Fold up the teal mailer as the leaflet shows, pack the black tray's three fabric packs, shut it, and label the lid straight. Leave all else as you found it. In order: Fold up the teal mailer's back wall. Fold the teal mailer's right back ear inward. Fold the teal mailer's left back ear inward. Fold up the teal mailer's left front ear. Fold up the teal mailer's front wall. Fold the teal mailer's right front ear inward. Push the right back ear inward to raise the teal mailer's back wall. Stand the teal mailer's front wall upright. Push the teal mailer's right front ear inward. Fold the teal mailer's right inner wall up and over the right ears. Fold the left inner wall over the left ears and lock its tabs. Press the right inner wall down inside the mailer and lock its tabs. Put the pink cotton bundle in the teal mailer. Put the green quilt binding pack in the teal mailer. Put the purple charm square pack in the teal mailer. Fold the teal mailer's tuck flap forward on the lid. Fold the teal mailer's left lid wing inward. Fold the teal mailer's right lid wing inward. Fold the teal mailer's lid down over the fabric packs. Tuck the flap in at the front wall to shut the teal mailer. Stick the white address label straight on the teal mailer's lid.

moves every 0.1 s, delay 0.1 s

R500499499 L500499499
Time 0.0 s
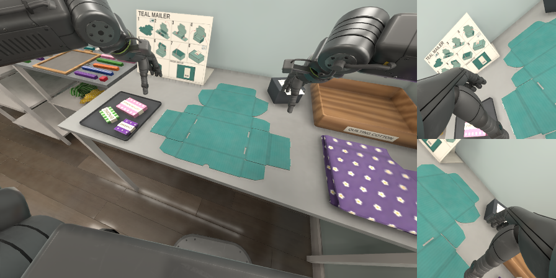C552 R558569342500600500517500599080t513490603i518589604m503590605r489590602l476588586e611520267 L458563354500600500483500401081t513510603i518411604m503410605r489410602l476412586e392525286 E510551

R500498499 L500498499
R500495499e500496501 L500495499e501495501
R500490499e500491501 L500489499e501490501
R500484499e500484501 L500483499e501483501
R500478499e500478501 L500478498e501478501
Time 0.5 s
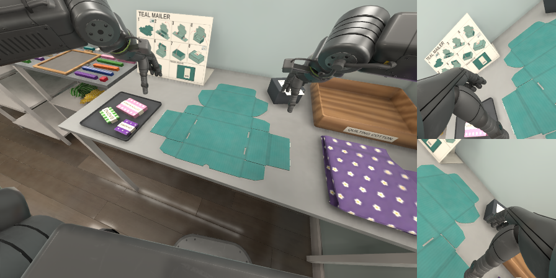C552 R558568342500600500517500599080t513490603i518589604m503590605r489590602l476588586e611519267 L458563354500600500483500401081t513510603i518411604m503410605r489410602l476412586e392524286 E510551

R500472499e500474500 L500472498e501473501
R501467499e499471500 L501467499e501471501
R501465499e499470500 L501465499e502470501
R500467499e499471500 L500467499e502471501
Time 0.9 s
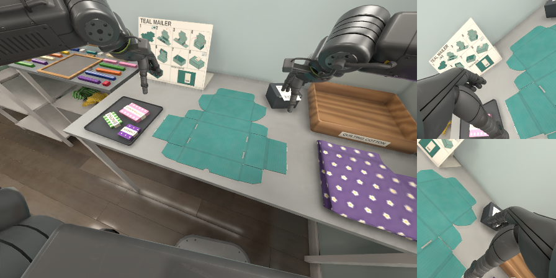C552 R558568342500600500517500599080t513490603i518589604m503590605r489590602l476588586e611520267 L458562354500600500483500401081t513510603i518411604m503410605r489410602l476412586e393525286 E510551

R500471498e500473501 L500471499e501473501
R500473498e500473501 L500473499e501473501
R500472499e500473501 L500473499e501472501
R500471499e499472501 L500471499e501472501
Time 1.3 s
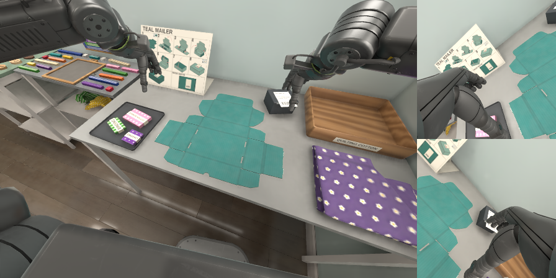C552 R558567342500600500517500599080t513490603i518589604m503590605r489590602l476588586e611518267 L458561354500600500483500401081t513510603i518411604m503410605r489410602l476412586e393523286 E510551

R500471499e499473501 L500471499e501472501
R500473498e500474501 L500472498e501473501
R500474499e500474501 L500473498e501473501
R500474499e500474501 L500474498e501473501
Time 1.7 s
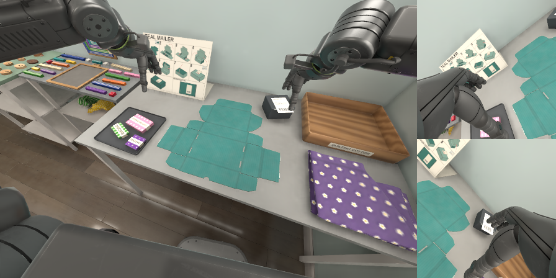C552 R558567342500600500517500599080t513490603i518589604m503590605r489590602l476588586e610518267 L458561354500600500483500401081t513510603i518411604m503410605r489410602l476412586e393523286 E510551

R500472499e500473501 L500472499e501473501
R500472499e500473501 L500473499e501472501
R500471498e500472501 L500471499e501472501
R501471498e500472501 L501471499e501471501
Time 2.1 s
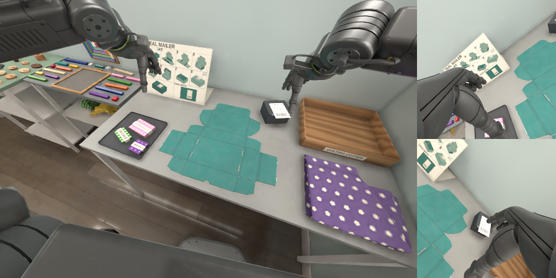C552 R558567342500600500517500599080t513490603i518589604m503590605r489590602l476588586e610518267 L458561354500600500483500401081t513510603i518411604m503410605r489410602l476412586e393523286 E510551

R501471498e500472501 L501471499e501471501
R501471499e499472501 L501471499e501471501
R500473499e499473501 L500472499e501472501
R500473499e499473501 L500473498e501474501
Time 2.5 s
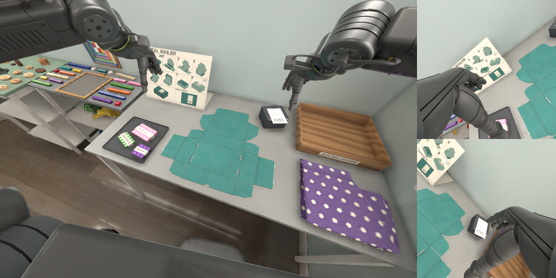C552 R558567342500600500517500599080t513490603i518589604m503590605r489590602l476588586e611519266 L458561354500600500483500401081t513510603i518411604m503410605r489410602l476412586e393524286 E510551

R500473499e499474501 L500473498e501474501
R500473499e500475501 L500474498e501474501
R500474499e500475501 L500474499e501474501
R500475498e500475501 L500474499e501474501
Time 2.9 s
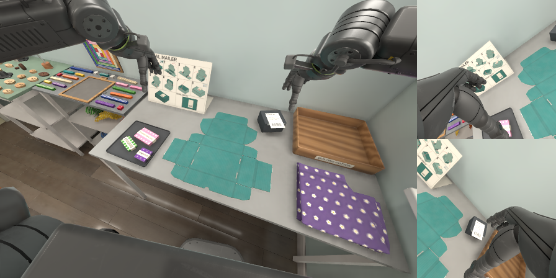C552 R558567342500600500517500599080t513490603i518589604m503590605r489590602l476588586e610519266 L458561354500600500483500401081t513510603i518411604m503410605r489410602l476412586e393524286 E510551

R500476498e500475501 L500475499e501475502
R500479499e500476502 L500478499e500475502
R500483499e500480502 L500483498e500480502
Le500486501
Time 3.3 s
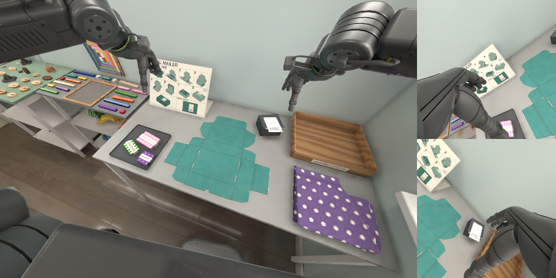C552 R558567342500600500517500599080t513490603i518589604m503590605r489590602l476588586e611520267 L458562354500600500483500401081t513510603i518411604m503410605r489410602l476412586e393524286 E510551

hold
hold
L501498499
hold
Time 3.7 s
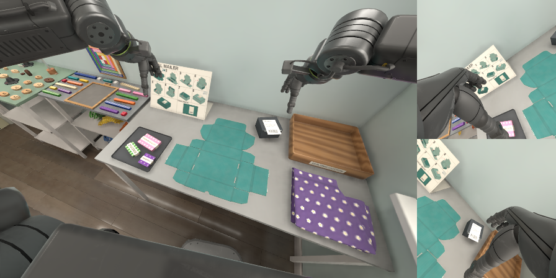C552 R558569342500600500517500599080t513490603i518589604m503590605r489590602l476588586e611520267 L458563354500600500483500401081t513510603i518411604m503410605r489410602l476412586e392525286 E510551

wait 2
B500501499
B499509492
B498523480
R498498499 B497538468
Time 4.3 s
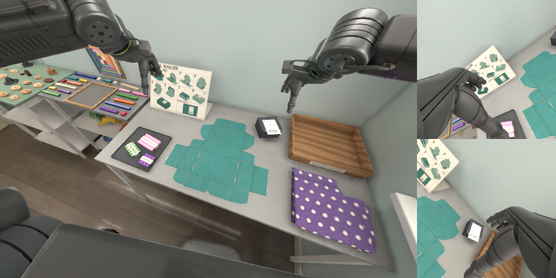C552 R558569342500600500517500599080t513490603i518589604m503590605r489590602l476588586e610520267 L458563354500600500483500401081t513510603i518411604m503410605r489410602l476412586e392525286 E510551

R493497499 B497548461
B497551459
B497547461
B498536469
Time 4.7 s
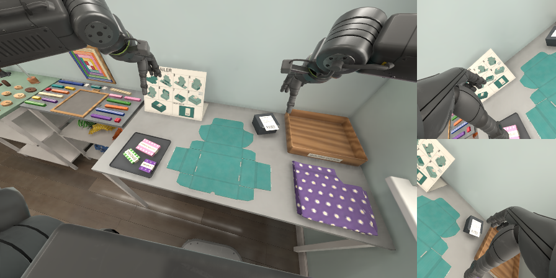C552 R558569342500600500517500599080t513490603i518589604m503590605r489590602l476588586e610520267 L457563354500600500483500401081t513510603i518411604m503410605r489410602l476412586e392525286 E510551

B499521481
hold
hold
hold
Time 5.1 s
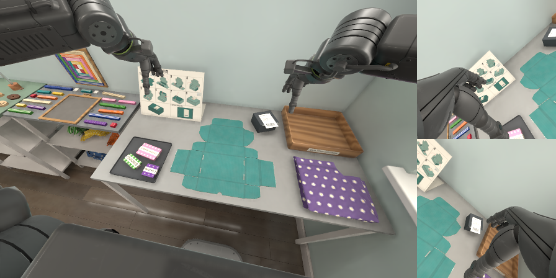C552 R560569342500600500517500599080t513490603i518589604m503590605r489590602l476588586e613520266 L459563354500600500483499401081t513510603i518411604m503410605r489410602l476412586e394524286 E510551

hold
hold
hold
hold
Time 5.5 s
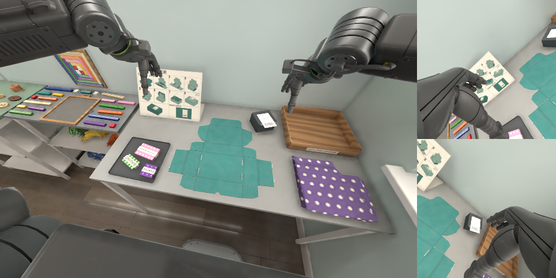C552 R558569342500600500517500599080t513490603i518589604m503590605r489590602l476588586e610520267 L458563354500600500483500401081t513510603i518411604m503410605r489410602l476412586e392525286 E510551

hold
hold
hold
hold
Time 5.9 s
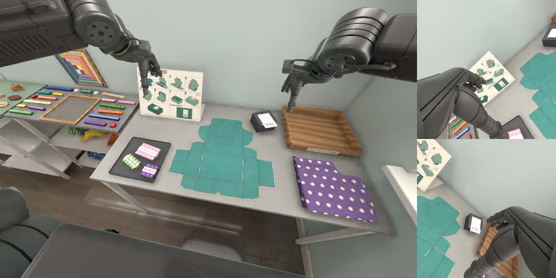C552 R558569342500600500517500599080t513490603i518589604m503590605r489590602l476588586e610520267 L458563354500600500483500401081t513510603i518411604m503410605r489410602l476412586e392525286 E510551

hold
E499501
E487509
E469521
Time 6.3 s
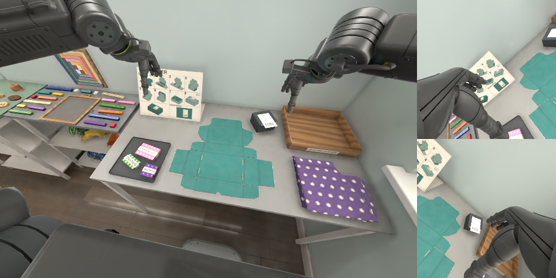C552 R558569342500600500517500599080t513490603i518589604m503590605r489590602l476588586e611520267 L458563354500600500483500401081t513510603i518411604m503410605r489410602l476412586e393525286 E510551

E456529
E461526
hold
hold
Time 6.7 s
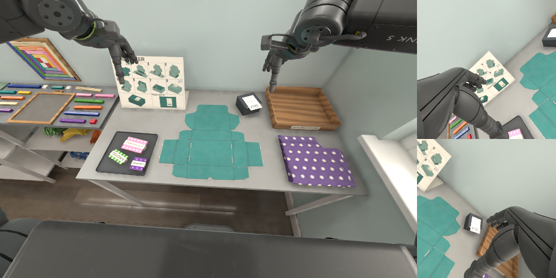C558 R541567351500600500501500600080t513490603i518589604m503590605r489590602l476588586e604518285 L439561347500600500499500400081t513510603i518411604m503410605r489410602l476412586e385523270 E501557

hold
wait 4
L501500499
L501503502500501500500
L503508506500502501500e502505509
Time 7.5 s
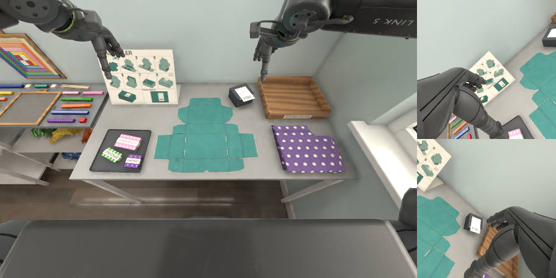C559 R538567352500600500499500600080t513490603i518589604m503590605r489590602l476588586e603518287 L437561346500600500501500400081t513510603i518411604m503410605r489410602l476412586e384523268 E500558

L505514511500504502500e503510514
L507521516500505502500e505516520
L509529520500506502500e506522524
L510537523499507502500e507528527
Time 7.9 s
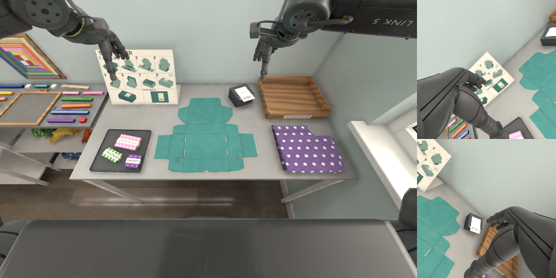C559 R538567352500600500499500600080t513490603i518589604m503590605r489590602l476588586e603518287 L438566350498600499497499400081t513510603i518411604m503410605r489410602l476412586e386527273 E500558

L511545524499508501500e508535529
L512554524499508501500e508543528
L512561523499508500500e509549526
L511569520498507500500e509557523
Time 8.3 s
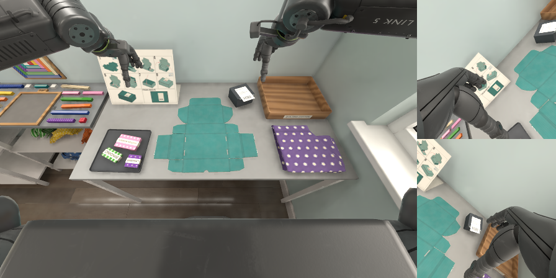C559 R538567352500600500499500600080t513490603i518589604m503590605r489590602l476588586e603518287 L441578357496600498489498401081t513510603i518411604m503410605r489410602l476412586e387535280 E500558

L508574516497506499500e510561517
L505579510497505499500e510565511
L501582504496503499500e509565503
L497582498496502499500e509563497
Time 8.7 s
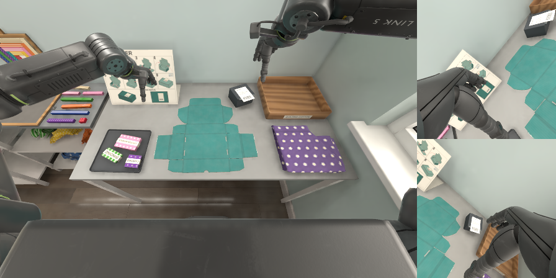C559 R538567352500600500499500600080t513490603i518589604m503590605r489590602l476588586e603518287 L444601363497600495482494402081t513510603i518411604m503410605r489410602l476412586e390553286 E500558

L494579492496501499500e508558492
L492574488496500500500e507553487
L491567485496499500500e507546486
L490557484496498501500e506539485
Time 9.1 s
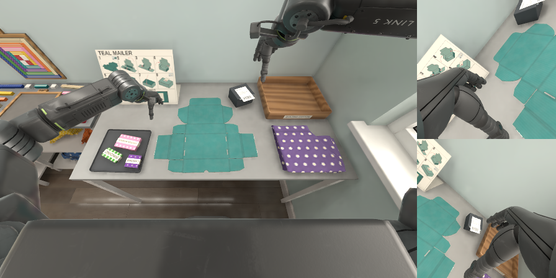C559 R538567352500600500499500600080t513490603i518589604m503590605r489590602l476588586e603518287 L443629361498599489480489403081t513510603i518411604m503410605r489410602l476412586e393576283 E500558

L491545485496498501500e505530487
L493531488e504521491
L496518492
hold
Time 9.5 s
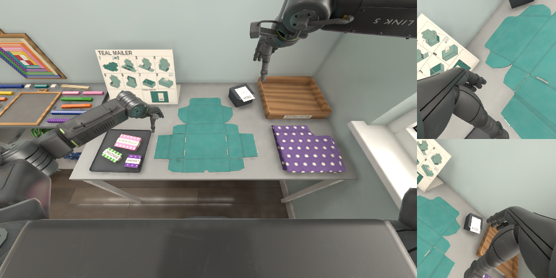C559 R538567352500600500499500600080t513490603i518589604m503590605r489590602l476588586e603518287 L440644357497599485482485403081t513510603i518411604m503410605r489410602l476412586e394584279 E500558

hold
L500500499500500500500
hold
hold
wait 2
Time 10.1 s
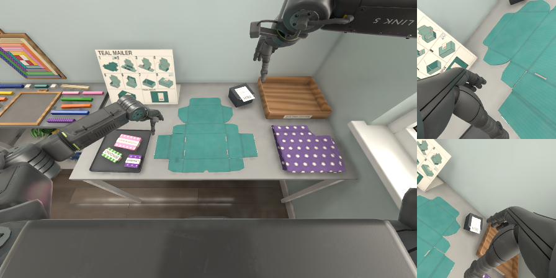C559 R538567352500600500499500600080t513490603i518589604m503590605r489590602l476588586e603518287 L439645356497599485482484403081t513510603i518411604m503410605r489410602l476412586e394584279 E500558

L500498498
hold
hold
L501499498
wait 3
R499500498500500501500
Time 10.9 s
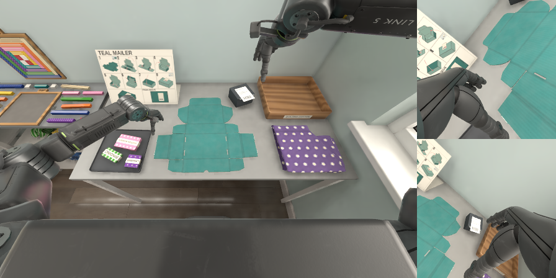C559 R538567352500600500499500600080t513490603i518589604m503590605r489590602l476588586e603518287 L440645356497599485482484403081t513510603i518411604m503410605r489410602l476412586e394584279 E500558

R493503496498501506500
R482507493494503515500
R468511487487507526500e500511507
R452512482480512539500e500516510
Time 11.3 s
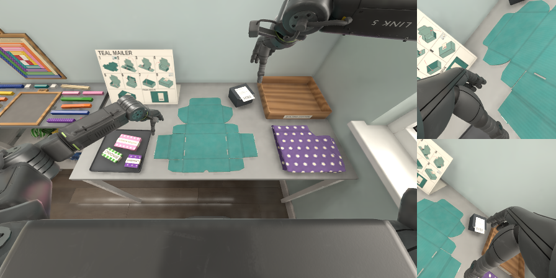C559 R533568350487599494502506600080t513490603i518589604m503590605r489590602l476588586e603520288 L440645356497599485482484403081t513510603i518411604m503410605r489410602l476412586e394584279 E500558

R439508477472518551500e500521512
R429498476463525563500e501528513
R426484479452533572500e502534513
R432468489439541579500e502539513
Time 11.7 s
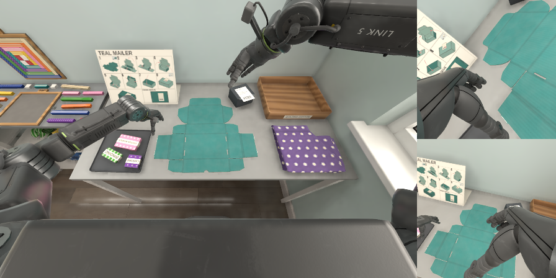C559 R510569342430566473509545589080t513490603i518589604m503590605r489590602l476588586e603527292 L440645356497599485482484403081t513510603i518411604m503410605r489410602l476412586e394584279 E500558

R446454506427548583500
R469449528415552585500
R496456552404555586500
R525477571396556587500
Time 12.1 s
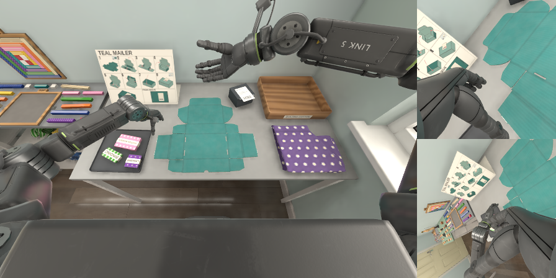C559 R494551349405469510472593523080t513490603i518589604m503590605r489590602l476588586e604541295 L440645356497599485482484403081t513510603i518411604m503410605r489410602l476412586e394584279 E500558

R550508581391557587500
R568544578390556586500
R578578563392557583500
R578604541397557579500
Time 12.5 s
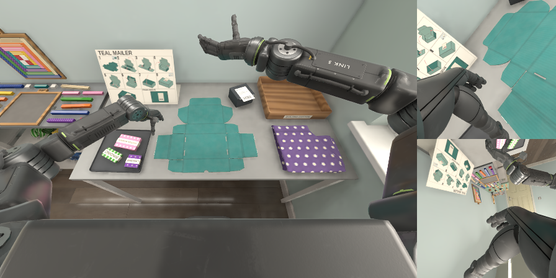C559 R514558377478482596404523482080t513490603i518589604m503590605r489590602l476588586e605557294 L440645356497599485482484403081t513510603i518411604m503410605r489410602l476412586e394584279 E500558

R572619514404558573500
R567635495411561563500
R564645479418562550500
R557645466425559538500e491545489
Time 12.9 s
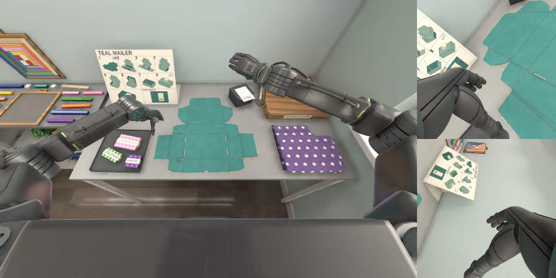C559 R538602380515576563423469555080t513490603i518589604m503590605r489590602l476588586e606571290 L440645356497599485482484403081t513510603i518411604m503410605r489410602l476412586e394584279 E500558

R547629455435553527500e490542489
R534603450447544519500e490536490
R523573455460532512500e492526492
R513544468474521507500
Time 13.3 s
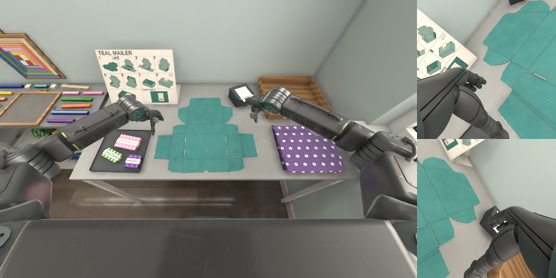C559 R551639364507600497468505595080t513490603i518589604m503590605r489590602l476588586e604583286 L440645356497599485482484403081t513510603i518411604m503410605r489410602l476412586e394584279 E500558

R506522482
hold
hold
hold
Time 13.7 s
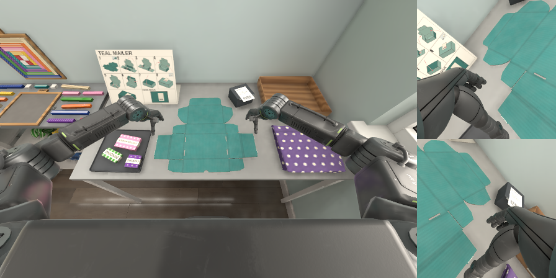C559 R552645359503599485477516596080t513490603i518589604m503590605r489590602l476588586e603585285 L440645356497599485482484403081t513510603i518411604m503410605r489410602l476412586e394584279 E500558

L500499499
hold
hold
hold
R500499498
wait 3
R501501499 L500502499
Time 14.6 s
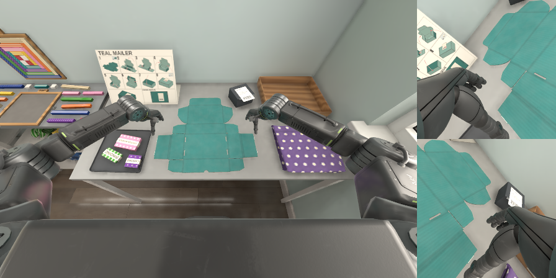C559 R552645359504599485477516596080t513490603i518589604m503590605r489590602l476588586e603585285 L440645356497599485482484403081t513510603i518411604m503410605r489410602l476412586e394584279 E500558

R501515500 L500516500
R500532501 L500532501
R500545502 L500545502
R500550502 L501549502
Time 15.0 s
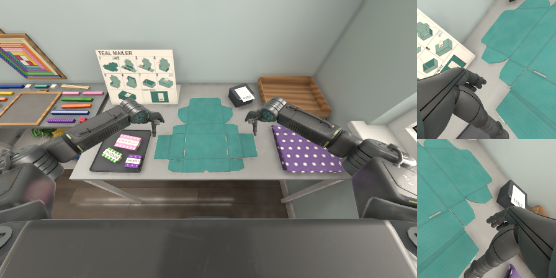C559 R552651359504599485477516596080t513490603i518589604m503590605r489590602l476588586e602587285 L439651357497599484482484403081t513510603i518411604m503410605r489410602l476412586e395586279 E500558

R500547502 L500547502
R500541501 L500540501
R500527500 L500527500
hold
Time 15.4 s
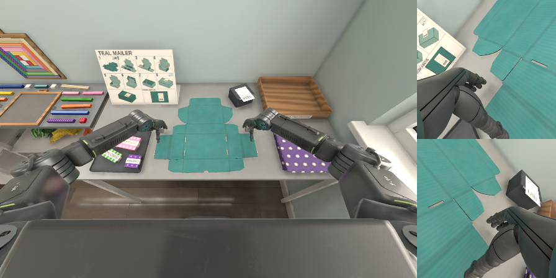C559 R552667360503599484477516596080t513490603i518589604m503590605r489590602l476588586e595594285 L440667357497599484482484403081t513510603i518411604m503410605r489410602l476412586e402593280 E500558

hold
hold
hold
R501504497 L501504497
R501509495 L501509496
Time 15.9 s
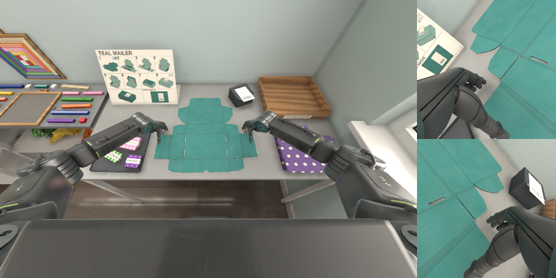C559 R552668360504599485477516596080t513490603i518589604m503590605r489590602l476588586e595594285 L439668358497599485482484403081t513510603i518411604m503410605r489410602l476412586e402594280 E500558

R501512493 L501513494
R500513492 L501512493
R500509494 L501509494
hold
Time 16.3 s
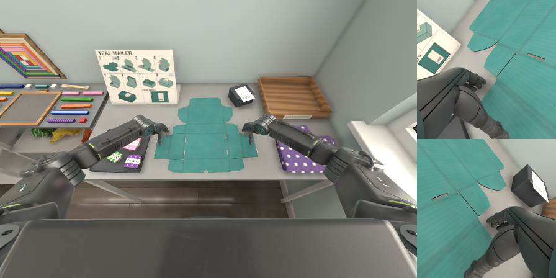C559 R552672359504599485477516596080t513490603i518589604m503590605r489590602l476588586e594596284 L440672356497599485482484403081t513510603i518411604m503410605r489410602l476412586e403595279 E500558

hold
hold
hold
R501501495 L500501495
R501501490 L500501490
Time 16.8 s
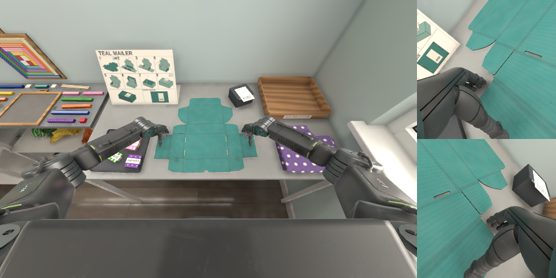C559 R552672359503599486477515596080t513490603i518589604m503590605r489590602l476588586e594596285 L440672356497599485482485403081t513510603i518411604m503410605r489410602l476412586e403596279 E500558

R501501479 L500501479
R500501468m501497501e517499485 L500501468m501504501
R500501461m501496501e519499482 L499501462
R499501460m501495502e519499481 L499501460m501505502
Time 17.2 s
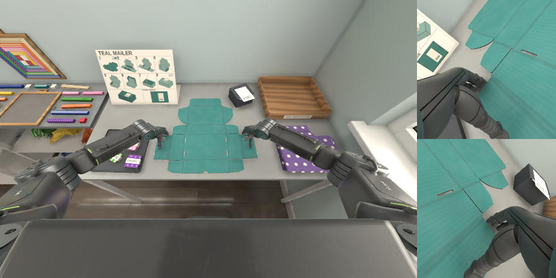C559 R552672354504599486477515596080t513490603i518589604m503592604r489590602l476588586e598596281 L440672351497599486482485403081t513510603i518411604m503407604r489410602l476412586e400596275 E500558

R499501461e517499481 L499501461m500505502
R499501462m500496501 L499501462
R500501463m500495501 L499501462m500506501
R499502462 L499501462
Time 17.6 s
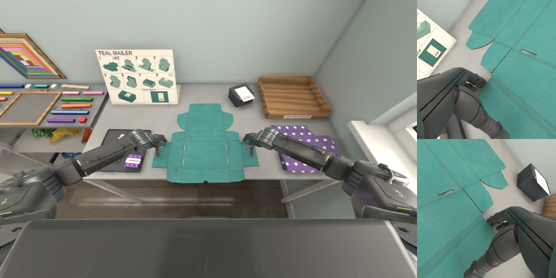C559 R552672341503599486477514596080t513490603i518589604m504591605r489590602l476588586e605596273 L440672338497599486482486403081t513510603i518411604m503409605r489410602l476412586e393595267 E500558

R499501462 L499501462e486493483
R500501462m500496501 L499501462
R500501462 L499501462
R500501465 L499501464
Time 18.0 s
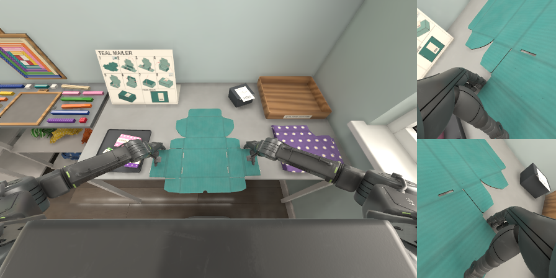C559 R552672330503599486477514596080t513490603i518589604m504589606r489590602l476588586e609595267 L440672327497599486482486403081t513510603i518411604m504412605r489410602l476412586e389592260 E500558

R500502473 L500501473m500502501
hold
hold
Rm500497500 Lm500502500
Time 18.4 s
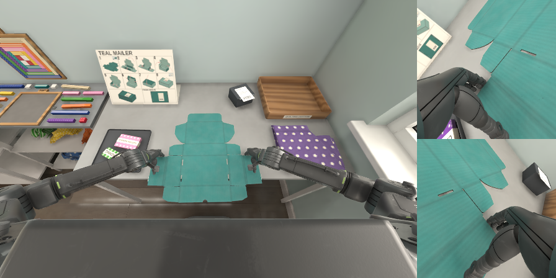C558 R552672322503599486477514596080t513490603i518589604m503589606r489590602l476588586e611595264 L440672319497599486482486403081t513510603i518411604m503410606r489410602l476412586e387591257 E500558

Rm500497500
hold
R500497499 L499497499t500495501i500505501m500506500r500506500l500504502
R501490501 L499490501t500490501i500511501m500511500r500511500l500508504
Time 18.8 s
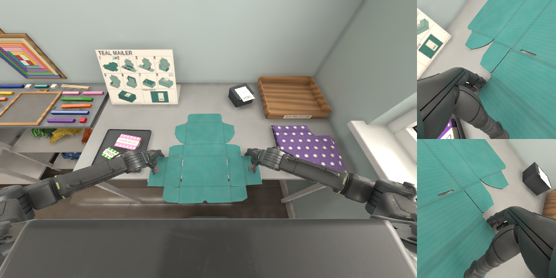C559 R552672322503599486477515596080t513490603i518589604m503589605r489590602l476588586e611595264 L440672319497599486482485403081t513511603i518411604m503410605r489410602l476412586e387591257 E500558

R500485504497502503500m500498501 L512486500501502499500t500486503i500508502m500506500r500507500l500505503
R500486507494506508500m500502500 L533488494504506498500t501469501i500516502m500509500r500505500l500504502
R499490509492510513500 L555493487506509497500t503454492i499524499m500513499r500502500
R499494510490512517500 L567497483508511497500t500505499i500499499m500501500
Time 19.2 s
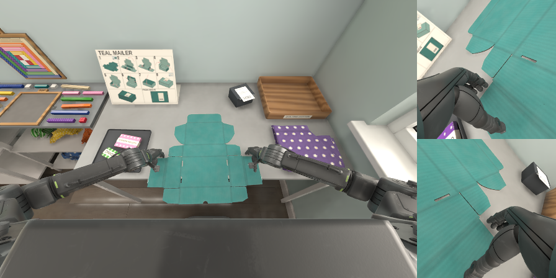C559 R552669323500599483479517596080t513489603i518589604m503587606r489590602l476588586e612593264 L443669319498599486480486403062t513495606i518422606m503420605r490419602l476418589e387591257 E500558

R499495512489513518500m500501500 L571498481509512497500t499512499i500500498m500506500r500510500l501507502e526530504
R499495512489513519500m500501500 L572498481509512496500t498526501i501489499m500498500r500504500l501503501
R499494512489513518500 L572499481509512496500t499515499i500493499m500496500r500499500l500499500
R499494512489513518500 L572499481509512496500l500498500
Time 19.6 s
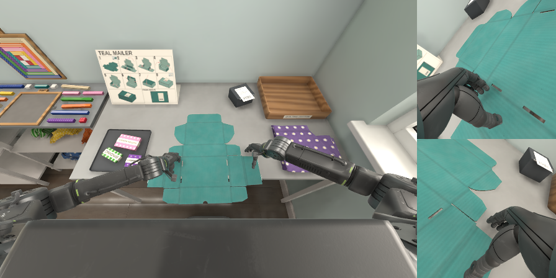C559 R550667326479594473488525596080t513489603i518589604m503589605r489590602l476588586e612592266 L464668314499600496467496406050t513491605i517429605m503427605r490426602l477424591e394600258 E500558

R499495512489513518500e499496507 L572499481509512496500i500496500r500496500l500498499
R499495512490513519500 L571499480509512496500
R500495511490513519500 L568499482509512496500e540526502
R500495511490513518500 L563500483509511496500l500499500e539522502
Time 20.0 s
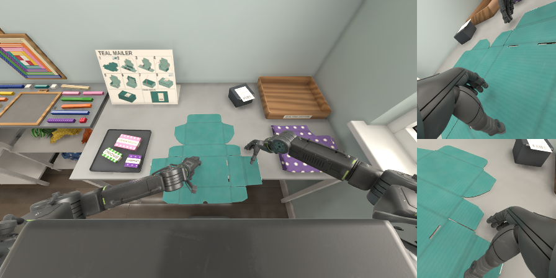C559 R549665330457583466495536593080t513489603i518589604m503590605r489590602l476588586e612591268 L488668309503600505455506411067t512500605i517422605m503421605r489421602l477421590e406611259 E500558

R500495512489513518500 L550503486507508496500e532517502
R499495512489513518500 L530510491e522511499
R499495512489513519500 L513512495504502499500e512508495
R499495512490513518500 L503509497508501500500
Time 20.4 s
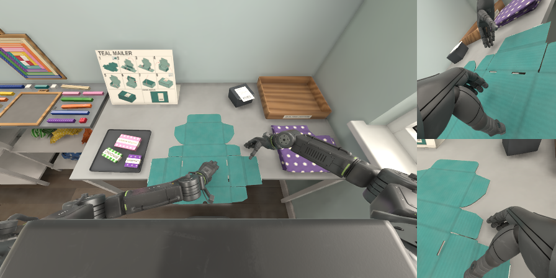C559 R548664334436568464500546589080t513489603i518589604m503590605r489590602l476588586e610592269 L505669305508599513447515417067t512500605i518422605m503421605r489421602l477420590e417617259 E500558

R499496511489513518500 L500505497511501500500
R499495511489513518500 L499502497514500500500
R500495511489513519500 L498503497515500500500t501499500
R500496512489513519500 L498503497515500500500
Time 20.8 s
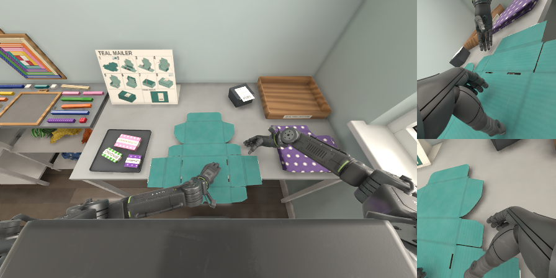C559 R548661338419549467502557582080t513489603i518589604m503590605r489590602l476588586e608596269 L506671305508597522446523419067t512501605i518422605m503421605r489421602l477420590e419619255 E500558

R500497512489513518500 L498502498513500500500
R500497512489513518500 L499501499t500498500
R499497509491511515500
hold
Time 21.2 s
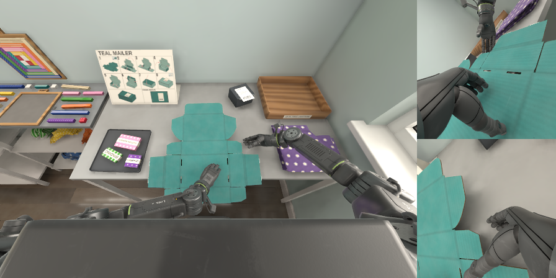C559 R548660342407527475500567574080t513489603i518589604m503590605r489590602l476588586e604600270 L506672304508593536446534423068t513502604i518422605m503421605r489421602l477420590e419621250 E500558

Lt499497500
Lt499496500
hold
Lt499495501
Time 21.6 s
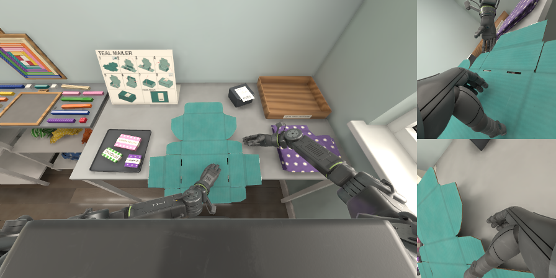C559 R548659344404518480499571571080t513489603i518589604m503590605r489590602l476588586e602601270 L506672304508593537446535423068t513502604i518422605m503421605r489421602l477420590e419621250 E500558

hold
hold
R499500500
hold
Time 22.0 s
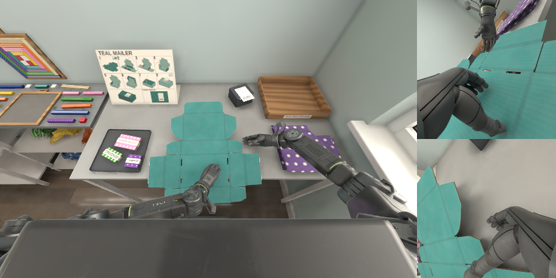C559 R548659344404519480499571571080t513489603i518589604m503590605r489590602l476588586e602601270 L506672304508593537446535423067t513500605i518422605m503421605r489421602l477420590e419621250 E500558

Lt499496500
hold
hold
R483499499
R466499499
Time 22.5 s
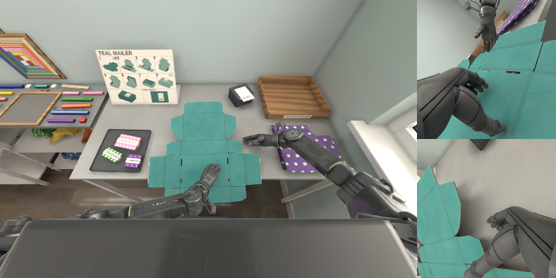C559 R547659344404519480499571571080t513489603i518589604m503590605r489590602l476588586e602602270 L506672304508593537446535423066t513500604i518422605m503421605r489421602l477420590e419621250 E500558

R452499499
R447499499
R447499499e486505511
R449499499501500500500e485505512 L499501501500500500500
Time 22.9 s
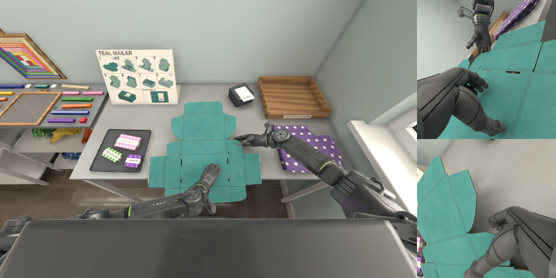C559 R531659344404519480499571571080t513489603i518589604m503590605r489590602l476588586e598604272 L506672304508593537446535423066t513500604i518422605m503421605r489421602l477420590e420621250 E500558

R459499500506499500500e486506507 L500502502494499502500t499497501
R471497500512498500500e490508500 L502504504486498505500
R485489495517498501500e502505489 L504505505480497508500
R494480487520499501500 L504505505477497509500
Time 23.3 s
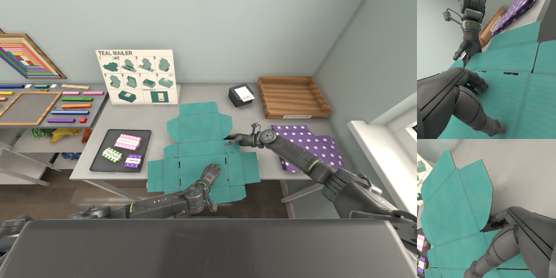C559 R521658344404521480497564577080t513489603i517590604m503590605r489590602l476588586e595606273 L507673305503597526446524419067t511501605i518422605m503422605r489421602l477420590e421621254 E500558

R500473478521500501500 L504506504477498509500t502495501
R502472472522500501500 L504507504477498509500t502498500
R503475466522500501500 L503509502482499507500t501502499
R503480463522500501500i503497501 Lm502498502
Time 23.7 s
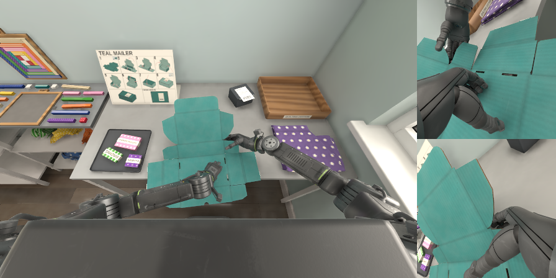C558 R521651337404524485497544590080t513489603i515591603m503590605r489590602l476588586e602605264 L509672307496600505447502415063t513497605i516422605m502423604r489421602l477420590e426620263 E500558

R503486460523500501500 Li502499501
R502492457523500501500i504496502 L499511499495500503500m503497502
R501498455522499501500i504496502 Lt500501500
R501504455520499501500 Li503498500
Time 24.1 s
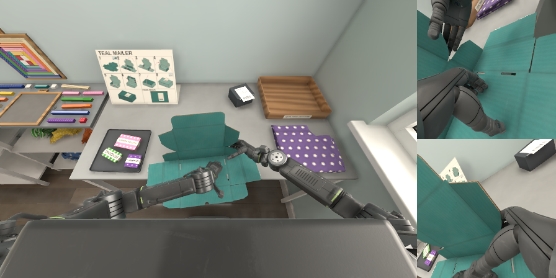C559 R522647325404525491497524597080t513490603i518590604m503591605r489590602l476588586e605607251 L508673306494600501448498415065t512499604i516423606m504422605r489421602l477420590e427620263 E500558

R501509458519500501500 Lm501497501
R501514462517500501500m501498500 Li504498500
R501516466514500500500i500499500r501497501
R501517471511500500500i499500500r501494502 Lm500498501
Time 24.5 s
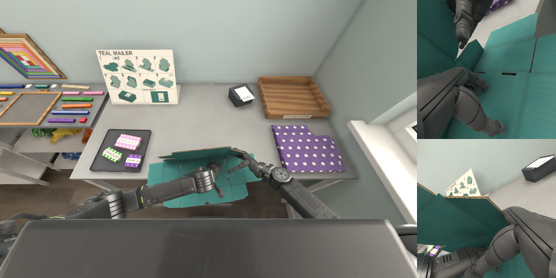C558 R523651312404526497497501600080t513490603i520587605m504591605r489594601l476588586e595615228 L509673306494600501448498415066t512500604i518422606m505422605r489421602l477420590e427620263 E500558

R500513480507500500500i498502499 Li503497500m499497501
R499508488r501492502
Rm500498501r501491503
R498501499499499500500i500503499r501490503 Li503497499m498497500
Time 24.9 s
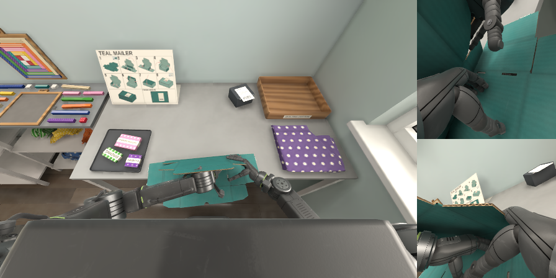C558 R523653308404526499497494600080t513490603i518586605m504591605r489595600l476588586e590617221 L509673306494600501448498415066t512500604i518422606m505422606r489421602l477420590e427620263 E500558

R498492516492499500500r501489503
R497484536484499500500r501488503e538484554
R496483555477499500500r501489503 Li502497500m498496501
R498490566474499500500m499501500 Lm498497501
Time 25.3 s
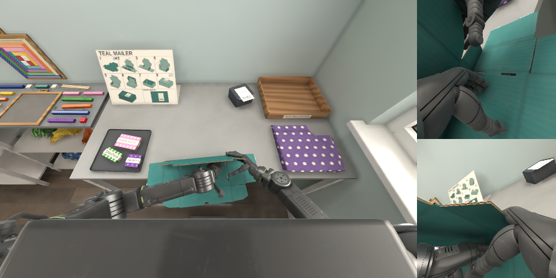C558 R522650317403526495496507600080t513490603i518589604m504588606r490587603l476588586e598614235 L508673307494600501448497415067t512500604i519420605m504421605r489421602l477420590e427620264 E500558

R502505568473500499500
R505517565473501498500m500501499r499502500 Li501499500
R511526554474501498500r499506499
R518531541475500497500r499507498
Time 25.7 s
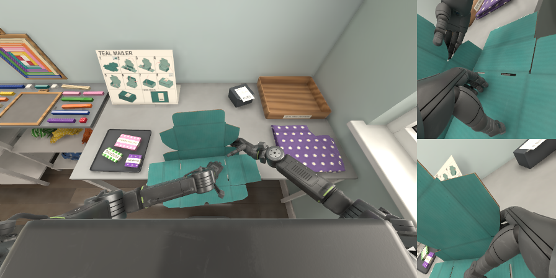C558 R523653336404524487496536593080t513489603i518589604m503589605r490585604l477588586e600609259 L509673306494600501447497415067t512500604i519420605m503421605r489421602l477420590e427620263 E500558

R534526524477497496500
R547518510481494494500 Li501500500
R542509502488495494500 Li500500501
R526504499494496496500 Li500500501
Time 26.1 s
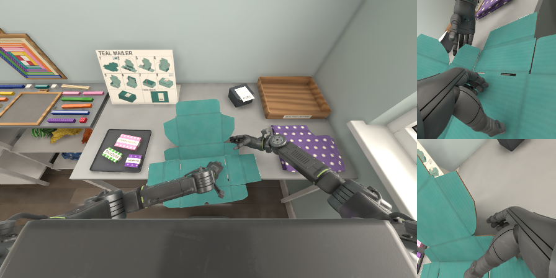C558 R535660342406524477495556583080t513489603i518589604m504589605r489590602l477588586e599606268 L509673306494600501447497415067t512500604i519421605m503422605r489421602l477420590e427620263 E500558

Lm498496501
hold
Li500501499
Lm499497501
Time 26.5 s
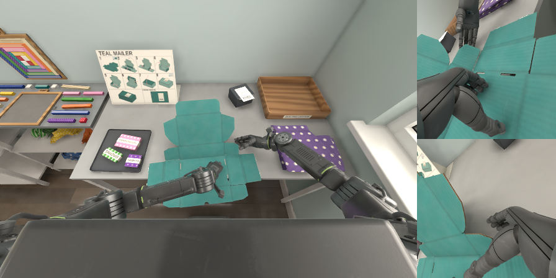C558 R537660342406525475494557582080t513489603i518589604m504589605r489590602l477588586e599605268 L509673306494600501447498415067t512500604i518420606m503421605r489421602l477420590e427620263 E500558

hold
hold
R499500500 Li500502500
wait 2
Li500502501m500496502
hold
Li499502501
hold
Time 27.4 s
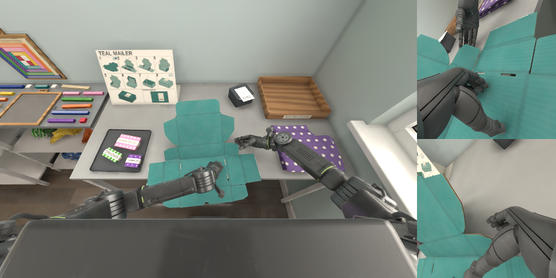C558 R537661342406525475494557582080t513489603i518589604m504589605r489590602l477588586e599605268 L509673306494600501447497415067t512500604i518421605m503422605r489421602l477420590e427620263 E500558

R498502498502498499500 Lm500495501
R497505495505494498500
R495509491508490497500
R495511489510488496500
R495506481512489496500
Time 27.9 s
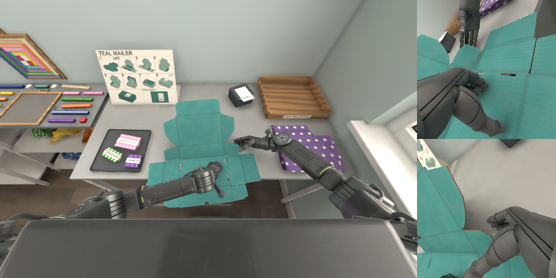C558 R537662340409529471490553584080t513489603i518589604m504589605r489590602l477588586e598606268 L509673306494600501447497415067t512500604i518421605m503422605r489421602l477420590e427620263 E500558

R496495470512493496500e521493478
R492486459514497495500e532487467 Li499503500m501495501
R484482455516499494500
R472485458519500494500
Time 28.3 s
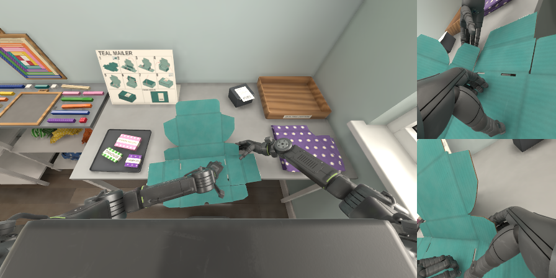C558 R535661331413538469486541590080t513489603i518590604m504589605r489590602l477588586e603605263 L509673306494600501447497415067t512500604i518421605m503422605r489421602l477420590e427620263 E500558

R460492467521500493500
R452502479523500493500 Lm501494501
R449511492524499493500i500498501
R462508491520499495500
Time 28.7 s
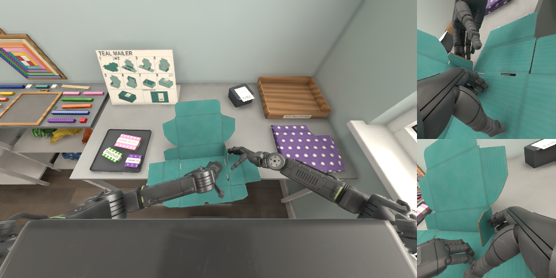C558 R522661321417553482489517598080t513489603i518590604m504589605r489590602l477588586e607604257 L509673306494600501447497415066t512500604i517422605m503421605r489421602l477420590e427620264 E500558

R487495478513499497500
R506487471
R511487477503500499500
R506493488
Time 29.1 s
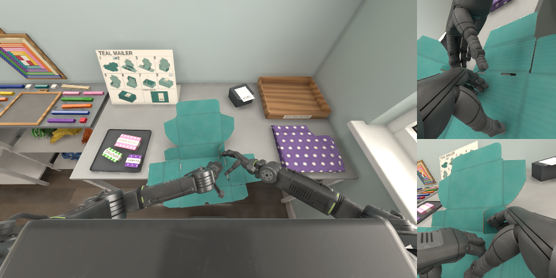C558 R519660315419557488489506599080t513489603i518589604m504589605r489590602l477588586e606606251 L509673306494600501447497415067t512500604i518422605m504421605r489421602l477420590e427620263 E500558

Lm500495501
hold
R499500500i500501500 Li500502501
hold
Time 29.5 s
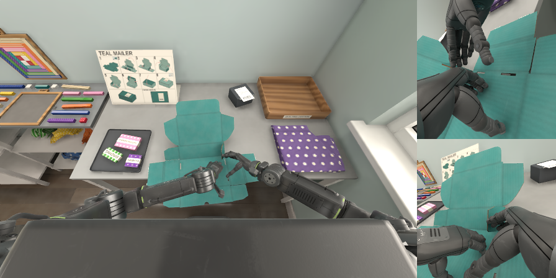C558 R520658313419557488489505599080t513489603i518589604m504589605r489590602l477588586e608605247 L509673306494600501447497415067t512500604i517422605m504421605r489421602l477420590e427620263 E500558

R500499500500499500500 L497505499t500502500i500499501m500493501r500498500l500498499
R503497500501492498500 L496498500t500508500i500495500m500486500r500492500l500494497e498497506
R508494501503485495500e518470536 L492489500497499501500t500510499i500489498m500481499l500493496
R509492500504480492500 L476484503494496496500i500490498m500482498r500493500
R506489498505478491500 L459483505491491490500i500494499m500496499r500495500l499495497
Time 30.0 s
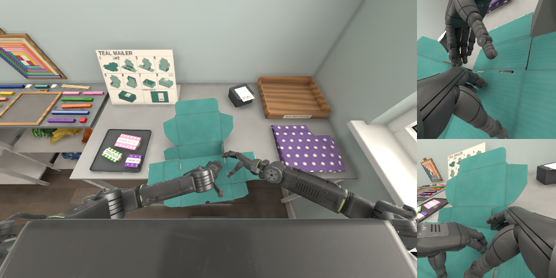C559 R522657313423561480477503597080t513489603i518588604m504589605r489590602l477588586e611598255 L506671306494600498448495414081t512509604i517412604m504403605r489413602l477416588e424619264 E500558

R498487494506477491500 L445484506489488486500m500506501l499496498
R492488492506476491500 L440485505488486484500m500508501
R488491491506476492500 L439486506488486484500
R486495491506476492500 L441486507487486483500
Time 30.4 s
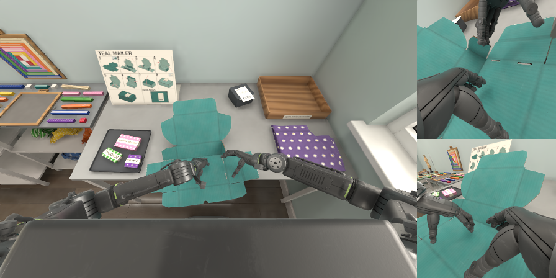C559 R521654311437570466453501588080t513489603i518588604m504589605r489590602l477588586e612596260 L489666307512598486460492409081t512511603i517411604m504409605r489410602l476412586e407612259 E500558

R485500490506476492500 L443486508487485483500m500501500e450463488
R484504490506476491500 L446485509487485483500e455460490
R484509490506476491500 L448486509487485483500e460460491
R484513491506476491500 L449487509488486483500
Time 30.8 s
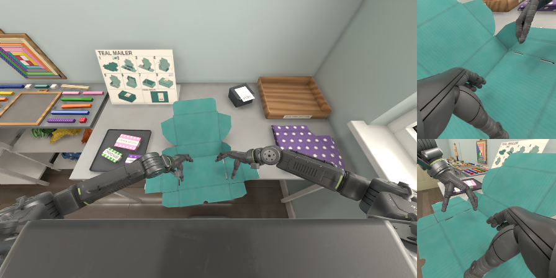C559 R518655307452576457434500575080t513489603i518588604m504589605r489590602l477588586e610597264 L474662309530592477471486405081t512511603i517411604m504410605r489410602l476412586e395603256 E500558

R485518494505476491500 L451487510488485483500
R486522496505477491500 L454488511488485483500
R488526501506477491500 L457489512487485483500
R490528504506478492500 L459491513487485483500
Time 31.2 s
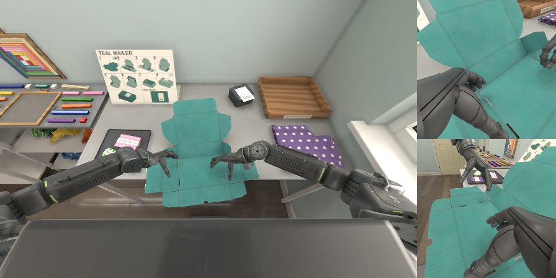C559 R513662306474584452415504552080t513489603i518588604m504589605r489590602l477588586e601601273 L458657313553579471484476404081t512511603i517411604m504410605r489410602l476412586e383588252 E500558

R493531504504484494500 L462492514488485483500
R497530502 L465494516488485484500
R499522500 L469497517488485483500
R501512499501499500500 L473500517488485483500
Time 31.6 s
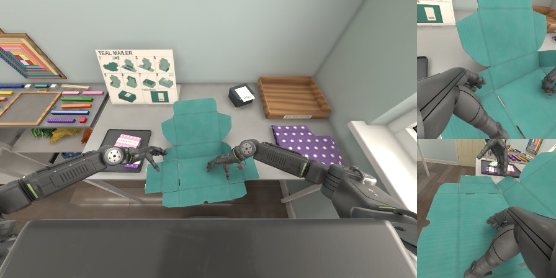C559 R512671307485586452409507540080t513489603i518588604m504589605r492591601l477588586e593604277 L447655318571564471494464407081t512511603i517411604m504410605r489410602l476412586e381584251 E500558

Rr498499501 L478505518488485483500
L482511520487485483500
R500506498r497497502 L489520521487485483500
Rr495496502 L495526521488486484500
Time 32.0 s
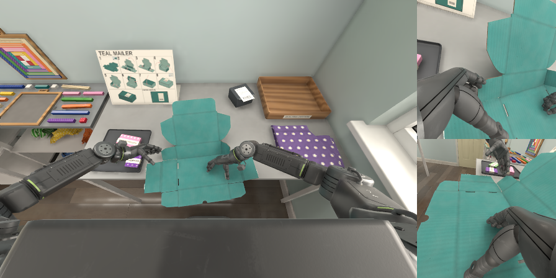C558 R512672308484587453409504540080t513489603i518588604m505590605r494593601l477588586e593605277 L441657324585548476501454411081t512511603i517411604m504410605r489410602l476412586e383587252 E500558

L500522514492490488500
Rr494495502 L501513507
Rr493495503
Rr492495503 L500501500
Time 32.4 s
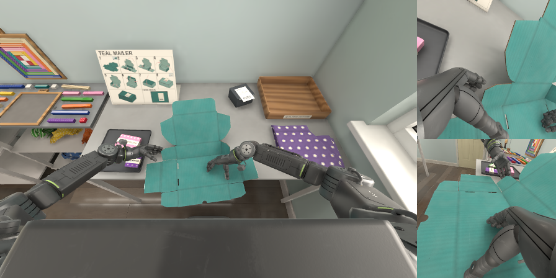C559 R512672308483587454409504540080t513490603i518588604m505589605r494592601l477588586e593605276 L440662328592534481503446416081t512511603i517411604m504410605r489410602l476412586e389597254 E500558

Rr492494503
Rr491494503
Rr491493503 L505500501
L512500503
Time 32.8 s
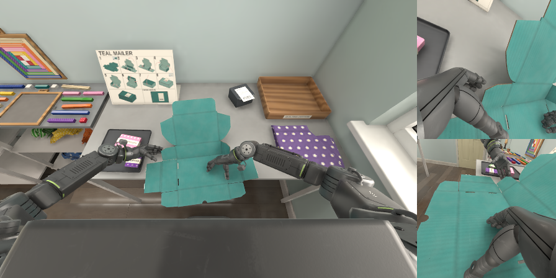C558 R512672308483587454408503540080t513490603i518588604m504589605r494592602l477588586e593605277 L441663328592534482503446416081t512511603i517411604m504410605r489410602l476412586e389597254 E500558

Rr490492502 L518496495499498500500
L518488479498496499500
Rr490492502 L520480466497495498500
Rr489492502 L526474463497495497500
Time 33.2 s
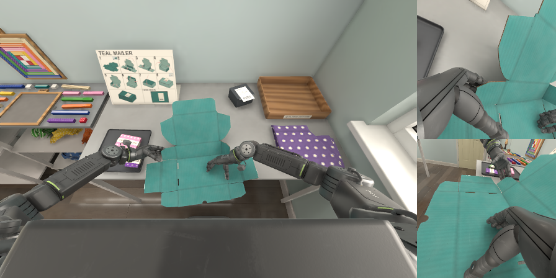C559 R511672308483587454408503540080t513490603i518588604m504589605r493591601l477588586e593605276 L446660324593534484506445417081t512511603i518410604m504410605r489410602l476412586e387594251 E500558

L537476471496496496500
Rr489492502 L547482483496496496500i500502501e494488508
Rr489491503 L552491496496497496500
Rr488491503 L551500508496497497500i501502501
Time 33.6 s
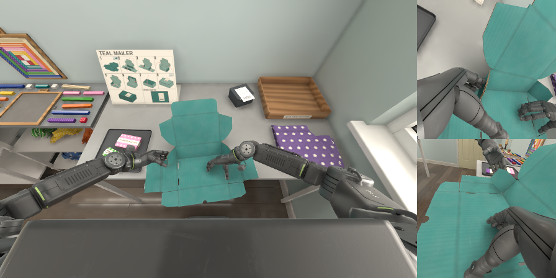C558 R512671308483587454408503540080t513490603i518588604m504589605r491591601l477588586e593605277 L457654318595530488508442419081t512511603i517410604m504410605r489410602l476412586e384589250 E500558

L545507516497498497500i501502501
Rr488490503 L536511522
L525511521
L514509516
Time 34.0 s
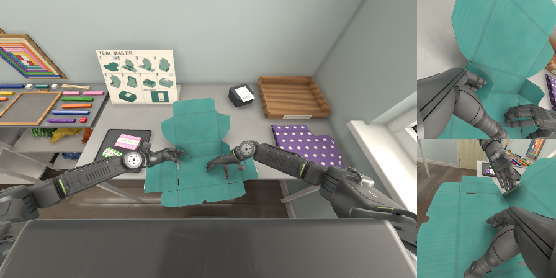C558 R511671308483587454408503539080t513490603i518588604m504589605r491591602l477588586e593605277 L471656323596527489508439421081t512511603i518412605m504411605r489410602l476412586e390594260 E500558

Rr488490503 L506506509i500499500
R503507499497501496500
Rr487489502
hold
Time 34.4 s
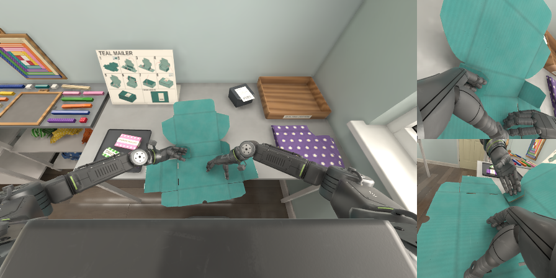C558 R511671308483587454408503539080t513489603i518588604m504589605r490591602l477588586e593605277 L473658325596527489508439421081t512511603i518412605m504411605r489410603l476412586e392596261 E500558

Lr500499499
hold
Rr488488503
hold
L501501501
L501501502
Rr488487503
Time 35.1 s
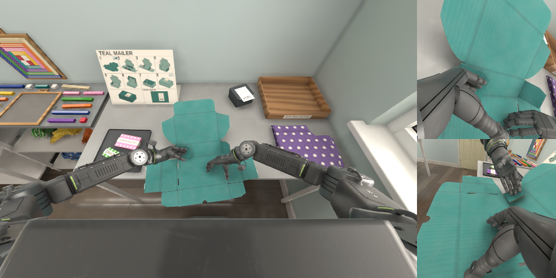C558 R511671308483587454408503539080t513489603i518588604m504589605r490591602l477588586e593605277 L473658325596527489508439421081t512511603i518412605m504411605r489410602l476412586e392596261 E500558

hold
hold
hold
L501496494507502503500t500495502i500506501m500505500r500506500l500504502
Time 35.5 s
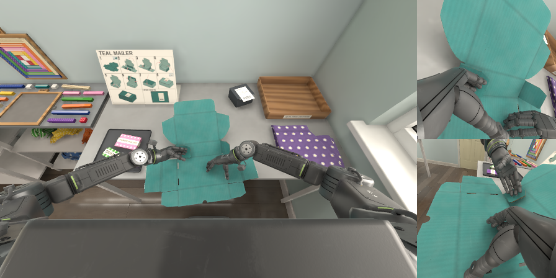C558 R511671308483587454408503539080t513489603i518588604m504589605r490591602l477588586e593605277 L473658326596527489508439421081t512511603i518412605m504411605r489410602l476412586e392596261 E500558

Rr488487503 L500492487514504505500t500489502i500511501m500511500r500512500l500508504
L500489481520506507500t500488501i500511500m500512500r500512500l500508504
Rr488486503 L500487478522506507500t500490500m500512500r500512500l500506503
L499488476522507507500i500506499m500511500r500506500l501507503
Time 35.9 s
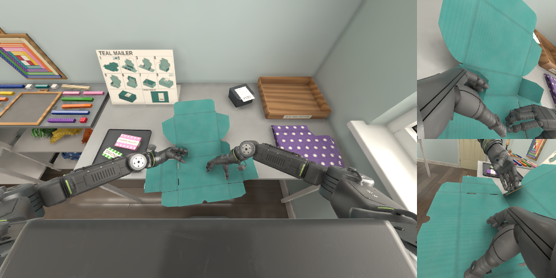C558 R511671308483587454408503539080t513489603i518588604m504589605r490591602l477588586e593605277 L472655321593535490508454411063t512499606i518425606m504423605r489424602l476420590e388593259 E500558

L498489475522507507500t500497499i500504500m500505500r500505500l501509502e490498472
L494494473522507507500t500497498i500505500m500504500r500505500l500504501e491499468
L490497471523507508500t500502500i500501500m500501500r500504500l500504500e491496469
Rr488486502 L486501470523507508500t501489500i500507499m500506499e490492472
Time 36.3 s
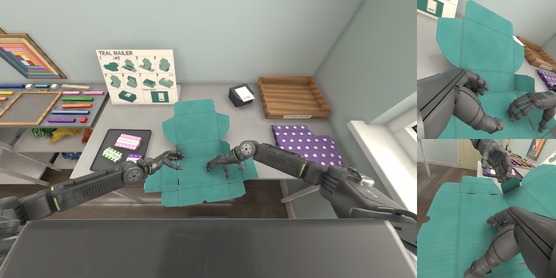C558 R511671308483587454408503539080t513489603i518588604m504589605r489591602l477588586e593605277 L471653314590544492504475403053t512495605i518429605m504430605r490429602l477427592e386593252 E500558

L485503470522507508500t500498500i500502500m500501500e491490476
L485504470522507507500e492490478
L485505470522507507500t500496499i500502500m499500500e492490481
L484506470522507507500t500499500i500499500m500499500
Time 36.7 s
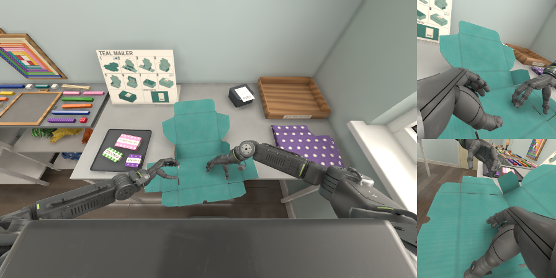C558 R511671308483587454408503539080t513489603i518588604m504589605r489590602l477588586e593605277 L465655303584554499497503400047t513491605i518432605m504432605r490431602l477429592e383589241 E500558

L484506470522506507500t500499500
L484505470522506507500m500499500
Rr490487503 L484505470523506508500
L484506470523507508500
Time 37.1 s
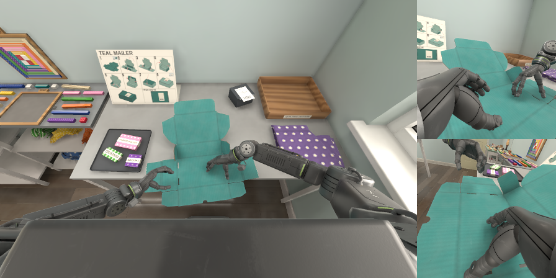C558 R511671308483587454408503539080t513489603i518588604m504589605r489590602l477588586e593605277 L460656295580559506490524404046t513490605i518432605m503431605r490431602l477429592e381587237 E500558

L484507471522507508500
L484512472522507508500
L485517474522507507500
L486522475522507507500
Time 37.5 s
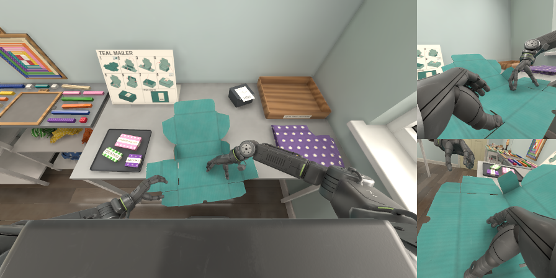C558 R511671308483587454408503539080t513489603i518588604m504589605r489590602l477588586e593605277 L454660285575564518478549415046t513490605i518431605m503431605r490431602l477429592e380585233 E500558

Rr490486504 L487525476522507508500
Rr491486504 L488527477522507508500
L489527478522507508500
Rr491486503 L493525483522506508500
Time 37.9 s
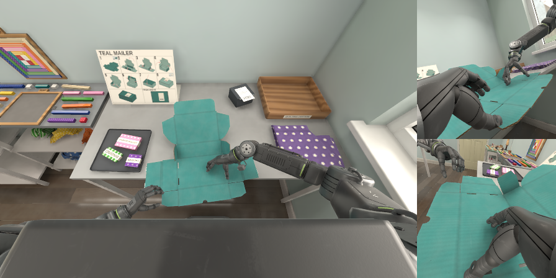C558 R511671308483587455408503539080t513489603i518588604m504589605r489590603l477588586e593605277 L449668277571564528467566432046t513490605i518431605m503431605r490431602l477429592e384591230 E500558

L497522489522506508500
L500520494522506508500
Rr491486502 L504518499520506507500
L519513514514505505500
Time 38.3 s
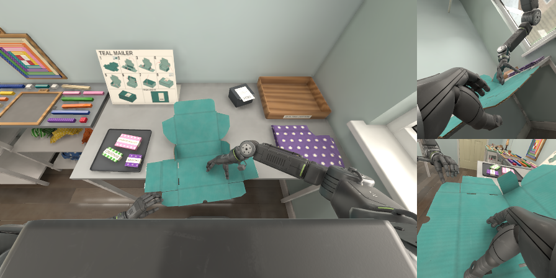C558 R511671308483587455408503539080t513489603i518588604m504589605r489590603l477588586e593605277 L448675274568562539457577453046t513490605i518431605m503431605r490431602l477429592e389598229 E500558

L533508528508503503500
L532503528
hold
Rr492487503
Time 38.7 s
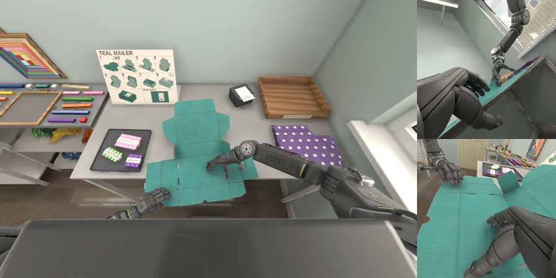C558 R511671308483587454408503539080t513489603i518588604m504589605r489590602l477588586e593605277 L456677282568561542454579459047t513490605i518431605m503431605r490431602l477429592e393604231 E500558

hold
L501500501
R503508499
L501491501
L500476502
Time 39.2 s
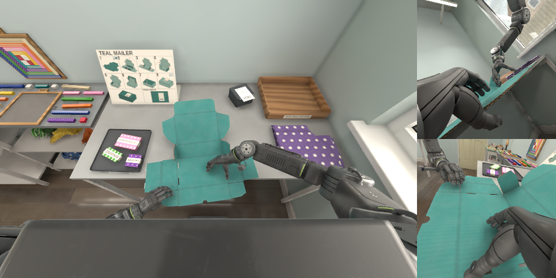C558 R511671308483587454408503539080t513489603i518588604m504589605r489590602l477588586e593605277 L457676282568561542454579459047t513490605i518431605m503431605r490431602l477429592e393604231 E500558

L502463502
L506456502
L515458503
L525462504
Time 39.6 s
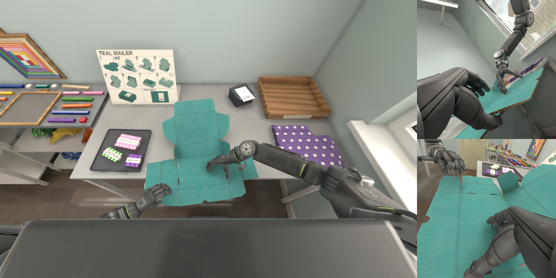C558 R511671308483587454408503539080t513489603i518588604m504589605r489590602l477588586e593605277 L458666282567561542454579459047t513491605i518431605m503431605r490431602l477429592e388597230 E500558

L535471505
L543481506t500498500
L546495506
L546509506t501497500e523529502
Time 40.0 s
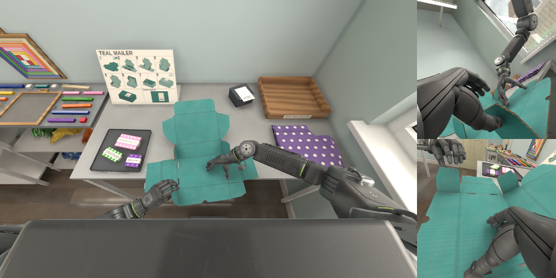C558 R511671308483587454408503539080t513489603i518588604m504589605r489590602l477588586e593605277 L470657284567561542454579459049t512492605i518431605m503431605r490431602l477429592e388596229 E500558

L542521506t501496500e527532505
L535529506
L526528504
L516521503t501499500
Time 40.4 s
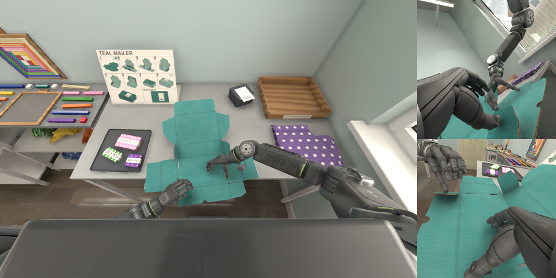C558 R511671308483587454408503539080t513489603i518588604m504589605r489590602l477588586e593605277 L481663286568560542455579459045t512489605i518431605m503431605r490431602l477429592e394604230 E500558

hold
L503505501
Lt501502500
hold
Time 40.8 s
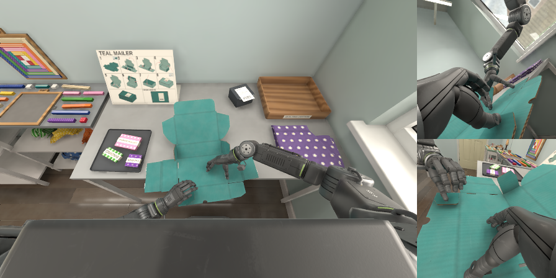C558 R511671308483587455408503539080t513489603i518588604m504589605r489590602l477588586e593605277 L484667286568561542454579459043t513487604i518431605m503431605r490431602l477429592e398608231 E500558

Lt501504500
hold
L501500499500498500500t501507500i500498500m500499500r500499500l500498500
L503496490501492501500t501510500i500496500m500496500r500496500l500496500
L506493480502485502500t501512500l500497500
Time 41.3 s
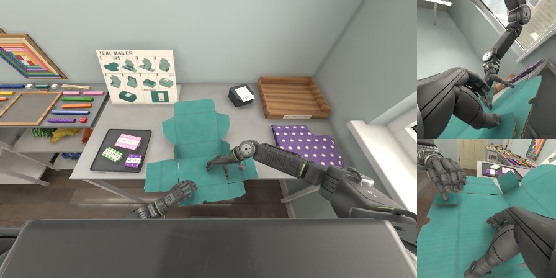C558 R511671308483587454408503539080t513489603i518588604m504589605r489590602l477588586e593605277 L484667286567561543455579459045t513487604i518431605m503431605r490430602l477428592e399609230 E500558

L508492472503480503500t501511500
L509495469504477503500t500509499
L509503471504476503500l500499500
L510512475504476503500t499500500
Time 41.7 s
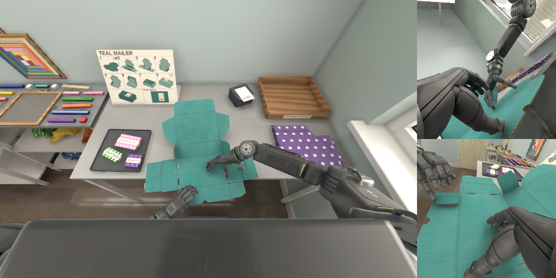C558 R511671308483587454408503539080t513489603i518588604m504589605r490590602l477588586e593605277 L486665278555561557462579453059t513499604i518428605m503427605r490427602l477426592e406609211 E500558

L516527486502481503500t499495501
L522536499501488502500
L520531522t500495500
Rr492486502 L513516539
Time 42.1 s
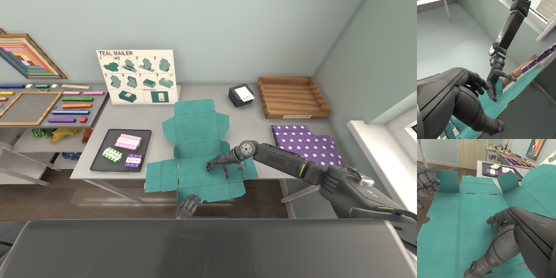C558 R511671308483587455408503539080t513489603i518588604m504589605r489591602l477588586e593605278 L489671274542560568469580449057t513497604i518428605m503427605r490427602l477425592e418613205 E500558

L505499537500503501500
L502487522500507502500
L501481509499510503500
L502479504497511504500
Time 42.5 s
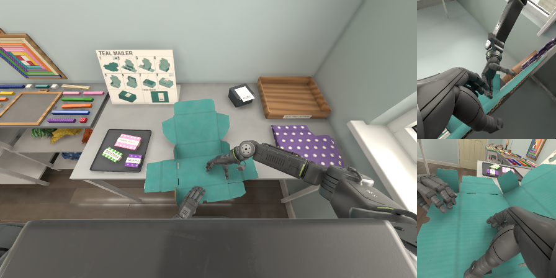C558 R511671308483587454408503539080t513489603i518588604m504589605r490590601l477588586e593605277 L493673284543560567467580450055t513494604i518428605m503427605r490427602l477425592e419617211 E500558

Rr492486503 L502480506494511505500
Rr492486504 L502482508491510506500t498498501
L500484509489509507500
L499486510487508508500t498495501
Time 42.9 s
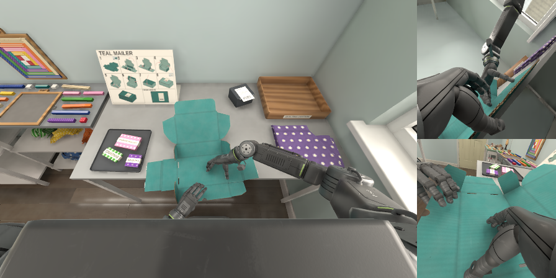C558 R511671308483587455408503539080t513489603i518588604m504589605r489590602l477588586e593605277 L493668285546567558457574449058t514498604i518428605m503427605r490427602l477425592e413614212 E500558

L498488510486507508500
L498490510486505507500t497494500
Rr493485504 L498493507489503505500t497494500
L499495505t497494500
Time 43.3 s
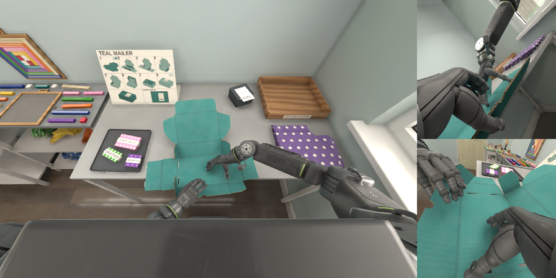C558 R511671308483588455408503540080t513489603i518588604m504589605r489591602l477588586e593605277 L493665287545577546448564443056t514496605i518428605m503427605r490427602l477425592e411613212 E500558

Lt497495500
Rr493484503
hold
hold
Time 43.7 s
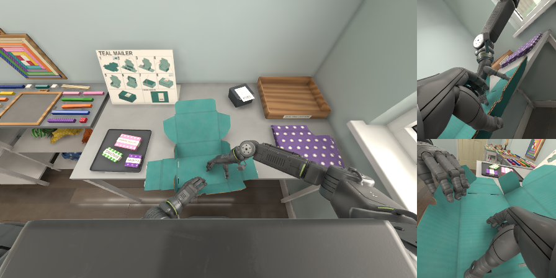C558 R511671308483588455408503540080t513489603i518588604m504589605r489591602l477588586e593605277 L493664288543580541446559440054t513493605i518428605m503427605r490427602l477425592e411613211 E500558

Rr494484503 L499497507495501503500t497503500i500494500m500494500r500494500l500495498
L499495513490502505500t497511500i500489500m500489500r500489500l500492497
L499494516486501507500t498518498i500487500m500484500r500487500l500489495
L499494516485499507500t498517496
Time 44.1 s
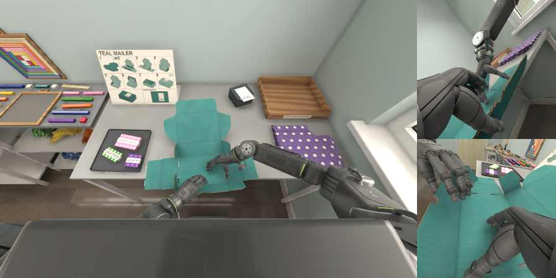C558 R511671309483588455408503540080t513489603i518588604m504589605r489591602l477588586e593605277 L492663290541585534444553436076t512505604i518417606m503417605r489417602l477418589e414614210 E500558

L500496515484496507500t498511496i500494499r500493500l499494497e538512487
L499497514484494508500e544513487
Rr495483503 L499497513485492508500t497501499e549513489
L498498513485490508500t497497501e548512493
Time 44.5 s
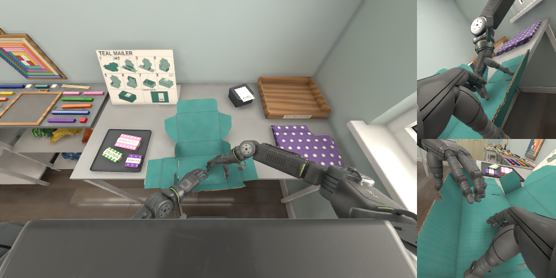C558 R511671309483588455408503540080t513489603i518588604m504589605r488591602l477588586e593605277 L492662294532592521444537426081t513518600i518411604m503410605r489410602l476412586e426618207 E500558

L498499513485488508500t497494502e545511498
Rr495482503 L498500514485486508500t497492502e539510504
L498501514486484508500t498492503e535509508
Rr496482504 L498502513486483508500t499492502e531508511
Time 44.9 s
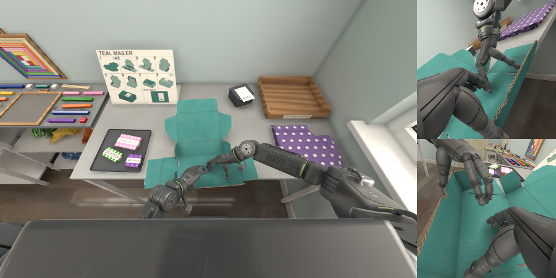C558 R511671309483588455408503540080t513489603i518588604m504589605r488591602l477588586e593605277 L491662297524596511451522415081t511513602i518411604m503410605r489410602l476412586e436620206 E500558

L497502511486482509500t500491503e528507512
Rr496482504 L496503510487481509500t501490503e525507513
L495503509487480509500t502491503e520507515
L494504508488479508500t502491502e512507517
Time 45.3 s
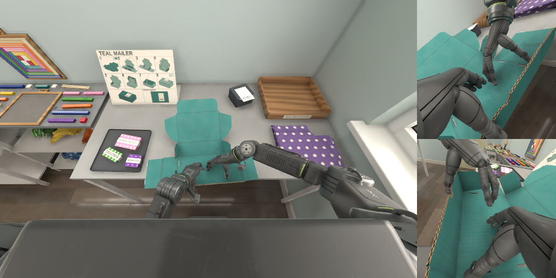C558 R511671309483588455408503540080t513489603i518588604m504589605r489591602l477588586e593605277 L489663300514599500468505405081t510510603i518411604m503410605r489410602l476412586e445623210 E500558

L493506505489481503500t503492502e501506516
Rr497481504 L493508502490484498500t503494501e491504513
L493510500491486493500t503497501e485502510
L494512499492487491500t503499500e481501508
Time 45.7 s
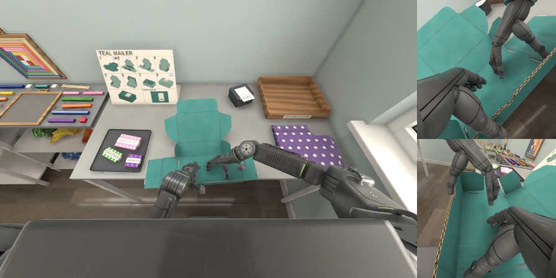C558 R511671309483588455408503540080t513489603i518588604m504589605r489591602l477588586e593605277 L487665301514599490489491401081t512507604i518411604m503410605r489410602l476412586e445624215 E500558

Rr497480504 L493513498492488490500t502500500e479500507
L493515498492489490500e478500506
L495518499494492492500t499499500e478500508
L496520500t497498500e478500509
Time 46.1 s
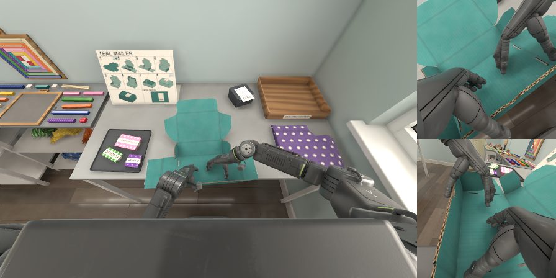C558 R511671309483588455408503540080t513489603i518588604m504589605r489591602l477588586e593605277 L485668300525596485499485401081t517508603i518411604m503410605r489410602l476412586e441625217 E500558

Rr497479504 L498516501t496498500e483500508
Lt495499500e490500505
L499512500t494499500
Rr498478504 L499512501500500500500t493499500
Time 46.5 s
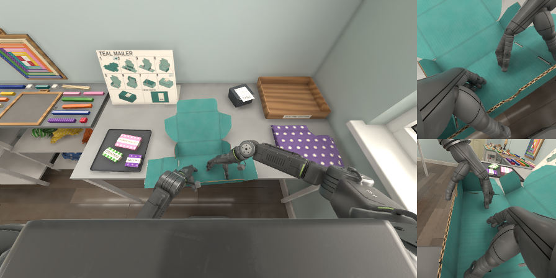C558 R511671309483588455409503540080t513489603i518588604m504589605r488592602l477588586e593605278 L485670300528595483502482402081t516508603i518411604m503410605r489410602l476412586e435625220 E500558

Lt493498500
Rr498477504 L499511501t493498500
Lt493498500
Rr499477503 Lt493498500
Rr499476503 Lt493498500
Lt493498500
Lt493498500
Lt493498500
hold
Rr498477503 Lt493497500
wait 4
Rr499477504 Lt494498500
hold
hold
Rr498476503
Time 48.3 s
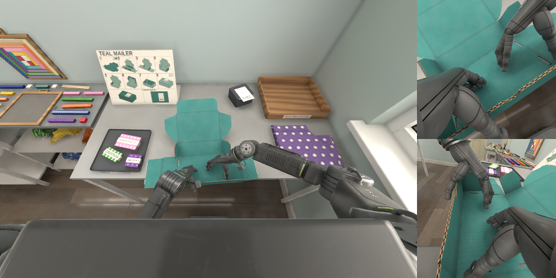C558 R511671309483588455409503540080t513489603i518588604m504589605r490590602l477588586e593605278 L485670300527595483502482402081t512508603i518411604m503410605r489410602l476412586e435625220 E500558

Lt495498500
hold
hold
hold
Rr498477503
Lt495498500
Lt496498500
hold
Lt497499500
Lt497499500
hold
hold
Rr498478503
hold
hold
hold
hold
hold
hold
hold
hold
hold
hold
hold
hold
hold
hold
Rr497479503
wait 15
L498508504499501500500
Rr498480503 L498505506497502500500
L498501509495503501500
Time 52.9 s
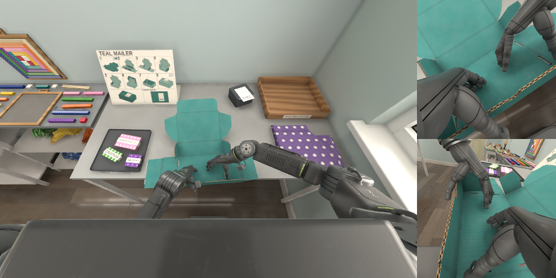C558 R511671309483588455409503540080t513489603i518588604m504589605r489590602l477588586e593605278 L485670300527595482502481402081t515508603i518411604m503410605r489410602l476412586e435625221 E500558

L498499509495503501500
Rr497480503 L498503507t496498500
L498508504
R501507494496501497500 L498509502499502499500
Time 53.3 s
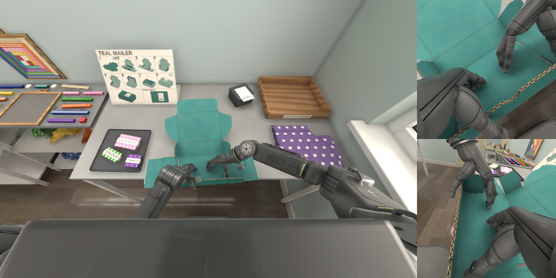C558 R511671308483588455408503540080t513489603i518588604m504589605r491589602l477588586e593605277 L485669302525594477500476403081t513507603i518411604m503410605r489410602l476412586e435626224 E500558

R501507493496503497500r496481503 L498508501499504500500
R500507493496504497500 L497508502499505500500
R500507493496504497500 L497508502499505500500
R500507493496504497500 L496508502499505499500
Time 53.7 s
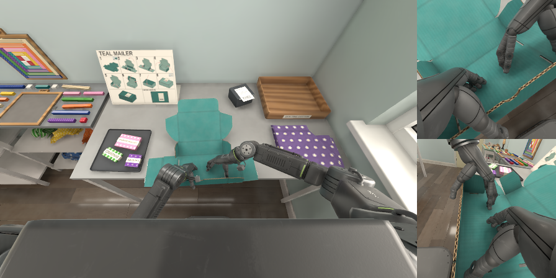C558 R511671308482587455410503543080t513489603i518588604m504589605r489589602l477588586e593605277 L484670303524594477498477403081t514507603i518411604m503411605r489410602l476412586e435626226 E500558

R500507493496504497500 L496507501499505499500
hold
Rr499482503 Lm500499500r500499500
R501508496496501497500
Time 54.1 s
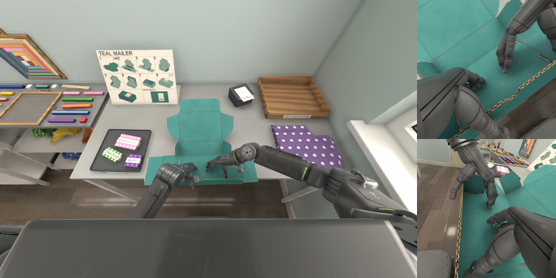C558 R510671307480587456412503547080t513489603i518588604m504589605r488589602l476588586e594605276 L484670303523594476493477403081t515507603i518411604m503411605r490411602l476412586e433625226 E500558

hold
Rr499483503 Lr500498499
hold
hold
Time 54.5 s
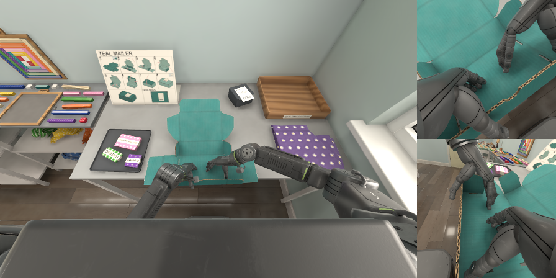C558 R510671307479587456412503547080t513489603i518588604m504589605r489589602l476588586e594605275 L484670303523594476493477403081t515507603i518411604m503411605r490410602l476412586e432625226 E500558

R500507496
Rr498483503 Lr500501500
hold
Rr498484504
hold
hold
Lm500499501
Rr498485503
hold
Lm501498500
Rr498485502
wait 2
Rr498486503
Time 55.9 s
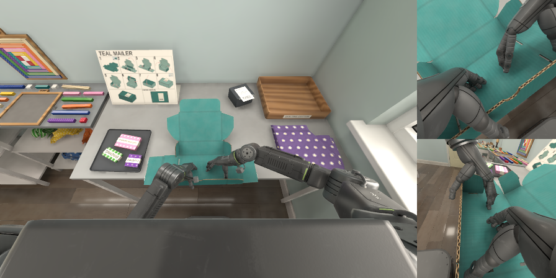C558 R510671307479587456412503548080t513489603i518588604m504589605r489590602l476588586e594605275 L483670303523594476493477403081t515507603i518411604m503411605r490410602l476412586e432625226 E500558

Rr498486503
hold
hold
hold
Rr498486503 Lm500497500
hold
hold
Rr498487503
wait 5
Rr498487503
hold
hold
hold
R500507495 L498507500497502499500m500496500
R500507494496500497500r498488503 L498507499496502500500
R500507493 L498506499494502500500
R499507493496501497500 L499506498494501500500
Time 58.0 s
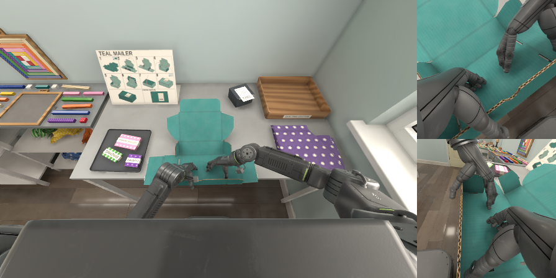C558 R510671307479587456412503548080t513489603i518588604m504589605r489591602l476588586e595605275 L483669302522594475493476403081t514507603i518411604m504410605r490410602l476412586e432626227 E500558

R499507492e499499502 L499506498493501500500m500497500
R499507492r498486503 L499506498493501500500
R499507494 L499506498m500499500
Rr497489503
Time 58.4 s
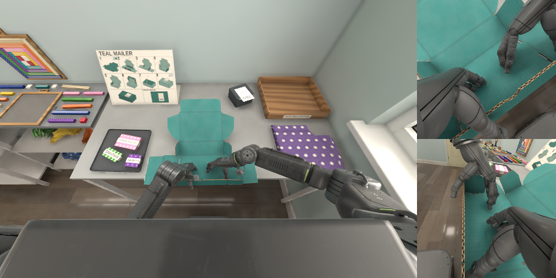C558 R510671305479587456413504549080t511490603i518588604m504589605r491587603l476588586e595604275 L483669302521593471493472404081t512507603i518411604m504408604r490410602l476412586e433626228 E500558

Rt502500500r496491503 Lm499500501r500500501
R500507496497501498500r495493502 Lm499501502
Rt502500500 Lr500501501
Rt503500500r495494502 Lm499502502
Rr494495502
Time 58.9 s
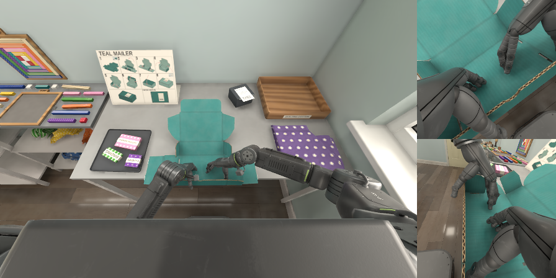C558 R510671305479587456413503549080t511490603i518588604m504589605r491586603l476588586e596604275 L483669302521593471493472404081t512507603i518411604m504408605r490410602l476412586e433626228 E500558

Rr494496502 Lt499499500m498502502
Rt504499500r493497501 Lm498503502
L499507499495501500500
R500507498r493498501
Rr492499501 Lt500499500m498504502
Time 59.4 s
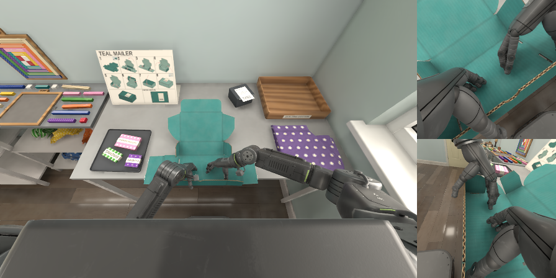C558 R510671305479587456413503549080t511490603i518588604m504589605r491586603l476588586e596604275 L483669302521593471492472404081t512506603i518411604m504408605r490410602l476412586e433626229 E500558

Rt505499500
Rr491500500
Rt505498499r491501500 Lm498505502
hold
Rt506498499r490502500
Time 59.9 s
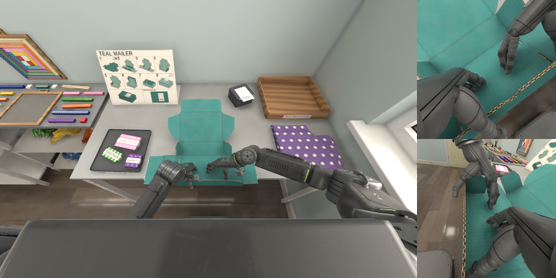C558 R510671305479587456413503549080t511491603i518588604m504589605r491587603l476588586e596604275 L483669302521593471492472404081t512506603i518411604m504409605r490410602l476412586e433626229 E500558

Lm498506502
Rr490503500
Rt506498499r489503499
Rr489504499 Lm498507502
Rt505498499
Rt507498499r488504499 Lt500499501r500499499
Rt501498499r488505499
R499503499t504498499 L499507498m498508502
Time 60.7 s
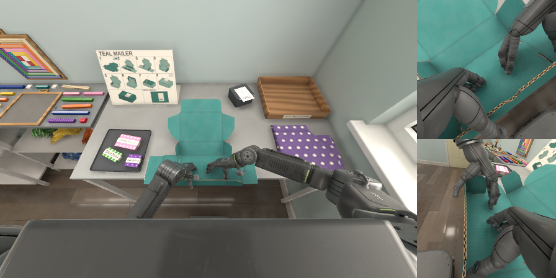C558 R510671305479587456413503549080t511492603i518588604m504589605r490588602l476588586e595604275 L483669302521593471492472404081t512508603i518411604m504409605r490410602l476412586e432626229 E500558

R500495499t501498499r488506499
R502486504496504498500t505497499 Lr500500501
R506476513495511502500t505497499r491504498 Lt500498500m498509502
R510470519495517506500t506498499r498500499
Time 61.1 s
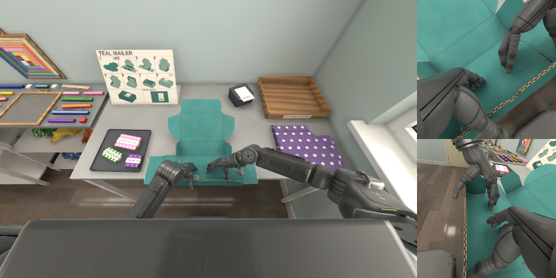C558 R511668305478586455415505552080t513490602i518588604m504589605r482593602l474588586e598603274 L484669302521593471492472404081t513508603i518411604m504409605r490409602l476412586e433626228 E500558

R514469520495521508500t501499500r504498500 Lr500501500
R516472516496523509500t499500501r506497501
R518476511496524509500t497500501 Lm498507502
R519479505496524510500t500500501
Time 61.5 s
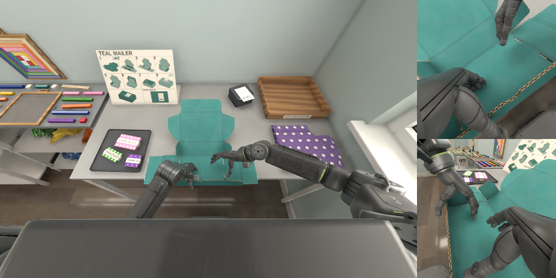C558 R515658311459581458429501571080t513489603i518588604m504589605r487591602l476588586e605599270 L483669302521593470492472404081t513507603i518411604m503412605r490409602l476412586e433626228 E500558

R520483499496523510500t501500501r503500500 Lm498506502r499502500
R521487494496523510500r502500500
R523491490496523510500t499500500
R525496487496523510500 Lm498505502r500499500
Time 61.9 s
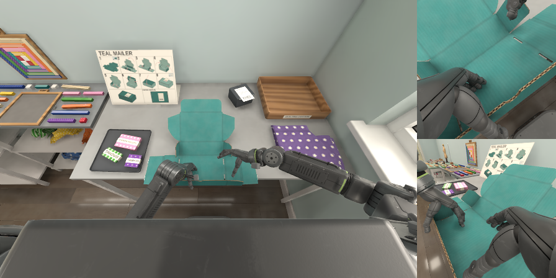C558 R522653310441574468450498587080t514489603i518588604m504589605r489590602l476588586e613595261 L483669302521593470492472404081t513507603i518411604m503411605r489411602l476412586e433626228 E500558

R526502484496523510500
R528508483496523510500
R529514483496523510500e508499457
R531521482496523510500e495517435 Lt499499500m499505502
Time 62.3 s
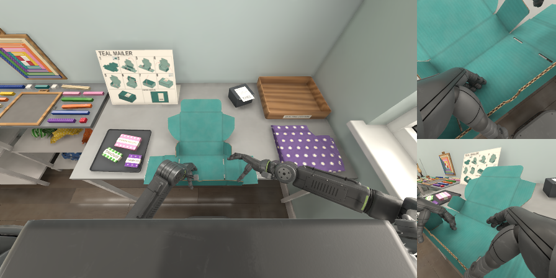C558 R529653307428567480471497596080t513489603i518588604m504589605r489590602l476588586e617591253 L483669302521593470492472404081t513507603i518411604m503411605r489410602l476412586e433626228 E500558

R535530480496524509500 Lm499504502
R528531482497521507500
R505524491498515504500
R484514509
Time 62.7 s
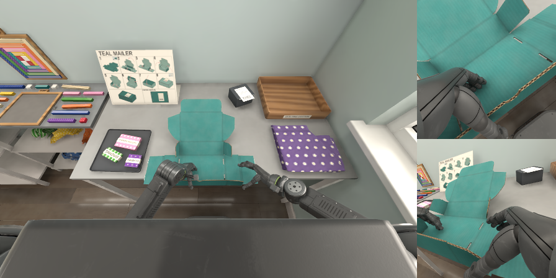C558 R538662302419558497497500600080t513489603i518588604m504589605r489590602l476588586e612600228 L483669302521593470492472404081t513507603i518411604m503411605r489410602l476412586e432626229 E500558

R476507532 Lm499504502
R479503546500500500500
R478502549
R471501541
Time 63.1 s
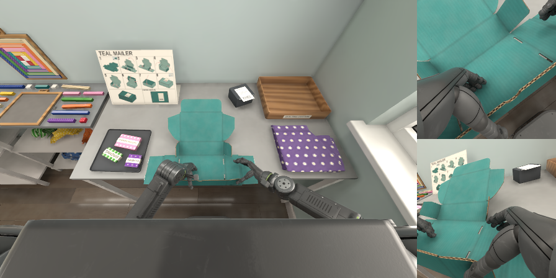C558 R532664310418557499499500600080t512489603i518588604m504589605r489590602l476588586e611603237 L483669302521593470492471404081t513507603i518411604m503411605r489410602l476412586e433626228 E500558

R462500529500500500500e491496563 Lm499503502
R457500516t502502501e489496554
R456500501t502503501e486499541
R458500490t503504501e487502529
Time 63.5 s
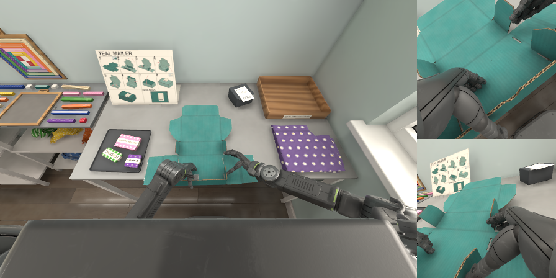C558 R518664319418557499499500600080t511487602i518588605m503588605r489590602l476588586e607602260 L483669302521593471492472404081t513507603i518411604m503411606r489410602l476412586e433626228 E500558

R463500481t503504501m500501500e488504517 Lm500503502
R471500480t503502501e491505509
R482500485t503500500m500501500e494504503
R501500492t502499500 Lm500502501
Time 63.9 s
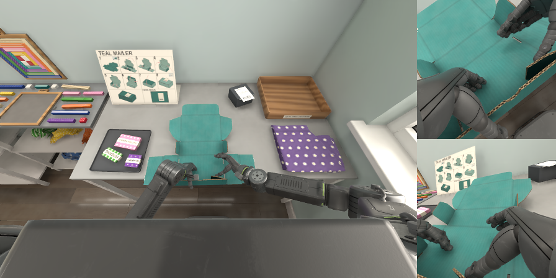C558 R509664314418557499499500600080t513492604i518588605m503589605r489590602l476588586e604603264 L483669302521593471492472404081t513507603i518411604m503411606r489410602l476412586e433626228 E500558

R528499497t501498499
R548498499t500497499
R554498499
R552498500t499498499
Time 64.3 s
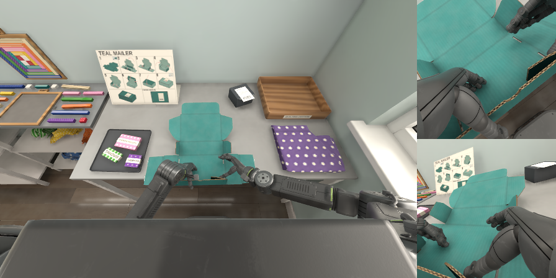C558 R518663313418557499499500600080t515492604i518588605m503590605r489590602l476588586e607602260 L483669302521593470492471405081t514507603i518411604m503411605r489410602l476412586e433626228 E500558

R542499499 Lm500502502
R528500500t499499500 Lt498499501
R514501499t499499500 L500507497
Lm500502502
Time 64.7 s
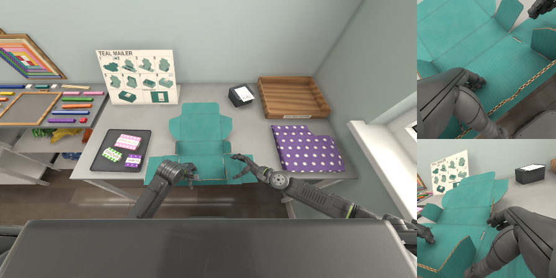C558 R530663313418557499498500600080t513489603i518588605m503590605r489590602l476588586e611602244 L483669302521593470492471405081t513508603i518411604m503410605r489410602l476412586e433626229 E500558

Lt498498500
hold
hold
hold
Lm500501501
L500507497496501499500t499499500
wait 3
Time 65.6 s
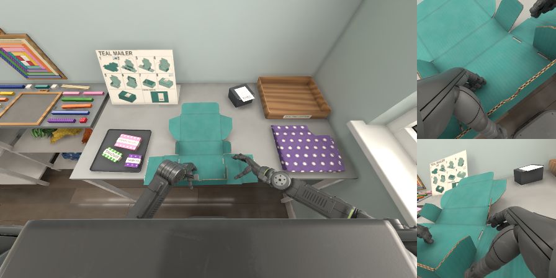C558 R531663313418557499499500600080t513489603i518588605m503590605r489590602l476588586e610603242 L483669302521593470492471405081t512506603i518411604m503410605r489410602l476412586e433626228 E500558

hold
hold
hold
hold
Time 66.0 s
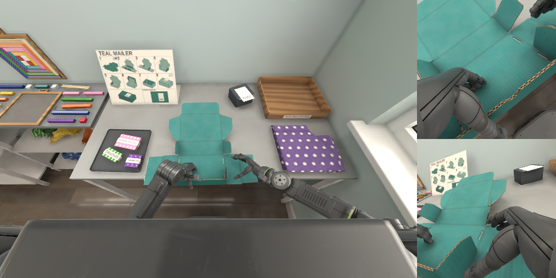C558 R531663313418557499499500600080t513489603i518588605m503590605r489590602l476588586e610603242 L483669302521593470492471405081t513506603i518411604m503410605r489410602l476412586e433626228 E500558

hold
Lt499499500
hold
hold
hold
hold
hold
hold
hold
hold
Lm501501502
hold
Lt500499500
hold
hold
hold
hold
hold
hold
hold
Lm500500501
hold
hold
hold
hold
hold
Lt498500501
hold
hold
Lt499498500
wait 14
Lm501501502
hold
hold
hold
Lt498499500
hold
hold
hold
Lm500500501
hold
hold
hold
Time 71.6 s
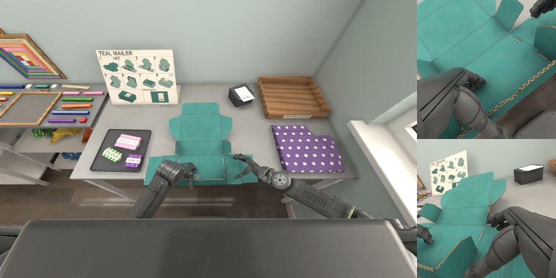C558 R531663313418557499499500600080t513489603i518588605m503590605r489590602l476588586e610603243 L483669302521593470492471405081t513507603i518411604m504410605r489410602l476412586e433626228 E500558

hold
hold
Lt499499500
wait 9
Lm501500501
hold
hold
hold
hold
hold
Lt500500501
hold
Lt500499500
Lt499498500
Lm500501501
hold
hold
hold
hold
Lm500501502
R501498505500500501500t500509502i500496501m500496501r500496500l500497502
R506493517500500505500t500511502i500491501m500490501r500490500l500493504e485516488 Lr501500501
R512488530500500510500i500490500m500488500r500489500l500491504e476524487
R511481542500500515500t500506500r500495500l500496502
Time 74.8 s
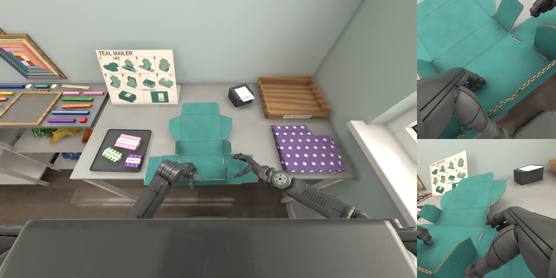C558 R531662316417555499499500600071t513497605i517580607m503583606r489583602l476584588e607606240 L483669302521593470492471405081t513507603i518411604m503410605r490410602l476412586e433626228 E500558

R506475550500499519500r500496500l501497501
R492474554500499521500t500507500i500504500 Lr500501499
R478476554500499522500t500521499i500494501m500494500
R462485549500500520500t500499500i500499500m500499500l500499501
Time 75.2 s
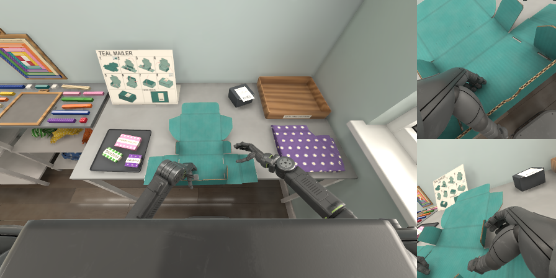C558 R532654331407537497497500600061t513504605i517579606m503577605r489578602l477579590e596615246 L483669302521593470492471404081t513507603i518411604m503410605r490410602l476412586e433626228 E500558

R451494540500500517500t500494500 Lt498499500
R455502524500500512500 Lr500499500
R470507504500500507500
R486504487e494504491 Lm500500501
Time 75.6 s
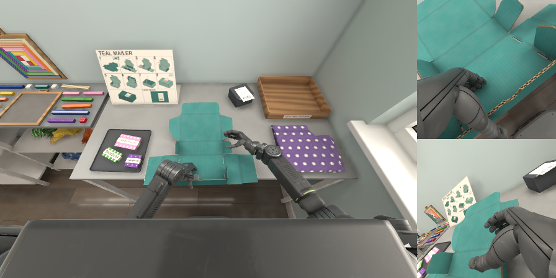C558 R519651343402519497497500600061t513503605i518576605m503576605r489578602l477578590e581621254 L483669302521593470492471404081t513506603i518411604m504411605r490410602l476412586e433626228 E500558

R496498477
R500492473501500500500
R501490471503500500500
R501492469506500500500
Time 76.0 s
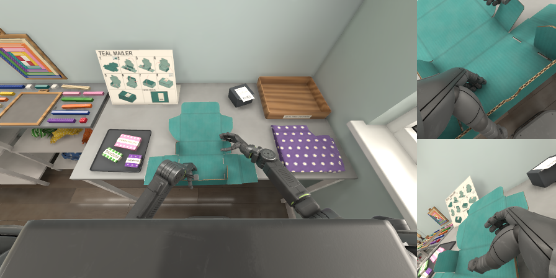C558 R517651336402518497497499600062t513502605i518577605m503576605r489578602l477579590e584621248 L483669302521593470492471405081t513506603i518411604m503410605r490410602l476412586e433626228 E500558

R500495468509500500500
R500500468512500501500
R500505468515500501500
R500509469517500501500
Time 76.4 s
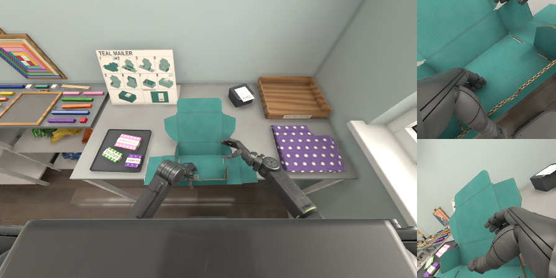C558 R517649327402518499497489599062t513502605i518577605m503576605r489578602l477579590e582623237 L483669302521593470492471405081t513506603i518411604m503410605r490410602l476412586e433626228 E500558

R501512471518500501500l499499500
R501513475517500501500 Lt499499500
R500513480515500501500l498498501
R500512486511500500500
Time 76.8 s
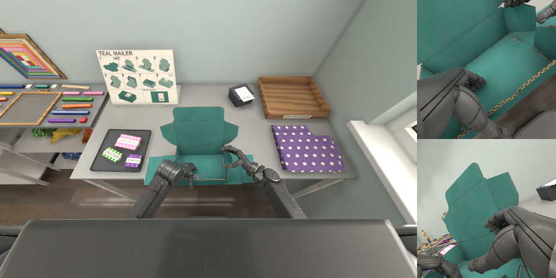C558 R517653318401517502497470595062t513502605i518577605m503576605r489578602l477579590e574625229 L483669302521593470492471405081t513506603i518411604m504410605r490410602l476412586e433626229 E500558

R499511492
hold
hold
R500503501
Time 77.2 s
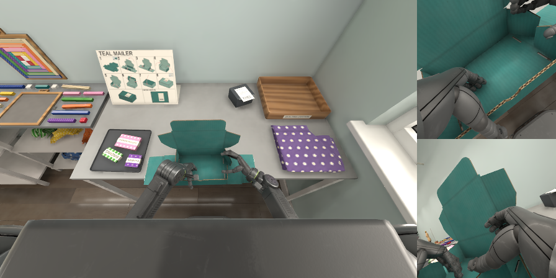C558 R517655315401517504497462593061t514502605i518577605m503576605r489578602l478578591e571625229 L483669302521593470492471405081t513506603i518411604m503410605r490410602l476412586e433626229 E500558

Rt498499499l497499500
Rl496499500
Rt497498499
Rt496497499l495500500 Lm499501501
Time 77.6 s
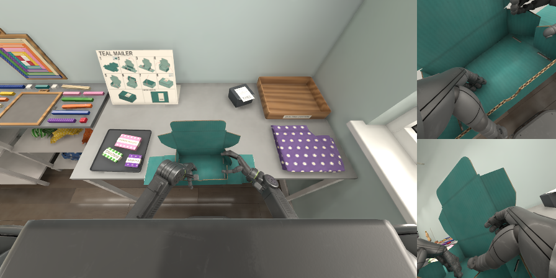C558 R518656315402517504497462593059t515504605i518577605m503576605r489578602l479577590e571625229 L483669302521593470492471405081t513506603i518411604m503410605r490410602l476412586e433626229 E500558

Rl495501500
Rt496496499l495501500
Rt495495500l495501500
Rl495499500
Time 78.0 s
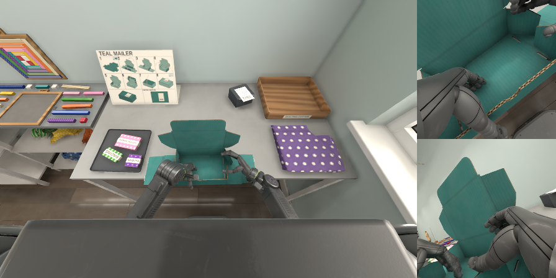C558 R518655315402517504497462593059t515505604i518577605m503576605r489578602l478579590e571625229 L483669302521593470492471405081t513506603i518411604m503410605r490410602l476412586e433626229 E500558

Rt495494499
Rt495495499l496494502 Lm500502502
Rt494496499l496493502
Rt494495499l496493503 Lt500500501
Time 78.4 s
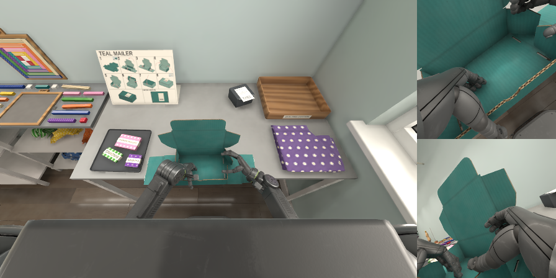C558 R518655315402517504497462593061t514503605i518577605m503576605r489578602l478577590e572625229 L483669302521593470492471405081t513506603i518411604m503410605r490410602l476412586e433626229 E500558

hold
Rl495495501 Lt500499500
Rl495494501
R499503500499500501500t495496498l495494501
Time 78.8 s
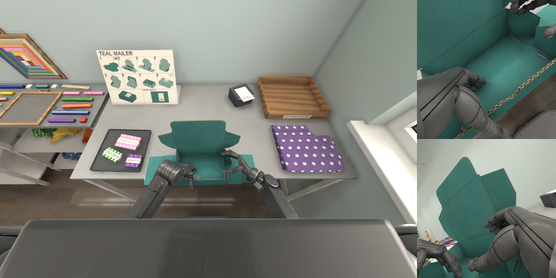C558 R518655315402517504497462592062t513502605i518577605m503576605r489578602l478572592e572625229 L483669302521593470492471405081t513506603i518411604m503410605r490410602l476412586e433626229 E500558

Rl494495501 Lm500502502
hold
Rt494495499l494496501
Rt494494499l496496501
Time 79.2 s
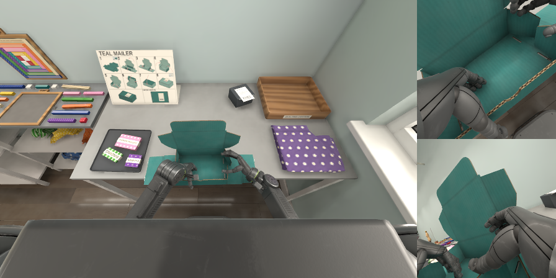C558 R517655315402517504497462592060t513503604i518577605m503576605r489578602l478569592e572625229 L483669302521593470492471405081t513506603i518411604m504410605r490410602l476412586e433626229 E500558

Rl496494501
hold
Rl494496501
R500504500l495497501
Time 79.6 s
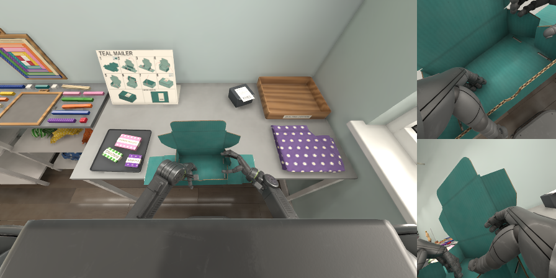C558 R517655315402517504497462592061t513502604i518577605m503576605r489578602l479568593e572625229 L483669302521593470492471405081t513506603i518411604m504410605r490410602l476412586e433626229 E500558

Rl494497501
Rt495495498l495496500 Lt499500500m499502501
Rl493496500
Rl495497500
Rl496497501
hold
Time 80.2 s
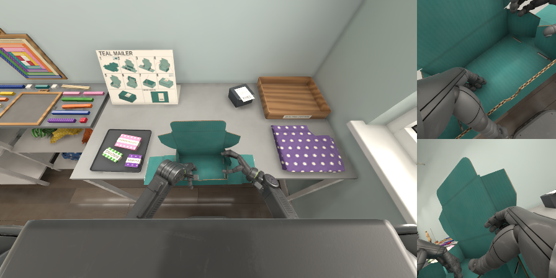C558 R518655315402517504497462592061t513503604i518577605m503576605r489578602l479568592e572625229 L483669302521593470492471405081t513506603i518411604m503410605r490410602l476412586e433626229 E500558

Rt494495499l495496501
Rl493494501
Rt494496498l494494501 Lm499502502
Rl495495501
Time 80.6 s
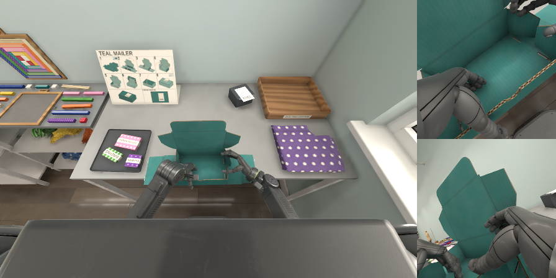C558 R518655315402517504497462592061t513503604i518577605m503576605r489578602l479567593e572625229 L483669302521593470492471405081t513506603i518411604m503410605r490410602l476412586e433626229 E500558

hold
Rl498498500
Rt494494499l498499500
Rl495498500
Rl495498500 Lt498499501
Rt493493498
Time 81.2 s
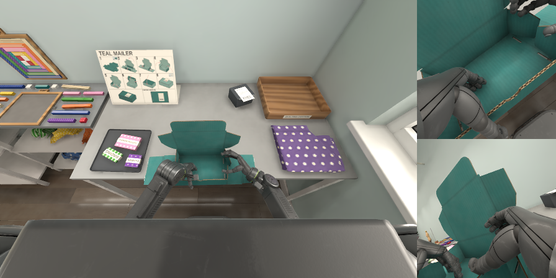C558 R518655315401517504497462593060t513504604i518577605m503576605r489578602l480567593e572625229 L483669302521593470492471405081t513506603i518411604m503411605r490410602l476412586e433626229 E500558

L500506498
R499505500 L500498497t499498500
R499507500t493492498 L499487496497500499500
Rl495498501 L491472493499497494500
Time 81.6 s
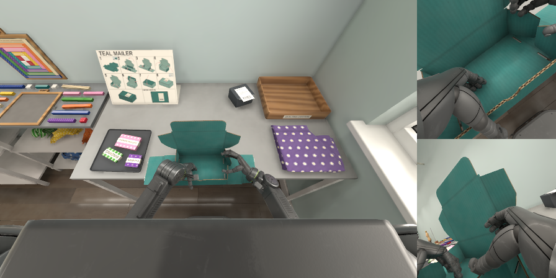C558 R517655315401517504497462593060t514504603i518577605m503576605r489578602l480567592e572625229 L483669301521593469492470405081t512506603i518411604m503410606r490410602l476412586e433626229 E500558

Rt491492498l495498501 L482459490503494488500t500503501m500500499
R500506498t490491497 L475457487506491484500t501505501
Rt489491497 L472461486507490482500m501498499
Rt489490497 L472469486508489481500
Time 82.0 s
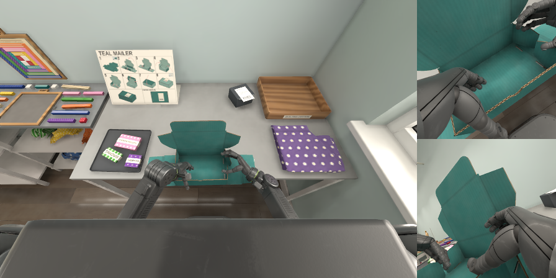C558 R517655315402517504497462593060t515503604i518577605m503576605r489578602l481567592e572625229 L480658299532591473494474404081t512509604i518411604m503412606r490410602l476412586e428624223 E500558

Rt488489497l495498501 L472477486508489481500
Rt487489496 L471486485508489481500
Rt487490496 L470494484508489481500
Rt486490496l495498500 L468503484508489481500
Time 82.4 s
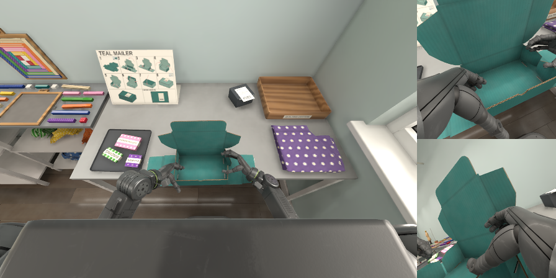C558 R518655315402517504497463593061t516503603i518577605m503576605r489578602l481568593e572625229 L470649294555583487502484401081t513510603i518411604m504410606r490410602l476412586e419614205 E500558

Rl495499500 L466510483508489481500
Rt485490496 L464517482508489481500
Rl496500500 L463522482508489481500
Rt484490496 L462526483507489484500e459464497
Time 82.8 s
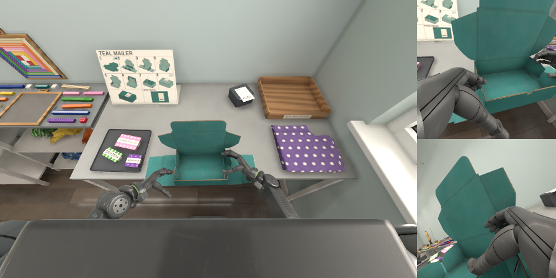C558 R518655315402517504497463593061t515503603i518577605m503576605r489578602l481568592e572625229 L461652289572569501510491401081t513510603i518411604m504410606r490410602l476412586e408601196 E500558

Rt484490496 L461529485506488487500e492484490
Rl495499501 L461530486505488488500
Rt483491496l495498501 L461532483506489486500
L461534479508489483500
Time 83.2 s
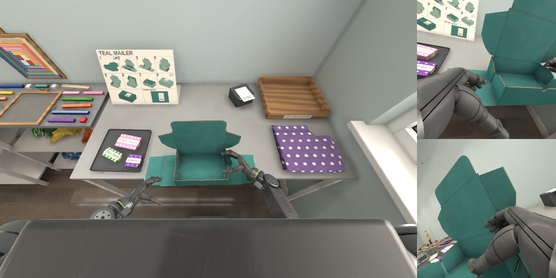C558 R518655315402517504497463593061t514503604i518577605m503576605r489578602l481569592e573625229 L450660285580558513519495402081t513510603i518411604m504410606r490410602l476412586e407598193 E500558

L461535475509489482500
Rt484490495 L464536476509489483500
Rt484491495 L476542486507492488500
L489545501504496493500
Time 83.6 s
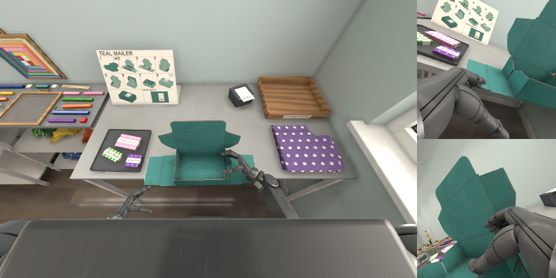C558 R518655315402517504497463593060t513503604i518577605m503576605r489578602l481568592e572625229 L437670278587541527530499405081t513510603i518411604m504410606r490410602l476412586e425607191 E500558

L500539523
Rt485490496l496498501 L505524536
L506501533e494508517
Rt486490496 L506481521
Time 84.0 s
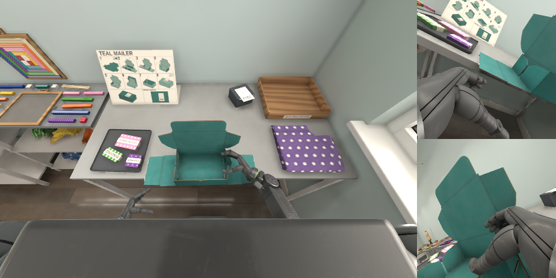C558 R518655315402517503497463593060t513504604i518577605m503576605r489578602l481568592e572625229 L435683283589533532534501406081t513510603i518411604m504410606r490410602l476412586e428617204 E500558

L505468510
L505465505500501501500
L503472504504505504500
L501481503507510507500
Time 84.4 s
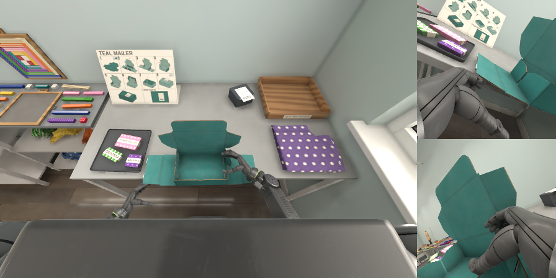C558 R518655315402517503497463593060t514504604i518577605m503576605r489578602l481568592e572625229 L436675287588535531533500406081t513510603i518411604m504410606r490410602l476412586e426614200 E500558

Rl496499500 L498488503510514509500
Rt486491496 L497491503511516510500
L497492504511517510500i500499500
Rt487490496 L497492504511517511500
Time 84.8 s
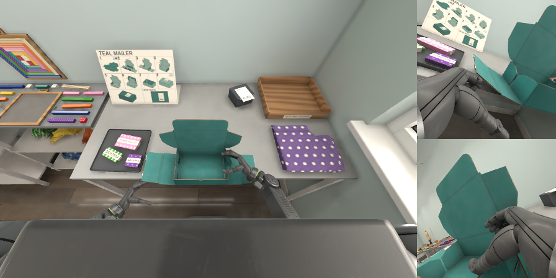C558 R518655315402517503497463593060t514504604i518577605m503576605r489578602l481569592e572625229 L436670287589540524521511403081t513510603i518411604m504410606r490410602l476412586e422613200 E500558

Rt487490496 L497491504511517511500
L497491505511517511500
L498491507512517511500e480497515
Rt487490496 L499492508512518512500e476495517
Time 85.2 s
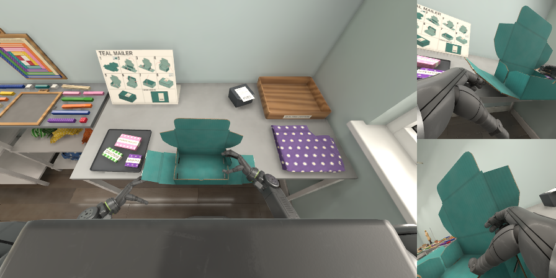C558 R518655315402517503497463593060t514504603i518577605m503576605r489578602l481569592e572625229 L435667288586550511498526403081t513510603i517412605m504410606r490410602l476412586e416612205 E500558

Rl496498501 L500492510513519513500i501498499e476494518
L500491511513520513500
Rl495497501 L500490511513520513500i502497499
L500489512513520513500i502495498
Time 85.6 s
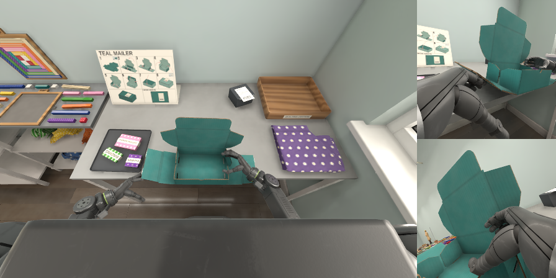C558 R518655315402517503497463593060t514504603i518577605m503576605r489578602l481569592e572625229 L434665290580560502474537411081t513510603i517414605m504410606r490410602l476412586e409611211 E500558

Rt487490497 L501489512513520513500
L501489513513520513500i502494498
L502489515513519513500e482494522
Rt488491496l496498501 L503490516513519513500e481492524
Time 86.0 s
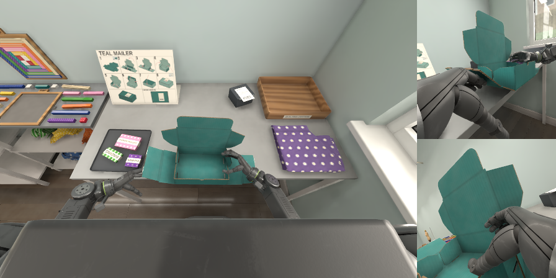C558 R518655315402518504497463593061t514503604i518577605m503576605r489578602l481568592e572625229 L434662294570572494449543426081t513510603i518412605m504410606r490410602l476412586e403610218 E500558

L504490518513519513500i501495498e479490526
L504489519513520513500e477487528
Rl496498500 L505489519513520513500e480488528
L505488519513519513500i499501500e483488528
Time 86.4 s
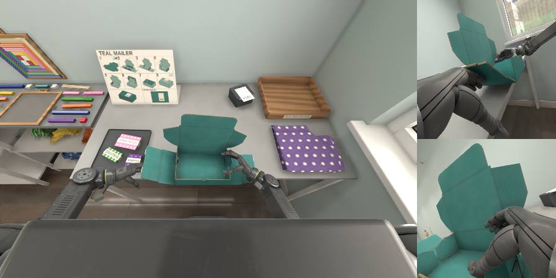C558 R518655315402518504497463593065t512499602i518577605m503576605r489578602l481570592e572625228 L434659299557582492429544445081t513510603i519407603m504410606r490410602l476412586e396606226 E500558

L507488519513519513500i499503501m500500499e483486529
L507488519513519513500i499503501e485486529
Rt499500500 L508488521513520513500e487486531
Rt507506504l494496501 L509487522514520513500e489486533
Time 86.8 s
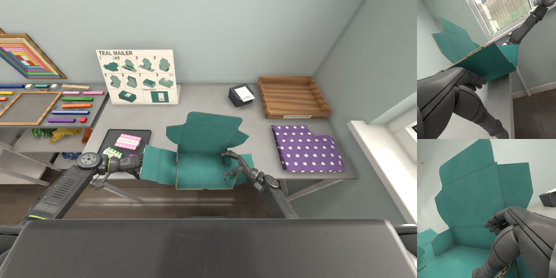C558 R518656315402518504497462593069t503494600i518577605m503576605r489578602l482570591e572625228 L436656304544589493415539465081t513510603i518412605m504411605r490410602l476412586e392603233 E500558

Rt509508504l494496502 L510487524513520513500e492489534
R499502500l494495502 L510488522513518512500e494490532
Rt504503501 L508491516509512509500m500499500e497493523
hold
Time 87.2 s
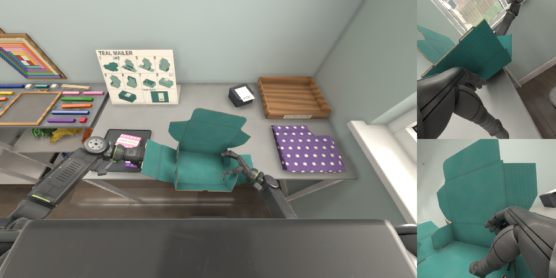C559 R518656315402517504497462592062t511502604i518577605m503576605r489578602l482569592e571625228 L438652313529596499404528493081t513510603i518413605m504411605r490410602l476412586e389598245 E500558

Lt500501500m500498500
hold
Lm499499500
hold
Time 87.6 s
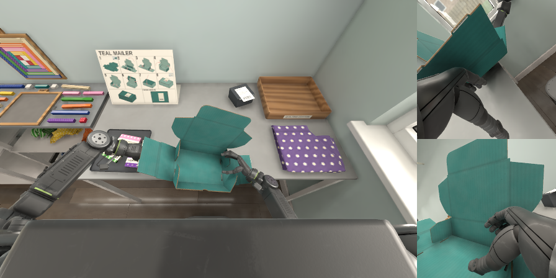C558 R518656315402517504497462592062t512502604i518577605m503576605r489578602l481568592e571625228 L439651314526597501403526497081t513510603i518413605m504410605r490410602l476412586e389598246 E500558

Rl496497500
Rl496498500
L501499498
hold
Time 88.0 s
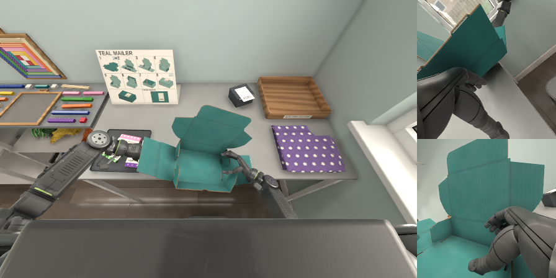C558 R518656315402517504497462592062t512502604i518577605m503576605r489578602l481568592e571625228 L439651314526597501403526497081t513511603i518413605m503410605r490410602l476412586e389598246 E500558

Lm501500500
Rl495497501
L501500499
hold
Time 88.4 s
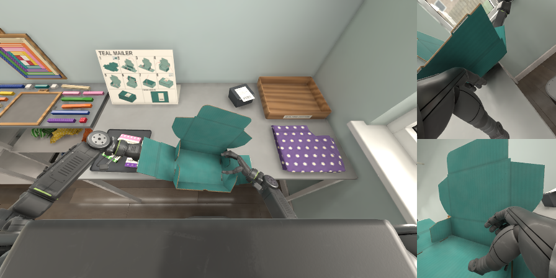C558 R518656315402517504497462592062t512502604i518577605m503576605r489578602l480568592e571625228 L439651314526597501403526497081t513511603i518413605m503410605r490410602l476412586e389598246 E500558

Lm500501500
Rl495496501 L498501495498498498500
R499500500498499501500 L495503489496493496500
R499500500497498501500 L491505483493489493500
R499499499 L489507480492487492500
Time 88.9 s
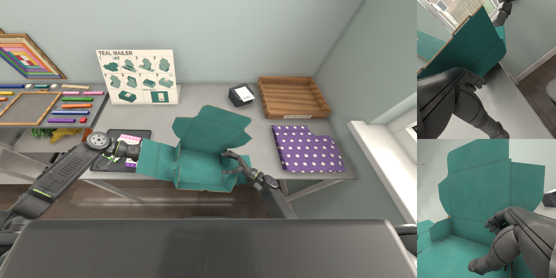C559 R518656315401517504497462592062t512502604i518577605m503576605r489578602l480567592e571625228 L438652312528596500404528492081t513511603i518413605m503411605r490410602l476412586e388598243 E500558

R499499499496498501500 L489507478491486491500
Rl495498501 L489507478492486491500m500499500
R498500499496499500500l496498501 L490508478491485491500
R498500499496499500500 L491510479489483490500
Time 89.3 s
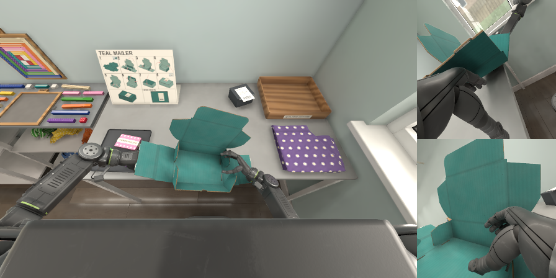C558 R517656315401517502496464593062t512502604i518577605m503576605r489578602l480567592e572625229 L435654306537593496409535477081t513511603i518413605m503411605r490410602l476412586e387597237 E500558

R498499499e506499501 L493512479488482488500
R498499500496500501500l496498500e506499501 L494512480487481487500
R498499500l495499500 L495512480487480487500
R498499499496500501500 L495511479487480487500
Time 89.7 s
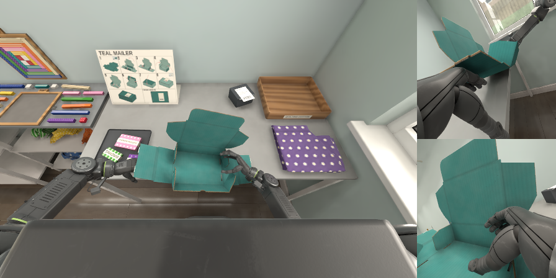C558 R516655315401517501495467594062t512502604i518577605m503576605r489578602l480567593e574625229 L433657299551586493423543453081t513511603i518413605m503410605r490410602l476412586e389598227 E500558

R498499499 L496511479487480487500
R498499499496500500500l496500500 L496510480487481487500e509503475
R498499500 L497510482487481487500e510504477
R498499500497500500500l496499500 L498511484487481487500e511504479
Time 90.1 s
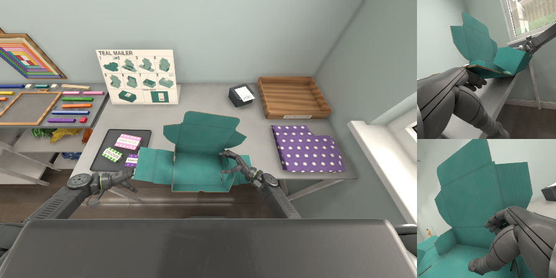C558 R516654315401517500495469595062t512502604i518577605m503576605r489578602l479568592e575624229 L432660293563577494440544434081t513511603i518413605m503410605r490410602l476412586e391599220 E500558

R498499500 L499512486487480487500e513506479
R497499500497500500500l496498501 L500511487488480487500
R497499500l496498501 L501511488488480487500
R497499500497500500500 L501510488488481487500
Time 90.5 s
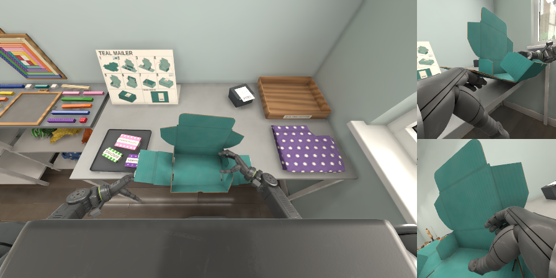C558 R515654315402517500495471596062t512502604i518577605m503576605r489578602l478568592e575624228 L431664288576565500466540415081t513511603i518413605m503410605r490410602l476412586e396601212 E500558

R497499500 L501510489487481487500e522510478
R497499500497500501500l497498500 L501509489487481487500
Rl496498500 L502509490487481487500
R498500500l497498500 L502509492488482488500e526509481
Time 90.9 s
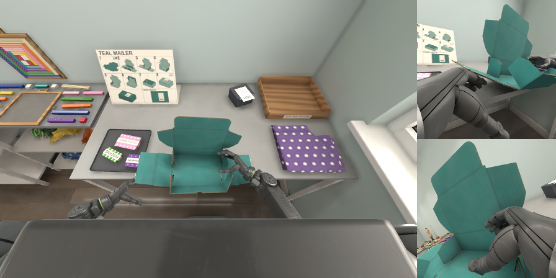C558 R514653315402518500495473596062t512502604i518577605m503576605r489578602l477567593e576624228 L432666285583555507487532406081t513511603i518413605m503410605r490410602l476412586e401603207 E500558

R498500500l498501500 L503509494489483488500e526509483
R498500500498500500500 L504508496490483489500e526509484
Rl496501500 L505508496490484489500e526508484
R499500500l497498500 L505507497489484489500e525507485
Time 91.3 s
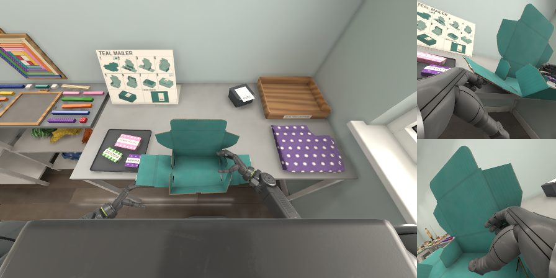C558 R513653315402517500495474596062t512502604i518577605m503576605r489578602l478568592e575624228 L432669284588545518510520403081t513511603i518413605m503410605r490410602l476412586e409606201 E500558

R498500500 L504507497489484489500e522505486
R498500500498500501500l497497501 L504507498489483489500e518502488
Rl496498501 L502518498491487492500
Rl497498501 L500536496495492495500
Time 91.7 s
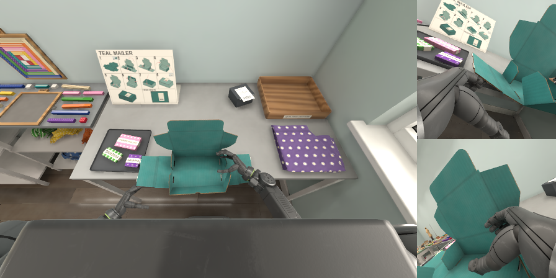C558 R512653314401517499495475597062t512502604i518577605m503576605r489578602l477567593e576624228 L434671283588536531531504405081t513511603i518413605m503410605r490410602l476412586e418608197 E500558

R501498506496500500500l497499500 L498539486
R501493514493500500500l496500500 L498528470e511506501
R502490523489500500500 L505510461501501504500e507493483
R501489529486500500500 L515497462505504511500e509486473
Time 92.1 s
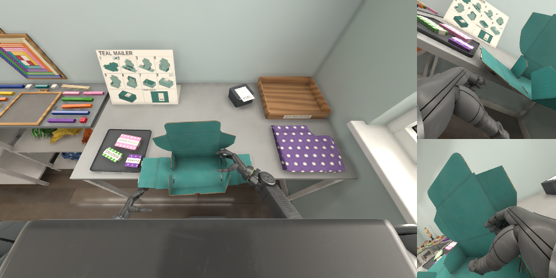C558 R512652316401517499495478597062t512502604i518577605m503576605r489578602l477566593e577624229 L433681279588534534536500407081t513511603i518413605m503410605r490410602l476412586e422612200 E500558

R500491532485500499500l499501500 L525490468508506516500e513484469
R499494535486500499500l498500500 L530487474510508519500
R499499535488500499500 L531487476510508520500
R499503534491500500500 L530486477510509520500
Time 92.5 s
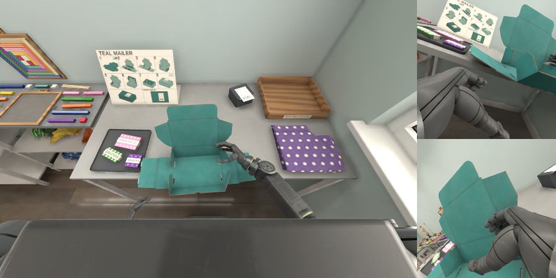C558 R512649327402518495494494600062t512502604i518577605m503576605r489578602l477567593e584622243 L440679267583546532529514405081t513511603i518413605m503410605r490410602l476412586e427606188 E500558

R499505527l497500500 L524489481509507516500
R499504516 L515493488506505510500
Rl500506499
Rl501510498 L502499498
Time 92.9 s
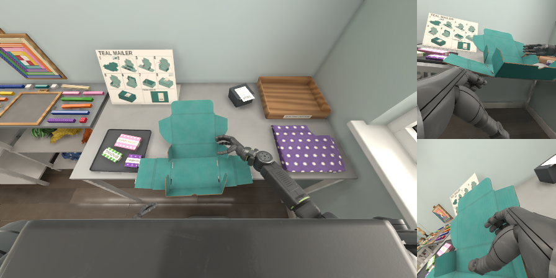C558 R511650334402517494494500600062t512502604i518577605m503576605r489578602l475566593e583621248 L447676262577557531519525405081t513511603i518413605m503410605r490410602l476412586e431603183 E500558

Rl501510498
R500500500l501506499
hold
Rl501501500
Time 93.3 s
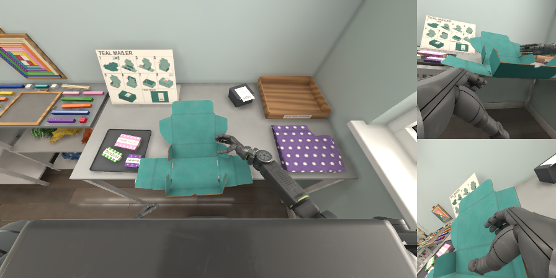C558 R511650335402517494494500600062t512502604i518577605m503576605r489578602l477578591e583621249 L448676261576557530518526405081t513511603i518413605m503410605r490410602l476412586e431602183 E500558

R501500500
L500500501
hold
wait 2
R500499500t500502500m500499500l500499500 L501498499t500499500i500501500m500501500r500502500
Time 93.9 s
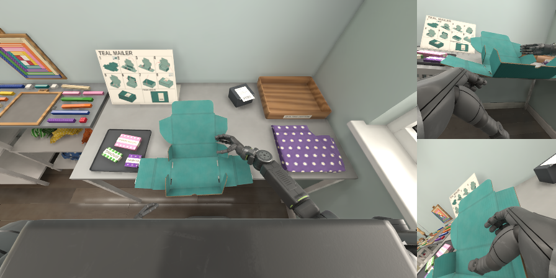C558 R511650335402517494494500600062t512502604i518577605m503576605r489578602l477578591e583621249 L448676262576557530518526405081t513511603i518413605m503410605r490410602l476412586e431603183 E500558

R500492499t500507500i500494500m500494500r500495500l500494501 L507489499502502503500t500494502i500506501m500506500r500507500l501504502
R500486499500499499500i500489500m500489500r500489500l500492501 L514480499505505506500t500489501i500511500m500512500r500512500l501509504
R497489494503495495500t500506500m500495500l500493501 L520473499508507509500t500485501m500512500r500513500
R494496489505489491500t500505500i500496500m500495500r500495500l500495500 L521472500509508510500m500511500r500506500l500506503
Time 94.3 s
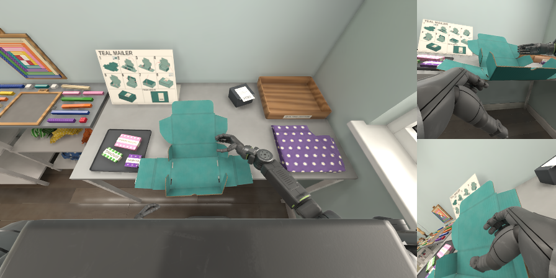C558 R511648335402518494494500600049t513507604i517569605m503569605r489571602l477571592e584621249 L450673262575559530514530406070t513503605i518423607m503418605r490419602l477418589e432601181 E500558

R492503485507485488500t500502500m500499500r500497500 L521474502509508510500t500497500m500505500r500506500l500506502
R491507484507483487500t501511499i500495499m500496499 L521478504509508509500t499500500i500501500m500501500e499490493
R490509484508482486500t500501500i500499500m500498500 L520481506509508509500t500492500i500506500m500502500l500503501e498493496
R490509484508481485500t500508500i500495500m500497500 L520484507509509509500t500499500i500503500
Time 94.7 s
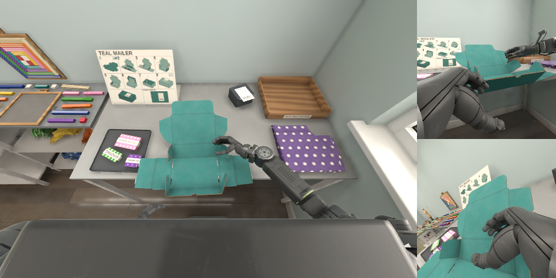C558 R509649330407531481478495597038t513514604i517565605m503566605r489566602l477567592e588618252 L457665262571564529502540408059t513496605i518425605m504425605r490426602l477425591e433597177 E500558

R490509484508481485500t499498501i500502501m500500501 L520487508509509510500t500493500i500505500m500503500
R491509484508482485500i500501500m500501500 L521489509509509510500t500502500i500499500m500501500
R491510485507482486500e507490521 L521492511509508510500
R491510485508482486500t500498500 L521494512509508509500
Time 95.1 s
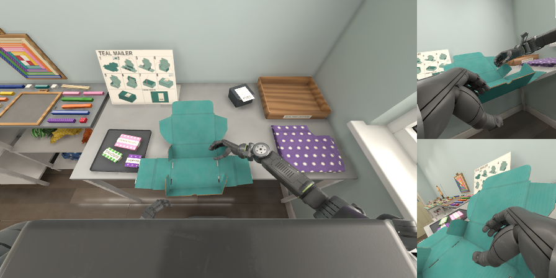C558 R506653324419548467458491590038t512514605i517565606m503565605r489566602l477568592e590616258 L463661265566569529488548413051t513492605i518429605m504428605r490427602l477425592e432596177 E500558

R491511486507482485500 L520496514509508509500
R491511486508482485500 L520498515509508509500
R491512486508482485500 L520500516508508510500
R490512486508482486500 L520501516509508510500
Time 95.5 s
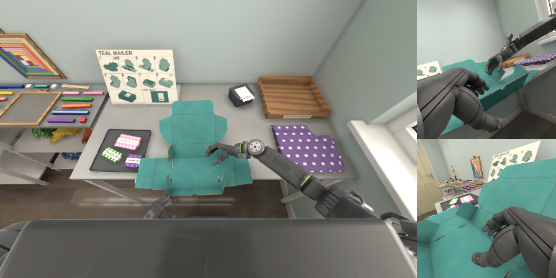C558 R503657319438565456437493578040t512513605i517565605m503566605r489566602l477568592e591612266 L470660270560574531474555421054t513494605i518428605m504428605r490427602l477425592e432600180 E500558

R490512487508482485500 L519502517509508510500
R490512487508482485500 L518503518509508510500
R490512487508482485500 L517505518509508510500
R489513486508481486500 L517505518508509510500
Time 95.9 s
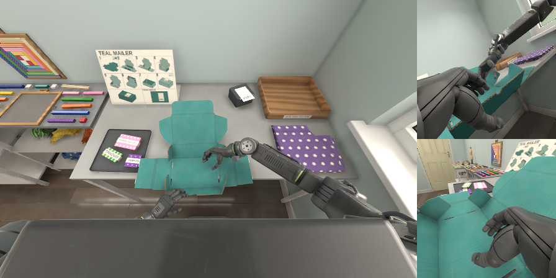C558 R501662314459577452422498563040t512513605i517565605m503566605r489566602l477568592e589611271 L476661276555577533460558429054t513494605i518428605m504428605r490427602l477425592e431604184 E500558

R489514485508482486500 L515505519508509510500
R489516484507483486500 L514505519508508510500
R491521488505488490500 L513505519509508510500
R495524492503493494500 L511504518509508509500
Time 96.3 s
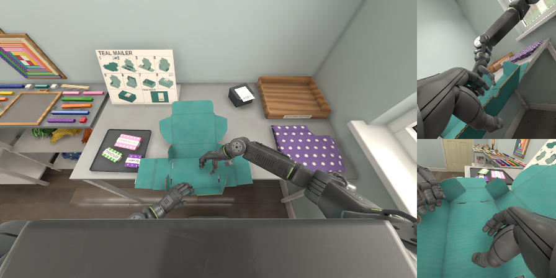C559 R498667309480585452412506547040t512513605i517565605m503566605r489566602l477568592e584611276 L481663282549580535448559439054t513494605i518428605m504428605r490427602l477425592e430610191 E500558

R498519497 L507502512
L504501506503503504500
R501507498
Rr498503501
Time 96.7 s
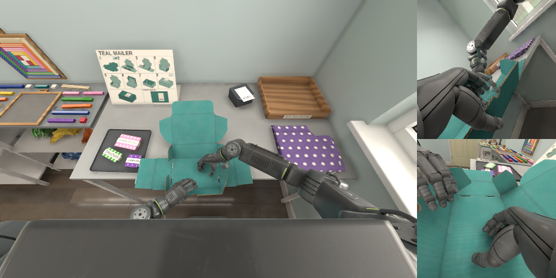C558 R497671310482587454411506545040t512513605i517565605m503566605r491564601l477568592e582611277 L483664286546581537441559445054t513494605i518428605m504428605r490427602l477425592e429612195 E500558

hold
Rr498504502
L500499502498500501500t500506500i500494500m500494500r500494500l500495498e490500505
Rr497505503 L501496505493500503500t500512500i500488500m500488500r500488500l500491496e480500511
L501494509489500506500t500516498i500485499m500484500r500485500l500489495e480502515
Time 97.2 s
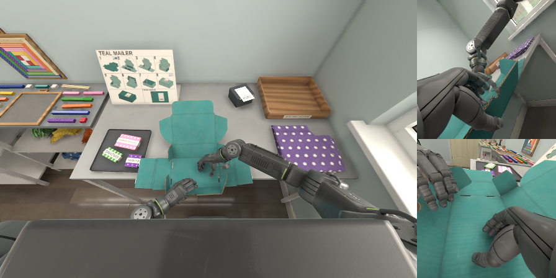C558 R497671310482587454411505545040t512513605i517565605m503566605r491564601l477568592e582612277 L483664286546581537441558444056t513495605i518427605m504427605r490426602l477424591e429612195 E500558

Rr497505503 L501493512487498507500l500491496e493505512
Rr496506503 L501494513486496508500i500495499r500494500
L501496514486494508500t500503499
Rr496507503 L501497513485492508500i500499500
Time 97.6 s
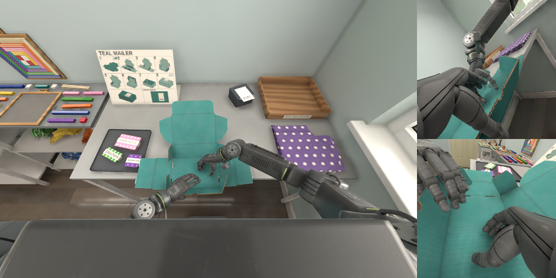C558 R497671310482587454411505545040t512513605i517565605m503566605r491563601l477568592e582612276 L483663289540588526438547437081t513510603i518412604m503411606r490411602l477412586e425613199 E500558

Rr495508502 L500498513485490508500e533511504
Rr495508502 L499499513485488508500e529510506
Rr495508502 L499500513486486509500e526510509
Rr495509502 L498501514487485509500e526509510
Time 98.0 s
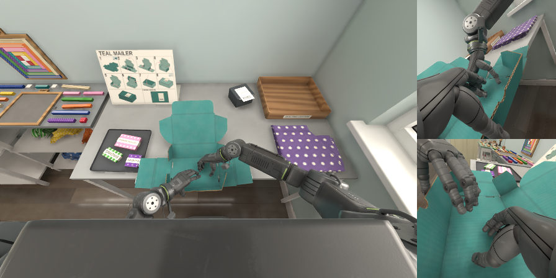C558 R497671310482587455411505545040t512513605i517565605m503566605r490564602l477568592e582612277 L483662292530594514441530425081t513512602i518411604m503411605r490410602l477412586e435617200 E500558

L498502514487484509500t499498501e527509511
L497502512487482509500e527508511
Rr495510502 L496502511487481509500t499496501e526507511
L495503510488480509500t500495501e522506511
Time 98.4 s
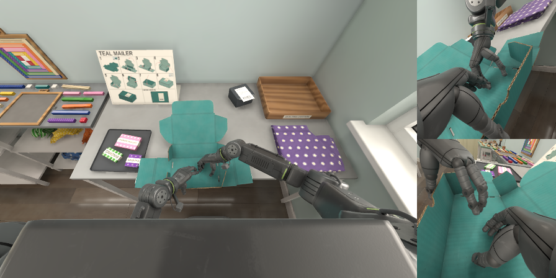C558 R497671310482587455411505545040t512513605i517565605m503566605r490564602l477568592e582612277 L482663296519598504454513412081t512514602i518411604m504411605r490410602l477412586e444620203 E500558

L494503509489480510500e516506513
Rr495511502 L494504507488481507500t501496501e507507516
L493505505486483502500t501496501e498508518
L493507503484486497500e491508520
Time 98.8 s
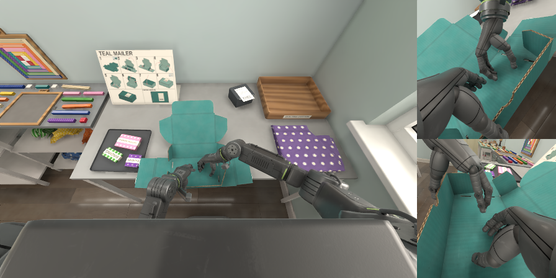C558 R497671310482587455411505545040t512513605i517565605m503566605r490565602l477568592e582612277 L479664298510599494474497404081t512510603i518411604m504411605r490410602l477412586e449622207 E500558

Rr495511502 L493508502483487494500t501496501e487507522
L493509502483488492500e485507522
Rr495512502 L493509501483488492500t500498500e483506522
L494512502486490493500t499498500e481505519
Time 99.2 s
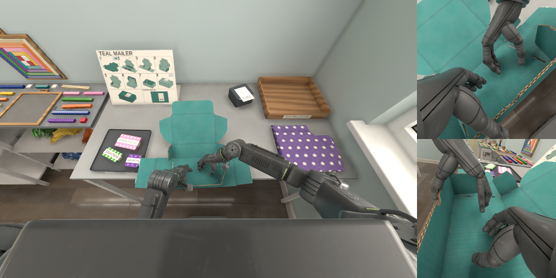C558 R497671310482587455411505545040t512513605i517565605m503566605r490565602l477568592e582612277 L478666298516596479489481402081t514508603i518411604m504411605r490410602l477412586e446624214 E500558

L495516501e478502515
L497516501495497498500t497499500e479500510
Lt496498500
hold
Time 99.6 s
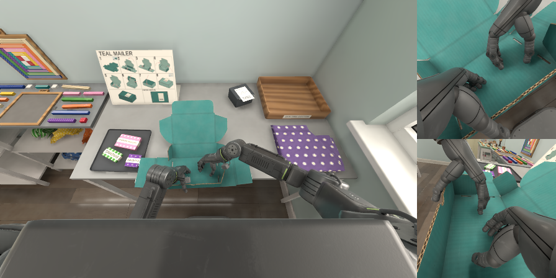C558 R497671310482587455411505545040t512513605i517565605m503566605r490566602l477568592e582612277 L476669298524592470496470405081t515508603i518411604m504411605r490410602l477412586e440625219 E500558

L499508500t496497500
Lt496498500m499499500r499500500
Lt495498500
Rr495511501 Lm499498500r499499500
hold
Lr498499500
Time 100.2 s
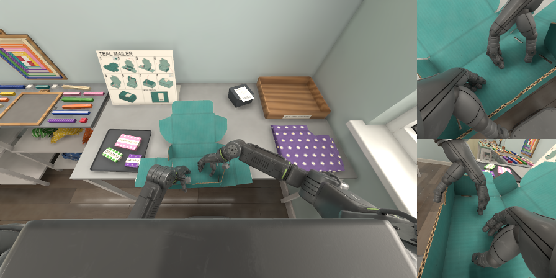C558 R497671310482587455411505545040t512513605i517565605m503566605r489567602l477568592e582612277 L476669299524592470497470405081t513507603i518411604m504411605r490410602l477412586e438625220 E500558

hold
Lm498497500
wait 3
Rr495510502
hold
Lm499496499
Rr496510502 Lr499498500
Lt498499500
hold
Lm499497500r498498500
hold
hold
Lm500498500r498498499
hold
hold
Rr496510502 Lr498498499
Lm500499500
hold
hold
Lm500499501r499499500
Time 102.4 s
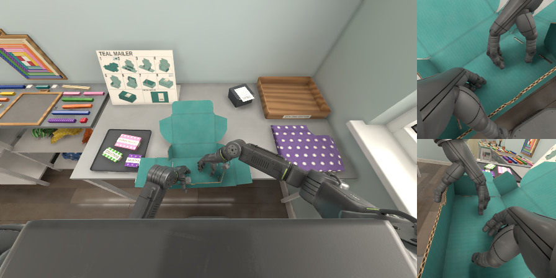C558 R497671310482587455411505545040t512513605i517565605m503566605r489566602l477568592e582612277 L476669299524593471497470405081t513507603i518411604m503410605r489409602l477412586e438625220 E500558

hold
Rr496509502
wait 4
Lm500499500r500500501
hold
hold
Rr497510502
Lr500500499
hold
R503507499 L502508501498502498500
R508507500497501499500 L507507502498503498500r501501500e496502508
R513507500497502499500r496509502 L512507503497504499500e495502512
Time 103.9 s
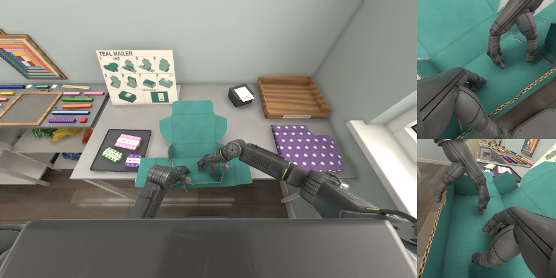C558 R497671310482587455411505545040t512513605i517565605m503566605r490567602l477568592e582612277 L476669299524593471498470405081t513507603i518411604m503410605r489409602l477412586e438625220 E500558

R516507501 L515507503497504499500e495503514
R519507501497502498500r495505501 L517507503497504499500e496502515
R519507501498502498500r495502501 L518507503t501499501e497502515
R519507500498503498500r495499501 L518506503497503499500t502499501e497502516
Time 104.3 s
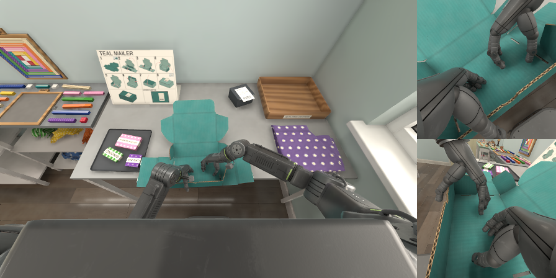C558 R502671310481587455412505547040t512513605i517565605m503566605r490574603l477568592e586611276 L480669300523592469495470405081t510507603i518411604m503410605r490410602l477412586e438626223 E500558

R519507500r495496501 L518506503497504499500t503499501m501499501r499500501e498502516
R516507499497502499500r495493501 L514506502e499502514
Rr496491501 Lt503497501e500501509
Rr496488501 L505507499r499499500
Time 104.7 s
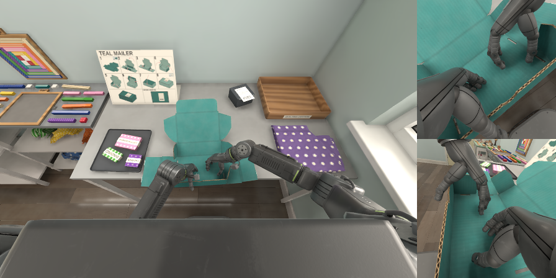C558 R507671311479587456413504549040t512513605i517565605m503566605r489578603l477568592e590610273 L486669301523592468492469405081t512509603i518411604m503411605r490410602l477412586e437626228 E500558

Rr497486501 L503507499497501500500
Rr497484500
Rr498483500
Rr498482499
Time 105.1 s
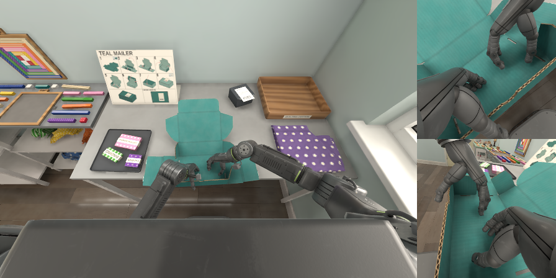C558 R508671311479587456413504549040t512513605i517565605m503566605r488575603l477568592e590610273 L486669301522592468492469405081t513508603i518411604m504410605r490410602l477412586e437626228 E500558

Rr499480498 Lt501499500
Rr499481498 Lm499499500
Rr500486498 Lm498499500
R502505499497501498500r500492500 Lt501499500r497499499
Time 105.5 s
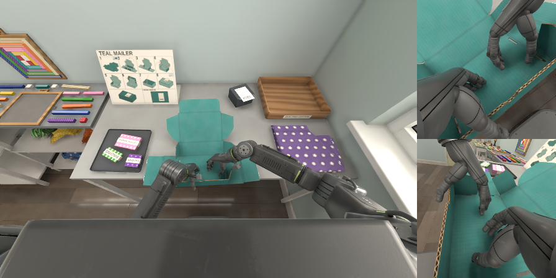C558 R508671311479587456413504549040t512513605i517565605m503566605r488561601l477567592e590610273 L486669301522592468491469405081t514508603i518411604m505410605r491410602l477412586e437626228 E500558

Rr499496501
Rr499500501 Lm497499500
Rr499502502
Rr499504502 Lt500499500r498499500
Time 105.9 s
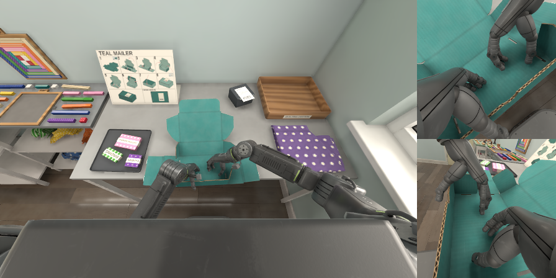C558 R508671310480587455413506549040t512513605i517565605m503566605r489556600l477567592e590610273 L487669301523592468491469405081t514507603i518411604m504410605r489410601l477412586e437626228 E500558

Rr499505502
Rr499507503 Lr498499501
Rr499509503 Lm497499501
Rr499511503
Rr499513503
Rr499514503 Lm497499500
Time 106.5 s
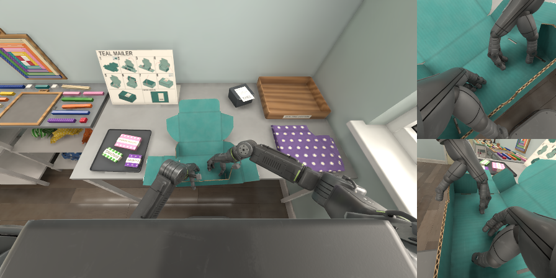C558 R508671311480587455413506550040t512513605i517565605m503566605r490558601l477567592e589609274 L486669301522592468491469405081t513507603i518411604m503410606r489410603l477412586e436626228 E500558

Rr498515503 Lr499499500
Rr498517503
Rr498518502
Rr498520502
Rr498521502 Lr500500499
Rr498522502
Rr497522502
Rr497522502 Lm498499500
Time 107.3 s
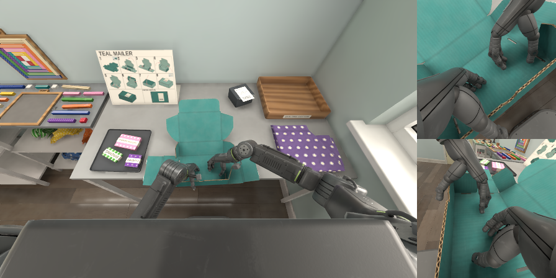C558 R508671311480587455414506550040t512513605i517565605m503566605r490562601l477567592e590609274 L486669301522592468491469405081t513507603i518411604m503410605r489410602l477412586e436626229 E500558

Rr496522501
Rr496522501
Lm498500500r501500501
Rr496519500
Rr496515500 Lr501501501
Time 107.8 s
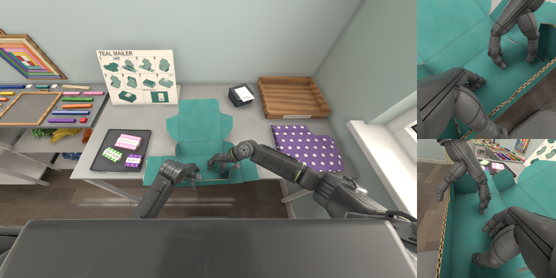C558 R508671311480587455414506550040t512513605i517565605m503566605r490571602l477567592e590609274 L486669301522592468491469405081t513507603i518411604m503410605r489409602l477412586e436626229 E500558

Rr495513500 Lm499500501
Rr495511501
Rr495510501
Rr495509501 Lm500500501
Rr495508501 Lr499501500
R499507498r495507501 Lm500501501r499502500
R499507495r495506501
R500507492r496506501
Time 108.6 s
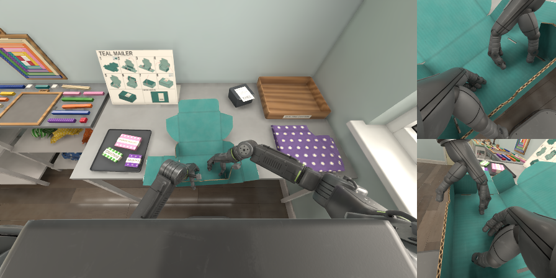C558 R508671311479587456414505550040t512513605i517565605m503566605r489571602l477567592e590609273 L486669301522592468492469405081t514507603i518411604m503410605r489411602l477412586e436626229 E500558

R500507490r496505501
R500504490r497503502 Lm500500501
R500499491r498500502 Lt500500501r500499501
R499493495r499498502
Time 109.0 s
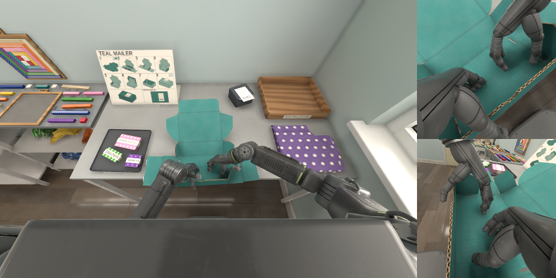C558 R508670309479587456414505550040t512513605i517565605m503566605r487575603l477567592e591609272 L486669301522592468492469405081t514507603i518411604m503411605r489411602l477412586e437626228 E500558

R498487498r500496501
R500481502498504501500r500493500 Lt499497501
R506478503497511504500r502494499 Lr499498499
R511478503496517507500r503495498
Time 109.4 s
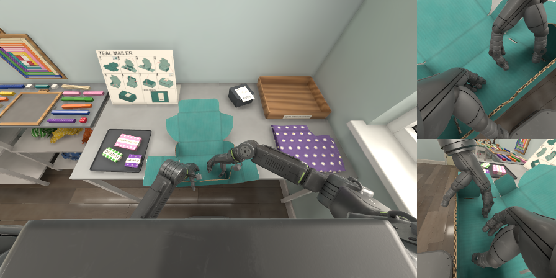C558 R509665308478586455415506553040t512513605i517565605m503566605r487569604l477567592e594608271 L486669301522592468492469405081t513509603i518411604m503411606r490411603l477412586e437626228 E500558

R514480503496521509500
R516481503496523510500r501499499 Lr499498499
R517483502496523510500 Lr499498499
R519484500496523510500
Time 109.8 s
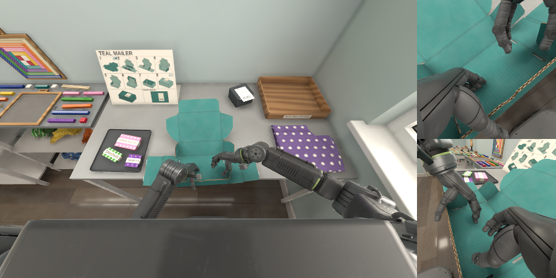C558 R512659309461582458428501569040t512513605i517565605m503566605r490566602l477567592e599606266 L486669301522592468492469405081t513509603i518411604m503410605r490411602l477412586e437626228 E500558

R520486499496523510500 Lr499498500
R522489499496524510500
R523492499497524510500e521487472 Lm500499501
R525495499497523510500
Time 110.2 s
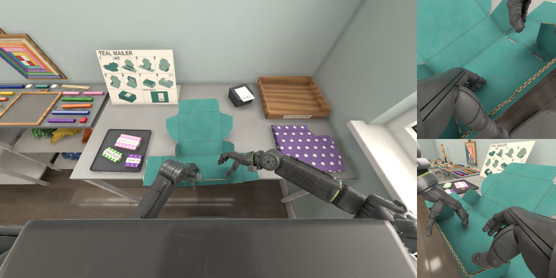C558 R518655309442575467449498586040t512513605i517565605m503566605r489566602l477567592e607603257 L486669301522592468492469405081t513508603i518411604m503410605r489410602l477412586e437626228 E500558

R528499498497523510500
R530504497496523510500 Lt500498500
R531509496496523510500
R528518495496523510500e506496474
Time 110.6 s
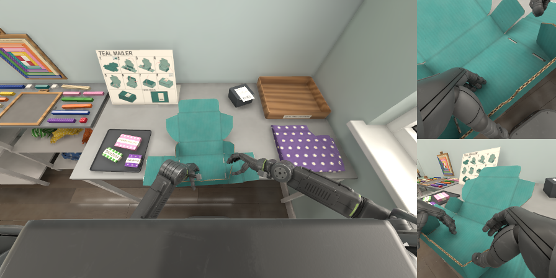C558 R527654309428567481472497596040t512513605i517565605m503566605r489566602l477567592e613599248 L486669301522592468492469405081t513508603i518411604m503410605r489410602l477412586e437626228 E500558

R522528494496523510500e490514462 Lr500499499
R510531499497520508500e482523469 Lm501499500
R490524508498513505500
R473513514
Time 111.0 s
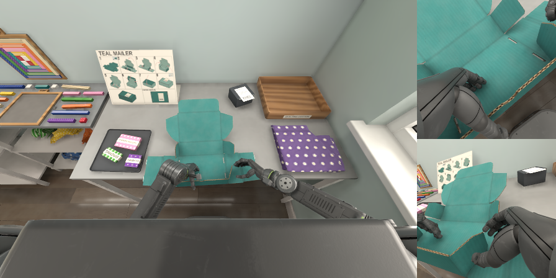C558 R532661308418558497496499600040t512513605i517565605m503566605r489566602l477567592e612601238 L486669301522592468492469405081t513507603i518411604m503410605r489409602l477412586e436626228 E500558

R461506515 Lr500501501
R459504508499501499500 Lm500500501
R458503497
R460501487
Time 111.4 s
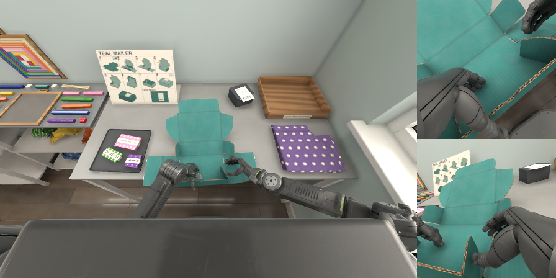C558 R519664312418557500500500600040t512513605i517565605m503566605r489566602l477567592e609601256 L486669301522592468492469405081t513507603i518411604m504411605r490410602l477412586e437626228 E500558

R464500480
R473500481t501500500
R483500486
R503500492t501498500
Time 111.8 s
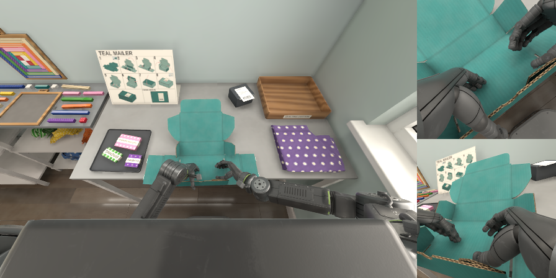C558 R510664307418557500500500600037t512516604i517565605m503566605r489566602l477567592e606603260 L486669301522592468492469405081t512508603i518411604m504411605r491409602l477412586e437626228 E500558

R528499497t501496500
R550498500 Lr498502501
R563496502t501494500 Lt502499501m498499500
R556497502 Lm497499500
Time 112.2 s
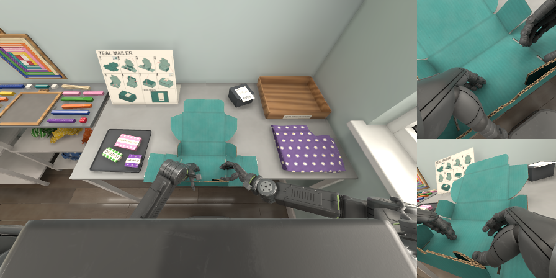C558 R522663306418557500500500600040t513513604i517565605m503566605r489566602l477567592e612599253 L486669301522592468491469405081t512508603i518411604m505411605r491409602l477412586e436626228 E500558

R537499502t500498500 Lr497502501
Rt499501500
Lt503497501
Lm497499500r498503501
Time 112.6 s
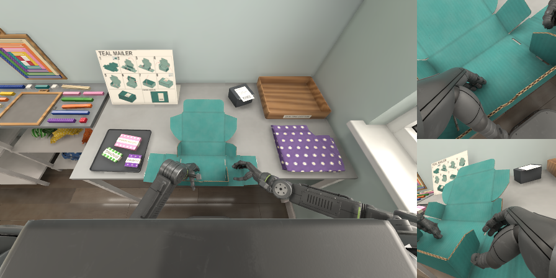C558 R531662307418557499500500600041t513512604i517565605m503566605r489566602l477567592e615596248 L486669301522592468491469405081t512509603i518411604m504410605r490409602l477412586e436626228 E500558

hold
Lt502498500
Lr497503500
hold
hold
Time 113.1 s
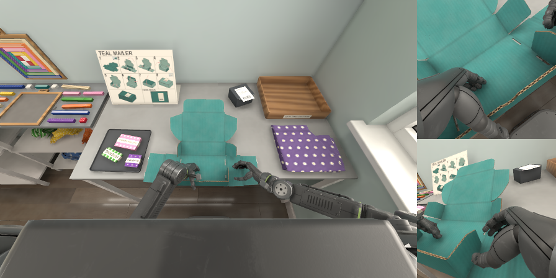C558 R531663307418557500500500600040t513512604i517565605m503566605r489566602l477567592e615596247 L486669301522592468491469405081t513507603i518411604m503411605r489410602l477412586e436626228 E500558

Lm498498500r498502501
hold
hold
hold
Lr499502501
hold
Lr499501501
hold
Lr499501501
hold
Lr499501501
hold
Lt500499500
Lm499499501
Lr499500500
hold
Lm500499500
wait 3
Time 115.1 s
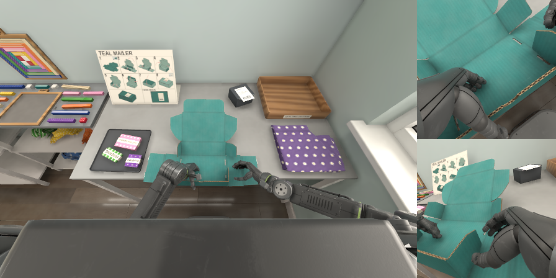C558 R531663307418557500500500600040t513512604i517565605m503566605r489566602l477567592e615596247 L486669301522592468492469405081t513507603i518411604m503410605r490410602l477412586e436626228 E500558

hold
hold
Lm500500501r498499500
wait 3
Lr498499499
hold
R507501498500501501500t500495500i500506500m500506500r500506500l500506500e503495499
R521502494501503503500t500489500i500512500m500511500r500511500l500511499e509486502 Lm500500501r499499500
R535502490501504506500t500484500i500516500m500516500r500516500l500514497e514477504
R542502481501504508500t500482499i500514500m500517500r500518500l500513495
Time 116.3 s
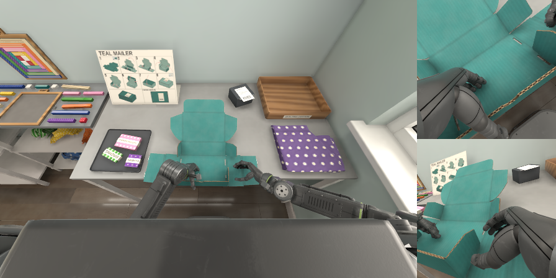C558 R533663306418557501501500600050t513508605i518571605m503571605r489571602l477574592e616595247 L486669301522592468492469405081t513507603i518411604m503410605r489410602l477412586e437626228 E500558

R545503468501505511500t500486499i500510500m500514500r500511500l500509496
R540505453500505512500i500508499m500508500r500507500l500506497 Lr500499500
R531506440500506513500r500503500
R521510434500506512500
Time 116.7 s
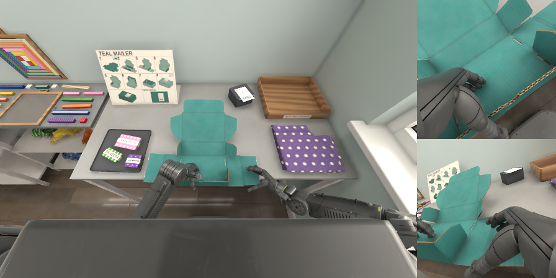C558 R547664298413548506507499600080t513490603i518587605m503589605r489588602l477586587e621587246 L486669301522592468492469405081t513507603i518411604m503410605r489410602l477412586e436626228 E500558

R515517434501506511500
R511531449501505509500
R506548470 Lr501499500
R501552500 Lm500501501
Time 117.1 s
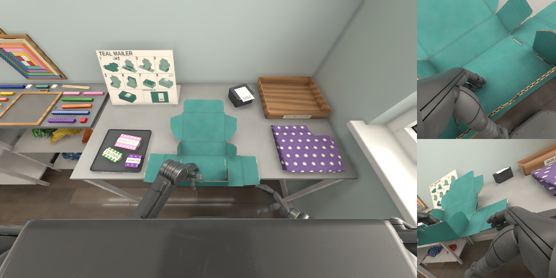C558 R553668278408537513513500599080t513489603i518589604m503590605r489590602l477588586e621589240 L486669301522592468492469405081t513507603i518411604m504410605r489410602l477412586e436626228 E500558

R497545529
R494523541
R493497533e500500515
R493477519 Lm499501501
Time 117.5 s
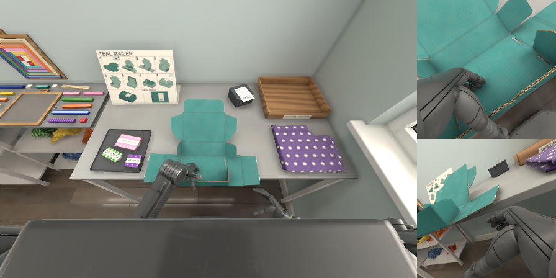C558 R553683282407534514514499599080t513489603i518589604m503590605r489590602l477588586e612601242 L486669301522592468492469405081t513507603i518411604m504410605r489410602l477412586e436626228 E500558

R494465508
R492460505500498502500 Lr501499500
R490458505500495505500
R485458507501491508500 Lt499499500
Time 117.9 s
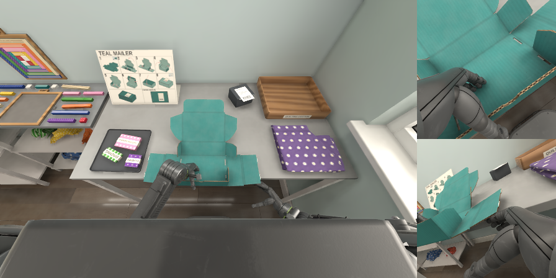C558 R551674287407535513514500599080t513489603i518589604m503590605r489590602l477588586e617595244 L486669301522592468492469405081t514507603i518411604m504410605r489410602l477412586e436626228 E500558

R480459508501489510500 Lm498502500
R474462510501487512500
R468467513500486513500
R463473514500484512500i501501500
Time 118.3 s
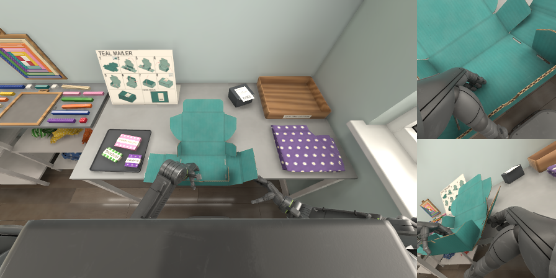C558 R545660289403525504504500600080t513489603i517589604m503590605r489590602l477588586e620589246 L486669301522592468492469405081t513507603i518411604m503410605r490409602l477412586e436626228 E500558

R459479514499484511500 Lm499502501r500501500
R464485511499486508500i502501500
R476492507
R488496503500496502500 Lm499502501
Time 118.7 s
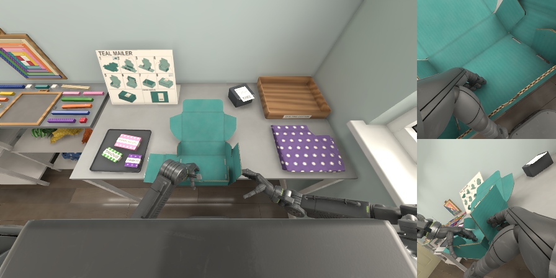C558 R533652292402512485485500599080t513489603i518589604m503589605r489590602l477588586e617591253 L486669301522592468492469405081t513507603i518411604m503410605r490409602l477412586e436626228 E500558

Ri499500500 Lr500501500
Ri499500500
Lr500502501
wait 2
R498500500 Lm500502502r499502501
R497500500
hold
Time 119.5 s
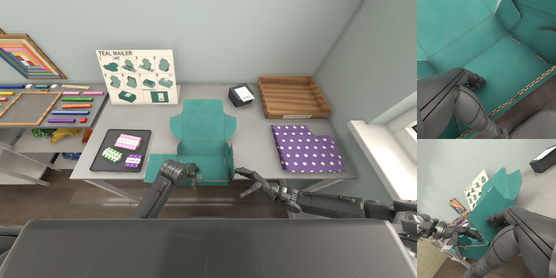C558 R531651292402511484484500599080t513489603i518589604m503589605r489590602l477588586e617592254 L486669301522592468492469405081t513507603i518411604m503410605r490410602l477412586e436626228 E500558

hold
hold
hold
Rm501501499
hold
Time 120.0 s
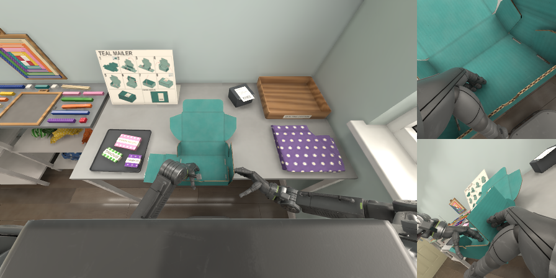C558 R531651292402511484484500599080t513489603i518589604m503590605r489590602l477588586e617592254 L486669301522592468492470405081t513507603i518411604m503411605r490410602l477412586e436626228 E500558

Lr499501500
hold
Rm500501501 Lm500501501
hold
Rm500500501
hold
Lr500499500
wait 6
Lr500499499
Rm499500499
Lm500501500
R498501505
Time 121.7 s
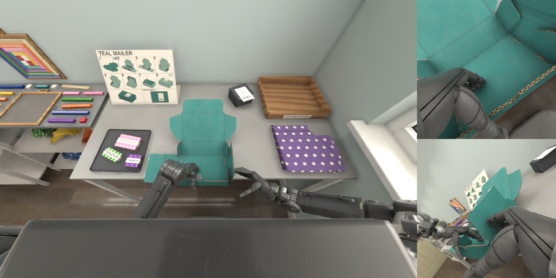C558 R531651292402511484484500599080t513489603i518589604m504590605r489590602l477588586e617592254 L486669301522592468492469405081t513507603i518411604m503410605r489410602l477412586e436626228 E500558

R499507522498499500500 Lr500500501
R499514541496498500500
R500519556494497499500m500501501 Lm500502501
R499520562494497499500 Lr500501501
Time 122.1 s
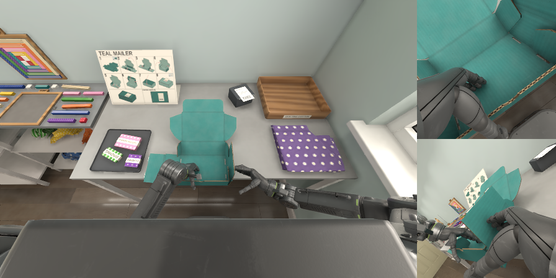C558 R531654300402510482482502598080t513489603i518589604m503589605r489590602l477588586e613594260 L486669301522592468492469405081t513507603i518411604m503410605r489409602l477412586e436626228 E500558

R501519564492498499500 Lm500502501
R503516564490501499500
R506513564487504499500 Lm500502501r500501500
R507510563484506499500
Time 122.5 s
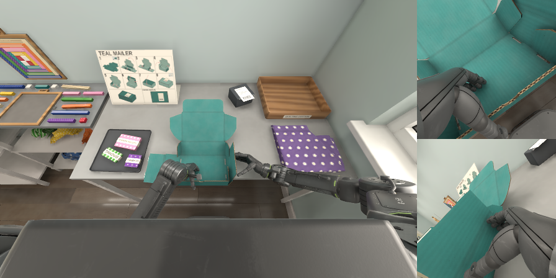C558 R531660320403509479480511597080t513489603i518589604m503590605r489590602l477588586e605598272 L486669301522592468492469405081t513507603i518411604m504410605r490410602l477412586e437626228 E500558

R505505562482506498500
R498502555481503498500
R480498539485496497500m500499500 Lr500501501
R466496519489491497500e474491533 Lm499501501
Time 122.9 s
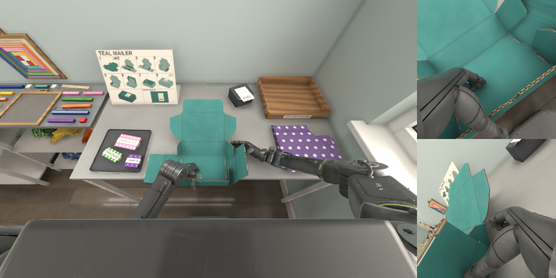C558 R533662337402507482485528595080t512488603i518589604m503590605r489590602l477588586e599597280 L486669301522592468492469405081t513507603i518411604m504411605r490410602l477412586e437626228 E500558

R467494498493492498500t501502501
R479493482t502503501
R491492472497500499500
R497492468 Lm499500501
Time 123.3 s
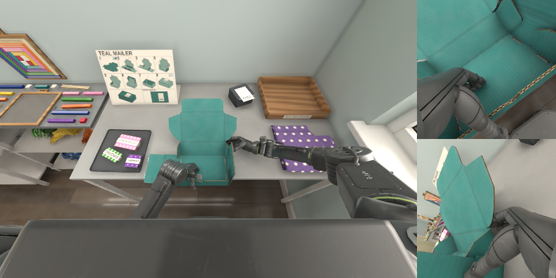C559 R524660338404506474478538590080t513491603i518590604m503589605r489590602l477588586e596594286 L486669301522592468492469405081t514507603i518411604m504411606r489410602l477412586e437626227 E500558

R498492467498502499500
R498493470i500498501
R497495478
R498498487499500500500t500498499 Lm499499500
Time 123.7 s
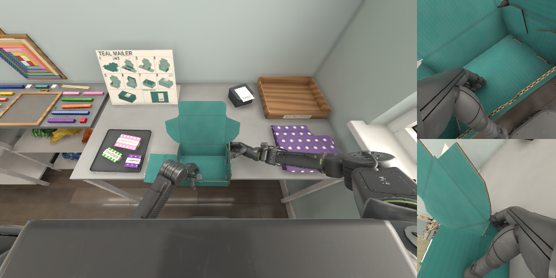C558 R523658329403507476481540590080t513491604i518590604m503590605r489590602l477588586e603592281 L486669301522592468492469405081t513507603i518411604m504412606r489411603l477412586e436626228 E500558

Lr500499500
Rm500499500 Lm499498500
Lr500499499
Rt500500499r500498500
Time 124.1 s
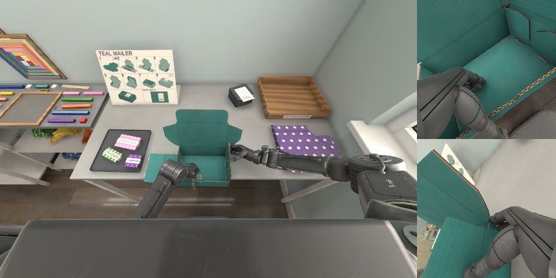C558 R523658327403507476481541589080t513490603i518589604m503590605r490592602l477588586e603592280 L486669301522592468492469405081t513506603i518411604m504412606r490411603l477412586e436626228 E500558

Rt500501500m500499500 Lm499497500
Ri499499500r500497501 Lm499497500r500499500
Rt500503501
Rt500504501 Lr500498500
Rr500496501 Lm499497500
Rt500502500i500501500 Lm499496500
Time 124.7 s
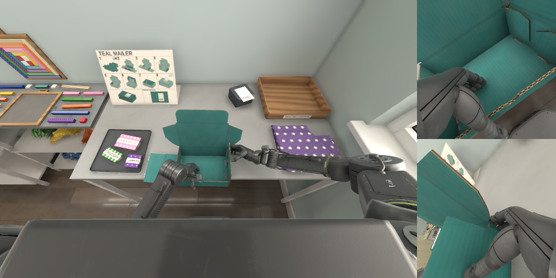C558 R523658327403506476481541589080t513492603i517588604m504590605r490592602l477588586e603592280 L486669301522592468492469405081t513506603i518411604m504411605r490410602l477412586e436626228 E500558

Rm500498501 Lt500500501
Rr499496501
Rr499495501 Lt501499501
hold
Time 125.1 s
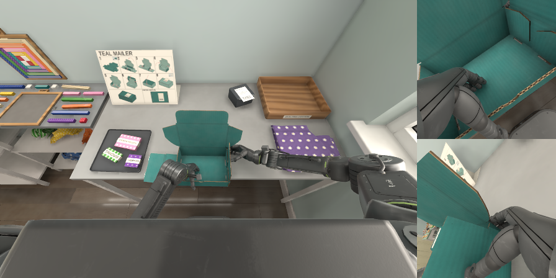C558 R523658327403507476481541589080t513493603i517589604m504590605r490591602l477588586e603592280 L486669301522592468492469405081t512509603i518411604m504411605r490410602l477412586e436626228 E500558

Rr499495502 Lm498496499
hold
Rm499499500
hold
hold
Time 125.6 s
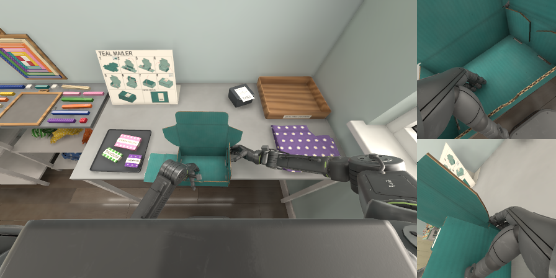C558 R523658327403507476481541589080t513493603i517589604m503589606r489590602l477588586e603592280 L486669301522592468492469405081t513508603i518411604m503410605r490410602l477412586e436626228 E500558

Lm499497500
Rt499501501
R498501499500501500500
R497501498500505500500m500500499r500495501 Lm499498501
R495501495501510500500t499502500
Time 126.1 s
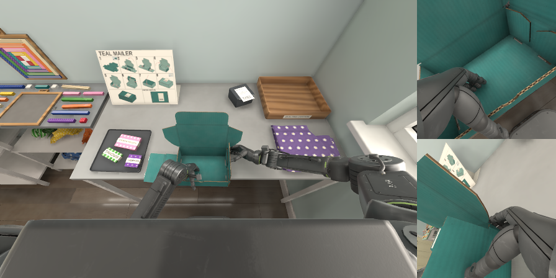C558 R523658327403507477482540590080t513492603i517589604m503589605r489590602l477588586e604592279 L486669301522592468492469405081t513508603i518411604m503409605r490410602l477412586e436626228 E500558

R494501493501514500500m500501500 Lm499498501
R493501492501516500500
R493502492502516500500t499501500
R492502493504515500500 Lm500498500
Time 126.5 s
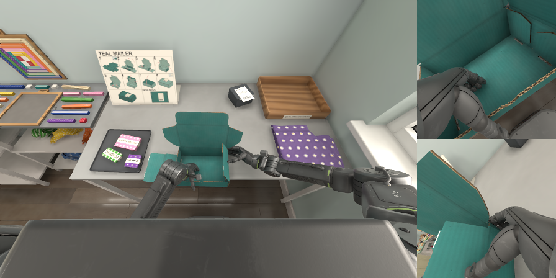C558 R522658326400507493496539592080t513493603i517589604m503590605r490590602l477588586e606597270 L486669301522592468492469405081t512508603i518411604m503410605r490410602l477412586e436626228 E500558

R491503494506514500500
R491504495507514500500t498502501
R491505495510513499500i501500500 Lm500498501
R492508495513511498500t497502500
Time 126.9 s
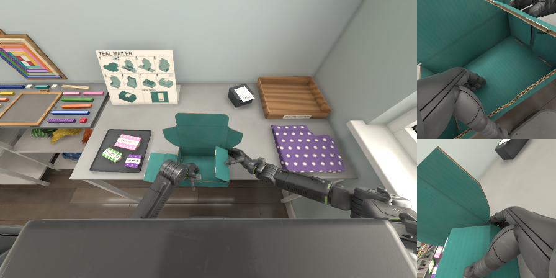C558 R520658325400507507509532594080t515492603i517590604m503590605r489590602l477588586e604605259 L486669301522592468492469405081t512508603i518411604m503410605r490410602l477412586e436626228 E500558

R494509495515506498500t496502500
R496509496515502498500t495501500 Lm501498501
R498507497512499498500t493501500i500498501
Rt492501500 Lr499499500
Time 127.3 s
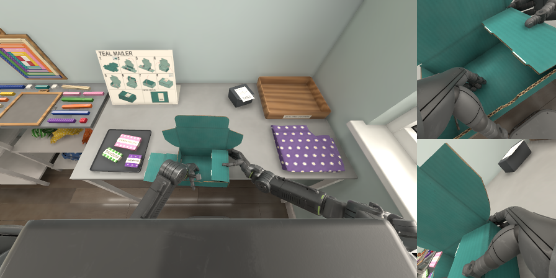C558 R520660324401507513514517598080t518494604i518590604m503590605r489587603l477588586e601610255 L486669301522592468492469405081t513508603i518411604m503410605r490409602l477412586e436626228 E500558

Rt491500499r500499501 Lt502499500
Rt489500499r500500501
R498504499t488499499i499497501
Rt487499499r500501500 Lt501499500r499500500
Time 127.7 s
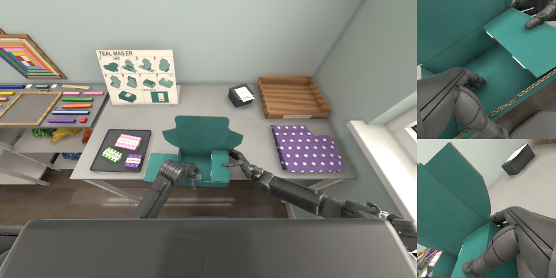C558 R520660324401507513514515598080t519495604i518591604m503590605r489588603l477588586e600610255 L486669301522592468492469405081t513507603i518411604m503410605r490409602l477412586e436626228 E500558

Rt486500499i499496501r500502499
Rt485500498 Lm501498500
Rt484501498i500497501
Lr499500499
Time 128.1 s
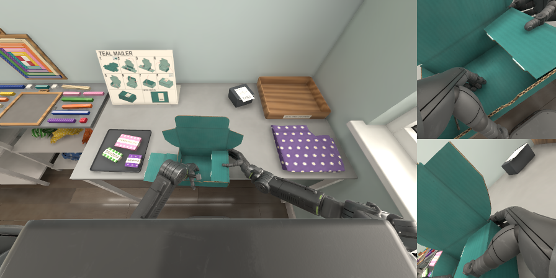C558 R520660324401507512513515598080t516496604i517589604m503590605r489590603l477588586e600610255 L486669301522592468492469405081t513507603i518411604m503410605r490409602l477412586e436626228 E500558

Rt485501499
R499504498501500500500 Lr499501500
Rt484501499 Lr499501500
hold
Rt484501498i500496501 Lm500499501r499501501
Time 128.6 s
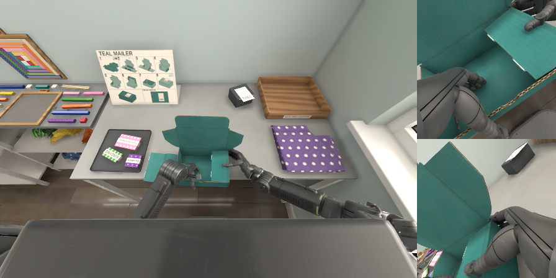C558 R520660324401507513513515598080t515495604i518590604m503590605r489590602l477588586e600610255 L486669301522592468492469405081t514507603i518411604m504410605r489409601l477412586e437626228 E500558

Lt500499500
Rt484501497
hold
Rt484501497 Lr500501500
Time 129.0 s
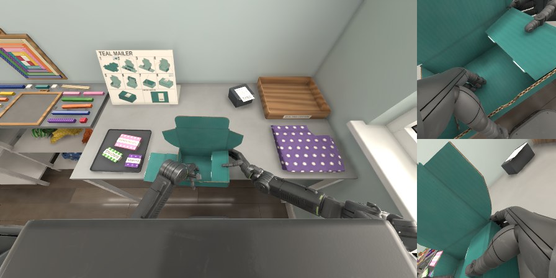C558 R519660324401507513514515598080t513495604i517589604m503590605r489590602l477588586e600610255 L486669301522592468492469405081t513507603i518411604m503410605r489410602l477412586e437626228 E500558

Rt486501498i500496501
Rt490502499i500494502
Rt492502499i500493502l499500500
R500504500t493502499i500492502 Lr501500501
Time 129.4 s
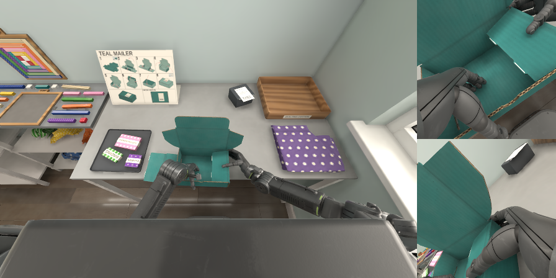C558 R519660324401507513514515598080t512493603i518588604m503590605r489590602l477588586e600610255 L486669301522592468492469405081t513507603i518411604m503410605r489410602l477412586e437626228 E500558

Rt494502499i500492502
Rt496501499i500493502
Ri500493502
Rt499501500i499492502
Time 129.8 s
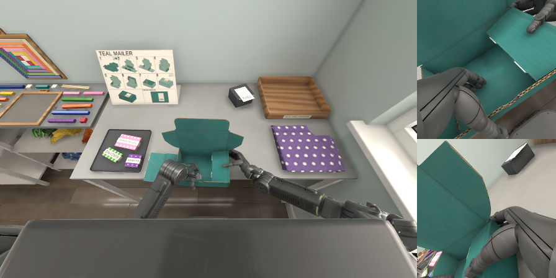C558 R520660324401507513514515598080t513492603i518585605m503590605r489590602l477587586e600610255 L486669301522592468492469405081t513507603i518411604m504410606r489410603l477412586e437626228 E500558

Rt496502500
Rt496502500i499491502 Lr501499500
Rt494502500 Lr501499499
Lm499499500
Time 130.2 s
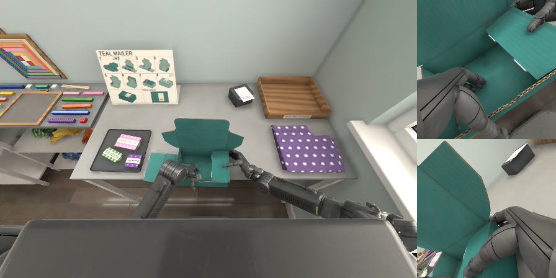C558 R520660324401507513514514598080t516491603i518584606m503590605r489590602l476587586e600610255 L486669301522592468492469405081t513507603i518411604m504410605r490410602l477412586e437626228 E500558

hold
Lm499499500
hold
Ri499492501 Lr500499500
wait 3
Rt495502500 Lr499500500
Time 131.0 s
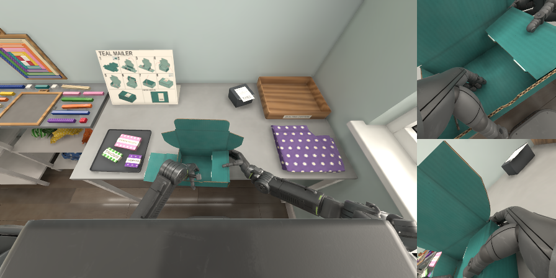C558 R520660324401507513514514598080t516491603i518583606m503590605r489590602l476587586e600610255 L486669301522592468492469405081t513507603i518411604m503410605r490410602l477412586e436626228 E500558

Ri499493502
Lm500499501
Ri498493501
L500505497
L500498497e493500506
L499487495497501498500r499499501e485499508
L491471490500498494500r500500501e475495496
Rt494503500i500494502 L479457484504494487500m500501500e461487480
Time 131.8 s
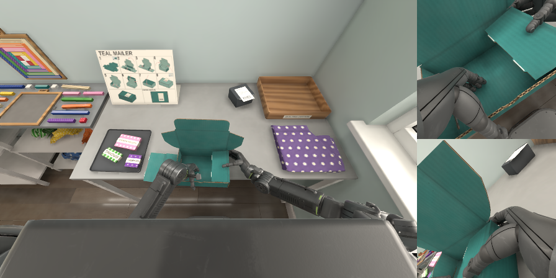C558 R519660324401507513514514598080t516491603i517581606m503590605r489590602l476587586e600610255 L486668300522592467492468406081t513507603i518411604m503409606r489409602l477412586e435626228 E500558

L467454478506491483500t500502501r500501500e447477466
Ri500495501 L461458476507490480500t499504501e444469456
Ri499495501 L459467477508490479500
Ri499497500 L458477479509490478500
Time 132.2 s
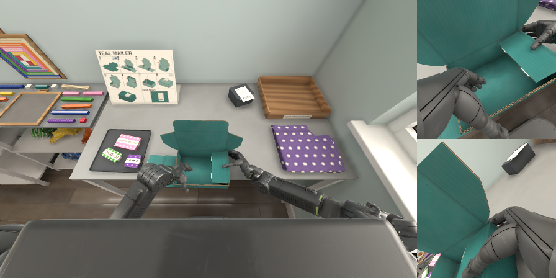C558 R519660323401507512513515598080t516489602i517580607m503590605r489590602l476587586e600610255 L477653294541588476496476403081t513510603i518411604m503410606r489410603l477412586e417618216 E500558

Ri500498500 L458488479509490478500
Ri500499500 L458498479509489478500
L458507480509489478500
L459515481509489479500
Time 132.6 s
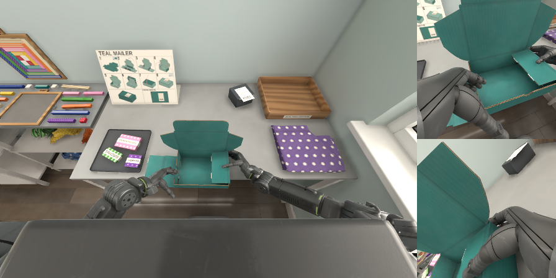C558 R519660323401507512513515598080t516489602i517580606m503590605r489590602l476587586e600610255 L465649288563577490502485401081t512510603i518411604m503410606r489410603l477412586e405602201 E500558

Ri500499500 L464519484509490481500
Ri500499500 L473522489507490485500e431445555
Ri500499500 L471524491505490489500e434448581
Ri500499500 L467525491504490491500e454462574
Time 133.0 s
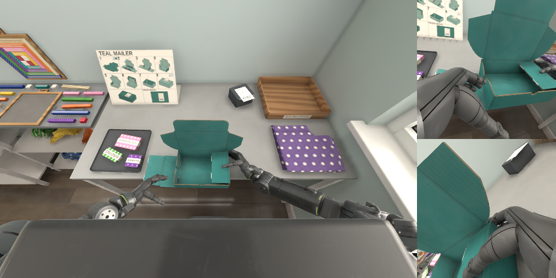C558 R519660323401507512513515598080t515490602i517581606m503590605r489590602l476587586e600610255 L457653284578563502508493401081t512510603i518411604m503410606r489410603l477412586e390589205 E500558

L460529488505490488500
L458535484507490484500
L456541481508490480500
L457543482508491480500
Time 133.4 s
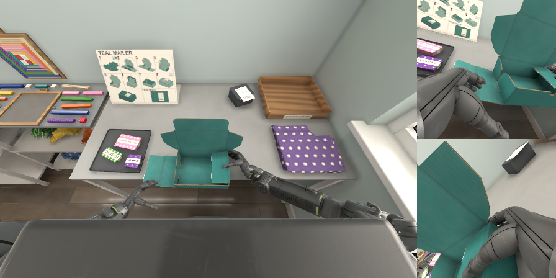C559 R519660323401507512513515598080t516489602i518582606m503590605r489590602l476587586e601610254 L445662281584553515520497402081t512510603i518411604m503410606r489410603l477412586e379581223 E500558

Ri499497501 L469547489506494485500
L485549500
L499542519
Ri500496501 L507527533500499499500
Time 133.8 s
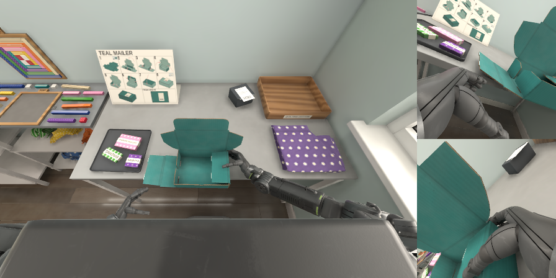C558 R520660323401507512513515598080t516490602i517582606m503590605r489590602l476587586e601610255 L434676278590535526527500404081t512510603i518411604m503410606r489410603l477412586e387594224 E500558

L508504532
L507483521
L506469510
Ri500498500 L505464504500501501500
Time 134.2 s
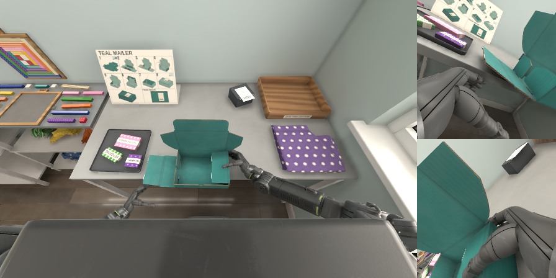C559 R519660323401507512513515598080t516489602i517581606m503590605r489590602l476587586e601610254 L436680287590534526528500404081t512510603i518411604m503410606r489410603l477412586e389598227 E500558

L503471502504505503500
Ri500499500 L500480502507510506500
L498488502510514508500
Ri499499500 L497491502511516510500
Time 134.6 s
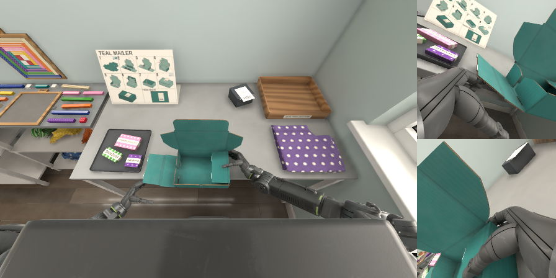C558 R519660323401507512513515598080t516490602i518581606m503590605r489590602l476587586e601610255 L437671288590537522522505403081t512510603i518411604m503410606r489410603l477412586e385592229 E500558

L497491503512516510500
L497491503512516510500
L497491504512517510500
Ri500498501 L498491504512517510500
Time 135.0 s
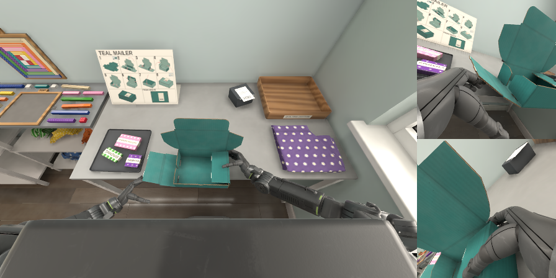C558 R519660323401507512513515598080t516490602i517582606m503590605r489590602l476587586e601610255 L436668289589545512503519402081t512510603i518411604m503410606r489410603l477412586e383590232 E500558

Ri500497501 L498491505512518511500
L499491507513518511500
L500490509514519512500
L500490509514519512500
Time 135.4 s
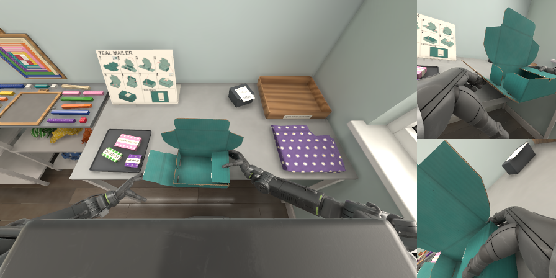C558 R520660323401507512513515598080t516490602i517582606m503590605r489590602l476587586e601610255 L435666291584554501481531407081t512510603i517411604m503410606r489410603l477412586e381587236 E500558

L501490510514520512500
L501490510514520512500
L501489511514520512500
L502488512514520512500i501498499
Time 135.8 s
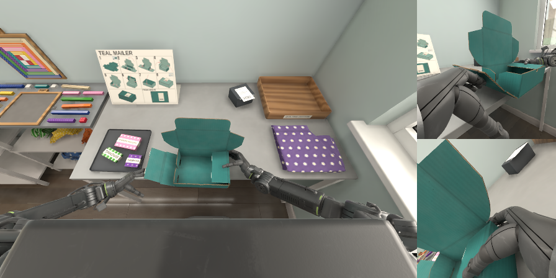C558 R520660323401507512513515598080t516490602i517582606m503590605r489590602l476587586e601610254 L434663293575566493457541419081t512510603i517412605m503410606r489410603l477412586e380584241 E500558

L503488513514519512500
Ri500498501 L504489515514519513500i501497499
Ri500498500 L504490516514519513500i501495498
L505489517514520512500i501493498
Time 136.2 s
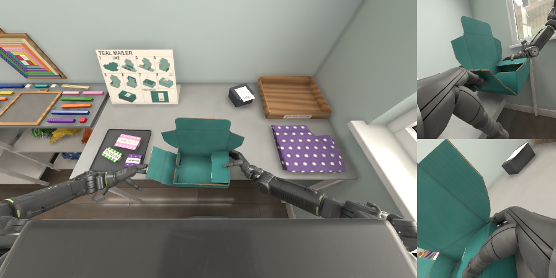C559 R520660323401507512513515598080t516490602i517582606m503590605r489590602l476587586e601610254 L435661297565575489438544435081t512510603i517415605m503410606r489410603l477412586e379582244 E500558

L506489517514520512500i501494498
Ri500499500 L507488518514520512500i501494498
Ri500500499 L508488517514519512500
Ri500502499 L508487518514519512500
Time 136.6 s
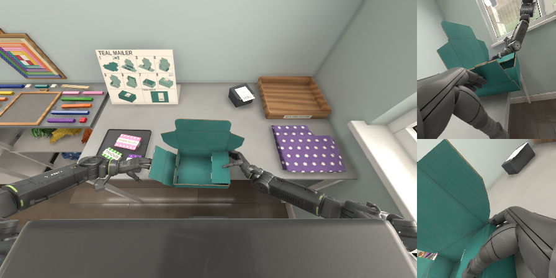C559 R520660323401507512513515598080t516488602i518582606m503590605r489590602l476587586e601610254 L436657303549586489418542461081t512510603i518410604m503410606r489410603l477412586e379580250 E500558

Ri500503499 L509487519514519512500
Ri500504498 L510487521514519512500
Ri500504498 L512487523514520512500
Ri500504498 L512487523513518512500i499499500
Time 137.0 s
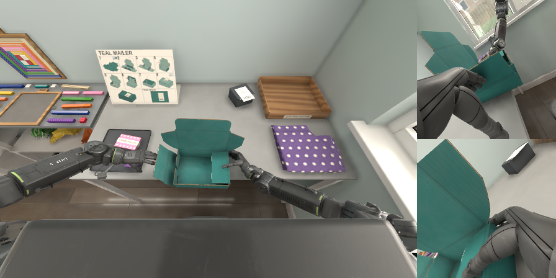C559 R520660323401507512513515598080t516489602i518585606m503590605r489590602l476587586e601610254 L438654310535593494407534486081t512510603i519408603m503411606r489410603l477412586e380580256 E500558

Ri500505498 L510490516510513509500i499501500m500499499
L506494509506507505500i499503501
Rt494505501i500505498
hold
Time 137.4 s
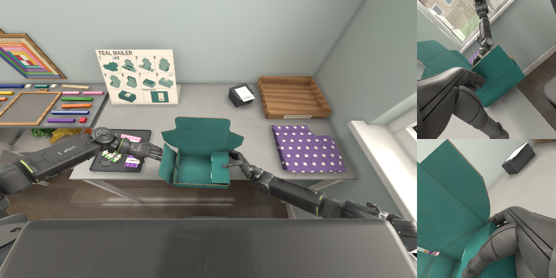C559 R519660323401507512513515598080t516489602i518588605m503590605r489590602l476587586e601610254 L441651315526597499403526503081t512510603i518410604m503412605r489410603l477412586e381580260 E500558

hold
Lm500498499
hold
Lm500497500
L501499498
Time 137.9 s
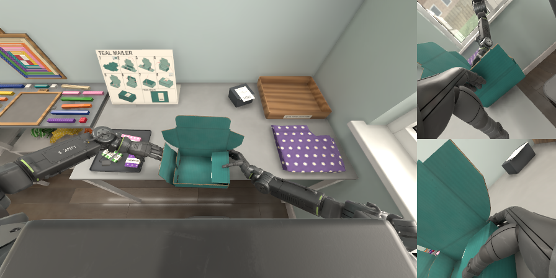C559 R520660323401507512513515598080t516490602i518590604m503590605r489590602l476587586e601610254 L441651316526597499403526503081t512510603i518411604m503411605r489410603l477412586e382580260 E500558

Ri499502499
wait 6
Ri500501500
Lm500499499
Ri501501500
Ri501500500
Ri500499500 Lm500499500
hold
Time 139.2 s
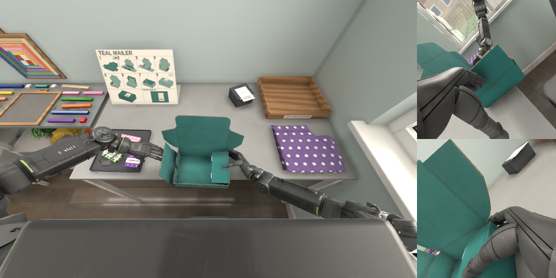C559 R519660323401507512513515598080t516490602i518590604m503590605r489590602l476587586e601610254 L441651315526597499403526503081t512510603i518411604m503410605r489410603l477412586e381580260 E500558

hold
hold
hold
hold
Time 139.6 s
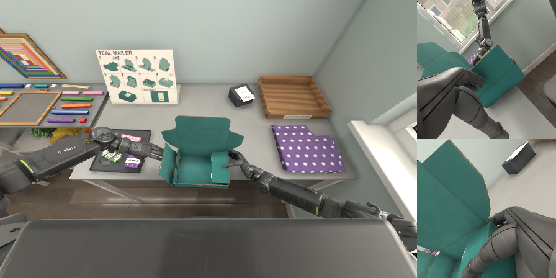C559 R520660323401507512513515598080t516490602i518588604m503590605r489590602l476587586e601610254 L441651315526597499403526503081t512510603i518411604m503410605r489410603l477412586e381580260 E500558

hold
hold
hold
Ri500502499
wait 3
Ri501502499
Lm500499500
hold
Ri500503499
hold
hold
Ri499500500
hold
Ri500498501
hold
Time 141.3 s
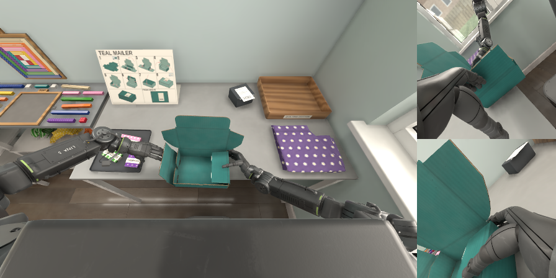C559 R519660323401507512513515598080t516490603i518589604m503590605r489590602l476587586e601610254 L441651315526597499403526503081t512510603i518411604m503410605r489410603l477412586e381580260 E500558

hold
hold
hold
hold
hold
Lm500498499
hold
hold
hold
hold
Lm500499500
hold
hold
Lm500499500
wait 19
R502504499502500500500 L506500492t500491501i500509501m500505500r500505500l500503502
R502505498503499499500 L513499486500499500500
R502505498503499499500 L529498486t500492501i500508501m500505500l500503502
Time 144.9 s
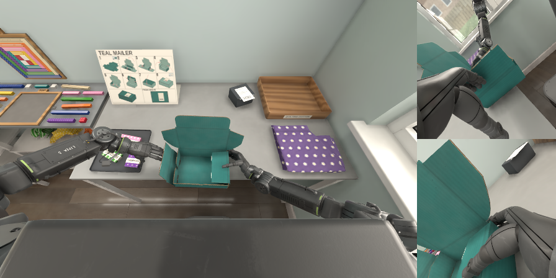C559 R520660323401507512513515598080t517490603i518589604m503590605r489590602l476587586e601610254 L441651315526597499403526503081t513509604i518413604m503411605r489411603l477413586e381579260 E500558

Rt493504500 L545496490t500494500i500506500m500505500r500504500l500504502
R502503499502500500500t492503500 L555498494t500495500i500506500m500505500r500504500l500504502
L557502497t500495500i500505500m500505500
L551510498t500495500i500506500m500505500r500504500l500503501
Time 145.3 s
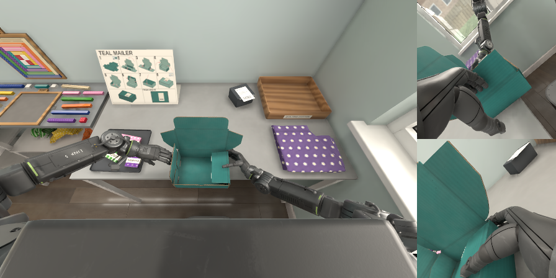C558 R520661323401507511512513598080t520491603i518590604m503590605r489590602l476587586e601610255 L452651312526597500403526502065t513499604i518423605m503420605r489417603l477418589e382581261 E500558

L543516498t500495500i500506500m500505500r500504499l500503501
Ri499499500 L533521498t500495500i500505500m500505500r500503499
L524524498t500496500i500505500m500505500r500504500l500505502
L512527498500500501500t500496500i500505500m500505500r500505500l500510502
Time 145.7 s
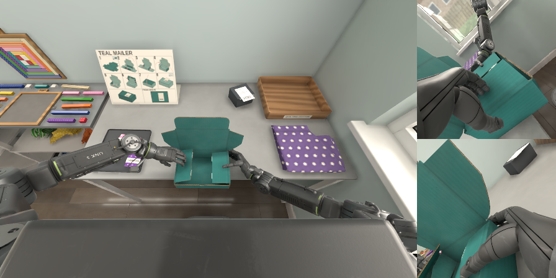C559 R520661323401507511512513598080t520491603i518589604m503590605r489590602l476587586e600610255 L468655311526597499403526502049t513492604i517431605m503430605r489424602l477421590e389589267 E500558

L502529499500500502500t500496500i500505500m500504501r500505500
L496526499500500503500t500496500i500505500m500504501r500505500
Ri501500500 L495522499500500503500t500496500i500499500m500499501r500505500l500503500
L495516500500500503500t500496500r500505500l500503500
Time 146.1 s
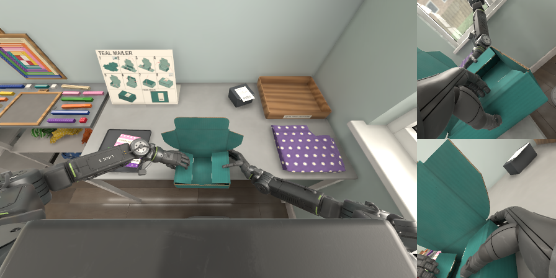C558 R520661323401507511512513598080t520491603i517589604m503590605r489590602l476587586e600610255 L469663311525597499403525502041t513489604i517437605m503435605r489429602l477431592e391592268 E500558

L496513500500500503500t500496500i500498500r500505500l500503500
L496510500500500503500t500496500m500499500r500505500l500503500
L496508499501500503500t500496500i500500501r500505500l500503500
L495506499501500503500t500496500r501500500l500504500
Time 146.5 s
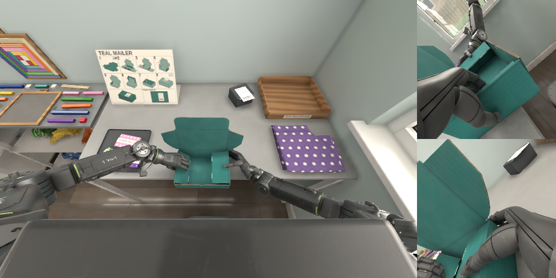C558 R520661323401507511512513598080t519491603i518589604m503590605r489590602l476587586e600610255 L468668311522598499402522502038t513484604i517434605m503433605r489436602l477435592e393593268 E500558

L495504499500500503500t500496500r500499500
L495502500500500503500t500496500l500504500
L495499500500500503500t500496500i500501499l500504500
L495497500500500503500t500496500l500501500
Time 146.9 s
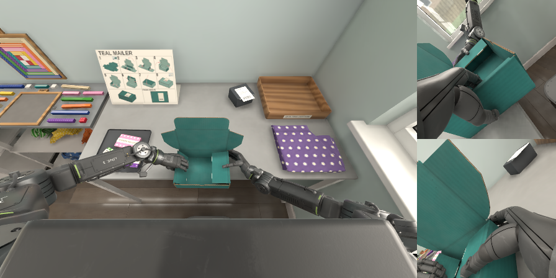C559 R520661323401507511512513598080t519491603i518589604m503590605r489590602l476587586e600610255 L467669311520598500402520502035t513480605i517433606m503433605r490435602l477438592e392593268 E500558

L495496500500500503500t500496500l500499500
L495494500t500494499i500504500m500502500r500501500l500498500
L495493499500500502500t502477491i500515498m500508498r500504500
L496492499t505463480i500524494m500513496r500506499l500501500
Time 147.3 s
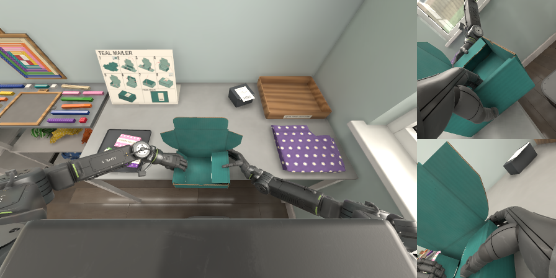C559 R519661323401507511512513598080t520491603i518589604m503590605r489590602l476587586e600610255 L465668311516599500401516502031t513476605i517433605m503433605r489434602l477438592e391591268 E500558

L496492499t506462476i499526492m500514496r500507499
L498492500t505467479i499526491m501512497r501506499l500502500
L500492500m501512497r501506499
Lt505470481i500525491m501512497r501506499l500503499
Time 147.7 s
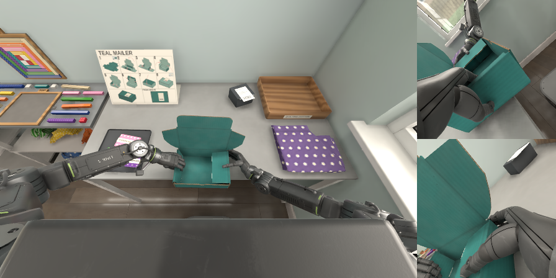C559 R520661323401507511512513598080t520491603i518589604m503590605r489590602l476587586e600610255 L464666311516599500401516502013t513465601i517440604m503440604r489439602l477439592e390590268 E500558

L501496499t505469480r500505499
Lt505469479r500504500l500504500
Lt505468479i498518493m500506499r500503500
Lr500503500l501503500
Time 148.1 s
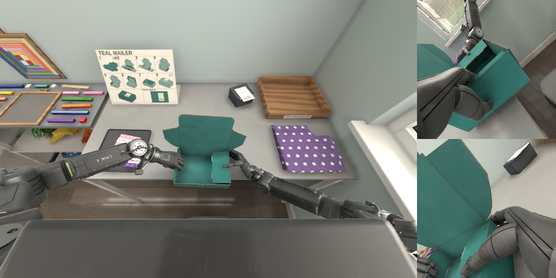C559 R520661323401507511512513598080t520491603i518589604m503590605r489590602l476587586e600610255 L464665311515599500401515502004t513463601i519447603m504446603r490445601l477441591e390589268 E500558

Lr500504499l501504500
L501498500
L501497500
L501496500
hold
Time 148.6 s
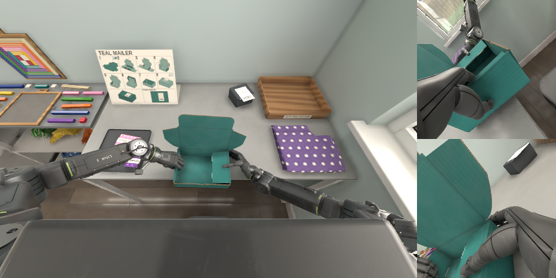C559 R520661323401507511512513599080t520491603i518589604m503590605r489590602l476587586e600610255 L464664311514599499401514503004t513463602i517447604m504447604r490447601l477443592e390589268 E500558

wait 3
Lm500506497r500504499l499502500
hold
hold
L501507499500499500500t504474485i500514495m500504499l500503500
L502515499500499503500t503481491i500510497m500501500l501502500
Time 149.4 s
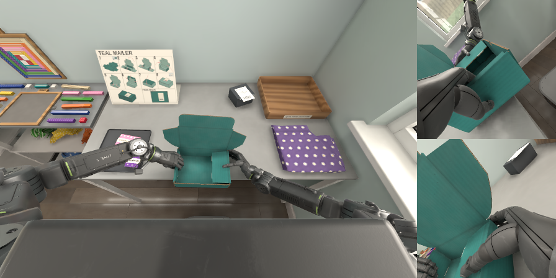C559 R520661323401507511512513599080t520492603i518589604m503590605r489590602l476587586e600610255 L464664311514599499401514503004t513463602i517448604m504447603r490447601l476444592e390589268 E500558

L503517499500499509500t502485493i500507498m499500500r500503499
L504513499501499515500t501488495i499506498r500502499
L504508499501499519500t501491496i499505498m500499500e508493520
L504505499501499521500t501492497i500504499
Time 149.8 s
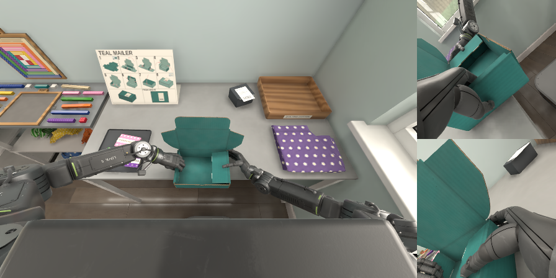C559 R520661323401507511512513598080t520492603i518589604m503590605r489590602l476587586e600610255 L464669311504600499400504503006t513464603i518447604m503446604r489447601l477445592e392589272 E500558

L504504500501500522500t501490497i500505499m500501500r501501500l500501500
L503504500501500521500t501491497i500504499
L502504500501500516500m500501500
Lt501491497i500503500
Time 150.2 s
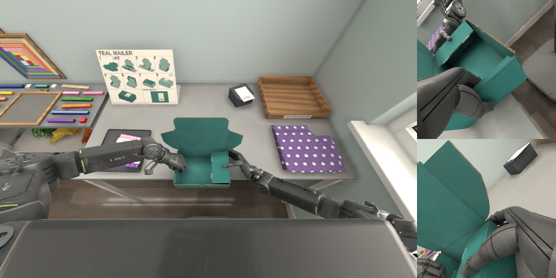C558 R519661323401507511512512598080t520492603i518589604m503590605r489590602l476587586e600610255 L464670311481598500402481502006t513465603i518447604m503446604r490448601l477446592e396588278 E500558

Li500502500
Lt500491497
hold
Rt491501499
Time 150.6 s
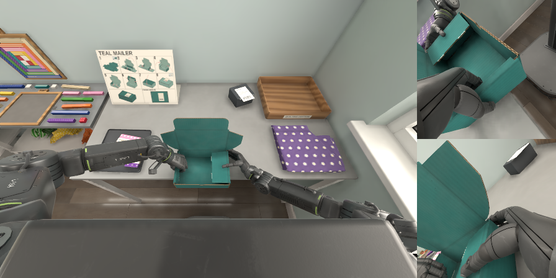C558 R519661323401507511512512598080t520492603i518589604m503590605r489590602l476587586e600610255 L464670312476597501403476502007t513466604i518447604m503446604r490448601l477446592e397589279 E500558

R508500498498498499500
R521496496494495498500
R534493494493492496500t492501500
R543492491496489493500
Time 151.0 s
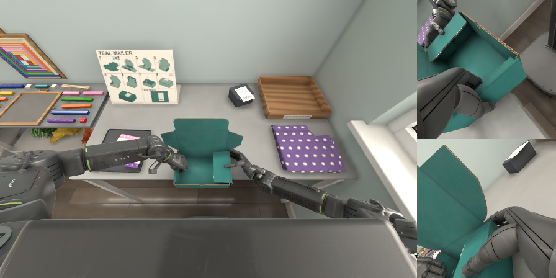C559 R524660322401509507508517598080t517494603i518589604m503590605r489590602l476587586e605606257 L464670311476597501403476502007t513466604i518447604m503446604r490448601l477446592e397588279 E500558

R547494489500487491500t494500500 L499503499500500497500
R548495488504486490500 L498502499500499490500
R540496493508487491500 L497500498499498484500m500501500r499500500
R527495503514489491500t500498500 L497499499499498480500
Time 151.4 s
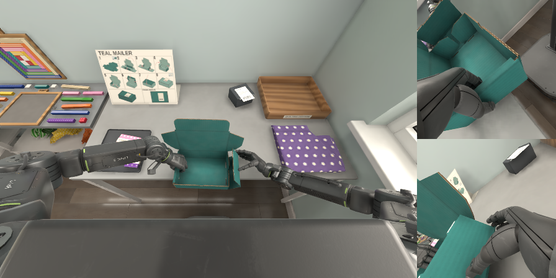C559 R538658318402519493496515599080t511493603i518589604m503590605r489590602l476587586e614594260 L464670311484599500401484502007t513465604i518447604m503446604r490447601l477446592e395588277 E500558

R514495512518490492500t500497500 L497499505500498482500
R507495517521491493500t500497500 L498499516t501492497
R503496519522492493500 L499500525501499494500i500504499m500503499
R503496519523492493500 L500500531t501493498
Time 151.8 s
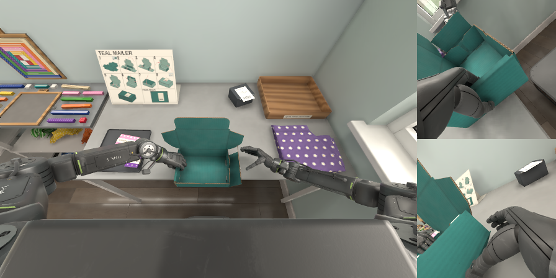C559 R543657323405529488486495599080t511491603i518589604m503590605r489590602l476587586e613593263 L464670315499600500400499500006t513464603i518446605m503445604r489446602l477446592e394589275 E500558

R503497518522493493500t501499500 L501499533r501502499
R503496517522493493500 L500499534
R502496517522493493500 L500499533
R502497516522492493500 L500499533500499500500i499505499
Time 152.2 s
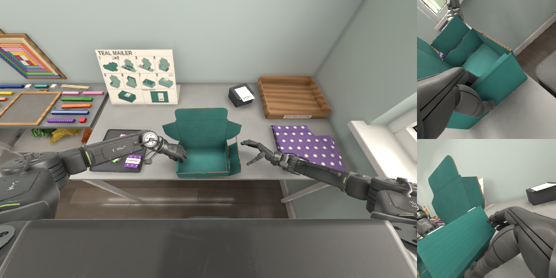C559 R543657328408538489478475594080t512490603i518589604m503590605r489590602l476587586e611594265 L464670324500600500400500500006t513464604i518446605m503446604r490446601l477446592e397590278 E500558

R502497515522492493500 L500500533
R502498514522492493500 L500500534m500504499
R502498514523493493500 L501500534r500501499
R501498514523493493500 L501500533t501492497
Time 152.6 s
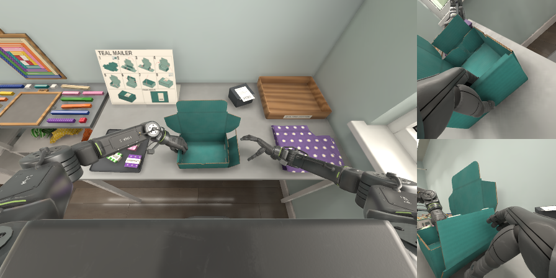C559 R544656334413548492466452581080t512490603i518589604m503590605r489590602l476587586e607596270 L464670337500600499400500499006t513464604i517446605m503446605r490446601l477446592e405592284 E500558

R501499513522493493500 L501500528501500503500
R501500512522493492500 L501501517501500508500
R502500512522493492500 L501502508501500514500
R502500511522492493500 L502504502500499517500
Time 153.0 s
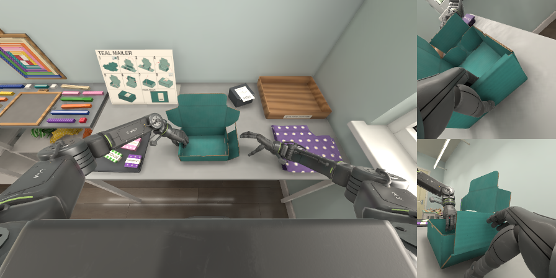C559 R545657338417556499456437564080t512490603i518589604m503590605r489590602l476587586e603598273 L464670344493600500400493499006t513464604i517446605m503446605r490446601l477446592e411591289 E500558

R502501511522492493500 L502504500500499516500
R502502511522492493500
R502503511522493493500 Lt500491497i500505499m500504498r499498501
R502503511522493493500
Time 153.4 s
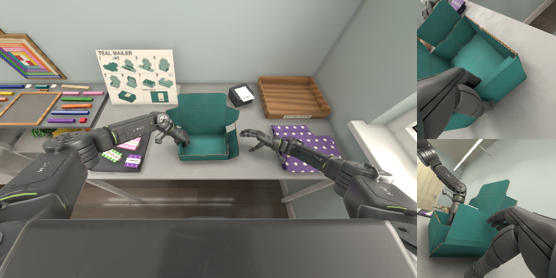C559 R546658342422562506446427543080t512490603i518589604m503590605r489590602l476587586e598599278 L464670345480598500402480499006t513465604i517447605m503447604r490446601l477446592e413589293 E500558

R502504510522493492500
R502504510522492492500
R495505508518494493500
R482506505512496496500
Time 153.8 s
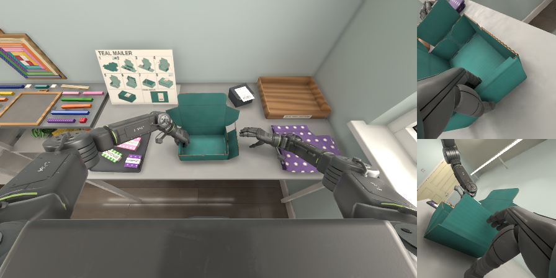C559 R547659346426565516438424520080t512490603i518589604m503590605r489590602l476587586e592600282 L465670345480598500402480499006t513465604i517447605m503447603r489445601l477446592e413589293 E500558

R470505502
R463504500
R460503499
R460501499
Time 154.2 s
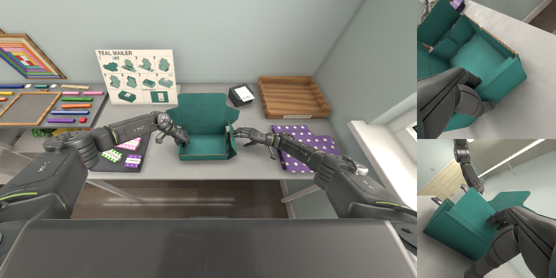C559 R537661347426565518436424515080t512490603i518589604m503590605r489590602l476587586e589602283 L465670345480598500402480499006t513465604i517447605m503447603r489445601l477446592e413589293 E500558

R460498499i499500500e494501504
R460494499
R461489499
R463485499
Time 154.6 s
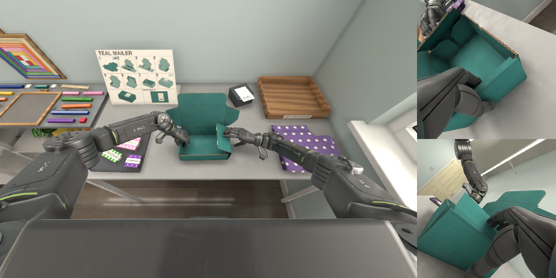C559 R526660346427565518436424515080t512490603i517589604m503590605r489590602l476587586e588602284 L465670345480598500402480499006t513465604i517447605m503447603r489445601l477446592e413589293 E500558

R470485499
R481489499i501499500
hold
Rt501503501
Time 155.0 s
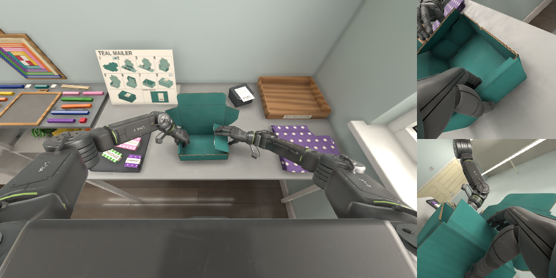C559 R517656346427566518436425515080t511487602i517589604m503590605r489590602l476587586e589601284 L465670345480598500402480499006t513466604i517447605m503447603r489445601l477446592e413589293 E500558

Ri500501501
Rt502505502
Rt502506502
hold
R498500499i500496501m500498500r500499500l500498501
R497501495499500496500t501503501i500490501m500495500r500495500l500496502
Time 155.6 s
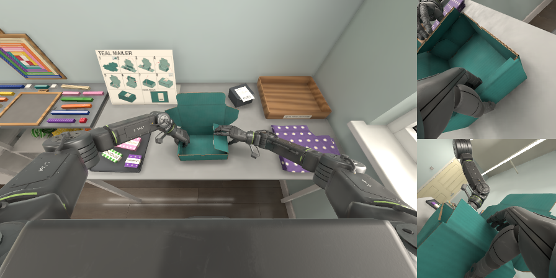C559 R517656346427566518436425515080t512487602i518589604m503590605r489590602l476587586e589601284 L464670345479598500402479499006t513466604i517448605m503448603r489445601l477446592e413589293 E500558

R496502489497499490500l500496502
R496503490497495485500i500492501m500495500l500495502
R497505495496491483500i500493500m500495500r500496500l500495502
R498506501497487482500i500493500m500495500l500494502 Lt500489496i500502499m501503499
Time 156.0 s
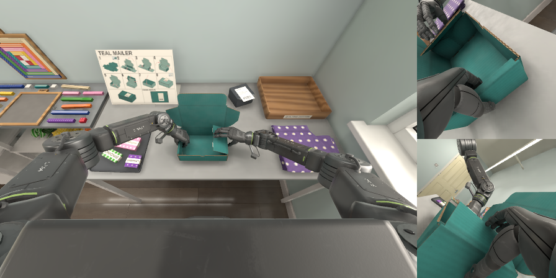C559 R516657344432572515430431516080t512487602i518580605m503585605r489585603l477580590e592599284 L464670345479598500402479499006t512466604i517448605m503448603r489445601l477446592e413589293 E500558

R499507505497486482500i500494500m500495500r500496500l500495501
R500506505498487482500i500493501m500495500r500496500l499496500
R500505504499489484500i500493500m500495500r500496500l499499499
R500504503500491486500m500495500r500496500l499501499
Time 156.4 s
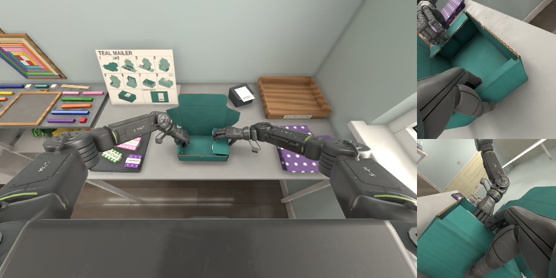C559 R516660344446584504416446507074t513489603i517574605m503579605r489580602l478570593e589592292 L464670345479598500402479499006t512466604i517448604m504448603r489445601l477446592e413589293 E500558

R500504503500492486500i500501500m500495500r500496500l499502498
R500505502500494484500m500495500r500496500
R501506501500496480500m500495500r500496500
R502508500500498482500t500513503i500494500m500498500r500492500l500499499
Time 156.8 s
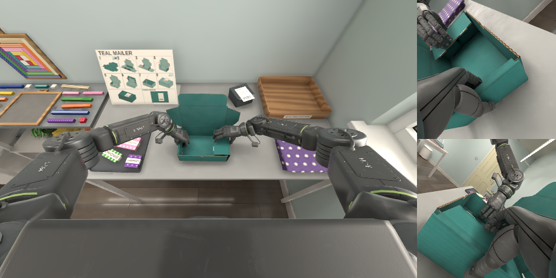C559 R517661345460592500408460498071t513490603i518572605m503574605r489575602l477569592e586587297 L464670345479598500402479499006t512466604i517448604m504448603r489445601l477446592e413589293 E500558

R503510500i500494500r500493500
R504511500500500493500 Lt502489496i500502500
R505512500500500496500t500505501
R505512500500500497500
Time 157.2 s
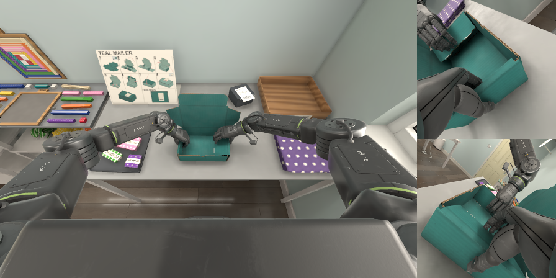C559 R518664346475597499403475497059t513501606i518571605m503573605r489569603l477568591e584583300 L465670345480598500402480499006t512466604i517447604m504447603r489445601l477446592e413589293 E500558

R505512499500500497500
R504510499500500497500t500501500m500499500
R504507499500500497500
R504505499i500496500m500499500
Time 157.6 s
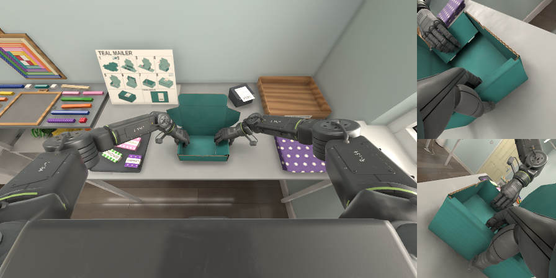C559 R519668346478598499403478497055t513503606i518570605m503572605r489568602l477568591e582585300 L465670345480598500402480499006t513465604i517447605m504447603r489445601l477446592e413589293 E500558

R504504499501500497500t500501500i500496500r500499500l500499500
R504502499m500499500
R504499500500500497500
R504496500i500496500m500499500r500499500
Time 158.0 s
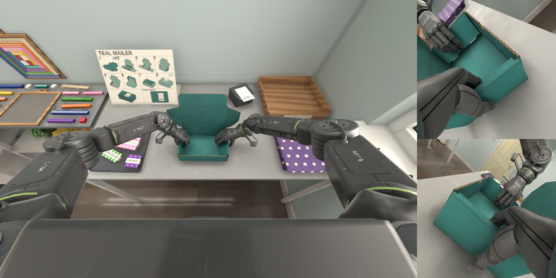C559 R520669345481598500402481496053t513504606i518569605m503571605r489568603l477568591e582585300 L465670345480598500402480499006t513465604i517447605m504447603r489445601l477446592e413589293 E500558

R504495500500500498500
R504494499500500498500
R505494499
R505493499l500499500
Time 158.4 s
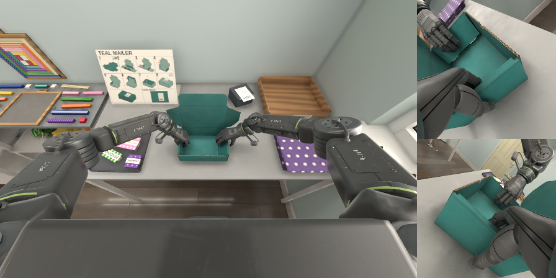C559 R522668346484599499401484497053t513504606i518569606m503571605r489567603l477568591e583582301 L465670345480598500402480499006t513465604i517447605m504447603r489445601l477446592e413589293 E500558

R505492499
R503492499
R502492499
R501493499
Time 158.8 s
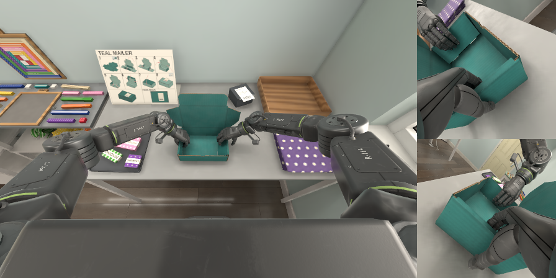C559 R523666346484599499401484497053t513504606i518569606m503571605r489567603l477567591e585580301 L465670345480598500402480499006t513465604i517447605m504447603r489445601l477446592e413589293 E500558

hold
Rr500499499
R500499500
hold
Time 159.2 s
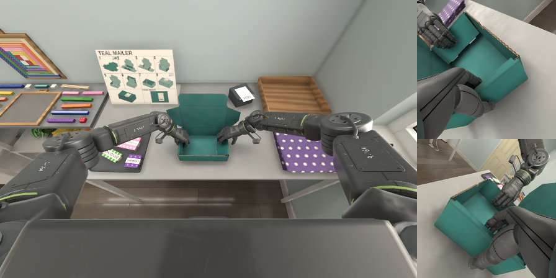C559 R523665345484599499401484497053t513504606i518569606m503571605r489567602l477567591e586580301 L465670345480598500402480499006t513465604i517447605m504447603r489445601l477446592e413589293 E500558

Rr500499500
hold
R498500499500500501500
R491503499500500505500
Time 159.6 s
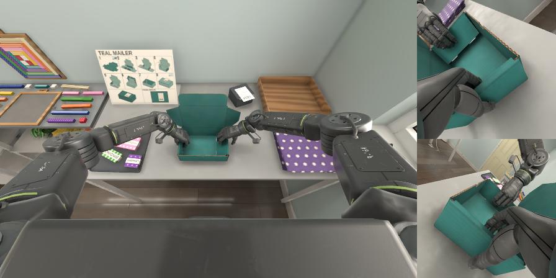C559 R523664346484599499401484497053t513504606i518569606m503571605r489566602l477567591e585580301 L465670345480598500402480499006t513465604i517447605m504447603r489445601l477446592e413589293 E500558

R486506499500501508500
R488508499500500506500t500501500i500497500m500499500r500499500
R494509499i500498500
R500508499500500499500t500501499l500499500
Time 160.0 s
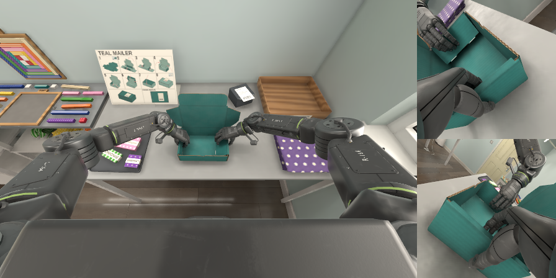C559 R519666346478597499403477497050t513505606i518566605m503570605r489566602l477567591e583583300 L465670345480598500402480499006t513465604i517447605m504447603r489445601l477446592e413589293 E500558

R503507499t500501499i500498499m500499499
R503506499501500497500r500499500l500498500
R503505499501500497500t500502500i500497500m500498500l499498500
R504503499501500497500t500502500i500496500m500497500l499497500
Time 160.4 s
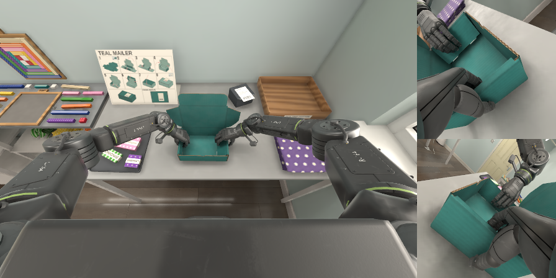C559 R520669346480598499402480497047t513506605i518564605m503569605r490565602l477565591e582585300 L465670345480598500402480499006t513465604i517447605m504447603r489445601l477446592e413589293 E500558

R504501499500500497500t500503499
R504498500i500496500m500497500r500499500l500498500
R504496500500500497500t500505499i500494499m500496500l500497500
R504495499t500508499i500491499m500494500l500494500
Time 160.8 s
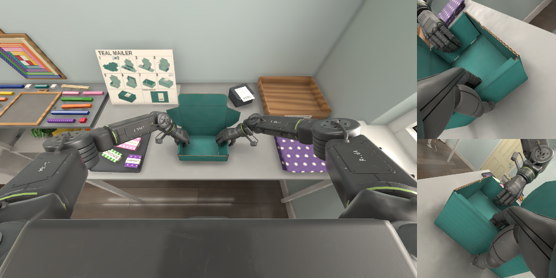C559 R521669346482598499402482497042t513509605i518563605m503566605r490564602l477563591e583584301 L465670345480598500402480499006t513465604i517447605m504447603r489445601l477446592e413589293 E500558

R504494499500500498500t500509500i499489499m500494500r500499500 L499503497
R505494499t500510499i499488499m500494500r500499500l500494500 Lt503490496
R505493500t500510498i499488498m500493499r500499500l500495500
R504493500t500510498i500486497m500493499r500498500l500494500
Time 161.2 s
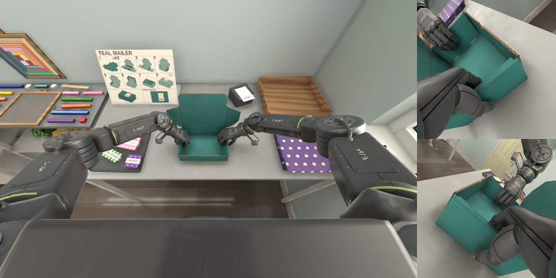C559 R522667345484599499401484497026t513520604i517558606m503559605r490563602l477556591e584582301 L465670344480598500402480499006t513465604i517447605m504447603r489445601l477446592e413589293 E500558

R503494500t500509498i500486497m500493499l500494500
R502493499t500508498i500485497m500493499r500498500
R502493499t501510497i499484496m500492498r500498500l501499500 Li500505499
Rt501513496i499483495m501492498r500498500l501498500 L498503498500500501500
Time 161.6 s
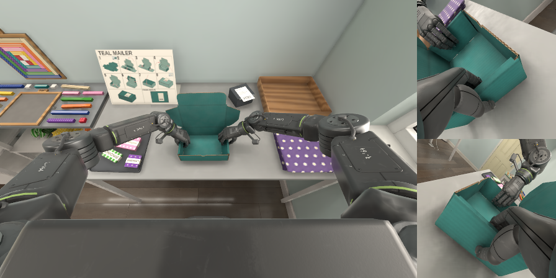C559 R522666345484599499401484497018t513524603i518555606m503555605r490561602l476552592e585581301 L465670344480598500402480499006t514464603i517446605m504446604r489444601l477446592e413589293 E500558

Rt501514496m501492498r500498500
R502498500t501515495i500482494r500498500
Rt501516495m500491497r500497500
Rt501517494i499481493 Lt501492497
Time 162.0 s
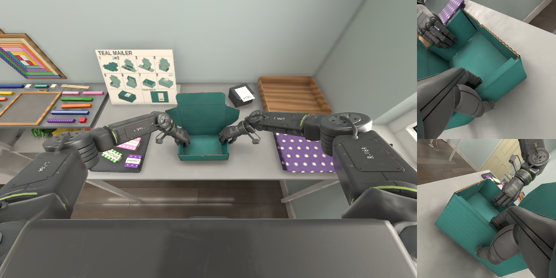C559 R522665345484599499401484497017t514525603i518554607m504554606r490558602l477552592e585580301 L465670344480598500402480499006t514464603i518446605m504446604r489444601l477446592e413589293 E500558

Rt501518493r500497499l500497499
Rt501519493i498480493m500491496r500497499
R502498500t502520492
R502497500
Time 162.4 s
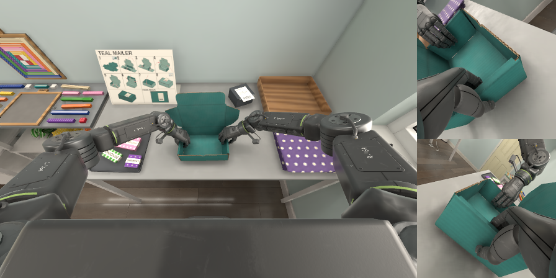C559 R522665345484599499401484496014t513526603i516552606m503552605r490555601l476551592e585580301 L465670344480598500402480499006t513464604i518446605m504446604r489444601l477446592e413589293 E500558

R502496500t503524490i501478491m501489496r500499500l501498500
hold
Rt503525489i501477491m501489496r500498500
Rt504526488l501497499
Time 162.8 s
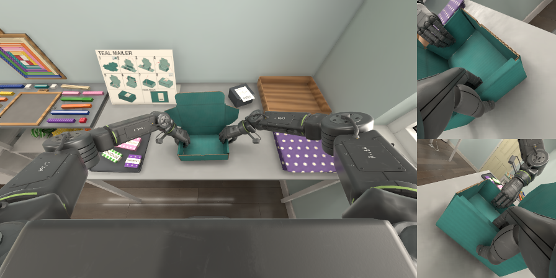C559 R523664345484599499401484496011t512526603i513551606m503551605r490554601l476551592e586579301 L465670344480598500402480499006t513464604i518446605m504446604r489444601l477446592e413589293 E500558

Rt504527488r500498500
Rt503528487i498477490m501489496r500498500
Rt503529486r500498500
Rt503529485i497477489r500498500
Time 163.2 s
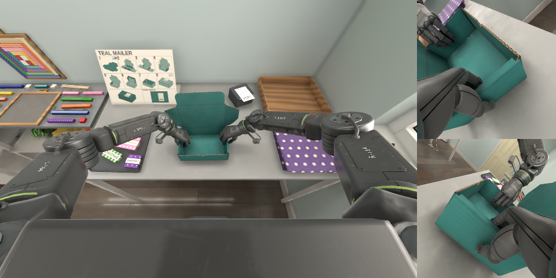C559 R523664345484599499401484497009t514528603i519549606m504549605r490551601l477549592e586579301 L465670344480598500402480499006t513464604i518446605m504446604r489444601l477446592e413589293 E500558

Rt503530484m500490495r500498500
hold
Rt504533482i497473488m500487495r500497499
R500501500t504534481i497473487l501498500
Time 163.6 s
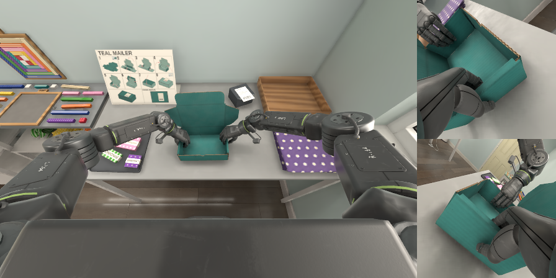C559 R523664345484599499401484497003t514530602i518546606m504547604r490549601l477549591e586579301 L465670344480598500402480499006t513465604i518446605m504446603r489444601l477446592e413589293 E500558

R499508500500500498500t503526487i498478490m500490496r500498500l500499500
R499516500500500495500t502521491i498481492m501492497r500500501
R498516499500500489500t502518493i498484493m501493497
R497512499501500484500t501515494i499485494m501494497
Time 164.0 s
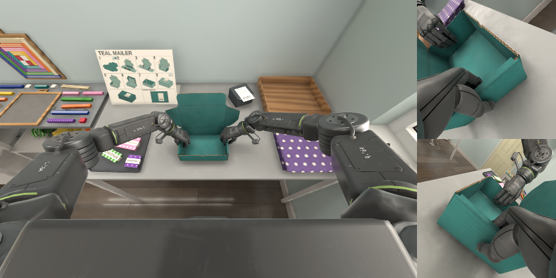C559 R523668346488599499401488497004t513529603i517545606m504545605r490548601l477548591e583580302 L465670344479598500402479499006t513465604i518446605m504446603r489444601l477446592e413589293 E500558

R497507499501500480500t501514495i499487495m500496498r500499500
R497508499501500478500t501513496i498489496m500497499
R498509499501500477500t501513496
R499509499501500478500t501512496i499490496m500498500
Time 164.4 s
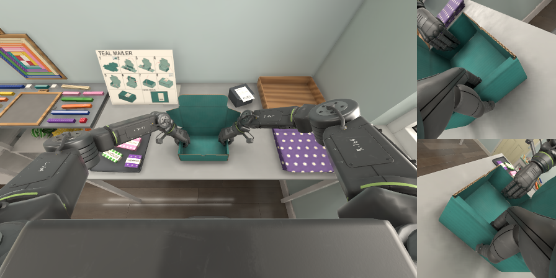C558 R522669346510599500401510497004t513527604i518544606m504544604r490547601l477548591e575572309 L465670345479598500402479499006t513465604i518446605m504446603r489444601l477446592e413589293 E500558

R500508499500500484500i499491497e474490510
R502507499500500491500m500499500
Ri500491496m500498499
Rt500513496
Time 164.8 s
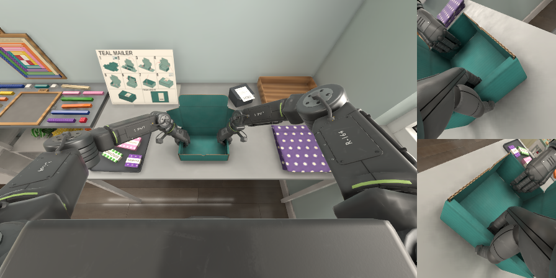C558 R522669346524597501403524497005t513525604i517543606m504543604r490547601l477548591e570568311 L465670345480598500402480499006t513464604i518446605m504446604r489444601l477446592e414589294 E500558

R503507499
Ri499491497
R503506499t500513497
hold
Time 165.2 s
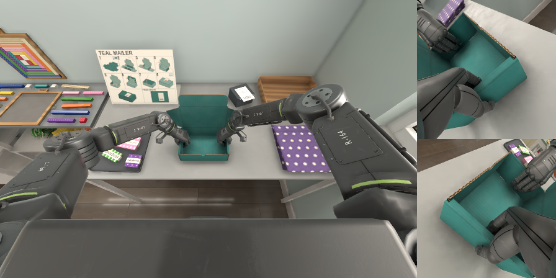C558 R522669346524597501403524497005t514525604i519543606m504543604r490547601l477548591e569568311 L465670345480598500402480499006t513464604i518446605m504446604r489444601l477446592e414589294 E500558

hold
Re502505500 L499502498e497501501
R504505499e503505500 Le495503501
Re504505501 Le493506501
Re505506501 Le492509501
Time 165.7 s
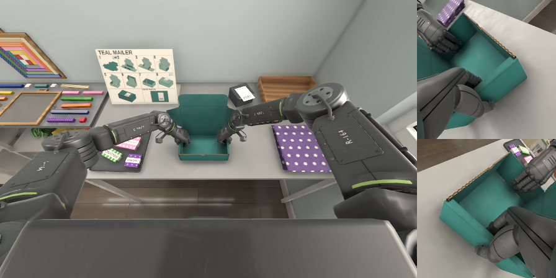C558 R522667346524597501403524497005t514525604i519542606m504543604r490547601l477548591e570566312 L465668345480598500402480499006t513464604i518446605m504446604r489444601l477446592e412588294 E500558

Re506507501 Le491511500
Re506507501 Le490513500
Re507508501 Le490514500
Re507508500 Le490515500
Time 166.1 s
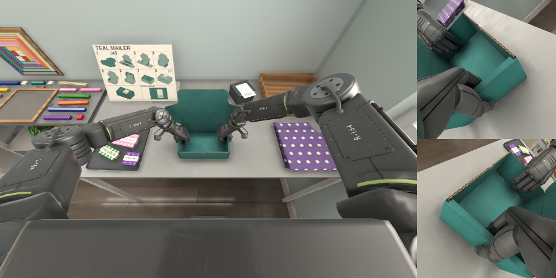C558 R522661346524597501403524497005t514525604i519542606m504543604r490547601l477548591e571561312 L465662345480598500402480499006t513464604i518446605m504446604r489444601l477446592e410585294 E500558

Re507509500 Le490515500
Re506509499 Le491516500
Re506510499 Le491516500
Re506510498 Le492516500
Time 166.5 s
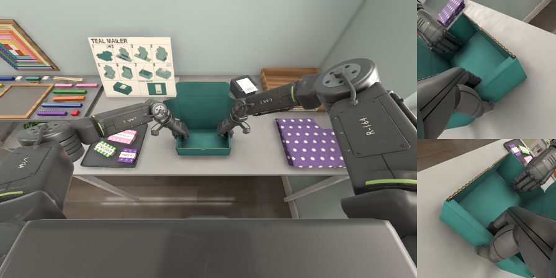C558 R522653346524597501403524497005t514525604i519542606m504543604r490547601l477548591e573553312 L465654345480598500402480499006t513464604i518446605m504446604r489444601l477446592e407580294 E500558

Re506510498 Le493516500
Re506510498 Le494515500
Re505510498 Le495514500
R503506498e504510498 Le496512500
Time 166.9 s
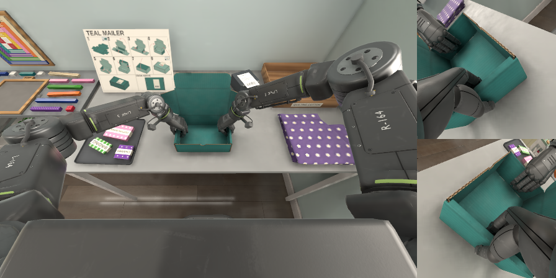C559 R522644346524597501403524497005t514525604i519542606m504543604r490547601l477548591e575546312 L465645345480598500402480499006t513464604i518446605m504446604r489444601l477446592e404576294 E500558

Re503509498 Le496510500
L499503499
hold
hold
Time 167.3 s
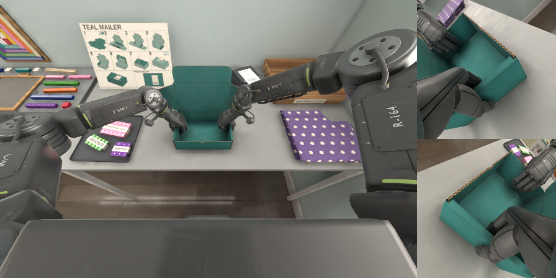C559 R522638346524597501403524497005t514525604i519542606m503543604r490547601l477548591e576542311 L465639345480598500402480499006t513464604i518446605m504446604r489444601l477446592e403574294 E500558

hold
L498502499500500495500t501494498i500504499m500503499
L498500499500500489500t500498500i500501500m500501500
L498499499500500484500t500501500i500499500m500499500r500499500l500499500
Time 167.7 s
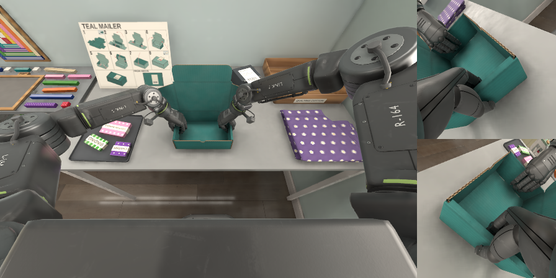C559 R522637346524597501403524497005t514525604i519542606m503543604r490547601l477548591e576541311 L465638345484599500401484499007t513465604i518446605m504446604r489444601l477446592e402574293 E500558

L499498499500500483500t500501500i500498500m500499500r500498500l500498500
L502495499500500487500t500502500i500498500m500498500r500497500l500497500
R504506499 L505490498t500503500i500498500m500498500r500497500l500497500
L505476497t500509500i500494500m500494500r500494500l500494500
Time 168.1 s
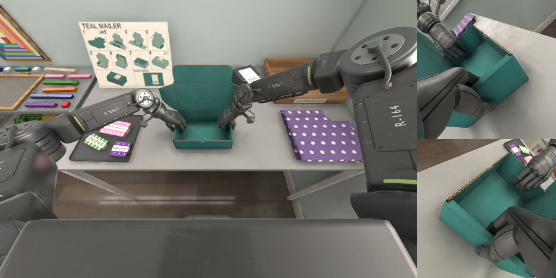C559 R522637346524597501403524497005t513524605i519542605m504543604r490547601l477548591e576541311 L465638344498600500400498499011t513467604i518443605m504444604r489442601l477444592e400576290 E500558

L503463496t500518500i500489500m500488501r500488501l500489500
L499452495t500524500i500485500m500483501r500485501l500485500
L494450495500499500500t500523500i500483500m500481501r500483500l500486500
L488462496503494496500t500521500i500482500m500480500r500482500l500487498
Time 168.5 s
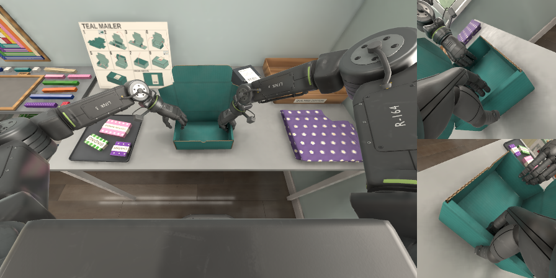C559 R522638346524597501403524497005t513524605i519542605m504543604r490547601l477548591e576541311 L466626343500600500400500499044t513486604i518431606m504430605r489429603l477430592e397573289 E500558

L481477497506489492500t500519500i500483499m500484500r500484500l500488496
L477490498509484489500t500515499l500490495
L475496498511482488500l499492496
L475498498511481487500l499495497
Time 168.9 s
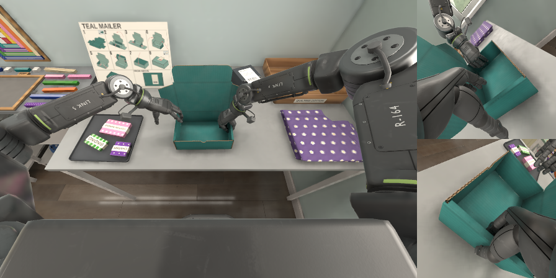C559 R522638346524597501403524497005t513524605i519542605m504543604r490547601l477548591e576541311 L460618343508599508401508487081t513508604i518412605m504411605r489411603l478417588e390569283 E500558

L475498498511481487500
L475498498511481487500
L475498498511481487500
L476498498512481487500
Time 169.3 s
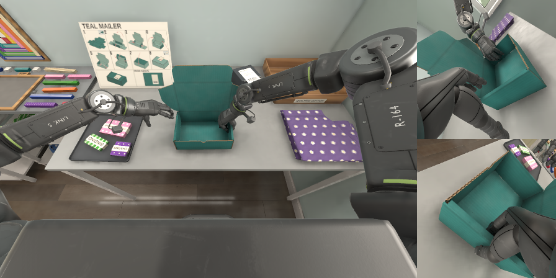C559 R523638346524597501403524497005t513524605i519542605m504543604r490547601l477548591e576542311 L451617343520595525410527467081t513510603i518413605m504411605r489410603l477415587e380568266 E500558

L476498498512481487500
L476498498512482487500
L477499498511482487500
L478499499510482488500
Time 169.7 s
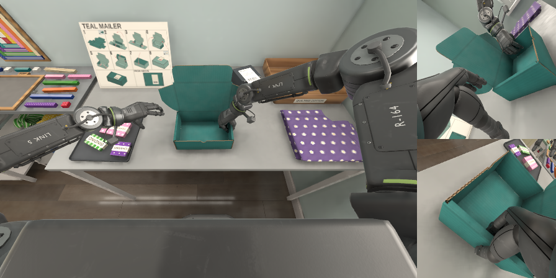C558 R523638346524597501403524497005t513524605i519542605m504543604r490547601l477548591e576542311 L444616343527587542423545455081t513510603i518413605m504411605r489410603l477415587e376566256 E500558

L479500499510483489500
L480501500510483490500
L479503500510483489500
L473505501505482492500
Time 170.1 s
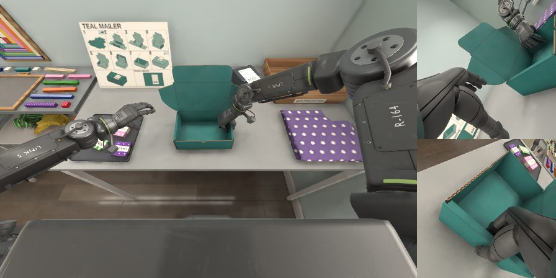C558 R523638347524597501403524497005t513524605i519542605m504543604r490547601l477548591e576542311 L438616343528579554437558448081t513510603i518413605m504411605r489410603l477415587e376570248 E500558

L466507503496483496500
L466507505490486500500
L472506506487489502500
L477506506487492502500
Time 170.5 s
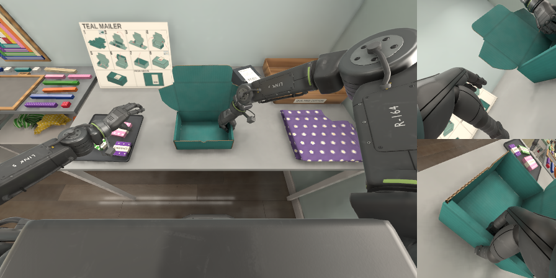C558 R523638347524597501403524497005t513524605i519542605m504543604r490547601l477548591e576542311 L428618344522580556450559436081t513510603i518413605m504411605r489410603l477415587e376574242 E500558

L479506505488493502500
L479506505489493502500
L480505504490493503500
L480505504490493503500
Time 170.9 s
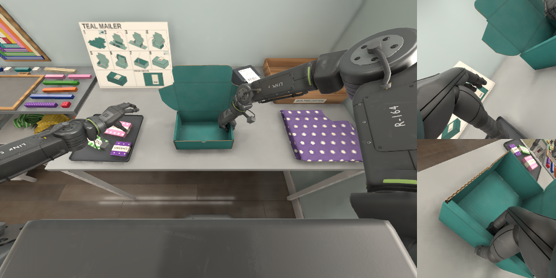C558 R523638347524597501403524497005t513524605i519542605m504543604r490547601l477548591e576542311 L421620346517587547454549426081t513510603i518413605m504411605r489410603l477415587e374563247 E500558

L482506503490494502500e499483510
Rt501514496i498494498m500499500 L482507504490494502500e500488510
Re499505500 L477509506487492503500e502486514
Re498504501 L471511508483490504500e503483519
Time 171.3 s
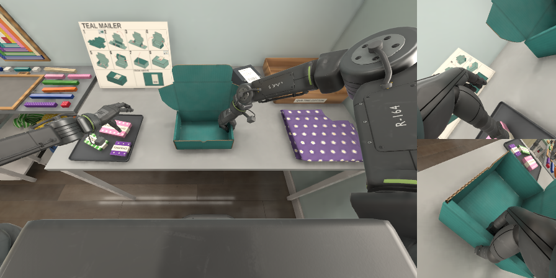C558 R523637347524597501403524497005t513524605i518542605m503543604r490547601l477548591e576541311 L414622347512592538459539418081t513510603i518413605m504411605r489410603l477415587e374557251 E500558

L465513510480489504500e505485522
L462515510478488504500e506491522
L464519509477488504500e508499524
L467522508478488504500e508502525
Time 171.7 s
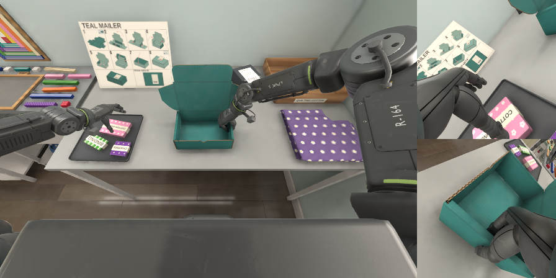C558 R523637346524597501403524497005t513524604i517542605m503543604r490547601l477548591e576541311 L401628350503599515470516406081t513510603i518413605m504411605r489410603l477415587e376552259 E500558

L477518506484491503500e507503519
hold
hold
hold
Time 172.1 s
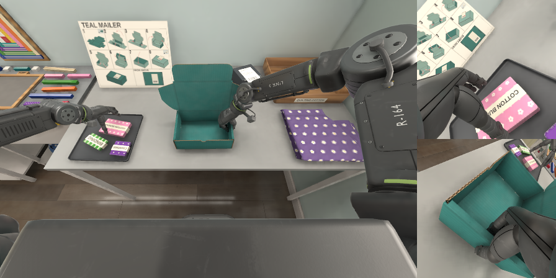C559 R523637346524597501403524497005t513524604i517542605m503543604r490547601l477548591e576541311 L395632351501600502478502403081t513510603i518413605m504411605r489410603l477415587e377553263 E500558

L501500500
hold
hold
L503508499500499500500
L504516498500498500500
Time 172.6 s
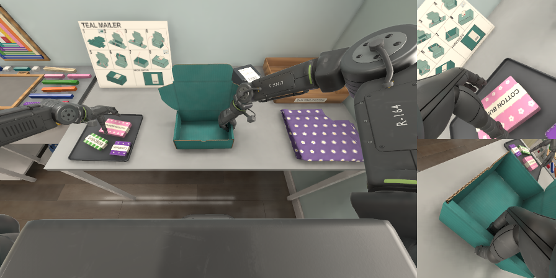C558 R523637346524597501403524497005t513524604i517542605m503543604r490547601l477548591e576541311 L395632351500600502478502402081t513510603i518413605m504411605r489410603l477415587e377553264 E500558

L503522498
L502523499
L501519499
L502513499
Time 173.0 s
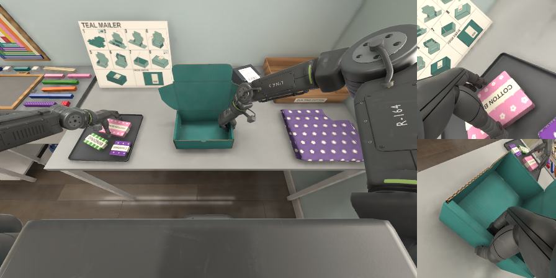C558 R523637346524597501403524497005t513524604i517542605m503543604r490547601l477548591e576541311 L395639350501600502479502402081t513510603i518413605m504411605r489410603l477415587e378554266 E500558

hold
hold
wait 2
Lt500496501i500505500m500505500r500505500l500505503
hold
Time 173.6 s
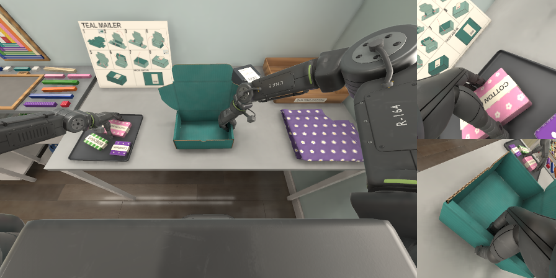C558 R523637346524597501403524497005t513524604i517542605m503543604r490547601l477548591e576541311 L395641350501600502479502402081t513510603i518413605m504410605r489410603l477415587e378555267 E500558

Li500504500m500505500
Lt500491501i500500499m500506500r500504500l500503501
Li500499499m500506501
Li500498499m500506501r500504500l500503501
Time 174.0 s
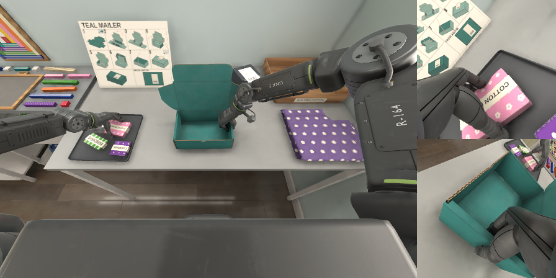C558 R523637346524597501403524497005t513524604i517542605m503543604r490547601l477548591e576541311 L395641350501600502479502402078t513507604i518419607m504415605r489417603l477421590e378555267 E500558

L501502500t500492500i500494498m500506500r500504500l500508502
Lt500492500r500504500l500509501
Lm500505500r500504500
Lt500492501m500505501r500504500l500505500
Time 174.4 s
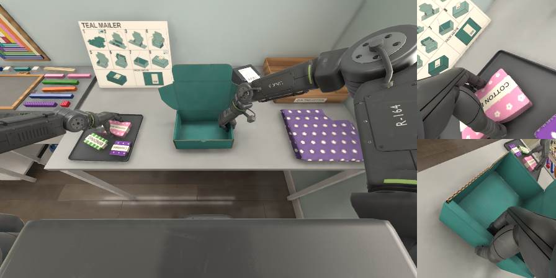C558 R523637347524597501403524497005t513524604i517542605m503543604r490547601l477548591e576541311 L395641350500600502480502402071t513503604i517417606m504421605r489421603l477428592e378555267 E500558

Lt500492500m500505500r500504500l499506500
Lm500505500r500504500l500506500
Lm500505500r500504500l500506500
Lt500493500m500505500r500504500l500506500
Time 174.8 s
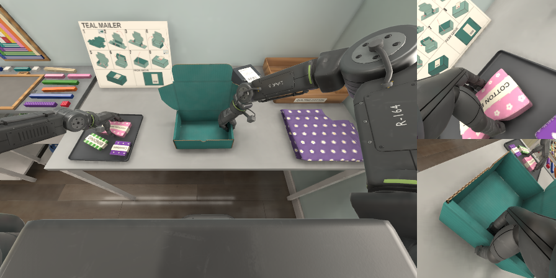C558 R523637347524597501403524497005t513524604i517542605m503543604r490547601l477548591e576541311 L395641351500600501480501402066t513498604i517416606m504425605r489426602l477435591e378555267 E500558

Lt500492500m500505500r500505500l500506500
Lm500505500r500505500l500506500
Lt500493501m500505500r500505500l500505500
Lt500492501m500505500r500505500l500505500
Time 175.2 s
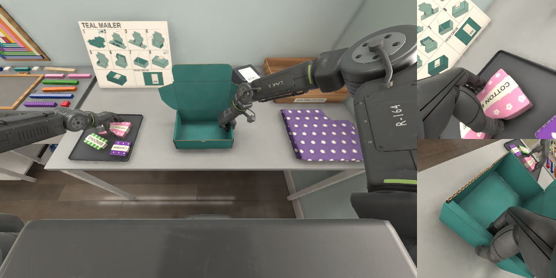C558 R522637347524597501403524497005t513524604i517542605m503543604r490547601l477548591e576541311 L395641351500600501480501402061t513496604i517416606m504429605r489432603l477442592e378555267 E500558

Lm500505500r500505500l500505500
Lt500494500m500505500r500506500l500505500
Lm500505500r500506500l500505500
Lm500505500r500506500l500505500
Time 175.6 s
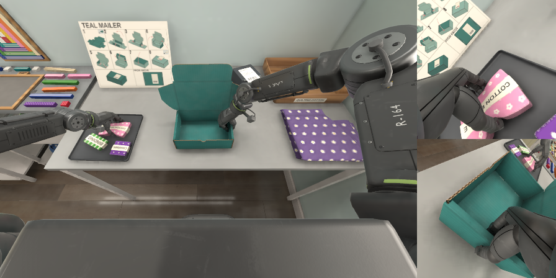C558 R522637347524597501403524497005t513524604i517542605m503543604r490547601l477548591e576541311 L395640351500600501480501402057t513495604i517416606m504435605r489438603l477447592e378555267 E500558

Rt500514496i500494498 Lt500494500m500505500r500506500l500505500
Lt500493500m500505500r500506499l500505500
Lm500505500r500506499l500505500
Lm500505500r500506500l500506500
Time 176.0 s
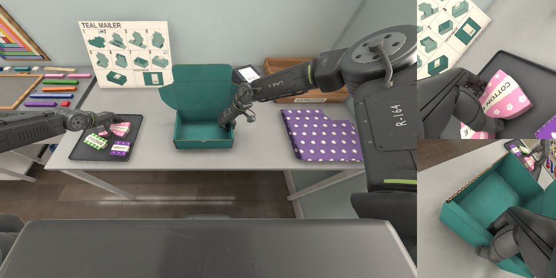C558 R522637347524597501403524497005t513524604i517542605m503543604r490547601l477548591e576541311 L395640351500600501480501402055t513495604i517416606m504440605r489445602l476453592e378555267 E500558

Lm500505500r500505500l501506500
Lm500505500r500505500l501505500
Lt500497500m500505500r500506500
Lm500505500r500506500
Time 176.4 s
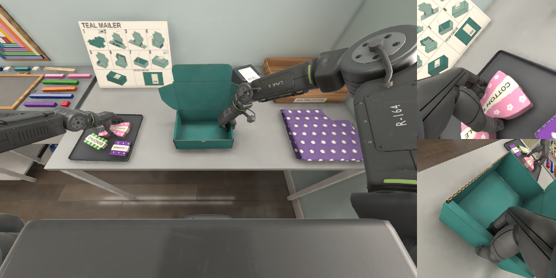C558 R523637347524597501403524497005t513524604i517542605m503543604r490547601l477548591e576541311 L395640351500600501479501402053t513495604i517416606m503445605r489450603l477459592e378555267 E500558

Lm500505500r500506499
Lm500505500r501507499
Lm500505500r501507499
Lm500505500
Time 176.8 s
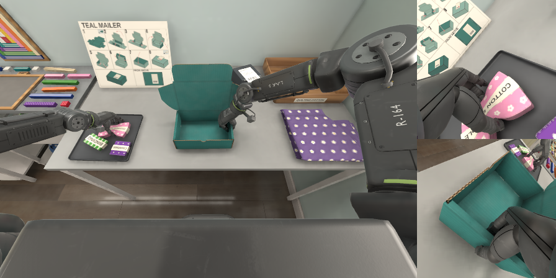C558 R522637347524597501403524497005t513524604i517542605m503543604r490547601l477548591e576541311 L395640351500600502479502402052t513496604i517415606m503449605r489456603l477459592e378555267 E500558

Lm500505500r500505499
Lm500505500
Lm500505500
Lm500505500
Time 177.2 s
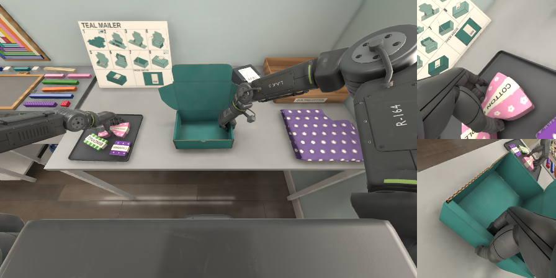C558 R523637347524597501403524497005t513524604i517542605m503543604r490547601l477548591e576541311 L395640351500600502479502402050t513496604i517415606m503454605r489460603l477460592e378555267 E500558

Lm500505500
Lm500505500
Lm500506500
hold
Lt500486500i500503501m501503499r500485500l498490501
Lt501467494i500514502m501507495r501481500l500480500
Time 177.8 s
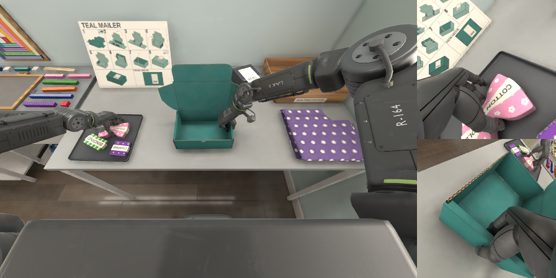C558 R522637347524597501403524497005t513524604i517542605m503543604r490547601l477548591e576541311 L395640351500600502479502402048t514496604i517415606m503458606r489460603l477460592e378555267 E500558

Lt504451484i499525502m502512492r501484499l500482499
Lt504451479i499526499m502516491r501494499l501491499
Lt503468483i500524497m502514494r500503500l500501499
Lt501486492i500522495r500506500l500506500
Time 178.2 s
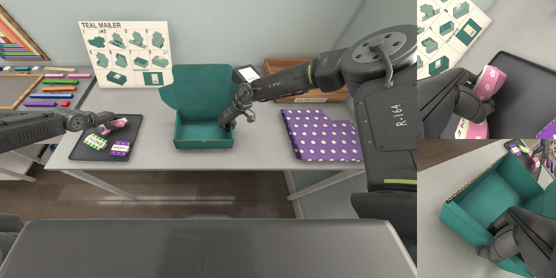C558 R522637347524597501403524497005t513524604i517542605m503543604r490547601l477548591e576541311 L395640351501600503479503402000t517454594i517431607m503464602r490443602l477442592e378555267 E500558

L500505497t500488495i500521494r500507500l500507500
Lt500483491i500518494m502510494r500511500l500510500
Li500513496l500509500
Lt500482487r500508500l500507500
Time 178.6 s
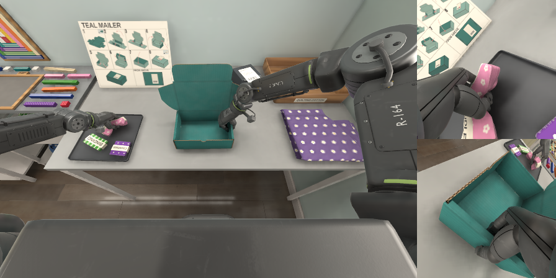C558 R523637346524597501403524497005t513524604i517542605m503543604r490547601l477548591e576541311 L395641351501600502480503402000t519453596i517446603m504466603r489453602l476451592e378556267 E500558

L501502499t500482487i500511497l501505500
Lt500482487
hold
hold
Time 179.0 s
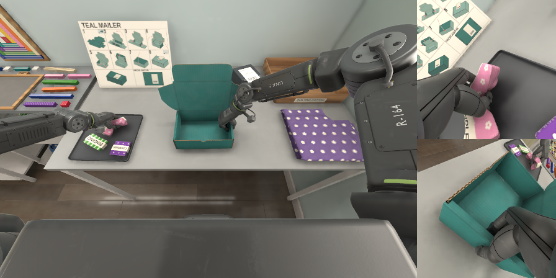C558 R523637347524597501403524497005t513524604i517542605m503543604r490547601l477548591e576541311 L395641351501600502480502402000t519452596i517446603m504466603r489459602l477457592e378556267 E500558

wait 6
L501500499
L501495499
L501486499
L501475499t500482487i500512496
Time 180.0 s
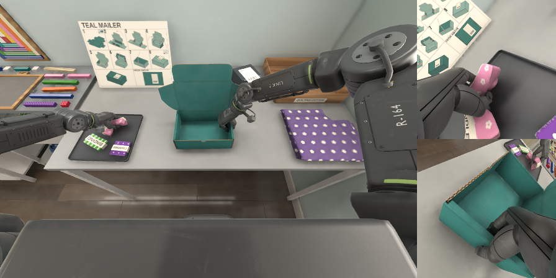C558 R523637346524597501403524497005t513524604i517542605m503543604r490547601l477548591e576541311 L395641350501600502480502402000t519452596i517445603m504466603r489459602l477458592e378555267 E500558

L508465499
L520459498r500501500
L531455498
L538453498
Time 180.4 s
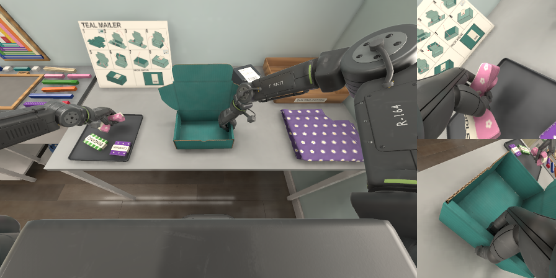C558 R523637346524597501403524497005t513524604i517542605m503543604r490547601l477548591e576541311 L398630350500600502479502402000t519452596i517445603m504466603r489459602l477458592e377552262 E500558

L533461498
Rt501514496i500495498 L522475499
hold
L504496500
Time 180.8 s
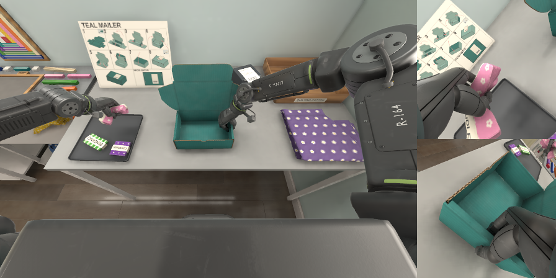C558 R523637346524597501403524497005t513524604i518542605m503543604r490547601l477548591e576541311 L407619350500600502480502402000t519452596i517445603m504466603r489460602l477458592e376550261 E500558

hold
hold
hold
hold
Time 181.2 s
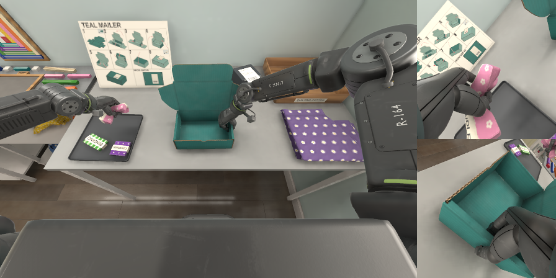C559 R523637346524597501403524497005t513524604i518541605m503542604r490547601l477548591e576541311 L408618350500600502480502402000t519452596i517445603m504466603r489460602l477458592e376550261 E500558

L502499500
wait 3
L523497498
L544495495
L562493493
L569493492e511498527
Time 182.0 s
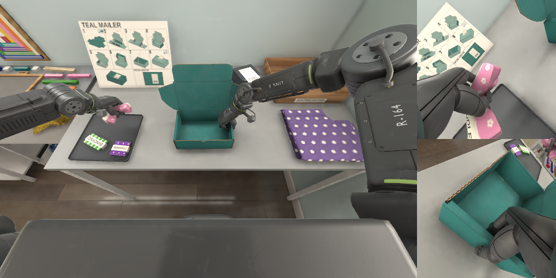C559 R523637346524597501403524497005t513524604i518541605m503542604r490547601l477548591e576541311 L413618349500600502480502402000t519452596i517445603m504466603r489460602l477458592e377550262 E500558

L570494492501500500500e514497531
L570495492501500499500e517498535
L570495494502500499500e521499538
L571495495e524501541
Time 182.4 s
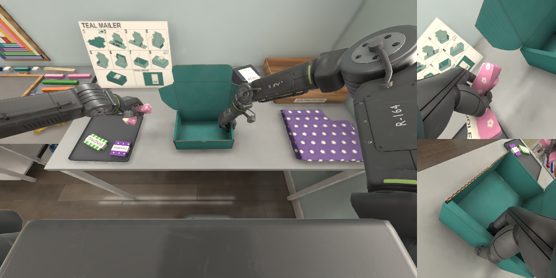C559 R523637346524597501403524497005t513524604i518541605m503542604r490547601l477548591e576541311 L437616347500600502480502402000t519452596i517445603m504466603r489460602l477458592e382550274 E500558

L571496496e530501544
L571496497502500499500e536502546
L571498498e540503546
L570501500502500499500e544505545
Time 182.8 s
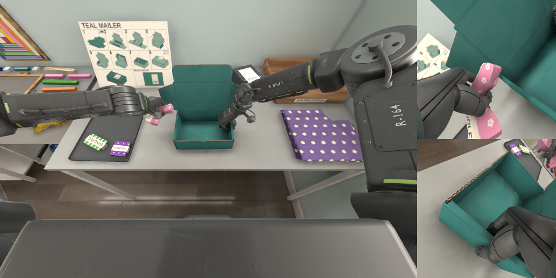C559 R523637346524597501403524497005t513524604i518541605m503542604r490547601l477548591e576541311 L459615346501600504480504402000t519452596i517445603m504466603r489460602l477458592e392550288 E500558

L569507501502500499500e549510542
L566516502502500499500e552515539
L555531501
L541544500502500499500
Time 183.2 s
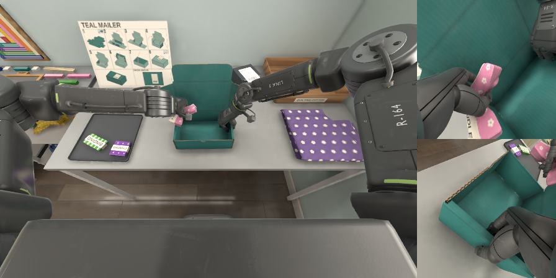C559 R522637346524597501403524497005t513524604i518541605m503542604r490547601l477548591e576540311 L478616347501600506480506402000t519452596i517445603m504466603r489460602l477458592e404552299 E500558

L522552498
L508551497e513533502
L500542497e507525499
L498530498501501500500e503517498
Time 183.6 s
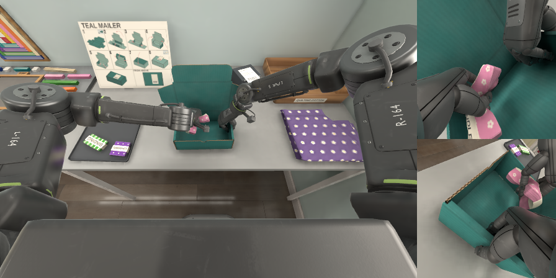C559 R522637346524597501403524497005t513524604i518541605m503542604r490547601l477548591e576541311 L488633346502600507480508402000t519452596i517445603m504466603r489460602l477458592e414565304 E500558

L499517499e502509499
L500508499
hold
hold
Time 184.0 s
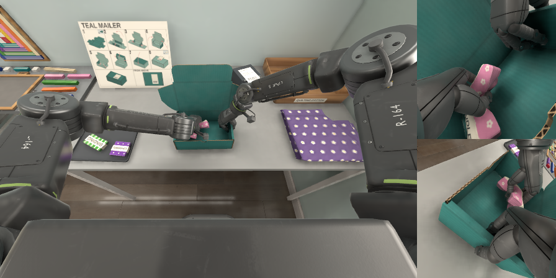C559 R522637346524597501403524497005t513524604i518541605m503542604r490547601l477548591e576541311 L488639346502600508479508402000t519452596i517445603m504466603r489460602l477458592e415567303 E500558

hold
hold
hold
L499500500
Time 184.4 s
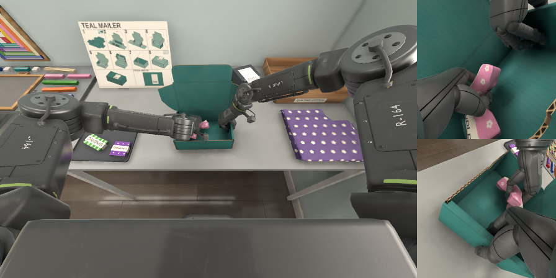C559 R522637346524597501403524497005t513524604i518541605m503542604r490547601l477548591e576541311 L488639346502600508479508403000t519452596i517445603m504466603r489460602l477458592e415567303 E500558

hold
hold
hold
hold
Lt499486491i500509498m501504497r500496501l498497501
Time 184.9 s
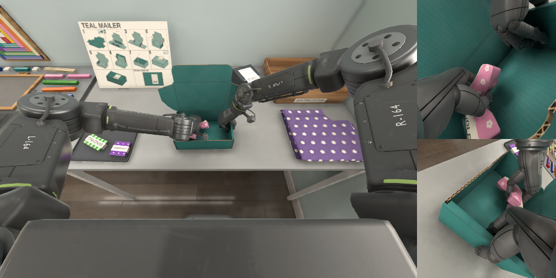C559 R522637346524597501403524497005t513524604i518541605m503542604r490547601l477548591e576541311 L488639346502600508479508403000t519452596i517445603m504466603r489460602l477458592e414567303 E500558

Lt496508504i500497501m499486503r499484502l496487503
Lt494536509i500482502m499465504r498469501l498471501
Lt495545508i500478502m499465502r499470500l501467497
Lt496544502i500479500m502472498r501480498l503478496
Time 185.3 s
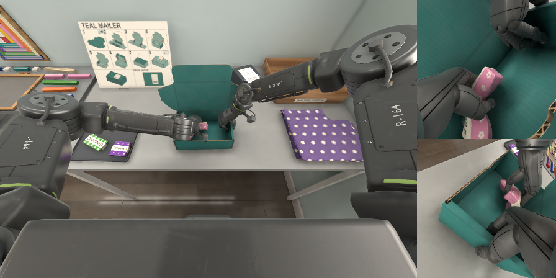C559 R522637346524597501403524497005t513524604i518541605m503542604r490547601l477548591e576541311 L488639346502600508479508403035t514480605i517430606m502436607r488433604l474432594e414567303 E500558

Lt498531496i500487498m502481496r502488498l502490497
Lt499514497i500496499m501492498r501494499l501496499
Lt500499500i500501500m500498500
L500495500t501492502i500504501m500502501
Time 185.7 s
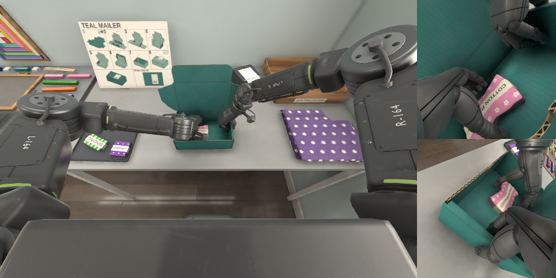C559 R522637346524597501403524497005t513524604i518541605m503542604r490547601l477548591e576541311 L488639346502600508479508403077t512508602i517419604m504420604r489422602l477422591e414567303 E500558

L500487500t501492502m500502501
L499475499
L498463497t500498500
L487458495e482474494
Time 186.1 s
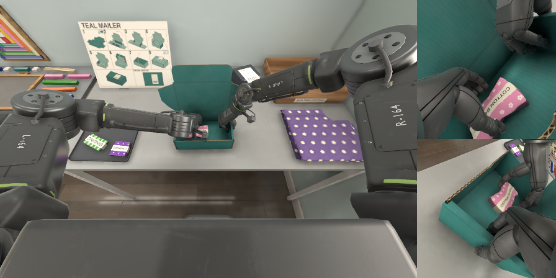C559 R522637346524597501403524497005t513524604i518541605m503542604r490547601l477548591e576541311 L487633346502600508479508402065t513499605i517422605m503422605r489422602l477422591e412564303 E500558

L468459494499502501500e466471483
L450467493499504501500e451471470
L438475493498506501500e446476460
L433483492498507501500e446479453
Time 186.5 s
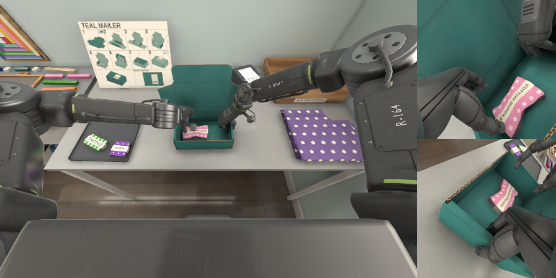C559 R522637346524597501403524497005t513524604i518541605m503542604r490547601l477548591e576541311 L477622344502600508477508403065t513499604i517422605m503422605r489422602l477422591e404557299 E500558

L431489492498507501500e449484448
L430496492498507501500e454489446
Rt502515496i499496499m500498499 L430501492498506500500e460494445
Re500504500 L430505493498506500500e467496446
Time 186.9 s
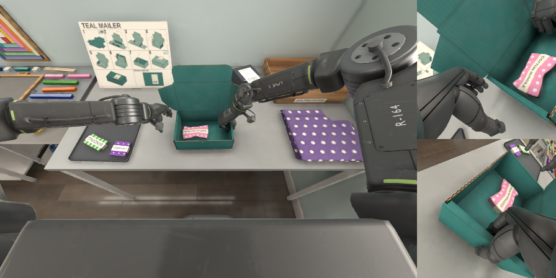C559 R523637346524597501403524497005t513524604i518541605m503542604r490547601l477548591e576541311 L455619341501600505469506405065t513499604i517422605m503422605r489422602l477422591e387551283 E500558

L431509492498506501500e474498449
Re502507500 L431511493499506501500
L432513492499505501500
L431515492499505501500
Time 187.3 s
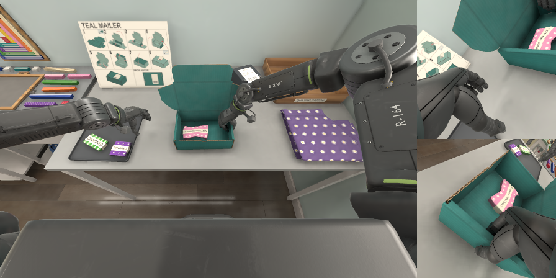C559 R523637346524597501403524497005t513524604i517542605m503542604r490547601l477548591e576541311 L432622339502600503463504407065t513499604i517422605m503422605r489422602l477422591e378550266 E500558

L431516492499504501500
L431516492499504501500
L432516493499503501500
L432516492499503501500
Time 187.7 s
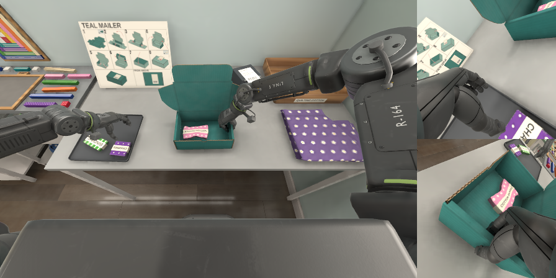C558 R523637346524597501403524497005t513524604i517542605m503542604r490547601l477548591e576541311 L407628336502600502458502409065t513499604i517422605m503422605r489422602l477422591e374552252 E500558

L432515492
L434514492500502501500
L440512493
L453508495
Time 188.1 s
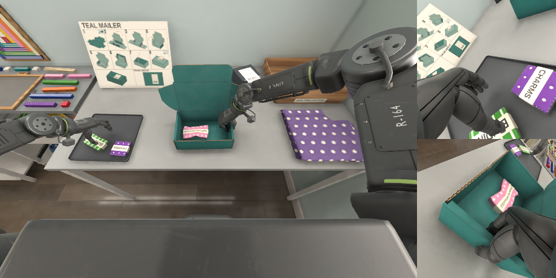C558 R523637346524597501403524497005t513524604i517542605m503542604r490547601l477548591e577541311 L388632333502600501456501410065t513499604i517422605m503422605r489422602l477422591e373554248 E500558

L472504497
hold
hold
hold
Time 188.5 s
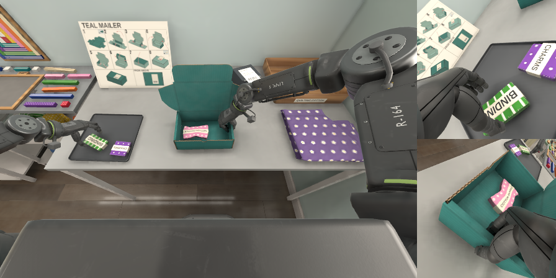C558 R523637346524597501403524497005t513524604i517542605m503542604r490547601l477548591e577541311 L379634332501600501456502410065t513499604i517422605m503422605r489422602l477422591e373554248 E500558

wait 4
L502499500
hold
hold
hold
L504506498500499500500
L506512496
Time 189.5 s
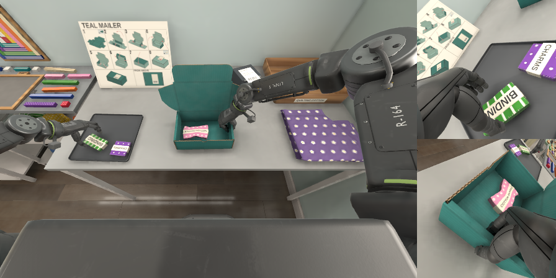C558 R523637346524597501403524497005t513524604i517542605m503542604r490547601l477548591e577541311 L379634332501600501456502410065t513499604i517422605m503422605r489422602l477422591e373554248 E500558

L506517495500498500500
L505518496
L503515498
L502511499
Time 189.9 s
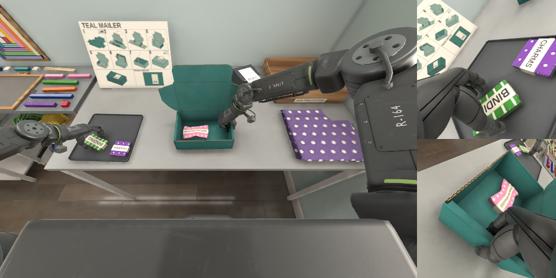C558 R523637346524597501403524497005t513524604i517542605m503542604r490547601l477548591e577541311 L380640331501600501458502409065t513499604i517422605m503422605r489422602l477422591e374555250 E500558

hold
L501503499
hold
Rt501514496i500494498m500499500
Lt500499501
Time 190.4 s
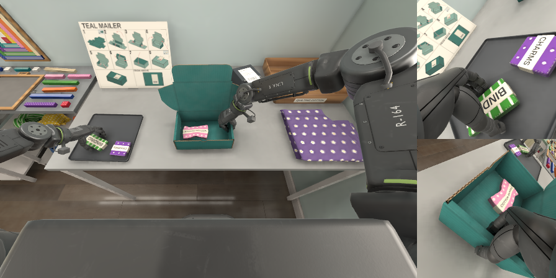C558 R523637347524597501403524497005t513524604i518542605m503543604r490547601l477548591e576542311 L380641332501600501458501409065t513500604i517422605m503422605r489422602l477422591e373556251 E500558

hold
Lt500493500i500505500m500505500r500504500l500505501
Lt500495500l500505501
Li500505500r500504500l500505501
Lt499494500i500505500m500505500r500504500l499502499
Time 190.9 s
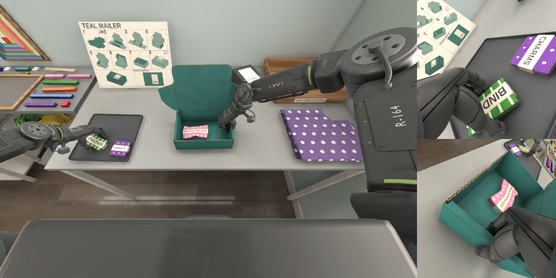C558 R523637347524597501403524497005t513524604i518542605m503543604r490547601l477548591e576542311 L380641332501600501458501409061t513499604i517427605m504425605r489425602l478430593e373556251 E500558

Lt499493500i500505500m500505500r500505500
Li500505500m500505500
Lt500493500i500505500m500505500r500505500l500502499
Lt500492500i500505500m500505500r500505500l500505500
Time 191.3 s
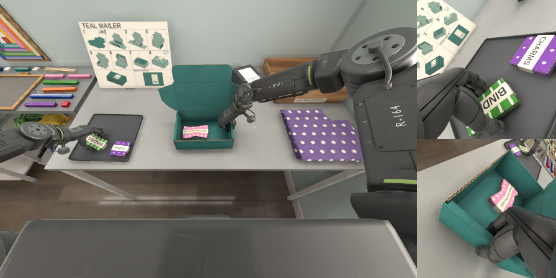C558 R523637347524597501403524497005t513524604i518542605m503543604r490547601l477548591e576542311 L380641332501600501458501409055t513497604i517430605m504429605r489430602l477430592e373556251 E500558

Li500505500m500505500r500505500l500506500
Lt500492500i500505500m500505500r500505500l500506500
Lt500493501i500505500m500504501r500505500l500505500
Lt500493501i500505500m500504501r500505500l500505500
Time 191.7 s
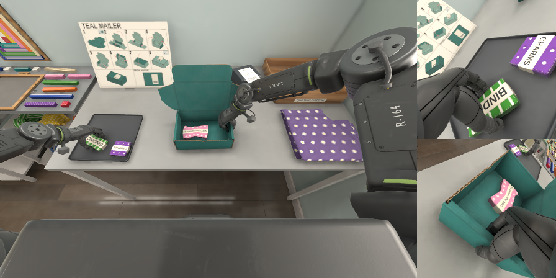C558 R523637347524597501403524497005t513524604i518542605m503543604r490547601l477548591e576542311 L380641332501600501458501409048t512494604i517433605m504435605r489436602l477437592e373556251 E500558

Lt500493501i500505500m500505500r500506500l500505500
Lt500494500i500505500m500506500r500506500l500505500
Li500505500m500506500r500506500l500505500
Lt500494500i500505500m500505500r500506500l500505500
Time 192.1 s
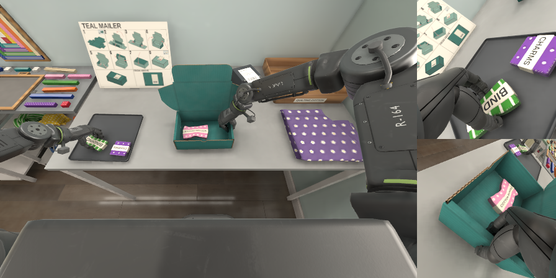C558 R522637347524597501403524497005t513524604i518542605m503543604r490547601l477548591e576542311 L380641332501600501458501409039t513491605i517439605m504441605r489442603l477443592e373556251 E500558

Lt500493500i500506500m500505500r500506500l500505500
Ri499496498m500498499 Li500506500m500505500r500506500l500505500
Lt500493500i500506500m500505500r500506499l500505500
Lt500492500i500507500m500506500r500506499l500505500
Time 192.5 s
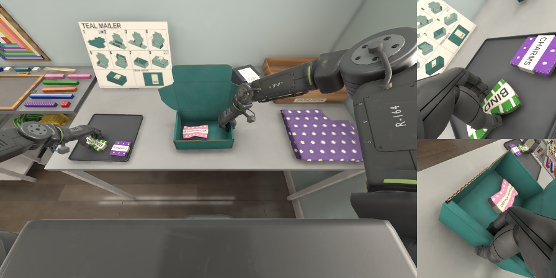C558 R522637347524597501403524497005t513524604i518542605m503542604r490547601l477548591e576542311 L380641332501600501458501409031t513489605i517444606m504447606r489450603l477450592e373556251 E500558

Lt500492500i500508500m500506500r500506500l500505500
Lt500491500i500509499m500506500r500505500l500505500
L501504498t500491500i500510499m500506500r500505500l500505500
Lt500491499i500511498m500507499r500506499l500505500
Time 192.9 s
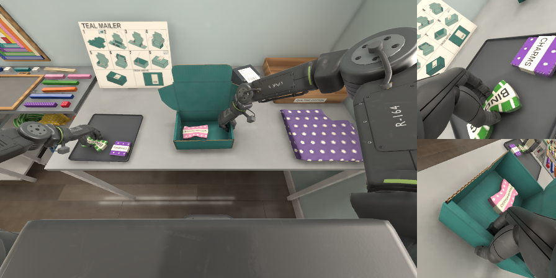C558 R522637347524597501403524497005t513524604i518541605m503542604r490547601l477548591e576542311 L380640332501600502458502409020t513483605i517450606m504453606r489456603l477456592e373556251 E500558

Lt500490499i500508499m500507499r500506500l500504500
Lt500494499i500508498m500507499
Li500508498m500506499
Lt500493499i500505499m500502499r501502499
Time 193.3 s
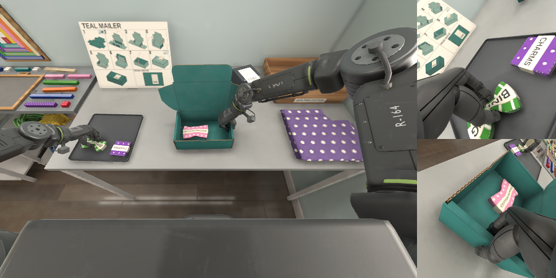C558 R522637347524597501403524497005t513524604i518541605m503542604r490547601l477548591e576542311 L380640332501600501458501409014t513483605i518455606m503458606r489460603l477460592e373556251 E500558

Lt502475494i499511496m501505497
Lt504458483i498520490m501510494
Lt507449471i497526484m501514491
Li497524485m501514492
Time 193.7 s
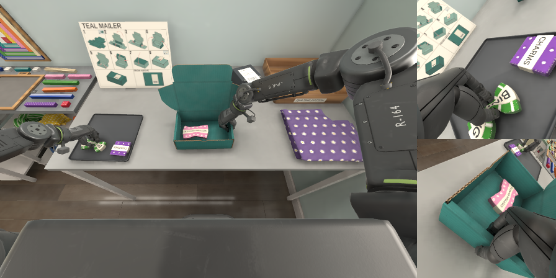C558 R523637347524597501403524497005t513524604i518541605m503542604r490547601l477548591e576542312 L380641332501600501458501409004t514476604i517459605m504460605r489461603l477460592e373556251 E500558

Lt506456473i497525485
Lt505461475
Lt505460475i497525485m502512493
Lt505460474
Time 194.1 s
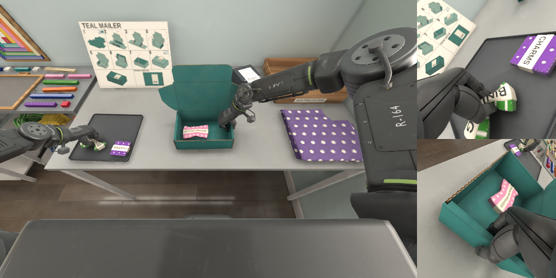C558 R523637347524597501403524497005t513524604i518541605m503542604r490547601l477548591e576542311 L380641332501600501458502409000t515470603i518459605m503462604r490462602l477460592e374556251 E500558

Li496526484
Lt505460474
L501499499
L501495499
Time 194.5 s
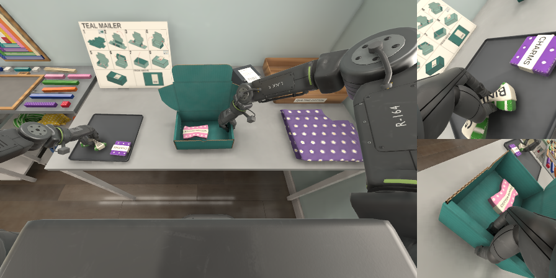C558 R523637347524597501403524497005t513524604i518541605m503542604r490547601l477548591e576542311 L380641332501600501458502409000t515470603i518459605m503463604r490462602l477460592e373556251 E500558

L501486499
L501475500i495527483m502512492
L508465501
L520459502t505461474
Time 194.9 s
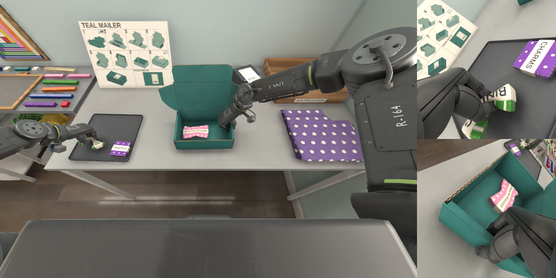C559 R523637346524597501403524497005t513524604i518541605m503542604r490547601l477548591e577541311 L381635331501600501458502409000t515469603i519458606m503463605r490462602l477460592e373554247 E500558

L531456503
L537455504
L532462503
L521476502
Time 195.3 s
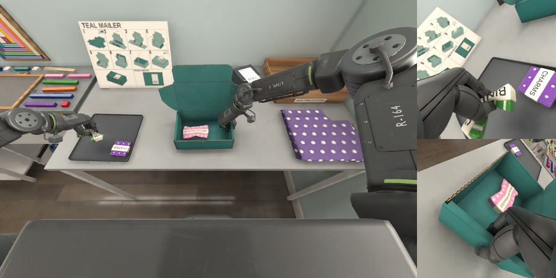C558 R523637346524597501403524497005t513524604i518541605m503542604r490547601l477548591e577541311 L389623332501600501458501409000t515468603i519457606m503463605r490462602l477460592e373554243 E500558

hold
L504496500
hold
hold
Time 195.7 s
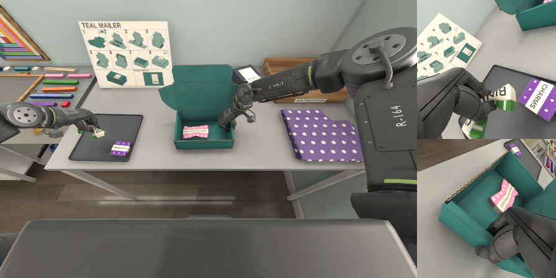C558 R523637346524597501403524497005t513524604i518541605m503542604r490547601l477548591e577541311 L393618333501600501458502409000t515468603i519457606m503463605r490462602l477460592e373553242 E500558

hold
L524498503500499500500
L547496507501498500500
L567493510501497500500
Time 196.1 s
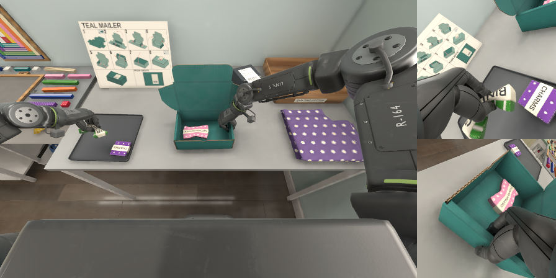C558 R523637347524597501403524497005t513524604i518541605m503542604r490547601l477548591e577541311 L396618333501600501458501409000t515468603i519457606m503463605r490462602l477460592e373553242 E500558

L574492511502496499500
L575491511502496499500
L575491511502496499500e509494543
L575491510502496499500e512494548
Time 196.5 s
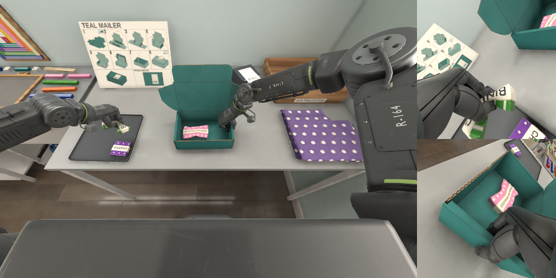C558 R523637346524597501403524497005t513524604i518541605m503542604r490547601l477548591e577541311 L418616337501600503462503408000t515468603i519457606m503463605r490462602l477460592e374552250 E500558

L575492510502495499500e517493552
L575494510502495499500
L574495510502494499500
L574497511502495499500
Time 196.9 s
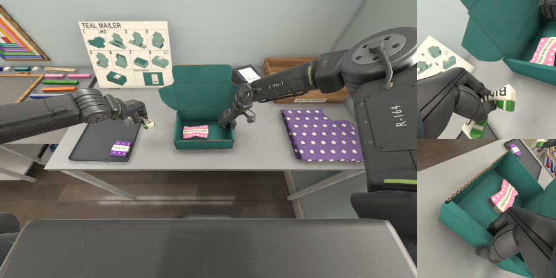C559 R523637346524597501403524497005t513524604i518541605m503542604r490547601l477548591e576541311 L444614341501600505467505406000t515468603i519457606m503463605r490462602l477460592e380550271 E500558

L575500510502495498500e541504560
L575504511502495498500
L574509511502495499500
L573516511501495499500
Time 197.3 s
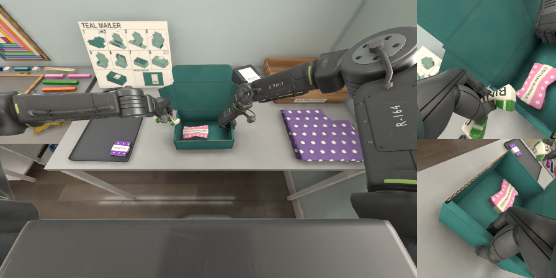C559 R523637346524597501403524497005t513524604i518541605m503542604r490547601l477548591e576541311 L465614345502600506472507404000t515468603i519457606m503463605r490462602l477460592e390551285 E500558

L571522511501496499500e559520546
L567530511501497499500e561524539
L562537510e559527531
L553542508501499500500e553531522
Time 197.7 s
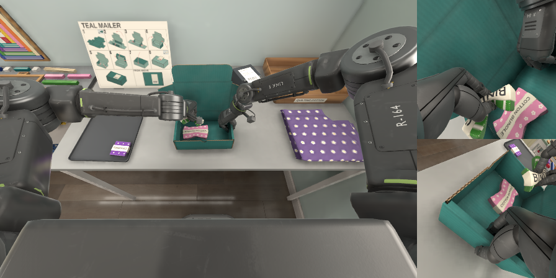C559 R522637346524597501403524497005t513524604i518541605m503542604r490547601l477548591e576541311 L487622349502600507476508403000t515468602i519457606m503463605r490462602l477460592e408557301 E500558

L542543506e544530514
L527537503e531525507
L513529501
L504517500
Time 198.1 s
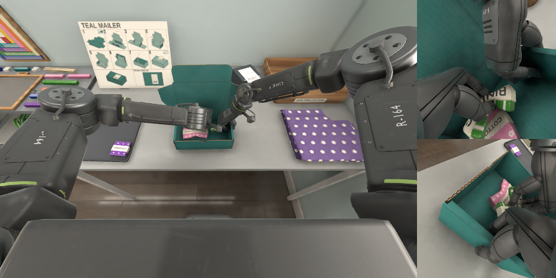C559 R522637346524597501403524497005t513524604i518542605m503542604r490547601l477548591e576541311 L500634350502600508477508403000t515468602i519457606m503463605r490462602l477460592e423566307 E500558

L500508500
hold
hold
hold
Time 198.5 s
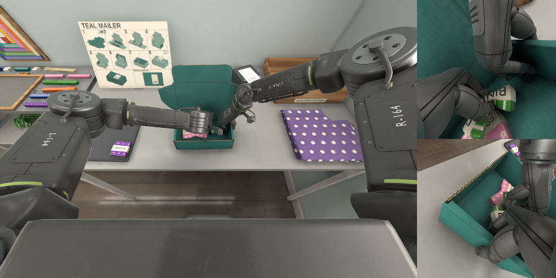C559 R522637346524597501403524497005t513524604i518542605m503542604r490547601l477548591e576541311 L500638351502600508477508403000t515468602i519457606m503463605r490462602l477460592e425569307 E500558

hold
hold
L500500500
L499501500
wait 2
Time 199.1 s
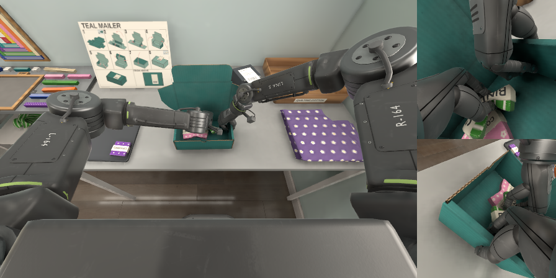C559 R522637346524597501403524497005t513524604i518542605m503542604r490547601l477548591e576541311 L500638351502600508477508403000t515468602i519457606m503463605r490462602l477460592e425569307 E500558

L500500500
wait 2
Lt503466480i496524487m501507495r499496501l498497501
Lt499491498i499500499m499486502r498479504l495485503
Lt498524504i500470502m500467503r497462502l498463499
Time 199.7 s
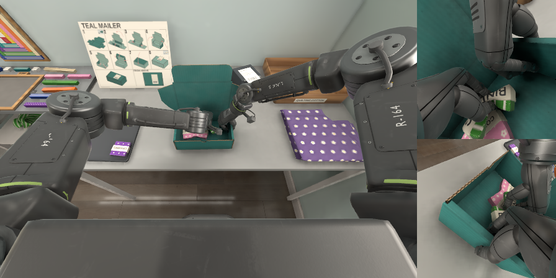C559 R522637346524597501403524497005t513524604i518542605m503542604r490547601l477548591e576541311 L500638351502600508477508403000t515468603i518455606m503459606r488456604l475456593e425569307 E500558

Lt498536502i500460499m500460500r500463500l500464497
Lt499542498i498461496m502465497r501477498
Lt499534494i498479495m501479496r503488497l502490496
Lt499523493i499495498r502492498l502493497
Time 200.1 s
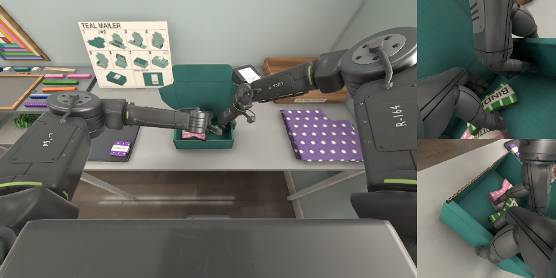C559 R522637346524597501403524497005t513524604i518542605m503542604r490547601l477548591e576541311 L500638351502600508477508403072t514503605i518416605m504421606r488421604l475421590e425569307 E500558

Lt499508497i500502501m499493498r501495498
L500495501t500494502
L500486501t500489504m499494499
L499474500
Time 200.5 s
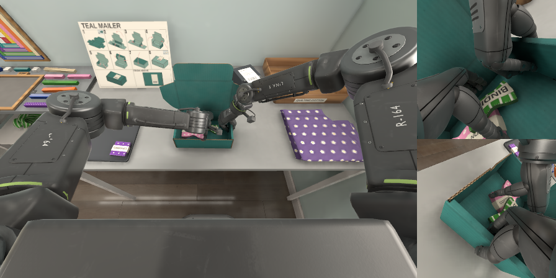C559 R523637346524597501403524497005t513524604i518542605m503542604r490547601l477548591e576541311 L500637351502600508477508403081t513511603i517415605m504416605r490415602l476416588e424569307 E500558

L497461497e491476502
L487459491500499500500m499495500
L469465483t500499500
L453475477499498500500m500501501
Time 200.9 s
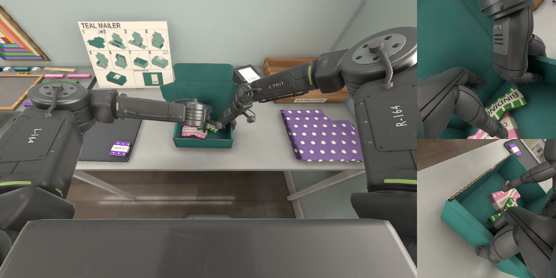C559 R522637346524597501403524497005t513524604i518542605m503542604r490547601l477548591e576541311 L498626349502600508477509403081t513507604i517415605m503411604r490415602l476416588e422563307 E500558

L442483475498497500500m500504501e444485472
L436488476498497501500e443486466
L434492478497496501500m500503500e444486461
Rt500515495m501500500 L433497480497496501500e447491456
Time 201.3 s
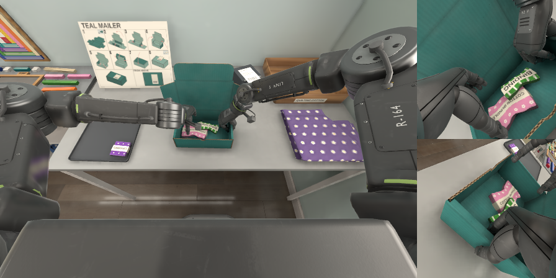C559 R523637346524597501403524497005t513524604i518541605m503542604r490547601l477548591e576541311 L477620341502600507481507402079t513506604i517415605m503415605r490415602l476416588e401557297 E500558

L433501482497496501500e450493452
L433505484497496501500e454495449
L433508485497496501500e459496447
Rm500499500 L434511486498496501500e465497447
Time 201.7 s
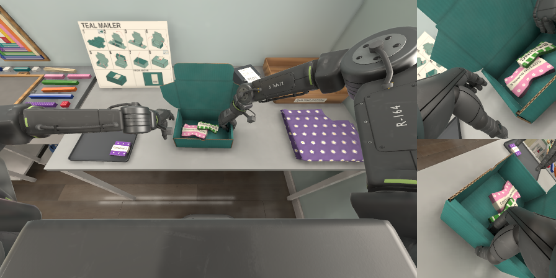C559 R523637346524597501403524497005t513524604i518541605m504542604r490547601l477548591e576541311 L456621336501600504485504401078t513506604i517415605m503416605r490415602l476416588e386555280 E500558

L434513487498496501500
L435515487
L435517487498497500500
L435519487
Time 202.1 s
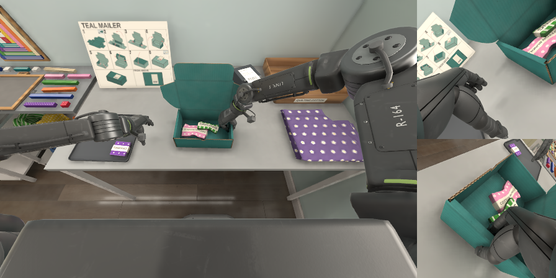C559 R523637346524597501403524497005t513524604i518541605m504542604r490547601l477548591e576541311 L435626331501600502488502401078t513506604i517415605m503416605r490415602l476416588e377555263 E500558

L435519486
L438518486500499501500
L444516487
L457512489
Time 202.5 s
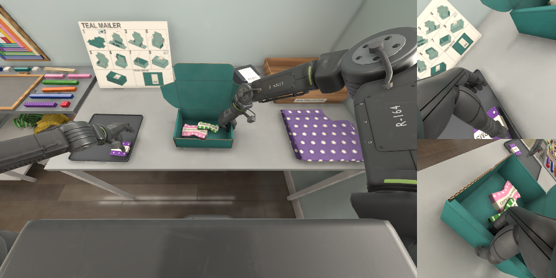C559 R523637347524597501403524497005t513523604i518541605m504542604r490547601l477548591e576541311 L415632327501600502490502401078t513506604i517415605m503416605r490415602l476416588e373555248 E500558

L474507493
hold
L497500499
hold
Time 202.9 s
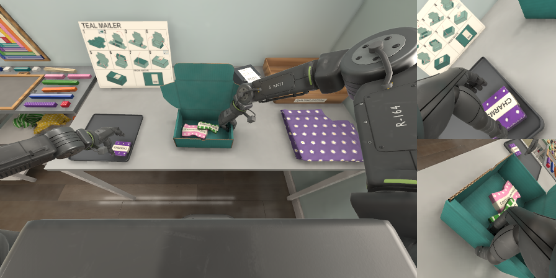C559 R523637347524597501403524497005t513523604i518541605m504542604r490547601l477548591e576541311 L408634325500600502490502401078t513506604i517415605m503416605r490415602l476416588e373555244 E500558

hold
L503506499500501500500
L505512499500502500500
L505518499
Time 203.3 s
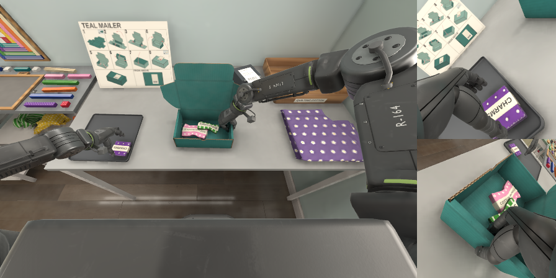C559 R523637347524597501403524497005t513523604i518541605m504542604r490547601l477548591e576541311 L408635325500600501489502401078t513506604i517415605m503416605r490415602l476416588e373555245 E500558

L504519500
Rt502515496 L502516500
L502511499
L501506499
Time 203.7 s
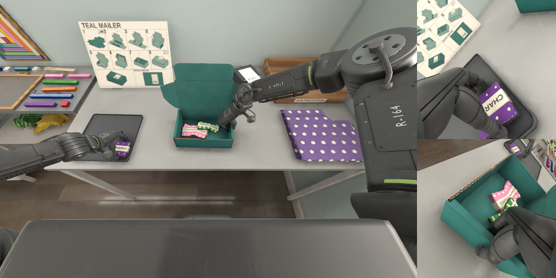C559 R523637347524597501403524497005t513523604i518541605m504542604r490547601l477548591e576541311 L409641325500600501488501401078t513506604i517415605m503416605r490415602l476416588e373556247 E500558

hold
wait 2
Lt500496501i500502500m501504501r500504500l500502501
Lt500494501i500505500m501506501r500506500l500504502
Lr500506500
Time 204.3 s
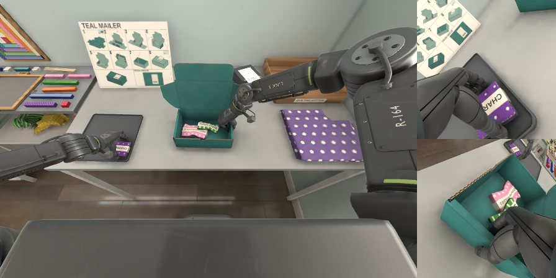C558 R523637347524597501403524497005t513523604i518541605m504542604r490547601l477548591e576542311 L409641325500600502488502401077t512506604i517418606m503416605r490418602l476418589e373556248 E500558

Lt500494500i500504499r500506500l500504502
Li500504500r500506500l500504502
Lt500494500i500505500m500506500r500506500l500504502
Lt500492500i500506500m500501500r500506500l500504501
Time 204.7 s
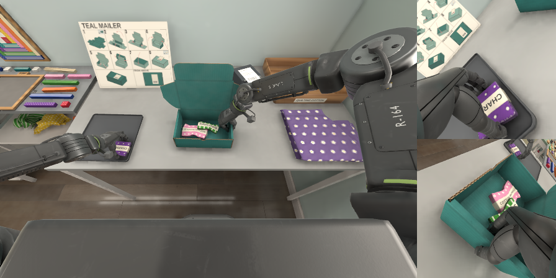C558 R523637347524597501403524497005t513523604i518541605m504542604r490547601l477548591e576542311 L409641325500600502488502401072t512504604i517423605m503417605r490425602l476422591e373556248 E500558

Lt500492501r500505500l500505501
Lt500492501i500505500r500505500l500505500
Lt501492500i501506500r500505500l500502499
Lr500505500
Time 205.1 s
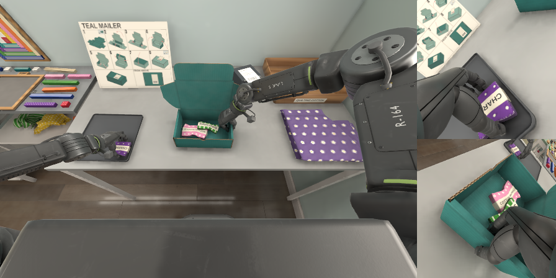C558 R523637347524597501403524497005t513523604i518541605m504542604r490547601l477548591e576542311 L409641325500600501488501401066t512501604i517428605m503418605r490432602l477430593e373556248 E500558

Li500506500r500505500
Lt500492500i500506500r500505500l500502499
Lt500492500r500505500l500505500
Li500505500r500505500l500506500
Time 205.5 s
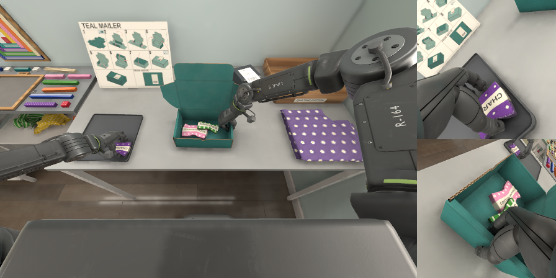C558 R523637347524597501403524497005t513523604i518541605m504542604r490547601l477548591e576542311 L409641325500600501488501401059t512497604i518432605m503418605r490438602l477432591e373556248 E500558

Lt500492500i500505500r500505500l500506500
Li500505500r500505500l500505500
Lt500493501i500505500r500505500l500505500
Lt500493501i500505500r500505500l500505500
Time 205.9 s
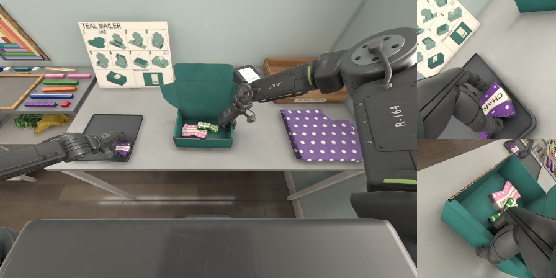C558 R523637347524597501403524497005t513523604i518541605m504542604r490547601l477548591e576542311 L409641325501600501488501401056t512494604i518435605m503418605r490442602l477438592e373556248 E500558

Li500505500r500505500l500505500
Li500505500r500505500l500505500
Li500505500r500505500l500505500
Li500505500r500505500l500504500
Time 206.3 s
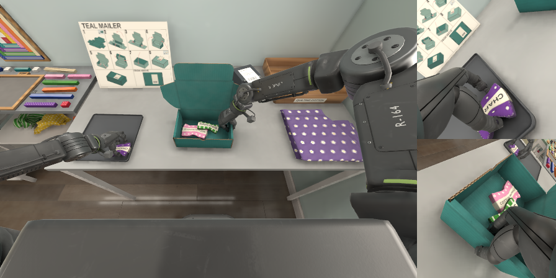C558 R523637347524597501403524497005t513523604i518541605m504542604r490547601l477548591e576542311 L409641325500600501488501401053t512493605i518439605m503418605r490448602l477444592e373556248 E500558

Li500506500r500505500l500504500
Lt500499500i500506500r500506500l500504500
Li500507500r500506500l500504500
Li500507499r500506499l500504500
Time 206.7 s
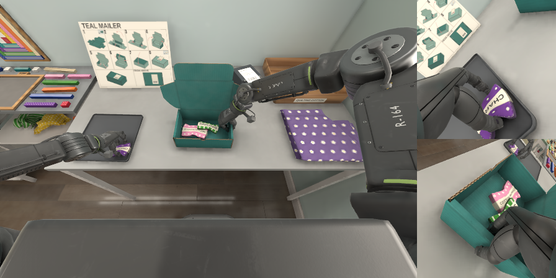C558 R523637347524597501403524497005t513523604i518541605m504542604r490547601l477548591e576542311 L409641326501600501488502401051t512493605i518442606m503418605r489453603l477449592e373556248 E500558

Li500508499r500507499l500504500
Li500508499r500506499l500504500
Li500506500l500505500
Li500506500l500505500
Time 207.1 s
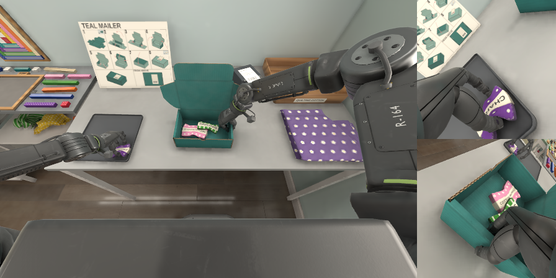C558 R523637347524597501403524497005t513523604i518541605m504542604r490547601l477548591e576542311 L409641326501600501488502401048t513494604i518448606m503418605r489460602l477455592e373556248 E500558

Li500506500l500505500
Li500508499
Li500509499
Li500510498
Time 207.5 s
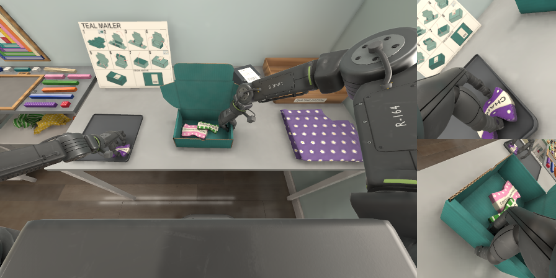C558 R523637347524597501403524497005t513523604i518541605m504542604r490547601l477548591e576542311 L409641326501600502488502401048t513494605i518451607m503418605r489460602l477459592e373556248 E500558

Li500510497
Lt500488500i499510497m500503501r500490501l498493501
Lt502469494i498516493m500510500r501485500l500483500
Lt505453484i496523487m500515499l500485500
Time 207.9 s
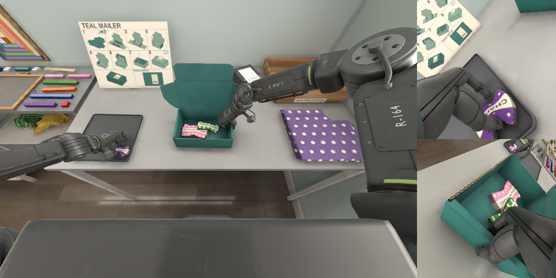C558 R523637347524597501403524497005t513523604i518541605m504542604r490547601l477548591e576542311 L409641325500600501488501401039t512491605i518460605m503421605r489453603l476454592e373556248 E500558

Lt506449478i496525484m500516498r501495499l501492499
Lt506463480m500515498r500503500l500503500
Lt507471483m500513498r500507500l500507500
Lt508475486i497517488m500509499r500507500l500507500
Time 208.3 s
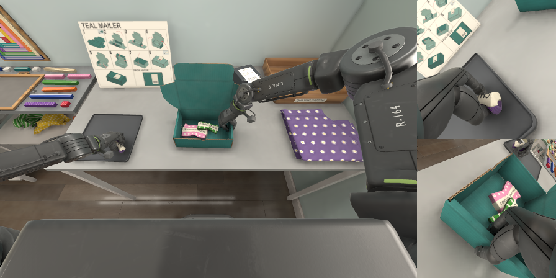C559 R523637347524597501403524497005t514523604i518541605m504542604r490547601l477548591e576541311 L409641325500600502488502401000t509464598i517467601m503436603r490449602l476447592e373556248 E500558

Lt509474485r500505500l501505500
Lt510474485m500503500r500505500l500504500
Lt511474484m500503500l500503500
Lt511474484m500503500r500504500l500503500
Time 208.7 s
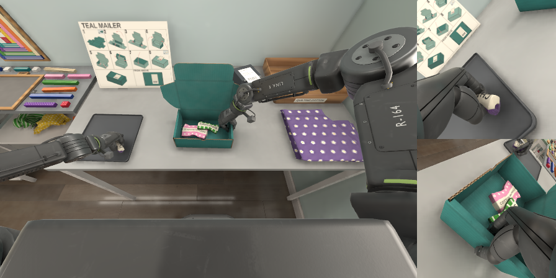C559 R523637347524597501403524497005t514523604i518541605m504542604r490547601l477548591e576541311 L409641325500600502488502401000t506462598i517467602m503444602r490455602l477454592e373556248 E500558

hold
Lt512474484r500503500l500502500
Lm500501500
hold
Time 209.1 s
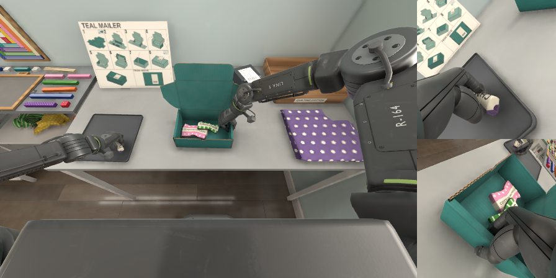C559 R523637347524597501403524497005t514523604i518541605m504542604r490547601l477548591e576541311 L409641325500600502488502401000t505461598i517466602m503446602r489457603l477457592e373556248 E500558

hold
L501500499m500501500r500502500
L501496499l500501500
L501490499
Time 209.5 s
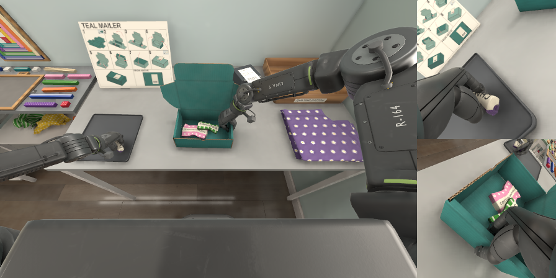C559 R523637347524597501403524497005t514523604i518541605m504542604r490547601l477548591e576541311 L409641325500600502488502401000t505460598i517466602m503447602r489458603l477457592e373556248 E500558

L500479500
L502470500
L513462503
L525458505
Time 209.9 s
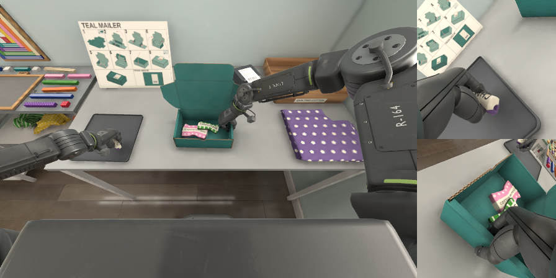C559 R523637347524597501403524497005t513523604i518541605m504542604r490547601l477548591e576541311 L409635325500600502488502401000t505460598i517466602m503447602r489458603l477458592e373555245 E500558

L534456508
L536458508
L527469505
L516482502
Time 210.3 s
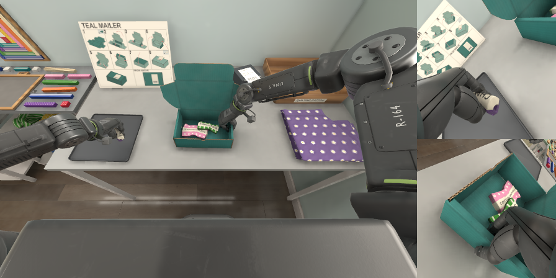C559 R523637347524597501403524497005t514523604i518541605m504542604r490547601l477548591e576541311 L420620328500600502488502401000t505460598i517466602m503447602r489458603l477458592e373554247 E500558

hold
hold
hold
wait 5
L523498503e503499520
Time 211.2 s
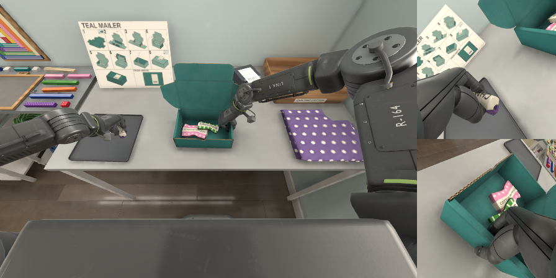C559 R523637347524597501403524497005t513523604i518541605m504542604r490547601l477548591e576541311 L421619328500600501488502401000t505460598i517466602m503447602r489458603l477458592e373554248 E500558

L545497506501500500500e508498539
L564494510e515497557
L569491512502500500500e521497563
L570490512e526496565
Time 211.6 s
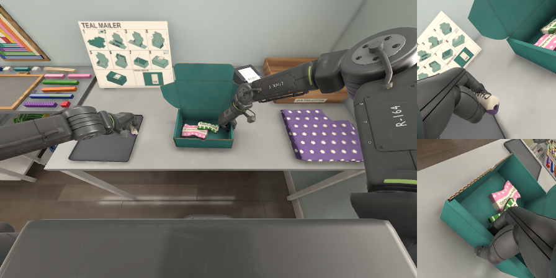C559 R523637347524597501403524497005t513523604i518541605m504542604r490547601l477548591e576541311 L437617331500600502488502401000t505460598i517466602m503447602r489458603l477458592e377553262 E500558

L570490513502500500500
L571493513502500499500
L571497514
L570503513502500499500
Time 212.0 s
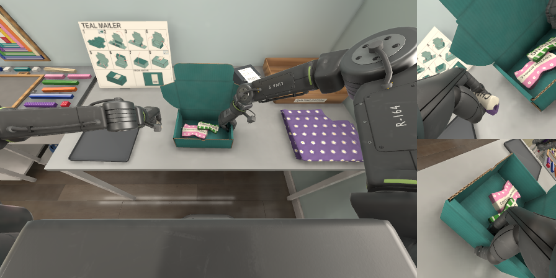C559 R523637346524597501403524497005t513523604i518541605m504542604r490547601l477548591e576541311 L459615336501600504488504401000t505460598i517466602m503447602r489458603l477458592e388553283 E500558

L569510512e554511554
L568518511502500500500e558515549
L566525510502500500500e560521542
L563532509502500499500e559526534
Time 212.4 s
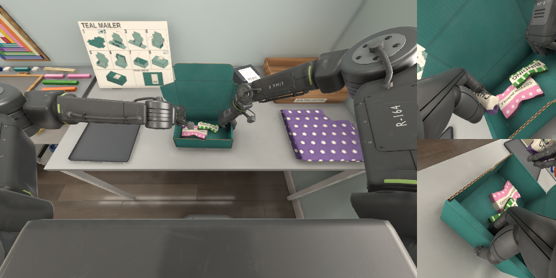C559 R523637346524597501403524497005t513523604i518541605m504542604r490547601l477548591e576541311 L478619339501600505489505401000t505460598i517466602m503447602r489458603l477458592e401556296 E500558

L559537507503501499500e557529526
L553539505
L545537504
L530531502
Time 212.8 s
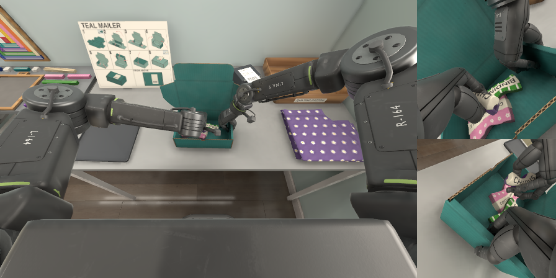C559 R522637346524597501403524497005t513523604i518541605m504542604r490547601l477548591e576541311 L498632342501600508488508401000t505460598i517466602m503447602r489458603l477458592e423566307 E500558

L516524501
L505515500
hold
hold
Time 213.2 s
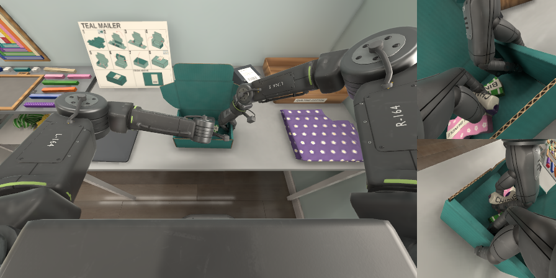C559 R522637346524597501403524497005t514523604i518541605m504542604r490547601l477548591e576541311 L502638343501600508488508401000t505460598i517466602m503447602r489458603l477458592e427571308 E500558

hold
hold
hold
hold
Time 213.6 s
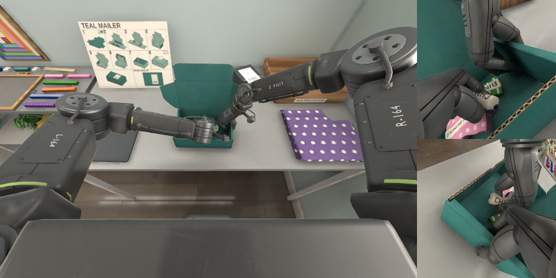C559 R523637346524597501403524497005t514523604i518541605m504542604r490547601l477548591e576541311 L502638343501600508488508401000t505460598i517466602m503447602r489458603l477458592e427571307 E500558

L499500500
hold
L499500500
hold
hold
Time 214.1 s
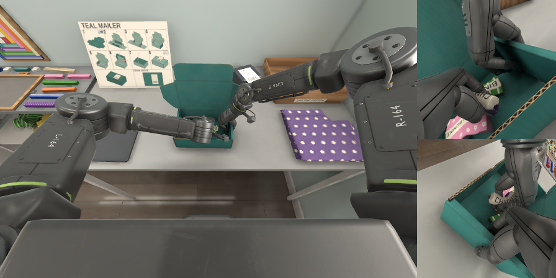C559 R523637346524597501403524497005t514523604i518541605m504542604r490547601l477548591e576541311 L502638343501600508488508401000t505460598i517466602m503448602r489458603l477458592e427571307 E500558

Lt511479488i498514491m500498500r500498500l499497501
Lt509499501i500494502m500490502r499488501l497487502
Lt508526507i502468505m500481503r499474501l500477502
Lt507535506i501465503m500480503r500470499l501470498
Lt504536502i499470499m500483501r502475497l502480498
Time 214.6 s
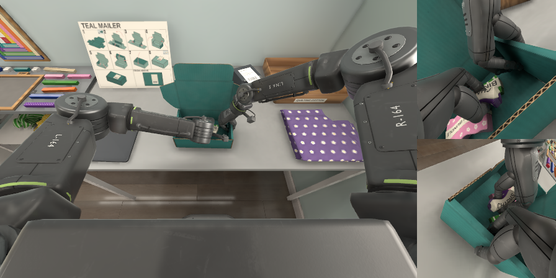C559 R523637346524597501403524497005t513523604i518541605m504542604r490547601l477548591e576541311 L502638343501600508488508401019t511473603i518448607m503435605r488441604l474441595e427571307 E500558

Lt503526498i498477495m500489500r502487497
Lt501509499i499490498m500497500r501496499l501494498
Lt500498500i500498500m500502500
L500495500t500494501i501504501r500501501
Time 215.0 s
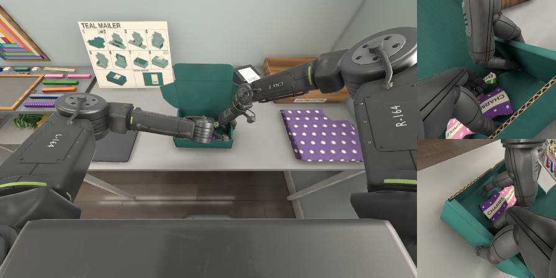C559 R523637346524597501403524497005t514523604i518541605m504542604r490547601l477548591e576541311 L502638343501600508488508401069t514503603i517421604m503422605r490424601l476426592e427571307 E500558

L500487500t499495501i501504501
L499475499i500502501e498482504
L498462497e496467506
L497462496e496463506
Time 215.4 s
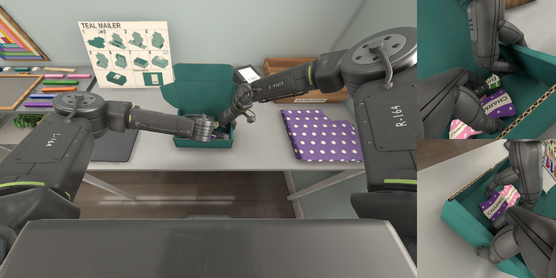C559 R523637346524597501403524497005t514523604i518541605m504542604r490547601l477548591e576541311 L502635343501600508488508401059t513496605i518425605m503425605r490424602l478425592e426569308 E500558

L497473496
hold
hold
hold
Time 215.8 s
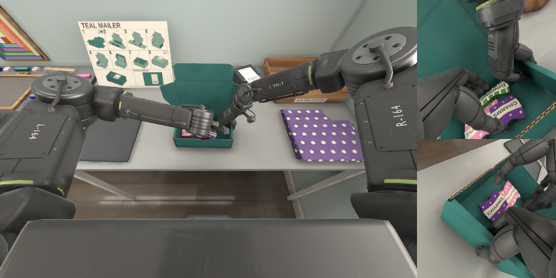C559 R523637346524597501403524497005t513523604i518541605m504542604r490547601l477548591e576541311 L501625342501600508488508401059t513496605i517425606m503425605r490425602l478425592e425560309 E500558

hold
L498482502506502498500t500504500i500496500m500497500r500497500l499495498e495482500
L494464504513504496500t500509500i500491500m500491500r500491500l500493497e489471498
L491450504518506495500t500514499i500487499m500486500r500486500l499489495e480468495
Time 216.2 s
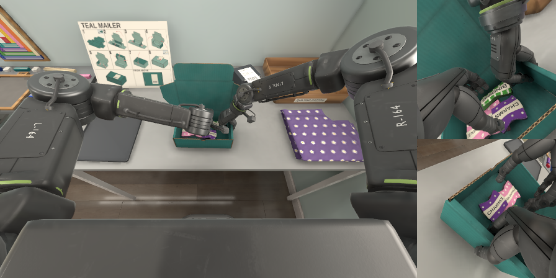C559 R522637346524597501403524497005t514523604i518541605m504542604r490547601l477548591e576541310 L501623342503599511487511401062t513498605i517423606m503424605r490423602l477424591e425559309 E500558

L490447503520506494500i500489498e474474491
L490447502521507494500l499492496e474480489
L491448502521507494500e475483488
L492450502521507494500m500499500
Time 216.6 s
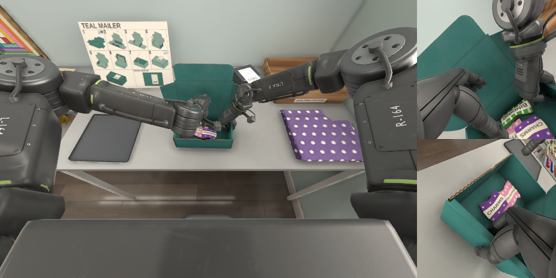C559 R523638346524597501403524497005t514523604i518541605m504542604r490547601l477548591e576542311 L498606344510594532482533408081t513510603i517413605m503411605r490410602l477414587e418550307 E500558

L492452503521507494500
L493454506521507493500i500497499
L494456510521507493500
L495461515522507493500
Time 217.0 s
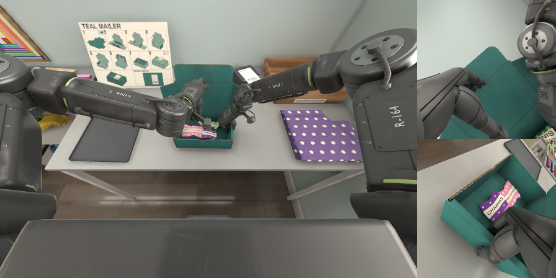C559 R523638346524597501403524497005t514523604i518541605m504542604r490547601l477548591e576542311 L495589347521582554478557421081t513510603i517412605m503410605r490410602l477413586e408546301 E500558

L496466521522507494500
L496475529522507494500
L496484537521507493500
Re500505500 L496498546521507493500e498525498
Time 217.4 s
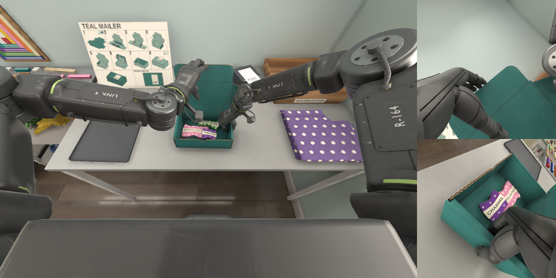C559 R523638346524597501403524497005t514523604i518541605m504542604r490547601l477548591e576542311 L494579356531565569477576439081t513510603i517411604m503410605r490410602l477413586e403549298 E500558

L496510548519506494500
L497520527514505497500
L498522499
L498518473503501499500
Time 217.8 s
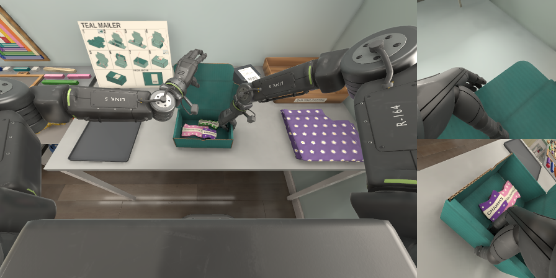C559 R523637346524597501403524497005t514523604i518541605m504542604r490547601l477548591e576541310 L493581366538552577478586454081t513510603i517411604m503410605r490410602l477413586e403555298 E500558

L499512459e491510492
L499509455
L500509454i500504502
L500513455
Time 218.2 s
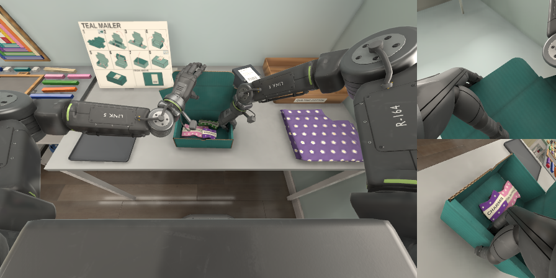C559 R523637346524597501403524497005t513523604i518541605m504542604r490547601l477548591e576541311 L493584355538550578478587455081t513510603i518407603m503410605r490410602l477413586e401560296 E500558

L500516457i500505502l500499499e495515493
L499516466i501506502e497514494
L500516477e498514495
Rt502514496i500496498m500498498 L500516487i501507503l499499499
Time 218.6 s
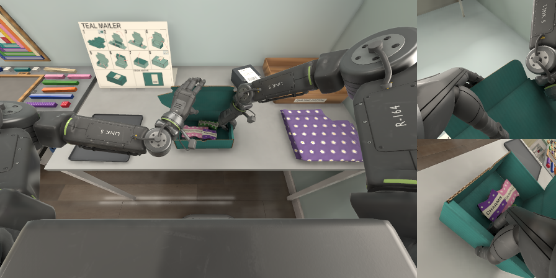C559 R523637347524597501403524497005t513523604i518541605m504542604r490547601l477548591e576541311 L493589342538550578478587455081t513510603i518409604m503410605r490410602l477413586e399565293 E500558

L501518492i500506502
L501522493l498498499e500519495
L500526493i500507502l498497498e500524492
L500529493e501525492
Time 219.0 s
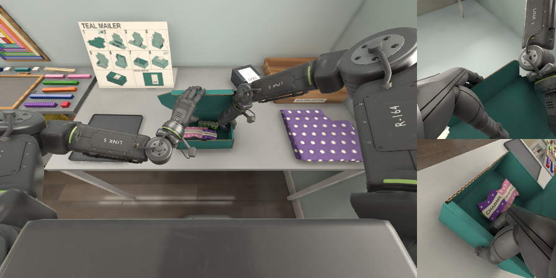C559 R522637347524597501403524497005t513523604i518541605m504542603r490547601l477548591e576541311 L493594339538550578478587455081t513510603i518410604m503410605r490410602l477413586e399568292 E500558

Ri499497499m500499500 L500530495l500498499
L500531500i499506502l500499499
L501531504
L501529511m500503501
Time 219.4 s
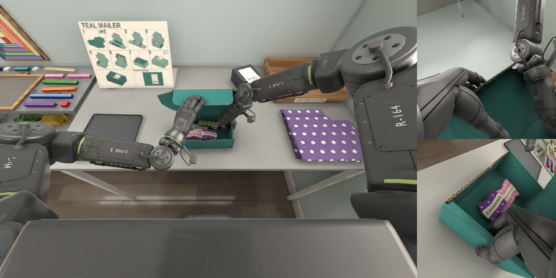C559 R523637347524597501403524497006t513523604i517541605m504542604r490547601l477548591e576541311 L493603338538549578478587456081t513510603i518411604m503407605r490407602l476412586e400577290 E500558

L501527515i499505501m500504501l500501501
L501520513m500506501r500505501
Li500498499m500508501r500507502
Li500495499m500508501r500507502l500499500
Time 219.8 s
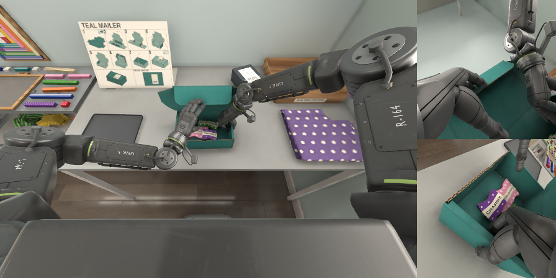C559 R523637347524597501403524497005t513523604i517541605m504542604r490547601l477548591e576541311 L493609342538549578478587456081t513510603i517417605m503407604r490407601l476413586e401579290 E500558

Lr500506502
Li500497499m500505501
Lm500504501r499505501
Rt503515496i500495498
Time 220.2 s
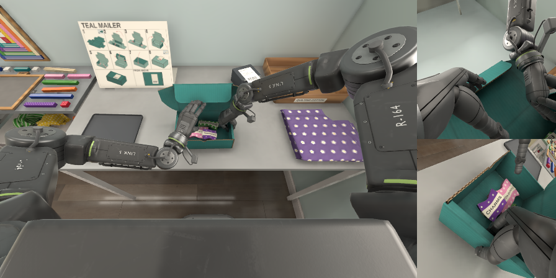C559 R523637347524597501403524497005t513523604i517541605m504542604r490547601l477548591e576541311 L493610342538549578478587456081t513510603i517412605m504412605r490410602l477413586e401580290 E500558

Lm500502501
hold
Lm499501501
Ri499497499 Lm499500500r500503501
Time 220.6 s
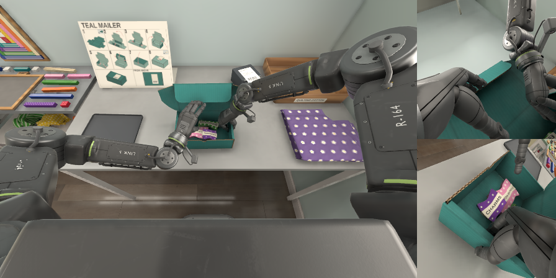C559 R523637347524597501403524497005t513523604i518541605m504542604r490547601l477548591e576541311 L493610342538549578478587456081t513510603i517414605m504412606r489411602l476413586e402580290 E500558

Lr500502501
hold
R501505497500498500500t504520494i499493497m500498499r500499500 L497500495t500492501i500502500m500503500r500506500l500503502e498496500
R502505497499492502500t505529489i499488495m500495498r500498499l500499500e509516499 L488499476t500486501i500508500m501508499r500511500l500508504e487499488
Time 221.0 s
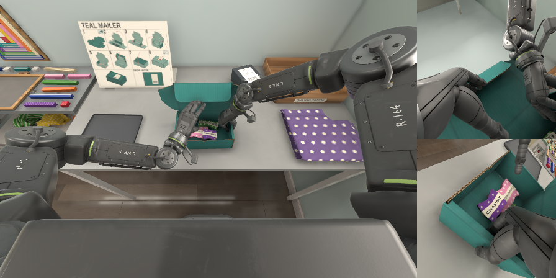C559 R523637346524597501403524497005t513524604i517541605m504542604r490547601l477548591e576541311 L493610342538550578478587455081t513509604i517415606m503413606r489410602l476413586e401579290 E500558

R502504497499488503500t505530488i499487494e514523498 L476499464498499500500t500492501i500509500m501511500r500512500l500510505e474503472
R502504498499489503500t505530487i499485493m500494497e514523497 L460501472495495498500t500495500m500510500r500505500l500505502e466499464
R501503498e509516498 L448502491491492495500t500497500i501501499m500505500r500505500l500503501e465491463
Rl500499500 L441502510489489494500t500497500i501499500m500500499l500502501e467482467
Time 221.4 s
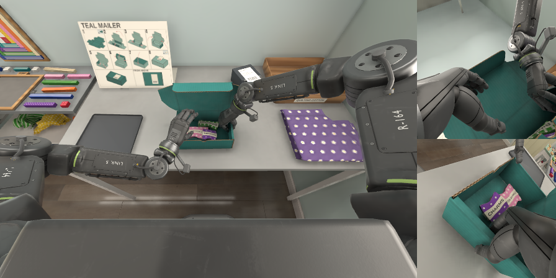C559 R523637346521598503403521486004t515525604i518542605m503541604r490545600l477547591e580546310 L482611333536553577481585451062t513499604i517424606m503424605r489421602l477423591e392579281 E500558

L440501520487487493500t500488500i500504500m500502499e471477472
Rt502529488i498485493m501496498 L441498526487486493500t500499500i500501500m500501500e476476476
L443495531486485492500i500501500l500499500e481475481
L447491536486484492500
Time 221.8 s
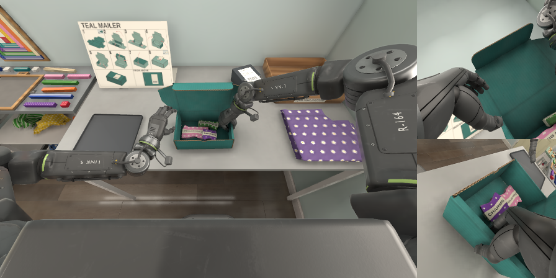C559 R523637346521598503403521486004t515525604i518542605m504541604r490545600l477546591e580547310 L463611341530561573496578437057t513494605i518425606m503425605r489424602l477424591e384571272 E500558

L453489541485484492500
Rt502529487m500495497 L460487547485484492500
L468486552485485492500
L479485557486485492500e511486525
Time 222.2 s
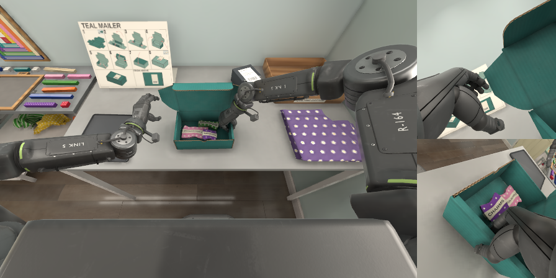C559 R523637346521598503403521486004t515525604i518542605m503541604r490545600l477546591e580547310 L448608355524570567515566426059t513496605i518425606m503425605r489424602l477424591e382565271 E500558

L489485559488487493500e518487534
L499487558491489495500
L505490549493493497500
L506494532
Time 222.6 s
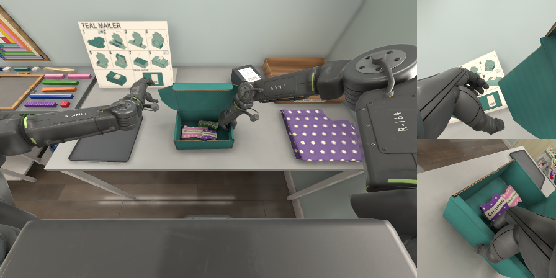C559 R523637346521598503403521486004t515525604i518542605m503541604r490545600l477546591e580547310 L445604373521576561529555422059t513496605i518425606m503425605r489424602l477424591e387562281 E500558

hold
L503499505500499500500
L502499501
Rt501529488
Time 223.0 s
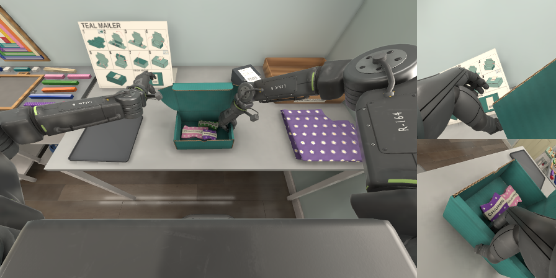C559 R523637346521598503403521486004t515525604i518542605m503541604r490545600l477546591e580547310 L446604377521577560530553421059t513496605i518425606m503425605r489424602l477424591e389562284 E500558

hold
hold
L506500495501500501500
L510501490502499500500
L511502482503494500500
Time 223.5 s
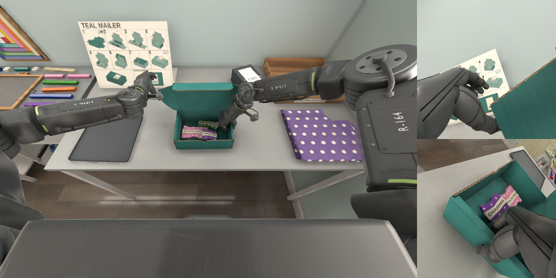C559 R523637346521598503403521486004t514525604i518542605m503541604r490545600l477546591e580547310 L447604376520577561531554422059t513496605i518425606m503425605r489424602l477424591e390562284 E500558

L508504477502489500500
L507505474501488500500
L509505474500490500500e506507505
L514506476e506505506
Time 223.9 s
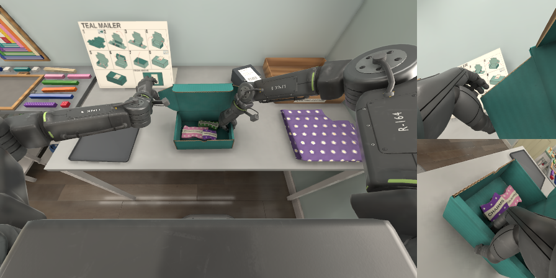C559 R523637346521598503403521486004t514525604i518542605m503541604r490545600l477546591e581547310 L449605370514575564538556426057t511494605i518425606m503425605r489424602l477424591e391565284 E500558

L518506478500498500500
Rt500529487m501496498 L523506482499505497500t504503500
L524506487497512494500t505504500
L520503491496516492500
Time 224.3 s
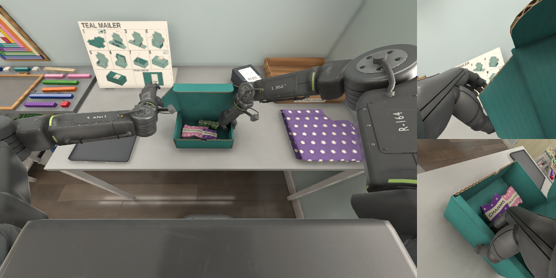C559 R523637346521598503403521486004t514525604i518542605m504541603r490545600l477546591e580547310 L454606363515576564539555426057t510495604i518425606m503425605r489424602l477424591e391566286 E500558

L514500494495516491500t505503500
L510497496495515491500
Rm500495497 L508496497495514490500
L509499498494513487500
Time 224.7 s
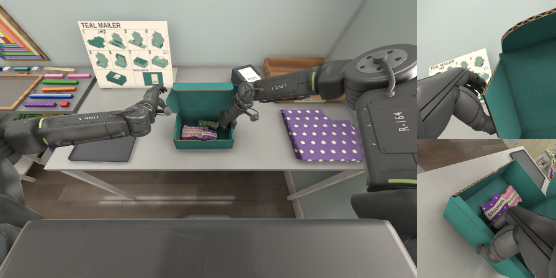C559 R523637346521598503403521486004t514525604i518542605m504541604r490545600l477546591e581547310 L460606361535576554529546416060t513497604i518425606m503425605r489424602l477424591e388565281 E500558

L509502499492512485500t502501500
L507503499493509488500
Lt503501500
Lt504501500
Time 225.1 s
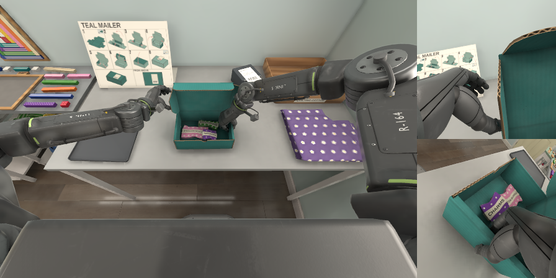C559 R523637346521598503403521486004t514525604i518542605m504541604r490545600l477546591e581547310 L462607361550574545525537411059t512496604i518425606m503425605r489424602l477424591e387564279 E500558

hold
hold
L510501498497503494500t503498500i500502500m500503500r500503500l500503500e502500503
L518503497494507488500t501495500i500504500m500505500r500505500l500505500e504501505
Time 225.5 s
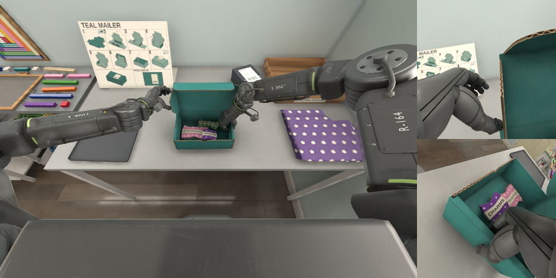C559 R523637346521598503403521486004t514525604i518542605m504541604r490545600l477546591e581547310 L463607360552574543525535410058t512495604i518425606m503426605r489425602l477425592e386564279 E500558

L525504497491510483500m500505500r500505500l500505500e505501507
L526505500489512481500t502495500i500504500m500505500r500505500l499501499
L525505502489512481500t503496500i500504500m500505500r500505500l499499499
Rt499528488m500494497 L523505504489512481500t503496500i500504500m500505500r500505500l499497498
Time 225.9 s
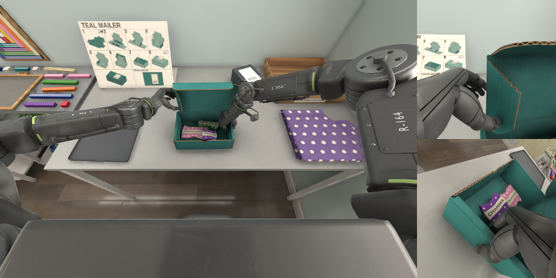C559 R523637346521598503403521486004t514525604i518542606m504541604r490545600l477546591e581547310 L470608360568567530520523405047t509490604i518429606m503431605r489431602l478432593e387564280 E500558

L521505504489512481500t503496501i500505500m500505500r500505500l499497498
L518505504489512481500t503501501i500505500m500505500r500505500l499497498
L514503503492509486500i500505500m500505500r500505500l499493498
L509502502495505492500t502502500i500506500m500505500r500505500
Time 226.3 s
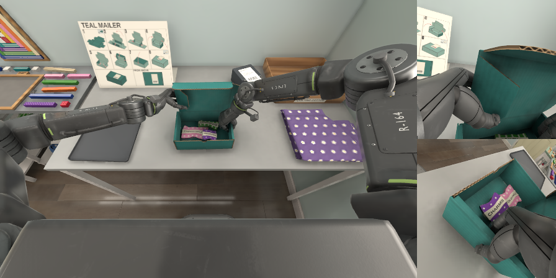C559 R523637346521598503403521486004t514525604i518542606m505541604r490545600l477546591e581547310 L477610361585552510508506401039t511488605i518436606m504438605r489437602l478431593e391567284 E500558

L506500502i500506500m500505500r500505500l499493498
L503500501498500500500i500506500m500505500r500505500
Li500506500m500505500r500505500
Li500506500m500505500r500505500
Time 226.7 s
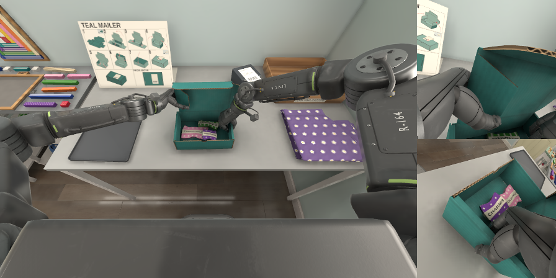C559 R523637346521598503403521486004t514525604i518542606m505541604r490545600l477546591e580547310 L479610361586550508507504400033t511489604i518443606m504444605r490443602l477427592e392566285 E500558

L501500500i500506500m500505500r500505500
Li500506500m500505500r500505500
Lt502497500i500502500m500501500r500506500
L501500500t503478496i499509496m500503498l500498500
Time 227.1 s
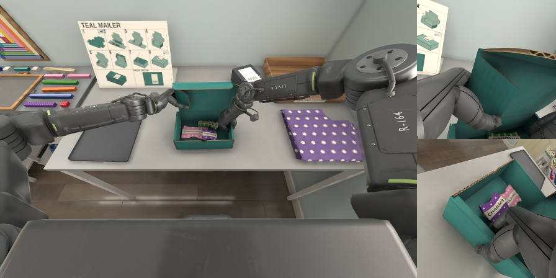C559 R523637346521598503403521486004t514525604i518542606m505541604r490545600l477546591e580547310 L478610361586550508507503400030t511490604i518448606m504448606r490448602l477427592e392566286 E500558

Lt505461487i499517492m500507495r500505498l500499500
Lt506453479i499522488m500512494r501508497l500501500
Lt504468484i499520489m500509496
Lt503471485i499525487m501512496
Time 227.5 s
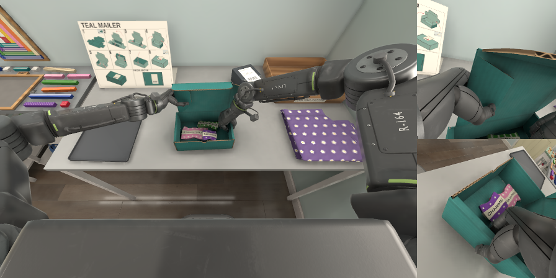C559 R523637346521598503403521486004t514525604i518542606m505542604r490545600l477546591e580547310 L479610361586550508507503400004t513470601i517454603m503453603r490453601l477428592e392566286 E500558

Lt504471484i498526486m501513495l500501500
Lt504470483i498526486m501513495
Lt504466480i498526485m500513494
hold
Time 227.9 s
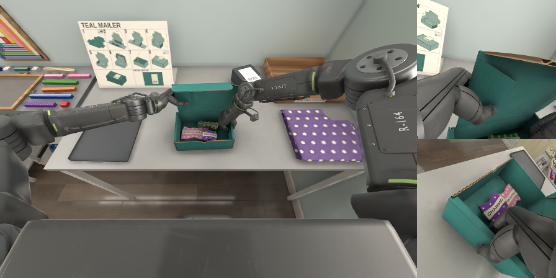C559 R523637346521598503403521486004t514525604i518542606m505542604r490545600l477546591e580547310 L478610361586550508507503400004t513472603i518456604m503456604r490455601l477429592e392566286 E500558

L502500499
hold
hold
R502503499499502506500t499515495i499492497m500496498 L502501499t503468483i498522488m498511494
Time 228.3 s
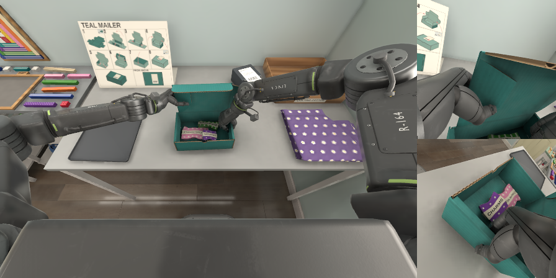C559 R523637346521598503403521486004t514525604i518542605m505541604r490545600l477546591e581547310 L478610361586550508507503400003t513472603i518457604m507456604r490455601l477429592e392566286 E500558

R502501499499504512500t500501500i500499500m500499500 L502503499t502471485i498520489r500502499
R502500500498506516500t500499500i500501500m500501500r500501500l500501500 Lt502473487i498519490m499510495
R502499500498507517500t500499500i500502501m500502500r500502500l500502500 L502504499t502475488i498518490
R504495500499505513500t500499500i500503501m500503500r500503500l500503500 Lt501476489i498517491r500501500
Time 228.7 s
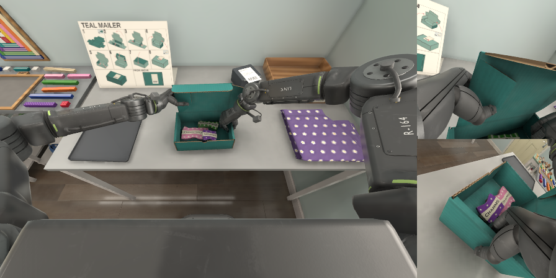C559 R522637346510600501401510490007t514522604i518542605m505542604r490546600l477547591e585550308 L478610361586550508507504400004t513473603i518457605m503456604r490455601l477429592e392566286 E500558

R507490499t500499499i500506501m500504500r500504500l500504500 Lt500477490m500509495
R506478498t500494500i500513500m500512501r500510501l500507500 Li498516492
R505465496t499490500i500518500m500517501r500514501l500513501 Lt499478491
R505454495t499486501i500521499m499516501r500518501l500518500 Lr500502499
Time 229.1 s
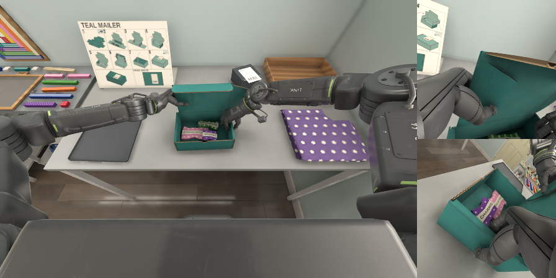C559 R524631346501600500400501493023t514517604i518553607m505553605r490556601l477555592e592550304 L478610361586550508507504400004t513473603i518457605m504456604r490455601l477429592e391566285 E500558

R507451495500501501500t499484500i500521498m499519500r500519501l499520500
R510461497503505505500i500514499m499516500r500514501l500513500
R512476499506510510500t500494499 Lt499478491i499515493
R514489501508514514500t500500499l501503499
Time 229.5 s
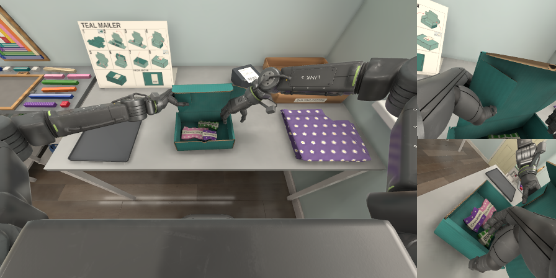C559 R526619345498600502400498496057t513503604i518573605m504572605r489574603l476574592e596543302 L479610361586550508507504400004t513473603i517457605m504457604r490455601l477429592e392566285 E500558

R515494502508515515500t500502500
R516496502508516516500
R516496502508516516500
R516496502508516517500 Lm500510494
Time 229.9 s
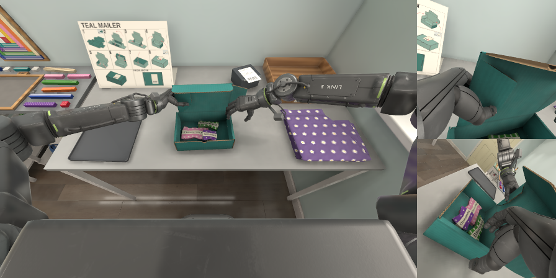C559 R530616346481597514403479514058t512504604i518574605m504575605r490575603l478575592e609547291 L478610361586550508507504400004t512473603i517457605m504457604r490455601l477429592e391566286 E500558

R516496503507517517500 Lt498479491
R517496504506517517500
R517496504505517516500
R517495505505517516500
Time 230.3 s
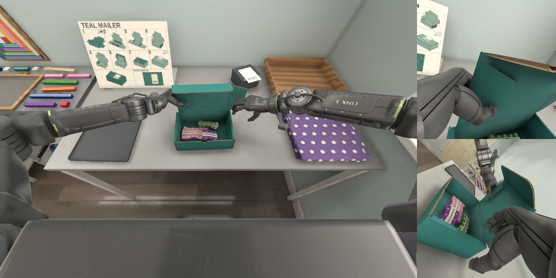C559 R535615348467591525413460529058t512504604i518574605m504575605r490575603l478575592e617556282 L478610361586550508507504400004t512474603i517458605m504457604r490455601l477429592e391566286 E500558

R516495505504517516500
R515495507503518517500
R515495508502518517500
R514495510502518516500
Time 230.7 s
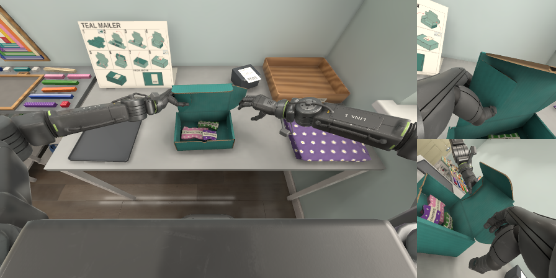C559 R539613350458584535426446541058t512504604i518574605m504575605r490575603l478575592e620563275 L478610361586550508507504400004t512474603i517458605m504457604r490455601l477429592e391566286 E500558

R513494511501519516500
R511494512500519515500
R510493513499519515500
R508493515498519514500 Lt497479492i499514493m500511493r500501500
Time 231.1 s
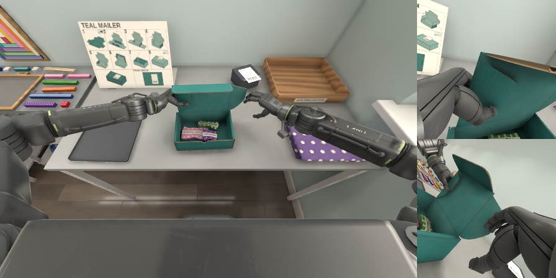C559 R543611354452576544446435554058t512504604i518574605m504575605r490575603l478575592e621573268 L478610362586550508507504400004t512474603i517458605m504457604r490455601l477429592e391566286 E500558

R507492517497520514500
R505492519496521513500
R503491521495521512500 Li498511495
R501490523494521511500
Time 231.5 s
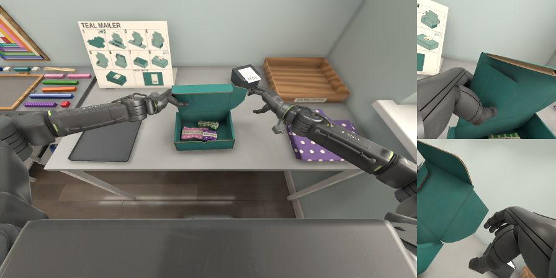C559 R545608361452570553473431567058t512504604i518574605m504575605r490575603l478575592e618583265 L478610362586550508507503400004t512475603i519459605m504458603r490456601l477429592e391566286 E500558

R499489524494521510500
R497489525493522509500
R495488526492522507500 L501503499500500500500t497478491i496509495r500501499
R493488527492522505500
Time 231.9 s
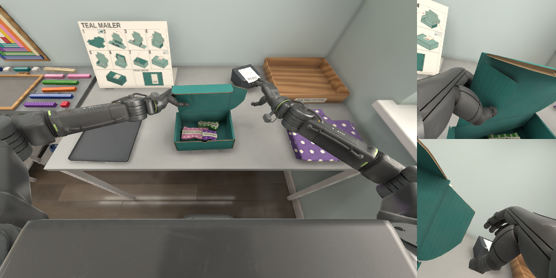C559 R545605369458570558497435576058t512504604i518574605m504575605r490575603l478575592e614587270 L478610361586550508507503400004t512475603i520459605m504458603r490456601l477429592e391566286 E500558

R492487527491522503500
R491487527491522501500e472503536 Li499512494
R491487525490521500500
R492490517493515499500
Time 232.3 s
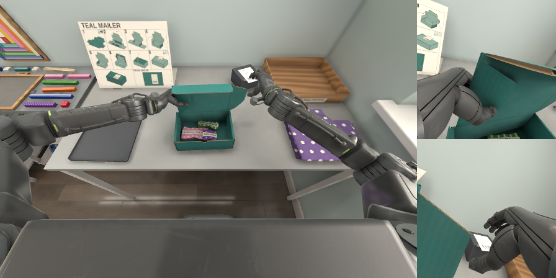C559 R543602377469574559516442580058t512504604i518574605m504575605r490575603l478575592e607589278 L478610361586550508507503400004t512474603i518458604m504458603r489456601l477429592e391566286 E500558

R496494509496509499500 L501503499t497478492i497510496m501511493
R498497502
hold
Li500513494
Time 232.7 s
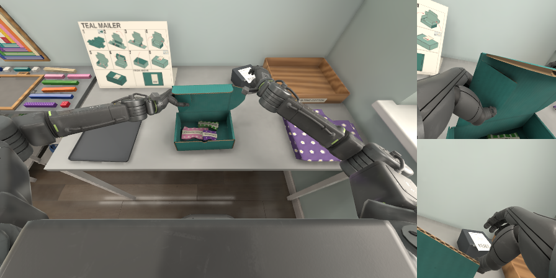C559 R542600381476577559524446581058t512504604i518574605m504575605r490575603l478575592e602589284 L479610361587549508507503400004t511474603i516458605m502458603r489456601l477429592e392566286 E500558

hold
R498500496502500500500
R494499488506500501500
R493500480507505501500
R495502475506512501500
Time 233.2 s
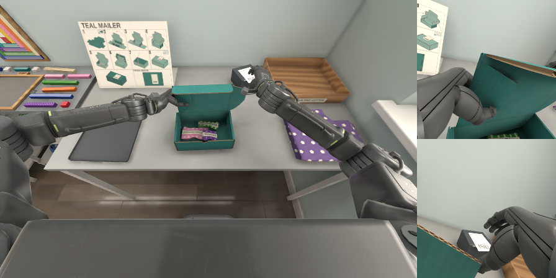C559 R541600379475575561524444579058t512504604i518574605m504575605r490575603l478575592e602591282 L479610361587549508507503400004t511474604i517458605m502458603r489456601l477429592e392566286 E500558

R497504473503519501500 Li499511494m502512492r501500500
R497506472501523502500
R493507472500523502500e469531496
R487507473501519502500t504497500e454546486
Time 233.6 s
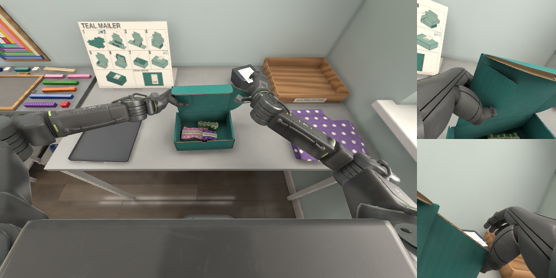C559 R540600371487573567539441571055t509507604i518574605m504575605r490575603l478575592e596599281 L478610361586550508507503400004t511475604i517459604m504458603r490455601l477429592e391566286 E500558

R484508475500514501500t506496500e445553477
R482508477500509500500e447548475
R483507482500504500500t507496500e458535477
R484505489500497500500e473523481
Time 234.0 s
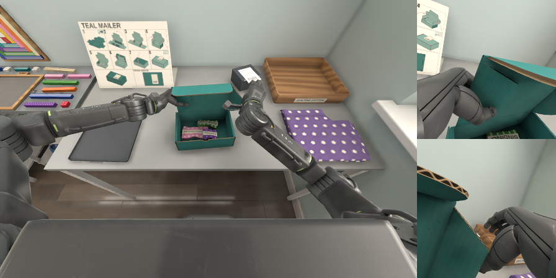C559 R537602363495572569549442565057t511505604i518574605m504575605r490575603l478575592e585611275 L478610362586550508507503400004t511475604i517458604m504458603r490455601l477429592e392566286 E500558

R486503494500492500500e483515484 Li499510496
R487502497500488501500e493509487
R490503499499486503500t501498500
R493504500497484506500t500499500
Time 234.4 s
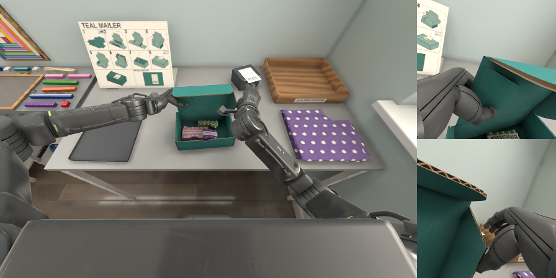C559 R531603361489573568544443569058t515503604i518574605m504575605r490575603l478575592e579617269 L478610362586550508507503400004t511475604i517459605m504458603r490455601l477429592e392566286 E500558

R496505501496482508500t499499500
R497505502495481509500
R498505502495481510500t499499500
R498504503495481510500
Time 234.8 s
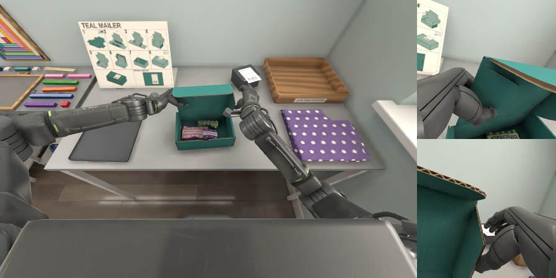C559 R529605361470574560534449579057t513504604i518574605m504575605r490575603l478575591e586614268 L478610362587550508507503400004t511475604i516459605m504458603r490455601l477429592e392566286 E500558

R498505502495481511500t500498500
R498505503495481511500
R499504502495484509500t501497500
hold
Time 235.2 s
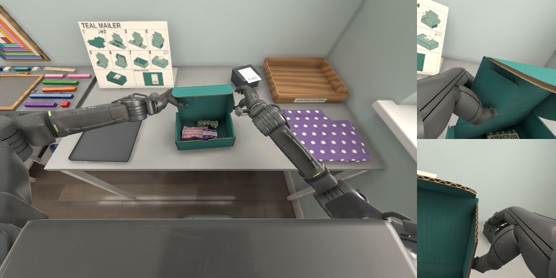C559 R527607361450573547521457588057t511505604i518574605m504575605r490575603l478575591e594609268 L478610362586550508507503400004t511475604i516459605m504458603r490455601l477429592e392566286 E500558

Rt502497500
hold
Rt503497500
hold
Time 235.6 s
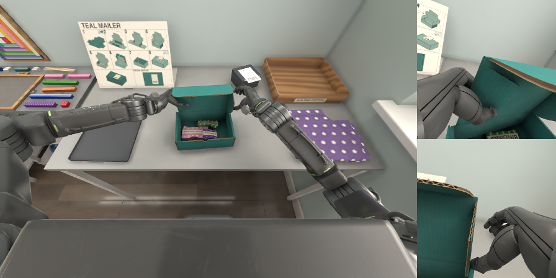C559 R527607361445572543517460590057t511504605i518574605m504575605r490575603l478576591e596608268 L478610361586550508507503400004t511475604i516459605m504458603r490455601l477429592e392566286 E500558

R499500500500499501500t502501500i500497500m500497500r500498500l499497500
R492502500500494506500t502504500i500495500m500495500r500496500l499495500
R484505501499488511500t501504500m500495500l499496500 Lr500502499
R478507501496485515500t502505500i500495500m500495500r500496500l499500499
R475507502492484517500t502505500i500495500m500495500r500496500l499502498
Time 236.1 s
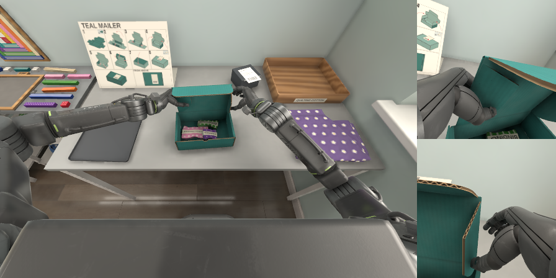C559 R522608362435567536511462592049t511508604i518569605m504570605r490571603l477568593e597606270 L478610362586550508507503400004t511475604i516459605m504458603r490456601l477429592e392566286 E500558

R476506502489485517500t502505500i500495500m500495500r500495500
R477505503487485517500t502504500i500495500m500495500r500495500l500506498
R480505503487486517500t502504500i500495500m500495500r500495500l500506499
R484504503487487516500t502499500i500495500m500495500r500495500
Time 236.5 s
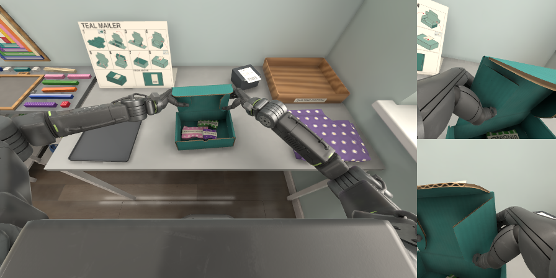C559 R515610361421558517502474597038t511513604i518564605m504564605r490566603l477573592e598602274 L478610362586550508507503400004t511475604i516459605m504458603r490456601l477429592e392566286 E500558

R489502502491491512500i500495500m500495500r500494500e506477520
R493500501i500495500m500495500r500494499
R496500500i500495500m500495500r500494499
Ri500495500m500495500r500494500
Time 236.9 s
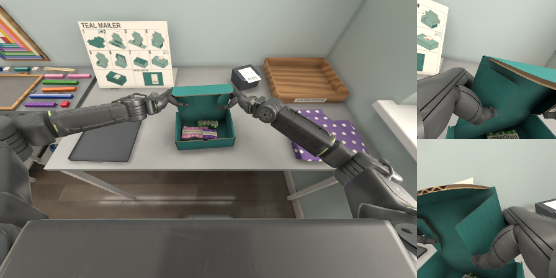C559 R511610362413549504495484599033t511511604i518557605m504557605r490558602l477575591e600594281 L478610361586550508507503400004t511475604i516459605m504458603r490456601l477429592e392566286 E500558

Ri500495500m500495500
Ri500495500m500495500r500496500
R500500500i500499500m500495500r500495500
Rt502510499i499495498m500498499r500493500l500499500
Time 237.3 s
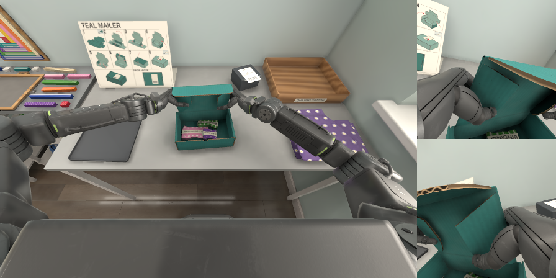C559 R511610362413549504495484599030t511511604i518553606m504553606r490554602l477575591e600594281 L478610361587550508507503400004t511475604i516459605m504458603r490456601l477429592e392566286 E500558

R500500500t503528494i499486495m500495497l500498501
Rt505543484i499479490m500491495r500494498l500497501
Rt505541481i499477489m500490495r501491496l500497501
Rt504529485i499476487m500488496r501494497l500498500
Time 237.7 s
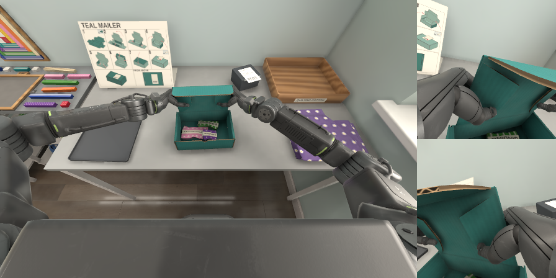C559 R511610362413549504495484599004t513531601i516547604m504547603r490547602l477573592e600595281 L479610361587549508507503400004t511475604i516459605m504458603r490456601l477429592e392566286 E500558

Ri499473486m501488496
Rt504529484i498472485m501487495
Rt504532481i498472484m501486494l500499500
Rt504534480r500497499
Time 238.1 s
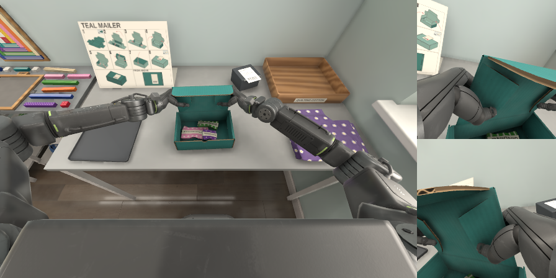C559 R511610362413549504495484599003t513529602i518544605m504545604r490545601l477572592e600594281 L479610361587550508507503400004t511475604i516459605m504458603r490456601l477429592e391566286 E500558

hold
R499500499
R503500502500501500500 L505502503500501500500
R510499505500503500500 L512500510500504500500
R513499507500504500500 L516499512500505500500
L514499510
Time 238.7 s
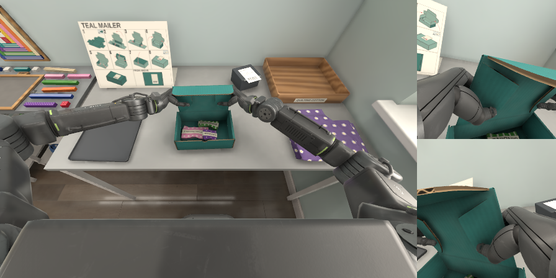C559 R513610363413549505497484599003t513528603i517544605m505544604r490545601l477571592e601594281 L480610363587549505504503400004t511475604i516459605m504458603r490456601l477429592e394565289 E500558

hold
Rt503535479i498474484m500487492l500499500
hold
hold
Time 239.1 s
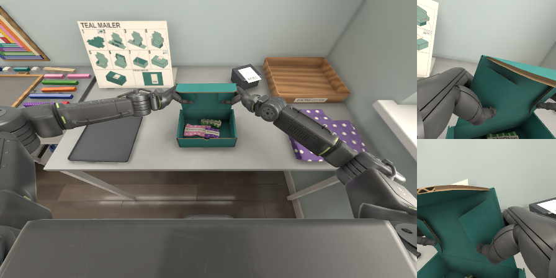C559 R515610364413549507499484599003t513528603i517544605m503544604r490544601l477570592e601594280 L482610364587549503502503400004t510475604i516459605m504458603r490456601l477429592e395564290 E500558

R499500499500499500500t501519492i499486493m501493496r500499500 L501500499500501500500t499489497i500505498m500506497r500501500
R499500500500497500500t501500500i501500500m502500500r501500500l500501500 L501500499500503500500t501500500i500501500m500501500r500501500
R499501500500494499500t501499500i500501500m502501500r500501500l500502500 L502500499500505500500t500501500i500499500m500499500r500499500l500499500
R499501499500492499500t500499500i500502500m501502500r500502500l500501500 L502500499500507501500t500501500i500498500m500498500r500498500l501500500
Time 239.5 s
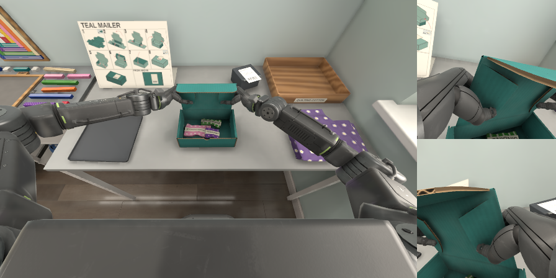C559 R515610364413549506497484599005t513526603i518545605m503544604r490545601l477570592e601592281 L482610364587549502501503400007t511476604i516458605m505457604r490456601l477429592e396563290 E500558

R500501499500490499500t500499500i499502500m500502500r500503500l500503500 L501500498500510501500t499501500i500498500m500498500r500497500l500499500
R501500498500488499500t500498500i500502500m500503500r500504500l500503500e496495508 L500500497500513502500t499502500i500497500m500497500r500496500l500498500
R501500498500486498500t499492500i500512499m501512500r500511501l500508498 L499499497500515502500t500508500i500486500m500488501r500488501l500492498
R501499497500484498500t499485501i500520499m500515501r500512501l501509496 L499499497500516502500t501515500i500478499m499481501r500483501l500489496
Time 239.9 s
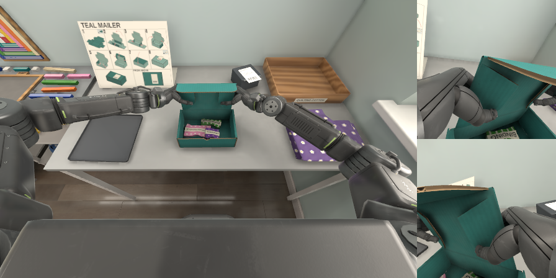C559 R515611364413550497488484598010t514524603i517548605m504547605r490547601l476574592e602590283 L483610364586550494491503400012t510479604i516455605m505454604r490453601l477427592e397560292 E500558

R501499497501484499500t499478501i500527498m500519501r500515501l500512494 L498499497500515502500t502521499i501472497m499477500r500479501l501491496
R502499497501484499500t499473499i500522499m499520500r500517501 L498499497500515502500t503526498i501475498m499478500r500485501l500490495
R502499497501484499500t500471496i500516500m500520500r499521500l499508496 L498499497500515502500t503526496i501483500m499482500r499482500
R503499497500484499500t500483497i500507501 L498499497500516502500t502514499i501492502m500489501
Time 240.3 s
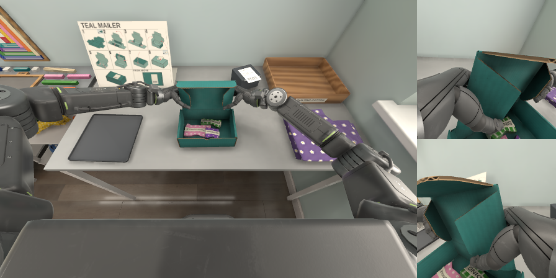C559 R515611363416551483471484594055t512502604i518574604m504567605r490564603l477583588e598592285 L482610363583552479475503403059t512500604i517427604m504431604r490432602l477417588e400556296 E500558

R503499497500484499500t500499500m500507500r500510499 L498499498500516502500t500500501
R503499498500485498500t500508503 L498499498500516502500t499493503i500501501
R503499498500486498500r500502500 L497500498500514501500m500499500r500499500
R503500498500487498500t500506502 L497499498500513501500t499496501
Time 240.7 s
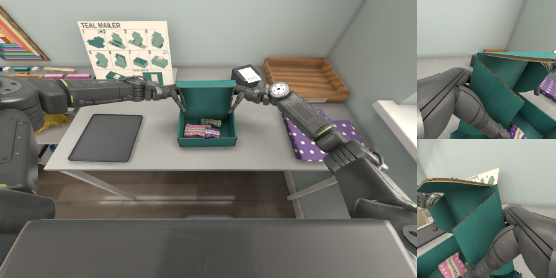C559 R516611362422553467453485587077t512491604i518581605m504581605r490581602l476588586e593592289 L481610362576554463456502410078t513509604i518419605m504420605r489420602l477412586e406554300 E500558

R504500498500487498500 L497499498500513501500
R503500498500487499500t500502500 L497499498500513501500
R504499498500488499500l500498501 L497499498500512502500
R503499498500490499500t500504501i500496501m500499500r500497500l500494503 L496499497500510501500t500499500
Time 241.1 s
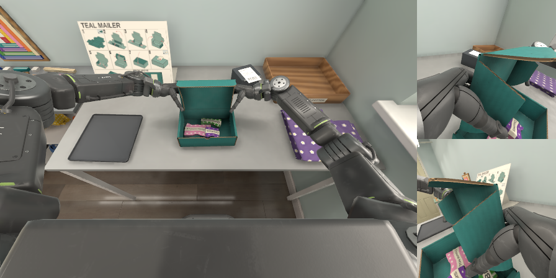C559 R518611361428554456441486579073t512495605i518582605m504581605r490581602l476588586e589590293 L480610361570554453443501418075t512507604i518419605m504419605r489419602l477412586e410554302 E500558

R504499497500492499500t500515502i500490501m500495500r500494500l501490505 L497499496500508501500t500497500l500501500
R503499497t501526502i500485501m500493500r500494500l501491504 L496499496t500496500l500502501
R505500499t501521501 L496499499l500502501
R506500501t500507500i500491500r500496500l500495502 L495499501t500498500l500504502
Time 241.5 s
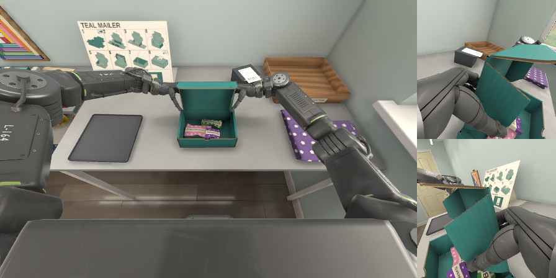C559 R519611360433554450434486574052t513510607i518574606m504575605r490576602l477578591e587589295 L478610360565555447437500423072t512503604i518419605m504419605r489419602l477413586e412554303 E500558

R505500502500499500500t499497499i500496500m500498500r500496500l500496501 L496499502500501500500
R503499501t499494499i500499500r500496500l500496501 Ll500503502
Rt499494499r500497500l500496500
Rr500497500l500497500 Ll500502501
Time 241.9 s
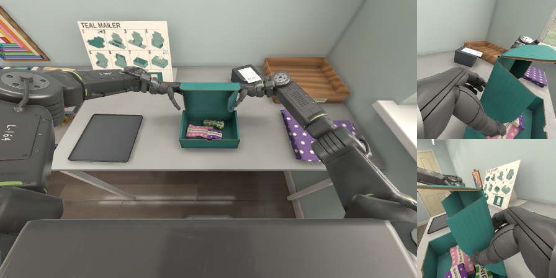C559 R520611361433554449433486573048t513510606i518570606m504573605r490572602l477573592e586588296 L477610361564555447436500423071t512502604i518419605m504419605r489419602l477417588e413555304 E500558

Rt500497499i500501499
Rt500497499r500498500
Rl500499500
Rt500497499i500506500m500504500r500508500l500504500
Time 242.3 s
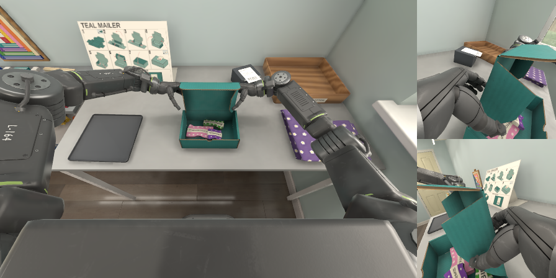C559 R520611361433554449433486573054t513505605i518570605m504573605r490569602l477570592e586588296 L477610361564555446436500423071t512502604i518419605m504419605r489419602l477419589e413555304 E500558

R501499498t500493499i500510500m500508500r500512500l500510498 L499499499
Rt500492499r500511500
Rt500494500l500507497
Rt500499500
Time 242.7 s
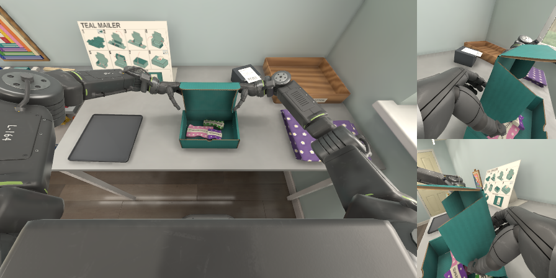C559 R521611361433554449433486573070t513497604i518580605m504580605r490580602l477579590e586588296 L477610361564555447436500423071t512502604i518419605m504419605r489419602l477419589e413555304 E500558

R500499498
hold
hold
R511503500500502499500t500502501 L490498498t500497500i500502500m500503500r500503500l500510503
R522507501499504499500 L479497498t500491500i500508500m500509500r500509500l500512503
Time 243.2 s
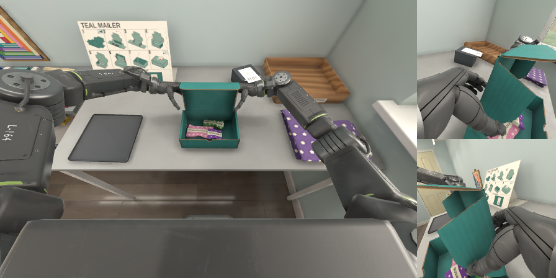C559 R521611361433554449433486573071t512497604i518581605m504581605r490581602l477579590e586588296 L477610361564555447436500423071t512502604i518419605m504419605r489419602l477419589e413555304 E500558

R528514500498507499500 L466495497t500487500i500511500m500512500r500512500
R525520499498508500500 L461493493501499500500t500488500i500511500m500512500r500512500l500506500
R518527497498510499500t500499500e510509488 L466485477506496502500t500489500i500511500m500510500r500507500l500504500
R512530496499510499500e508510487 L478477459512492504500t500495500i500502500m500501500l500501500
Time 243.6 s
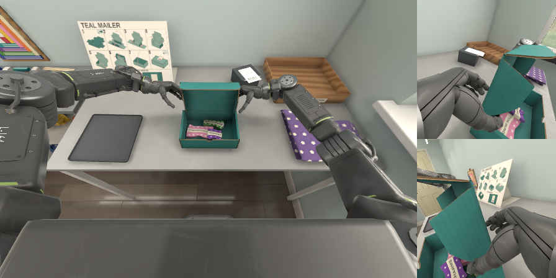C559 R528615362431554452438488577069t512499605i518581605m504581605r490581602l477579590e590589293 L468609360564555447436501423049t513491604i518429606m504431605r489431602l477431592e408554301 E500558

R506533495499510499500 L490472446517489505500t501492499i500504499m500502499r500504500l500503500
R503532494500510500500 L500473442519487506500t501490498i500505499m500503499
R499525496 L508478446519486507500t500501500i500501500m500501500
R495517497 L514483453518485508500t500491499i500506500m500503500
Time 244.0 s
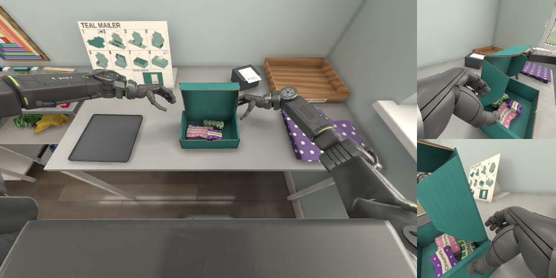C559 R531626361426554460447489584070t512497605i518581605m504581605r490581602l477579590e592595288 L463601345566567466446511416031t513479603i518437605m504436604r489437602l477435592e387543281 E500558

R494508499 L521489460517484509500t499505501i500500501m500501500
R496503499500501499500 L527495467516484510500m500501500
L533501474515484511500i500498500
L537506480513483513500e525473527
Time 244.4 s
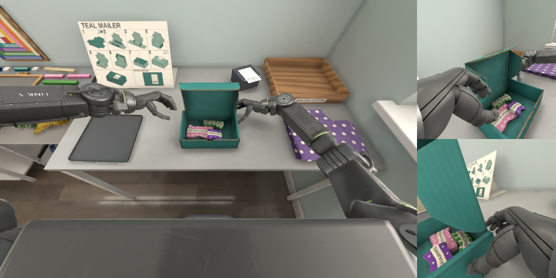C559 R529629361425554462449489585070t512497605i518581605m504581605r490581602l477579590e591596288 L469599335563577489458521412031t513481604i518438606m504437605r489437602l477435592e383538274 E500558

L541512488511483516500e539479544
L543519495508484519500e551488555
L543525502505485521500e563496561
L543529507502487522500e569505559
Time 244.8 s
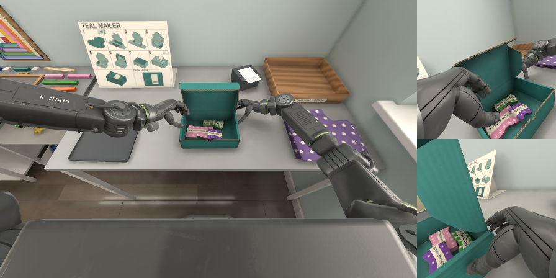C559 R529629361425554462450490586070t512497605i518581605m504581605r490581602l477580590e591596288 L481602331550586510471527408035t512484604i518437605m504437605r489437602l477435592e393530285 E500558

L538533510500490524500e569511551
R500499499 L530537513498492524500e563518541
L516541515496495525500e549524530
L502545517494497524500e534530521
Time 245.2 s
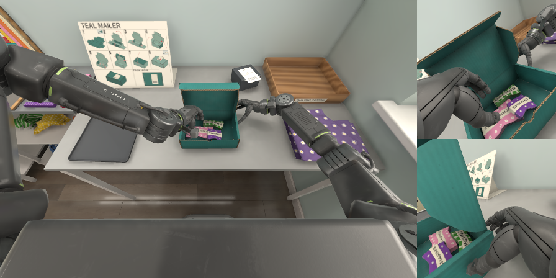C559 R529629361425554462450490586070t512497605i518581605m504581605r490581602l477580590e591595287 L492613335525596515476521405035t512484604i518437605m504437605r489437602l477435592e414532302 E500558

L487545515493499522500e515534512
L477543512494500518500e500536505
L477536507496500512500e491537500
L484529503e489535498
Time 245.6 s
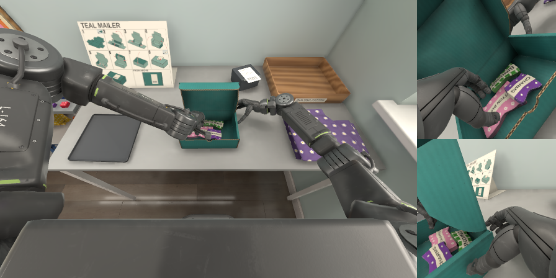C559 R529629361425554462450490586070t512497605i518581605m504581605r490581602l477581590e591595287 L489629340498600507475507404035t512484604i518437605m504437605r489437602l477435592e421545307 E500558

Re498502502 L492524500e492530498
L496521499
L498514499
L499508499
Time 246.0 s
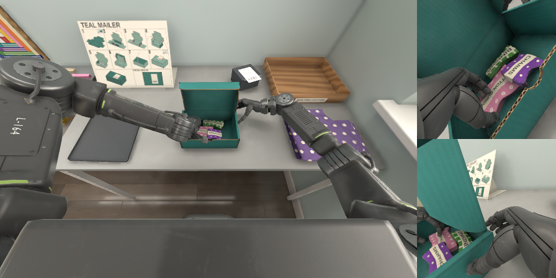C559 R529629361425554462450490586070t512497605i518581605m504581605r490581602l477581589e591595287 L486637341494600506474505403035t512484604i518437605m504437605r489437602l477435592e419553307 E500558

hold
hold
Lm499500501
hold
L501500499
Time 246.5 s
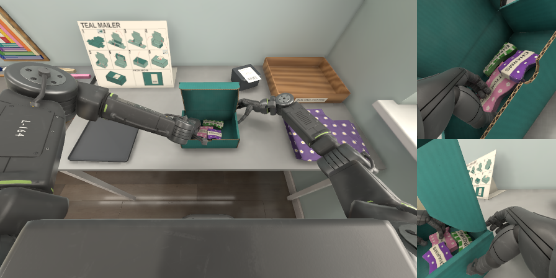C559 R529629361425554462450490586070t512497605i518581605m504581605r490581602l477581589e591596287 L486638341495600507474505403035t512484604i517437605m503437605r489437602l477435592e419554307 E500558

L505501499
L509502499i500501500
L511502499
L512501499m501500500
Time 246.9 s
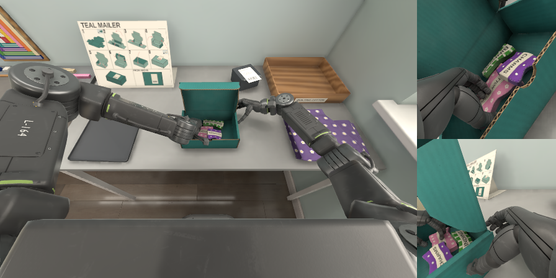C559 R529629361425554462450490586070t512497605i518581605m504581605r490581602l477581589e591596287 L487638341494600507475505403034t512484604i517438605m503438605r489437602l477435592e420554308 E500558

Rt500501500 L513501499
L512499499i501500500
L508495499i501499501m501498501
Rt501502500 L505488499
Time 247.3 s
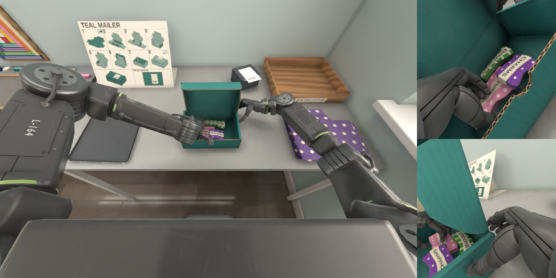C559 R529629361425554462449490586071t512496604i518581605m504581605r490581602l477581589e591595287 L491638341494600507475505403033t512484604i517439605m503439605r489437602l477435592e423555309 E500558

Rt502503500 L502477499i501498501m500498501e498484500
L501473499e498479499
Rt501501500 L500479499
Li500500499m500501499
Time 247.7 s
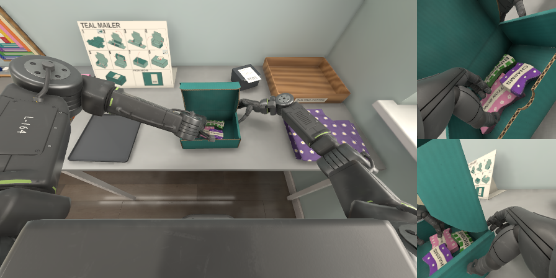C559 R529629361425554462449490586069t513499604i518581605m504581605r490581602l477581589e591596287 L492632341495600507474505403035t512484604i518437606m504437606r489437602l477435592e423552309 E500558

L500496499
hold
hold
L490507499
Rt500499500 L482515499
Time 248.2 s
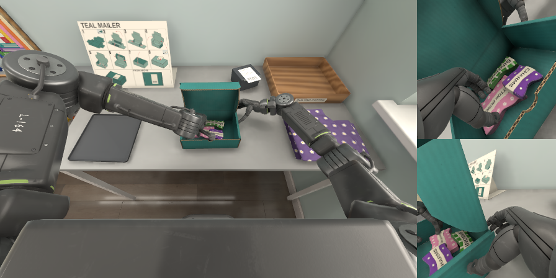C559 R529629361425554462449490586069t513498604i518581605m504581605r490581602l477581589e591596287 L492630341495600507474505403035t512484604i518437605m504438605r489437602l477435592e423549309 E500558

L480525499
L485529499
L494523499
L502513499
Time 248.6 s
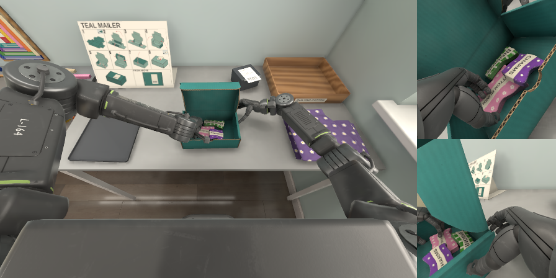C559 R529629361425554462450490586070t513498604i518581605m504581605r490581602l477581589e591596287 L487637341495600506474505403035t512484604i518437605m504438605r489437602l477435592e420554307 E500558

L508505499i499500500e511502504
L510503499e511502504
L511503499i500500501m499499501e511502504
L511502499m499498501e512502504
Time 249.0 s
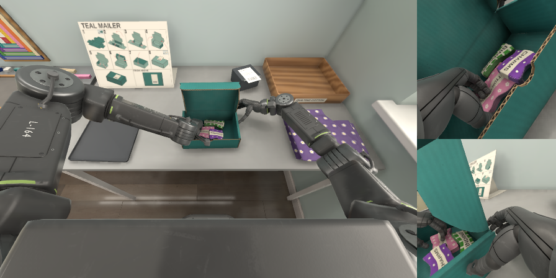C559 R529629361425554462450490586070t513497604i518581605m504581605r490581602l477581589e591596288 L488639341495600507474506403034t512484604i517438605m504439604r489437602l477435592e421556308 E500558

Rt500501500 L508497499i501499501
L505491498m500497502
Rt501503501 L503479499i502498501m501497502r501499500
L501471499
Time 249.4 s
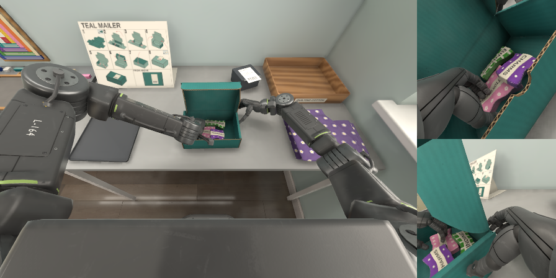C559 R529629361425554462449490586072t512496604i518581605m504581605r490581602l477581589e591596288 L491638341495600507475506403034t512484604i517439605m503438605r489437602l477435592e423555309 E500558

L500473499m501499500
Rt500502500 Li500500499m500501499
Lr499500500
hold
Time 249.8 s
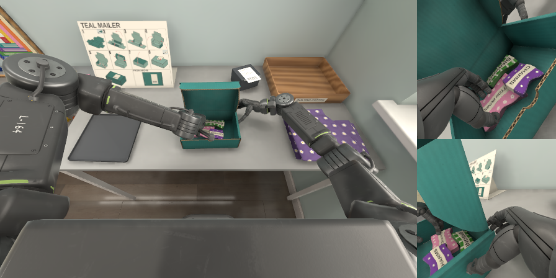C559 R529629361425554462449490586069t513499605i518581605m504581605r490581602l477581589e591596287 L491630341495600507474505403035t512484604i518437606m504437606r490436602l477435592e422550308 E500558

L500499499i499500500
Rt501500500
Rt500499500 Le498503500
Le493516497
Le487527494
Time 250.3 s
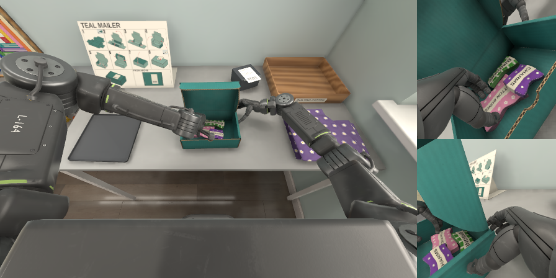C559 R529629361425554462450490586069t513498604i518581605m504581605r490581602l477581589e591596287 L491630341495600507474505403035t512484604i517437605m503437605r489437602l477435592e421551308 E500558

L500498499e483535491
R504498500 L506486493505502497500e487522493
R508496502 L514470485511506494500e491508495
R509483505499497500500 L523462474516508491500e495500498
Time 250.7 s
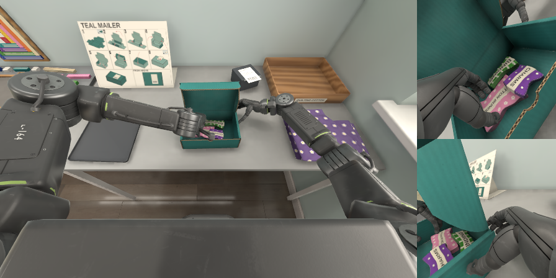C559 R530629361425554462450490586070t513498604i518581605m504581605r490581602l477581589e592595287 L493628340496600509473507404035t512484604i517437605m503437605r489437602l477435592e417559306 E500558

R504465507498493500500 L530465466519510489500e502502501
R498450507497489500500 L533478459520510488500
R492443505496487500500 L536491456520511488500e516533501
R491447502496488500500 L535501458517510489500e508572485
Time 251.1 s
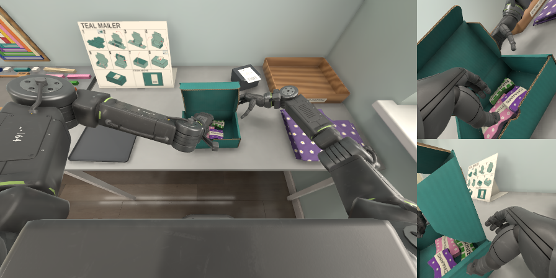C559 R531619363428553455443492582070t513498604i518581605m504581605r490581602l477581589e590589293 L502618331508595529466530411035t512484604i517437605m503437605r489437602l477435592e419562306 E500558

R492456500497491500500 L529508465514508491500e501591469
R493464499498494500500 L522512472512506493500e499587463
R494467498499495500500e500482510 L519515477511504494500e503568465
R493466494e507481506 L524522477513506492500e508560463
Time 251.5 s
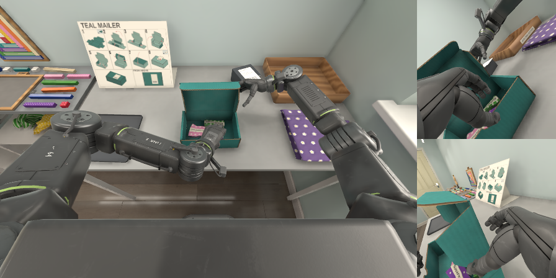C559 R529605363433552447435494576070t513498604i518581605m504581605r490581602l477581589e589583297 L512620320520589542462546420035t512484604i517437605m503437605r489437602l477435592e420588297 E500558

R493464490e513482501 L531531478516508490500e511561456
R494471490 L531538487518509490500e510554455
R496482492 L527539498518509490500
L518530504514507493500
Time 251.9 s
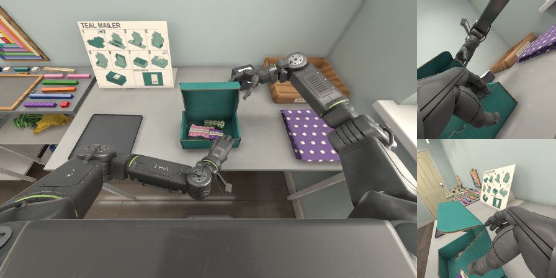C559 R527595362434552445434495575070t513498604i518581605m504581605r490581602l477581589e592579298 L520628316530580552461560430035t512484604i517437605m503437605r489437602l477435592e423602287 E500558

L510518504
L504508502
hold
hold
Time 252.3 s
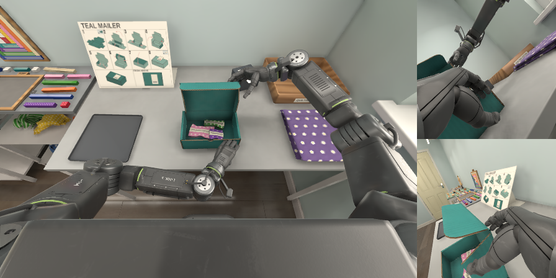C559 R527594361434551445434495575070t513498604i518581605m504581605r490581602l477581589e593578297 L525635317538571559461570440035t512484604i517437605m503437605r489437602l477435592e425608282 E500558

hold
R500501491504498501500
R500504484509495501500
R501506478514492501500
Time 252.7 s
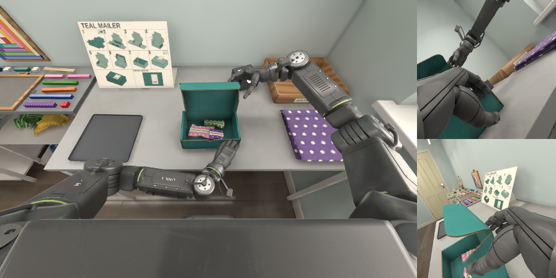C559 R527594359435553446432492573070t513498604i518581605m504581605r490581602l477581589e594579296 L525635317538571559461570441035t512484604i517437605m503437605r489437602l477435592e425608282 E500558

R501508477517491501500
R501509478519490501500
R501511479519489500500
R501512480519488499500i499498501
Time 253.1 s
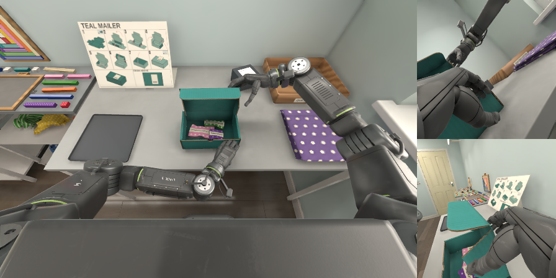C559 R527597353439563451425477563071t513498604i518583605m504581605r490581602l477581589e598582292 L525635318538571559461570441035t512484604i517437605m503437605r489437602l477436592e425608282 E500558

R500514480519488499500i499497501 Ll500499500
R500515481520489498500i499495501
R500516482520489497500
R500516483520490496500i499494501
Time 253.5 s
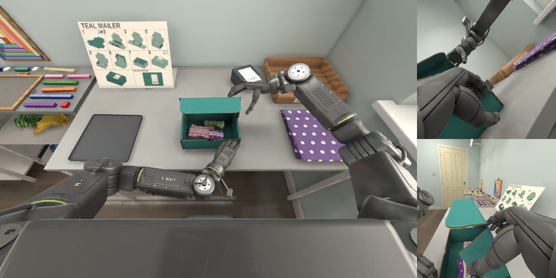C559 R528602348445572457419467549071t513498604i518583605m504581605r490581602l477581589e599584289 L525635318538571559461570441035t512484604i517437605m503437605r489437602l477436592e425608282 E500558

R500517484520490495500e507502492
R500518485520490494500
R500519485520490493500i500495501
R499518487520491493500i500495501
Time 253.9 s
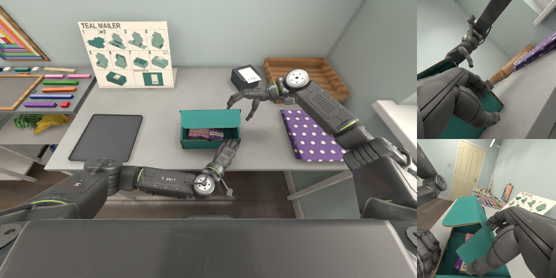C559 R528608343454584471412462529070t513498604i517581605m504581605r490581602l477581589e603586286 L525635318538571559461570441035t512484604i517437605m503437605r489437602l477435592e425608282 E500558

R499517489519493493500i500495501
R499512492514495495500
hold
Ll500499500
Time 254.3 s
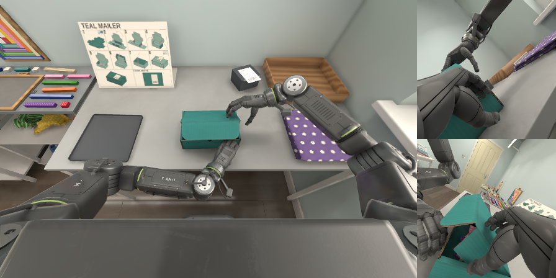C559 R529613341460590483409463517069t513498604i518580606m504581605r490581602l477581589e604587283 L525635318538571559461570441035t512484604i517437605m503437605r489437602l477435592e425608283 E500558

Ri499497500
hold
hold
Ri499498500 L498499494t500502500i500498500m500498500r500498500l500498500
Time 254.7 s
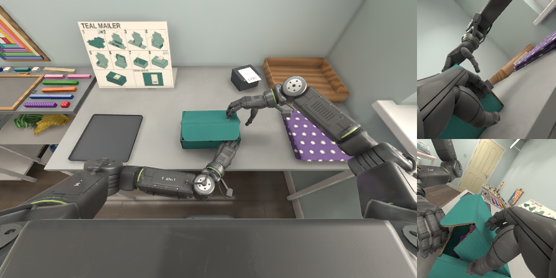C559 R529613341461591484408463516069t513498604i517579605m504581605r490581602l477581589e604587283 L525635318538571559461570441035t512484604i517437605m503437605r489437602l477435592e425608282 E500558

L495498487499500499500t500506500i500494500m500494500r500494500l500492500
L488492473497498499500l500494500
L483483463494496499500
Ri500498500 L481465468490493498500e487513474
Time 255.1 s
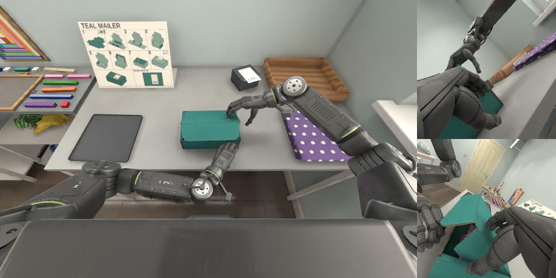C559 R529613341461590484408463516070t513498604i517580605m504581605r490581602l477581589e604587283 L523633311538572558463569438046t512489604i517432605m503432605r489431602l477428592e422609279 E500558

L481450482487491497500e493517471
Ri500499501 L481441503485489497500e500517474
L480441520485489497500e508515481
L477447534486490497500e512511488
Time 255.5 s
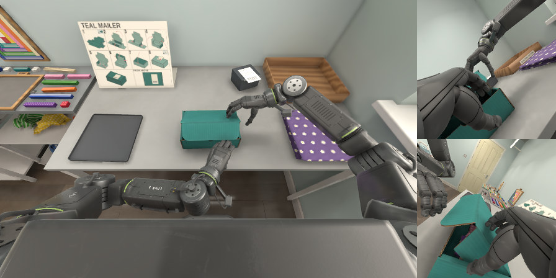C559 R529613341461591484408463516070t513498604i517580606m504581605r490581602l477581589e604587283 L517617309534580550472559424047t512490604i517432605m503431605r489431602l477429592e421614272 E500558

Ri501499500 L473456543487491498500e514510492
L469469550488491498500e508504498
L467481552489492498500e500497506
L475495540493494498500
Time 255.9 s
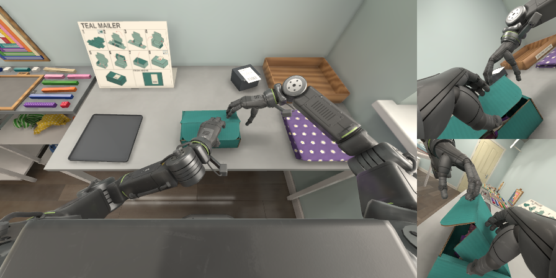C559 R529613341461590484409463516070t513498604i518580606m504581605r490581602l477581589e604587283 L509606321532585542480549415047t512490604i517431605m503431605r489431602l477429592e424616270 E500558

L485505524
L494512511
R499499502 L498514504
R496496518502500499500 L499511502
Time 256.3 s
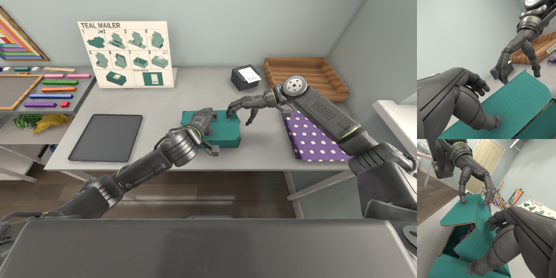C559 R529613341461591484408463516070t513498604i518580606m504581605r490581602l477581589e604587283 L504608330532587539484545412047t512490604i517431605m503431605r489431602l477429592e422615270 E500558

R491492536503501497500
R482491549505502496500i500501500
R472494552507503494500 Lt500501500
R462499549509503493500e457488537 L499501499
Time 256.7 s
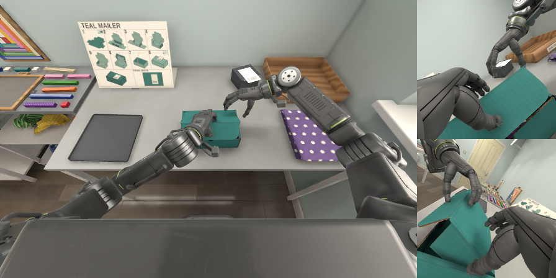C559 R524611354464592488407466516070t513498604i518580606m504581605r490581602l477581589e595585292 L504610330532587539484545412047t513490604i517431605m503431605r489431602l477429592e422615269 E500558

R456505544511504492500
R452512539511504492500
R451519534510504492500
R449526526508503494500
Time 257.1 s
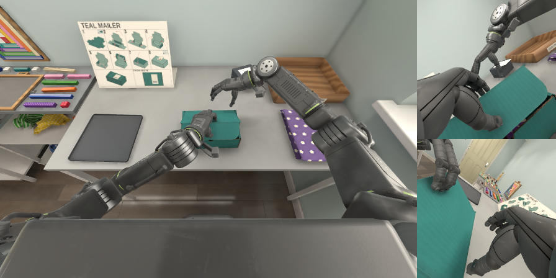C559 R512613366470595497406471516070t513498604i518580606m504581605r490581602l477581589e585583300 L504610330532587539484545412048t513491604i517431605m503431605r489431602l477429592e422615269 E500558

R449530515506502496500
R453531501
R460527491
R474518489 Lt499500500
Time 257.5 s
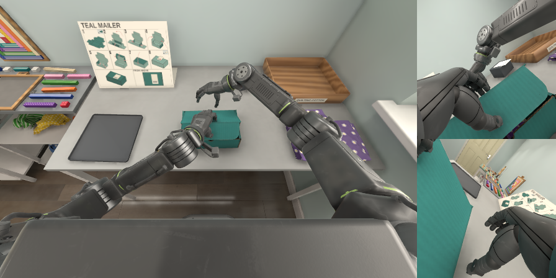C559 R497623371475597503405474517070t513498604i518580606m504581605r490581602l477581589e570584305 L504610330532587539484545412048t513491604i517431605m503431605r489431602l477429592e422615269 E500558

R486509492
R495503495501500500500
Lt499499501
hold
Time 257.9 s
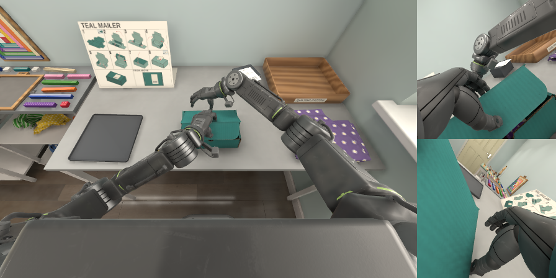C559 R492626369475597504405474517070t513498604i518580606m504581605r490581602l477581589e567587304 L504610330532587539484545412048t513491604i517431605m503431605r489431602l477429592e422615269 E500558

hold
R500499498
R500499497 L500500500t500501500i500501500
L500501504501500500500t500495499i500504500m500502500
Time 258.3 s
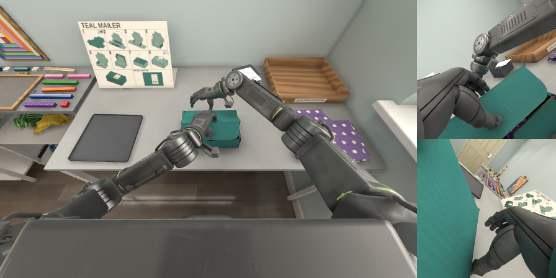C559 R492626369475597504405474516070t513498604i518580606m504581605r490581602l477581589e567587304 L504610330532587539484545412047t513491605i517431605m503431605r489431602l477429592e422615269 E500558

R501500497 L500504509
L500508514t500494499i500504500m500502500r500506500l500507500
L500512515500499500500t500493499i500505499m500504499r500509500l500509500
L500516511502499500500l500508500
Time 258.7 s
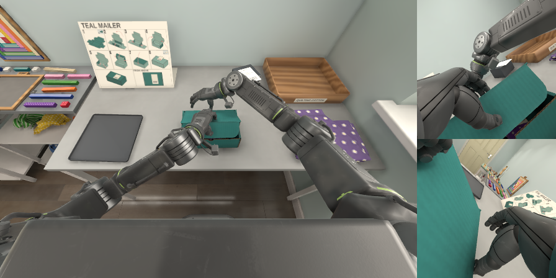C559 R492627368475597504405474516069t511498604i518580606m504581605r490581602l477581589e567587304 L504612334532586540484546412043t513489605i518435605m503433605r489435602l477434592e422615269 E500558

Rt502500500 L500518503504500499500t500493499i500504500m500503500r500501500l500504500
Rt504499500 L500519497504500499500r501500500l500502500
Rt505499500 L500517494503500499500t500494500i500500501
L501513495t499496500i500499500
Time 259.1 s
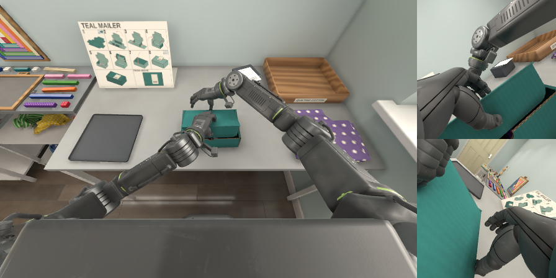C559 R492627368475597504405474516069t510499604i518580606m504581605r490581602l477581589e567587304 L504617334532584543485550414040t513489604i518438605m503435605r490437602l477438592e421616266 E500558

Rt506498500 L501508497t499497500i500498500r499500500
Rt506498500 Lt500497500
Rt507498500 Lt500497500
Lt500497500
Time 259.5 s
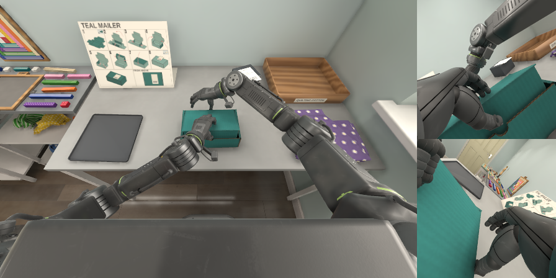C559 R492627368475597504405474516069t511499604i518580606m504581605r490581602l477581589e567587304 L504619333532584544485550415043t513491605i518436605m503435605r489436602l477438592e421617264 E500558

Rt507498500 Lm500501500
Rt507498500
L501500498t500498500m500501500
Rt507498500 L502499495498500500500t500499500m500500501e499498504
L502498492496500501500t500501500i500499500m500499500r500499500l500499500e501498506
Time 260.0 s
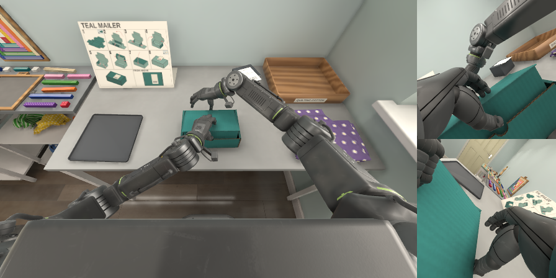C559 R492626368475597504405474516070t512498604i518580606m504581605r490581602l477581589e567587304 L504619333532584544485550415045t513492605i518436605m504435605r489436602l477438592e421617264 E500558

L502498492489500502500t500501500i500498500m500498500r500498500l500498500
L502499493483500503500t500501500i500497500m500497500r500497500l500497500
R500499499t501500500 L501502493481501503500t500502500i500497500m500497500r500497500l500497500
Rt499500500 L501505493483501503500t499506500i500491500m500492500r500490500l500490500
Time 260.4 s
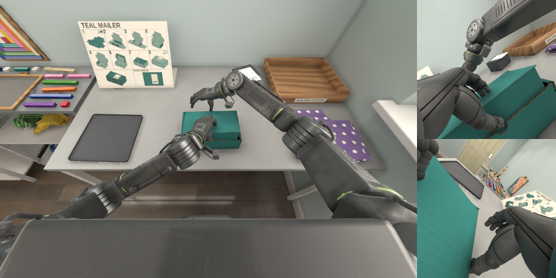C559 R492627368475597504405474516071t518496604i518580606m504581605r490581602l477581589e567587304 L505619330530590531484536408049t514494605i518433605m503431605r489433602l477436592e423616268 E500558

Rt498501500 L500510492487501502500t499504500m500491500r500489500l500487499
Rt496501500 L500513493491500502500i500493501m500492500r501490500
Rt496501500 L500516494i500497500m500495500r500497500
L500516496t500499500
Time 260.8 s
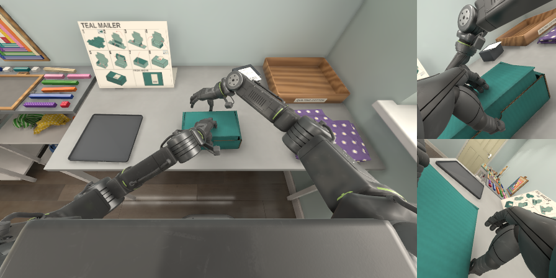C559 R492626368475597504405474516070t514497604i518580606m504581605r490581602l477581589e567587304 L505622328528594519483525405062t513498605i518425606m504422605r490422602l477423591e424616269 E500558

L500512498m500499500r500502500
L500508499m500501500
hold
Lm499502500r500503500
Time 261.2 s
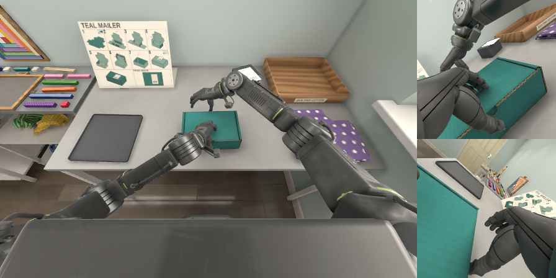C559 R492626368475597504405474516070t513498604i518580606m504581605r490581602l477581589e567587304 L505625328528594519483525405062t513497605i518425605m504421605r490422602l477423591e423616267 E500558

hold
Lm499503500
L500502499m499504501r500504501
Rt500502500m500499500r500499500l500499501 Li500502500m499503501
R513499506502504503500t500507500i500495500m500493500r500494500l500494502 L500495498t500495499i500508500m500507500r500508500l500506501
R532498515505510507500t500512500i500489500m500488500r500489500l500489502e524505491 L500485497t500490500i500513500m500512500r500512500l500511501
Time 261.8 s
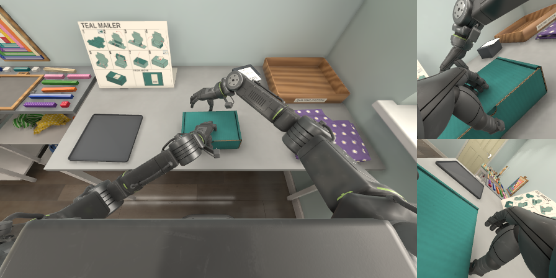C559 R492626368475597504405474516070t513498604i518580606m504581605r490581602l477581590e567587304 L505625328528594520483525405061t513497605i518425605m503422605r490423602l477423591e423617267 E500558

R548498522508515510500t500512500i500489500m500488500r500489500l500490501 L495478497499505501500t500489500i500506500m500512500r500512500l500511500
R554498523510518512500t500512500i500490500m500488500r500488500 L488477498499512504500t500495500i500505500m500510500r500505500l499504500
R554498522511519512500t500504500m500495500r500495500l500495500 L481481500500518506500t500497500i500503500m500505500r500504500l499502500e468475517
R551498520511519512500t499503500i500495500m500495500r500495500l500496500 L478485501500521507500t500497500i500503500m500503500
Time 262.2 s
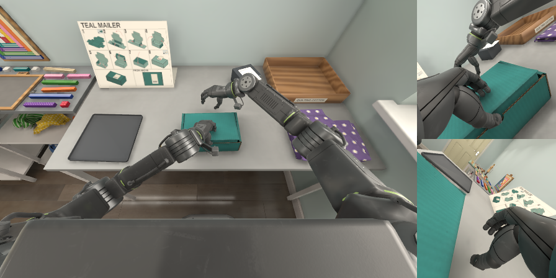C559 R506626375466593517412463528041t513512605i518568606m504566605r490567602l477569591e579591298 L502620327527595517476523406039t513487605i518435605m504435605r490434602l477434592e419613271 E500558

R549499519510519512500t500503500i500496500 L478488503500522507500t500496500
R548499518510519513500t500506499i500496499m500497499 L481491504499522507500t499500500
R547500517510519513500t500499500i500498500m500499500 L483493505499522507500t499500500
R546500517511519513500t500501500 L484494506500522507500
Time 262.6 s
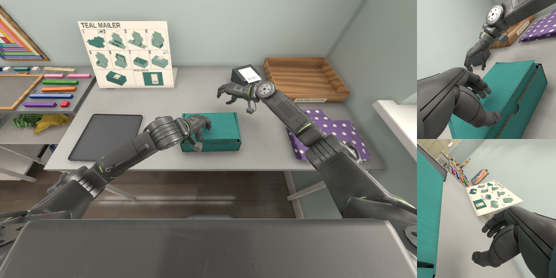C559 R519625382460586532423449539034t513515604i518563606m504562605r490564602l477565591e585595292 L497616328523597511455521413035t513484605i518437605m504437605r490436602l476435592e411606274 E500558

R545500517511519512500m500501500 L484495506500522507500t500499500
R544501517511519512500t500501500 L485497506500521506500
R543501517511519512500 L486498507500521506500
R543501517510519513500 L487499508500522507500
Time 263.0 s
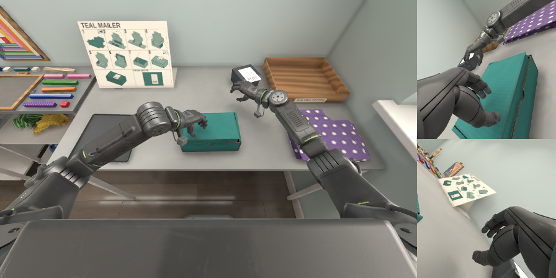C559 R534625388457575550441434547034t513516604i518562606m504563605r490563602l477565591e586601286 L491615329517598506434516427035t512484605i518437605m504437605r490436602l476435592e404598278 E500558

R542501517510519513500 L487500508500522507500
R541501517510520513500 L487501508500522507500
R540502516510520512500 L486502509500522507500
R538502515510519512500 L485502510500522507500
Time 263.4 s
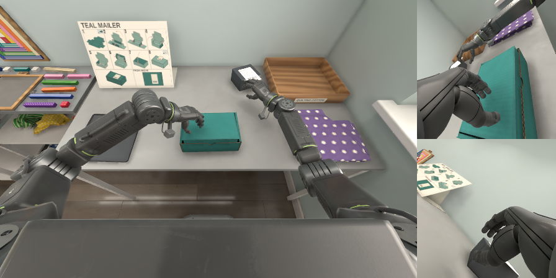C559 R549625396460560569464420549034t513516604i518562606m504563605r490563602l477565591e578609282 L486615332510599502415509448035t512484605i518437605m504437605r490436602l476435592e401591281 E500558

R528502511508515509500 L484504510500522507500
R516501506 L483505510500521507500
R505499502 L486504508500517505500
L491502505
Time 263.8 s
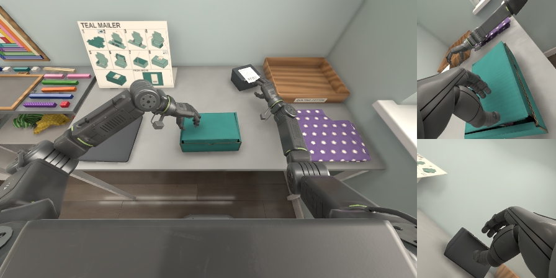C559 R558625400466551579479414547034t513516604i518562606m504563605r490563602l477565591e572610283 L482617335503600500406503467035t512484605i518437605m504437605r490436602l476435592e401588284 E500558

L496500501
hold
hold
hold
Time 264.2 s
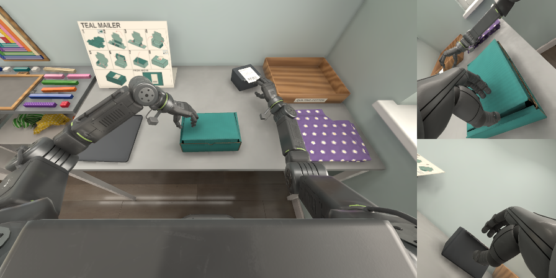C559 R559625400466551579480414547034t513516604i518562606m504563605r490563602l477565591e572610283 L479617337501600500403501475035t512484605i518437605m504437605r490436602l476435592e401587285 E500558

hold
R500499499
B505499500
B516497500
B526494500
B528494500
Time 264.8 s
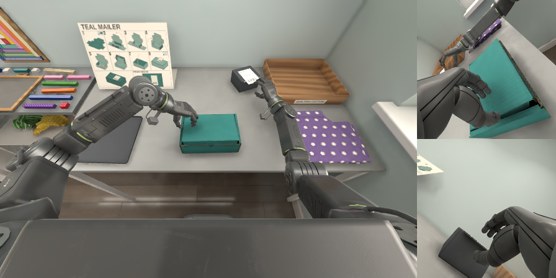C558 R559624401466550580480414546034t513516604i518562606m504563605r490563602l477565591e572610285 L479617338501600501403501475035t512484605i518437605m504437605r490436602l476435592e402587287 E500558

B520495500
hold
hold
hold
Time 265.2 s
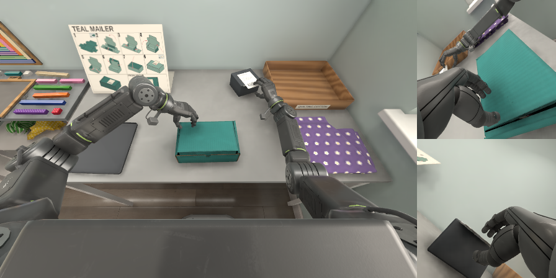C559 R559625399466551579480414546034t513516604i518562606m504563605r490563602l477565591e572610281 L479617336501600500403501475035t512484605i518437605m504437605r490436602l476435592e401587284 E500558

hold
hold
hold
hold
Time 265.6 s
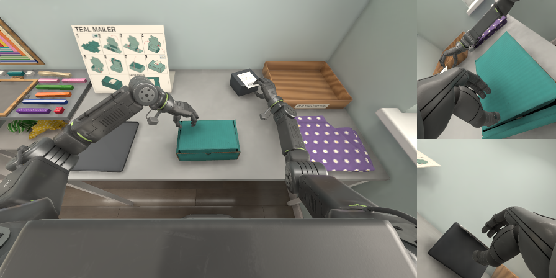C559 R559625400466551579480414547034t513516604i518562606m504563605r490563602l477565591e572610283 L479617337501600500403501475035t512484605i518437605m504437605r490436602l476435592e401587284 E500558

hold
hold
hold
hold
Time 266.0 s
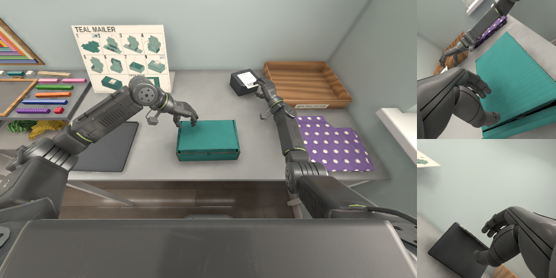C559 R559625400466551579480414546034t513516604i518562606m504563605r490563602l477565591e572610283 L479617337501600500403501475035t512484605i518437605m504437605r490436602l476435592e401587285 E500558

hold
hold
R498499503t500502500i500496499m500498500r500497500l500497500 L498506494
R495499508t500505500i500494499m500496500r500495500l500494500 L497513490
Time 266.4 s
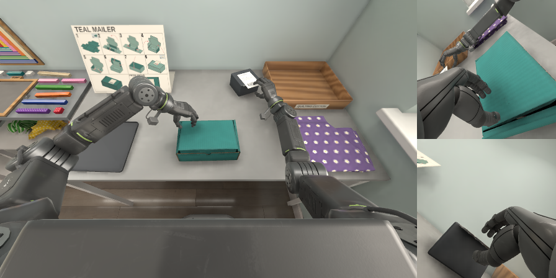C559 R559625400466551579480414546033t513516604i518562606m504563605r490563602l477565591e572610283 L479617337501600500403501475035t512484605i518437605m504437605r490436602l476435592e401587285 E500558

R493499512501500501500i500494500m500496500r500495500 L497518490
R492498512t500504500m500496500r500494500l500494500 L498518493
R494499508t500504500i500496500m500496500r500494500l500495500 L499513497
Rt500504500i500495500m500496500r500494500l500495500
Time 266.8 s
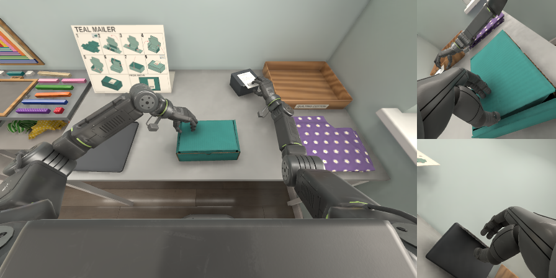C559 R556625404466550580480413546022t513521604i518555605m504557605r490556602l477557591e569606288 L479623334501600500403501475035t512484605i518437605m504437605r490436602l476435592e400589282 E500558

R499499501t500504500i500495500m500496500r500494500l500495500
Rt500504500i500495500m500496500r500494500l500495500 L500502499500501501500
Rt500504500i500495500m500496500r500494500l500496500
Rt500504500i500495500m500496500r500494500l500496500
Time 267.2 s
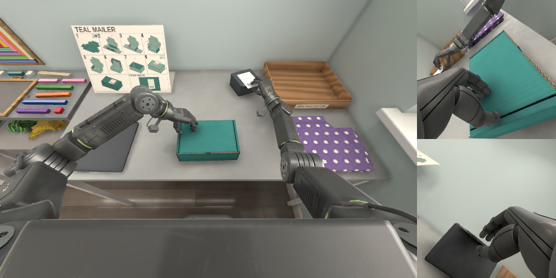C559 R556625405466550580480413546012t513526605i518549605m504553605r490549603l477551591e568606289 L478623335501600500403501476035t512484605i518437605m504437605r490436602l476435592e400589282 E500558

Rt500505500i500495500m500496500r500494500l500495500
Rt500505500i500494500m500496500
Rt500505500m500496500l500495500 Li499500501
R500498499t500505500i500499499m500495500
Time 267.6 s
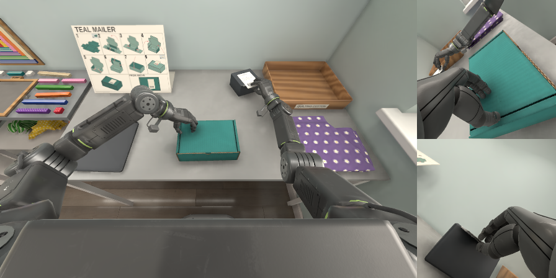C559 R556625405466550580480413546004t513531605i518545606m504548605r489544603l477547592e568606289 L478623335501600500403501476034t512484605i518437605m504437605r490436602l476435592e400589282 E500558

R501493498t499500500m500495500r500499499
R501485497m500495500
R503474493t500507498i499494498m500500499r500498499l501496500
R505463488t501512496i499493498m500500499
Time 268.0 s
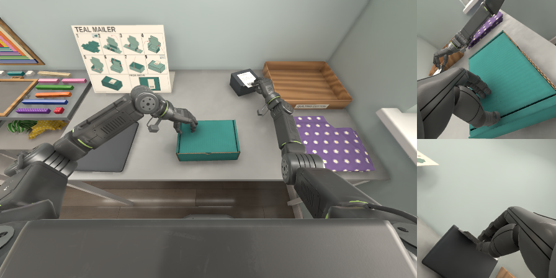C559 R556621404466550580480413546000t513531605i518542605m504543605r489543602l476543592e570607288 L479623334501600500403501476034t512484605i517438606m504437605r490436602l476435592e400589282 E500558

R509452480t502516494i499493497 Li500500499
R509445472t502513495i499492497m500499499e554499471
R495450465500503500500t501511496r500499500l500499500
R478460459501506500500m500497498
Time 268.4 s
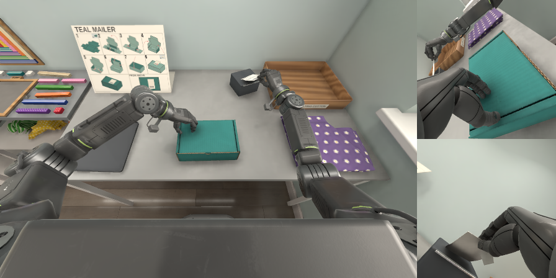C559 R559606398468551580480414547000t512534604i517542605m504545605r489542602l477540592e585608279 L478623335501600500403501476034t512484605i517438605m503437605r490436602l476435592e400589282 E500558

R463472453501508501500e569461481
R459481449501509502500
R459490448500510502500
R459495448499511501500
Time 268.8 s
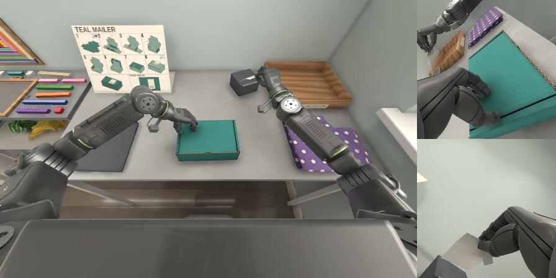C559 R549598385474549583485413547000t512534604i517541605m504544604r489541602l477540592e602598274 L478623335501600500403501476034t512484605i517438605m503437605r490436602l476435592e400589282 E500558

R458497449499511500500 Li501500501
R458498450499511499500 Lm500500501
R457499451499510499500
R457500451500509500500
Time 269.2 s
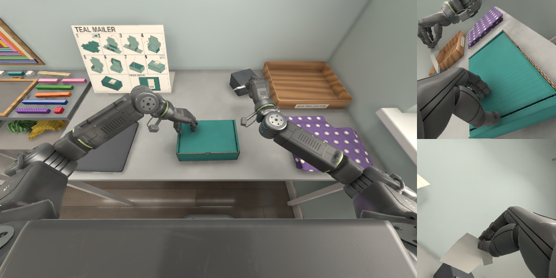C559 R537598368485550585491413549000t512534604i517541605m504544604r489541602l477540592e605597272 L478623335501600500403501476034t512484605i518438606m504437605r490436602l476435592e400589282 E500558

R457501451500509500500
R457502451500508500500 Li500499500
R457502452500507500500
R457502452501506500500e457536484 Lm499500501
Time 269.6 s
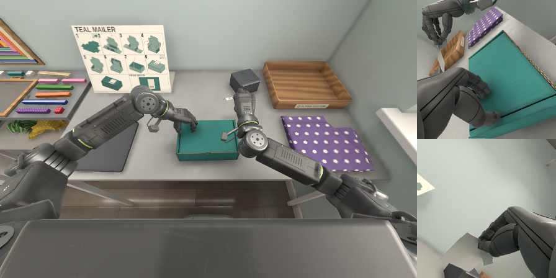C559 R522599350494550586497414550000t512534604i517541605m504544604r489541602l477540592e594608269 L478623335501600500403501476034t512484605i518437606m504437605r490436602l476435592e400589282 E500558

R457502452e450540471
R458503453e448539463
R460503456500501500500e449534458
R465502461e456525463
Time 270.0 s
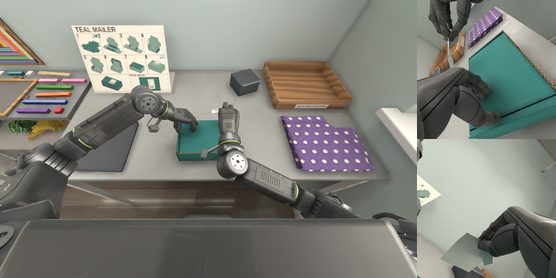C559 R509600336497550587498413550000t512534604i517541605m504544604r489541602l477540592e579620259 L479623335501600500403501476035t512484605i518437606m503437606r490436602l476435592e400589283 E500558

R476501473 Li500501500
R487500485
Lm501500500
R499500499500500500500t503511496i500491496m500498499r500499500
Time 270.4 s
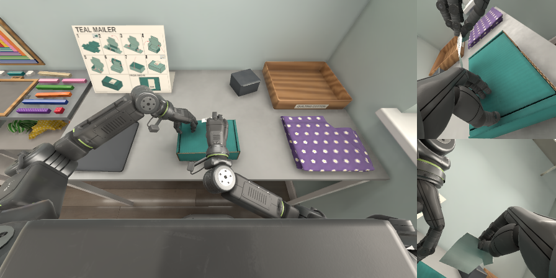C559 R503600329497550587498413550000t512534604i517541605m504544604r489541602l477540592e571624253 L479623335501600500403501476034t512484605i518438606m503437606r490436602l476435592e401589283 E500558

hold
hold
R500510499
R500519499500501500500r501498499
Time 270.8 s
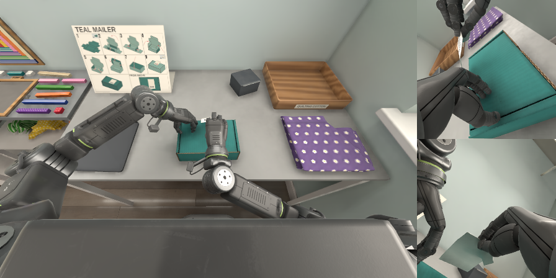C559 R502601329497550587498413550000t513534604i518541605m503545604r489540602l477540592e571624253 L479623335501600500403501476034t512484605i518438606m504437605r490436602l476435592e401589283 E500558

R500525494 Li499499499
R500525487
R501525481 Lm499500500
R501525479
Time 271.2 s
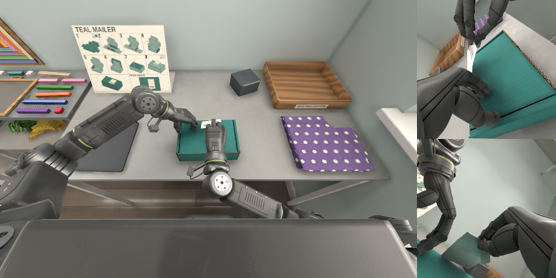C559 R502608327498550587499413550000t513534604i518541605m503545604r490539601l477540592e572625250 L479623335501600500403501476034t512484605i517437605m504437605r490436602l476435592e400589283 E500558

R501524480 Li500500501
R500522484
R500515489
hold
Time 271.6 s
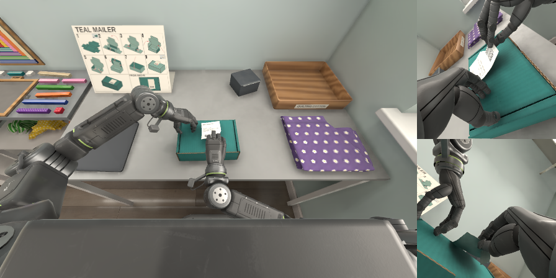C559 R502615321498550587499413550000t513534604i518541605m503545604r490539601l477540592e574625245 L479624335501600500403501476035t512484605i517437606m503437605r490436602l476435592e400589283 E500558

R501503497 Li501501500
L500501499
Li501501499m501500500
hold
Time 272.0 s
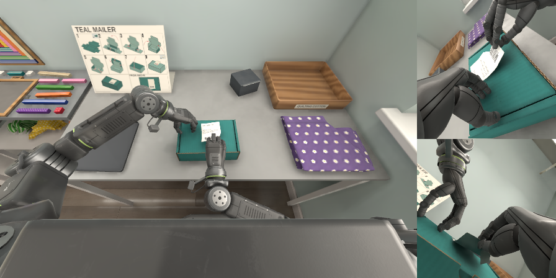C559 R503617320498550587499413550000t513534604i518541605m503545604r490539601l477540592e575625244 L479624335501600500403501476034t513484605i518437606m503437605r490436602l476435592e401589283 E500558

hold
R499500499500502500500t502510497i499490496r499500500 Lt500501500
R498500498500504500500e490503494 Li499500501
Re489503493 Lm500500501
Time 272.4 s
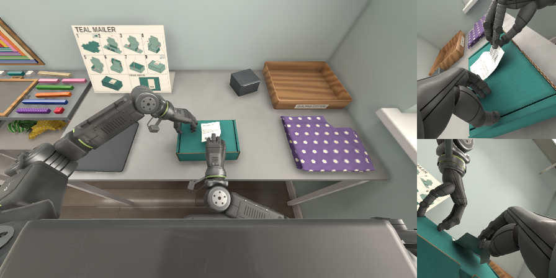C559 R502617320499550587499413550000t513534604i519541605m503545604r490539601l477540592e575625243 L478624335501600500403501476034t513483605i518438605m504437605r490436602l476435592e400589283 E500558

hold
hold
hold
hold
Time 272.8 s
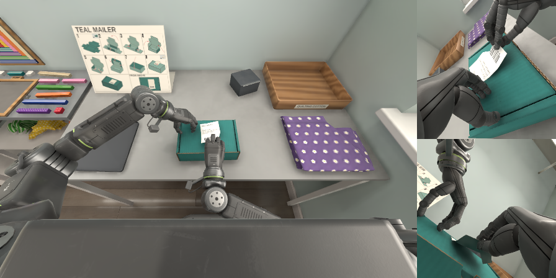C559 R502617320501550587500413550000t513533605i520540605m503545604r489539601l477540592e572626242 L479624335501600500403501476034t513484605i517438606m503437605r490436602l476435592e401589283 E500558

hold
R500499499500503500500e492503495 Li500499499
R500499498500506500500e486504491
R500499498500506500500
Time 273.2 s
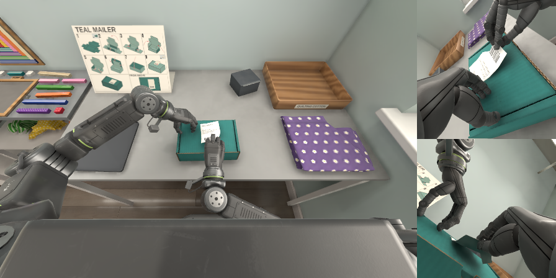C559 R502617320503550587502413550000t513533605i520540605m503545604r489539601l477540592e570626240 L479623335501600500403501476034t513484605i517437605m503438605r490436602l476435592e400589283 E500558

hold
hold
L500501499
Rt502512496i496491496r501499500
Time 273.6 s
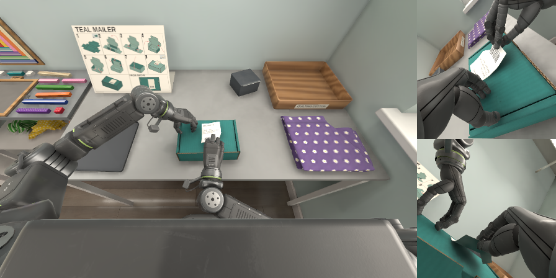C559 R502617319506550586503413550000t513533605i520540605m503545604r489539601l477540592e568627239 L479623335501600500403501476034t513484605i517437605m503438605r490436602l476435592e400589283 E500558

hold
hold
Rt505512496i502492497 Lt500501500m500499501
R501500500
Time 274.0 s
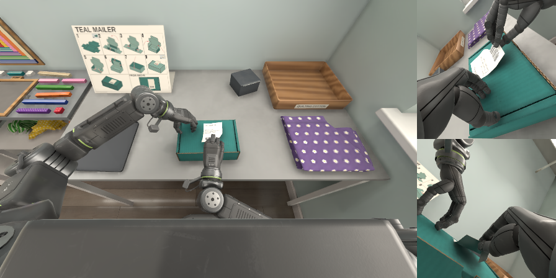C559 R502617319506550586503413550000t512533605i515540605m503544604r490538602l477540592e568627239 L479623335501600500403501476034t513484605i517437605m503437605r490436602l476435592e400589283 E500558

hold
Lm500499500
R501500500
Rt502512496i498491496
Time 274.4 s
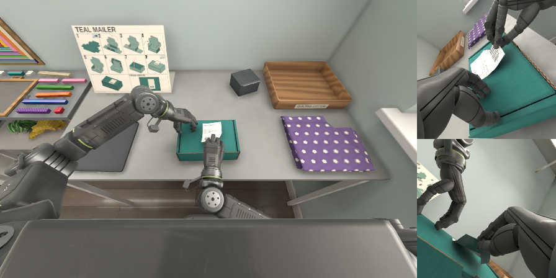C559 R502617320506550586503413550000t513533605i519540605m503544604r490539602l477540592e568626239 L478623335501600500403501476034t513484604i517437605m503437605r490436602l476435592e400589283 E500558

hold
hold
L501491500499505505500
L505482502498510508500e510483522
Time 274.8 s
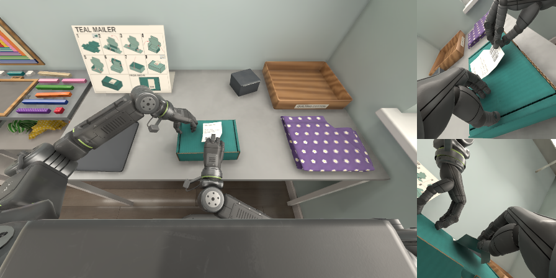C559 R503617320506550586503413550000t513533605i518540605m503545604r490539602l477540592e568626240 L478623335500600500403500477035t513484604i517437605m503437605r490436602l476435592e401589283 E500558

L517477503498510509500e516475532
L531477505499507506500m500501500e521472535
L543482505e526472535
L548489505500502502500e531479532
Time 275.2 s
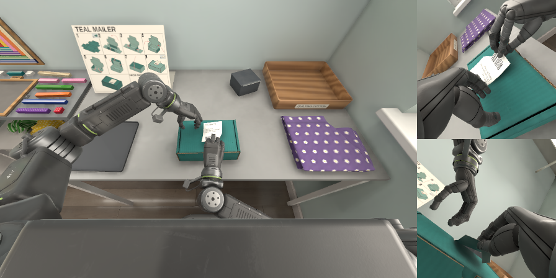C559 R502617320506550586503413550000t513533605i518540605m503545604r490539602l477540592e568626239 L486617336492600499401492486035t513484604i517437605m503437605r490436602l476435592e407581293 E500558

L543504503
L535518502
L522523500
L511520499
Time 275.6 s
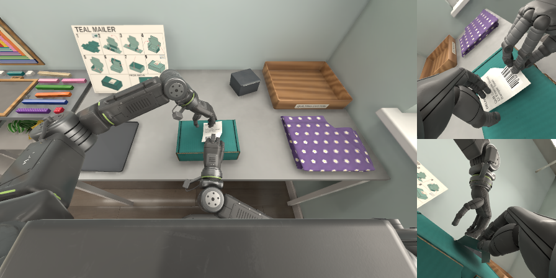C559 R502617320506550586503413550000t513533605i518540605m503545604r490539602l477540592e568626239 L497619338491600499401491487035t513484604i517437605m503437605r490436602l476435592e414579299 E500558

L504516499
L500513499
Li500500501
Rm500499500 L499508499
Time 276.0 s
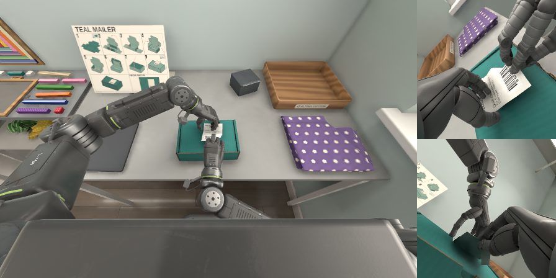C559 R503617320506550586503413550000t513533605i518541605m504544604r490538602l477540592e568626240 L499623338492600499401492487033t513484604i518439604m503439604r490436602l476435592e416582299 E500558

Lm500498501
Li500497501
Li500496502
Lm500496502
Rt501506498i499495498m501500500 Li500495502
R499501499t501500500i500499500m500500499e497500494 Lt500499500i501494502
Rt500499500i500501500m500501500r500501500l500501500e496501492 Li501493501m500496501
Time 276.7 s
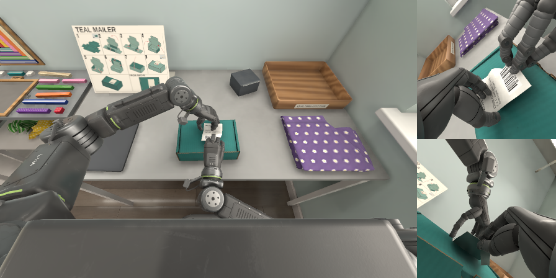C558 R503617320506550586503413550000t513533605i518542605m504544604r490538602l477540592e568627240 L499623338493600499401493487033t513484605i517440605m504439605r490436602l476435592e416582299 E500558

Rt500498500i500501500m499502500r500502500l500502500
Rt500497500i500502500m500503501r500503500l500503500 Li500492501m499496501
R500500500t500496500i500502500m500503500r500504500l500504500
Rt500490500i500514500m500509500r500512501l500510500 Li500492501m499496502
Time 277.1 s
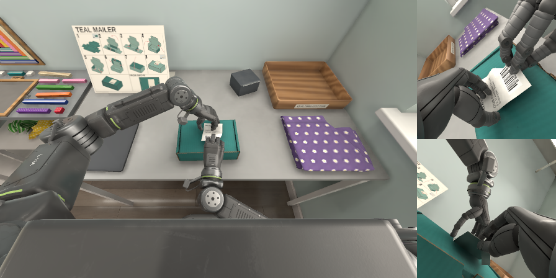C558 R502617320506550586503413550000t513532605i518544606m503546604r490540601l477541592e567627238 L499623338493600499401493487033t513484605i518440605m504438605r490436602l476435592e416582299 E500558

Rt501488500i500511500m500507501r500514500l499514501 Li501491501
R500500500i500508500r500511500l500510500 Lm500496502
R501501502t500497500m500502501l500507500e497500496
R501502503t500502500e496500495 Li501491501m500496502
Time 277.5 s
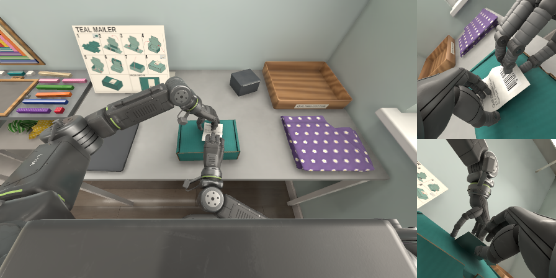C558 R502617320506550586503413550019t513522604i518554606m503553605r490553602l476554592e567627238 L499623338493600499401493487033t513484605i518439605m503437605r490436602l476435592e416582300 E500558

Re496500495
hold
Li500490500
hold
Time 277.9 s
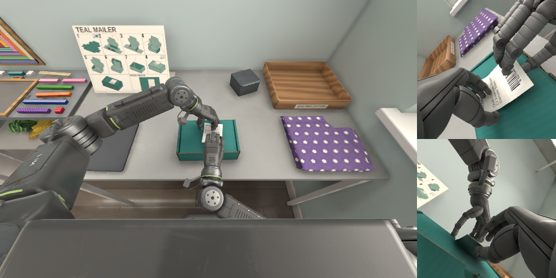C558 R502618321506550586503413550018t513524604i518555606m503554605r490555602l477556592e566627237 L499623338493600500401493487034t513484605i518439605m503437605r490436602l476435592e416582300 E500558

hold
R501500497
R501500494
R501500491
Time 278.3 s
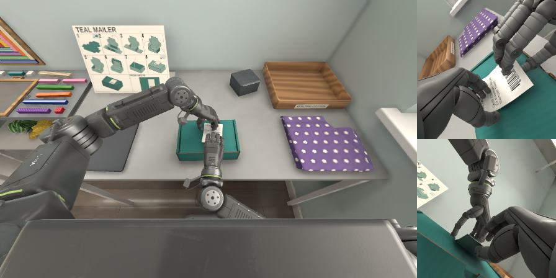C558 R502618320506550586503413550017t513524604i518555606m503554605r490555602l477556592e567627236 L499623338493600500401493487035t513484605i518436605m503437605r490436602l476435592e416582299 E500558

R501500491 Li500494501
R501500490
R501500489
R501499485
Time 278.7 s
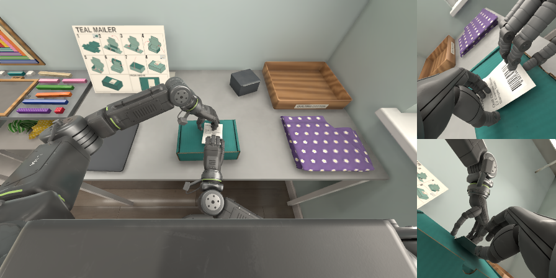C558 R503618317506550586503413550017t513524604i518555606m503554605r490555602l477556592e567627234 L499623338493600500401493487035t513484605i518436605m503437605r490436602l476435592e416582299 E500558

R501498482 Li500495501
R501498485
hold
hold
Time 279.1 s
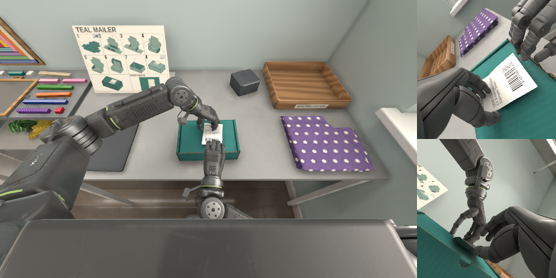C558 R503617312506550586503413550017t513524604i518555606m503554605r490555602l477556592e568626231 L499623338493600500401493487035t513484605i518436605m503437605r490436602l476435592e416582300 E500558

Li500496501
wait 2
Li500496500
Lm500495502
Li500497500
R500500501
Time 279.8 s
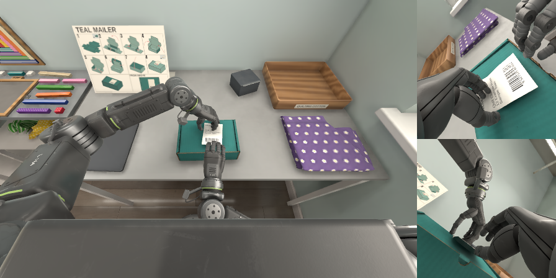C558 R503617312506550586503413550017t513524604i518555606m503554605r490555602l477556592e568626231 L499623338493600500401493487034t513484605i518436605m503438605r490436602l476435592e416582300 E500558

hold
hold
R500504505495500501500 Li500498501
R500507509490500501500
R501508514490500501500
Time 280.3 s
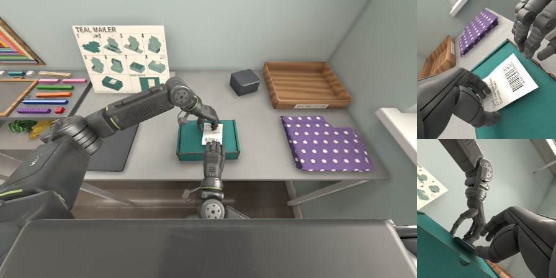C558 R503617312506551586503414551017t513524604i518555606m503554605r490555602l477556592e568626231 L499623338493600500401493487034t513484605i518436605m503438605r490436602l476435592e416582300 E500558

R501507516493500501500 Lm500494502
R502504517 Li500498500
R502502517
R502501512
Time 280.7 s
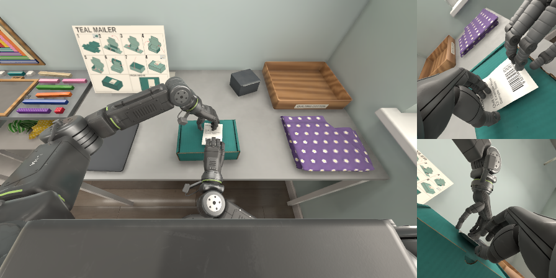C558 R503620318505558581504419558017t513524604i518555606m503554605r490555602l477556592e565627233 L499623338493600500401493487034t513484605i518436606m503438605r490436602l476435592e416582299 E500558

Li500499500
hold
R500500501 Lm500493502
hold
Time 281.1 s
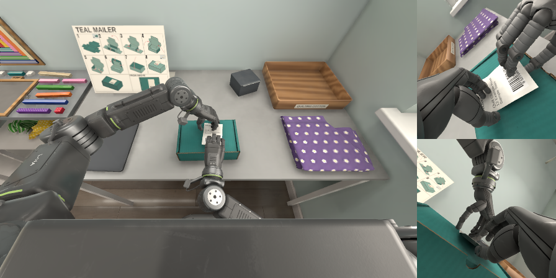C558 R503620320505559581504419558017t513524604i518555606m503554605r490555602l477556592e565627234 L499623338493600500401493487034t513484605i518437605m503438605r490436602l476435592e416582299 E500558

hold
Li500500501
Rt499503500i499496500m500497500r499498500l500497500
R501500500501500499500t499505500i499494500m500495500r499496500l500495500
R501500500502500499500i500493500m500495500l500495500 Lm500493502
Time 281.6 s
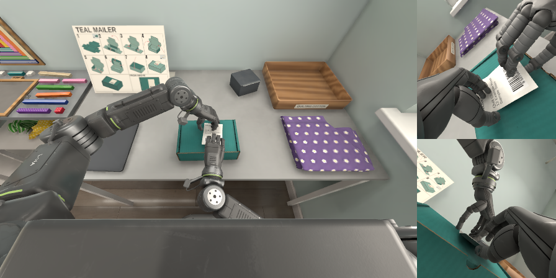C558 R503620320505558581504419558013t513526604i517552606m503552605r489553602l477554592e565627234 L499623338493600500401493487034t513484605i518437606m503438605r490436602l476435592e416582299 E500558

R501501500503500499500t500505500i500493500m500495500r500496500l500495500
R500501500504500500500t500505500i500493500m500495500r500496500l500495500
R500501501504500500500i500494499m500495500r500496500l500495500 Li500501500
R500500501504500500500t500505500m500494500r500496500l500494500
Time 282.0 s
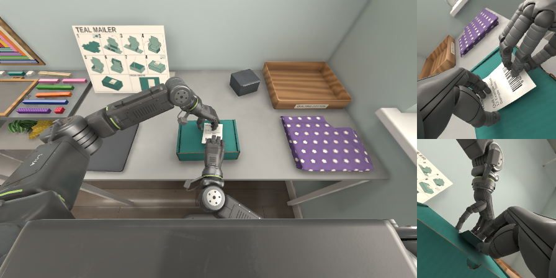C558 R503620320506555583504417555001t512532605i518544606m503546606r489548602l476548592e566627235 L499623338493600499401493487034t513484605i518437606m503438605r490436602l476435592e416582299 E500558

R501500501503500500500t500505500r500496500
R501500500t500502499i500498499m500500499r500493500l501495500
Rt501507497i499495498m500499498r500492500l501495500 Lm500492502
R501499500t501511495i499493497m500497497
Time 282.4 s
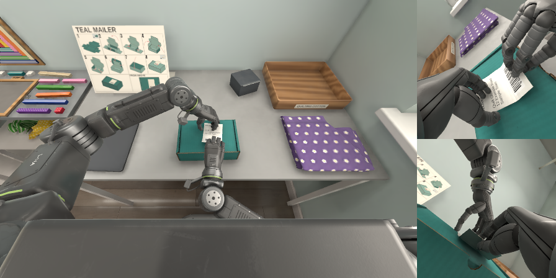C558 R503620320506553585504415553000t513533605i518543606m503544606r489543602l477543592e566627235 L499623338493600500401493487034t513484605i518437605m503438605r490436602l476435592e416582299 E500558

R501494503502500500500t501512495i499493497
R501489505503500500500r501498499 Li500502500
R501490505504500500500t501511496r501498499 Lm499492502
hold
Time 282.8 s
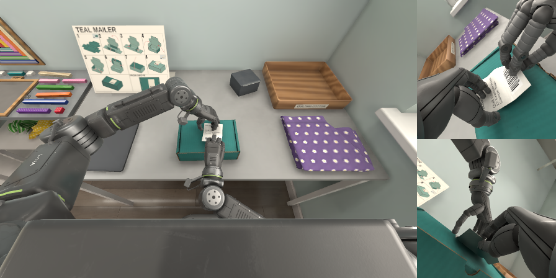C558 R503618321506551586504414551000t513534604i517543605m503543605r489539602l477540592e566627236 L499623338493600500401493487034t513484605i518437605m503438605r490436602l476435592e416582299 E500558

hold
R500499501
hold
Li500503500
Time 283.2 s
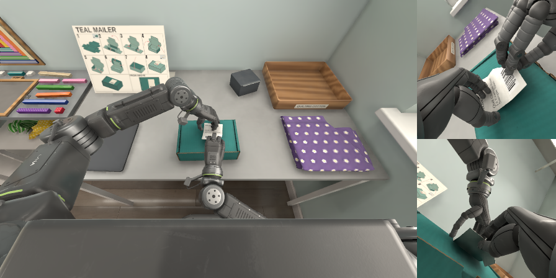C558 R503617322506550587503413549000t512534604i517543605m503543605r490538602l477540592e566627236 L499623338493600500401493487034t513484605i518437605m503438605r490436602l476435592e416582300 E500558

L498501500m500492502
L498490500
L491483499500497499500
L478480496501493495500i500500501
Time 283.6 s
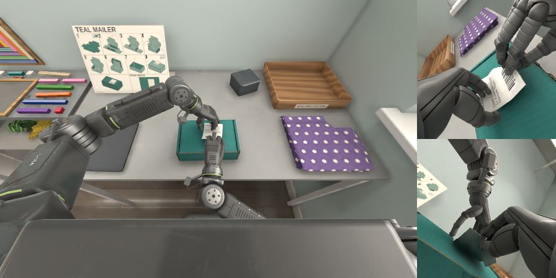C559 R503617322506550587504413550000t512534604i517543605m503543605r489538602l477540592e566627236 L498621338492600499401492486036t513484605i518439605m503431607r490436602l476435592e416581299 E500558

L464484493502490493500i500498500m500504499
L455490492501491493500m500507499
L455500493501494495500m500506499
L459510495
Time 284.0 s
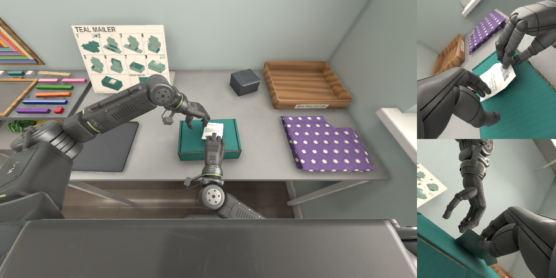C559 R503617322506550587503413550000t512534604i517543605m503543605r489538602l477540592e566627236 L486617336500600500403500477035t513484605i518438605m503436606r490436602l476435592e403580291 E500558

Rt500509497i500492498m501498500r501498499 L470517496m500501499
L482520497
L493517498
L498511499
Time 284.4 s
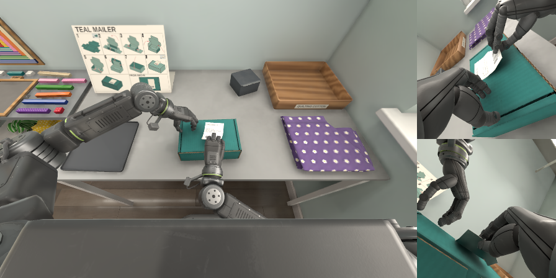C559 R503617322506550587503413550000t513533604i519542605m504543605r490538602l477540592e566627236 L478623335501600501403501476034t513484604i518437605m503437605r490436602l476435592e398581285 E500558

hold
hold
R501500500 Lt500501500
hold
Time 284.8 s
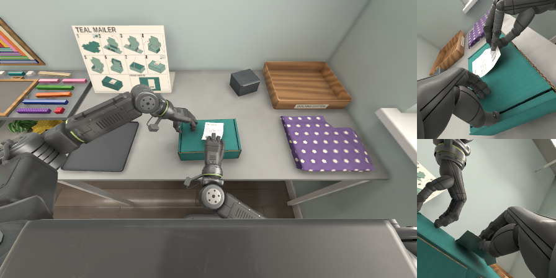C558 R503617322506550587503413550000t512533604i519542605m504543605r490538602l477540592e566627236 L478623335500600501403500476034t513483604i518437605m503437605r490436602l476435592e398581286 E500558

hold
R502497505499500500500
R503494510498500500500 Lt500501501
R504491515497499500500e500500511
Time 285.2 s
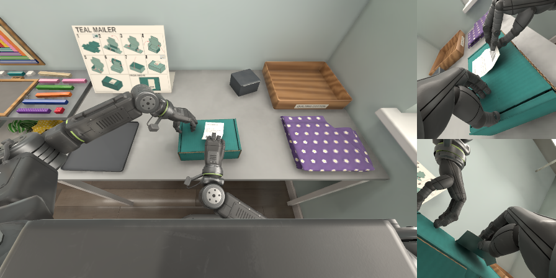C558 R503617323506550586503413550000t512533604i519542605m504543605r490538602l477540592e566627236 L478623335500600501403500476034t513484604i518437605m503437605r490436602l476435592e398581286 E500558

R505491515497499500500e501500512
R504493511t501511496i498495498r500501500
hold
hold
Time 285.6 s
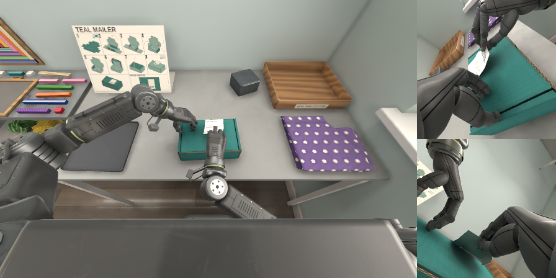C558 R505614327505553585503415553000t512533604i517542605m504544605r490538601l477540592e566627240 L478623335500600500403500476034t513483604i518437605m503437605r490436602l476435592e398581286 E500558

hold
Lt499502500
hold
R500499500 Lt499502501
R500497502
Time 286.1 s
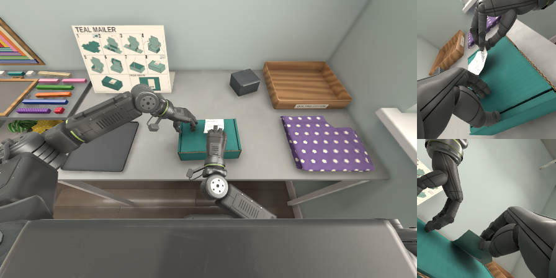C558 R505614327505553585503415553000t512534604i517542605m504544605r490538601l477540592e566627240 L478623335500600500403500476034t513484604i518437605m503437605r490436602l476435592e398581286 E500558

R501495503
R501494504
R501493504
R500493504 Lt499503500
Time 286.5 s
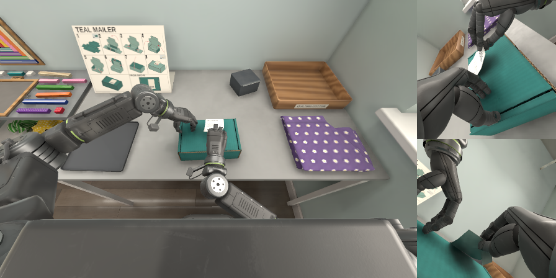C558 R505613328505553585503415553000t512534604i517542605m504544605r490538601l477540592e566627241 L478623335500600500403500476034t513483605i518437605m503437605r490436602l476435592e398581286 E500558

R500493504
R500493504
R501493504
R501494503
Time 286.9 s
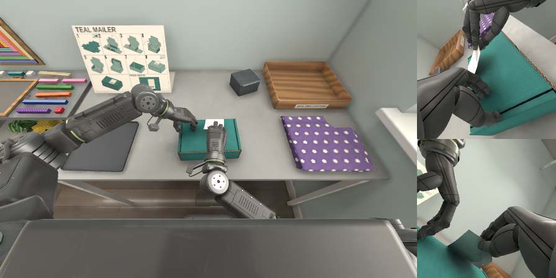C558 R505611330505553585503415553000t512534604i517542605m504544605r490538601l477540592e565627242 L478623335500600500403500476034t513484605i518437605m503437605r490436602l476435592e398581286 E500558

R501494503
R500494504
R500493504
R500493504
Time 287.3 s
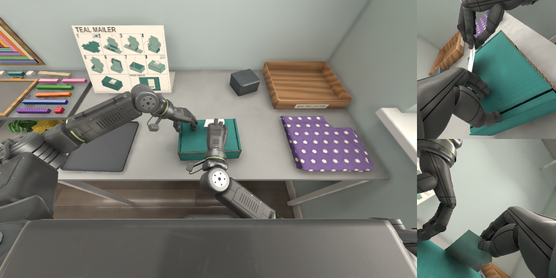C558 R505609331505553585503415553000t512534604i517542605m504544605r490538601l477540592e564627243 L478623335500600500403500476035t513484604i518437605m503437605r490436602l476435592e398581286 E500558

R500494504
R501494504t502510496i500493497
R501494504
R501493503
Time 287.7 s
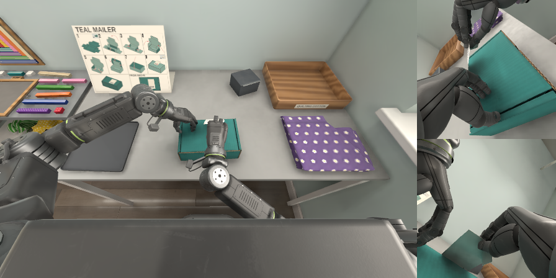C558 R505607332505553585503415553000t512534604i517542605m504544605r490538601l477540592e564627244 L478623335500600500403500476034t513484604i518437605m503437605r490436602l476435592e398581286 E500558

R500493503
R500493503
R500494503
hold
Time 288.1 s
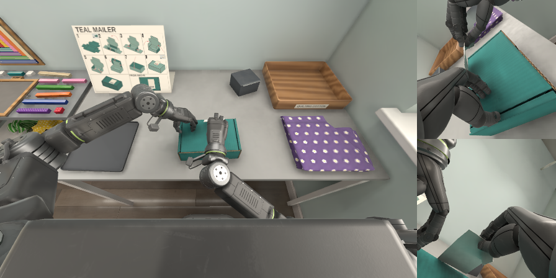C558 R505605333505553585503415553000t512534604i518542605m504544606r490538601l477540592e563627245 L478623335500600500403500476034t513484604i518437605m503437605r490436602l476435592e398581286 E500558

Lt499503500
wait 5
Lt499503501
hold
hold
R498501493501494500500
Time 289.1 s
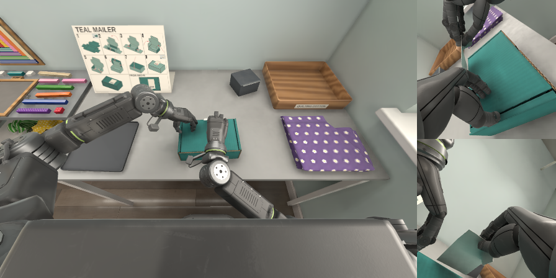C558 R505604334505553585503415553000t512534604i518542605m504544606r490538601l477540592e562627246 L478623335500600500403500476035t513484604i518437605m503437605r490436602l476435592e398581286 E500558

R496503487503489500500
R497510481503490500500t502509497i499494498m500497498r500501500
R499518478
R500525477501497500500
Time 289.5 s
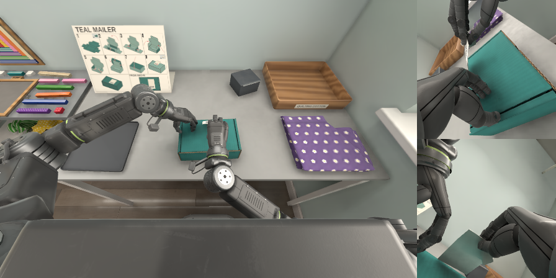C558 R504606329497550586498414550000t512533604i517542605m504543605r490539601l477540592e568626243 L478623335500600500403500476035t513484605i518437605m503437605r490436602l476435592e398581286 E500558

R500527478
R500525480
R501523483500500500500
R501516489
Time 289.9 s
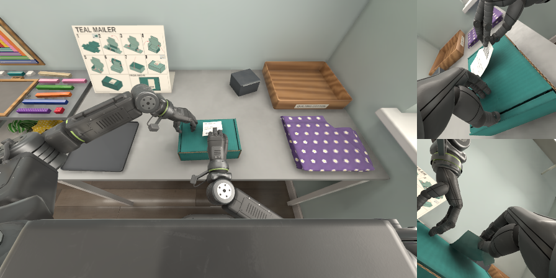C558 R504614323496550587497413550000t512533604i517542605m504543605r490539601l477540592e572626238 L478623335500600500403500476035t513484605i518437605m503437605r490436602l476435592e398581286 E500558

hold
hold
hold
hold
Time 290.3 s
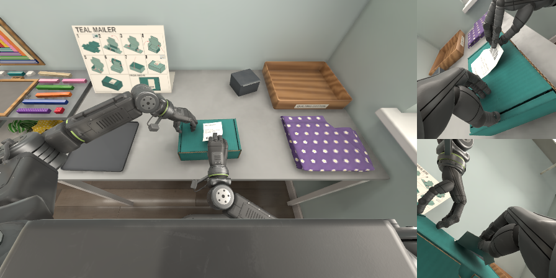C558 R504617321496550587498413550000t512533604i517541605m504544605r490539601l477540592e573626236 L478623335500600500403500476035t513484605i518437605m503437605r490436602l476435592e398581286 E500558

L502492500499505504500
L506481501498509508500e512486519
L519474503498509508500t500502500
L534475502499506506500t501499500
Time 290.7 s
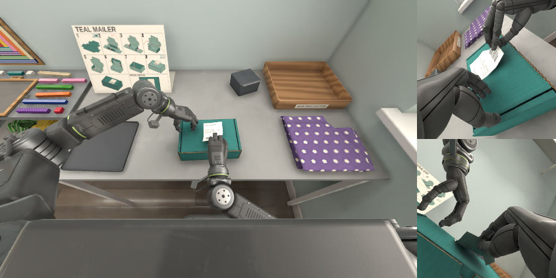C559 R504617321496550586497413550000t512533604i517541605m504544605r490539601l477540592e573625236 L479620335495600499402495481037t512486605i518437605m503437605r490436602l476435592e399580287 E500558

L547481502t501498499
L551489502
L544505502t500498500
L533520500
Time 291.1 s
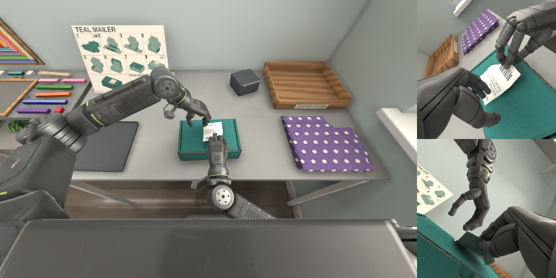C559 R504617321496550587498413550000t512533604i517541605m504544605r490539601l477540592e573625236 L492615337491600498402491485035t513485604i518437605m503437605r490436602l476435592e409578297 E500558

L519526499
L508522499
L501516499
L498512499
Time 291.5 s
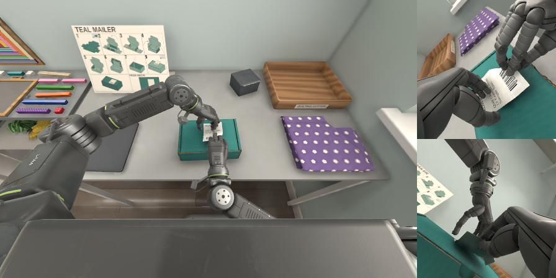C559 R504617321496550586498413550000t512533604i517541605m504544605r490539601l477540592e573625235 L499622337491600498402491485034t513484605i518437605m503437605r490436602l476435592e416581299 E500558

hold
Rt501510497i500493497m500499500r500501500
hold
hold
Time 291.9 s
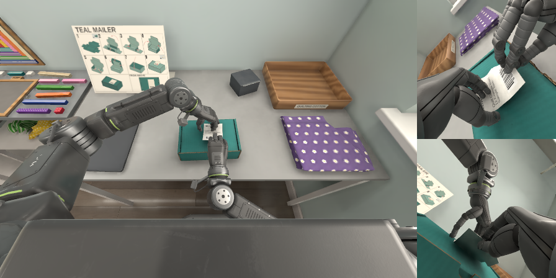C559 R504617321496550587498413550000t513533604i518542605m504543605r490540601l477540592e573625236 L499623337492600499401492485034t513484605i517438605m503437605r490436602l476435592e415582299 E500558

Rt500505499i499496499 Lm500500501
R500501499t500499500i499500500m500500499r500499500 Li501499501
Rt500498500m500501500r500501500l500501500
Rt500498500i500501500m500502500l500502500
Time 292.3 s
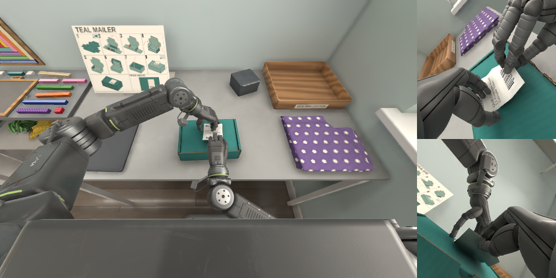C559 R504617321496550587498413550000t513532605i517543606m504543605r490540601l477540592e573625236 L499623337493600499401493485034t513484605i517438605m503438605r490436602l476435592e415582299 E500558

R500500500t500498500i500502500m500503500r500503500l500503500
Rt500497500i500503500m500503500r500503500l500504500 Li501498501
Rt500491499i500511500m500509500r500508500l499511501
Rt500490499r500508500l500513500
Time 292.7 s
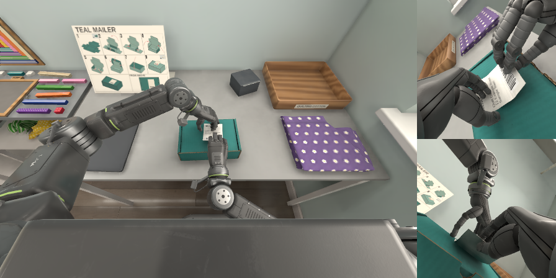C559 R504617321496550587498413550006t513528605i517547606m504548605r490544601l477545592e573625236 L499623337493600499401493485034t513484605i518438605m503438605r490436602l476435592e415582299 E500558

R500500501t500491499r500509501l500511500
R500501502t500494500r499507501
R500501502
Li501497501
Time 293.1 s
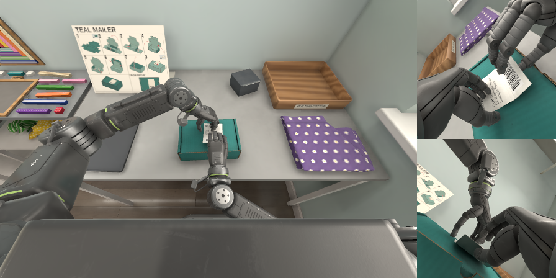C559 R504618322496550587498413550022t513519604i517554606m504554605r490553602l477555592e573625236 L499623337493600499401493485034t513484605i518438606m503437605r490436602l476435592e415582299 E500558

Rt499500500r500501500 Li501497500
R500500500t499501500
Rt499502500
R500500500t500503500
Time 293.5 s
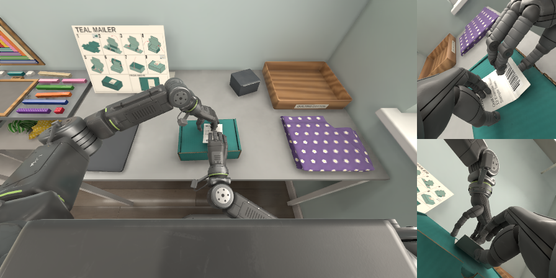C559 R504618322496550587498413550022t513519604i517554606m504554605r489555602l477556592e573626236 L499623337493600499401493485034t513484605i518438605m503437605r490436602l476435592e415582299 E500558

R500500498
R500500495t500502501
R500500492t500502501
R501499490t500503500 Li500497501
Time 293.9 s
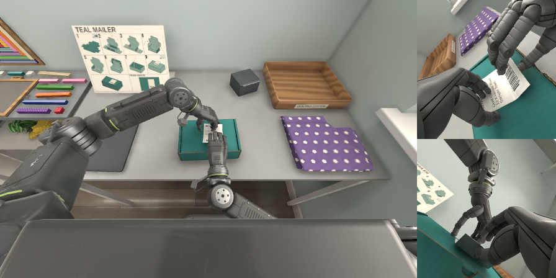C559 R504618321496550587498413550021t513520605i517554606m504554605r489555602l477556592e573626236 L499623337493600499401493485034t513484605i518438605m503437605r490436602l476435592e415582298 E500558

R501499488
R501499487t500504499
R500498484 Li499497501m500498502
R501497481t499505499
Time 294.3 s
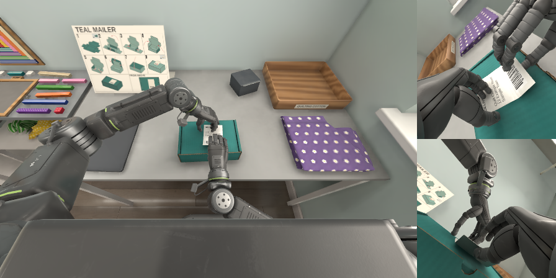C559 R504618318496550587497413550021t513520605i517554606m504554605r489555602l477556592e574625234 L499623337493600499401493485033t513484605i519438605m503439605r490436602l476435592e415582298 E500558

R501497481 Li498497500m500497501
R501497485t499506498 Lm500496501
Rt500502500 Li498497500
Lm500496501
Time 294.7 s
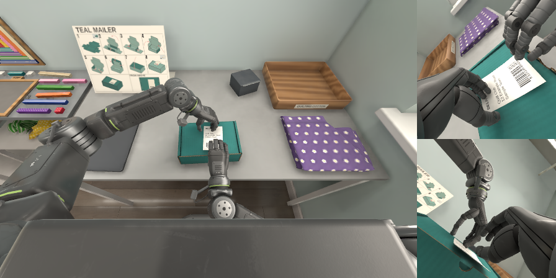C558 R504617313496550587498413550016t512526604i517554606m504554605r489555602l477556592e575625231 L499623337493600499401492485034t513484605i518437605m504439605r490436602l476435592e415583299 E500558

R500500500
Lm500495502
R503499498 L499504500
R521496492e523492496 L499496500
R542493485e545483490 L500488500
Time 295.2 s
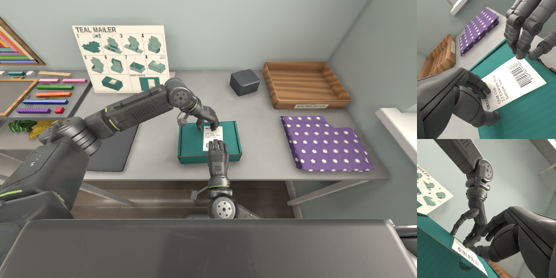C558 R504617313496550587498413550016t512525605i517554606m504554605r489555602l477556592e575625231 L499623337493600499401493485034t513484605i517437605m504439605r490436602l476435592e415583299 E500558

R560491486 L505485500500497499500i500499500m499495501
R569490492 L511486499501494496500i501502500m499500500
R571491504 L515489498502491493500m500503499
R570492514 L516493498502490492500m500503499
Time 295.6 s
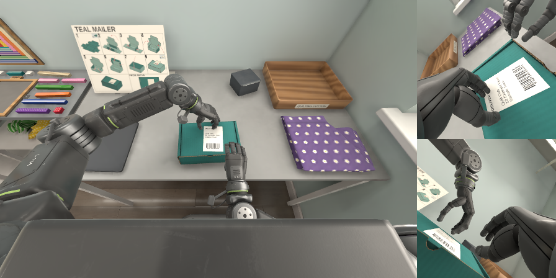C559 R523614309496550586497414550016t512525605i517554606m504554605r489555602l477556592e597614227 L500619337494600499402494481037t513484605i517436606m503434607r490436602l476435592e415581299 E500558

R569493521 L511501500
R565494523 L506509501e501504498
R547495517 L502517501
R527497509 L500519500
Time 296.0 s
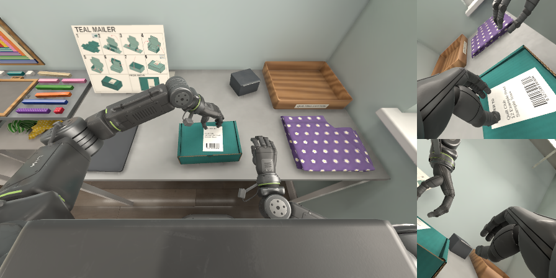C559 R544613316495550586497414550016t512525605i517554606m504554605r489555602l477556592e614598230 L504620337500600500403500474035t513484605i518437606m503437606r490436602l476435592e416583298 E500558

R510498503 L499509500
L498494498
L499485490500499500500
L500482481
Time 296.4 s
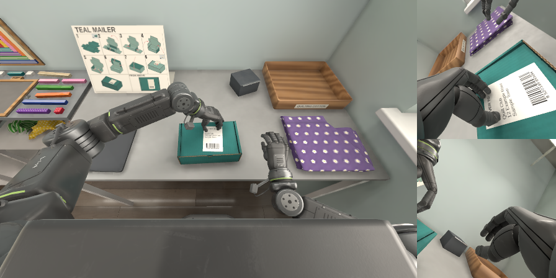C559 R549612317496550586498413550016t512525605i517554606m504554605r489555602l477556592e616596231 L504623337500600500403500474035t513484605i518437606m503437606r490436602l476435592e416584298 E500558

R500500499 L501490474
L501500473
L501513479
L500520488
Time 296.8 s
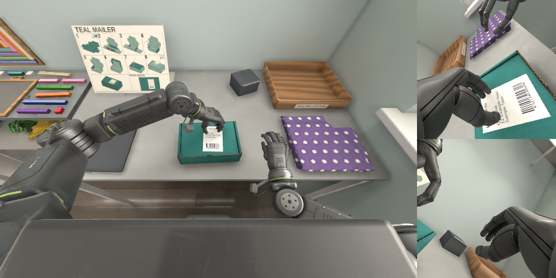C559 R549612317496550587498413550016t512525605i517554606m504554605r489555602l477556592e616596231 L504619330500600500404500473035t513484605i518437606m503437606r490436602l476435592e413584296 E500558

L500510495
L500494497
L500481489
L500478480
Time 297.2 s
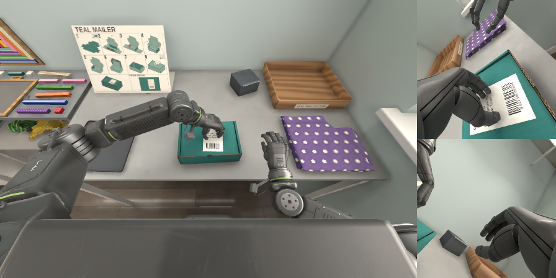C559 R549612317496550586498413550016t512525605i517554606m504554605r489555602l477556592e616596231 L504623328500600500404500473035t513484605i518437606m503437606r490436602l476435592e413586295 E500558

L501487471
L501500469
L501517476
L500528486
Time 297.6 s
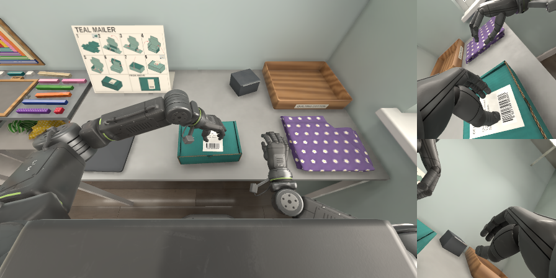C559 R549612317496550586498413550016t512525605i517554606m504554605r489555602l477556592e616596231 L505618321500600501404500473035t513484605i518437606m503437606r490436602l476435592e412585295 E500558

L499524494
L499512498
L499493499
L499483499
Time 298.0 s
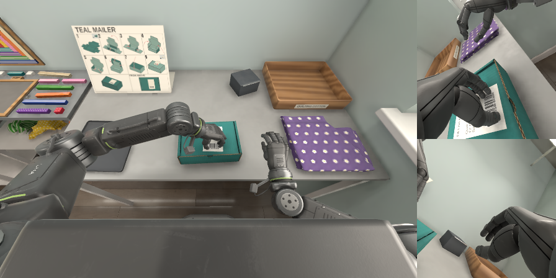C558 R549612318496550587498413550016t512525605i517554606m504554605r489555602l477556592e616596231 L505624318500600500404501473035t512484605i518437606m503437605r490436602l476435592e411588293 E500558

L499481499m501501500
L500485499
hold
hold
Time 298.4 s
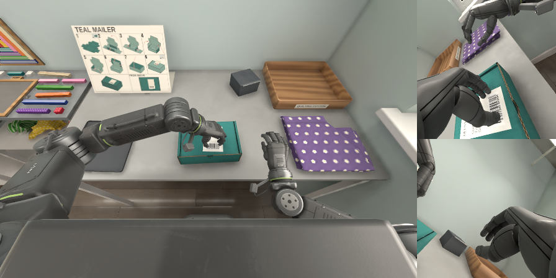C559 R549612317496550586498413550016t512525605i517554606m504554605r489555602l477556592e616596231 L505619318500600500404500473034t512484605i518437606m504437605r490436602l476435592e411586294 E500558

hold
L499500499
hold
hold
L499500499
hold
L499500499
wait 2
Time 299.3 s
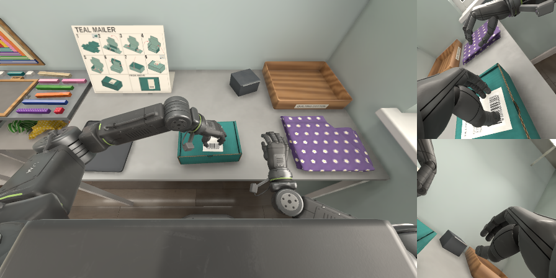C559 R549612317496550586498413550016t512525605i517554606m504554605r489555602l477556592e616596231 L505619318500600500404500473034t512484605i518437606m504437605r490436602l476435592e411586294 E500558

R504490499t501495500i500505500m500505501r500505500l500505500 L481488501t500505500i500495500m499495500r500495500l500495500
R508482499t501489500i500510500m500511501r500510500l500510500 L463478502t500511500i500490500m499489500r500490500l500490500e468479489
R508482499t500484500i500515500m500516500r500512500l499516500 L445473503t500516500i500485500m500484500r500485500l501488499
R504488499t500482500i500517500m500518500r500514500l500517499 L437476502t500514500i500487500m500486500r500487500l501491498
Rt500482500i500517500m500517500r500516500l500515497 L433481501l500494497
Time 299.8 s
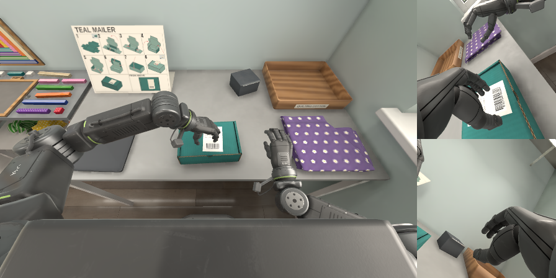C559 R551609317496550586498413550035t513516605i517563606m504564606r489563602l477566593e618593231 L496614318500600500404500473053t512493605i518428606m503428606r490427602l476425592e403582291 E500558

Rr500514500l501509497 L432483500
Rl500505498 L432485500
Rm500502499 L435486500
L453490500
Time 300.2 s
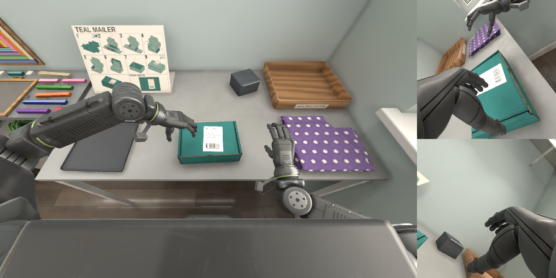C559 R551607318496550586498413550069t513498605i517580606m504580606r489580602l477581589e619592232 L472608319501600500404501473070t512502605i518420606m503419605r490419602l477422590e385571274 E500558

L473494500
hold
hold
hold
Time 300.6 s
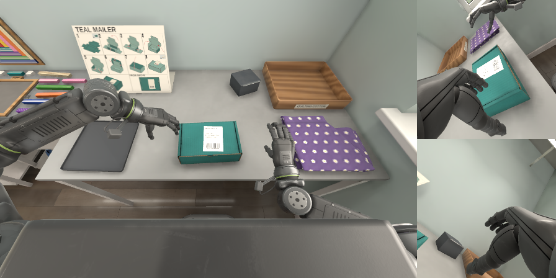C559 R551607318496550586498413550070t513498605i517580606m504581605r489581602l476581589e619592232 L463606319501600500404501473070t512502605i518420606m503419605r490419602l477422590e382569270 E500558

hold
hold
hold
R500499498 L501499499
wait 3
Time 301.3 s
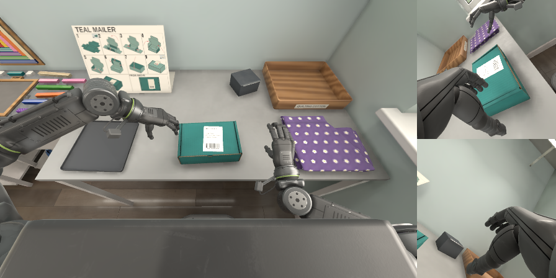C559 R551607317496550586498413550070t513498605i517580606m504581605r489581602l476581589e619592232 L463606319500600500404500473070t512502605i518420606m503419605r490419602l477422590e382569270 E500558

hold
hold
hold
hold
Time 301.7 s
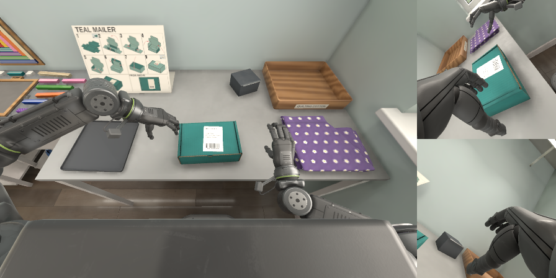C559 R551607317496550586498413550070t513498605i517580606m504581605r489581602l476581589e619592232 L463606319500600500404500473070t512502605i518420606m503419605r490419602l477422590e382569270 E500558

hold
hold
hold
hold
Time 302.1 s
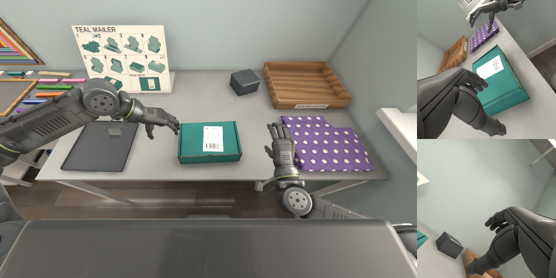C559 R551607317496550586498413550070t513498605i517580606m504581605r489581602l476581589e619592232 L463606319500600500404500473070t512502605i518420606m503419605r490419602l477422590e382569270 E500558

done
